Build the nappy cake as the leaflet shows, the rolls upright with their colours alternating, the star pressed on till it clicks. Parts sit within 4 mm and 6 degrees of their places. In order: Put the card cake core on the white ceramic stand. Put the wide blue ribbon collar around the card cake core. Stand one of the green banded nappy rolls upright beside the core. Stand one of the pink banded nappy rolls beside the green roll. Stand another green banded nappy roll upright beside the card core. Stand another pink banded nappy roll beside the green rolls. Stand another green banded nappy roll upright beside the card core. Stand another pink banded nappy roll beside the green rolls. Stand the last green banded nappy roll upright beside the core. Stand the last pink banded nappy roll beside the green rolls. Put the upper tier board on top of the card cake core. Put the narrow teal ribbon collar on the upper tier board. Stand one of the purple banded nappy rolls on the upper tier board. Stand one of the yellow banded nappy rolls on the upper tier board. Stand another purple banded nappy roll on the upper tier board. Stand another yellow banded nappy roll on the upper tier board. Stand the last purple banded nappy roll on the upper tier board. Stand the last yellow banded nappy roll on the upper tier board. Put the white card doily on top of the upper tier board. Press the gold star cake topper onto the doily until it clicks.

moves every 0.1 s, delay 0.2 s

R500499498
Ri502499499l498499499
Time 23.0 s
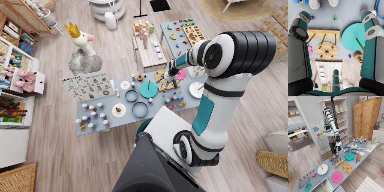C571 R553695349500600500422500563158t500410647i585472647m553573647r447573647l415472647e554548291 E538571

Ri510497495l490497495
Ri519494490l481494489
Ri518494489l482494489
Ri517495487l484495489
Rl489496491
Ri509497492l493498494
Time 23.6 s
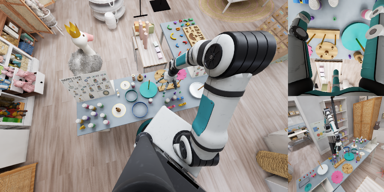C571 R553695349500600500422500563158t500410647i605466636m553573647r447573647l394466635e554548291 E538571

hold
Ri504498496
R505495501500499500500t500504500m498497500r502497500
R511490504500497500500t500507500m496494500r504494500
R519484507500495500500t500510500i501500499m494492500r506492500
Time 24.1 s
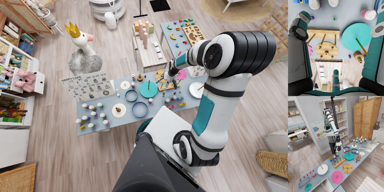C571 R554694349500600500422500562158t500411647i612463630m552572647r448572647l388464629e555548290 E538571

R526479510500492500500t500510500m494492500r506492500
R529476512500490500500t500508500m494492500r506492500
R529475512501490500500t500506500m494492500r506492500
R525479509500492500500t500505500m494491500r506491500
R518485506500495500500t500506500m494491500r506491500
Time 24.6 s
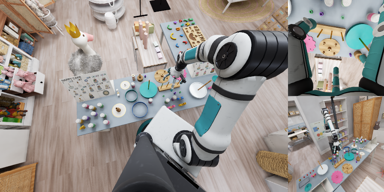C571 R567684355500600500413500550131t500426647i613463629m543559647r457559647l388464629e561545287 E538571

R510491504t500507500m494491500r506491500
R504495501t500508500m493491500r507491500
Rt500508500m493491500r507491500
Rt500508500m493491500r507491500
Rt500508500m493491500r507491500
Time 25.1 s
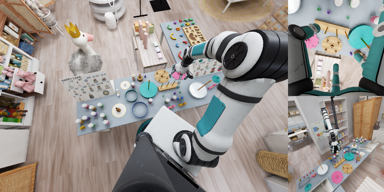C571 R572679357500600500411500546101t500437647i613463629m533545647r467545647l388464629e563544286 E538571

Rt500508500m493491500r507491500
Rt500508500m493491500r507491500
R501498497t500509500m493490500r507490500
Rt500510500m497495500r503495500
Rt500511499m497496499r503496499
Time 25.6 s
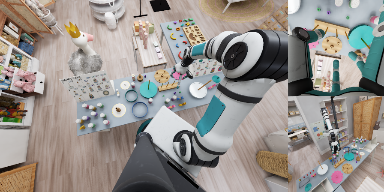C571 R572679357500600500411500546070t500450647i613463629m523532647r477532647l388464629e563544285 E538571

Rt500511499
Rt500502499r502498499
Rt500508497i497501503m494492497r506492497l502501502
R500499498t500501500i500500501m500499500r500499500l499500500
Rt500502501m501501501r499501501
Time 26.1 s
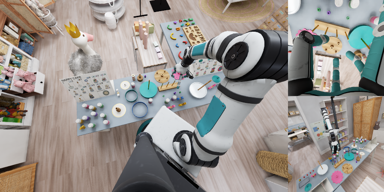C571 R572679357500600500411500546052t500462645i613463629m519526646r481526646l388464629e563544285 E538571

Rt500501502 B500500501
Rt500504499m498497499r502498499l501500501 B501499506
Rt500514494i498501502m492489495r508489495l502500502 B502498515
Rt500501500i501500499m501501500r499501500l499499499 B503496526
Rt500496502 B504495537
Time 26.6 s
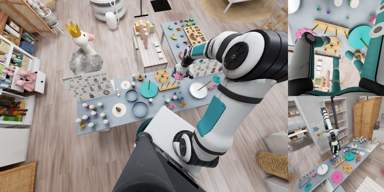C571 R572679357500600500411500546042t500470644i611464631m517523645r483523645l389464631e563544285 E538571

B505493547
Ri503499497l499500499 B506492555
B507491562
B508491568
Ri502499498 B509490573
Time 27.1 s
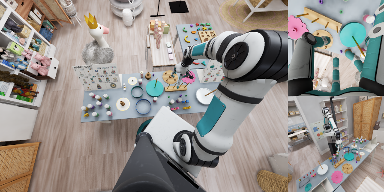C571 R572679357500600500411500546051t500466646i612464630m520527646r480527646l388464630e563544285 E538571

Rl498499498 B509489577
B509489580
B509489580
Rl499500499 B509489579
B509489577
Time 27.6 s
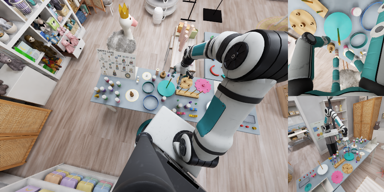C571 R572679357500600500411500546051t500466646i613463629m520527646r480527646l387463629e563544285 E538571

B509490574
Ri499500500 B508491569
B507492562
Ri500500499 B506492554
R500499498i502500498 B505493545
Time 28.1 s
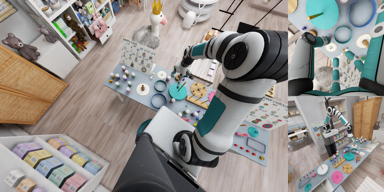C571 R572679357500600500411500546051t500466646i611464631m520527646r480527646l389464631e563544285 E538571

Ri502500498 B504495536
B503496526
Ri502499498 B502498516
Ri505498495
Ri505498495
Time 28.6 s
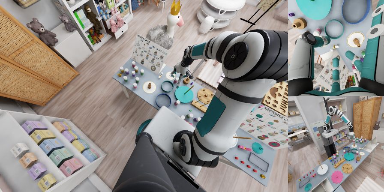C571 R572679357500600500411500546051t500466646i608465634m520527646r480527646l389464631e563544285 E538571

hold
Ri502499498
hold
hold
Ri504499496
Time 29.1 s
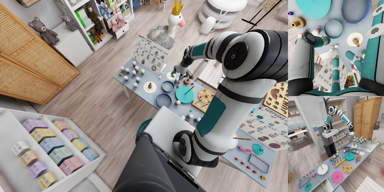C571 R572679357500600500411500546051t500466646i608465633m520527646r480527646l389464631e563544285 E538571

E488499
E461498
Ri502499498 E428496
E399495
E386494
Ri504499496 E392495
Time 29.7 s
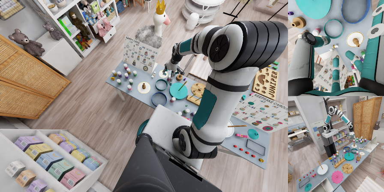C570 R541679371500600500403500523051t500466646i608465633m520527646r480527646l389464631e549544299 E524570

E418496
hold
hold
hold
hold
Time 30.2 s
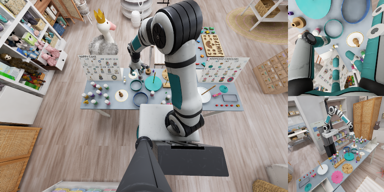C569 R484680375500600500402500482051t500466646i608465633m520527646r480527646l389464631e521545313 E500569

hold
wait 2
R505507506501499499500
R509516514502498498500
R511523524505494496500
R511526532508490494500
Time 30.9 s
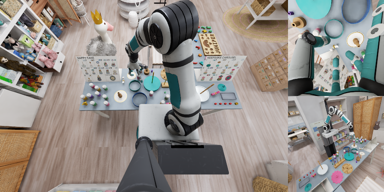C569 R484682377501600501402501481052t500466646i608465633m520527646r480527646l389464631e519547316 E500569

R511526535510489492500
R512525537512488492500
R512523538513488493500
R513522538513488493500
R514521539514488493500
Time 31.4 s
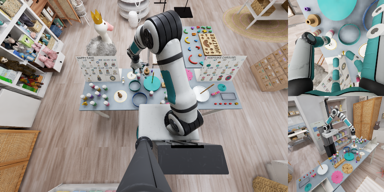C569 R491696396512598517408517464052t500466646i608465633m520527646r480527646l389464631e515559327 E500569

R515520538514488494500
R516519535513488495500
R516517531512489496500
R516516526511491497500
R517515522510492498500
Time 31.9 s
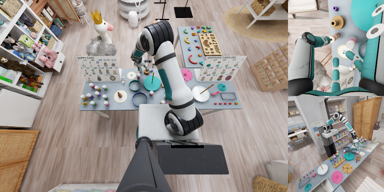C569 R499708417516590541421537451052t500466646i608465633m520527646r480527646l389464631e515571336 E500569

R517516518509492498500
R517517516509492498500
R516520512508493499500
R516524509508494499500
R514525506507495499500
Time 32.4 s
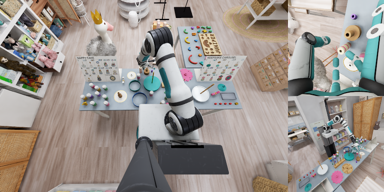C569 R507717428512581557430548447052t500466646i608465633m520527646r480527646l389464631e519581342 E500569

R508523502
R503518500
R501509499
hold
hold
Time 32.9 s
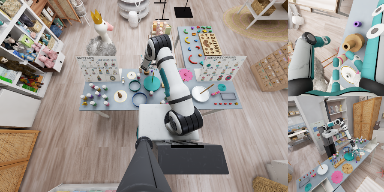C569 R511729431510577563434553447052t500466646i608465633m520527646r480527646l389464631e520591346 E500569

hold
R491496495499501501500
R481494490497502502500
R478493489494504503500
R481494490492506504500
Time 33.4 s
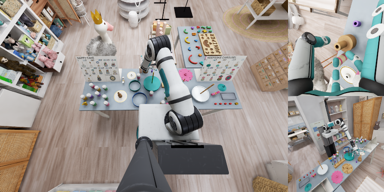C569 R508729430510577562433552447052t500466646i608465633m520527646r480527646l389464631e518589345 E500569

R483493491491506505500
R485493492492506505500
R486492492492505505500
R487492491492505505500
R488490492492506506500
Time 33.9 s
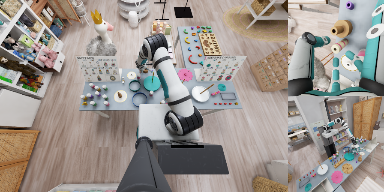C569 R498726425509586550424538448052t500466646i608465633m520527646r480527646l389464631e514586342 E500569

R489489492492506506500
R490487492492506506500
R491485492492507507500
R493480494491507508500
R496477495490508509500
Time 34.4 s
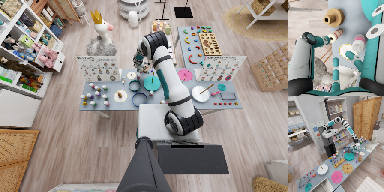C569 R491720421504593536415522452052t500466646i608465633m520527646r480527646l389464631e515581340 E500569

R500473499490509510500
R506472503490509512500
R512474508489509513500
R517478513490510513500
R521485517491510514500
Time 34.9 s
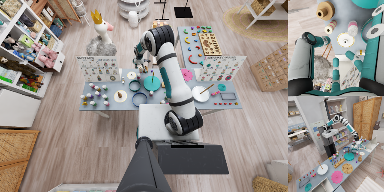C569 R491708421491598520406498465052t500466646i608465633m520527646r480527646l389464631e522574340 E500569

R523492518491509514500
R523500519492509514500
R522507519493510514500
R521515516494510515500
R518520514494510515500
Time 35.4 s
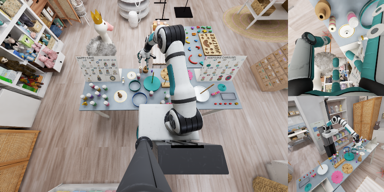C569 R501703430469595508406470484052t500466646i608465633m520527646r480527646l389464631e535582347 E500569

R515524511495510515500
R512526509496510515500
R509531506497509515500
R507535503498509514500
R504533501499506509500
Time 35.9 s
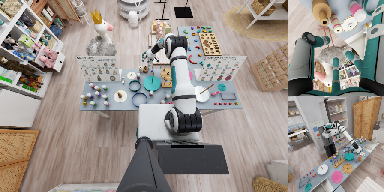C569 R508716437445583507417445505052t500466646i608465633m520527646r480527646l389464631e545602353 E500569

R502526500500503504500
R501515499
R501505498
hold
hold
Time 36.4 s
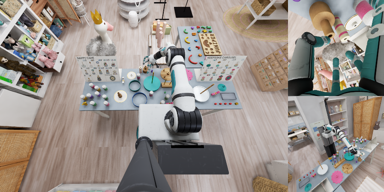C569 R509729438436577510424436512052t500466646i608465633m520527646r480527646l389464631e548615354 E500569

hold
hold
hold
R500498499
hold
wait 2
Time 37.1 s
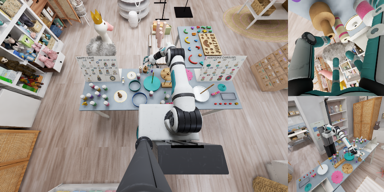C569 R508729438437577510424436512052t500466646i608465633m520527646r480527646l389464631e548615354 E500569

R501508498
R501518498
R501525498
R501525499
R501523499
R501518499
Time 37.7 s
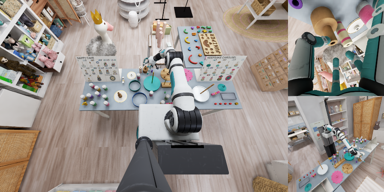C569 R508738438437577510424436512052t500466646i608465633m520527646r480527646l389464631e548625353 E500569

R502510498
hold
R501498499
Rt500501500m499499500
Rt500504500m497497500r502497500
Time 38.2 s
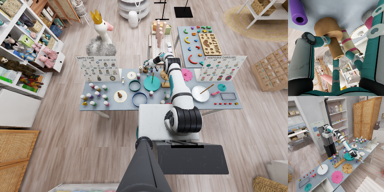C569 R509744438437577510424436512052t500466646i608465633m520527646r480527646l389464631e548632352 E500569

hold
Rt500504500m498497500r502497500
Rt500504500m498497500r502497500
Rt500504500m498497500r502497500
Rt500504500m498497500r502497500
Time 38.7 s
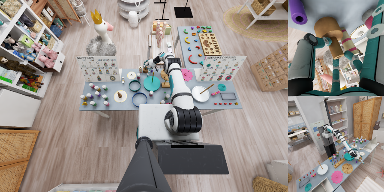C569 R508744438437577510424436512043t500470646i608465633m517524646r482524646l389464631e548632352 E500569

Rt500504500m498496500r502497500
Rt500504500m498496500r502497500
Rt500499500m501500500r503497500
Rm500501500r503497500
Rt500503499m498497499r501499500l499500499
Rt500507498i502499498m495495498r502497498l501500501
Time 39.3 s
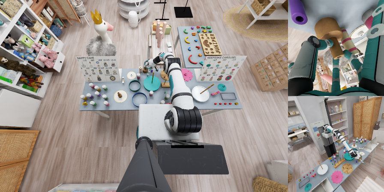C569 R508744438437577510424436512035t500474647i608465633m516521647r485520647l389464631e548632352 E500569

Ri499500501m496495498l504501503
Ri497501503r502497498l505502505
Ri496502503m497495498r503497498l506502505
Rt500505498i496502503m496495498l506502505
Ri496501503l506502505
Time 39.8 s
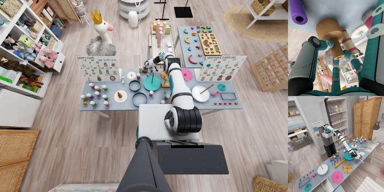C569 R508744438437577510424436512031t500477646i606465635m514520647r486519646l393465635e548631352 E500569

Ri494502504l504501503
R501497499
R502488498t500505498
R505476497i496501502m496496497
R516466493500502500500i496501502m496497498r503497498
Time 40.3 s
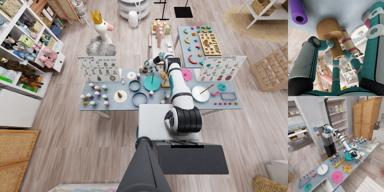C569 R508744438437577510424436512029t500478646i598468641m514519647r487518646l399467639e548629352 E500569

R528463487500506499500i496501502m497498499
R538465482500510499500t500503499i496501502m497499499r503497499
R543469478499513498500t500504498i496501502m496498498r504497498
R545472477499515497500i496501502r504496498l501500500
R544473477499515497500t500505498m496497498
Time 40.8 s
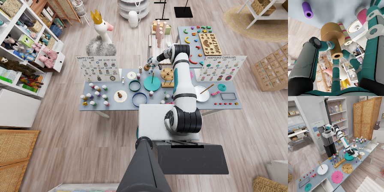C569 R522727432439578517425437521025t500480645i593470643m512517646r487517645l400467640e555599352 E500569

R544475477498516498500l501500500
R545475477498516498500m495498498r504496498l504502503
R545475476498516497500l506502503
R545475476498516497500l505502503
R544476476498516498500r505496497l502501501
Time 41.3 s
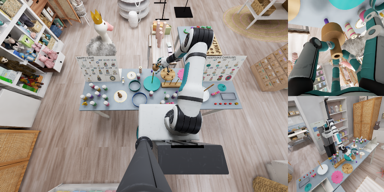C569 R546713420451581532432441544024t500481645i590471645m511517645r487517645l403468641e565576343 E500569

R544476476498516498500l503501501
R544476476497516498500t499505498
R544475476497516498500t499505498
R543475476498516498500t499505498l502501501
R543475476498517498500t499505497
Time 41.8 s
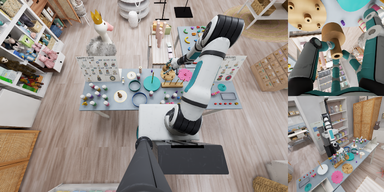C569 R570700407465584542447446565024t500481645i590471645m511517645r488517645l409471644e573559330 E500569

R543475475497517498500t499505497r505496497
R543475475497516499500t499505497
R543476476497516499500
R543476476497516499500
R543476475497516499500
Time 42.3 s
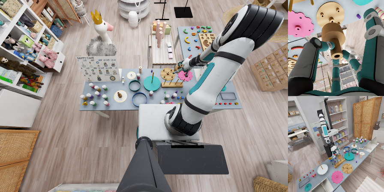C569 R593687394481587546468450580024t500481645i590471645m511517645r488517645l411471645e577547315 E500569

R544477474497517499500
R544478474497517499500
R544479475497516499500t499504498r506496497
R544480475497516500500
R545481474497516500500
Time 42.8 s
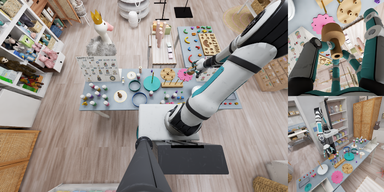C569 R617675381497589545494454589024t500481645i590471645m511517645r488517645l411471645e578540302 E500569

R545483473497514500500t499504498r506495497
R546486474497511500500t499504498
R547491473498507499500t499505498
R548496473499504499500t499504498m496498498r505496497
R545505475t499502499m497499499r504498498
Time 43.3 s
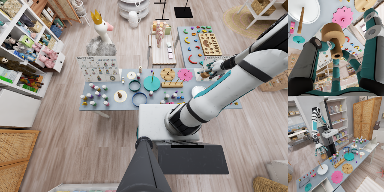C569 R642667367507591540517459590024t500481645i590471645m511517645r488517645l411471645e583538294 E500569

R539515478t499502499
R524521486t499503498r504497498
R510520494t499503498
R502512498t499504498m496498498
Rt499503499m497499499r503497499
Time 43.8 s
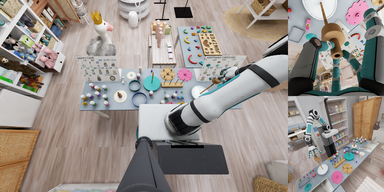C569 R661673356508591540518459589024t500480645i590471645m511517646r489517645l411471645e594545294 E500569

Rt499503499l499499499
Rt499503499i501500499
Rt499503499
Rt499503499
R498499500t499503498
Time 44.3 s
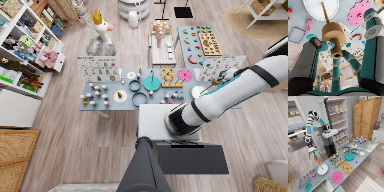C569 R662675356509591540518459589025t500480645i590471645m511517646r488517646l410471644e595546294 E500569

R497499500t499503498
Rt499503498
Rt499503499
Rt499503499
Rt499503499
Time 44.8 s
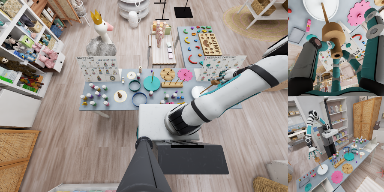C569 R661675356509591540518459589025t500480645i591471644m511518646r488517646l410470644e595546294 E500569

R499499499499500500500
R499499499498500500500
R499499499497500500500
R499499499496500500500t499503498
R499499499496500500500t499503498
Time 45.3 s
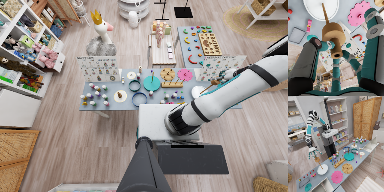C569 R661675356508592538519461590025t500480646i591471644m511518646r488517646l410470644e594546295 E500569

R499500499496500500500
R499502498496500500500t499503499
R499504498496500500500t499503499r502497498
R499506499t499503499
R499508500t499503499
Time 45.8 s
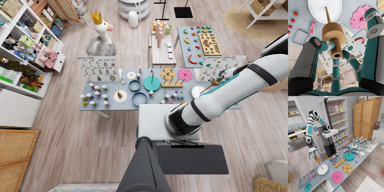C569 R661677355508595531519468593024t500480645i591471644m511518646r488517646l410470644e595547297 E500569

R499510499r503497498
R499510499m498498499
R499515499
R499521499t499504498
R499528499
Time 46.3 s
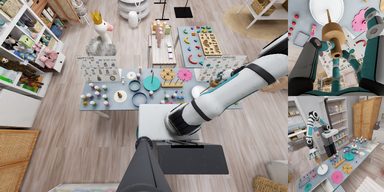C569 R661682355508595530519469593025t500480645i591471644m511518646r488517645l410470644e597550299 E500569

R499531499
R499531499502501500500
R499527498504501499500
R498522497507500498500
R497517497509500497500
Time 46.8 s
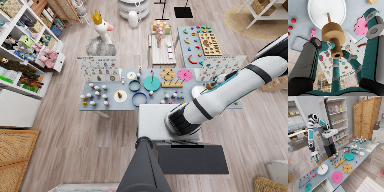C569 R661698355508595531519468593024t500481645i591471644m511518646r488517645l410470644e604558302 E500569

R498513496509500497500
R498512496509500498500t499503499m497497498r504495498
R498513496510500498500t499503499i499500501m496495497r505494497
R498515496511500497500t499503499r506493496l501500501
R498515496512500496500t499503499m495493496r506492495
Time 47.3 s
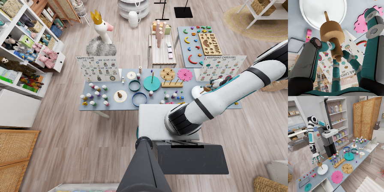C569 R661707354512589545518454587026t500482644i591471644m511519646r487519647l410470644e610564301 E500569

R498517495512500497500t499502500l501501501
R498520495511500497500t499501500
R498525496508500498500t499500500r506491495
R498530497
R498533498t499499501i499500500m493490494r507490494
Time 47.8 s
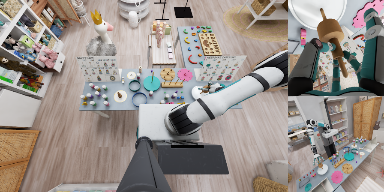C569 R661717353517578560515437577027t500485643i590471645m512522648r486521648l411471645e618575300 E500569

R498533498
R498530498
R498526498t499499502m492490494r508490494
R498517498
hold
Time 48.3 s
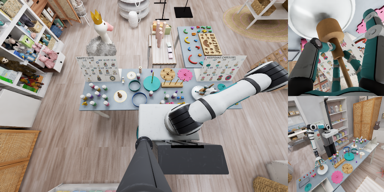C569 R661734353517577562515436576028t500484643i589471645m512522648r486521648l411471645e623590302 E500569

Rt499499501r507491495
hold
R499499499500500500500t499499501r508490494
hold
Rt499499501r509489493
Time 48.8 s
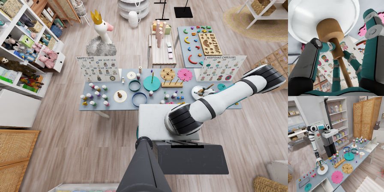C569 R661737353517577561515437576028t500484644i589471645m512522648r487521648l411471645e624591302 E500569

Rt499499501m491489493
hold
Rm495494497r505494497
R498499498t500501500m500499500r500499500
R498499498502500500500t500499500m500501500r500501500
Rm500500499
Rt500498500m500500499r500500499
Rt500498500m501500499r500500499
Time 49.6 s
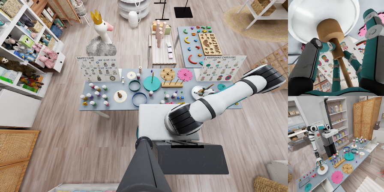C569 R661737353517577562515436576032t500483644i589471645m513524648r485524648l411471645e624591302 E500569

Rt500494500m503503499r498503499
Rt500489502i511497494m506505499r495504499l489496494
Rt500489502i516495491m505503499r495504498l487496492
Rt500492502i516495490m503501500r497501499l484495489
Ri513496490m501499500r500499500l488496491
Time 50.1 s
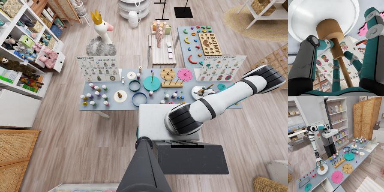C569 R661737353517577562515436575046t500472645i598468641m518527647r481527647l403469641e624591302 E500569

Ri509497493l490496492
R499499499i506498495m500499500l494498495
Rt500499500i503499497l496499497
hold
Ri501500499
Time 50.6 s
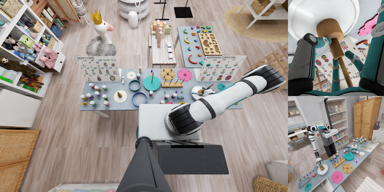C569 R661737353517577562515436575048t500468646i612464630m519526647r481526647l388464630e624591302 E500569

R499493499
R499484499
R499476499
R499472500
R499466500t500503500m498497500r502497500
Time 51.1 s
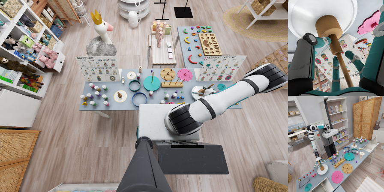C569 R661731353517577562515436575048t500468646i613463629m519526647r481526647l387464630e622586301 E500569

R498457500t500506500m496494500r504494500
R497450501t500509500m494492500r506492500
R496446502t500510500m494491500r503495500
R494444503500499500500t500505500m497495500r503495500
R492444505t500501500m499499500r501499500
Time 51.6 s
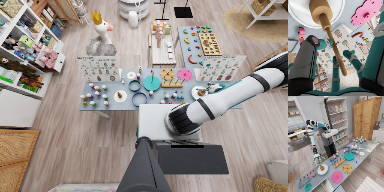C569 R660708354517577562515436575031t500477647i613463629m514519647r486519647l387464630e613566298 E500569

R490445507500500500500t500503498i498500502m497497498r504495498l501500501
R487445508t500507497i495502505m496494497r505494497l504501503
R483446510499502500500t500500501i501500500m499499500r501499500l500500499
R479448512498504501500t500498501
R476452514498506501500t500501500i501500499m499499500r501499500l499500499
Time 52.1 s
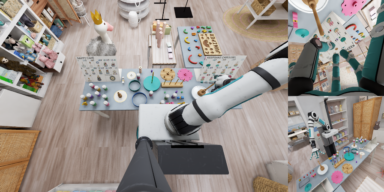C569 R654678358518577561515436576018t500483645i611464631m510513645r490514645l390464632e594545293 E500569

R474457515497508501500t500500501i502499498m501501501r500500501l499499499
R473464515497509502500t500500501
R476473513498507502500l499499499
R479481511498506501500i501500499
R480485509498506501500
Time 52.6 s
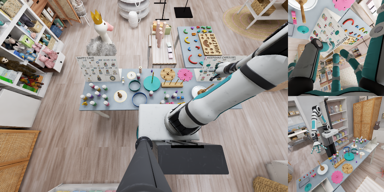C569 R642657366524580554527440576021t500481647i613463629m511515647r489515647l388463630e573532287 E500569

R480485509498505502500l499500500
R481487509498505502500
R481490508498505501500
R481492507498505501500
R480492507499505502500
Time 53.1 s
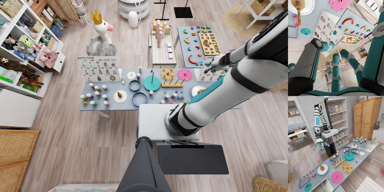C569 R631650371528583548536444575022t500481647i613464629m511515647r489515647l387463629e564529285 E500569

R480492507499504502500
R479493508498505501500
R477494508498506501500
R475495509498506501500
R475496508498506502500
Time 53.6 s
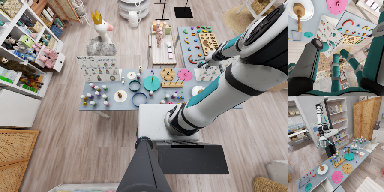C569 R620647375531585543543447573022t500481647i613464629m511515647r489515647l387463629e558528283 E500569

R471497509498507502500
R462499511498508503500
R454501512498510503500
R449505512497511503500
R447508511497512504500
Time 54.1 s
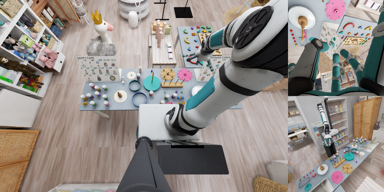C569 R601646381533588535555452568022t500481647i613464629m511515647r489515647l387463629e553528284 E500569

R447511510497512504500
R447514507497512505500
R447516505498511505500
R448518503498511505500
R449520501498512505500
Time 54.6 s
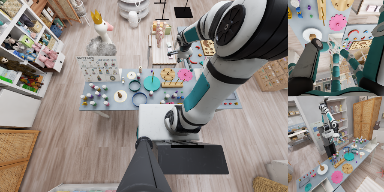C569 R572653386533591523572460556022t500481647i613464629m511515647r489515647l387463629e548530293 E500569

R450522499497512505500
R451523497498511505500
R452524495498511505500
R453526492498511505500
R454527491499511506500
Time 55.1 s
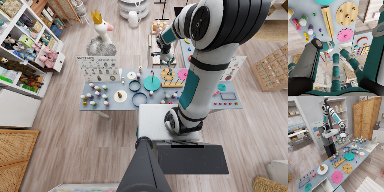C569 R545665386530595512586468540022t500481647i613464629m511515647r489515647l387463629e540536306 E500569

R455528490499512506500
R456529488499512505500
R458531486499511505500
R459531484500511506500
R460532482500510506500
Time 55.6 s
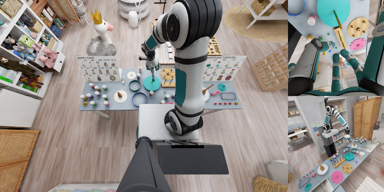C569 R519681380524597504595476521022t500481647i613464629m511515647r489515647l387463629e529543315 E500569

R461533480500508504500
R463533479500505503500
R464534478500503502500
R465535476
R467535474
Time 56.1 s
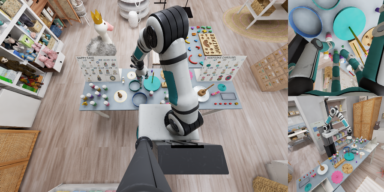C569 R498700370519598501598481508022t500481647i613464629m511515647r489515647l387463629e515553321 E500569

R469535472
R471536471
R472537470
R474538469
R477538467
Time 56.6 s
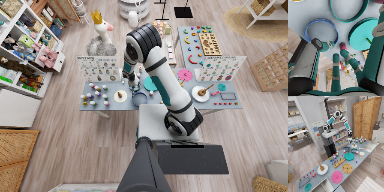C569 R480720356519598501598481508022t500481647i613464629m511515647r489515647l387463629e498567322 E500569

R480538467
R483537470
R488534476
R494528485
R499520494
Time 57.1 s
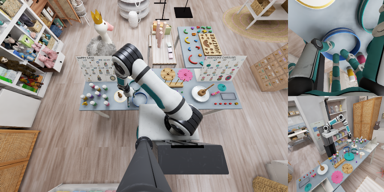C569 R470741341519598501598481508022t500481647i613464629m511515647r489515647l387463629e484583319 E500569

R501510498
hold
hold
hold
hold
R502499499
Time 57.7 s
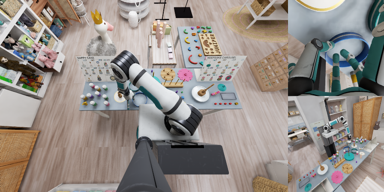C569 R469747339518598501598482508022t500481647i613464629m511515647r489515647l387463629e482588319 E500569

R503499499
hold
hold
R501510498
R501521498
R501526498
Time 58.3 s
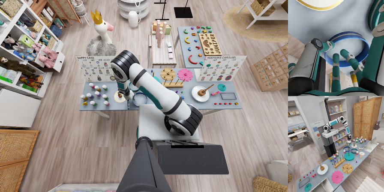C569 R469747339518598501598482508022t500481647i613464629m511515647r489515647l387463629e482589319 E500569

R501522499501500501500
R502513499
hold
hold
Rt500502500m499498500r502498500
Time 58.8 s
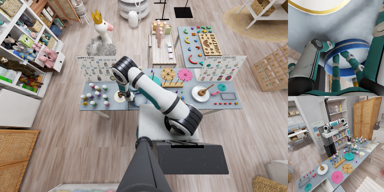C569 R470758339517598501598482508022t500481647i613464629m511515647r489515647l387463629e480598320 E500569

Rt500505500m497496500r503495500
Rt500505500m497495500r503495500
Rt500505500m496495500r504495500
Rt500505499m496495499r504495499
Rt500505500m496495499r504495499
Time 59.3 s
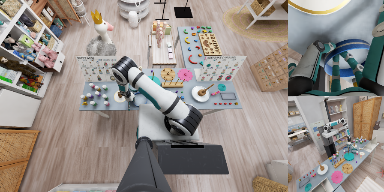C569 R470758339517598501598483508011t500486647i613464629m508511647r492510647l387463629e480598321 E500569

Rt500505500m496495500r505494502
Rt500505500m495495501r505495501
Rt500502499m495495501r504496497
Rt500504496i497501502m496496495r506494492l501501501
R501500499t500508494i494502505m494494492r507492491l505502505
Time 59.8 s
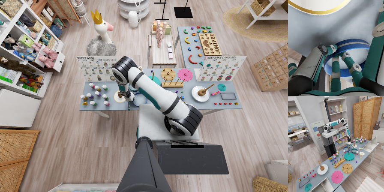C569 R470758339517598501598483508002t500491648i613464629m507507650r494507651l387463629e480598321 E500569

Rt500508495i494502505l506502505
Ri494502505l506502505
Rt500506497i494502505l506502505
Ri494502505r506492494l506502505
Rt500505497i494502504l506502505
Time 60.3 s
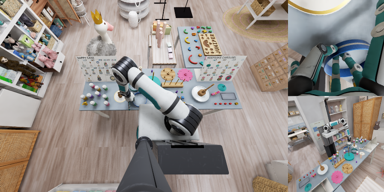C569 R470758339517598501598483508001t500493645i605466636m507507647r494507648l394466635e480598321 E500569

Ri493502504l505502504
R501497499i493502504l503501502
R501487499i493502504
R502476499500501500500i493502504
R505463499500502500500
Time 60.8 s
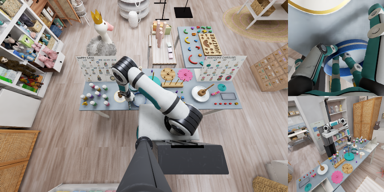C569 R470756338517598501598483508001t500493645i595469642m506507647r494507648l402468641e481596320 E500569

R511454498500503500500
R518450498500506499500
R526452498500508499500
R532456498499510499500
R537460499499511499500
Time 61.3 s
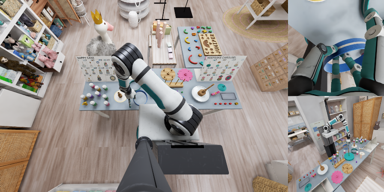C569 R477733338517598500598483499001t500493645i590471645m506507647r494507648l403469642e489573318 E500569

R541464500500512498500
R544467501500512498500t500504498i499500500m493493494
R546469501500512499500
R548472502500512499500
R549474503499511498500
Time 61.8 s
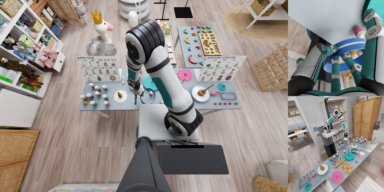C569 R499714338518598496596482478001t500493645i589471645m506507647r494507648l403469642e507555317 E500569

R549475504499511498500
R549477505500512498500
R550479505500512498500t500503499m495494496
R551480506499511498500
R552480507499511499500
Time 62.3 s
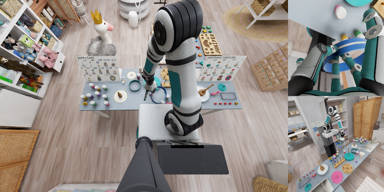C569 R525701340518598491588480457001t500493645i589471645m506507647r494507648l403469642e527543315 E500569

R552481508500512499500
R552482508500512498500
R551483509499511498500
R551484510500511498500
R552485510500512498500
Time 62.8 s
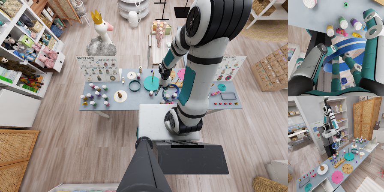C569 R552691344516598486577478440001t500493646i589471645m506507647r494507648l403469642e545538310 E500569

R553485511499512498500
R553486512499511499500
R553487512499511499500
R553488512499512498500
R553488513500512498500
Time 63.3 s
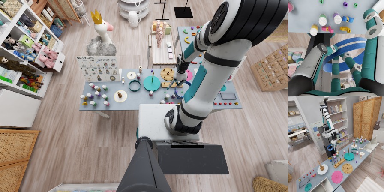C569 R580684350514597481561477424001t500493646i589471645m506507647r494507648l403469642e558537308 E500569

R553489514500511498500m494494495r507491493
R553490514499511499500
R552491515499512499500
R552492515499512499500
R552493515499511499500
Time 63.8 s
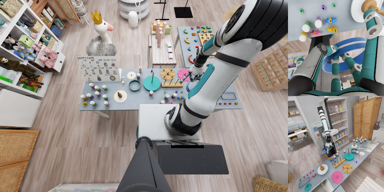C569 R608678357510597477542475413001t500493646i589471645m506507647r494506648l403469642e570542311 E500569

R552494515499511499500
R552496516500512498500
R551498517500511498500
R550501517499509499500
R549505517499508500500
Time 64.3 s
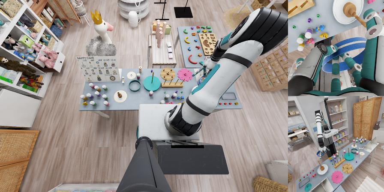C569 R636676366506596474522473406001t500493646i589471645m506507647r494506648l403469642e585553317 E500569

R546513517500505499500
R539519515500503499500
R524522509
R510521504
R501512500
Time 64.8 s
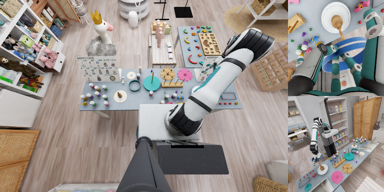C569 R658684374503596472514472405001t500493646i589471645m506507647r494506648l403469642e598573324 E500569

hold
hold
hold
hold
hold
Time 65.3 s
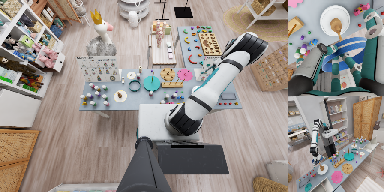C569 R659687374504596472514472405001t500493646i589471645m506507647r494506648l403469642e599575325 E500569

hold
R498499499
hold
hold
hold
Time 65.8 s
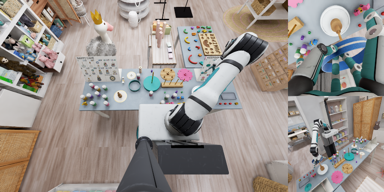C569 R659688374504596472514472405001t500493646i589471645m506507647r494506648l403469642e599575325 E500569

R500501495
R502504493
R502507494
R501510496
R500514498
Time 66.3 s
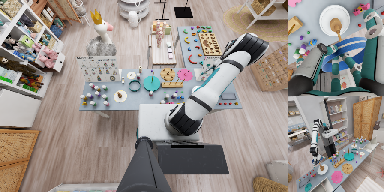C569 R660690372504596472514472405001t500493646i589471645m506507647r494506648l403469642e600576325 E500569

R499518499
R499529499
R499539499499500499500
R499547499
R498548500499500500500
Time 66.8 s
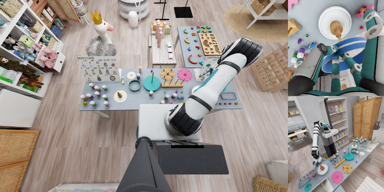C569 R660704372504596472514471405001t500493646i589471645m506507647r494506648l403469642e602585328 E500569

R499549499498500500500r508492494
R499548499498500499500
R499547499
R499543499499499499500
R499535498
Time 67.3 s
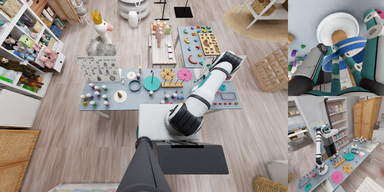C569 R660731372504595468513468406001t500493646i589471645m506507647r494506648l403469642e605607332 E500569

R498526499
R499521501
R498521503
R498520503
R498517502
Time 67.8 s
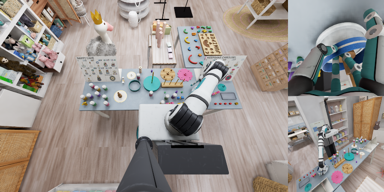C569 R660746373504594467514467407001t500493646i589471645m506507647r494506648l403469642e604625332 E500569

R499509501
hold
hold
hold
R499499503502501500500
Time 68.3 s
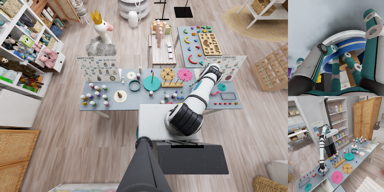C569 R660751374505594468514467407001t500493646i589471645m506507647r494506648l403469642e603631331 E500569

R498499506503501500500t500502499m496495497r506494495
R498498504503500500500t500501500m498498499r502498499l499500499
Rt500499500m500501500r499500500l499500500
Rl499500500
Rm501500499r500500499
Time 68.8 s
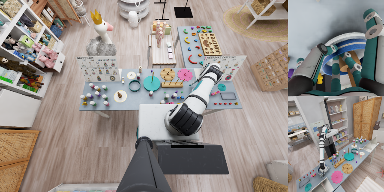C569 R659751376504596471514471405003t500492646i589471645m507508648r494508649l405470643e603630332 E500569

Rt500499500m501500499r500500499
Rt500496500i503499499m502502499r498502499l498499498
Rt500491500i510497495m503505499r496507498l493497495
Rt500489501i515495491m504507500r496507499l492497494
Rt500494501i513496492m502505500r497505500l487495490
Ri512496491m501502500l490497492
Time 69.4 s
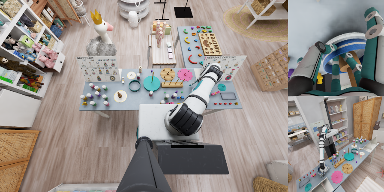C569 R659751376504596471514471405013t500485646i595469642m509512646r491511646l403469642e603630332 E500569

Rt500501500i509497493
Ri506498494
Rl489496491
Ri503499497
Ri502499498
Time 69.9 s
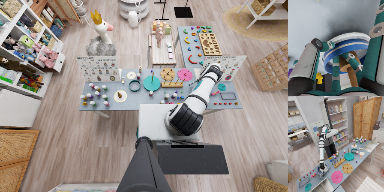C569 R659751376504596471514471405021t500482647i610464632m511515646r489515647l396466637e603630332 E500569

R499496499l496499496
R499488499i504499496
R499479499500500500500t500498500i504499496m501501500r499501500
R495472497t500494500m503504500r497504500
R490468495t500491500m505507500r495507500l497499497
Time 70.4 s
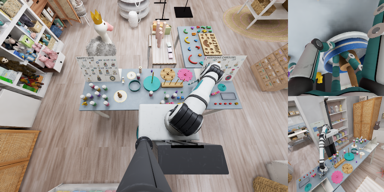C569 R659748376504596471514471405021t500482646i610464632m511515646r489515647l389464631e604624332 E500569

R480466493501499501500t500490500m506509500r494509500
R471466489502498502500t500490500m507509500r493510500
R463468485504497504500t500490500m507509500r493509500
R458471483507495507500
R454475481508494508500
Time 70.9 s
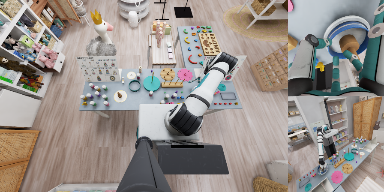C569 R649731372503596474516473405046t500468646i610464632m518525646r482525647l388464630e601595332 E500569

R452479480508494508500
R450484480508494509500m500501500r500501500
R449487480508494510500
R449490480508493510500
R449493480508493509500
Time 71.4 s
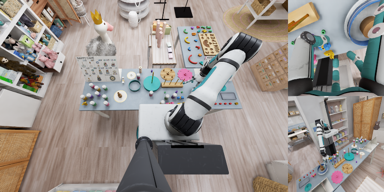C569 R624720363492599488529491405058t500463646i610464631m522530646r478530647l388464630e594571326 E500569

R449495480507494510500
R449497480507494510500
R449500481506494510500
R448502481506494510500
R448505482505496507500
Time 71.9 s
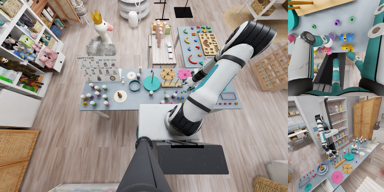C569 R596717354477597500541510409058t500463646i610464631m522530646r478530647l388464630e588561323 E500569

R449508482502498504500
R454516484501499502500
R461523486
R474526491
R489524496
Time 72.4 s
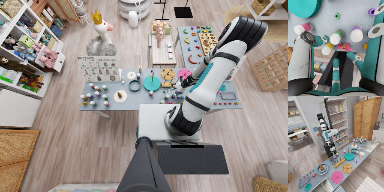C569 R569723345469595504545518412058t500463646i610464631m522530646r478530647l388464630e581564330 E500569

R498516498
R501506498
R501500499500500500500
hold
hold
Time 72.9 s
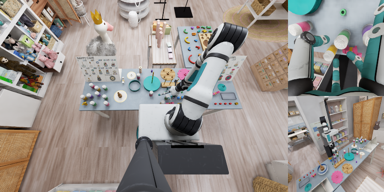C569 R564732343468595504544518412058t500463646i610464631m522530646r478530647l388464630e581571335 E500569

hold
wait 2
R501500500
hold
hold
R500511498
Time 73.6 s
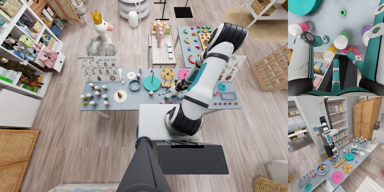C569 R565732344469595503544518412058t500463646i610464631m522530646r478530647l388464630e581571335 E500569

R499522497t500501500i502499498m499499500r501498500l499500499
R499525497t500505500m497496500r503496500
R500522499t500508500m495493500r505493500
R501513499t500505500m495492500r503496500
R501504499t500505500m497496500r503496500l498499498
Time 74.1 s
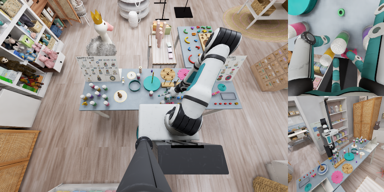C569 R564741343468595503545518412052t500466646i611464631m520528646r480528647l389464631e583581339 E500569

Rt500501500i502500498m500499500r501499500
Rt500509496i501500499m496494497r505492497l499499499
Rt500521489i498501501m489485491r511484491l502501502
Rt500528484i496501504m484479486r516479486l506502505
R500497499t500525486i495502504m486481488r515480487l508503506
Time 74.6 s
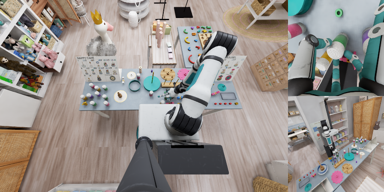C569 R565743343469595503544518412038t500473645i610464632m516522646r484522646l388464630e584582339 E500569

R500488499t500523486i495502504r514480487l506502505
R501477499500501500500t500522488i495502504m487482489r513480488l506502505
R506465500500506500500t500521488i494502504r512481488l506502504
R511457500500511500500i497501502m488483490r512482489
R516458500500515500500t500520489l503501502
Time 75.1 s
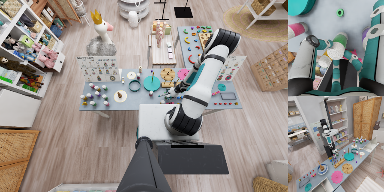C569 R565736343469595504543518412036t500475645i602467639m515521646r485522646l397467638e583573335 E500569

R519463501500517500500i497501502l505501503
R523467502500518500500
R527469502499518499500
R530472502499519499500
R532475502500519500500
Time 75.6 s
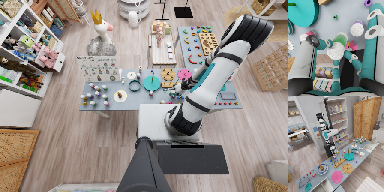C569 R576716345472595513515518403036t500475645i597469642m515521646r485522646l405469643e584554320 E500569

R534479502500518500500
R536482502499518499500t500519490m488484490l501501500
R537485502499518499500r512483490
R538488503500519500500l502501501
R539491502500519500500l503501501
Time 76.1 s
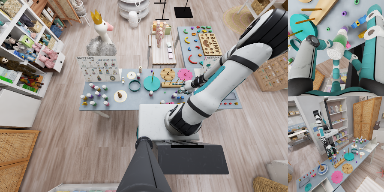C569 R594704346479595521481517403036t500475645i596469642m515521646r485522646l407470644e586547308 E500569

R540494502500518499500
R540497501499518499500
R540499500499519499500
R540502500500519499500
R539504499500518499500
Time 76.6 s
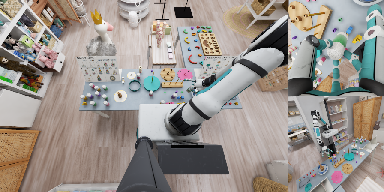C569 R616701348487596526448516416036t500475645i596469642m515521646r485522646l410471645e592548303 E500569

R539507499499518500500
R538510498499518500500
R537513497500519499500
R535517497500518499500
R531525496499516499500
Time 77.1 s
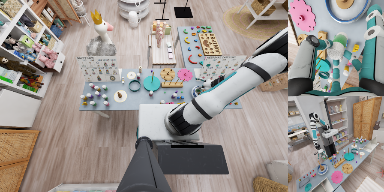C569 R638705347497596528423515438036t500475645i596469642m515521646r485522646l410471645e601555303 E500569

R526532496499514499500
R516530497500509499500
R506523498
R500512499t500518491m488485491r511483490l501500500
hold
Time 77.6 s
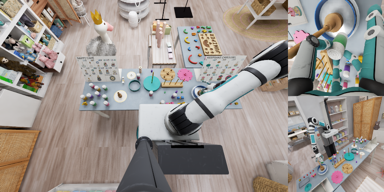C569 R651720345504596527410515459036t500475645i596469642m515521646r485522646l410471645e611569305 E500569

hold
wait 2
Rt500518491m489486492r511484491
Rt500517491r511485491
R498499499
Rm490487492
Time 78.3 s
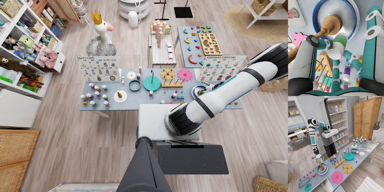C569 R651722345504596527410516458036t500475645i596469642m515521646r484522646l411471645e611569306 E500569

hold
hold
R500502498501500501500
R501506497501500502500
R501510498
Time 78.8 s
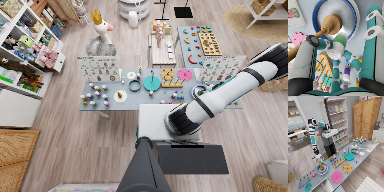C569 R651722345504596528410516458036t500475645i596469642m515521646r484522646l411471645e612570305 E500569

R500514499
R499518499
R499520499t500516492
R499519499
R499516499
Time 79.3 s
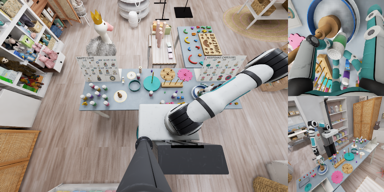C569 R652731345502596528410514458036t500474645i596469642m515521646r484522646l411471645e616577307 E500569

R499509499
hold
hold
R499499499
Rt500512494m492490494r508489494
Rt500504498m497497498r503496498
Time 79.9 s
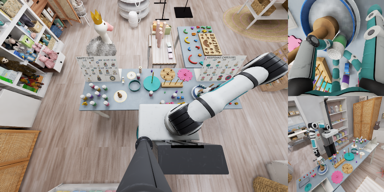C569 R652736345503596528410515458036t500474646i596469642m515521646r484522646l411471645e617581308 E500569

Rt500499500m500501500r500501500
hold
Rm500501500r500501500
Rt500499500m501500500
Rt500497500i502499499m502502500r498502500l497499499
Rt500497500m502503500
Ri502499498l496499498
Rt500499500i508498494r499501500l489496493
Rt500499500i509497493m501501500l484495490
R499498499l485495491
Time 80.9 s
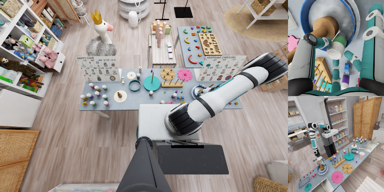C569 R652736345503596528410515458046t500469646i597468642m518526646r482525646l408470643e617581308 E500569

R499496499i512496490r500501500
R499488499t500499500l494498495
R498479499t500497500m502502500r498502500l496499496
R494472497t500495500m503504500r497504500
R487468495
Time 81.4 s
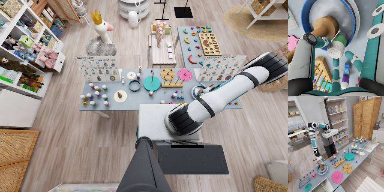C569 R652733345503596528410515459048t500468646i611464631m519526646r481526646l390464632e615577307 E500569

R476464493
R465462493
R457465496
R454468499500499501500t500499501l499500500
R452472503500495501500
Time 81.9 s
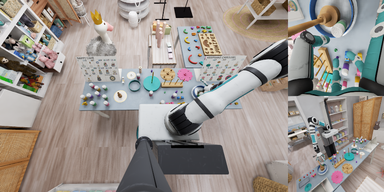C569 R640714343503596528410515459057t500463646i613463629m522530646r478530646l388464629e603558304 E500569

R451474505500492500500
R451477507500489500500
R450479509501487500500
R450481511501486501500
R450483513501486501500
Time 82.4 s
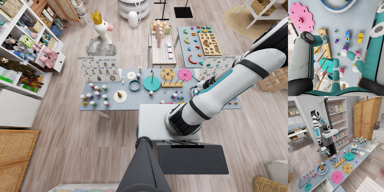C569 R614700346500596528417516447058t500462647i613463629m522530646r478530646l387464629e586544303 E500569

R450485514500486501500
R450487515500486500500
R450489517501486500500
R450490518501486501500
R450492519501486501500
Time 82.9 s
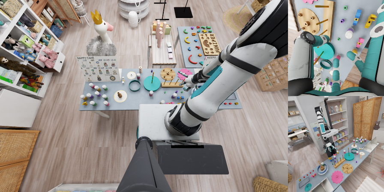C569 R587692354493596528433516427058t500462647i613463629m522530646r478530646l387464629e569537304 E500569

R450494520501486501500
R451496521501486501500
R451498522501486501500
R452500523501486501500
R452501524501486501500
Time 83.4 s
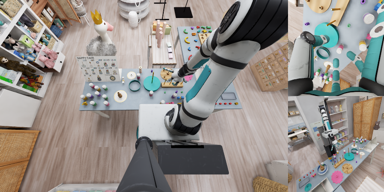C569 R560689365486595526454517413058t500462647i613463629m522530646r478530646l387464629e557537308 E500569

R453503525501486501500
R453505525500486501500
R454508525500487501500
R455510526501487501500
R455512526501488501500
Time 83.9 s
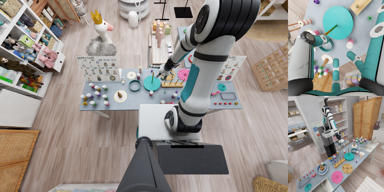C569 R533691379479595522478517404058t500462647i613463629m522530646r478530646l387464629e546543318 E500569

R456515526501489501500
R458518527501493501500
R460520527501497501500
R462524526
R463527525
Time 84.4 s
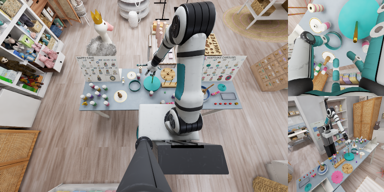C569 R509700393475595518496518402058t500462647i613463629m522530646r478530646l387464629e534555330 E500569

R466532525
R470535524
R476539520
R482541515
R491535508
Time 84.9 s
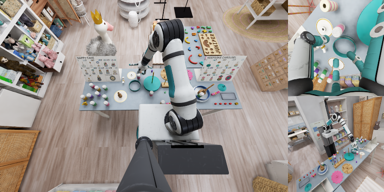C569 R490717407475595518497518402058t500462647i613463629m522530646r478530646l387464629e523576341 E500569

R498525503
R501513500
hold
hold
R502499499
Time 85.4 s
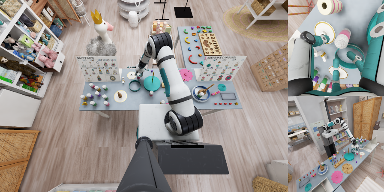C569 R486732410475595518496518402058t500462647i613463629m522530646r478530646l387464629e521587345 E500569

hold
hold
R502499499
R503499499
hold
hold
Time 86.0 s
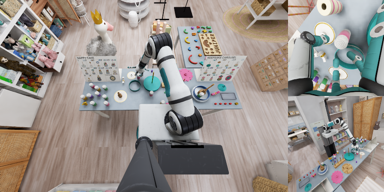C569 R487732410474595519496518402058t500462647i613463629m522530646r478530646l387464629e521587345 E500569

hold
R501510498
R501522498t500502500m500499500r501499500
R501526498t500506500m498496500r503496500
R501521499t500509500m495494500r505493500
R501512499t500506500m494492500r503496500
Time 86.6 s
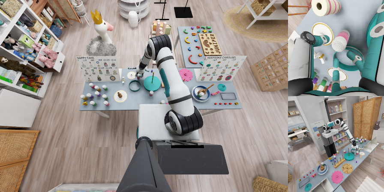C569 R487738410475595518496518402057t500464647i613463629m522530646r479529646l387464629e520593347 E500569

Rt500506500m497497500r503496500
R501499499m497496500r503496500
Rt500509496i499500501m496495497r505493497l501500501
Rt500518491i496501503m491487493r509487493l504501504
Rt500519490i493502506m491486492r509487492l506502505
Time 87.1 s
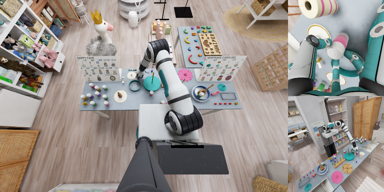C569 R487743410474595518496518402039t500473647i613463629m516523647r484523647l387464629e520596348 E500569

R501497499t500515493i494502505m492488494r508489494l507502506
R502487499t500514493i494502505m492489494l506502505
R503475500i494502505r507489494l506502505
R507462503i494502504l506502505
R513453505i494502504
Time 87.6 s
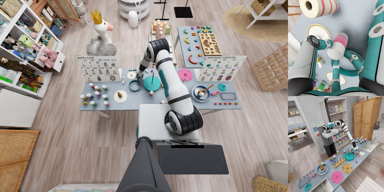C569 R487740410474595519496518402036t500475646i604466636m516522646r485522646l395466636e521592346 E500569

R522451507500501500500
R530454507499502500500i495502503
R538459505499503500500
R543463503
R546468498499502499500i497501502
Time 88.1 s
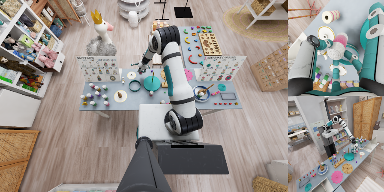C569 R498716414475595519494518402036t500475646i596469642m516522646r485522646l400468640e530573342 E500569

R548472494499503499500
R550476489500503500500
R550479485500503500500
R550482481499503499500
R550484479499502499500i501500499
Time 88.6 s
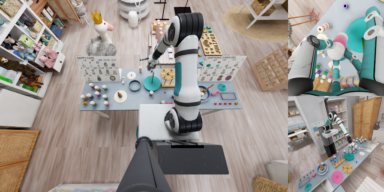C569 R523701411476595520489518402036t500475646i593470644m516522646r485522646l400468640e544559335 E500569

R550486477500502499500
R550488475500503500500
R549489473499503500500i498500501r508490494
R548490472499503499500
R547492471499503499500
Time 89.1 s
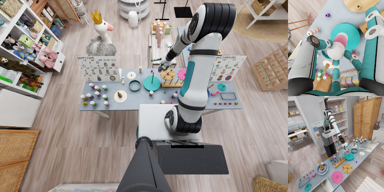C569 R549693399477595521484518403036t500475646i593470643m516522646r485522646l400468640e557550326 E500569

R547493470
R547493470500502500500
R547494469500503499500
R547495469499503499500
R547496469499503499500
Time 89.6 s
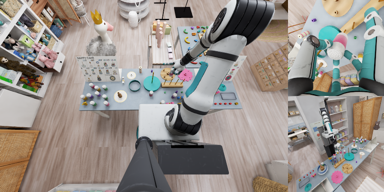C569 R575689383479595522480517404036t500475646i591470645m516522646r485522646l400468640e568544316 E500569

R547497469499503499500
R547497470499503499500
R547498470
R547499470500503500500
R548501471500503500500
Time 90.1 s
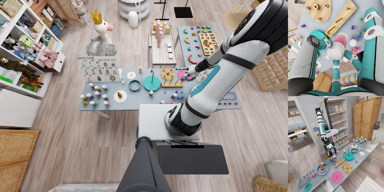C569 R600687367481596522474517405036t500475646i591470645m516522646r485522646l400468640e579543307 E500569

R548502472499503499500
R548503474499503499500
R549505475499503499500
R550508477499502499500m491489493r507489494
R549511479499502499500
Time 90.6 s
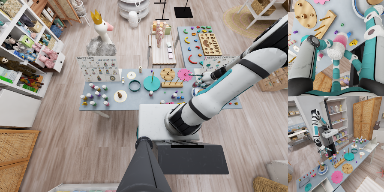C569 R626689352482596523469516406036t500475646i591470645m516522646r485522646l400468640e592547300 E500569

R549516482500502499500
R548521485500502499500
R543529490
R538535495
R528542498
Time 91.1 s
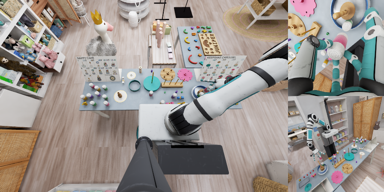C569 R653698342483596523466516407036t500475646i591470645m515522646r484522646l400468640e609560298 E500569

R518544499
R507538500
R502527500m491488493r509489494
R499513500
hold
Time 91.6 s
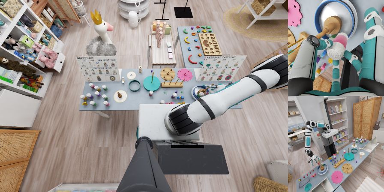C569 R664720341483596522466515407036t500475646i591470645m515522646r484522646l400468640e619579301 E500569

hold
hold
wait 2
R498499500
R497499500
hold
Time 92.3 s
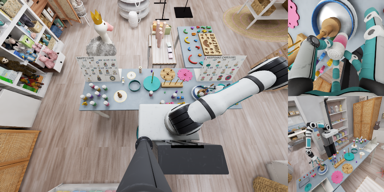C569 R664722341484596522466516407036t500475646i591470645m515522646r485522646l400468640e619579301 E500569

hold
hold
R499502499500500501500
R499507499500500502500
R498511499
R498514499
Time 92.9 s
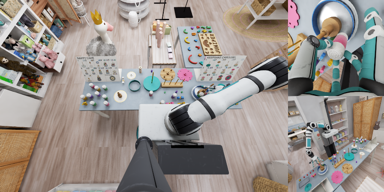C569 R663723342483596522466515407036t500475646i591470645m515522646r485522646l400468640e620581301 E500569

R497518499
R496520499
R496520498500500500500
R497517498
R498509499
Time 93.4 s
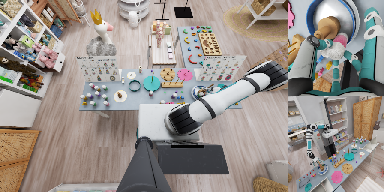C569 R662732341482596522466515407036t500475646i591470645m515522646r485522646l400468640e623588303 E500569

R498502499
hold
hold
Rt500511495m494491495r507492495
Rt500504499m498497499r502497499
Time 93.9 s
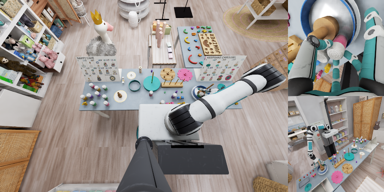C569 R662736341482596522466515407036t500475646i591470645m515522646r485522646l400468640e623590303 E500569

Rt500499500m500501500r499500500
hold
Rm500501500r500501500
Rt500500499m501501500r500501500
Rt500497500m502502500r499503500
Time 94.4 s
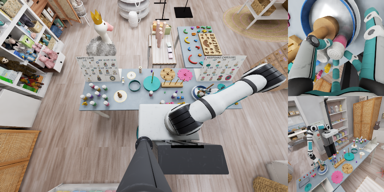C569 R662736341482596522466515407040t500473646i591470645m516524646r483523646l400468640e623590303 E500569

Rt500497500
Rt500497500i503499499l498499499
Rt500498500i512496493r499501500l493498495
Rt500498500i512496492l491497493
Rm501501500
R499497500i510497491r499500500l496499497
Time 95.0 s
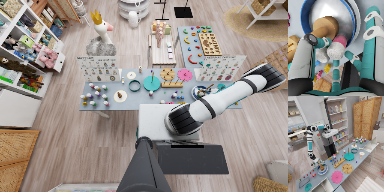C569 R662736341482596522466515407046t500469646i599468641m518526646r482526646l397467638e623590303 E500569

R499488500i512497490l496499496
R499478499t500497500m502502500r498502500l496499496
R498469497500499500500t500495500m503504500r497504500l496498496
R495464494500498500500i504498496
R485464487500496500500i504498496
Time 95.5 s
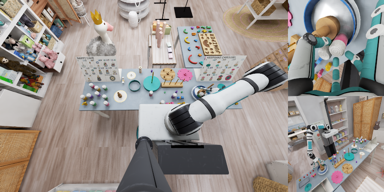C569 R662730341482596522466515407051t500466646i609465633m519527646r480527646l390464631e621584302 E500569

R474468480500493500500
R462480478500490500500i503499497
R452491480501486500500i501500499
R446499486501484500500i501500499
R445501492500483500500
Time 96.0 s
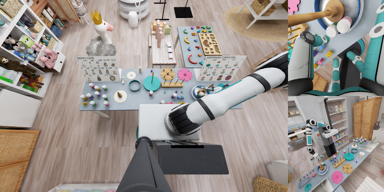C569 R649715333480596520478516404058t500463646i612463630m522530646r478530646l388463629e613566298 E500569

R444502496500483501500
R444502498501483501500
R444503500501483500500
R445502502501483500500
R444501503500483500500
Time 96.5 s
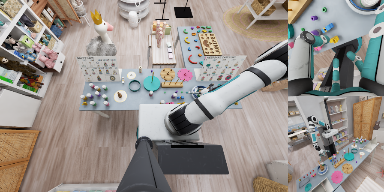C569 R619716330475596514509517402058t500463646i611464631m522530646r478530646l388463629e605560304 E500569

R444501504501483500500
R444500505501483501500
R445500505501483501500
R445500505501483501500
R445500505501483501500
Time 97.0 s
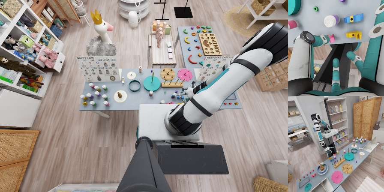C569 R589717333472596506540518410058t500463646i611464631m522530646r478530646l388463629e592557316 E500569

R445499506501484501500
R446498506501484501500
R445498506501483501500
R445499507502483501500
R445499506501483501500
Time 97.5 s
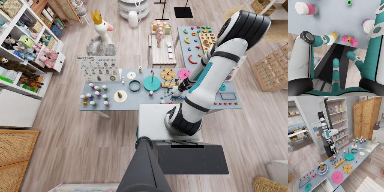C569 R559717336471596498566519428058t500463646i611464631m522530646r478530646l388463629e571556328 E500569

R446498506501483501500
R446497506501483502500
R446498506501484502500
R446498506501484501500
R446498506501483501500
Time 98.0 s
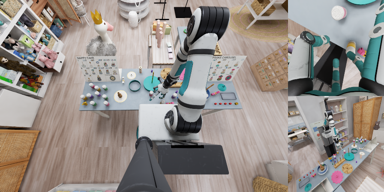C569 R530717340472595490586521453058t500463646i611464631m522530646r478530646l388463629e545556332 E500569

R446498506501483502500
R446498506500483502500
R446497505500483502500
R446498504500483502500
R446498504501484502500
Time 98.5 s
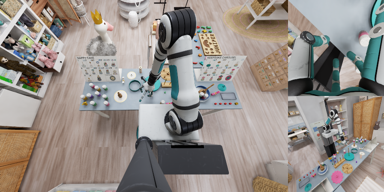C569 R500716343475595482596522483058t500463646i611464631m522530646r478530646l388463629e523558330 E500569

R446498504501484501500
R446499503500485501500
R446499503500488502500
R446499502500492502500
R446499501500495501500
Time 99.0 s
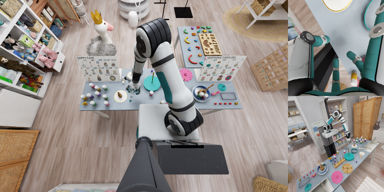C569 R470716346480595476597523512058t500463646i611464631m522530646r478530646l388463629e505564325 E500569

R446500501
R446501500
R447501499
R447502499
R446504499
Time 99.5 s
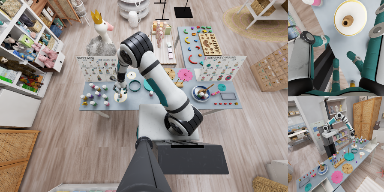C569 R440717347481595474596524518058t500463646i611464631m522530646r478530646l388463629e492574321 E500569

R446505498
R447507496
R448510495
R453516495
R461521496
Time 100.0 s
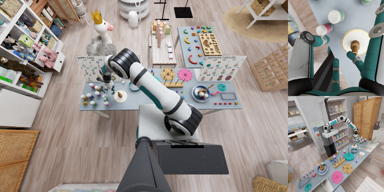C569 R411720346482595474596523518058t500463646i611464631m522530646r478530646l388463629e480591317 E500569

R478524497
R492522498
R500512499
R502503499501500501500
hold
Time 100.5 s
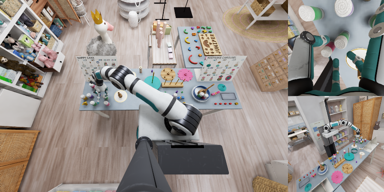C569 R397732345481595474595524518058t500463646i611464631m522530646r478530646l388463629e475609316 E500569

hold
hold
hold
R502498499
R503498499
hold
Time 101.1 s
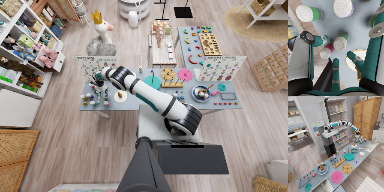C569 R397732345481595475595524518058t500463646i611464631m522530646r478530646l388463629e475608316 E500569

hold
hold
R501510498
R501522498m500499500r501499500
R502526498t500504500m498496500r503496500
R501521499t500508500m496494500r505493500
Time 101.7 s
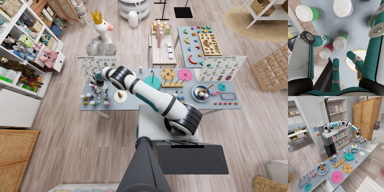C569 R397735345481595475595524518058t500463646i611464631m522530646r478530646l388463629e475613316 E500569

R502512499t500510500m494492500r504495500
R502504499t500504500m497497500r503496500
Rt500503500m497497500r503497500
Rt500505498i501500499m498496498r503496498
Rt500517492i499500501m491488493r509488493l504502504
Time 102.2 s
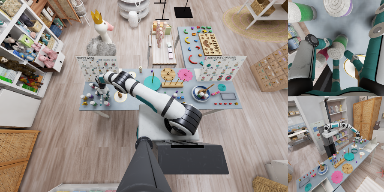C569 R397743345481595475595524518041t500472646i611464631m517524646r483523647l388463629e475619316 E500569

Rt500526484i496501504m486481487r514481487l506502505
R501496499i493502505m486481488r513481488l506502505
R502487499t500524486i493502506l506502505
R504475499t500525485i494502505m485479486r515479486l506502505
R513464499i494502504m485478486r515478486l506502505
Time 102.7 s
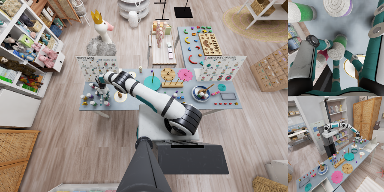C569 R397742345481595475595524518036t500476644i605466636m515522645r485522646l393465634e475617316 E500569

R524459499i496501503r515478485l506502504
R535460500
R543465499499501500500i497501502
R548471498499502499500i499500500l504501502
R550475497500503499500l505502503
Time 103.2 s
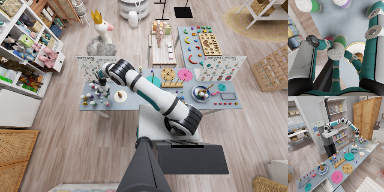C569 R409724345480595475595525518036t500476644i600467640m515522645r485522645l402468641e481589317 E500569

R552479497500505499500i499501501m485479486l505502503
R554481497500506499500i496502503l504502502
R554483496500506499500i496501502
R554485495500506500500i500500499l502501501
R555487495500507500500i501500499l503501501
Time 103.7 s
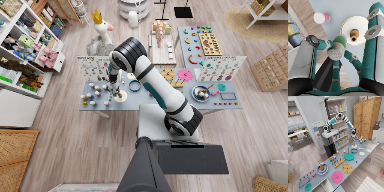C569 R436712344478595477597524510036t500476644i596469642m515522645r485522645l408470644e494567318 E500569

R555488495500507499500i497501501r516479485
R555489495500507499500
R554490495500507499500i495501502
R555490495500507499500i496501502
R555491494500507499500
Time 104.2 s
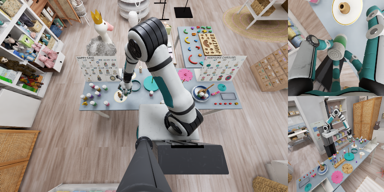C569 R465706342475595481597525497036t500476644i592470643m515522645r485522645l411472645e510553318 E500569

R555491494500507499500
R555492494500507499500
R555492494500507499500
R555493494500507499500
R555493495500508499500
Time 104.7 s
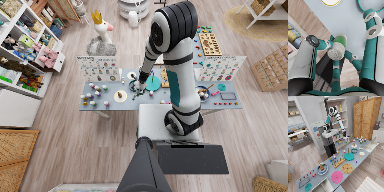C569 R494701339474595484596524483036t500476644i589471645m515522645r485522645l411472645e527545317 E500569

R555494495500507499500
R555494494500507499500
R555493494500507499500
R555493495500507499500
R555494496500507499500t500524486m484479486r516478485
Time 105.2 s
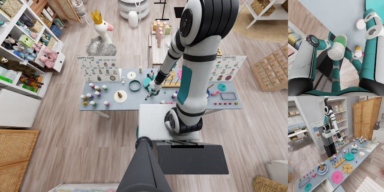C569 R523698336472595488592524470036t500476644i589471645m515522645r485522645l411472645e545540314 E500569

R556494496500507499500
R556494496500507499500
R555494497499507499500
R556494497499507499500
R556494498500507499500
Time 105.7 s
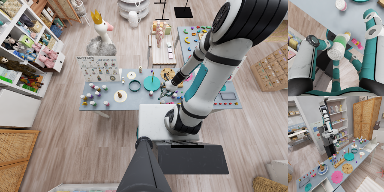C569 R552694334471595493588524458036t500476644i589471645m515522645r485522645l411472645e562538308 E500569

R556494498500507498500
R556494499500507498500
R555494499499507499500
R556494500499507499500
R556494501500507499500
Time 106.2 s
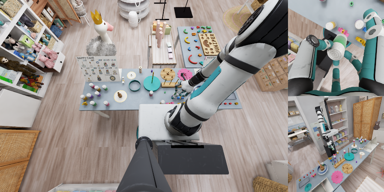C569 R582691333470595497581523446036t500476644i589471645m515522645r485522645l411472645e576539301 E500569

R556494502500507499500
R555494502499507499500
R555494503499507499500
R555495504500507499500
R554496505500508499500
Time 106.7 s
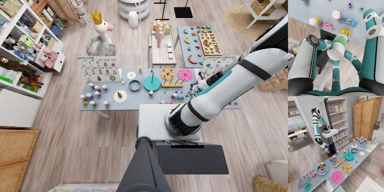C569 R611688333470596500573523436036t500476644i589471645m515522645r485522645l411472645e588543298 E500569

R554497505500508499500
R553498507500507499500
R553500509500507499500
R552504511500507499500
R551509512500507499500t500523487m484480486r516479485
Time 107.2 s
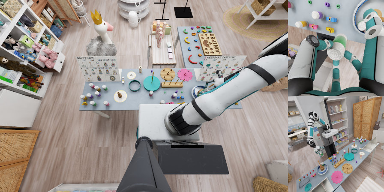C569 R641687337471596504563522426036t500476644i589471645m515522645r485522645l411472645e601553299 E500569

R547516514500507499500
R542524515500507499500
R533535513500506499500
R524544511501504499500
R515548508501503499500
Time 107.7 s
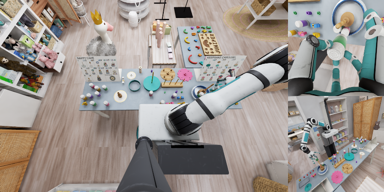C569 R667696344472596507553521418036t500476645i589471645m515522645r485522645l411472645e616574303 E500569

R508547505
R502538502500501498500
R499527500
R498513499
R498504499
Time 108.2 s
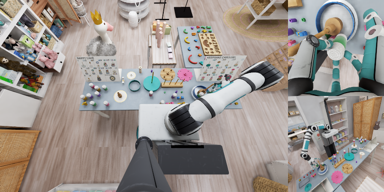C569 R673719347473596508550521416036t500476645i589471645m515522645r485522645l411472645e622593306 E500569

hold
hold
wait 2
R498498499
R497498499
hold
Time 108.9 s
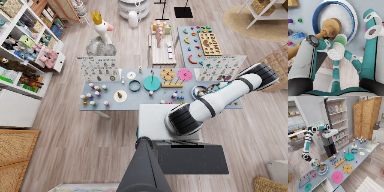C569 R673722347474596508550521416036t500476645i589471645m515522645r485522645l411472645e622593306 E500569

hold
hold
R499499499500499500500
R499500499499498499500
R499501500499497499500
R499501500499497499500
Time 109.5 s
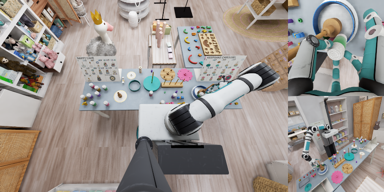C569 R673722347474596508551521417036t500476645i589471645m515522645r485522645l411472645e622593307 E500569

R499504499498498499500
R499507499
R498512498500499499500
R498515497
R497517496
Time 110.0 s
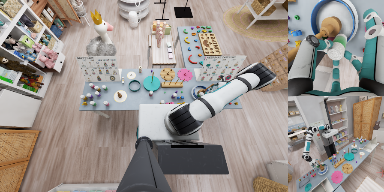C569 R673725347475597504555518418036t500476645i589471645m515522645r485522645l411472645e622596308 E500569

R498518497500500500500
R498518497t500522488r517480485
R498515497
R498507498
hold
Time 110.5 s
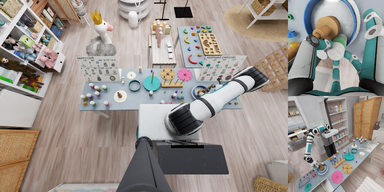C569 R672735346475597504555518418036t500475645i589471645m515522645r485521645l411472645e623603308 E500569

R499499499
hold
Rt500517491m488485490r513485490
Rt500506497m496495497r505495497
R499498499t500499500m500501500r500501500
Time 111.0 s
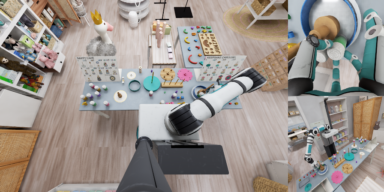C569 R672736346475597504555518418037t500474645i589471645m516522645r484522646l411472645e623604308 E500569

hold
Rm500501500r499500500
Rt500499500r500500499
Rt500498500m501501500r499501500
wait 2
Rt500498500i509497495m501501500r499501500l491497495
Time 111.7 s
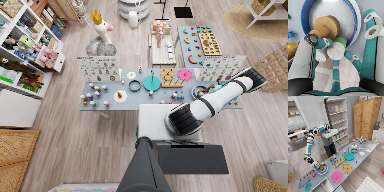C569 R672736346475597504555517418042t500471645i589471645m517524646r483524646l411472645e623604308 E500569

Rt500497501i513496492r499502501l484495491
Ri515495490m502501501r499502501l484495491
R499496499t500498501i512496491r499502501l488496492
R499488499i509497494r499501500l491497492
R499479499t500498500i506498496m501502500r498502500l496498496
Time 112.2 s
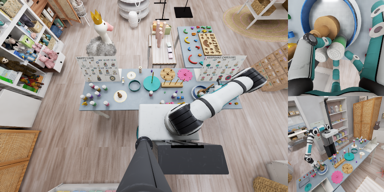C569 R672736346475597504555517418047t500468646i604466636m519526646r482526647l393466635e623603308 E500569

R499473499t500495500i505499496m503504500r497504500
R499471499l496498497
R499468499i503499497
R499465499l496499496
R498456497l497499497
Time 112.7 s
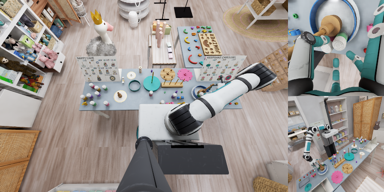C569 R672722346476597504555517418057t500463646i610465632m522529647r479530647l391464632e621592307 E500569

R496448495i503499497
R492445492
R484448489
R470458487
R457471486
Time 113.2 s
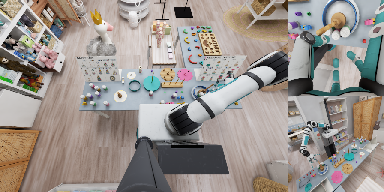C569 R668696343476597504555517418058t500463646i611464631m522530647r478530647l388463630e614570302 E500569

R449484488499499501500
R445493491499498501500
R443499494500497501500
R443501495500496501500
R443502497499495501500
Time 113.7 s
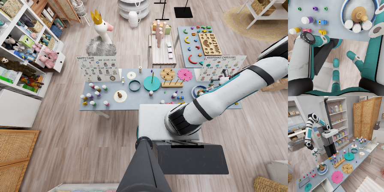C569 R642688338475597503557517420058t500463646i611464631m522530647r478530647l388463629e599552299 E500569

R443503498499494501500
R444504498500494502500
R444504498500494502500
R444504499499494501500
R443504499499494501500
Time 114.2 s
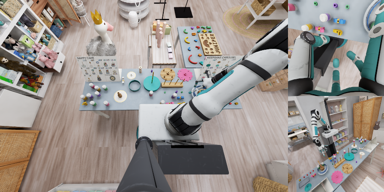C569 R611690337474596500565518426058t500463646i611464631m522530647r478530647l388463629e587544301 E500569

R443504500500494501500
R444505500500494501500
R445505500500494501500
R444504500500494502500
R444503500500495502500
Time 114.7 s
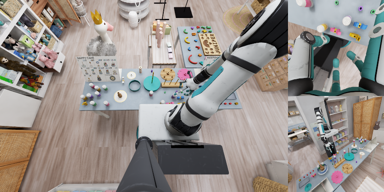C569 R581693338474596495573517434058t500463646i611464631m522530647r478530647l388463629e574540306 E500569

R444504500500495501500
R445504500500494501500
R445504500499494502500
R445504501499494502500
R444504501500494502500
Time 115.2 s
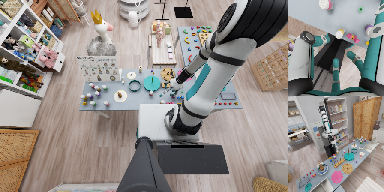C569 R551696339473596491580517442058t500463646i611464631m522530647r478530647l388463629e559539312 E500569

R444503500500495502500
R444503500500495502500
R445503500500494502500
R445503501500494501500
R444503501499494501500
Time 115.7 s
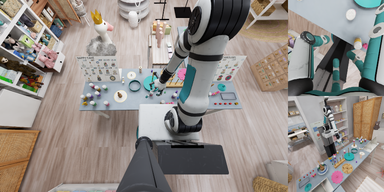C569 R520698339473595487585517451058t500463646i611464631m522530647r478530647l388463629e541541316 E500569

R444504500499495502500
R445504499500496502500
R445503499500496502500
R444503499
R444504499
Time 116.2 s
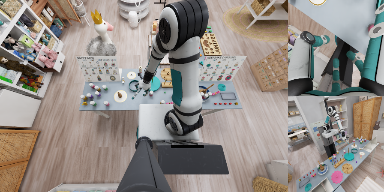C569 R490701339474595483590517459058t500463646i611464631m522530647r478530647l388463629e523546316 E500569

R445505499500500501500
R445505498
R444505497
R444505496
R445506495
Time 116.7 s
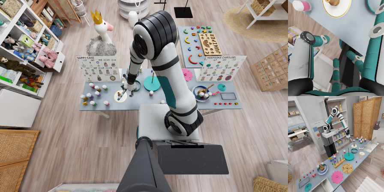C569 R460704338474595483590517460058t500463646i611464631m522530647r478530647l388463629e506553314 E500569

R446507494
R446508493
R446509491
R447512490
R448514488
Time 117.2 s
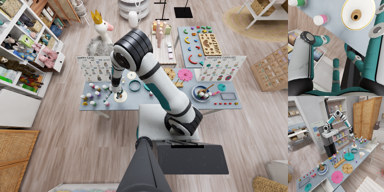C569 R430709335474595483590517460058t500463646i611464631m522530647r478530647l388463629e491564311 E500569

R451518486
R455523485
R467530487
R480533490
R492531495
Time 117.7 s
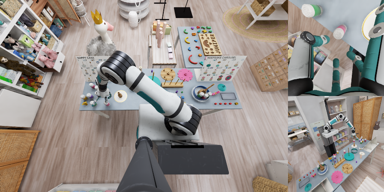C569 R405721329474595483590517460058t500463646i611464631m522530647r478530647l388463629e477581307 E500569

R499524498
R502513499
hold
R501499500
hold
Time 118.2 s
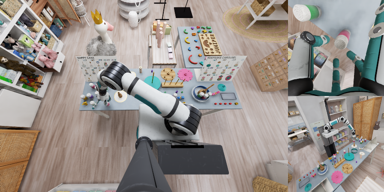C569 R403732327474595483590518460058t500463646i611464631m522530647r478530647l388463629e474591308 E500569

hold
R501499499
R502499499
R503499499
hold
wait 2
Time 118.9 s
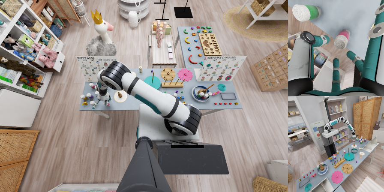C569 R403732327473595483590518460058t500463646i611464631m522530647r478530647l388463629e474590308 E500569

R501510498
R501522498t500501500i502499498m499499500r501498500
R501526498t500505500m497496500r503495500
R501522499t500508500m495493500r505493500
R502513499m497496500r503496500
Rt500504500m497496500r503496500
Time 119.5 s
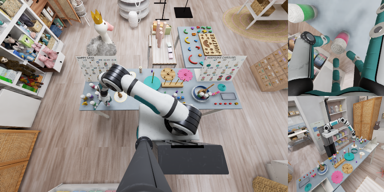C569 R403741327474595483590518460052t500466646i613463629m520528647r480527647l388463629e472599308 E500569

Rt500501500m499499500r501499500
R501499499t500508497i498501501m495493497r505493497l502501502
Rt500519491i496502504m489485492r511485492l505502505
Rt500527484i494502506m484478486r515479486l506502505
R501497499t500524486i494502505m486481488r513481488l506502505
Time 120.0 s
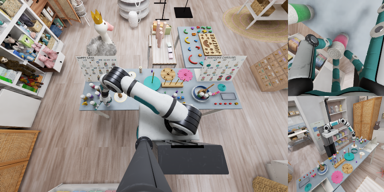C569 R403743327473595483590518460038t500473646i611464631m516522646r484522646l389464630e472600309 E500569

R502487499t500521488i494502505m487483489r512483489l506502505
R505476499t500520489i494502505m488484490r512484490l506502505
R514465502l506502504
R525460504t500519490r511485491l504501503
R535461506m489484491l502501502
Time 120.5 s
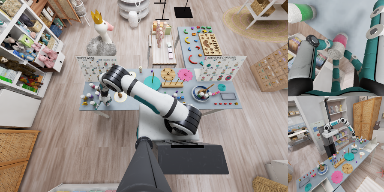C569 R405736327473595483590518460036t500475645i602467639m515521646r485521646l397467638e474591308 E500569

R542467508l503501502
R546472509m489485491l501500501
R548475510
R550477511t500518490l501500500
R551479511l500501500
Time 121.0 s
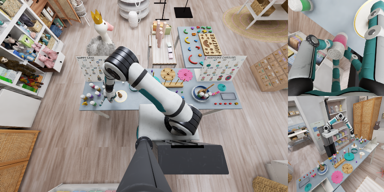C569 R425718331473595483590519460036t500475645i600467640m516521646r485521646l401468641e486570311 E500569

R551480512l501501500
R551482512l503501502
R551483512
R551484512l504501502
R552485512l501500501
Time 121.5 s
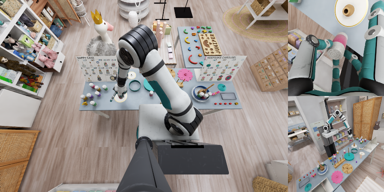C569 R451708338473595483590519460036t500475645i600467640m516521646r485521646l404469642e503556315 E500569

R552486513
R552486513500499499500
R552486513l496499497
R552487513
R553488513
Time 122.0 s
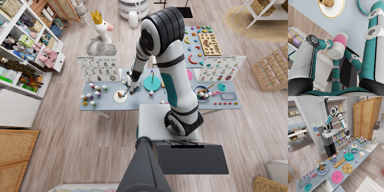C569 R479700345473595483590518460036t500475645i600467640m516521646r485521646l405469643e520548317 E500569

R553488513500499499500
R553489513
R552489513
R552490513
R553490514501499499500
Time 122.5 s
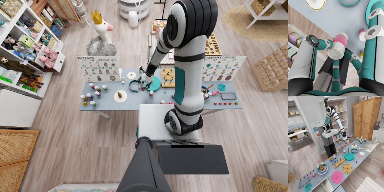C569 R507694352473595483590518461036t500475645i600467640m516521646r485521646l405469643e536543317 E500569

R554491514
R554491513
R553491513
R553492512500499499500
R554493512
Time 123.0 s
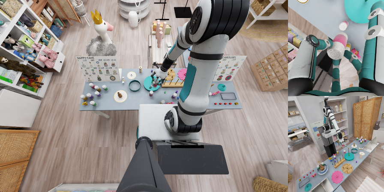C569 R535689359474595483591518462036t500475645i600467640m516521646r485521646l405469643e551542317 E500569

R554494512
R554494512
R554494511500499498500
R554495510
R554496510
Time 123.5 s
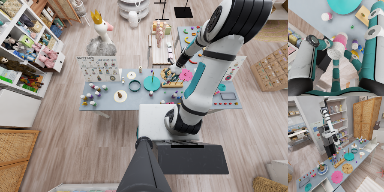C569 R563685365474595483591518463036t500475645i600467640m516521646r485521646l405469643e564544317 E500569

R554497510
R554498508501499499500
R554498507
R553499507
R553500506
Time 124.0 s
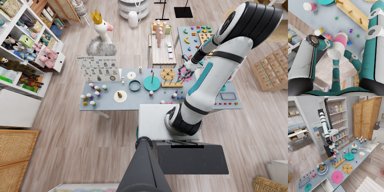C569 R593684370475596483592517464036t500475645i600467640m516521646r485521646l405469643e577550319 E500569

R554501504
R554503503500499499500
R553505502
R553506500
R553508498501500499500
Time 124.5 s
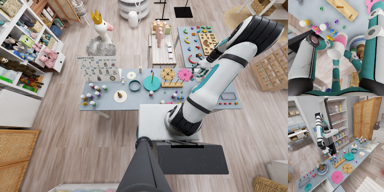C569 R622685373476596483592517465036t500475645i600467640m516521646r485521646l405469643e591561321 E500569

R552511496
R551514493500499499500
R550517490t500518491m488484490r511486491
R547521487
R543525484501500499500
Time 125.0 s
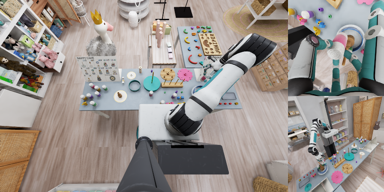C569 R650691371476596483592517466036t500475645i600467640m516521646r485521646l405469643e605579321 E500569

R538530481
R533534479
R526538479
R518539481
R509534488t500517491m489485490
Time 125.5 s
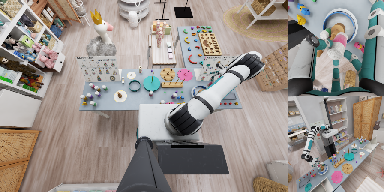C569 R672708362476596484592517465036t500475645i600467640m516521646r485521646l405469643e616600318 E500569

R502525494r511486492
R499513498
Rm488485490r511486491
R499498499500499499500
R499498499
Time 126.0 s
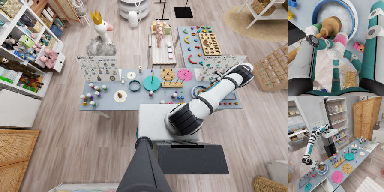C569 R676722357477596484592517466036t500474645i600467640m516521646r485521646l405469643e618610317 E500569

hold
hold
hold
R498498499
R497498499
hold
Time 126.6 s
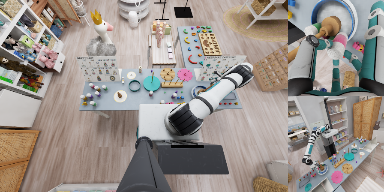C569 R676722357478596483593516466036t500474645i600467640m515521646r485521646l405469643e618609317 E500569

hold
hold
R499503499
R499507499499500499500
R499511498
R499514497
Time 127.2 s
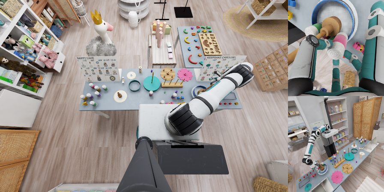C569 R675723357478596483593516466036t500474645i600467640m515521646r485521646l405469643e618610317 E500569

R499518496
R500519496
R500519496
R500516497
R499509498
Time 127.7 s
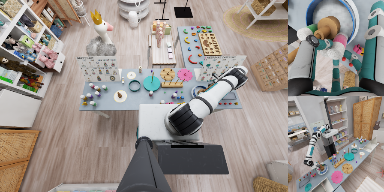C569 R676732356478596482593515466036t500474645i600467640m515521646r485521646l405469643e618620317 E500569

R499502499500500499500
hold
hold
Rt500510496m494492496r506492496l497499498
Rt500501500m500499500r500499500l499500500
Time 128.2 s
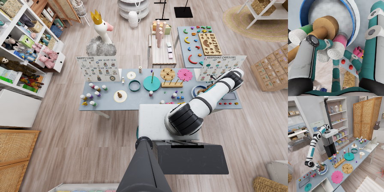C569 R676736356479596482593514466036t500474645i600467640m516521646r485521646l405469643e618622317 E500569

Rt500499500m500501500r500501500
Rm500501500r500501500
Rt500500499m500500499
Rt500499499i501500499m501501499r499501499
Rt500497500i502499498m502502500r498503500l497499498
Rt500497500m502502500r498503500
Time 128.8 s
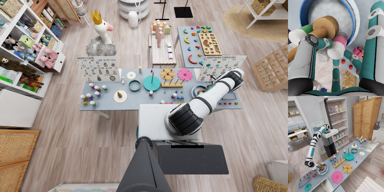C569 R676736356479596482593514466040t500472645i600468640m517523646r484523646l405469643e618622317 E500569

Ri505498496l494498496
Rt500499500i507498494m501501500l490497493
Rt500499501i508497493r499501500l489496491
Rt500499501i507498494l492497493
R499493499m500501501l493497494
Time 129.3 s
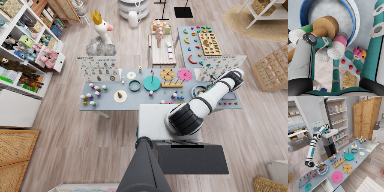C569 R676736356479596482593514466047t500469646i607465634m519525646r481526646l395466636e618622317 E500569

R499483499i503499498l493498494
R498472500t500496500m502504500r498503500l493498494
R495466502500499500500t500495500m503504500r497504500l496499496
R490460508500497500500
R482457515500494501500
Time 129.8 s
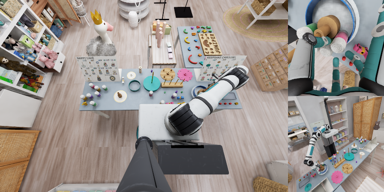C569 R675726357479596482593514467054t500465646i613463629m520528646r480528646l388464630e618611317 E500569

R473458521500491501500l497499497
R465463524499487500500
R462469524499484500500
R462475523500483500500
R463479521500482500500
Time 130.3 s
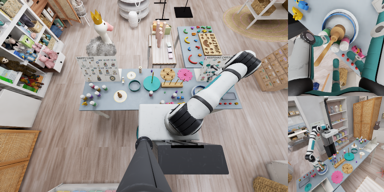C569 R661706368483596478598514486058t500463646i613463629m522530647r478530646l389464631e609590323 E500569

R462481519499481500500
R461484517499481501500
R461486516500481501500
R461487515500481500500
R459487514500481500500
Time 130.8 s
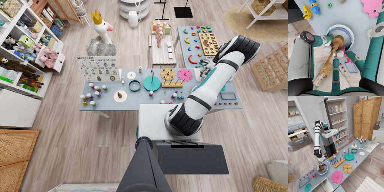C569 R641697379492596473597514521058t500463646i613463629m522530647r478530646l388464630e596577329 E500569

R458488513500481500500
R459490512500481500500
R458491511500481500500
R458491511500482500500
R458492510499482500500
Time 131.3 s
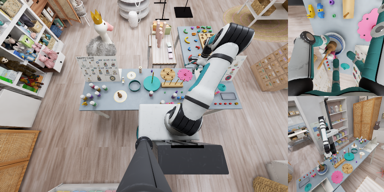C569 R620691386503596472583513554058t500463646i613463629m522530647r478530646l388464630e581568332 E500569

R457493508499481500500
R457494508500481500500
R457494507500481500500
R457495506500481500500
R457495505500481500500
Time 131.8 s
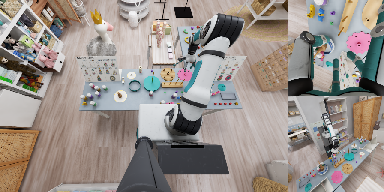C569 R597688392513596474559513579058t500463646i613463629m522530647r478530646l388464630e567562334 E500569

R457496505501482500500
R457496503500482500500
R457497503500481500500
R457498502500481500500
R457498502500481500500
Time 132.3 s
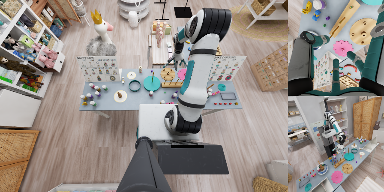C569 R574686395522596480528513595058t500463646i613463629m522530647r478530646l388464630e553557333 E500569

R457498501500481501500
R457498500500481501500
R457499500500481500500
R457499499500481500500
R458500499501482500500
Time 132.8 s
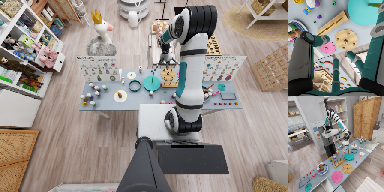C569 R550686397528595489492513599058t500463646i613463629m522530647r478530646l388464630e540555331 E500569

R458500498501482500500
R458500497500481501500
R458501497500481501500
R458501497500481500500
R458502496500481500500
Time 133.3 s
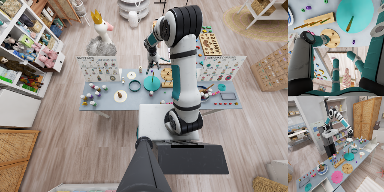C569 R527686397530595500458513590058t500463646i613463629m522530647r478530646l388464630e529554328 E500569

R458502496501481501500
R458502495501481501500
R459502494500481500500
R458503494500481500500
R458504494500481501500
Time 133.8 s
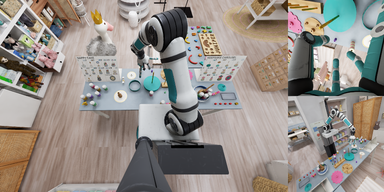C569 R503688396528595511429513569058t500463646i613463629m522530647r478530646l388464630e518555325 E500569

R459504493501481501500
R459504493501481501500
R459504492500481500500
R459505492500481500500
R459505492501481501500
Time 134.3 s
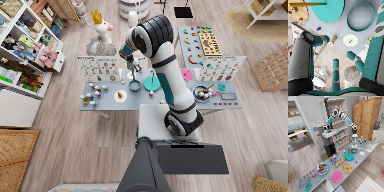C569 R480691393523595521409513540058t500463646i613463629m522530647r478530646l388464630e508558321 E500569

R460505492501481501500
R460506491500481501500
R460507491500481501500
R460507491500481501500
R460508490500481501500
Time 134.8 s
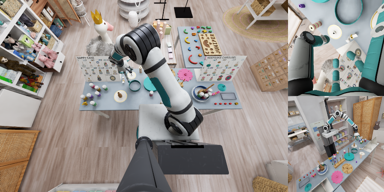C569 R457694390513595528401512505058t500463646i613463629m522530647r478530646l388464630e499563319 E500569

R460508490501481501500
R460509490501481501500
R461510489500481501500
R462511489500481501500
R462511489501481501500
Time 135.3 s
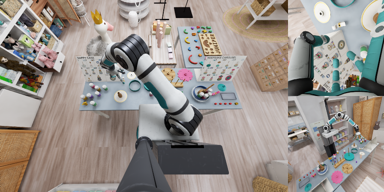C569 R434700385502595531405512470058t500463646i613463629m522530647r478530646l388464630e490571316 E500569

R462512488501481501500
R461515487500482501500
R458518487500482501500
R457522487500483501500
R457526486500485501500
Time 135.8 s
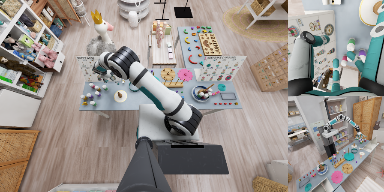C569 R412708380491595530421511439058t500463646i613463629m522530647r478530646l388464630e481583315 E500569

R462532486500489501500
R470537488500493501500
R481531491500496501500
R493515496
hold
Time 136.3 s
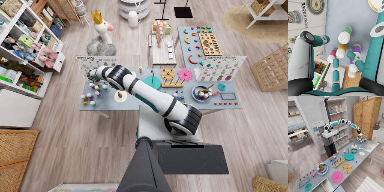C569 R393726374485595527434511426058t500463646i613463629m522530647r478530646l388464630e474606312 E500569

R502497499501500501500
hold
hold
R500509499
R500518499
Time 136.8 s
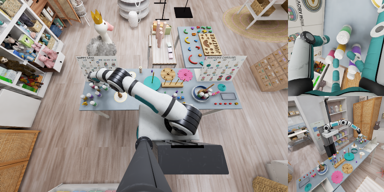C569 R392726374485595528434511426058t500463646i613463629m522530647r478530646l388464630e473607312 E500569

R501514499
R501503499
hold
hold
hold
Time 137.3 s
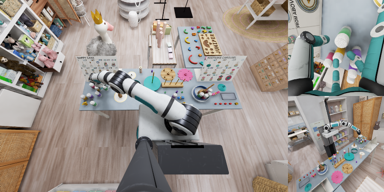C569 R392732374485595528434511426058t500463646i613463629m522530647r478530646l388464630e473612312 E500569

hold
R502499499
R503498499
R503498499
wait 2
R501505498
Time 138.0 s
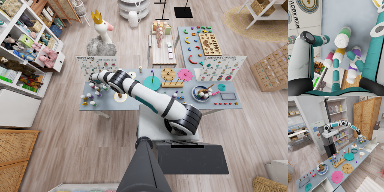C569 R393732374485595528434511426058t500463646i613463629m522530647r478530646l388464630e473612312 E500569

R502512496
R502518496
R501519498t500501500m499498500r501499500l499499499
R501517499t500505500m497496500r503496500
R501512499t500508500m495493500r505494500
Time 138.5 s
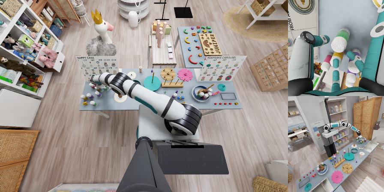C569 R393739373485595528434511426058t500463646i613463629m522530647r478530646l388464630e473619312 E500569

R501506499t500507500m497496500r506492500l499500499
Rm497496500r502496500
R502499499t500504500m497496500r502496500
Rt500507497i499500501m495494497r503495498l500501500
Rt500518491i497501503m490486492r509488493l502501502
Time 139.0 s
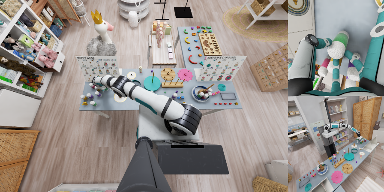C569 R393743373485595528434511426041t500472646i613463629m517523647r483522646l389464631e473623312 E500569

Rt500525485i494502505m486480487r513482488l505501504
R501496499t500521488i493503506m488483489r511485490l506502505
R502487498t500520489i494502505m488483490r511485491l506502505
R504475499t500521488i494502505m488482489l506502505
R514464499500502500500t500522488i494502504m487481489r512484490
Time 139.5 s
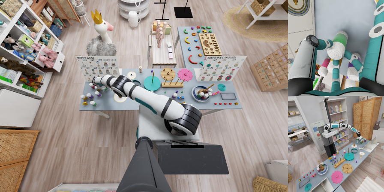C569 R393741373485595528434511426036t500475645i605466636m515522646r485521645l395466637e473621312 E500569

R527460499500505500500i495502504
R538462499500508500500
R545468500499511499500i496501502
R548473500499514499500t500521488i499500500
R550478500500517499500
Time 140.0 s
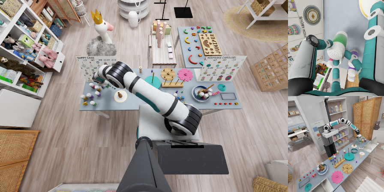C569 R408723373487595529426511433035t500475645i599468641m516522646r485521645l400468640e477592314 E500569

R550481499500519499500t500521489i497501502m488482489r511484491
R548484499500519499500
R548485499500520499500
R548486499499520500500
R548487499499519500500t500520489m488483489r510485491
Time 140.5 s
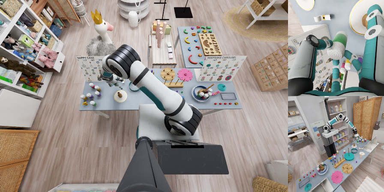C569 R434713373498595531408511462035t500475645i595469643m516522646r485521645l400468640e486574314 E500569

R549488499500519499500
R549488499500519499500t500519490i500500499m489484490r510486492
R548488499500519499500
R549489499500519500500i499500500
R549490499500519500500i496501502
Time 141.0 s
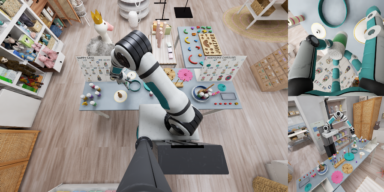C569 R460707372509595530401510496035t500475645i593470643m516522646r485521645l400468640e496562315 E500569

R549490499499519499500
R549491499499519499500
R549491498500519500500
R549491498500519500500
R549491498500519500500
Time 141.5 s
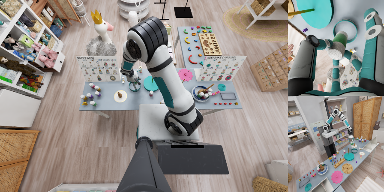C569 R486702372518595524406510532036t500475645i590471645m516522646r485521645l400468640e507554316 E500569

R549492499500519499500
R549492499500519499500
R549493499500519500500
R549493498500519500500
R550493498500519500500
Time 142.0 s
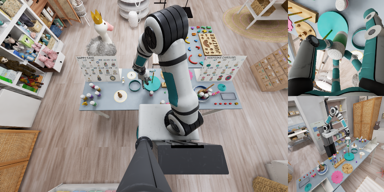C569 R512698371525595516423510563036t500475645i590471645m516522646r485521645l400468640e520549318 E500569

R549493499500519500500
R549494499500519499500
R549495499500519499500
R550495498500519500500
R550495498500519500500
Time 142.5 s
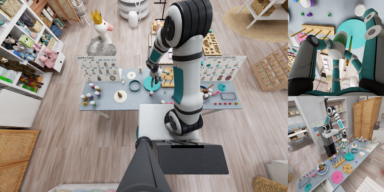C569 R539696370529596506450510586036t500475645i590471645m516522646r485521645l400468640e533546320 E500569

R550495498500519500500
R550496499500519500500
R550496499500518499500
R550497499500518499500
R550498499500519500500
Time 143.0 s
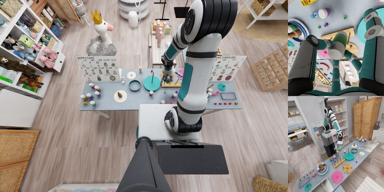C569 R565694369528596495483510598036t500475645i590471645m516522646r485521645l400468640e547545321 E500569

R550498498500519500500
R550498499500519500500t500518491r509486492
R550499499500519500500
R550500499500519499500
R550501499500519499500
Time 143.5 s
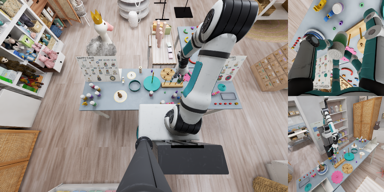C569 R592693368524596485519510598036t500474645i590471645m516521646r485520645l400468640e562548323 E500569

R550502499500519500500r509487493
R550503499501519500500m490485491
R549504498501518499500t500518491
R549504498500518499500
R549505499500519499500
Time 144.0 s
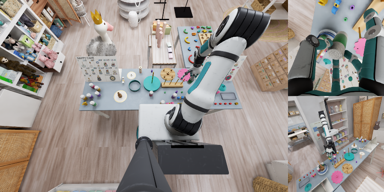C569 R619695368517596478552510585036t500474645i590471645m516521646r485520645l400468640e578556324 E500569

R548507500500519500500
R548509499500518500500
R549512499501518499500
R550514499501518499500
R550519499500516499500
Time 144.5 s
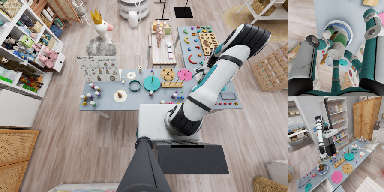C569 R645700367508596473578510562036t500474646i590471645m516521646r485520645l400468640e594570326 E500569

R548524499500513499500
R541530499501509499500
R532534499501505499500
R518531499501503499500
R506524499
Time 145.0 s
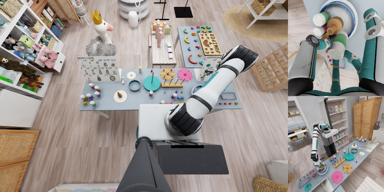C569 R668715367502596472590510543036t500474646i590471645m516521646r485520645l400468640e608595326 E500569

R500513500
hold
hold
hold
hold
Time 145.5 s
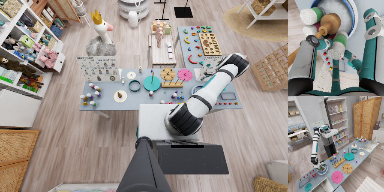C569 R671722367503596473590509542036t500474646i590471645m516521646r485520645l400468640e609601326 E500569

hold
R497499499
hold
R498498499
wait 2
R499506498500500501500
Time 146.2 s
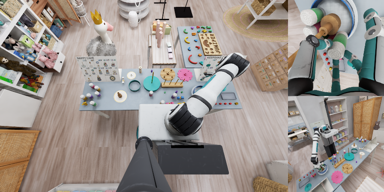C569 R670722367503596473590509542036t500474646i590471645m516521646r485520645l400468640e609601326 E500569

R500512497
R501516497t500517491r509488493
R501516498
R501517498
R501517498
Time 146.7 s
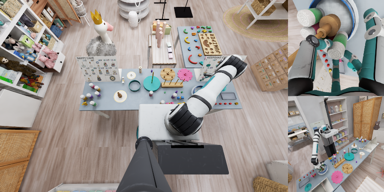C569 R670727366502596473590510542036t500474646i590471645m516521646r485520645l400468640e610607327 E500569

R501516497
R501513498
R500507498
hold
hold
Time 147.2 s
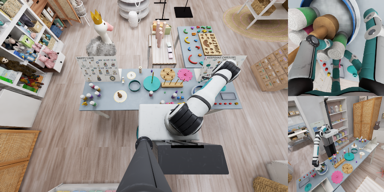C569 R671736366502596473590510542036t500474645i590471645m516521646r485520645l400468640e611615326 E500569

R499499499t500509496m495492496r505494497
Rt500499500m500499500r500499500
Rm500501500r499500500
R499499499m500501500r499501500
Rt500500499
Rt500499500m501501500r500501500
Rt500498500m502502500r499502500
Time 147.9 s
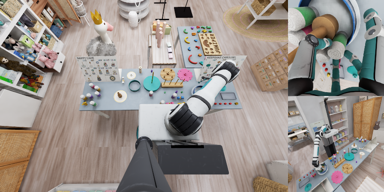C569 R671736366502596473590510542040t500472646i590471645m517523646r484522646l400468640e611615326 E500569

Rt500498500
Ri503499499r499502500l498499499
Rt500499500i513496493m501501500r499502500l493498495
Rt500498501i513496492m501501500r499502501l495498496
R499498499i510497493r499502501
R499493499i510497491l496499497
R499484499i512496490m500501500r499501500l496499497
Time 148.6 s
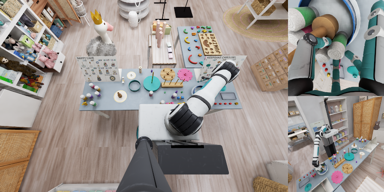C569 R671736366502596473590510542047t500468646i601467639m519526646r482525646l396466637e611615326 E500569

R498474499t500496500m502503500r498503500l496499497
R496467499499499500500t500495500m503504500r497504500l496499496
R489462498499498500500l496499496
R478458497500496501500
R467460497500494501500
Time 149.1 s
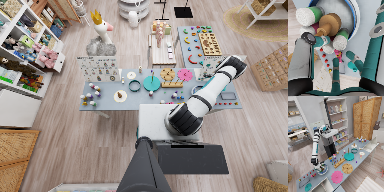C569 R669723365503596472589510544056t500464647i612464630m521529646r479529647l393465634e609600326 E500569

R458467495499493501500
R452475495499492501500
R449481495499491501500
R447486495499491501500
R447490494499492501500
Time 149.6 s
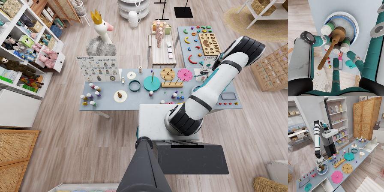C569 R647707364506596472582511556058t500463647i613463629m522530646r479530647l393466634e597574326 E500569

R447494494499492501500
R446496495499492502500
R446498495499491502500
R446500495499491501500
R446501494499492501500
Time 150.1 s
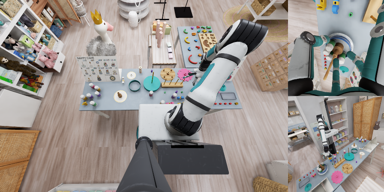C569 R619704362509596472572513568058t500463647i613463629m522530646r479530647l393466634e583562327 E500569

R447502494499492501500
R447504495499491501500
R447505495500491501500
R447506495500492502500
R448506495499492502500
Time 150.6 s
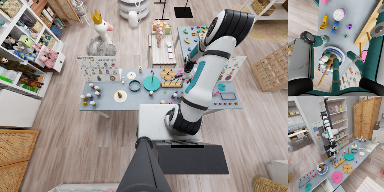C569 R590706360513595472560515579058t500463647i613463629m522530646r479530647l393466634e567557330 E500569

R448507494499491501500
R448508494499491501500
R448509495499492501500
R449510495499492501500
R449511494500492501500
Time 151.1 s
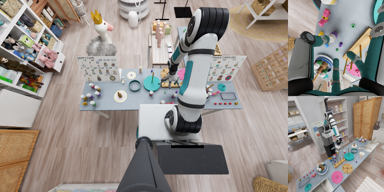C569 R561710358517595473546517587058t500463647i613463629m522530646r479530647l393466634e550557333 E500569

R449512494500493501500
R450514494499495501500
R451517495499497502500
R455521495
R462527495
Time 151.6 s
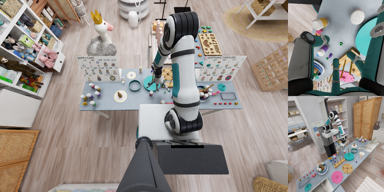C569 R534718356519595474536518592058t500463647i613463629m522530646r479530647l393466634e531563336 E500569

R473529496
R488526498
R498517499
R501507499
R501501499501500500500
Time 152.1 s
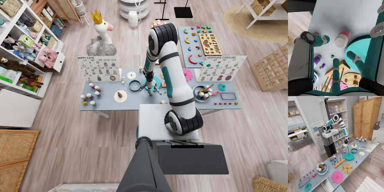C569 R522731354518595473535519592058t500463647i613463629m522530646r479530647l393466634e521575340 E500569

hold
hold
hold
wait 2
R503499500
hold
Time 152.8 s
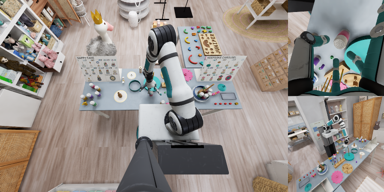C569 R521732354519595474535518592058t500463647i613463629m522530646r479530647l393466634e521575340 E500569

R502499499
hold
hold
R501511499
R501522499t500502500m499499500r501498500l494498495
R501526499t500505500m497496500r503496500
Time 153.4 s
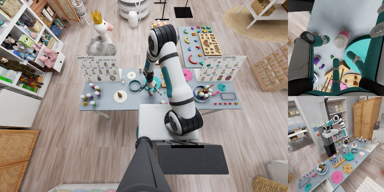C569 R522732355519595474535518592058t500463647i613463629m522530646r479530647l393466634e521577341 E500569

R501522499t500508500m495494500r505493500l495498495
R501513499t500505500r503496500
R501504499t500505500m497496500r503496500
Rt500504500m497496500r502497500
Rt500508497i499500501m496495498r504494497l498499498
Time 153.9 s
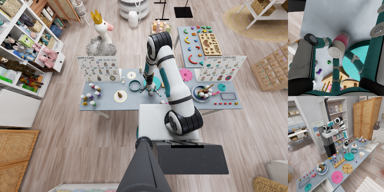C569 R522743354519595474535518592044t500470647i613463629m518524646r482524647l390464632e520585344 E500569

Rt500517491i497501503m491487493r509487493l500499500
Rt500523486i493502506m488482488r512483489l503501503
R501497499t500516492i492503506m491486492r509488493l506502505
R501488499t500514493i493502505m492487493r508489494l507503506
R504477499t500517491i494502505m490484491r510486492
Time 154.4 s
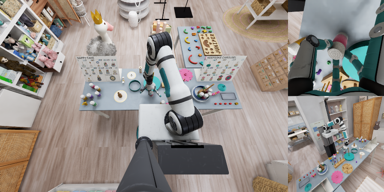C569 R522743354519595474535518592036t500475645i608465634m516523646r485521646l392465634e520585344 E500569

R517468500t500520489i494502504m489483490r512484490l504501503
R531464501i494502504
R542468501i495502503
R548474500i494502503
R551479498500500500500
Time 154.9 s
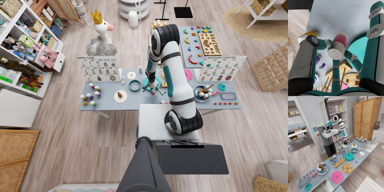C569 R531729355518595474535518592036t500475645i598468641m516522646r485521645l399467640e530571341 E500569

R552481498i495502503
R553483498i495502502r511485491
R554484498
R554484497501499500500
R554485497
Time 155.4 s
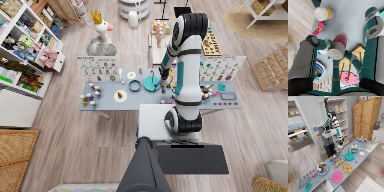C569 R558718354517595474535518592036t500475645i590471645m516522646r485521645l400467640e550562337 E500569

R554485498
R554485499
R554486500
R554486501501500500500
R554487501
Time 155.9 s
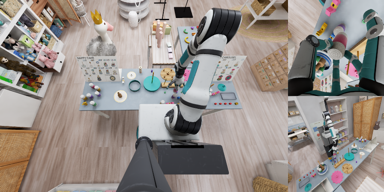C569 R587710353517595475535518592036t500475645i589471645m516522646r485521645l400467640e567557330 E500569

R554488502
R553489504
R553490506
R554492508501500500500t500519490m488483489
R554494509
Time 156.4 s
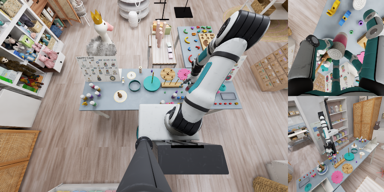C569 R616704355516596476535517592036t500475645i589472645m516522646r485521645l400467640e581557324 E500569

R553498512
R552503515
R549510518
R545517520
R536527519501499499500
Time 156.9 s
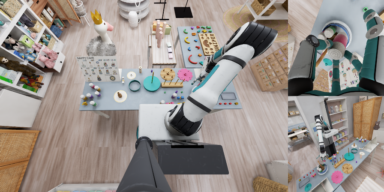C569 R645704361515596477535517592036t500475645i589472645m516522646r485521645l400467640e595569324 E500569

R525534516
R513533509
R504525503
R499513500
hold
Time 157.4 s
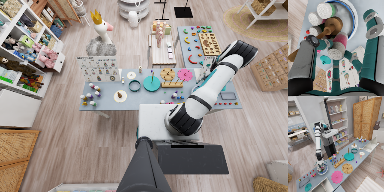C569 R660720369516596477534517593036t500475645i589472645m515522646r485521645l400467640e602588329 E500569

hold
R499499499
hold
Rm489482489r512485491
R498499499
R497498499
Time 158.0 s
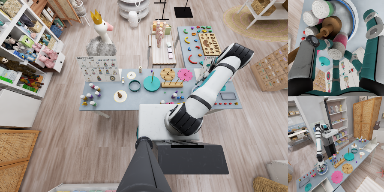C569 R660722369516596478534516593036t500475645i589472645m516522646r485521645l400467640e602589329 E500569

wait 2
R499499499
hold
R499501499
R500505498502500499500
R501511498
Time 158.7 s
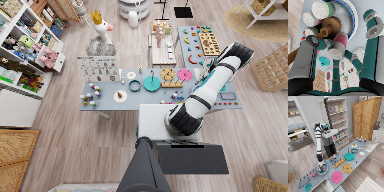C569 R659722369516596478534516593036t500475645i589472645m516522646r486521645l400467640e602589329 E500569

R502515499502500499500
R502518500
R502518500
R501518499
R501516499
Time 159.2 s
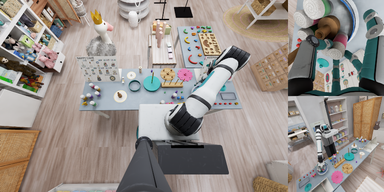C569 R661731370517596480534513593036t500475645i589472645m516522646r486521645l400467640e604595330 E500569

R501511499t500518490m488483489r511486491
R500505499
hold
hold
Rt500515492m490486491r509488493
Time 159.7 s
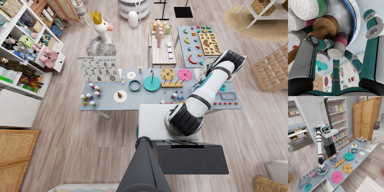C569 R661736370518596480534513593036t500475645i589472645m516522646r486521645l400467640e605600331 E500569

Rt500506497m496494497r504495497
Rt500499500m500501500r500501500
Rr500501500
Rm500501500r500501500
Rt500499500m501500500r500501500
Rt500498500i503499499m502502500r498502500l498500499
Rt500497500r498503500
Rt500499500r499502500
Rt500498500i511496494r499502500l494498496
Ri515495491r499501500l492497493
R499498499t500498501i514495491r498501501l492497493
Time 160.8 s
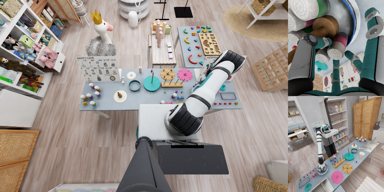C569 R661736370518596480534513593045t500470646i592470644m519525646r483525646l399467639e605600331 E500569

R499497499i510497492l493498494
R499489499i507498494l495498496
R499480500t500498500m501502500r499502500l497499497
R495473503t500495500m503504501r497504500
R489472506499499500500i504499496l499500499
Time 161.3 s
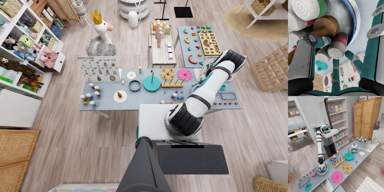C569 R661733370518596480534513593048t500468647i609465633m519526646r481526647l388463630e604596330 E500569

R478470511499498500500m502503500l498499498
R466470515500497500500
R456472513500495500500i503499497l496499496
R450476509499494500500
R448481505499494500500
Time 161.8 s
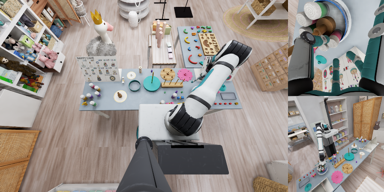C569 R650718375519596481530513594058t500463647i611465631m522530646r478530647l390464632e595581332 E500569

R447485501500494500500
R446489496500494501500
R445492493499494501500
R446494490499494500500
R446496488500493500500
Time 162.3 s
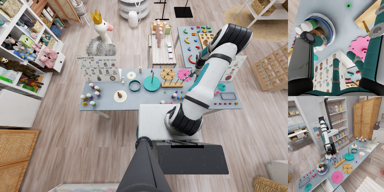C569 R622710377521596482519514597058t500463647i611464631m522530646r478530647l390464631e579567333 E500569

R447498485500493501500
R447500483499494501500
R448502482499494500500
R449503482500494500500
R449505480500494501500
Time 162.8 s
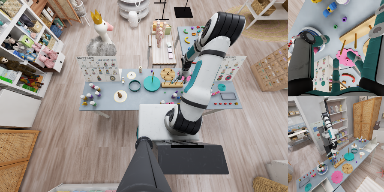C569 R593709371524596484507514599058t500463647i611464631m522530646r478530647l390464631e564559333 E500569

R450506479499494501500
R450507478499494501500
R450507477500494501500
R451508477500494500500
R452508478499493500500
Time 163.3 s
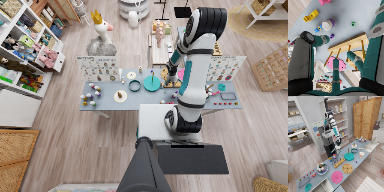C569 R565712360526596486496515599058t500463647i611464631m522530646r478530647l390464631e547557333 E500569

R452509479499494501500
R454508481500496501500
R463506486500498501500
R474503490
R487501495
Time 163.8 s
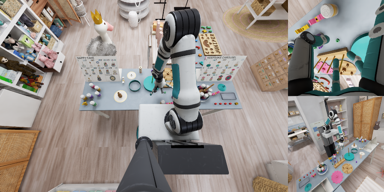C569 R539717350528595489486515598058t500463647i611464631m522530646r478530647l390464631e528559332 E500569

hold
hold
hold
hold
hold
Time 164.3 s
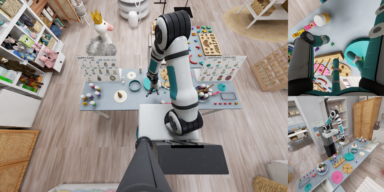C569 R534718348527596488486516598058t500463647i611464631m522530646r478530647l390464631e526559331 E500569

R502500500
hold
R502499499
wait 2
B500503500
B500511500
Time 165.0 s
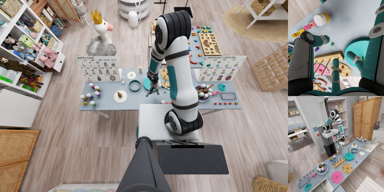C569 R534718349527596488486516598058t500463647i611464631m522530646r478530647l390464631e526559331 E500569

B500524500
B499536500
B499545501
B499550501
B499552501
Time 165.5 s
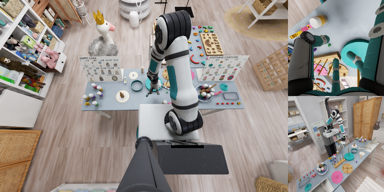C569 R534718349526596488486516598058t500463647i611464631m522530646r478530647l390464631e522559331 E500569

B499549500
B499542500
B500532500
B500519500
hold
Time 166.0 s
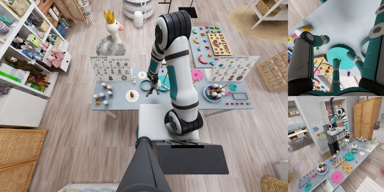C569 R535718349527596488486516598058t500463647i611464631m522530646r478530647l390464631e526559332 E500569

hold
hold
hold
hold
hold
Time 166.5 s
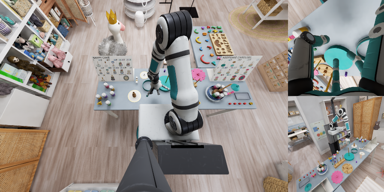C569 R534718349527596488486516598058t500463647i611464631m522530646r478530647l390464631e525559331 E500569

hold
hold
R490498497
R476498495
R462498493
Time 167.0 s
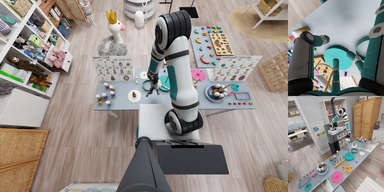C569 R534718349527596488486516598058t500463647i611464631m522530646r478530647l390464631e525559331 E500569

R454498491
R450498490500498500500
R449497490500497500500
R449496490499496501500
R449495490499494501500
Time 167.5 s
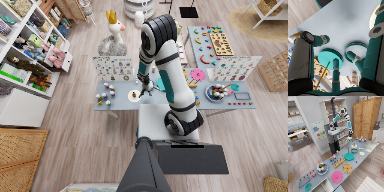C569 R511717345528595489484516597058t500463647i611464631m522530646r478530647l390464631e509560324 E500569

R449495490500494500500
R448495490500494500500
R448495490499494501500
R449495490499494501500
R449496490500494500500
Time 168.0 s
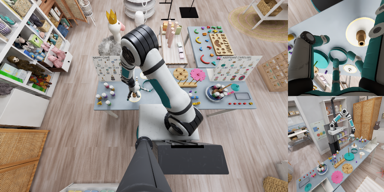C569 R482714341529595492474516595058t500463647i611464631m522530646r478530647l390464631e495563315 E500569

R448496490500493500500
R448498490499493500500
R449499490499494501500
R449501490500494501500
R449502490500494500500
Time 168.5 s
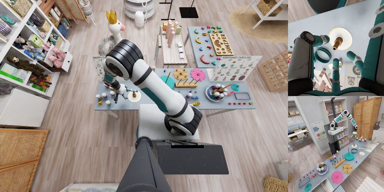C569 R454713336531595494463518591058t500463647i611464631m522530646r478530647l390464631e483571307 E500569

R449505489500494500500
R449508490500494500500
R450512490500494500500
R452517490500494501500
R458523491500495501500
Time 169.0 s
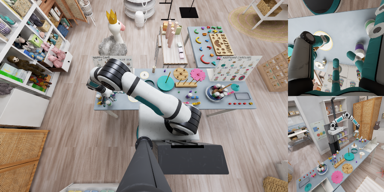C569 R426716331532595498453518586058t500463647i611464631m522530646r478530647l390464631e471588301 E500569

R466528493500496501500
R481528496
R494523498
R500512500
hold
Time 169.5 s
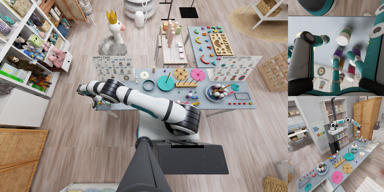C569 R408730328532595500447518583058t500463647i611464631m522530646r478530647l390464631e466612298 E500569

R501499500
hold
R502501499
R502510499
R502521499t500502500i501499498m499499500r501498500l498499498
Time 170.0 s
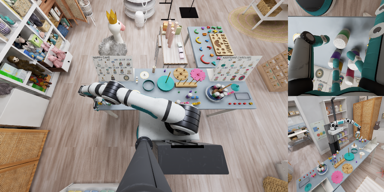C569 R407732328531595500447518583058t500463647i611464631m522530646r478530647l390464631e466613298 E500569

R502525499t500505500m497496500r503495500
R501522499t500508500m495494500r505493500
R501513499t500505500m494492500r504496500
Rt500505500m497496500r504495500
Rt500502500r501499500
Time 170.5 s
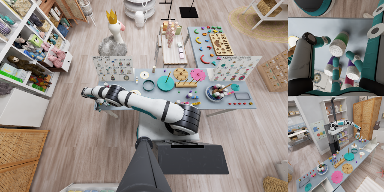C569 R408743328532595500447518583046t500469647i609465633m518526646r481525647l389464631e466625298 E500569

Rt500509496i503499497m496494497r505493496l499500499
Rt500519490i501500500m490486491r510486491l502501501
Rt500525485i497501502m486480487r514481487l505502504
Ri495502504l506502505
Rt500525485i494502505m486479486r514481487l504501503
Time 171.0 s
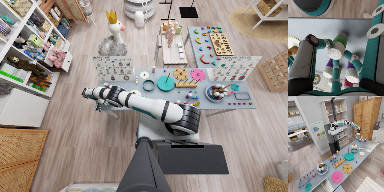C569 R407743328531595500447518583036t500474645i608465633m515522645r485521645l392465634e466625298 E500569

R502498499t500526485i494502504m485479486r515480487l502501502
R503498499i494502504l501500501
hold
Ri494502504m485478485l501500500
hold
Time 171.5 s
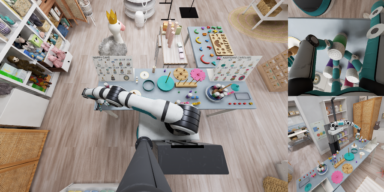C569 R408743328531595500447518583036t500475644i599468640m515522645r485521645l399467640e466624298 E500569

hold
R502487499
R505475500
R516468503
R530469505
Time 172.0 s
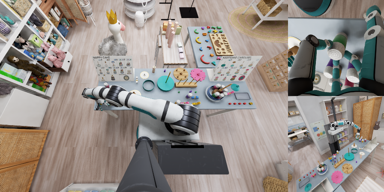C569 R408740328531595500447518583035t500475645i594470643m515522645r485521645l405469643e466617298 E500569

R541472507
R549478508
R553483509500501499500
R555487508
R555490509500501500500
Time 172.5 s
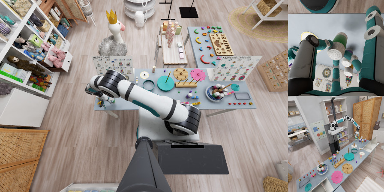C569 R427726332531595500447517583035t500475645i594470643m515522645r485521645l405469643e472589303 E500569

R556491509500501500500
R556491508
R556492508500501499500t500524485r516481486
R556493508
R556493508500501500500
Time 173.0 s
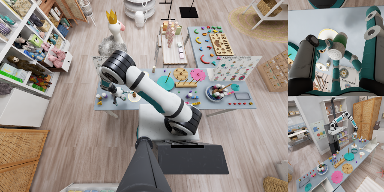C569 R457721336530595499448517584035t500475644i594470643m515522645r485521645l405469643e483572309 E500569

R556493507500501500500
R556494507500501500500
R556494507
R556494507500501499500
R556494507
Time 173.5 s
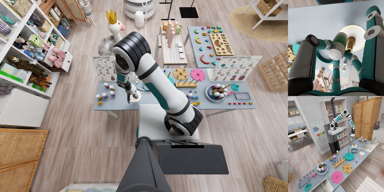C569 R487718341530595498449517584035t500475644i594470643m516522645r486521645l405469643e497563317 E500569

R556494507500501500500
R556494507501501500500
R556494507501501500500m483478484r516480486
R556494506
R556494506500501499500
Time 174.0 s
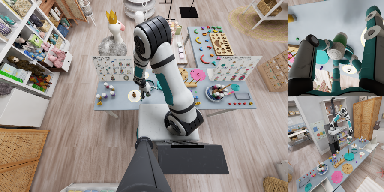C569 R517716344529596498451517585035t500475644i594470643m516522645r486521645l405469643e514557324 E500569

R556494507
R556494507501501500500
R556494507501501500500
R556494507
R556495506500501499500
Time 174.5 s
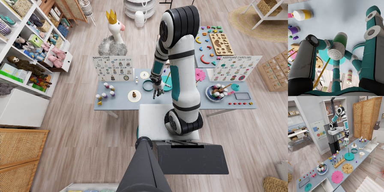C569 R547713348528596497452516586035t500475644i594470643m515522645r486521645l405469643e536553329 E500569

R556495507
R557494507501501499500
R557494507501502499500
R557494507
R556495508500501500500
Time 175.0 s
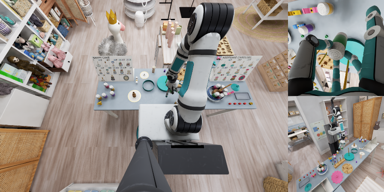C569 R577711351528596497454516587035t500475644i594470643m515522645r486521645l405469643e558552327 E500569

R556495507
R557495507500501499500
R557495507500501499500
R556496506
R555496506500501500500
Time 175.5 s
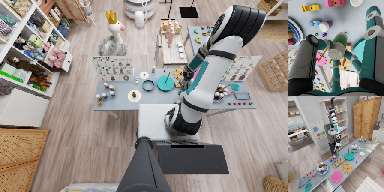C569 R607709355528596496455516588035t500475644i594470643m515522645r486521645l405469643e576554323 E500569

R555496506t501524486
R556497506501501499500
R556498506501501499500
R555499506500501500500
R555499506
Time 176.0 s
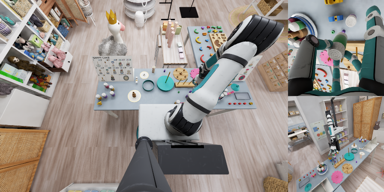C569 R637707358528596496457516589035t500475644i594470643m515522645r486521645l405469643e590560320 E500569

R555500506500501499500
R555502506
R555505505
R554508505501501500500
R551513505
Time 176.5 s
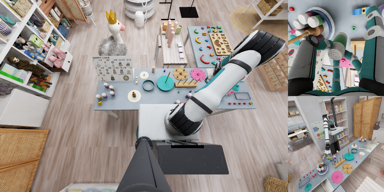C569 R667709361527596495458516589035t500475644i594470643m515522645r486521645l405469643e604572319 E500569

R546520505
R532523503
R515523501
R504515500
hold
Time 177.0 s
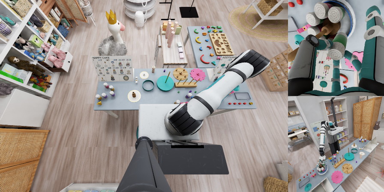C569 R690719364526596496459515590035t500475644i594470643m515522645r486521645l405469643e613592319 E500569

R499499499500500499500
hold
hold
R499499499500499500500t501523487m482478483
R499499499501497500500
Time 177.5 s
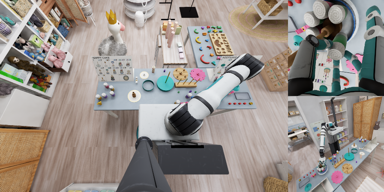C569 R691722364527596496459516590035t500475644i594470643m515522645r486521645l405469643e614594319 E500569

R499499499501497501500
R499499499501497501500
R499500499501496501500
R499500499501496501500
R499502498501497501500
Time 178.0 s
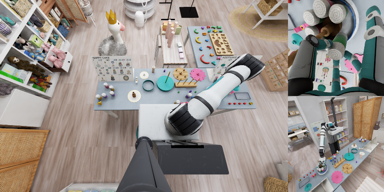C569 R691722364526597498454514588035t500475645i594470643m515522645r486521645l405469643e614593318 E500569

R499504498501497501500
R499509499
R500513501501499500500
R500517501
R501518502
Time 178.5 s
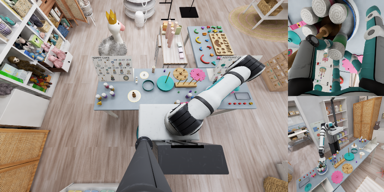C569 R691726364524597501449512585035t500475645i594470643m515522645r486521645l405469643e616597318 E500569

R500519501
R500518501
R500511501
R499504500
hold
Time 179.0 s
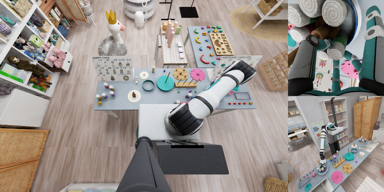C569 R692736365524597501449512585035t500475645i594470643m515522645r486521645l405469643e616606319 E500569

hold
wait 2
R498499499
R497499499
R497499499
hold
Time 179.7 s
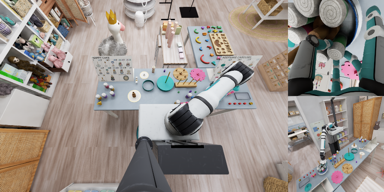C569 R692736365525597501449512585035t500475645i594470643m515522645r486521645l405469643e616606319 E500569

hold
Rt501520490m485480486r515484489l496499497
Rt500509496m493491495r507493496l498499499
Rt500500499m500500501r500500501l499500500
Rt500500499m500501500r500501500
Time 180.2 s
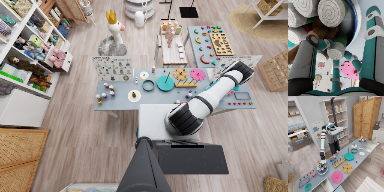C569 R691736365525597501449512585036t500474645i594470643m515522645r486521645l405469644e616606319 E500569

Rt500500499r500501500
Rt500499500m500500499r500500499
Rt500498501i503499498m501502500r498502500l497499498
Rt500498501m502502500r498503500
Rt500498500i503499498
R499498499t500498500i508497495l493498495
Rt500498501i511496492m501501501r499501501l491497493
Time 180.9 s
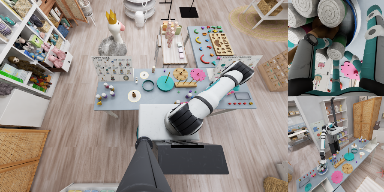C569 R691736365525597501449512585044t500471645i596469642m517525646r483525646l402468642e616606319 E500569

Rt500498501i509497493m501501501r499501501l489496491
R499497499t500498501l492497493
R499490499i505499496m501500500l494498494
R498481499m501500500r499501500l496499496
R494477500t500495500i504499496m503503500r497504500
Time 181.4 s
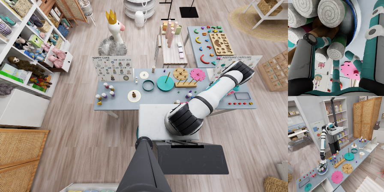C569 R691736365525597501449512585048t500468646i604466637m519527647r481526647l391464632e616604319 E500569

R487479501500499500500i504499496
R475479502i504498496m502503500
R463477503500498500500t500499500r499501500
R454476503499495500500
R450478503499493500500i501500499
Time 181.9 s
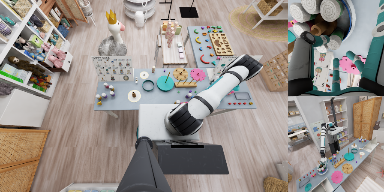C569 R683725366525597502448512585057t500463646i611464630m521529647r479530647l388464629e611589320 E500569

R448480503500491500500
R448481503500489500500
R448483503500488500500
R447484502500487500500
R447485502500486501500
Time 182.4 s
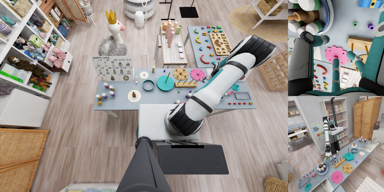C569 R657714369525597505435513575058t500463647i613463629m522530647r479530647l388464629e598569322 E500569

R447486502499486501500
R447488501499487500500
R446489501500487500500
R446490501500486500500
R446491501500486500500
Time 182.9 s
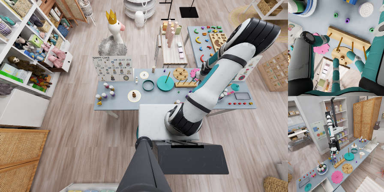C569 R628707371524596511419514556058t500463647i613463629m522530647r479530647l388464629e583557322 E500569

R446492501500487500500
R446493501500487500500
R446493501500486500500
R446494500501486501500
R446495500501486501500
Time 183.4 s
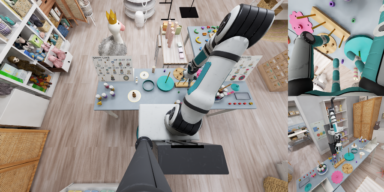C569 R599702373521596517407515534058t500463647i613463629m522530647r479530647l388464629e568549322 E500569

R447496500500486500500
R447497500500487500500
R446497499500487501500
R446497500500486501500
R447498500501486500500
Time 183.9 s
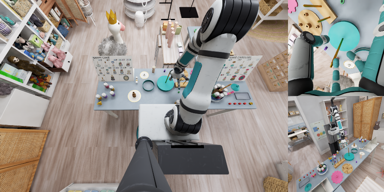C569 R570699374517596522402515509058t500463647i613463629m522530647r479530647l388464629e553545321 E500569

R448499500501486500500
R447499500500486501500
R447499500500486501500
R447499500500486500500
R448500500501487500500
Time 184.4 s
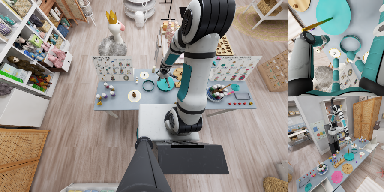C569 R540699376511596526403515483058t500463647i613463629m522530647r479530647l388464629e538545320 E500569

R448500500501487501500
R448501500500486501500
R447501500500486501500
R447502500500486501500
R448502500501486501500
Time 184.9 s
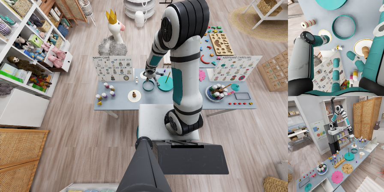C569 R511699377505596528410516459058t500463647i613463629m522530647r479530647l388464629e524547319 E500569

R448502499501486500500
R448502500500486500500
R448503500500486501500
R448504500501486501500
R448504500501487501500
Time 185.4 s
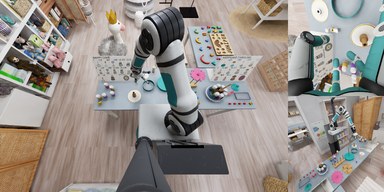C569 R482701378497596529424517438058t500463647i613463629m522530647r479530647l388464629e511553318 E500569

R447504500500487501500
R447505500500486501500
R448506500501486501500
R449506500501486501500
R448507500500486501500
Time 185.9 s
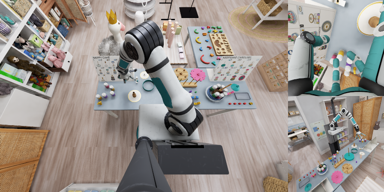C569 R452704378490595528442517420058t500463647i613463629m522530647r479530647l388464629e498562317 E500569

R448508500500486500500
R448509500501487501500
R449511501501488501500
R450513501501488501500
R451517500501490501500
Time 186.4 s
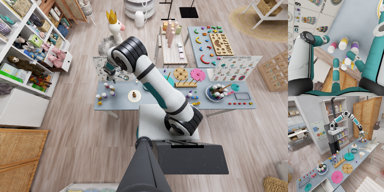C569 R423709379483595525464518408058t500463647i613463629m522530647r479530647l388464629e487577318 E500569

R454521500500492501500
R461529500500494501500
R470535501501496501500
R483534500
R495526500
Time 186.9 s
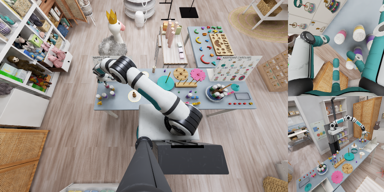C569 R399722380479595522479518404058t500463647i613463629m522530647r478530647l388464629e477603318 E500569

R501514500
hold
R502500499
hold
hold
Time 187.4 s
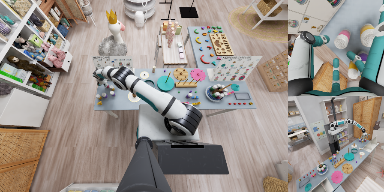C569 R395732380478595523479518404058t500463647i613463629m522530647r478530647l388464629e476612318 E500569

hold
R502498499
R503497499
hold
hold
R502501499
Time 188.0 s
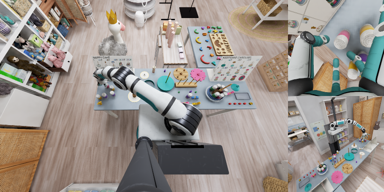C569 R396732380478595523479518404058t500463647i613463629m522530647r478530647l388464629e477611318 E500569

R502510499
R501520498t500502500m499498500r501498500
R501524498t500505500m497496500r503495500
R501522499t500508500m495493500r505493500
R501513499t500505500m497496500r503496500
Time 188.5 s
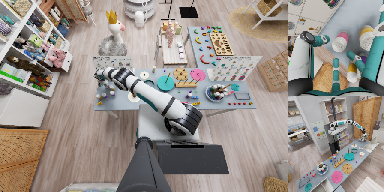C569 R396738380478595523479518404056t500464646i613463629m521529647r479529647l388464629e477619318 E500569

Rt500505500m497496500r503495500
Rt500503499m498498499r502498499
Rt500512494i497501503m493490495r507490495l502500502
Rt500500501i501500500m498498500r501498500l499500500
Rt500507498i498500501m496494498r504494498l501500502
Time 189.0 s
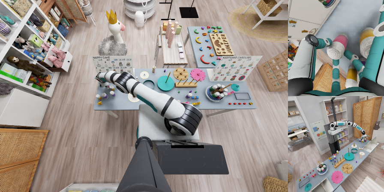C569 R396743380478595523479518404040t500472646i613463629m517523646r484523646l388464629e477623317 E500569

R502497499t500518491i496501503m490487492r510486492l506502505
R503488500t500527484i494502505m486481487r515480487
R507478502t500521488i495502504m488484490r512483489l507502506
R519471506500501500500t500519490i497501503m490486492r511484491l503501503
R532469511499502500500t500518491i498501501r510485491l502501501
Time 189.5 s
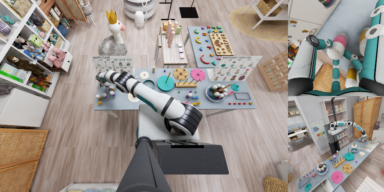C569 R397740381478595523479518404036t500475645i604466637m515521646r485521646l396466637e477617318 E500569

R542470514499503500500i499500500l502501501
R547472516500505500500t500517491i498501501m490487492l503501502
R549474515500506500500i494502503r510486492l506502504
R549476514500508499500
R550478514499509499500i494502504
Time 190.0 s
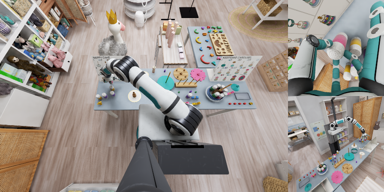C569 R416725388479595524473518405036t500474645i599468640m516521646r485521646l401468640e485592324 E500569

R550478514499510499500i494502503r509486492
R552479513500510499500
R552479512500510499500
R552480511500510499500
R552481511500510500500
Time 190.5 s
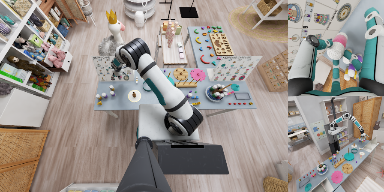C569 R443714395484595527458518411036t500474645i590471645m515521646r485521646l405469643e498575327 E500569

R553482510500510500500
R553482509499510499500
R553483508499510499500
R554484507500510499500
R555484506500510500500
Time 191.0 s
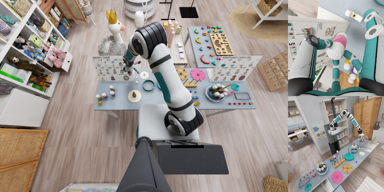C569 R471704401489595528442517421036t500474645i589471645m515521646r485521646l405469643e512563328 E500569

R554484505500510500500
R555485504500510499500
R555486504500510499500
R555486503499510500500
R555487501499510500500
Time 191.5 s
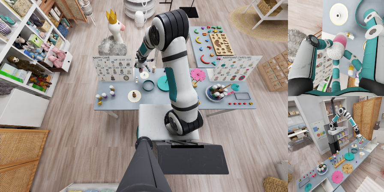C569 R501696404495595530428517433036t500474645i589471645m515521646r485521646l405469643e527554327 E500569

R556488500500510499500
R556488500500510499500
R556489498500510499500
R556490497500510500500
R556490496500510500500
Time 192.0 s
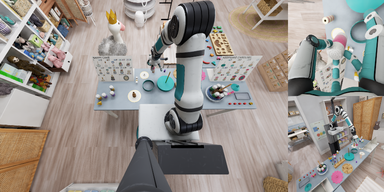C569 R530690404500596530417517447036t500474645i589471645m515521646r485521646l405469643e540548324 E500569

R556491495499510499500
R556492494499510499500
R556493493500510500500
R556494491500510500500
R556494491500510499500
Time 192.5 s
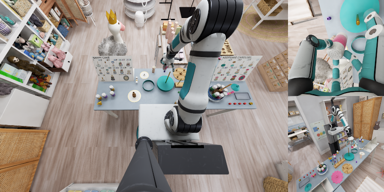C569 R560686402506596528408516464036t500474645i589471645m515521646r485521646l405469643e553545321 E500569

R555495490500510499500
R555496489500510500500
R555497487500510500500
R555498486500510499500
R555499485499510499500
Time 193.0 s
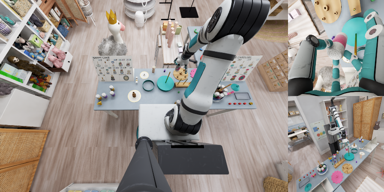C569 R590684397510596527403516481036t500474645i589471645m515521646r485521646l405469643e565545318 E500569

R554500484499510500500m490488493r509485492
R554502483500510500500
R553503482500510499500
R553503481500510499500
R552504480500510500500
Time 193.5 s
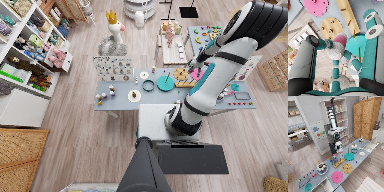C569 R620685388515596524401516500036t500474645i589471645m515521646r484521646l405469643e578548315 E500569

R551505479500510500500
R551506478500510499500t500516492r510486492
R550508477500510499500
R549509477499509500500
R549511476499507500500
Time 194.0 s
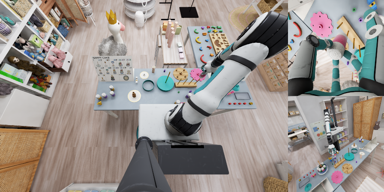C569 R648688377519596520403515518036t500474645i589471645m515521646r484521646l405469643e591553313 E500569

R548513475500506499500
R547515474500504499500
R545517474500503499500
R541522475
R536525477
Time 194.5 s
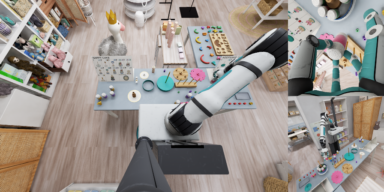C569 R674696364521596517405515528036t500474645i589471645m515521646r484521646l405469643e605564309 E500569

R523524484
R511520492
R502511497
R499503498
hold
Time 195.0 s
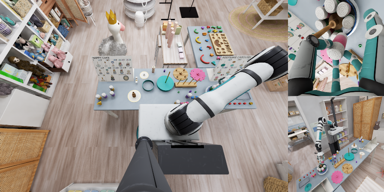C569 R688708356521596517406516529036t500474645i589471645m515521646r484521646l405469643e614575307 E500569

hold
hold
hold
R497499500
hold
hold
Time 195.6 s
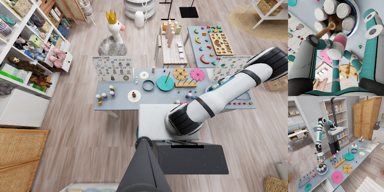C569 R687709356522596517406516529036t500474645i589471645m515521646r484521646l405469643e614575307 E500569

hold
R499499498500499501500
R499500498501497501500
R499502498501496501500
R499505498
R499507499500498500500
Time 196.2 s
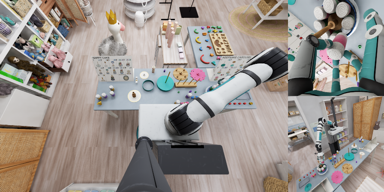C569 R687709355520596518405515527036t500474645i589471645m515521646r484521646l405469643e614575307 E500569

R499509499
R499510499
R499510499
R499510499
R498512499
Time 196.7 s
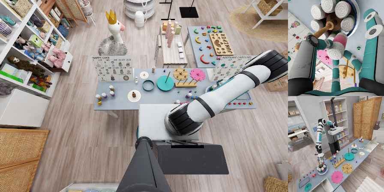C569 R687714355519596519404514524036t500474645i589471645m515521646r484521646l405469643e616579308 E500569

R499519499
R499526499
R499530498
R499529499
R498525499
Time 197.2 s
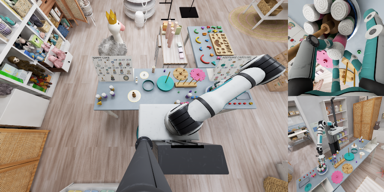C569 R687725355519596519404514524036t500474645i589471645m515521646r484521646l405469643e619588309 E500569

R499519499
R499510499
R499503499
hold
hold
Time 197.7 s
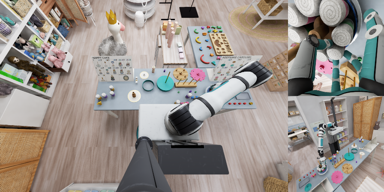C569 R687736355519596519404514524036t500474645i589471645m515521646r484521646l405469643e620596310 E500569

Rt500508497m495494497r505493496
R498498499t500499500m500499500r500499500
Rm500501500r500501500
Rm500501500r500501500
Rt500500499m500501500r500501500
Rm501501500r499501500
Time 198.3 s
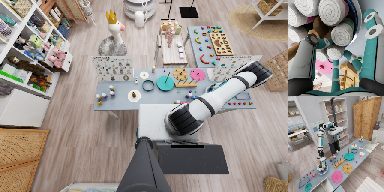C569 R687736355519596519404515524040t500472646i589471645m516523646r483523647l405469643e620596311 E500569

Rt500497499m502502499r498502499
Rt500498500
Ri504499498m501502500l497499498
Rt500499501i512496493m501501501r499502501l490497493
Rt500499501i513496492m501501501l486496490
Rt500498501i513496492l487496490
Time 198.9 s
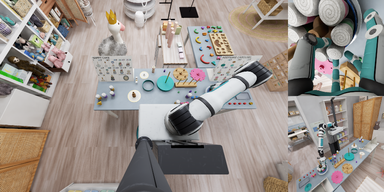C569 R687736355519596519404514524045t500470645i591470644m518525646r482525646l404469642e620596311 E500569

R498493499i510497493l492497493
R498484499i509497493l495498495
R496476500t500501500i507497494r501499500
R492470500500501500500t500506498i503499497m497496498r504495498l499500500
R482469499500503501500t500501500i502499498m499499500r501499500l499499499
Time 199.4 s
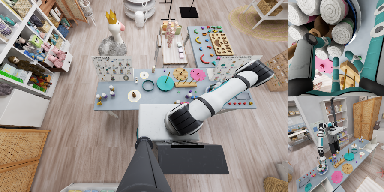C569 R686732355519596519404515524048t500468646i609465632m518526647r481526647l389464631e619590310 E500569

R469469498499506502500t500503499m498497499r502497499
R458472498498509502500t500509496i496501503m495493497r505493497l503501502
R452477498497511503500t500499501i501500500m501500501r499501501l497499498
R449484498497512504500r498503501
R448490498498513504500m503504502l496499496
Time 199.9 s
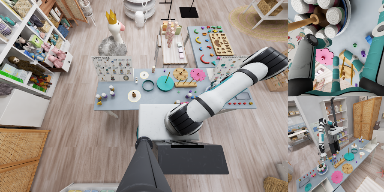C569 R672716355519597515407513534033t500476644i610464631m515520644r485520645l391464633e609572311 E500569

R448495498498512504500
R447498498498512504500l498500498
R447500498498512503500l498499498
R448502498498512504500
R448504498498513504500l496499496
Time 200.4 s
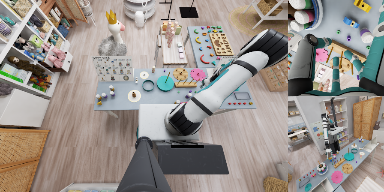C569 R644713355515599508417509554044t500470647i612464629m518524647r482524646l390465632e597562316 E500569

R448505498499513504500
R447505498499512504500
R448504498499512504500
R448503498500512504500
R448503498500512505500
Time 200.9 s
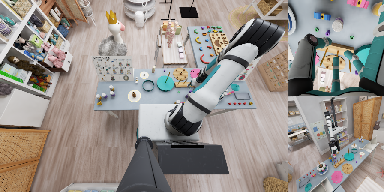C569 R616716354510599502431506572044t500470647i612464629m518524647r482524646l389464631e586559322 E500569

R448502498500512505500
R448501499500512505500
R449501499500511504500
R451501499500510503500
R458500499500507503500
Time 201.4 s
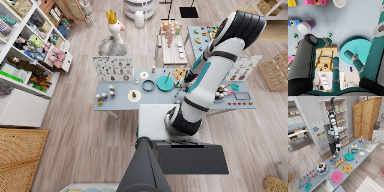C569 R587717354503600500449502586044t500470647i612464629m518524647r482524646l389464631e572557328 E500569

R469500499
R482501499
R493500499
hold
hold
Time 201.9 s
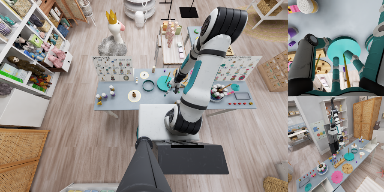C569 R570718354500600500456500590044t500470647i612464629m518524647r482524646l389464631e564556330 E500569

hold
hold
R501500499
hold
R501500499
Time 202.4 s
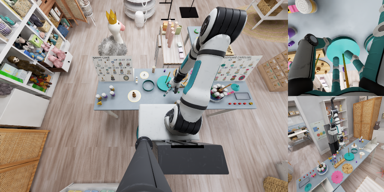C569 R570718354500600500456500590044t500470647i612464629m518524647r482524646l389464631e564556330 E500569

hold
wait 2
B500496500
B500483500
B500468500
B499459500
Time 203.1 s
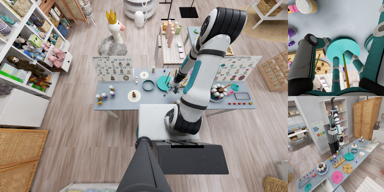C569 R572717354501600500456500590044t500470647i612464629m518524647r482524646l389464631e567556330 E500569

R505500499 B499459500
B500468500
B500485500
R495499500
hold
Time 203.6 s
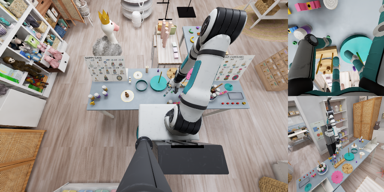C569 R569718354499600500456500590044t500470647i612464629m518524647r482524646l389464631e561557330 E500569

hold
hold
hold
hold
hold
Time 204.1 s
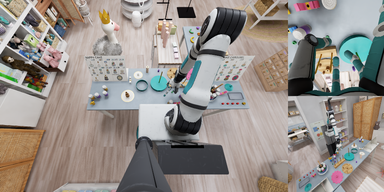C569 R571718354500600500456500590044t500470647i612464629m518524647r482524646l389464631e564556330 E500569

hold
R489498499
R476496499
R463495500500501500500
R454495500500504500500
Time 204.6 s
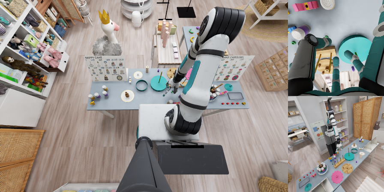C569 R565717354500600500456500590044t500470647i612464629m518524647r482524646l389464631e560556331 E500569

R449496500500508500500
R447496500500511500500
R447497500500513501500
R448497500501513501500
R448497499500514501500
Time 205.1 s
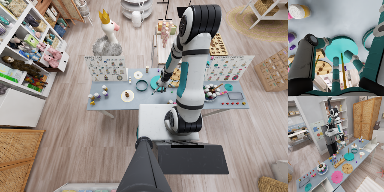C569 R539715355501600500471501596044t500470647i612464629m518524647r482524646l389464631e541554330 E500569

R448496499500514501500
R448496499500514501500
R448496499500514501500
R448497498500514501500
R448497498500514501500
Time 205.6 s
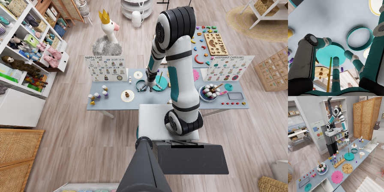C569 R510714356501600500496500600044t500470647i612464629m518524647r482524646l389464631e522554326 E500569

R448498497500513501500
R448500497500513501500
R448503497500514501500
R448506497500514501500
R450510496500514501500
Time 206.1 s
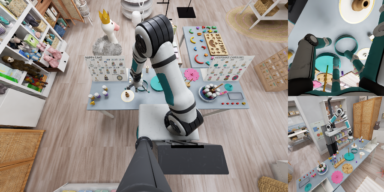C569 R481714355501600500522500598044t500470647i612464629m518524647r482524646l389464631e507558321 E500569

R452514496500513500500
R457520496500510500500
R464525497501507501500
R480526498501504501500
R494522499
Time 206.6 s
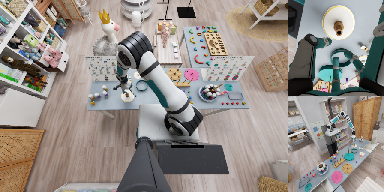C569 R457724354501600500542500591044t500470647i612464629m518524647r482524646l389464631e492572320 E500569

R501512499
hold
R501499499500500501500
hold
hold
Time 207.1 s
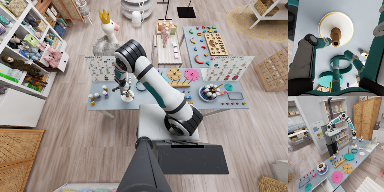C569 R455730354500600500543500590044t500470647i612464629m518524647r482524646l389464631e489577321 E500569

R501506499
R501514499
R501520499
R501522499t500502500m499499500r501499500l498499498
R502519499t500506500m497496500r503496500
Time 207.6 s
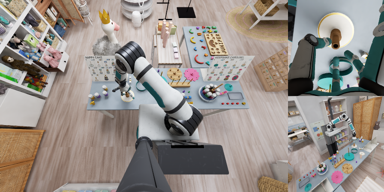C569 R455736354500600500543500590044t500470647i612464629m518524647r482524646l389464631e488582322 E500569

R501514499t500509500m495493500r505493500
R501507499t500510500m494491500r506492500
Rt500511500m493491500r506491500
R501499499t500506500m496495500r503496500
Rt500500499m497496500r503496500
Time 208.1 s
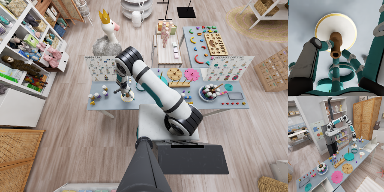C569 R455743354500600500543500590022t500482647i612464629m512516647r488516647l389464631e487587324 E500569

Rt500507496i499500501m496495497r504495497
Rt500518490i495501504m491487491r509487492l501500501
Rt500526483i494502505m486482485r513482486l505501504
Ri494502505r513482486l507502506
Rt500523484i494502505m487483486l507502505
Rt500523485i494502505r513483487l506502505
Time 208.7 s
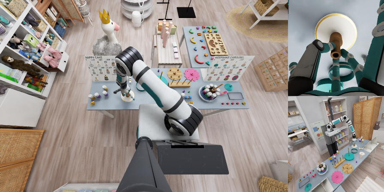C569 R455743354500600500543500590016t500485646i608465633m510513647r490514647l392465634e487587324 E500569

R501498499i494502504r513483486l506502504
Rt500524484i494502504m486482486r514482486l506502504
Ri494502504l502501502
Rt500524483i493502504m486481485r514481485
Ri493502504
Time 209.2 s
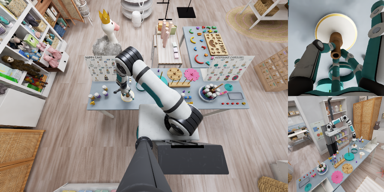C569 R455742354500600500543500590016t500485646i599468640m510513646r490514646l404469643e487587324 E500569

hold
R502492499t500525483i496502502
R504481499
R512471500i497501501m485481484r515480484
R526466500
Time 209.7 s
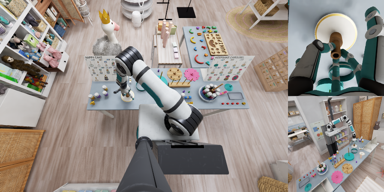C569 R455740353500600500543500590016t500485646i591470644m510513646r490514646l402468641e488584323 E500569

R539466500
R547469501
R550472501
R551475500
R552477500
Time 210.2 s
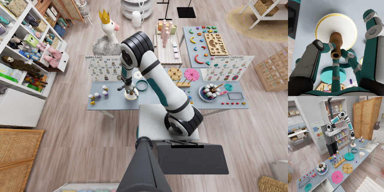C569 R473724354500600500543500590016t500485646i588471645m510513646r490514646l402468641e501566323 E500569

R552478501
R553478501
R553478501
R553479500
R553480500
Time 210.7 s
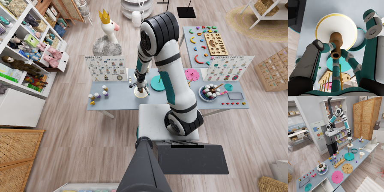C569 R501712354499600500543500590016t500485646i588471645m510513646r490514646l402468641e520552322 E500569

R553480501
R553480501
R553480501
R554480500500501499500
R554480500
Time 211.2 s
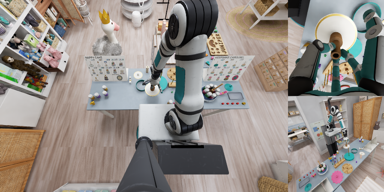C569 R529701355499600500543500590016t500485646i588471645m510513646r490514646l402468641e539543317 E500569

R554480501
R554481500
R554481501
R554481501
R554481501
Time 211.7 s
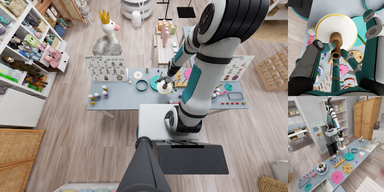C569 R557691355499600500544500590016t500485646i588471645m510513646r490514646l402468641e554537308 E500569

R554481500
R554481501
R554482501
R555482501
R555482501
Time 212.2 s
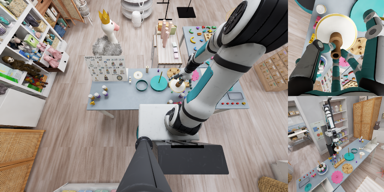C569 R586681355499600500544500590016t500485646i588471645m510513646r490514646l402468641e564535301 E500569

R555483501
R555484500
R554485500t500524484r516481483
R554485500
R554486500
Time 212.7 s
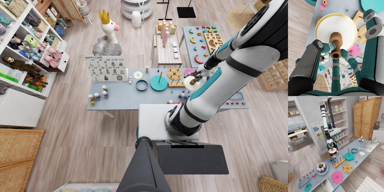C569 R615672355500600500544500590016t500485646i588471645m510513646r490514646l402468641e574537299 E500569

R555487500500501499500m484481483r516480483
R555488500t500525483
R555490500
R554491499
R554494499
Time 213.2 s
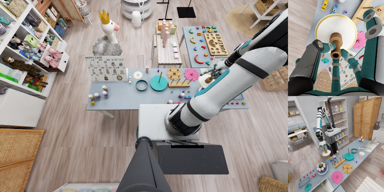C569 R645666355500600500545500589016t500485646i588471645m510513646r490514646l402468641e586543301 E500569

R555498500
R553504500
R549512500
R537518499
R519521499
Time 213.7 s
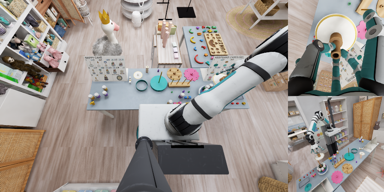C569 R674666355500600500545500589016t500485646i588471645m510513646r490514646l402468641e602557304 E500569

R506516499
R499507499
R498500499
hold
hold
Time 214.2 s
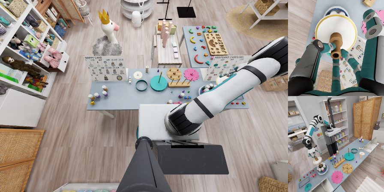C569 R682674355500600500545500589016t500485646i588471645m510513646r490514646l402468641e607563305 E500569

hold
hold
R497499499
Rt500526482m483481483r516479482
hold
hold
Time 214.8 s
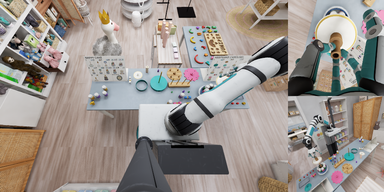C569 R682674355500600500545500589016t500485646i588471645m510513646r490514646l402468641e607563306 E500569

R497502500499500501500
R496506500
R497509500
R498510499
R499510499
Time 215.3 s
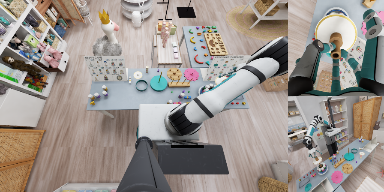C569 R681676356499600499545501589016t500485646i588471645m509513646r490514646l402468641e607565306 E500569

R499510499
R499513499
R498517498
R499524498
R499529499
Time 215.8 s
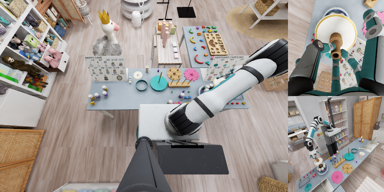C569 R681683356499600499545501589016t500485646i588471645m509513646r490514646l402468641e609568308 E500569

R499532499
R498532499500500500500
R499532499
R499531499
R498527499
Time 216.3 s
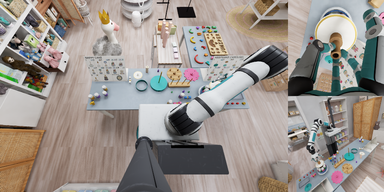C569 R681700356499600499545502589016t500485646i588471645m509513646r490514646l402468641e614579311 E500569

R498521499
R499511499m484480483r518480482
R499503499
hold
hold
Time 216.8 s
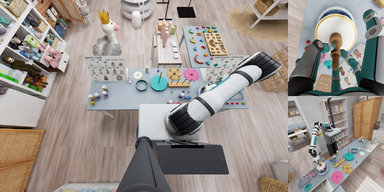C569 R681712356499600499545501589016t500485646i588471645m509513646r490514646l402468641e615585312 E500569

Rt500514492m491489492r510489492l499500499
Rt500499500m500499500r500499500l499500500
Rm500501500r500501500
hold
Rt500500499m500501499r500501499
Rl501500501
Rt500495500i502499499m503504500r498504500l500500501
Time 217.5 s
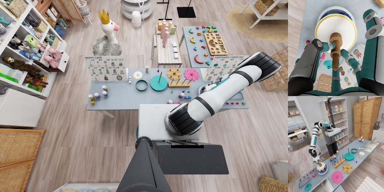C569 R681711356499600499545501589021t500482646i588471645m511515646r488516646l402468641e616585312 E500569

Rt500490500i512496494m506508500r495508500l493497495
Rt500490500i516495491r495508500l490496492
Rt500494500i515495490r497504500l492497494
Ri511496491l495498495
Ri509497493l494499495
Ri506498495l496499497
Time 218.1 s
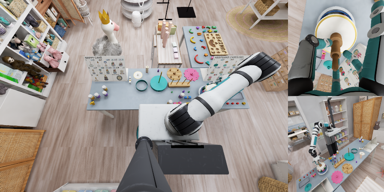C569 R681712356499600499545501589040t500472646i604466636m516522646r484523646l393465634e616585312 E500569

R499498499i504499497l493498494
Rl497499497
Ri502500498l498499498
R498493499
R499483499l498499498
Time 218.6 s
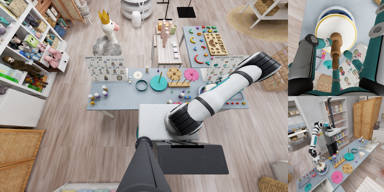C569 R681711356499600499545501589041t500472646i612464630m517523646r484523646l389464631e616585312 E500569

R498474499t500503500m498498500r501498500l499500499
R496468499t500506500m496495500r503495500
R487465502t500504500m498497500r505493500
R474464506t500504500m498496500r502497500
R461468509501501500500t500504500m498496500r503497500
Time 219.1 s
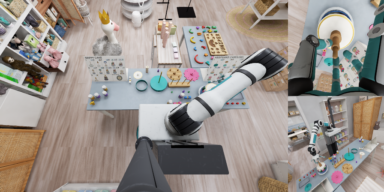C569 R680700356499600499545501589033t500476646i610464632m514520646r485520646l388464630e611575310 E500569

R452477509501502500500t500504500m497496500r502498500
R447486508501502500500t500503499i502499498m498498499r502497499l501500500
R446492507501501500500t500512494i500499500m493491495r507490495l504501503
R445496506501501500500t500501500i502499497m499499500r500499500l499500499
R445499504501502500500t500506497i501500499m496495497r503496497l501500502
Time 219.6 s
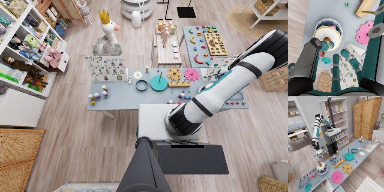C569 R657688361500600501547499588022t500481646i610464632m511515646r489515646l389464630e597557310 E500569

R445501504502502500500t500494504i503499497m503504503r497504503l498499498
R445503504502502500500i503499498
R445505503501502500500t500495503i504499496
R445507502501502499500i502499498
R446507502
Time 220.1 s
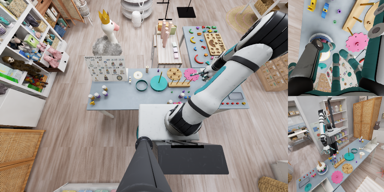C569 R628689365502600503550496586020t500482647i611464631m511515646r489514646l388463629e583548312 E500569

R446508502502501500500
R446510502502502500500
R446511501502502500500
R447511501502502500500
R447512501501502500500
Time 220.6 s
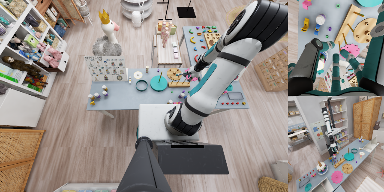C569 R599694367504600505553494585022t500481647i613463629m511516647r489515647l387463629e571545315 E500569

R447513501501502500500
R447513501502501500500
R448513500502501500500
R448515499501502500500
R448515500501502500500
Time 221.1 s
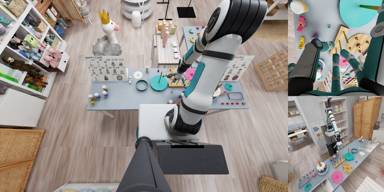C569 R570701368505600508555491583022t500481647i613463629m511516647r489515647l387463629e557546322 E500569

R448516501502502500500
R448516500502502500500
R449517499502502500500
R449518499501502499500
R450519499501502499500
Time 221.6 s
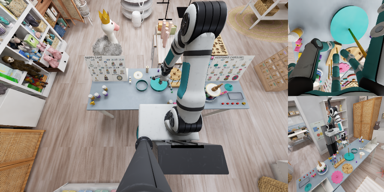C569 R542710370507599510558488580022t500481647i613463629m511516647r489515647l387463629e539553328 E500569

R450519500502502500500
R451520499502502500500
R451521499501502500500
R452522499501502500500
R453524499
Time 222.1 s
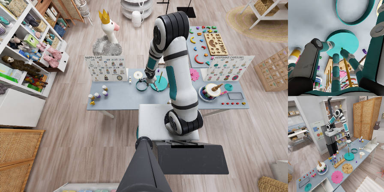C569 R514721370510599512561485578022t500481647i613463629m511516647r489515647l387463629e518563332 E500569

R454526500502501500500
R458530500
R464534500
R475533500
R489528499
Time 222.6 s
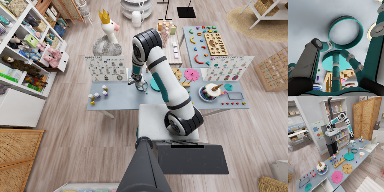C569 R489736371512598513562482576022t500481647i613463629m511516647r489515647l387463629e501581333 E500569

R498518499
R501507499
hold
R501499499500501500500
hold
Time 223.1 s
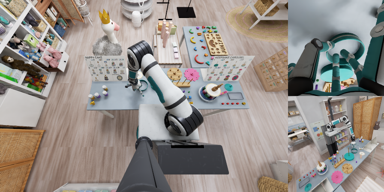C569 R484747371511598513562483576022t500481647i613463629m511516647r489515647l387463629e498589334 E500569

hold
hold
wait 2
R503498499
hold
hold
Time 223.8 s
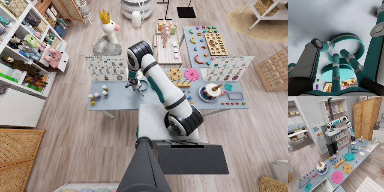C569 R485747371512598513563483576022t500481647i613463629m511516647r489515647l387463629e498589334 E500569

hold
R501511499
R502522499
R502526499
R501522500
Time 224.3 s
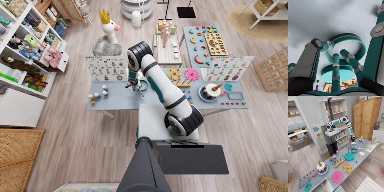C569 R485751371512598513563483576022t500481647i613463629m511516647r489515647l387463629e498593336 E500569

R501513499
hold
R501499499
Rt500502500m499498500r501498500
Rt500506500m497495500r503496500
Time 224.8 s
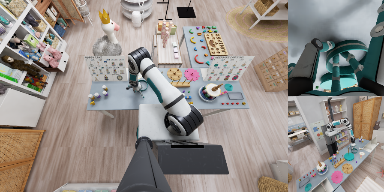C569 R485758371512598513563483576022t500481647i613463629m511516647r489515647l387463629e497599337 E500569

Rr503496500
Rt500506500m496495500r504495500
Rt500506500m496495500r504495500
Rt500506499m496495499r504495499
Rt500506500m495494501r504494501
Rt500502499m495494501r505494501
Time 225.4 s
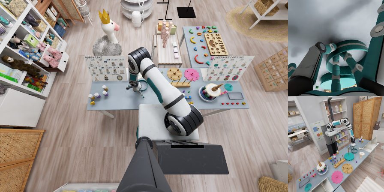C569 R485758371512598513563483576006t500490647i613463629m507509648r493509648l387463629e497599337 E500569

Rt500504497i499501501m496496496r504496496l501501501
Rt500507495i496502504m495494493r505494493l503501503
Ri494502506m495495493r505495493l506502505
Rt500506497i494502505l506502505
Ri494502505m495495495l506502505
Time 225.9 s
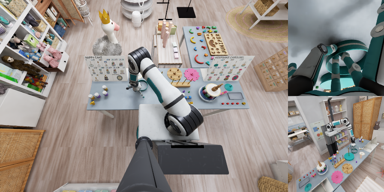C569 R485758371512598513563483576002t500492646i610464632m506507648r494507648l389464630e497599337 E500569

Ri494502505l506502505
Ri494502505r504494496l506502504
R501497499l506502504
R502487498l506502504
R505476497l507502504
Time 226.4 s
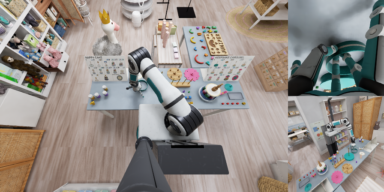C569 R485758371511598513563483576002t500493646i601467639m506508647r494508648l399467638e497599336 E500569

R515466493501501500500t500504498l507502504
R527461488501503500500l506502503
R536461485500508500500l505502503
R541465485500512500500
R544468486500515500500
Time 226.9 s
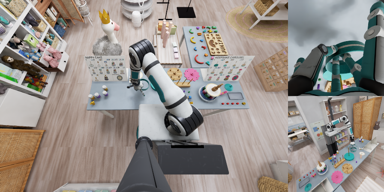C569 R493742368511598514566482573002t500493646i600468640m506508647r494508648l408470643e504581334 E500569

R546469486500517499500
R547471487500518499500
R548472488500518499500
R549473489500519499500
R550474490500519499500
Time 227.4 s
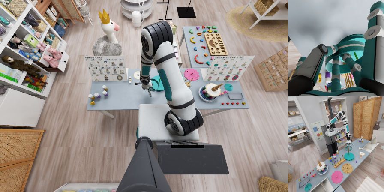C569 R517726360515598510584482551002t500493646i600468640m506508647r493508648l410471645e519563332 E500569

R550475491500519499500
R551476492500518499500r505494495
R551477494500518499500
R551477495500519499500
R551477496499519499500
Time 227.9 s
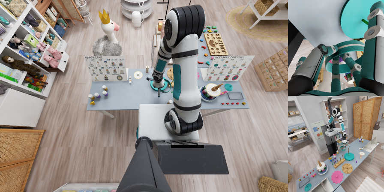C569 R544712356518598504597482519002t500494646i600468640m506508647r494508647l410471645e539551327 E500569

R552478496499518498500
R553479497500518498500
R553479499500518499500t500504497r505495496
R553479500500518499500
R553480500500519499500
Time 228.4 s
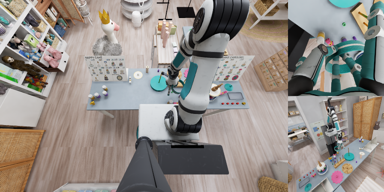C569 R571700354519598497597481484002t500494646i600468640m506508647r494508647l410471645e556543318 E500569

R553481502500519499500
R553481503499518499500
R554482503499518498500
R554483504500518498500
R553484505500518499500
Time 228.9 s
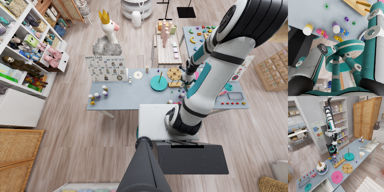C569 R600690354517598490586480452002t500494645i600468640m506508647r494508647l410471645e569542312 E500569

R553484506499518499500
R554485507499519499500
R554486508500519499500
R554488509500518499500
R554489509499518499500
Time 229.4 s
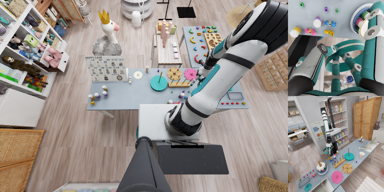C569 R629682357513598484564479426002t500494645i600468640m506508647r494508647l410471645e581547312 E500569

R554491511499518499500
R553493513500518499500
R553496514500516499500
R552500515500513499500
R548508516500510499500t499504498r505493496
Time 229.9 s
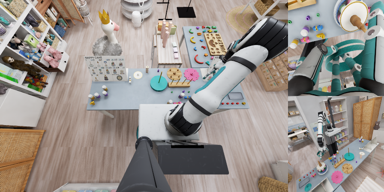C569 R658678364507598479535478409002t500494645i600468640m506508647r494508647l410471645e596561316 E500569

R540516515500506499500
R525521510
R510521504
R501512500
R499503499
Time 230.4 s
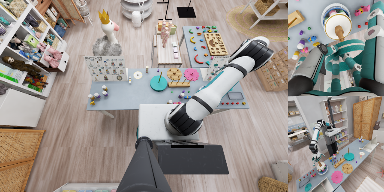C569 R678686370504597478523477405001t500494645i600468640m506508647r494508647l410471645e607583321 E500569

Rt499504498r506494495
hold
hold
hold
R497498499
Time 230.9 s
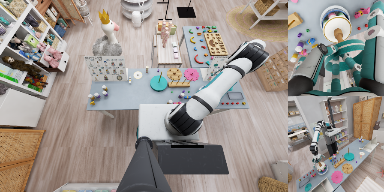C569 R679688371505597478523477405001t500494645i600468640m506508647r494508647l410471645e607583322 E500569

hold
R497498499
R498499499500501500500t499503498
hold
Rt499503499r507493495
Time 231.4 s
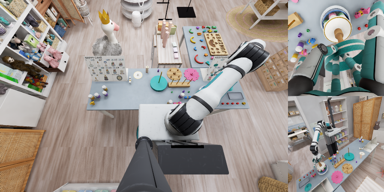C569 R678688371505597478523477405001t500494645i600468640m506508647r494508647l410471645e607583322 E500569

R499500499
R500504500
R500508500
R499509500
R499511500
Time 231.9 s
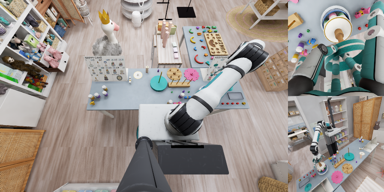C569 R678689371505597478522477405001t500493646i600468640m506508647r494507647l410471645e608585322 E500569

R499514499
R499522499
R499533499499500499500
R499538499498500500500
R499538499498500500500
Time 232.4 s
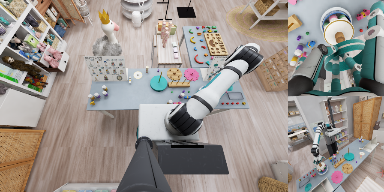C569 R679699371505597478522477405001t500493646i600468640m506508647r494507647l410471645e609592324 E500569

R499533499
R498526499t499503498r507493493
R498520500
R499519501500500500500
R498519502
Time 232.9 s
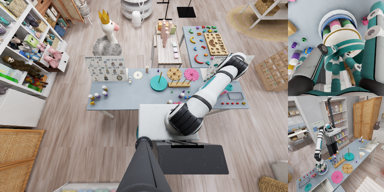C569 R678717371505597475522475406001t500493646i600468640m507508647r494507647l410471645e610607326 E500569

R498517503
R498512502
R499505500
R499500499
hold
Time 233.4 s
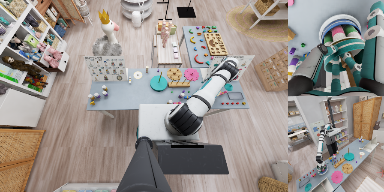C569 R678726373504597475522474406001t500493645i600468640m506507647r494507646l410471645e610616326 E500569

hold
Rt500501499m497497498r504496497
Rt500501500m500499500r501500500
Rt500499500m500501500r500501500
Rm500501500r500501500
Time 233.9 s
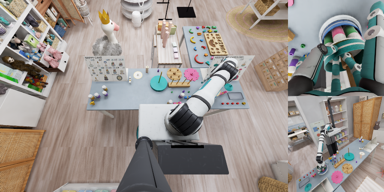C569 R678726373505597475522475406002t500493645i600468640m507508647r494508647l410471645e610616327 E500569

Rt500499500m501501499r500500499
Rt500498500r500501499
Rt500495500m503503499r498503499
Rt500491501i506498495m503505500r496505500l489496494
Ri510497492l485495491
Ri510497492l482494488
Rt500498500i508497493l488496491
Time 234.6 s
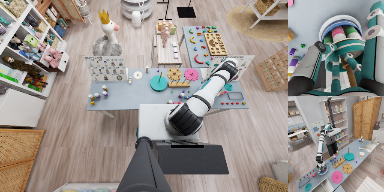C569 R678726373505597475522475406015t500485646i602467638m510512647r491512646l405469642e610616327 E500569

Rr500501500l492497493
Rl496499496
R499498499l497499497
Ri501500499
hold
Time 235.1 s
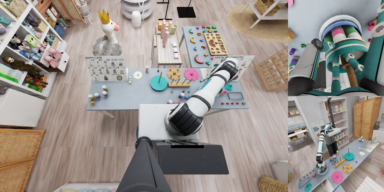C569 R678726373505597475522475406020t500482646i612463630m511514647r489515647l389464631e610616327 E500569

R499493498
R499484498
R497475498t500497500m502503499r498502500
R492469498t500493500m504506499r496505500
R482468496500499500500t500490500m505508500r494508500
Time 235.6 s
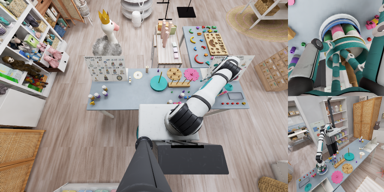C569 R678721372505597475522475406021t500481646i613463629m511515647r489515646l388464629e610610326 E500569

R468472493t500489500m506509500r494509500
R457477491500499501500t500489500m507510500r493510500
R450482489501498501500t500491500m506508500r494508500
R447486489501497502500
R445489489501497503500
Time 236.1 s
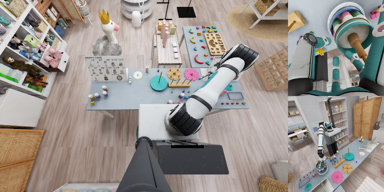C569 R660707369505597476525476406052t500465646i613463629m520527646r480527646l388464629e603582326 E500569

R445492490502496503500
R445494490502496503500
R445495490501496503500
R445495491501496503500
R445496491502496503500
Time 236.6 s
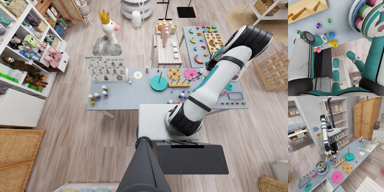C569 R631703365503598479533480408057t500463646i613463629m521530646r478530646l388464629e590564324 E500569

R445497491502496503500
R445498492502496503500
R445498493501496503500
R445498492501496503500
R446499492502496503500
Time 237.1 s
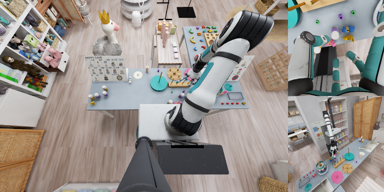C569 R601702362500598483541484410057t500463646i613463629m521530646r478530646l388464629e576554324 E500569

R446499493502496503500
R446500493502496503500
R445500493501496504500
R445500494501496504500
R446500495502496503500
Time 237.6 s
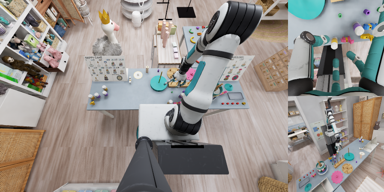C569 R571702358497599485548489413057t500463646i613463629m521530646r478530646l388464629e562549324 E500569

R446501494502496503500
R446501494501496504500
R446501495501496504500
R446502496501495504500
R446502496501495504500
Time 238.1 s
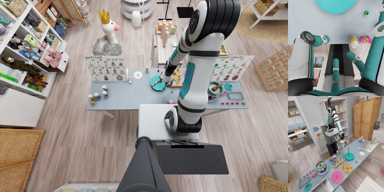C569 R541703356494599488555493417057t500463646i613463629m521530646r478530646l388464629e546547324 E500569

R446502496501496504500
R446502496501496504500
R446502497502496504500
R446502498502496504500
R445502497501496504500
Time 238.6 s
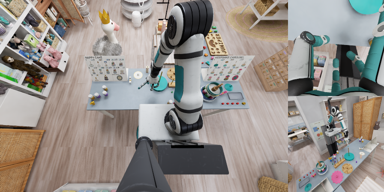C569 R512705355490599489562498422057t500463646i613463629m521530646r478530646l388464629e530549323 E500569

R445503498500496504500
R446503498501496504500
R446503499501496504500
R445503499501496504500
R445504499501496504500
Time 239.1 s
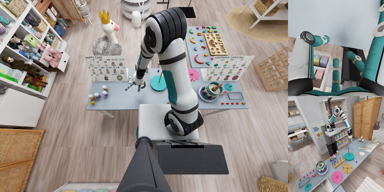C569 R482707354485598490568503427057t500463646i613463629m521530646r478530646l388464629e515553321 E500569

R446504499501496504500
R446504499500495504500
R446505499500496504500
R446506500501496504500
R446506500501496504500
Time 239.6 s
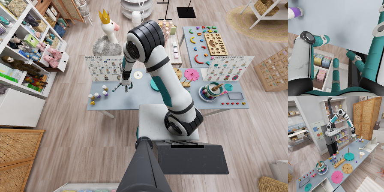C569 R452710354481597489574507433057t500463646i613463629m521530646r478530646l388464629e501562320 E500569

R446506500501496504500
R447507500500496504500
R447509500500496503500
R448511501501496503500
R449514501501497503500
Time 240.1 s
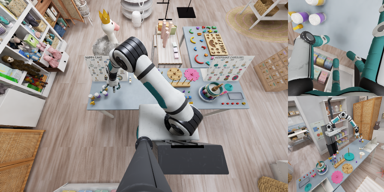C569 R422714354477596488578511439057t500463646i613463629m521530646r478530646l388464629e488576318 E500569

R451517502500498503500
R456524502
R466528502
R482527501
R495521500501500502500
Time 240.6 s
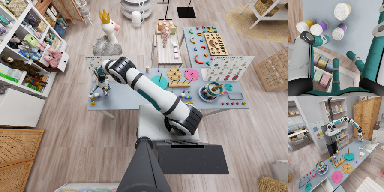C569 R398726355475596487580513442057t500463646i613463629m521530646r478530646l388464629e478600317 E500569

R501511500
hold
hold
hold
hold
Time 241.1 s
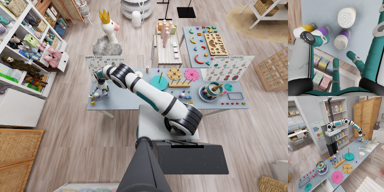C569 R396732356473596487580515442057t500463646i613463629m521530646r478530646l388464629e477606317 E500569

hold
R503499499
hold
hold
R502498499
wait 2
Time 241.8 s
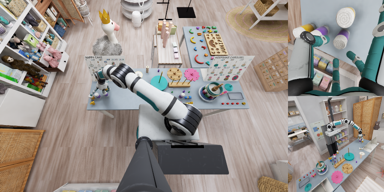C569 R396732356473596488580515442057t500463646i613463629m521530646r478530646l388464629e477606318 E500569

R501510498
R501522498t500501500m499499500r501499500
R501526498t500505500m497496500r503496500
R501521499t500508500m495494500r505494500
R501512499500500500500t500507500m498497500r502497500
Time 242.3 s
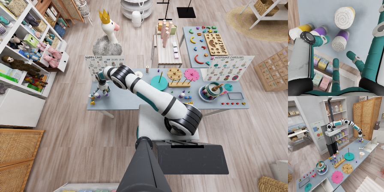C569 R396738356473596487580515442056t500464646i613463629m521529646r479529646l388464629e476613318 E500569

Rt500507498i498501502m496494498r504494498l501500501
R502499499t500500501i501500500m500499500r501499500l499500500
Rt500502501m498497501r502497501
Rt500504498i499500500m498497499r502497499l501500501
Rt500518491i497501503m490487493r510487493l503501503
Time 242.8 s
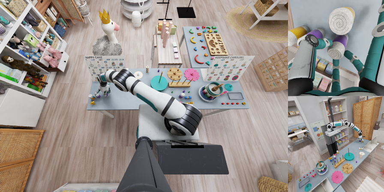C569 R396743356474596487580514442042t500472646i613464629m517523646r483523646l387463629e477617318 E500569

R501497499t500526485i495501504m486481488r514481488l505502505
R502487499t500523487i494502505m487483489r513482489l508502506
R506476499t500522488i493502505l507502506
R519468500500501500500t500520489i494502505m488484490r512483490l506502505
R535466500500503500500i494502504l506502504
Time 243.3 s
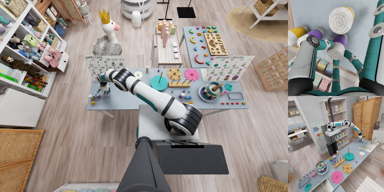C569 R397740356473596487580515442036t500475645i606466635m516521646r485522646l395466636e477611318 E500569

R545469501500505500500i494502504r511483490l504501503
R551476501500507500500t500519490i497501502m488485491l502501502
R554481500500509499500i496501502r511484491l503501502
R554483500500510499500m489485491l501500501
R554484500500512499500
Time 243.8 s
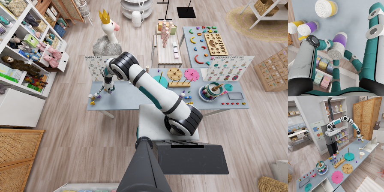C569 R418725356472595490574515435036t500475645i598468641m515522646r484522646l400467640e486583321 E500569

R555485500500513499500t500518490i496501502l501500500
R556486499500513499500i496502502l500501500
R556488499499513499500l501501500
R555488499499513500500i497501501l503501502
R555488499500513500500
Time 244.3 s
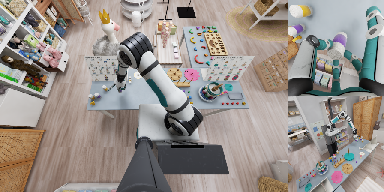C569 R447717357471596497557515419036t500475645i592470644m516521646r484522646l402468641e499566322 E500569

R556489498500513499500l504501502
R556489497500513499500l501500501
R555489498500513499500
R555490498500513499500
R556490497500513499500m488485491l496499498
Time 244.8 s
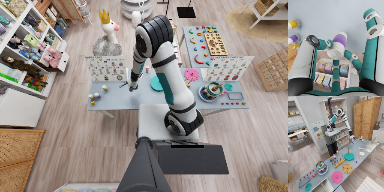C569 R476711357471596504536514408036t500475645i589471645m516521646r484522646l405469643e515555323 E500569

R556490497500513499500
R555490497500513499500
R555490497500513499500
R555490497500513500500
R555490497500513500500
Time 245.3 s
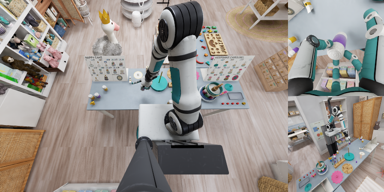C569 R506706356474596511512514402036t500475645i589471645m515522646r484522646l403469642e532547321 E500569

R555490497500513499500
R555490497500513499500
R555490496499513499500
R555490497499513499500
R555490497500513499500
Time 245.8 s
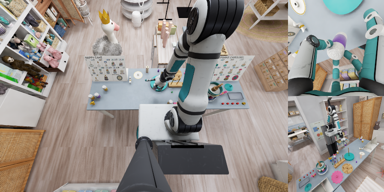C569 R535700355477596517487514402036t500475645i589471645m515522646r484522646l403469642e551542316 E500569

R555490497500513499500
R555489497500513499500
R555490497500513499500
R555490497500513499500
R555490497499513499500t500518491r512484490
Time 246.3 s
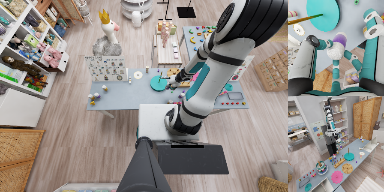C569 R565695353482596521464514408036t500475645i589471645m515522646r484522646l403469642e565538308 E500569

R555491497499514499500
R555491497500514499500
R555492497500513499500
R555492497499513499500
R554492497499513500500
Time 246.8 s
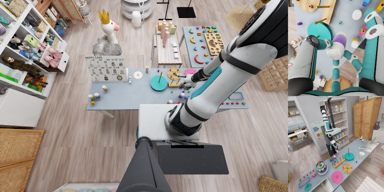C569 R594690351488596525442513420036t500475645i589471645m515521646r484522646l403469642e576538301 E500569

R554492497500513499500t500517491m489486491r511485491
R555493496500513499500t500517492
R555494496499513499500
R555494496499513499500
R554495497500513500500
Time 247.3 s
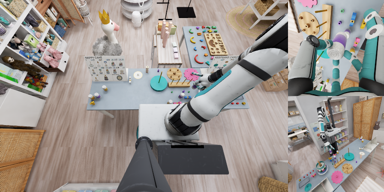C569 R625687349494596526424513436036t500475646i589471645m515521645r484522646l403469642e586541297 E500569

R554497497500513500500t500516492m489487492r510486492
R554499497500512499500
R554501497500510499500m490488492
R554504497500509499500t500515492r510487492
R550512497499507499500t500515493m491488493
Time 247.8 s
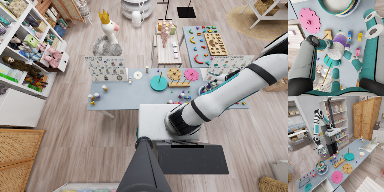C569 R654685348500597526412512455036t500475646i589471645m515521645r484521646l403469642e598549296 E500569

R543519497500504499500
R527522498
R511520499500501499500
R501512499
R499503500
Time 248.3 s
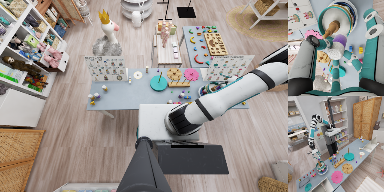C569 R676694346502597526408512463036t500474646i589471645m515521645r484521645l403469642e610562298 E500569

hold
R499499499
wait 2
R498499499
R497499499
hold
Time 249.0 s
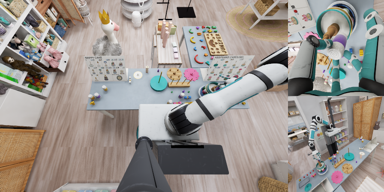C569 R676697346503597525408513463036t500474646i589471645m515521645r484521645l403469642e611563298 E500569

hold
R499505498
R500512498501500500500m491489493r509488493
R500516498
R499516499
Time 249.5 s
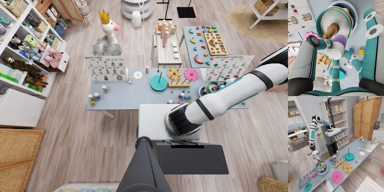C569 R676699346503597525408513463036t500474646i589471645m515521645r484521645l403469642e612565299 E500569

R498517499
R498517499
R499515499
R499513499
R499507499
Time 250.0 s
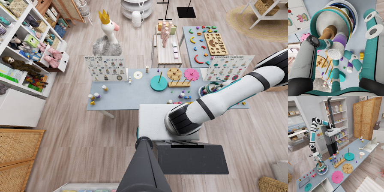C569 R676708346503597526408513463036t500474646i589471645m515521645r484521645l403469642e615571300 E500569

hold
hold
Rt500512494m493492495r507490495
Rt500504499m498497499r502497499l499500500
Rt500499500m500501500r500501500
hold
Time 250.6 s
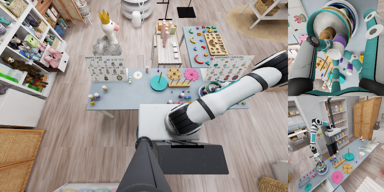C569 R676711346503596526408513463036t500474646i589471645m516521645r484521646l403469642e616572301 E500569

Rm500501500r500500499
Rt500499500r499500500l501500501
Rt500497500i502500499m502502500r498502500l500500501
Rt500496500m502502500r498503500l499500500
Ri504499498r499502500l498499498
Ri512496493m501501500l493498495
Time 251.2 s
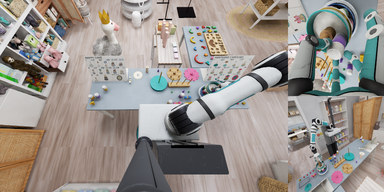C569 R676711346503596526408513463043t500470646i590471644m517524646r482524646l402469642e616572301 E500569

Rt500499500i516495490m501501501r500501501l488496491
Ri515495490l491497493
R499497499i511496492l494498495
R499488499i506498495m500501500l496499496
R498480499t500498500i503499497m501502500r499501500
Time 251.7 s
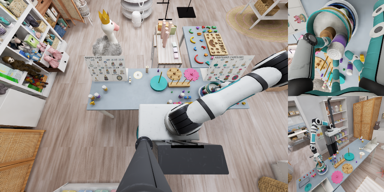C569 R676711346503596526408513463048t500468646i608465634m519526647r481526647l393465634e616572300 E500569

R495476498500499500500t500495500m503504500r497504500l496499496
R489476495500498500500i503499497l498499498
R477477489500495500500
R464479483500491500500
R456486480501486500500
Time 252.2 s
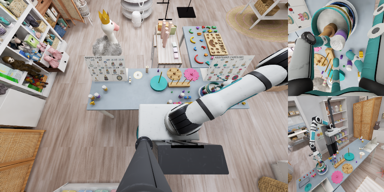C569 R673701345503596526409513461056t500463647i610464632m521529647r479529647l392465634e610562298 E500569

R451494480501483500500i503499497
R450502480500482501500
R450507482500482501500
R449511484500482501500
R449513486500482501500
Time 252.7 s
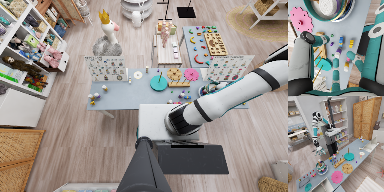C569 R649697335496596527423514438058t500463647i611464630m522530647r478530647l393465634e601550293 E500569

R449515487500481501500
R449515488501481500500
R449515490501482500500
R449514492500482501500
R448514494500482501500
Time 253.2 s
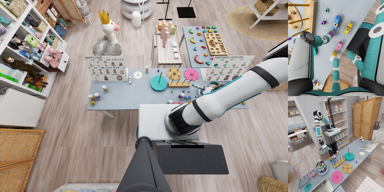C569 R621705328487596524449514415058t500463646i612464630m522530647r478530647l393465634e598549296 E500569

R448515496501482501500
R447515497501482501500
R448514499500481500500
R449516501500481500500
R451519502501483501500
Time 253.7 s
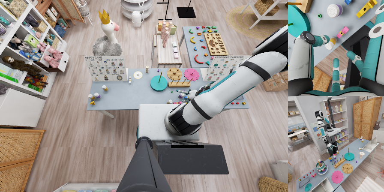C569 R593713326478596519480514403058t500463646i612464630m522530647r478530647l393465634e595553307 E500569

R459526503501486501500
R469532503500490501500
R483531501500495500500
R495524500
R500513499
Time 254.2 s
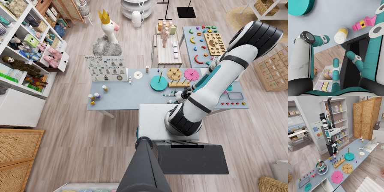C569 R571727328473596512505514401058t500463646i612464630m522530647r478530647l393465634e592567326 E500569

hold
hold
hold
hold
hold
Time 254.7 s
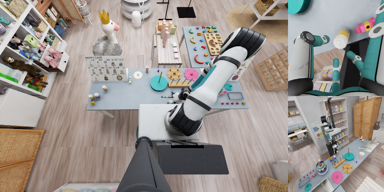C569 R571732328474596512505514401058t500463646i612464630m522530647r478530647l393465634e593571328 E500569

hold
R501499500
hold
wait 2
R500511498
R499522497t500501500i501499499m499498500r501498500l494498495
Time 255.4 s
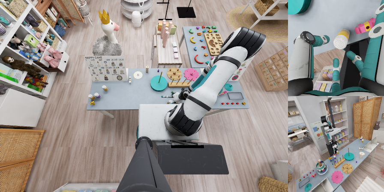C569 R571732328474596512506514401058t500463646i612464630m522530647r478530647l393465634e593570327 E500569

R499526498t500505500m496495500r503496500
R500522499t500508500m495493500r505493500
R500513499t500505500i501500499m497496500r503496500
R500504499501500500500t500505500m496495500r503496500
R500500499t500501500m499499500r501499500
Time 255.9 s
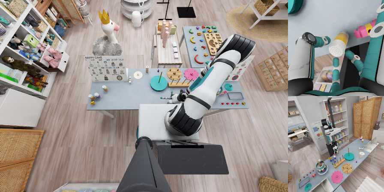C569 R571743328474596512505514401046t500469647i612463630m518525647r482525647l389464631e596582332 E500569

Rt500508497i499500500m495493497r505493497l500500499
Rt500518491i497501502m490486492r510486492l503501502
Rt500523488i495502504m487482489r512483490l505502504
R500497499t500521489i495502504m488484490l505502504
R500488499i497501503m488484490l503501503
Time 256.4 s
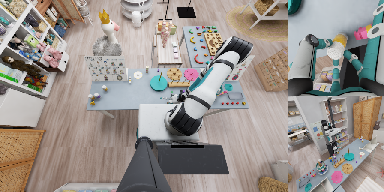C569 R571743328474596513506515401036t500474645i607465635m515521646r485521646l393465635e597583332 E500569

R501477499i499500501l502500501
R503464500t500519490i499500500m489484490r511485491
R507456500l502500501
R513456502500501500500i498501501l505502503
R517460503i495502503m489485491r510485492
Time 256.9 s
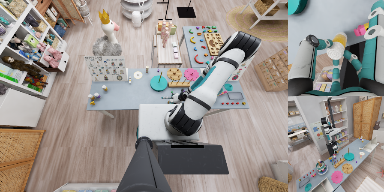C569 R572731328474596513506515401036t500474645i600467640m515521646r485521645l400467639e593567325 E500569

R520464504499501500500
R525469504499501500500i495502503l504501502
R528472505500502500500
R534473506t500518491i497501501r510486492l503501502
R540473506499501500500i497501501l503501501
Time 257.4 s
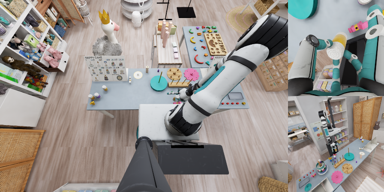C569 R583711330475596513504515401036t500474645i594470643m515521646r485521646l406469643e589550310 E500569

R546476506499502500500i497501501m489486491
R548478506i497501501
R549481506499501500500t500517491l502501501
R550483507499502499500
R550484507
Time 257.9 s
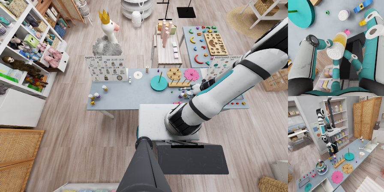C569 R606698334475596514500515401036t500474645i589471645m515521646r485521646l410471644e591545299 E500569

R550485506500502499500
R550486506
R551486506500502499500
R551487506
R550487507500502499500
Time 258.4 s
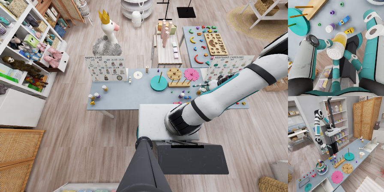C569 R634690337476596514497514401036t500474645i589471645m515521646r485521646l411471645e598549297 E500569

R550488507
R550488507500502499500
R550490508
R550491509500502499500
R550496510
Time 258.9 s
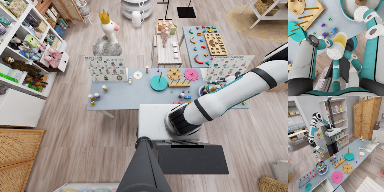C569 R662684341477596515494514401036t500474645i589471645m515521646r485521646l411471645e608559297 E500569

R548503512500502499500
R538516511
R526527508500501499500
R514530505
R505525502
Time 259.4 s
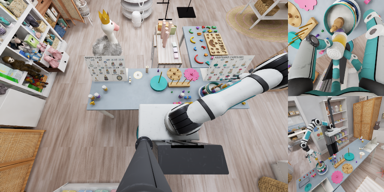C569 R686688347478596514491513401036t500474645i589471645m515521646r485521646l411471645e620580300 E500569

R500514500
R498504499
hold
R499499499
hold
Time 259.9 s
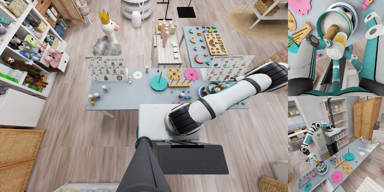C569 R689697348478597515491513401036t500474645i589471645m515521646r485521646l411471645e622585301 E500569

R499502499
R499506498
R498511498500500501500
R498514498
R497518497
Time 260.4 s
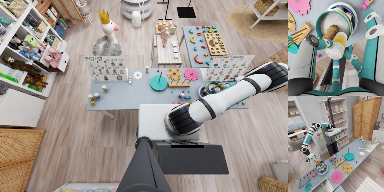C569 R689699348478597515491513401036t500474645i589471645m515521646r485521646l411471645e623587301 E500569

R497519497
R497519497
R498516497500500499500
R498510498
R498503499
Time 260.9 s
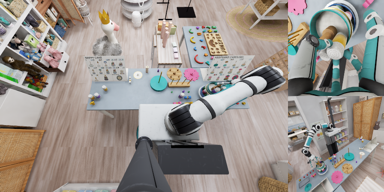C569 R688709347478596515491513401036t500474645i589471645m515521646r485521646l411471645e624593302 E500569

hold
hold
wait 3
R498499499
hold
hold
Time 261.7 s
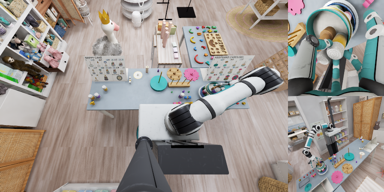C569 R688711346478597514491513401036t500474645i589471645m515521646r485521646l411471645e624594302 E500569

R498499498
R498499498500500501500t500513494m492489494r508489494
Rt500505498m497496498r503496498
Rt500499500m500501500r500501500
hold
Rm500501500r500501500
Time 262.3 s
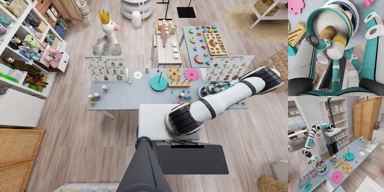C569 R687711346477596514491513401038t500473646i589471645m516522646r484522646l411471645e624594302 E500569

R499499499t500499500r499500500
Rt500497500i502499499m502502500r498502500l498499499
hold
hold
Ri510497495m501502500r499501500l489497494
Rt500499500i513496492m501502500r499501500l485495491
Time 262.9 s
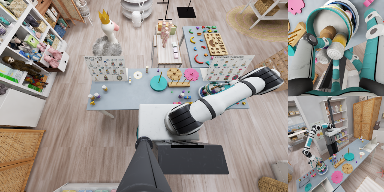C569 R687711346477596514491513401045t500469646i590471644m518524646r482525646l410471645e624594302 E500569

Rt500499501i513496492r499501500l485495490
R499496499t500499501i512496492m501501500l488496491
R499488499i509497494l492497493
R498478499t500498500i507498494m501502500r499502500l495498495
R495469498500498500500t500495500m503504500r497504500l497499497
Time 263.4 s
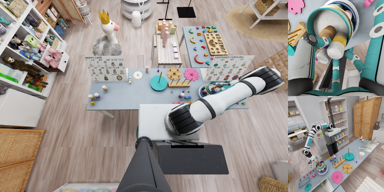C569 R687709346477596514491513401048t500468647i609465633m519526646r481526646l391464632e624592301 E500569

R489463497500496500500i503499497
R478463495499490500500
R468467494499484500500
R461475495499481500500i503499497
R457483496498481500500
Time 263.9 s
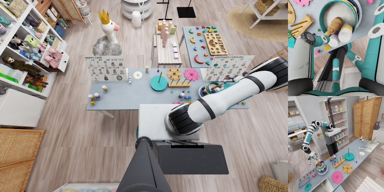C569 R679692345476597510505512401057t500463647i611464631m522530646r478530646l388463629e617575301 E500569

R455491497498481500500
R455497498499481500500
R455502499499481500500
R455506501499481500500
R455510502499480499500
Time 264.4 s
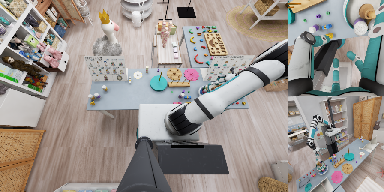C569 R656688343476597499540510409058t500463647i611464631m522530646r478530646l388463629e606560303 E500569

R456514502499480499500
R457517503499481500500
R459519503499481499500
R461521503499481499500
R462524503500481499500
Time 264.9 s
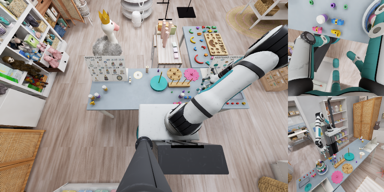C569 R633697345479597489570507429058t500463647i611464631m522530646r478530646l388463629e597557310 E500569

R463527503500481499500
R465528502500481499500
R468530502500481499500
R470533502500482499500
R472538500500484499500
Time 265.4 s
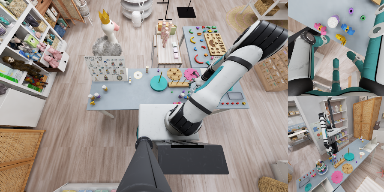C569 R614712347487597482591505459058t500463647i611464631m522530646r478530646l388463629e592561321 E500569

R476540499500487499500
R486535499501492500500
R495526499
R499513499
R500504499
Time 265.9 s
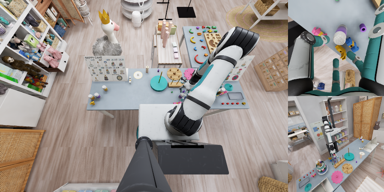C569 R605731347491597479597504478058t500463647i611464631m522530646r478530646l388463629e591574331 E500569

hold
hold
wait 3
R501499499
hold
hold
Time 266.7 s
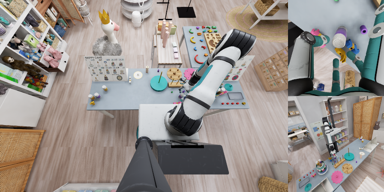C569 R605732348491598480597504478058t500463647i611464631m522530646r478530646l388463629e591575331 E500569

hold
R499510499
R499522499t500502500i502499498m499499500r501499500
R500526499t500505500m497496500r503496500
R500522500t500508500m495493500r505494500
R500513499t500505500
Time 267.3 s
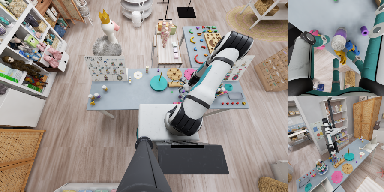C569 R605738348491598480597504478056t500464647i611464631m521530646r479529646l388463629e593582334 E500569

Rt500505500r503496500
Rt500504500m498496500r502496500
Rt500508497i499500500m496494498r503495498l501500501
Rt500517492i497501503m491488494r509488494l504501504
Rt500520489i494502505m489485491r511486491l506502505
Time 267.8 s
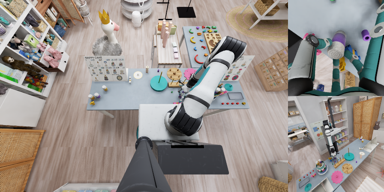C569 R605743347491598480597504478039t500473647i612464630m516523647r484523647l388463629e593585335 E500569

R500497499t500516492i494502505m491487493r509488493l506502505
R499488499t500514493i494502505m491488493r508489494l506502505
R499476499t500513493i494502505m491489493r507489494l506502505
R500463500l506502504
R503453501m492489494l506502504
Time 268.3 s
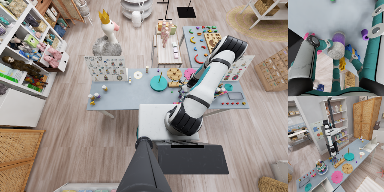C569 R605740347491598480597504478036t500475646i604466637m516521646r485522646l395466636e592580333 E500569

R510449502t500515493m492489494l506502504
R517449501t500516492m491488493r509488494l507502504
R524452500
R528454500499501500500
R532456499499503500500l504501502
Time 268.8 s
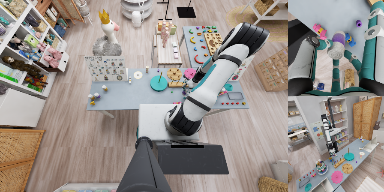C569 R610715348492598481597504478036t500475646i600467640m515521646r485521646l405469642e589561322 E500569

R535458500500505500500r508489493l504502502
R537461499500506500500
R539463499500507499500t500515493m491489494r508489494
R541465500500507499500
R543466500501507499500t500516492m491488493r508488494
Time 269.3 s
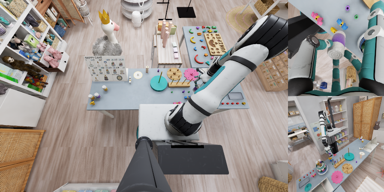C569 R629692348490598481595504470036t500475646i600467640m515521646r485521645l410471645e591552311 E500569

R544468500501507500500
R545471501500507500500
R547474502500507499500t500515493r508489494
R548477502500506499500
R550483503500504499500
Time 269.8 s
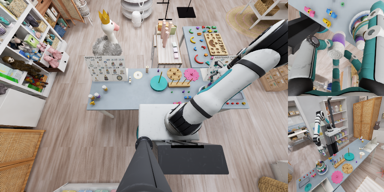C569 R653675349488598484590504458036t500475646i600467640m515521646r484521646l410471645e597554307 E500569

R551489505500503499500t500514493m492489494
R550499508r508490494
R548510510
R540525511
R530537512r507490495
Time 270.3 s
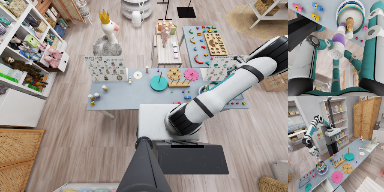C569 R680670352488598484588503452036t500475646i600467640m515521646r485521646l410471645e611573310 E500569

R517545510
R508546508
R502537505
R500526502
R499513500
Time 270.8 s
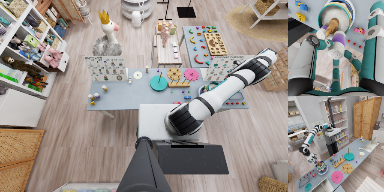C569 R692692357488598484588503452036t500475646i600467640m515521646r485521646l410471645e619600314 E500569

R498504499501500500500
hold
hold
hold
hold
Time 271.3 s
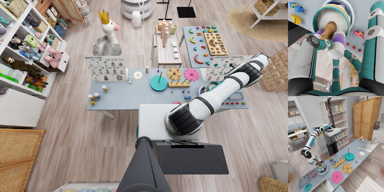C569 R692697358488598485588503452036t500475646i600467640m515521646r485521646l410471645e619602314 E500569

hold
R498498498
hold
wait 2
R499505499500500499500
R499511499
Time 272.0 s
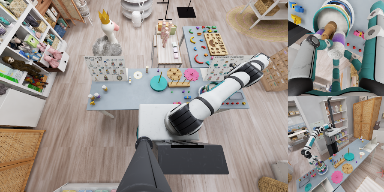C569 R692697358488598485588503452036t500475646i600467640m515521646r485521646l410471645e619601314 E500569

R498515498
R499516497
R500517496
R500516496
R499515496
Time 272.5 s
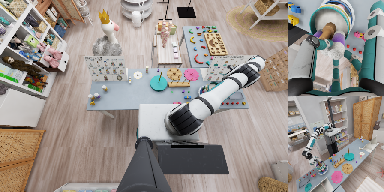C569 R692704357489598485588503452036t500475646i600467640m515521646r485521646l410471645e620607314 E500569

R499511497
R499506498
R499501499
hold
hold
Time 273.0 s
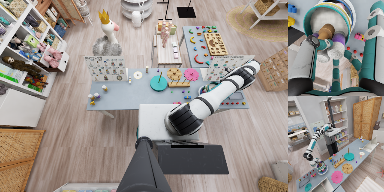C569 R693711356489598485588503452036t500475646i600467640m515521646r485521646l410471645e620611314 E500569

Rt500507497m495495497r504495498
Rt500501500m500499500r500499500
Rt500499500m501500500r500501500
Rm501500500
Rt500500499m500501499r500501499
Rt500499499r499501499
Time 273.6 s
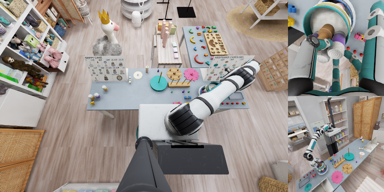C569 R693711356489598485588503452039t500473646i600467640m517522646r484523646l410471645e620611314 E500569

Rt500497500m501503500r498503500
Rt500497500r498502500
Ri503499498m502502500l495498497
Rt500498500i507498495m501501500l487496492
Ri506498495r499501501l487496492
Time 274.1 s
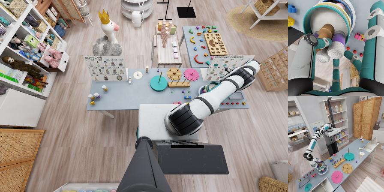C569 R693711356489598485588503452045t500470646i600467640m518525646r482525646l410471645e620611314 E500569

Rt500499501i504499496m501501501l487496491
R499493499t500499501i504499497l490497493
R499483499i505498496l492497494
R497472499500499500500t500496500m502503500r498503500l494498495
R493464498t500495500i504499496m503504500r497504500
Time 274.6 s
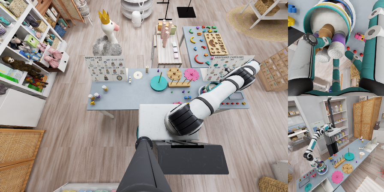C569 R693709356489598485588503452049t500468647i605466636m519526647r481526647l392465633e620608314 E500569

R484461499500497500500i504499496l498499498
R471462500500494500500m501502500
R459466500500491500500i502499498
R451472499499487500500
R448479499499484501500
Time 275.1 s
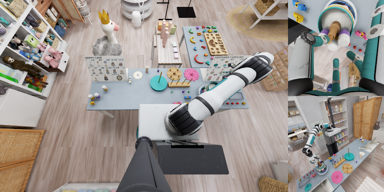C569 R684691357490598484591502458058t500463647i607465634m522530647r478530647l388464630e613581313 E500569

R450485500499482501500
R453489500499481501500i503499497
R455491500499481501500
R455492500500481501500
R455493500500481501500
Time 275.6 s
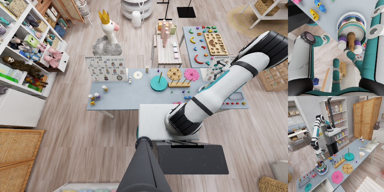C569 R658682357496598481599502489058t500463647i606465635m522530647r478530647l388463630e598560313 E500569

R455494500499481501500
R455495500499481501500i505499496
R456496500499481501500
R456496500500481500500
R455497501500481500500i504499496
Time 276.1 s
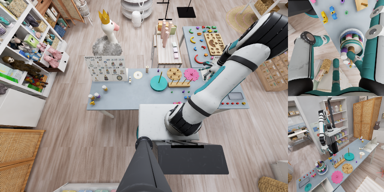C569 R635679358502598479597503525058t500463647i607465634m522530647r478530647l388463630e584549312 E500569

R455497500499481501500i503499497
R456498500499481501500i503499497
R456498501500481500500
R456498500500481500500
R456499500499481500500i503499497
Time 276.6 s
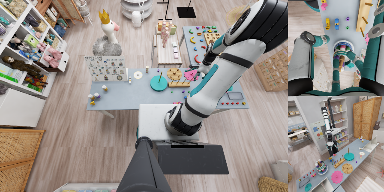C569 R611678359510598481581504558058t500463647i610464632m522530647r478530647l388463630e570541310 E500569

R456500500499481501500
R456500500499481501500
R457499500500481500500
R457500500500481500500
R456500500500481501500
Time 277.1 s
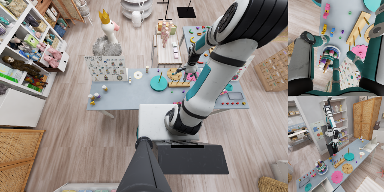C569 R587678360517597484555504583058t500463647i611464631m522530647r478530647l388463630e558537308 E500569

R456501501500481501500
R457501501500481500500
R457501500499481500500
R457501500499481500500
R457502500500481501500
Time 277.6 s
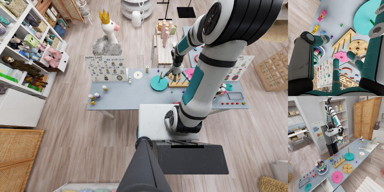C569 R563678362522597491522504598058t500463647i611464631m522530647r478530647l388463630e547536307 E500569

R458502500500481501500
R458502500500481500500
R458502500500481500500
R458502500500481501500
R458503500500481501500
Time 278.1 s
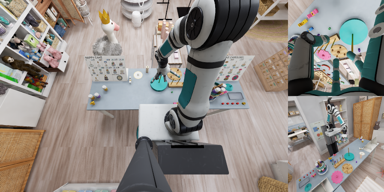C569 R540680363525597498486505599058t500463647i611464631m522530647r478530647l388463630e537536306 E500569

R458503500500481500500
R458503501500481500500
R458503501500481500500
R458504500500480500500
R458504500500480500500
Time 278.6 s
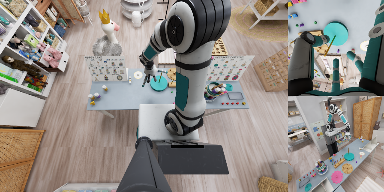C569 R516682364525597507452506587058t500463647i611464631m522530647r478530647l388463630e526539307 E500569

R458504500500481501500
R458505501500481501500
R459505501500481500500
R459505500501481500500
R459506500501481500500
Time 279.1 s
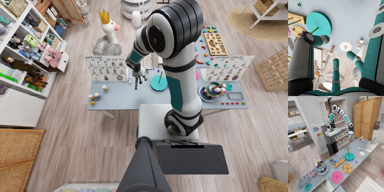C569 R493685366521596515423507564058t500463647i611464631m522530647r478530647l388463630e515543307 E500569

R458506501500480500500
R458506501500480501500
R459507501500481501500
R459507500501481500500
R459508501501481500500
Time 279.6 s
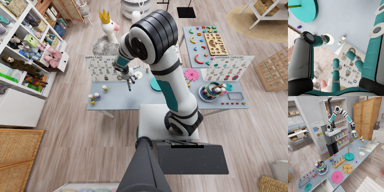C569 R469688367515596523406507532058t500463647i611464631m522530647r478530647l388463630e505549308 E500569

R459509501500481501500
R460509501500481501500
R460509501501481501500
R460510500501480501500
R460511500501480500500
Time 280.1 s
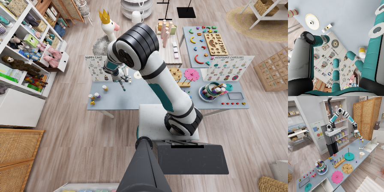C569 R446694369506596527400507497058t500463647i611464631m522530647r478530647l388463630e495558309 E500569

R460512501501481500500
R460513501501481501500
R461515501500481501500
R461517501500481501500
R458520501501481501500
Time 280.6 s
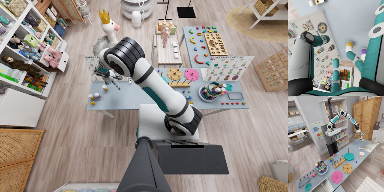C569 R424701370496596528408508461058t500463647i611464631m522530647r478530647l388463630e485570310 E500569

R456524501501482501500
R457529502501485501500
R461534501501488501500
R469540500500492501500
R480535500500495501500
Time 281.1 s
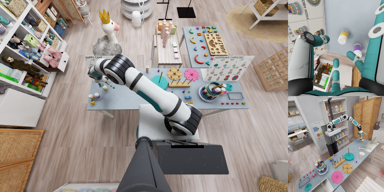C569 R400715371488596526425508434058t500463647i611464631m522530647r478530647l388463630e475594312 E500569

R492518500
hold
hold
hold
hold
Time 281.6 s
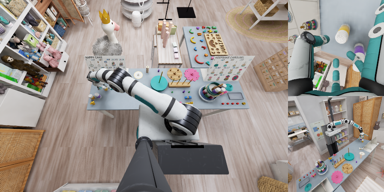C569 R393726372486596525429508430058t500463647i611464631m522530647r478530647l388463630e473607312 E500569

hold
R503499499
hold
hold
hold
R501510499
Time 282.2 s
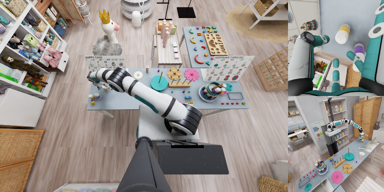C569 R393726372485596525429508430058t500463647i611464631m522530647r478530647l388463630e473606312 E500569

R501518499
R501514499
hold
hold
hold
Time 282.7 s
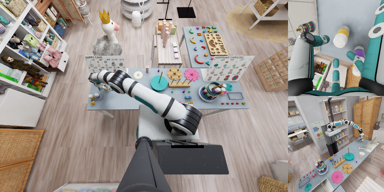C569 R393732372485596525429508430058t500463647i611464631m522530647r478530647l388463630e473612312 E500569

hold
hold
R501511499
R501522498t500502500i501499498m499498500r501498500
R502525498t500506500m497495500r503496500
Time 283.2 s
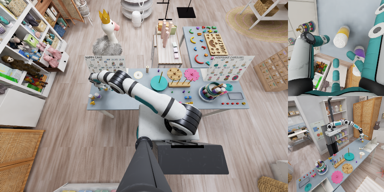C569 R392734372485596525429508430058t500463647i611464631m522530647r478530647l388463630e473614312 E500569

R501520499t500509500m495493500r505493500
R501512499t500506500m497495500r503496500
R501504499t500506500m497495500r503496500
Rt500502499m499499499r501499499
Rt500509496i503499497m495493497r505493497l502501502
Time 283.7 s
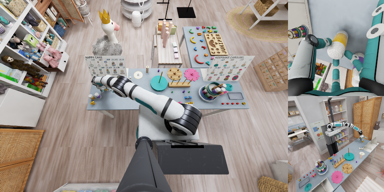C569 R393743372485596525429508430042t500472647i608465633m517523647r482524647l388463630e473624312 E500569

Rt500517491i500501500m490487492r509487493l506502505
Rt500521489i497501503m488482490r511484491
Rt500521488i495502504m488482489r511485491l506502505
Rt500520489i496501503m488483490l506502505
R502497498i496501503m489483490l506502504
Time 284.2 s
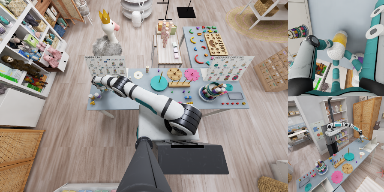C569 R393743372485596525429508430036t500475645i605466637m516522646r485521645l394465634e473624312 E500569

Rt500519490i496501503r510486492l506502504
Rm489484491l506502504
Ri499500501l507502504
Rt500518490l507502504
Rr510487492l507502504
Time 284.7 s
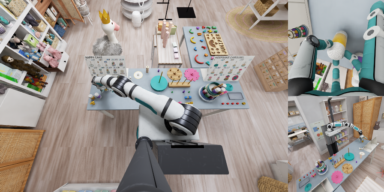C569 R393743372485596525429508430036t500475645i600468640m516522646r485521645l403468641e473623312 E500569

R502492499
R503481499
R509469499500501501500
R520461498500503500500
R532459497500505500500
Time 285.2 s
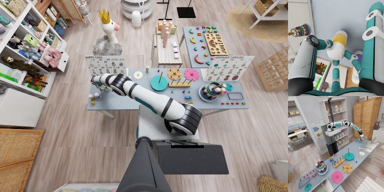C569 R394736372485595525429507430036t500475645i599468641m516522646r485521645l410470645e473614312 E500569

R541463497500508500500
R546468498500511499500
R548471498500514499500
R549474498500517499500
R550477498499519499500
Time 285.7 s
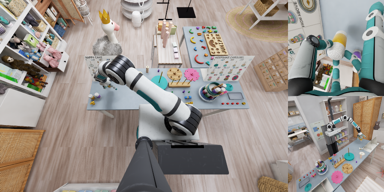C569 R415718371489595528418507443036t500475645i599468641m516522646r485521645l410470645e480583313 E500569

R550479498499519499500
R551480499500519499500t500518491m490483491r511486492l501501500
R550480499500519499500
R551481499500520499500
R551483499500520500500
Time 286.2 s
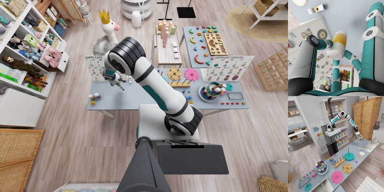C569 R442706370499596529404507475036t500475645i599468641m516521646r486521645l411471645e491565312 E500569

R551484499499519500500t500518491m489485491r509488493
R551484500499519499500
R552484500500519499500t500517491r508488493
R552485499500519499500t500516492m490486492
R552485499500519500500t500514493i501500500m492488493r507490494
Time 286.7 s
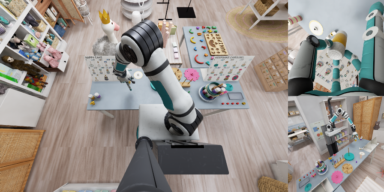C569 R469698370509596527401507510036t500475646i599468641m516521646r486521645l411471645e503553312 E500569

R552486500500519500500t500515493m491487493
R552487500500519499500t500516492m490486492r508489493
R552487500499519499500i499500501
R552487500499519500500i497501501
R552488500500519500500
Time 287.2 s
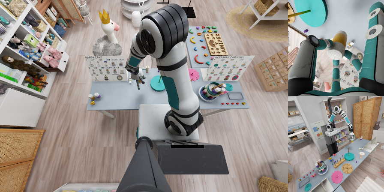C569 R497691369518596521411507544036t500475646i599468640m516521646r486521645l411471645e517544311 E500569

R552488499500519499500
R552488500500519499500t500517491i496502502r508488493
R553489500500519500500i494502503
R553490500500519500500i494502503
R553490500500519499500r509488493
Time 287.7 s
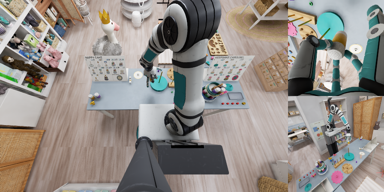C569 R525685369524596513432507573036t500475646i593470643m516521646r485521645l411471645e531539309 E500569

R553490500500519499500m490485491
R553491500500519500500
R553491500500519500500
R553491500500519499500
R553491500500519499500
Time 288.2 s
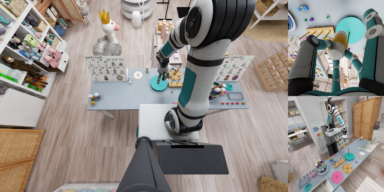C569 R554680369526596504462507592036t500475646i589471645m516521646r486521645l411471645e543537308 E500569

R554492501500519499500
R554493500500519500500
R553493500500519500500
R553494500500519499500
R554494500500518499500
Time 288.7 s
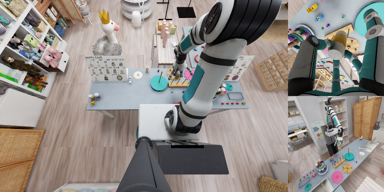C569 R582677369526596494497507600035t500475646i589471645m516521646r486521645l411471645e555537309 E500569

R554495500500518500500
R554495499500519499500
R553497499500519499500
R553497500501519499500
R553497499501519500500
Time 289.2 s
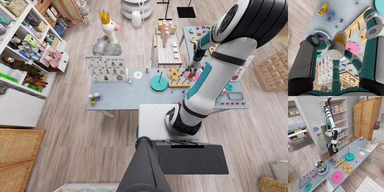C569 R611675369522596485532507594035t500475646i589471645m516521646r486521645l411471645e568542312 E500569

R553498499500518500500
R554500499500518499500
R553501499500519499500
R553502498500519499500
R553503498500519499500
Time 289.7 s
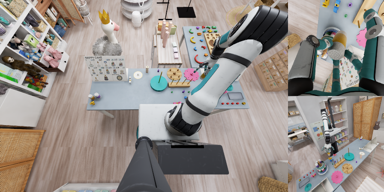C569 R640674369515596478563507577035t500475646i589471645m516521646r486521645l411471645e583552316 E500569

R553506497501518500500
R553508497501517500500
R552512497500515499500
R551517497500513499500
R545524497501510499500
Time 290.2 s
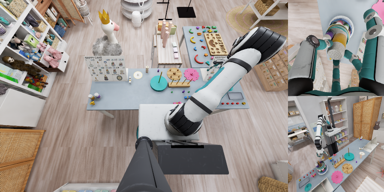C569 R668679367507596475585508552035t500475646i589471645m516521646r486521645l411471645e600570320 E500569

R538531497501506499500
R526532497500503499500
R512528498
R502518500
R498507500
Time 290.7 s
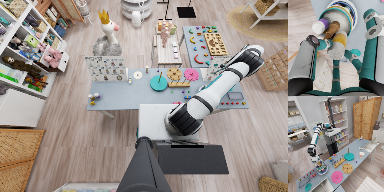C569 R686694366504596474590508542035t500475646i589471645m516521646r486521645l411471645e611593321 E500569

Rt501517491r508487493
hold
R499499499
hold
hold
R497499499
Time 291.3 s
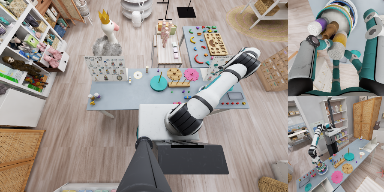C569 R686697366505596474590507543035t500475646i589471645m516521646r485521645l411471645e612595322 E500569

hold
hold
hold
R498499498501499500500
R498501498501497500500
R499503498500497499500t501518491
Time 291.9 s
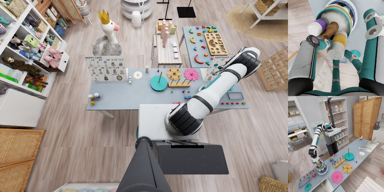C569 R686697366505597474590507543035t500475646i589471645m516521646r485521645l411471645e612594321 E500569

R499506498500497499500t501518491m489485491
R499510499t501517491
R501514498t501517491
R502518498
R502520498t501517491
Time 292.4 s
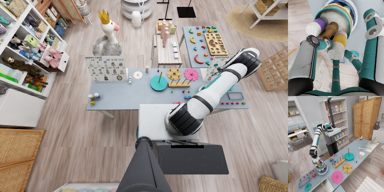C569 R686701366507597475588506547035t500475646i589471645m516521646r485521645l411471645e612596322 E500569

R501519499t501517491
R501516498t501518491
R500509498t501518491
Rt501517491
Rt501517491
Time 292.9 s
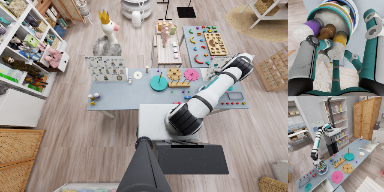C569 R687711365507597475588506547035t500475646i589471645m516521646r485521645l411471645e613604322 E500569

Rt501517491r508488493
Rt501517491
R499498499t501518491
Rt501518491e500502500
Rt501518491e500503499
Rt501517491e499504499
Rt501517491e499504499
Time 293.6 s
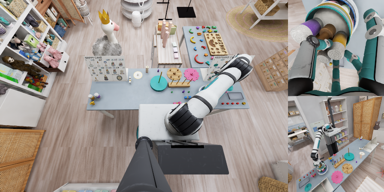C569 R687710365507597475588506547035t500475646i589471645m516521646r485521645l411471645e613603322 E500569

Rt501517491e499504499
Rt501517491e499505499
Rt501518491e498506498
R499498499t501518491e498508498
Rt501518491e498509498
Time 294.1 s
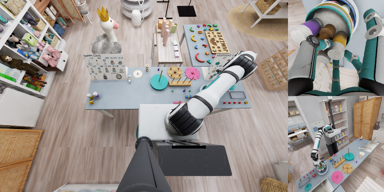C569 R687703366507597475588506547035t500475646i589471645m516521646r485521645l411471645e612597321 E500569

Rt501517491e498509498
Rt501517491e498509498
Rt501517491e498510498
Rt501517491e498510498
Rt501518491e498510498
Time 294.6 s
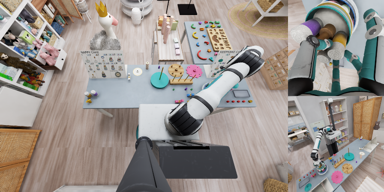C569 R687691366507597475588506547035t500475646i589471645m516521646r485521645l411471645e611590320 E500569

Rt501518491e498510498
Rt501518491e498510498
R499499499t501517491
Rt501517491e500506499
R499500499t501517491
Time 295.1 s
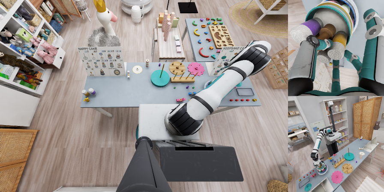C569 R687681366507597475588506547035t500475646i589471645m516521646r485521645l411471645e610584319 E500569

Rt501518491
Rt501518491
Rt501518491
Rt501517491
Rt501517491
Rt501516492m491486492r507489494
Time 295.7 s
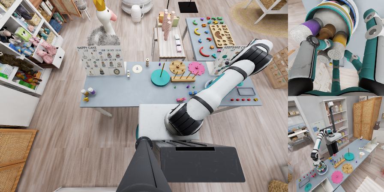C569 R687680366507597475588506547035t500475646i589471645m516521646r485521645l411471645e610584319 E500569

Rt501507497m496493497r503495498
Rt500499500m500500501r500500501
Rm500501500r500501500
Rm500501500
Rt500500499m500501499r500501499
Rt500499499m501501499r499501499
Rt500497500m502502500r498502500
Rt500498500
Rt500498500i508497496l492497496
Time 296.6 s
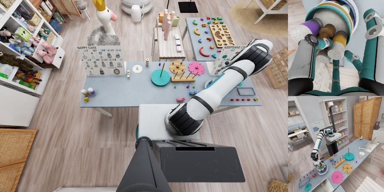C569 R687680366507597475588506547042t500471646i589471645m518524646r483523645l411471645e610584319 E500569

Rt500498501i515495491m501501500r499501501l487495492
Ri516495490m500501500r499502501l487495492
R499498499i513496491m500501500l487496491
R499491499t500499500i510497492l491497493
R498481499m501501500r499501501l492498494
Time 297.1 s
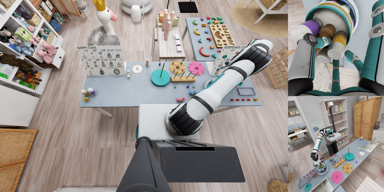C569 R687680366507597475588506547047t500468647i606466635m519525646r482525646l396466636e610584319 E500569

R494477498t500496500i504499496m503504500r497504501l494498496
R488478497t500495500i502499498m503504500l496499497
R476478496
R463476495
R454476494
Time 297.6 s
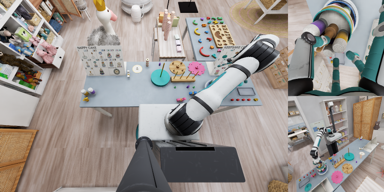C569 R682670365507597475588506547056t500463647i612463629m521529646r479529647l387464630e605573317 E500569

R450479493
R448482494500500501500
R447484494
R446487494
R446489494
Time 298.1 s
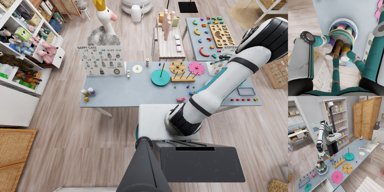C569 R656659363507597476588506547057t500463647i613463629m522530646r479529647l387464630e589552311 E500569

R445491495
R445493495500501501500
R446495495499503501500
R446495495499504501500
R445497495499505501500
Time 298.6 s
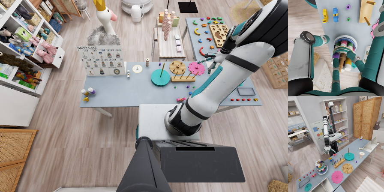C569 R626655360507597475589506546058t500463647i613463629m522530646r479529647l387464630e574540305 E500569

R445498495500506501500
R446499496500506501500
R446500496499507502500
R446501496499507502500
R447502496499507501500
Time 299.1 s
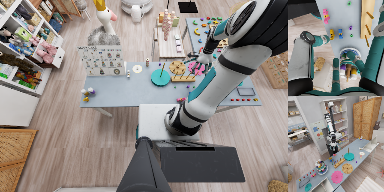C569 R597655359503596473593507536058t500463647i613463629m522530646r479529647l387464630e562534300 E500569

R447502496500507501500
R446503496500507502500
R446503496499507502500
R447504496499507502500
R447505496500507502500
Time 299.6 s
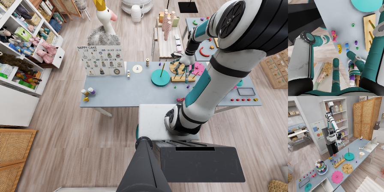C569 R567656357499596472597508524058t500463647i613463629m522530646r479529647l387464630e553532297 E500569

R447505496500507501500
R446505497500506501500
R446506497500506502500
R447506497499507502500
R447506497499507502500
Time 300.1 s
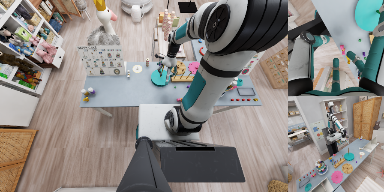C569 R538659356494596472599509512058t500463647i613463629m522530646r479529647l387464630e546531297 E500569

R447507497500507502500
R447507497500507502500
R447507497500507502500
R447508498500507502500
R447508498500507502500
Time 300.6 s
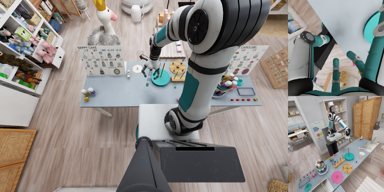C569 R508664354490595472599511499058t500463647i613463629m522530646r479529647l387464630e537534301 E500569

R447507498500507502500
R447507498500507502500
R447508497500507502500
R447508497500507502500
R447508498500507502500
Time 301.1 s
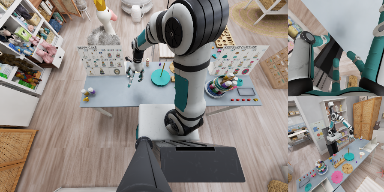C569 R479668353485595473598512486058t500463647i613463629m522530646r479529647l387464630e525538306 E500569

R447508498500507502500
R446509498500507502500
R446508498501507502500
R447508498501507502500
R447508498500507502500
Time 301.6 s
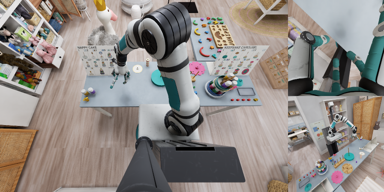C569 R450673352480595475596513474058t500463647i613463629m522530646r479529647l387464630e512546309 E500569

R447509498500507502500
R447509497500506502500
R447509497501506502500
R447509498501507502500
R447510498500507502500
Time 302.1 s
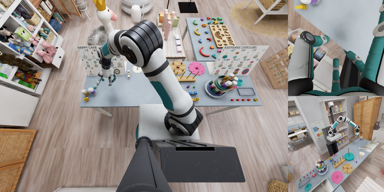C569 R421678351476594477592515463058t500463647i613463629m522530646r479529647l387464630e497557311 E500569

R448511497500507502500
R448511497501506502500
R448513497501505502500
R449516498500505502500
R454521498500504501500
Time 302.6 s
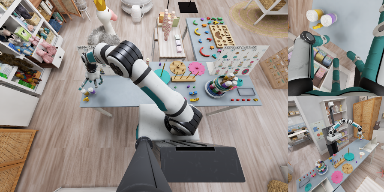C569 R392685350472594481586516453058t500463647i613463629m522530646r479529647l387464630e483575311 E500569

R461527498501502501500
R475529498
R490526500
R499516501
hold
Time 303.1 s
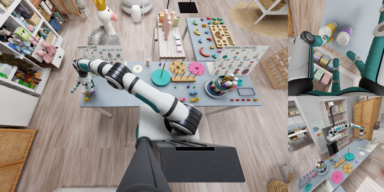C569 R375699350471594481585516449058t500463647i613463629m522530646r479529647l387464630e474600312 E500569

R502500499500501501500
hold
hold
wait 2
R502498499
R503498499
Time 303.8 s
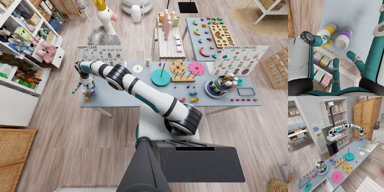C569 R375700350470593482584517449058t500463647i613463629m522530646r479529647l387464630e474600312 E500569

R503498499
hold
hold
R502510499
R502522499t500502500m499499500r502498499
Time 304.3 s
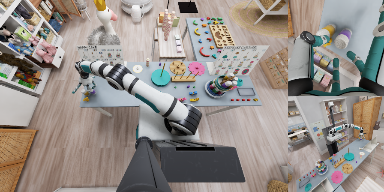C569 R375700350470593482584517449058t500463647i613463629m522530646r479529647l387464630e474600312 E500569

R502526499t500505500m497496500r503495499
R501521499t500508500m495494500
R502512498t500505500m497496500r503496500
R502503498t500505500m497496500r502497500
Rt500504500m497496500r502497500
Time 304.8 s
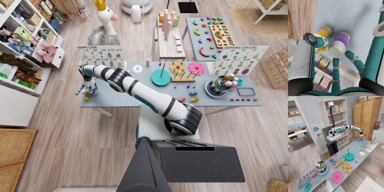C569 R376712350470594482584517449045t500470647i613463629m518525646r482525646l387464630e473608312 E500569

R501499499t500503499m499498499r501499499
Rt500512495i497501503m494491496r506491496l502500502
Rt500522488i494502505m488484490r512484491l505501504
R502496499t500525486i494502505m486481488r513482489l507502506
R503487499t500523486i494502505l506502505
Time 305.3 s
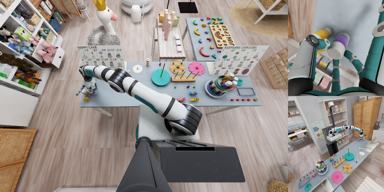C569 R375712350470593482584517449037t500475646i610464632m516522646r484521645l390464631e473609313 E500569

R506476499t500522488i494502505r512483490l506502505
R519469500501499500500t500521488i494502505m488482489l506502505
R534467501500497500500i494502504l506502504
R545470501500496500500i494502504r512484490l504501503
R550475501500494500500t500520489i494502504l502501501
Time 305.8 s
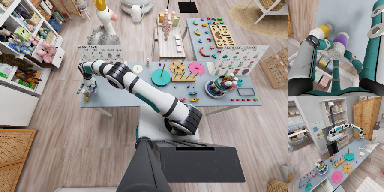C569 R383700351470593482585518450036t500475645i601467639m516522646r485521645l399467639e477591313 E500569

R553480502500492499500i494502503l503501502
R553483502500491499500l501501501
R553485502500489499500i497501501l503501501
R554486503500488499500i496501502l501500500
R555487503499488499500
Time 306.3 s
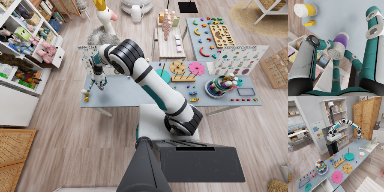C569 R410690351472594478591518463036t500475645i593470643m516522646r485522645l403468642e490568314 E500569

R554488503499488499500l503501502
R554488503500488499500
R554488503500488499500
R555489503500488499500
R555490503500488499500
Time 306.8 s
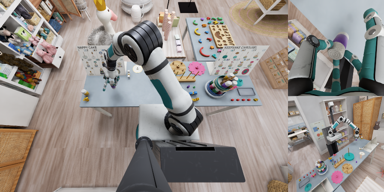C569 R439683353478594473597518484036t500475645i589471645m516522646r485522645l407470644e504555315 E500569

R555490503500488499500
R555490503500488499500
R554490503500488499500
R554490504500488499500
R555490504500488499500
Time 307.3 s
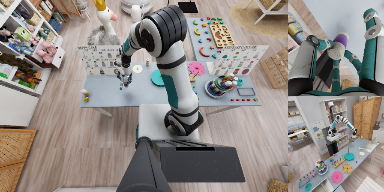C569 R469678354485594469598518505036t500475645i589471645m516522646r485522645l407470644e517546314 E500569

R555490503500488499500
R555491504500488499500
R555491504500488499500
R555490504500488500500
R555490504500488500500m487483489l499500499
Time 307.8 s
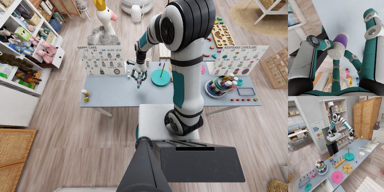C569 R498674356492594467595517526036t500475645i589471645m516522646r485522645l407470644e529541312 E500569

R555491504501489499500
R555491504501489499500l500500499
R555490503500488499500t500519490r512483490l502501501
R555491504500488499500l503501501
R555491504500488499500
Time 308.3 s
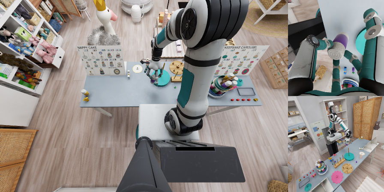C569 R527669358499594467587517546036t500475645i589471645m516522646r485522645l408470644e540537308 E500569

R555491504500488499500
R555491504500488499500
R556490504501488499500
R556491504501488499500
R556491504500488499500
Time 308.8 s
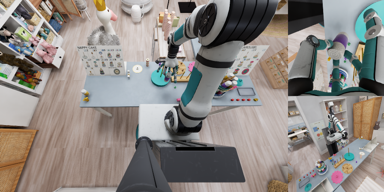C569 R556664359506595468575517564036t500475645i589471645m516522646r485521645l410471645e549535305 E500569

R556491504500488499500
R556491504500488499500
R556491503500488499500
R556491503501488499500
R555492503501488499500
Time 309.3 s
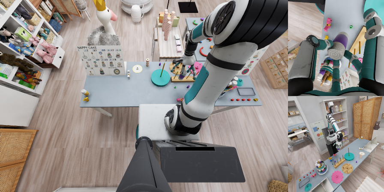C569 R586660361512595470559517579036t500475645i589471645m516522646r485521645l410471645e558535304 E500569

R555492504500489499500
R556493503500489499500
R556493503500488499500
R556493502500488499500
R556493502501488499500
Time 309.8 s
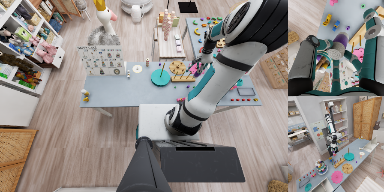C569 R615656362518595474541516590036t500475645i589471645m516522646r485521645l410471645e567537305 E500569

R555495502501488500500
R555495502500489500500
R555497502500489499500
R555498502501490499500
R555501501501492499500
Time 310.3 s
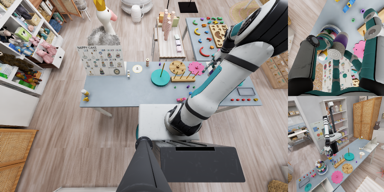C569 R645654364523595479521516596036t500475645i589471645m516522646r485521645l410471645e578542307 E500569

R554504501500493499500t500518490m488484490r512484490l501500501
R550512501500495499500
R543518501501497499500
R527522500
R511521499500499499500
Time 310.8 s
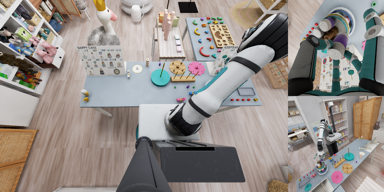C569 R672659364525595482510516598036t500475645i589471645m516522646r485521645l411471645e592554311 E500569

R501512499
R498503500
hold
R499499499
hold
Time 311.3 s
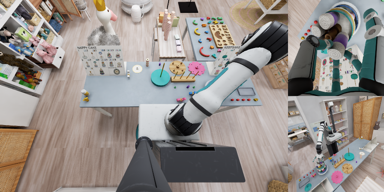C569 R675665364526595482509516598036t500475645i589471645m516522646r485521645l411471645e595557313 E500569

hold
R498499499
R497499499
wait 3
R499502499501500499500
R499506499502500499500
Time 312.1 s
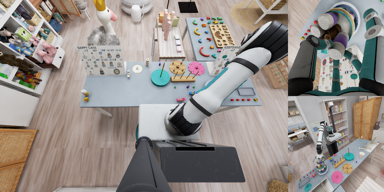C569 R675665364526595482509516598036t500475645i589471645m516522646r485521645l411471645e595557313 E500569

R499511499501500499500
R500514499
R500518501
R501520501
R501520501
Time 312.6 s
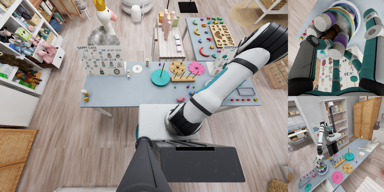C569 R675672365527595483510515598036t500475645i589471645m516522646r485521645l411471645e596559314 E500569

R501517500
R500509500
hold
hold
Rt500514494m490487493r509487493
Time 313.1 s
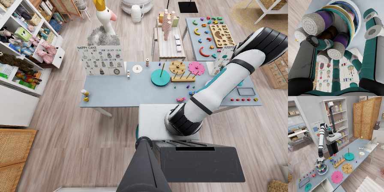C569 R676680365527595483510514598036t500475645i589471645m516522646r485521645l411471645e598563316 E500569

Rt500505498m497495498r503495498
Rt500499500m500501500r500501500
Rm500501500
Rm500501500r500501500
Rt500500499m500501500r500501500
Rt500498500m501502500r499502500
hold
Rt500498500
Ri506498497l494498497
Rt500498500i513496492m501501500r499501500l487496492
Rt500498501i517495489r499501501l486495491
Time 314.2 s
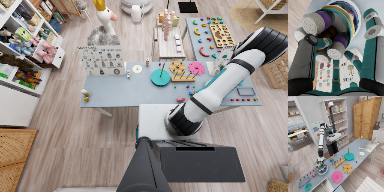C569 R676680365527595484510514598044t500471646i590471645m518525646r483524646l411471645e598563316 E500569

R499496499t500498501i514496490r498501501l487496491
R499488499i510497492l488496491
R498479499t500498500i507498494m502501500r498502500
R493473499t500495500m503504500r497504500l494498495
R486471499500498500500i503499498
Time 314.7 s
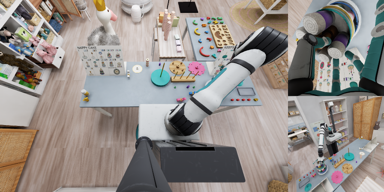C569 R676676365527595484510514598048t500468647i609465632m519526646r481526647l391465633e597561315 E500569

R472471499500495500500
R459473498500492500500
R450479497500490500500r500501500
R447486495500489501500
R447493495500488501500
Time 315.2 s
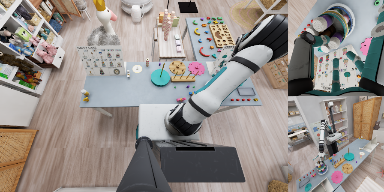C569 R662662365529595486501514599057t500463647i613463629m521530646r478529647l387463629e584547309 E500569

R447497494500488501500
R446501493499489501500
R446503492499489501500
R447505492500489501500
R448506493500489501500
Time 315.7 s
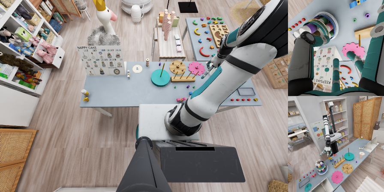C569 R633660364531595492479515597057t500463647i613464629m521530646r479530647l387463629e569536301 E500569

R449506493500489501500
R453504494500491500500
R462503495500494500500
R474502496500497501500
R487501498
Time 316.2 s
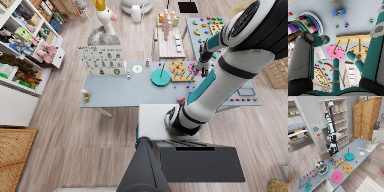C569 R607663361532595498461515591057t500463647i613464629m521530646r479530647l387463629e559531295 E500569

hold
hold
hold
hold
hold
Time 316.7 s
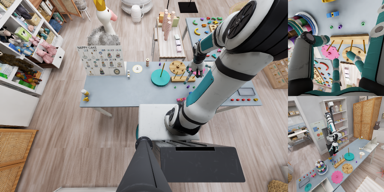C569 R602664361531595499460514590057t500463647i613464629m521530646r479530647l387463629e558531295 E500569

R501500499
R502500499
hold
hold
hold
B500504500
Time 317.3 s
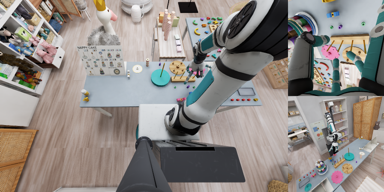C569 R602664361531595499460514590057t500463647i613464629m521530646r479530647l387463629e558531295 E500569

B500516500
B500531500
B500541500
B500541500
B500532500
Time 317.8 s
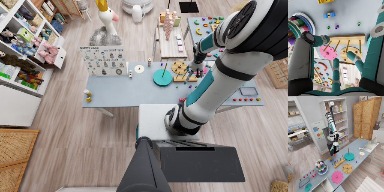C569 R601664361531595499460514590057t500463647i613464629m521530646r479530647l387463629e557531295 E500569

R504500499 B500516500
hold
hold
hold
hold
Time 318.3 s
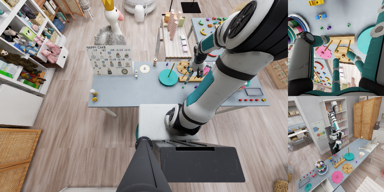C569 R603664361531595499460514591057t500463647i613464629m521530646r479530647l387463629e558531295 E500569

hold
hold
hold
hold
R489499498
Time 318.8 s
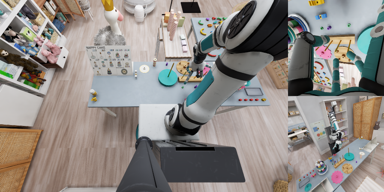C569 R602664361531595499460514590057t500463647i613464629m521530646r479530647l387463629e558531295 E500569

R475499497
R461500495
R452502494
R448503495500499500500
R447504495500498501500
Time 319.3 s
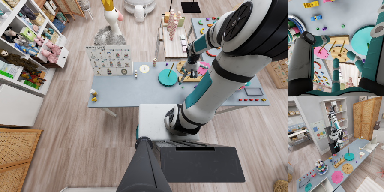C569 R587664359532595499460514590057t500463647i613464629m521530646r479530647l387463629e553530292 E500569

R447505494500495501500
R447504494500491501500
R446504494500489501500
R446505495500487501500
R447505495499486501500
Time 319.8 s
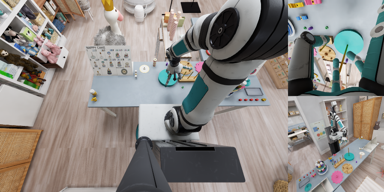C569 R557666358532595503449514585057t500463647i613464629m521530646r479530647l387463629e545529290 E500569

R447504495499486502500
R447504495499486502500
R447504495500486501500
R447504495500486501500
R447504495499486501500
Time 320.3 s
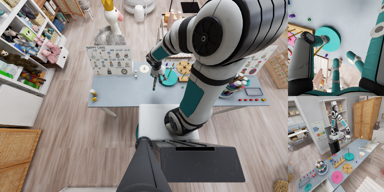C569 R528669356530595510429515569057t500463647i613464629m521530646r479530647l387463629e536530291 E500569

R447503495499486501500
R447503495500485501500
R447503495500485502500
R447502495499486502500
R447502495499486501500
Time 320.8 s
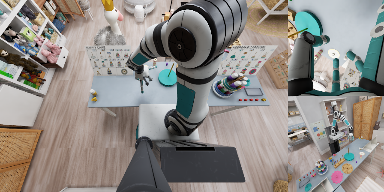C569 R499671354526595517413515548057t500463647i613464629m521530646r479530647l387463629e525533293 E500569

R447503496500486501500
R447503496500486501500
R447502495500486501500
R447502495500486501500
R448503495500486501500
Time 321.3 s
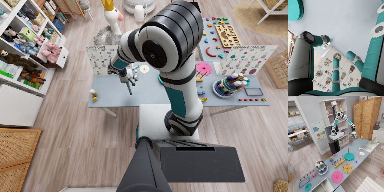C569 R470673352521595523404515524057t500463647i613464629m521530646r479530647l387463629e512539294 E500569

R448503495499486501500
R448503495499486501500
R448504495500486501500
R448505494500486501500
R448505494500486500500
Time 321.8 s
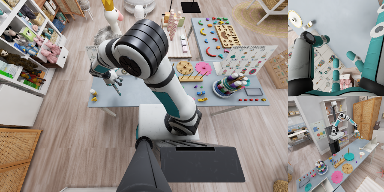C569 R440675350514595526401515498057t500463647i613464629m521530646r479530647l387463629e498547295 E500569

R448506495500486501500
R448507495500486501500
R449508495500487501500
R449510494500489501500
R450512495500491501500
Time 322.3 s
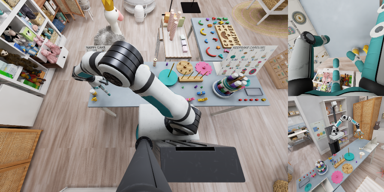C569 R411679348507596529405515473057t500463647i613464629m521530646r479530647l387463629e484561295 E500569

R450515494500495501500
R452519494500498501500
R458527495501499501500
R468532496
R482530497
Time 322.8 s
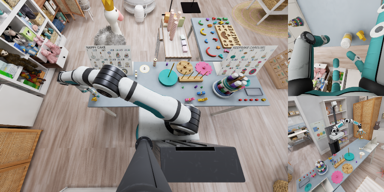C569 R385689346505596529408515464057t500463647i613464629m521530646r478530647l387463629e469586295 E500569

R494523499
R501512500
R502503500
hold
hold
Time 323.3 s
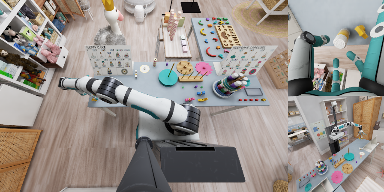C569 R380700345504595529408515464057t500463647i613464629m521530646r478530647l387463629e466599295 E500569

hold
hold
hold
R502498499
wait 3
R502510500
R501522500t500502500m499499500r501498500
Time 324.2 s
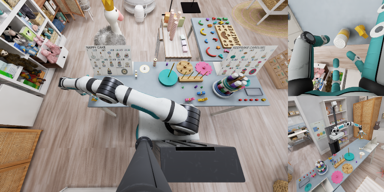C569 R380700345504595529408515464057t500463647i613464629m521530646r478530647l387463629e466599295 E500569

R501526499t500505500m497496500r503496500
R501522499t500508500m495493500r505493500
R502512499t500505500m498496500r503496500
R502504499t500505500m497496500r503496500
Rt500501500m500499500r500499500
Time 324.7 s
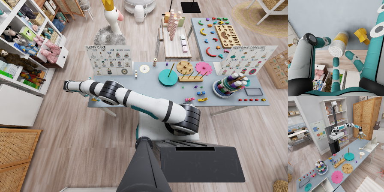C569 R380711345504596529408515464044t500470647i613464629m518525646r482525647l387463629e465608296 E500569

Rt500508497i499500501m496494497r504494497l501501501
Rt500518491i496501503m490487493r510486493l504501504
Rt500525485i493502506m486480488r514481488l507502506
R502496500t500524486m486480488r514481488
R503487500t500523487i494502505m487481489r513482489l506502505
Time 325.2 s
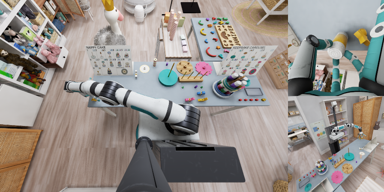C569 R380711345504595529408515464036t500475645i609465633m516522645r485521645l391464632e465608296 E500569

R505476500i494502505l506502505
R516467500t500522487i494502505l506502505
R529464501500501500500t500522488i494502504m487482489r513483489
R541466502500503500500t500521488i498501502
R548472503499504499500
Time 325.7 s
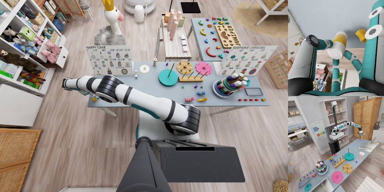C569 R386699346503595530407514465036t500475645i600467640m516522646r485521645l399467639e469590296 E500569

R551477503499505499500i498501501
R553480504499505499500
R554482504500506499500
R554483504500506500500i497501502
R554484504499506500500
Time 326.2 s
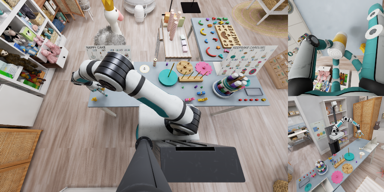C569 R413687348506596529405514473036t500475645i597469642m516522646r485521645l400467640e482563296 E500569

R554485504499506499500
R554486504500506499500
R554487504500506499500
R554487504500506499500
R554487504500506499500
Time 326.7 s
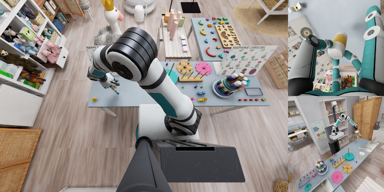C569 R442679350509596527402514483036t500475645i594470643m516522646r485521645l400467640e498547296 E500569

R555487504499507500500
R555487504499507500500
R555488504500506499500
R554488504500506499500
R554488503500506500500
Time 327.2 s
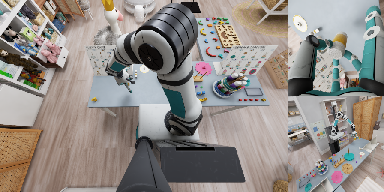C569 R471673352512596525401513495036t500475645i594470643m516522646r485521645l400467640e516536293 E500569

R555488503500506500500
R555488503500506499500
R555488504500506499500
R555489504500506499500
R555489503499506499500
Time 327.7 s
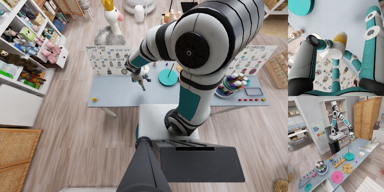C569 R500667354514596523401513506036t500475645i594470643m516522646r485521645l400467640e532529286 E500569

R554489503499506499500
R555488503500506500500
R555488503500506500500
R555488503500506499500
R555489503500506499500t500520489i501500499
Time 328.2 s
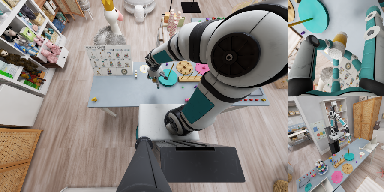C569 R529661356516597521402512516036t500475645i594470643m516522646r485521645l400467640e543526277 E500569

R555489504500506499500
R555489504500506499500
R555488503500506499500i498500501r513484489
R556489503500506499500
R556489503500506499500
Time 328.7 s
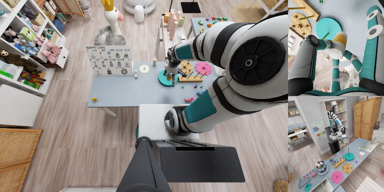C569 R559656357518597519405512527036t500475645i595470643m516522646r485521645l400467640e547526271 E500569

R556489503500506499500
R555489503500506499500
R555489503500505500500
R556489503500504500500
R556490502
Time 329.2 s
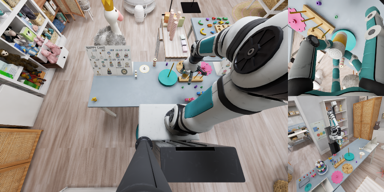C569 R588650358519597517408512537036t500475645i593470644m516522646r485521645l400467640e550526273 E500569

R556490502
R556490502500501499500
R556491501i499500500m487481488
R555491501
R555491500
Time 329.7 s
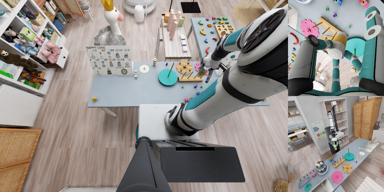C569 R618645358519597516409512539036t500475645i592470644m516522646r485521645l400467640e557527280 E500569

R555492500i498501501
R555493500
R555493499
R555494498500500499500
R555495498
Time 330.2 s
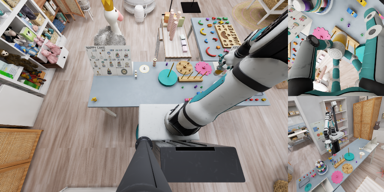C569 R648641358519597516409512539036t500475645i590471645m516522646r485521645l400467640e570532287 E500569

R555497498
R555500498
R554503497
R550510496
R543518496
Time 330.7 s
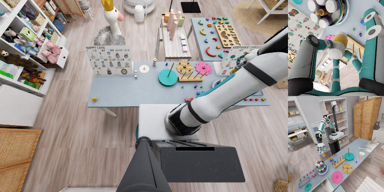C569 R678641357519597516409512539036t500475645i590471645m516522646r485521645l400467640e588541294 E500569

R528522498
R512521499
R501513499
hold
hold
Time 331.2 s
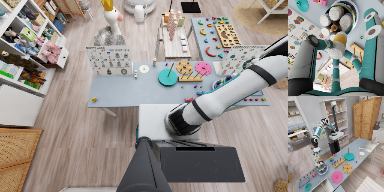C569 R691652356520597516409512539036t500475645i590471645m516522646r485521645l400467640e598550297 E500569

hold
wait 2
R498499499i499500500m486481487r513483489
R496499499
hold
hold
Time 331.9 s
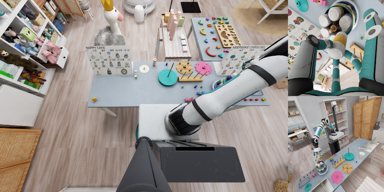C569 R691652356520597516409512539035t500475645i589471645m516522646r485521645l400467640e598550297 E500569

hold
R500502499500500501500
R500505498500500502500
R500508498
R499508499
R499509499
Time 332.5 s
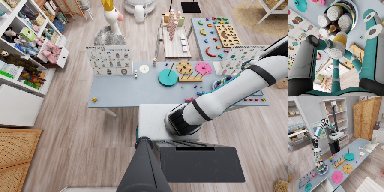C569 R691654356518597516409511539035t500475645i589471645m516522645r485521645l400467640e600551298 E500569

R499510499
R499511499501500500500
R499512499
R499518499
R498526499
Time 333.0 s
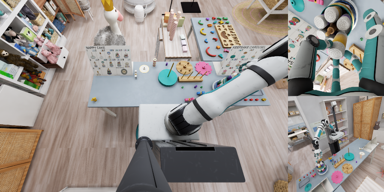C569 R691660356518597516409510539035t500475645i589471645m516522645r485521645l400467640e601553299 E500569

R498530499
R499530499
R499527498
R498521498
R498510499
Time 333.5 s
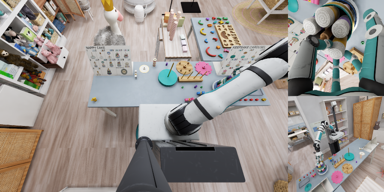C569 R691675356518597516408510539035t500475645i589471645m516522645r485521645l400467640e606560301 E500569

hold
R499499499
hold
Rt500516493m489485491r510487493
Rt500505498m496495498r504495498
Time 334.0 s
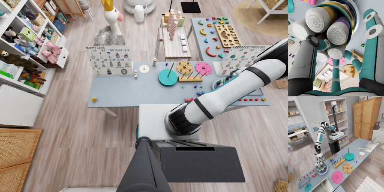C569 R691679356518597517409510539035t500475645i589471645m516522645r485521645l400467640e607561302 E500569

Rt500500499m500501500r500501500
R498499499t500500499
Rt500500499m500501500r500501500
Rt500499500m501500500
Rt500498500m501501500r499501500
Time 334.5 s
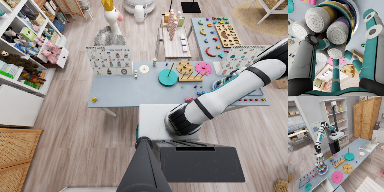C569 R690679356518597517409510539040t500473645i589471645m517523646r484522646l400467640e607561302 E500569

Rr499502499
hold
Rr500501500
R498496500
R498488500i504499498r499500501l498499498
R498479500t500498501i524492484r499501501l487496489
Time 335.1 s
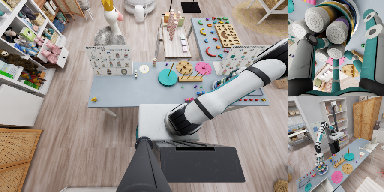C569 R690679356518597516409510539043t500471645i589471645m518524646r483524645l400467640e607560302 E500569

R493471501t500499501i523493485m499499500r500499500
R486466505t500506498i512496491m496494498r504495498l494498495
R473466511499499500500t500499500i505498495m500501500r499500500l496499496
R461470515499499501500t500505499i500500499m497496499r503496499l501500500
R455474518499500502500t500497502i503499497m502503502r498502502l498499498
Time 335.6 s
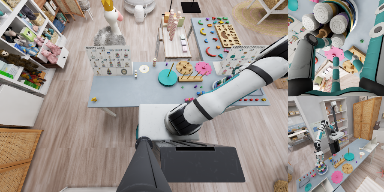C569 R686666358518597517409511539038t500473645i609464632m516521645r484522645l390464631e599552300 E500569

R452479519499500502500m502502501r499502501
R450484519499499502500i502500499m502503501
R449487519498499502500i501500499
R449490518
R449493518499500502500
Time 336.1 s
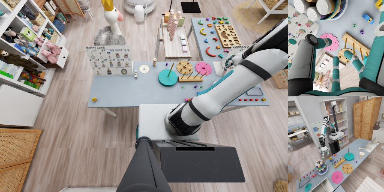C569 R661655368516598515408509538043t500470647i613463629m518524647r483524646l387463629e584542300 E500569

R448495518499499502500
R448497518498499502500
R448500518498499502500
R448502518499499502500
R448504517499500502500
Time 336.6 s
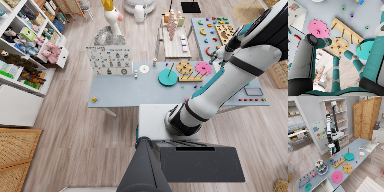C569 R634652379514598512407508537044t500470647i612463629m518524647r483524646l387463629e572538302 E500569

R449505517499500502500
R449507517499499502500
R449509517499499502500
R449510516499499502500
R450511516499499503500
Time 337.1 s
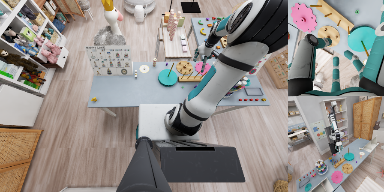C569 R606655389511599509407507536044t500470647i612463629m518524647r483524646l387463629e564537306 E500569

R450513516
R450515516499500502500
R451516515499500502500
R451517515499499502500
R452518515499499502500
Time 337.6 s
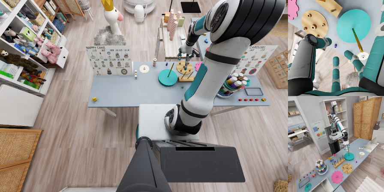C569 R578663399508599507406505535044t500470647i612463629m518524647r483524646l387463629e556541315 E500569

R452519514499499502500
R453520514499499502500
R453521514499499502500
R454523514499500502500
R454524514499500502500
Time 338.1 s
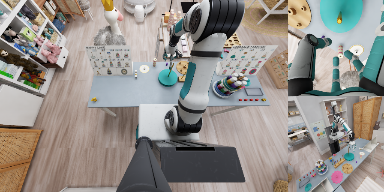C569 R552674407505600504406503533044t500470647i612463629m518524647r483524646l387463629e547549326 E500569

R455526513499499502500
R456527513499499502500
R457528512499499502500
R458529512499499502500
R460532512500500502500
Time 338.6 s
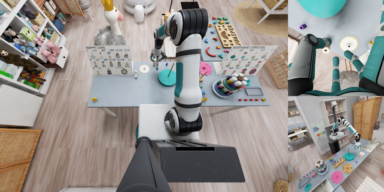C569 R527688416503600501405502532044t500470647i612463629m518524647r483524646l387463629e536563337 E500569

R462535512500500502500
R466537510
R473538508
R485533504
R495525501
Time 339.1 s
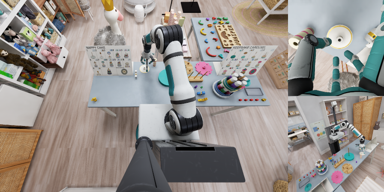C569 R506707422501600499405501532044t500470647i612463629m518524647r483524646l387463629e526583345 E500569

R500512499
hold
hold
R501499499
hold
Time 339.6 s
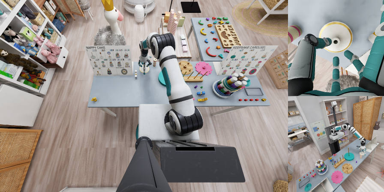C569 R503717423500600500405500532044t500470647i612463629m518524647r483524646l387463629e525589347 E500569

hold
R502499499
R503499499
hold
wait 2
R501506499
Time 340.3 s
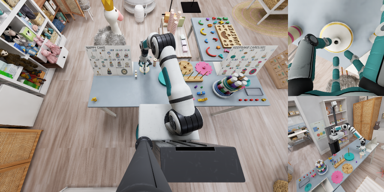C569 R504717423500600500405500532044t500470647i612463629m518524647r483524646l387463629e525589347 E500569

R501514499
R501520499
R500521499t500502500m499499500r501499500
R501519498t500505500m497496500r503496500
R501514499t500508500m495493500r505493500
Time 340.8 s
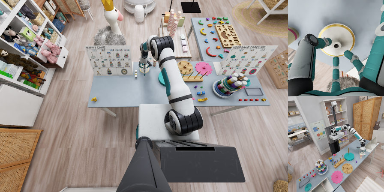C569 R504725423500600500405500532043t500471647i612463629m517524647r483524646l387463629e525595349 E500569

R501508499t500510500m494491500r506492500
Rt500505500r506492500
Rt500505500m497496500r503496500
Rt500502499m499499499r500499499
Rt500513493i499500501m493491494r506492494l502501502
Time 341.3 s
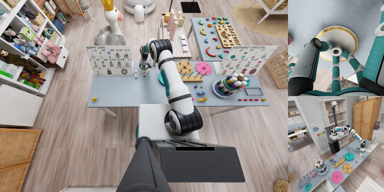C569 R504729423500600500405500532024t500480647i612463629m512516647r489516647l387463629e524598349 E500569

Rt500523485i497501503m487483487r512484488l506502505
Rt500529479i495502504m484477482r516478483
Ri494502505l506502505
R501497499i494502505l506502505
R501488499i494502505l506502505
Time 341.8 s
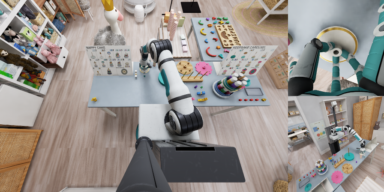C569 R504729423500600500405500532020t500482645i608465633m511515646r489514646l393465634e524598349 E500569

R502476499i494502504l506502504
R505462498t500527481i494502504l506502504
R510452496i494502504l506502504
R516449495i494502504l507502504
R522450494i494502503l506502503
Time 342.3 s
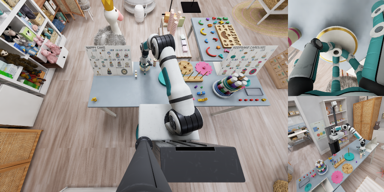C569 R506714422500600500405500532020t500483645i599468639m511515646r490514646l402468641e526586346 E500569

R528453493i494502503m484479483r516480483
R533455492i495501503l504502502
R537459491
R539461491i497501502
R541464491
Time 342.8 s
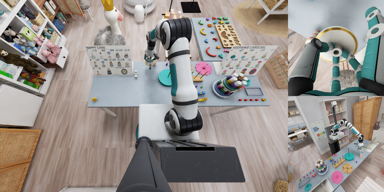C569 R521690419500600501405500532020t500483645i591470644m511515646r490514646l410471645e535565338 E500569

R542466491
R544468490
R545469489
R547471489
R547472490
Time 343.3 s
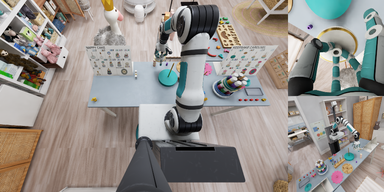C569 R544672414500600501405500532020t500483645i589471645m511515646r490514646l410471645e546552329 E500569

R548474490
R549475489
R549477488500501500500
R549478488
R550479488
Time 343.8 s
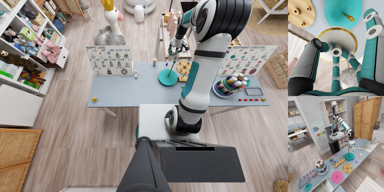C569 R569658408500600500405499532020t500483645i589471645m511515646r490514646l410471645e556545320 E500569

R550480489
R550481488
R551483487
R551484486
R551486485
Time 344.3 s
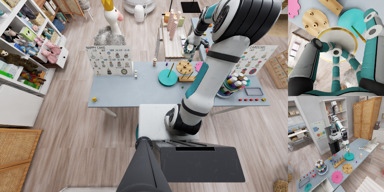C569 R596648402499600501405499533020t500483645i589471645m511515646r490514646l410471645e565543314 E500569

R551487485
R551489485
R551490484
R551492483m483479482r516480483
R551494482
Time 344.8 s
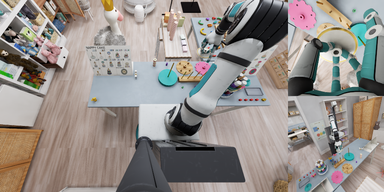C569 R624642394499600500405499533020t500483645i589471645m511515646r490514645l410471645e575544311 E500569

R551496481
R551497481500501499500
R550499480
R550501479
R549504478
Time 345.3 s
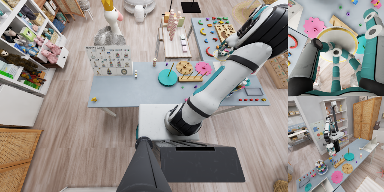C569 R652641384500600500406500533020t500483645i589471645m511515646r490514645l410471645e587549310 E500569

R548506477
R547508476
R546511475
R545514474
R544516474
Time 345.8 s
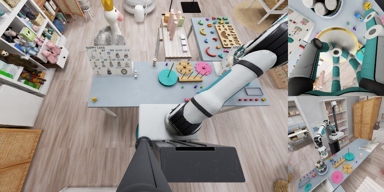C569 R678645371500600500406499533020t500483645i589471645m511515646r490514645l410471645e601559309 E500569

R541518474
R537521475
R531522477
R520519483
R509515491
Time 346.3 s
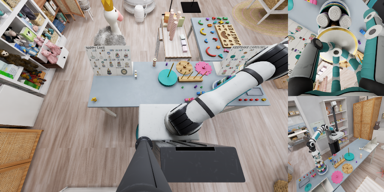C569 R699656358499600500406499533020t500483645i589471645m511515646r490514645l410471645e614574306 E500569

R502508496
hold
R499499499
hold
Rt500526482m482479482r517480483
hold
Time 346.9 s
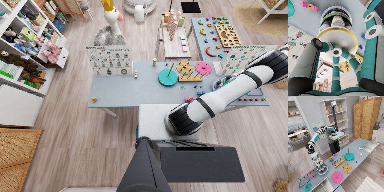C569 R702661356500600500406500533020t500483645i589471645m511515646r490514646l410471645e615576306 E500569

R498498499
R497498499
R497498499
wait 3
R499502499
R500506499499500501500
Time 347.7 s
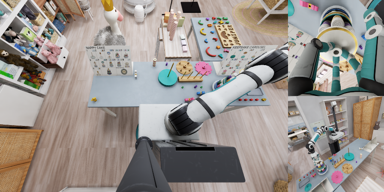C569 R702660356500600500406500533020t500483645i589471645m511515646r490515646l410471645e615576306 E500569

R500508498
R499509499
R499508499
R498508499
R499509498
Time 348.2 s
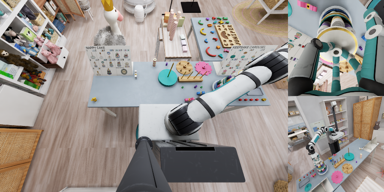C569 R702665356499600499406499533020t500483645i589471645m511515646r490515646l410471645e616579306 E500569

R499511499
R499513499
R499513499
R499507499
R499501499
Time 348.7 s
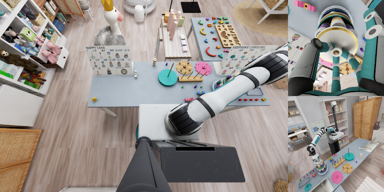C569 R702671356499600499406499533020t500483645i589471645m511515646r490515646l410471645e617581307 E500569

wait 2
Rt500514492m490489492r510489492
Rt500501500m500499500r500499500
Rt500499500m500501500r500501500
hold
Rt500500499m500500499r500500499
Rt500500499m500500499r500500499
Rt500496499i502500499m502504499r497504499l498499499
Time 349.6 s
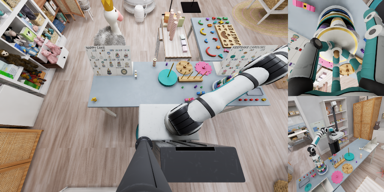C569 R702673356499600499406499533024t500480646i589471645m512517646r489516646l410471645e617582307 E500569

Rt500492500i512496493m504506500r495507500l488496493
Ri513496492r495506501l487496492
Rt500496501i513496492m502503501r497503501l487496492
Ri511496492l489496492
Ri509497493l491497492
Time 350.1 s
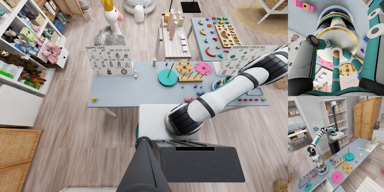C569 R702673356499600499406499533038t500473646i600468639m516522646r484522646l400468639e617581307 E500569

Ri507497494l493498494
R499498499
R499492499
R498483499i501500499
R494474498
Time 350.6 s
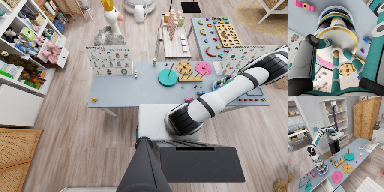C569 R702672356499600499406499533040t500472646i612463630m516523646r484522646l387464629e617581307 E500569

R486469497
R474470496
R459475495
R448481494
R444486493500500500500
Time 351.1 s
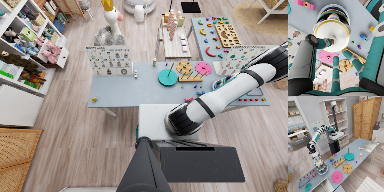C569 R694659355499600500406500533040t500472646i612463629m516523646r484522646l387464629e608564304 E500569

R444491493
R444494494
R444497494
R444499494
R444500494
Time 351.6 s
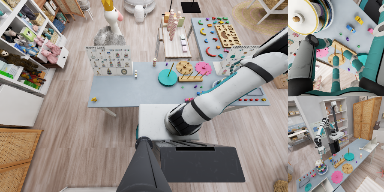C569 R665654353500600500406500534040t500472646i612463629m516523646r484522646l387464629e589544298 E500569

R444501494
R444503495
R444504495
R444504495
R444505495
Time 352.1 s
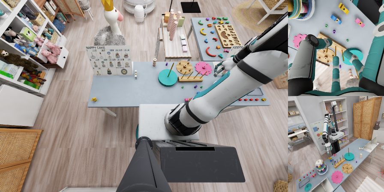C569 R635655351500600500406500534040t500472646i612463629m516523646r484522646l387464629e573534292 E500569

R445506495
R446506495
R445507495
R445507495500501501500
R446508495500504501500
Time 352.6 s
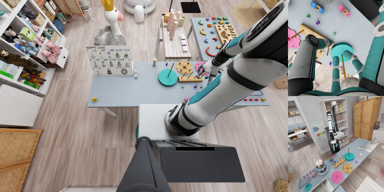C569 R605658349500600499406500534040t500472646i612463629m516523646r484522646l387464629e559529285 E500569

R446508495500507501500
R445508495500509501500
R446508496501511501500
R446509496501511501500
R446509496500511501500
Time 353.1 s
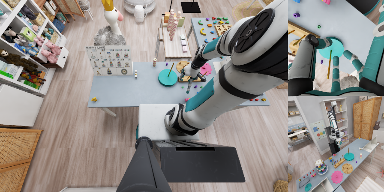C569 R575663347500600499410501544040t500472646i612463629m516523646r484522646l387464629e551527280 E500569

R446509496500511501500
R446509496500510501500
R446509496500510501500
R446509496500511501500
R446508496500511501500
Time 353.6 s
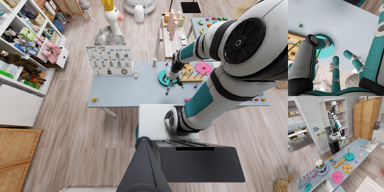C569 R545668345501600500421501561040t500472646i612463629m516523646r484522646l387464629e546527281 E500569

R445508496501511502500
R445509496501509502500
R446509496500507501500
R446508496500504501500
R446508496
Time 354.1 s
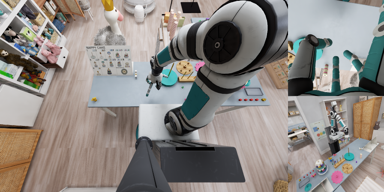C569 R515673343501600500433500575040t500472646i612463629m516523646r484522646l387464629e537529288 E500569

R445508496
R445508496
R445508495
R445507495
R445507495
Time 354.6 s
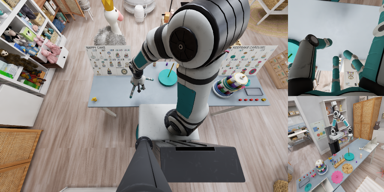C569 R486678340501600500435500576040t500472646i612463629m516523646r484522646l387464629e523534294 E500569

R446507495
R446507495
R445507495
R446508495
R446508495
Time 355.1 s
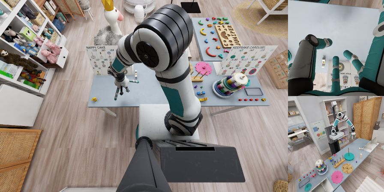C569 R456682338501600500435500576040t500472646i612463629m516523646r484522646l387464629e506543297 E500569

R446507494
R446507493
R447508493
R447508493
R447509493
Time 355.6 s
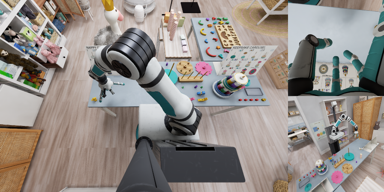C569 R426687335501600500435500576040t500472646i612463629m516523646r484522646l387464629e489556298 E500569

R447510493
R448512493
R449515493
R453521493
R459528494
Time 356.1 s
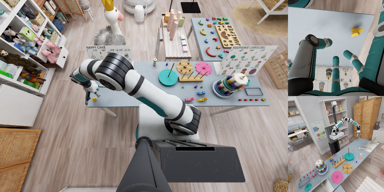C569 R397693332501600500435501576040t500472646i612463629m516523646r484522646l387464629e474577298 E500569

R471530495
R487527498
R498518500
R501508500
hold
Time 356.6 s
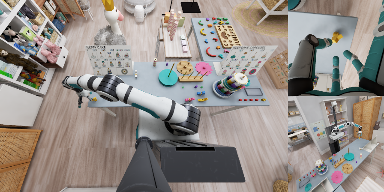C569 R381708330501600500435501576040t500472646i612463629m516523646r484522646l387464629e467600297 E500569

hold
R502499499
hold
hold
hold
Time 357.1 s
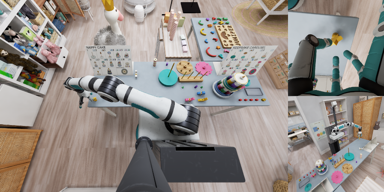C569 R381709330500600500435500576040t500472646i612463629m516523646r484522646l387464629e467600297 E500569

hold
R503498499
R504498500
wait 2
R501499499
hold
R501505499
R501513499
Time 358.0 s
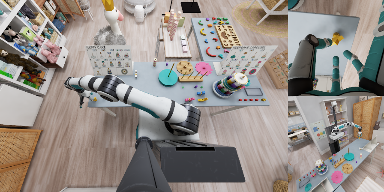C569 R382709331500600500435500576040t500472646i612463629m516523646r484522646l387464629e467599297 E500569

R501520499
R501523499
R501522499t500503500m498497500r502498500
R502518499t500504500m497496500r502497500
R501511499t500504500r503497500
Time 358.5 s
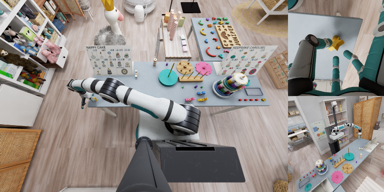C569 R381718330500600500435500576039t500472646i612463629m516523646r484522646l387464629e466608298 E500569

Rt500504500m497496500r503497500
Rt500504500m497496500r503497500
R502499499t500504500m497496500r502496500
Rt500504500m497496500r502496500
Rt500504500m497496500r502496500
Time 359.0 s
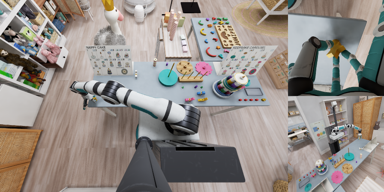C569 R381722330500600500435500576026t500479646i612463629m512517647r488518646l387464629e466611298 E500569

Rt500504500m497496500r503496500
Rt500504500m497496500r503496500
Rt500504500m497495500r503496500
Rt500504500m497495499r503496500
Rt500501499m498498498r501498499
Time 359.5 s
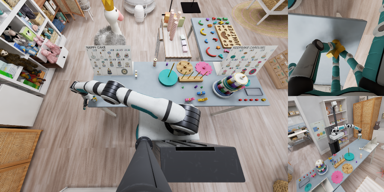C569 R381723330500600500435500576014t500485646i612463629m508511647r491512647l387464629e466611298 E500569

Rt500513492i497501503m492489492r507490493l503501503
Rt500524483i494502505m487482485r512483485l506501505
Rt500529477i494502505m485477480r515479481
Rt500528479i494502505r514480483l506502505
Ri494502505m486478481l506502505
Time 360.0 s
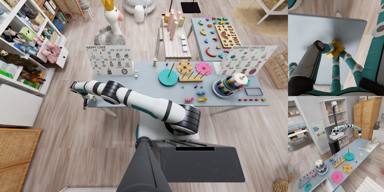C569 R381723330500600500435500576007t500487646i609465633m506509646r493510645l391465633e466611298 E500569

Ri494502504l506502505
R502490500i494502504l506502504
R504479500i494502504l505502503
R513469500i493502504r513480483l503501502
R526466500i493502504m487477481l505502503
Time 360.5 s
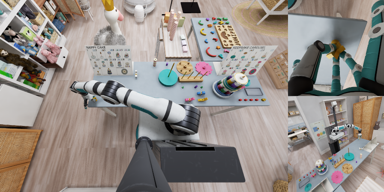C569 R382720331500600500435500576007t500488645i600468639m506509646r494510645l400467640e466607298 E500569

R536466502i494502503
R544470503i495502503
R549474503499499499500l503501501
R551476503499498499500
R552478503500498500500l503501501
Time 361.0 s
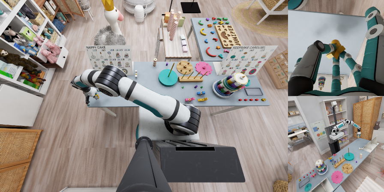C569 R398704331499600500435499576007t500488645i591470644m506509646r494509645l406470643e475576299 E500569

R553480504500497500500l504501502
R553481504500496499500
R553482504500495499500
R553483504500495499500
R554484504500495499500m488477481r512479483
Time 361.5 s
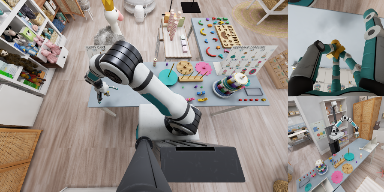C569 R426693333499600500431499572007t500488645i590471645m506509646r494509645l411471645e491555299 E500569

R554484504500495499500
R554484504500495499500
R554485504500495499500
R553485505500495499500
R554485505500495499500
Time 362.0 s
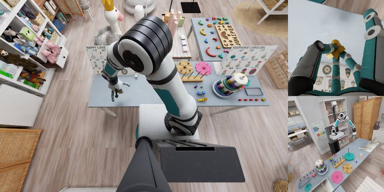C569 R455685336499600500424499565007t500488645i590471645m506509646r494509645l411471645e508541297 E500569

R554486504500495499500
R554486504500495500500
R554486505500495500500
R554486505500495499500t500527479m489476481r511479484
R554487505500495499500
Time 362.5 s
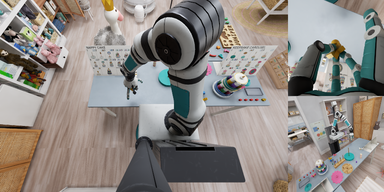C569 R484677338499600500418499558007t500488645i590471645m506509646r494509645l411471645e526532292 E500569

R554487505500495499500
R554487505500496499500
R554486505500496499500
R555487505500495499500
R555487505501495499500
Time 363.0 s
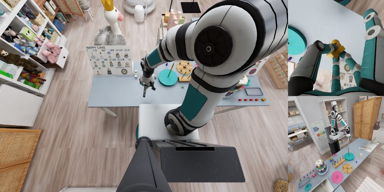C569 R512671341499600500413499550007t500488645i590471645m506509646r494509645l411471645e540527283 E500569

R555487505501495499500
R555487506500495498500
R555488506500495498500
R555488506500495499500
R555488506500495499500
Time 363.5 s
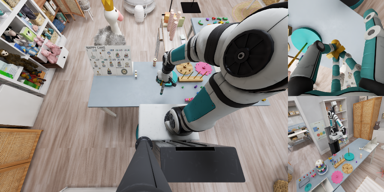C569 R542664343499600500409499541007t500488645i590471645m506509646r494509645l411471645e547526274 E500569

R555488506500495499500
R555488506500495499500
R556488507500495499500m490475481
R556489507500495498500
R556489506500495498500
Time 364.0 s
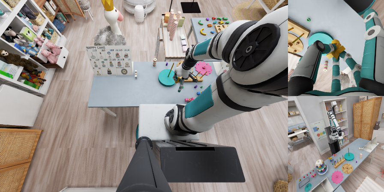C569 R571658345498600500405498532007t500488645i590471645m506509646r494509645l411471645e550526275 E500569

R555489506499495499500
R556489506500495499500
R556489506500495499500
R556489506500495499500
R556490506500495499500r510479484
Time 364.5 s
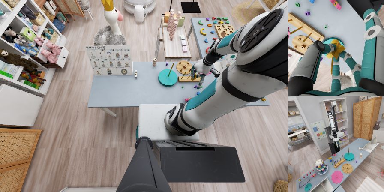C569 R600652348499600500403499523007t500488645i590471645m506509646r494509645l411471645e558528281 E500569

R555491505500495499500
R555491505500495499500
R555491505500495499500
R554491504500495499500
R554492504500495499500
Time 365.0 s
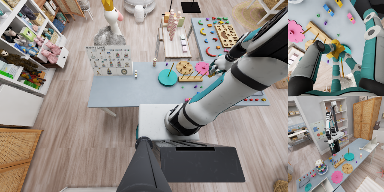C569 R630648351499600500401499514007t500488645i590471645m506509646r494509645l411471645e571532290 E500569

R554493504500495499500
R554493504500496500500m490475481r509479485
R554494504500496500500
R554496504500496499500
R554497504
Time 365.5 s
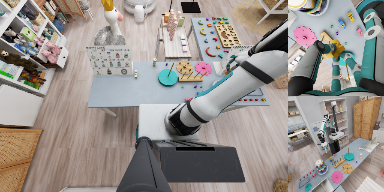C569 R659644353499600500400499505007t500487645i590471645m506509646r494509645l411471645e588542297 E500569

R554499503501499499500
R554501503501499499500
R552507503500499499500
R547515503
R535520502
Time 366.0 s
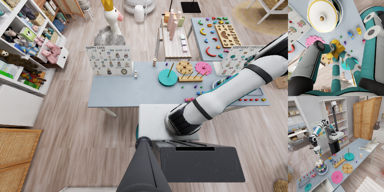C569 R689644355499600500400499501007t500487645i590471645m506509646r493509645l411471645e607562303 E500569

R518521500
R506515499
R500506499t500528478m491475481r508479485
hold
hold
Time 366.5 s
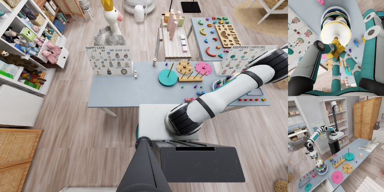C569 R702654356499600499400499501007t500488645i590471645m506509646r493509645l411471645e615575305 E500569

hold
hold
R498499499
R496499499
hold
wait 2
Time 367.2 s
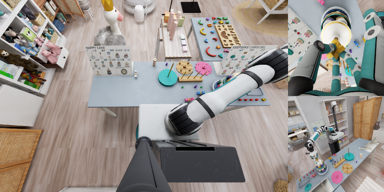C569 R701654356500600500400500501007t500488645i590471645m506509646r493509645l411471645e614574305 E500569

R499500498500501500500
R498502498500502499500
R498505498499502499500
R498507499m492475482r507479486
R499508499500501500500
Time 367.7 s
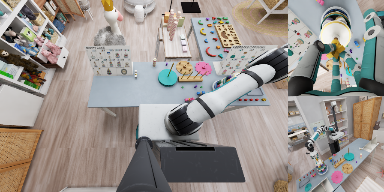C569 R701655356501600499400501503007t500488645i590471645m506509646r493509645l411471645e614574306 E500569

R499508499
R499508498
R499508499
R499507499
R499506499
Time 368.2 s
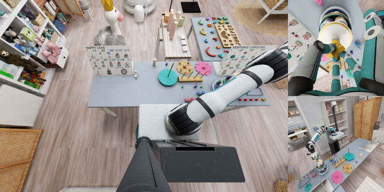C569 R701661356500600499400500504007t500488645i590471645m506509646r493509645l411471645e615576306 E500569

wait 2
R500502499
hold
R500501499
R500499499
R500498499
R500497499
hold
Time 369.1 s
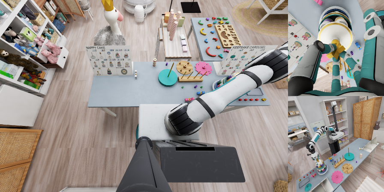C569 R701662356500600499400500504007t500488645i590471645m506509646r493509645l411471645e615576306 E500569

hold
R500498499t500516490m494487492r504489494
Rt500499500m500499500r500499500
Rm501500500r499500500
Rm501500499r499500499
Rt500500499r499500499
R499497499t500499499m501500499
R499489499t500495500i502499499m503503500r497503500l498499499
R499480499t500491501i512496493m507508500r493507500l488496493
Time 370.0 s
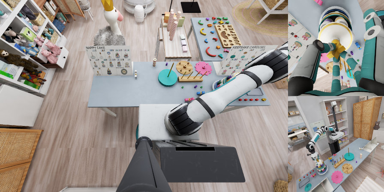C569 R701662356500600499400500504012t500486645i590471645m507512646r492512646l411471645e615576306 E500569

R499475498t500490501i513496492m509511499r491510500l484495490
R498475497t500498501i513496492m503503500r498503501l485495490
R497474492t500498501i512496491m502502501r499502501l489496492
R496472486t500496501i510497492m502503501r499503501l492497494
R493467477t500491500i505498495m504506500r496506500l494498495
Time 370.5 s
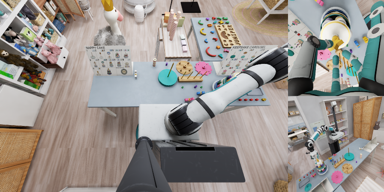C569 R701651355501600499400501504032t500477646i604466637m514520646r485520646l395466636e613571304 E500569

R491464470t500490500i504499496m506508500r494508500l496499497
R493467465t500489500m506509500r493509500
R496473464t500489500i502499498m507509500r493509500
R499481470t500489500m507509500r493510500
R499488478t500489500m507510500r493510500
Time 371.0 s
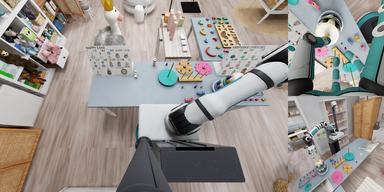C569 R698635341501600499400501504055t500463647i612464630m521529646r479528647l387463629e607557295 E500569

R499494488t500489500m507510500r493510500
Rt500489500m507510500r493509500
Rt500489500m507509500r493509500
Rt500489500m507509500r493509500
Rt500489500m507509500r493510500
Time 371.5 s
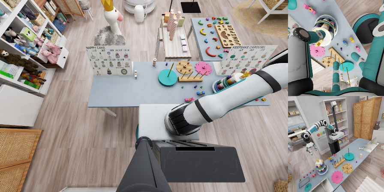C569 R698630333501600499400501504091t500446647i613463629m531543647r469543647l387463629e606554293 E500569

Rt500491500m506508500r494508500
hold
hold
hold
hold
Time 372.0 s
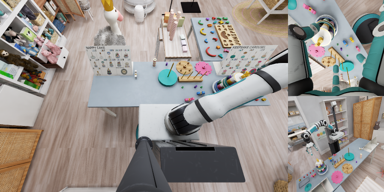C569 R698630333501600499400501504119t500432647i613463629m540554647r460554647l387463629e606554293 E500569

hold
hold
hold
hold
hold
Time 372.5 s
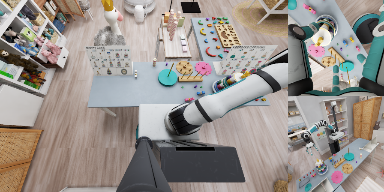C569 R698630333501600499400501504120t500432647i613463629m540555647r460555647l387463629e606554293 E500569

hold
hold
hold
hold
hold
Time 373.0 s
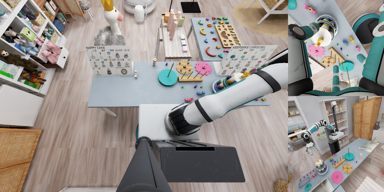C569 R698630333501600499400501504120t500432647i613463629m540555647r460555647l387463629e606554293 E500569

done
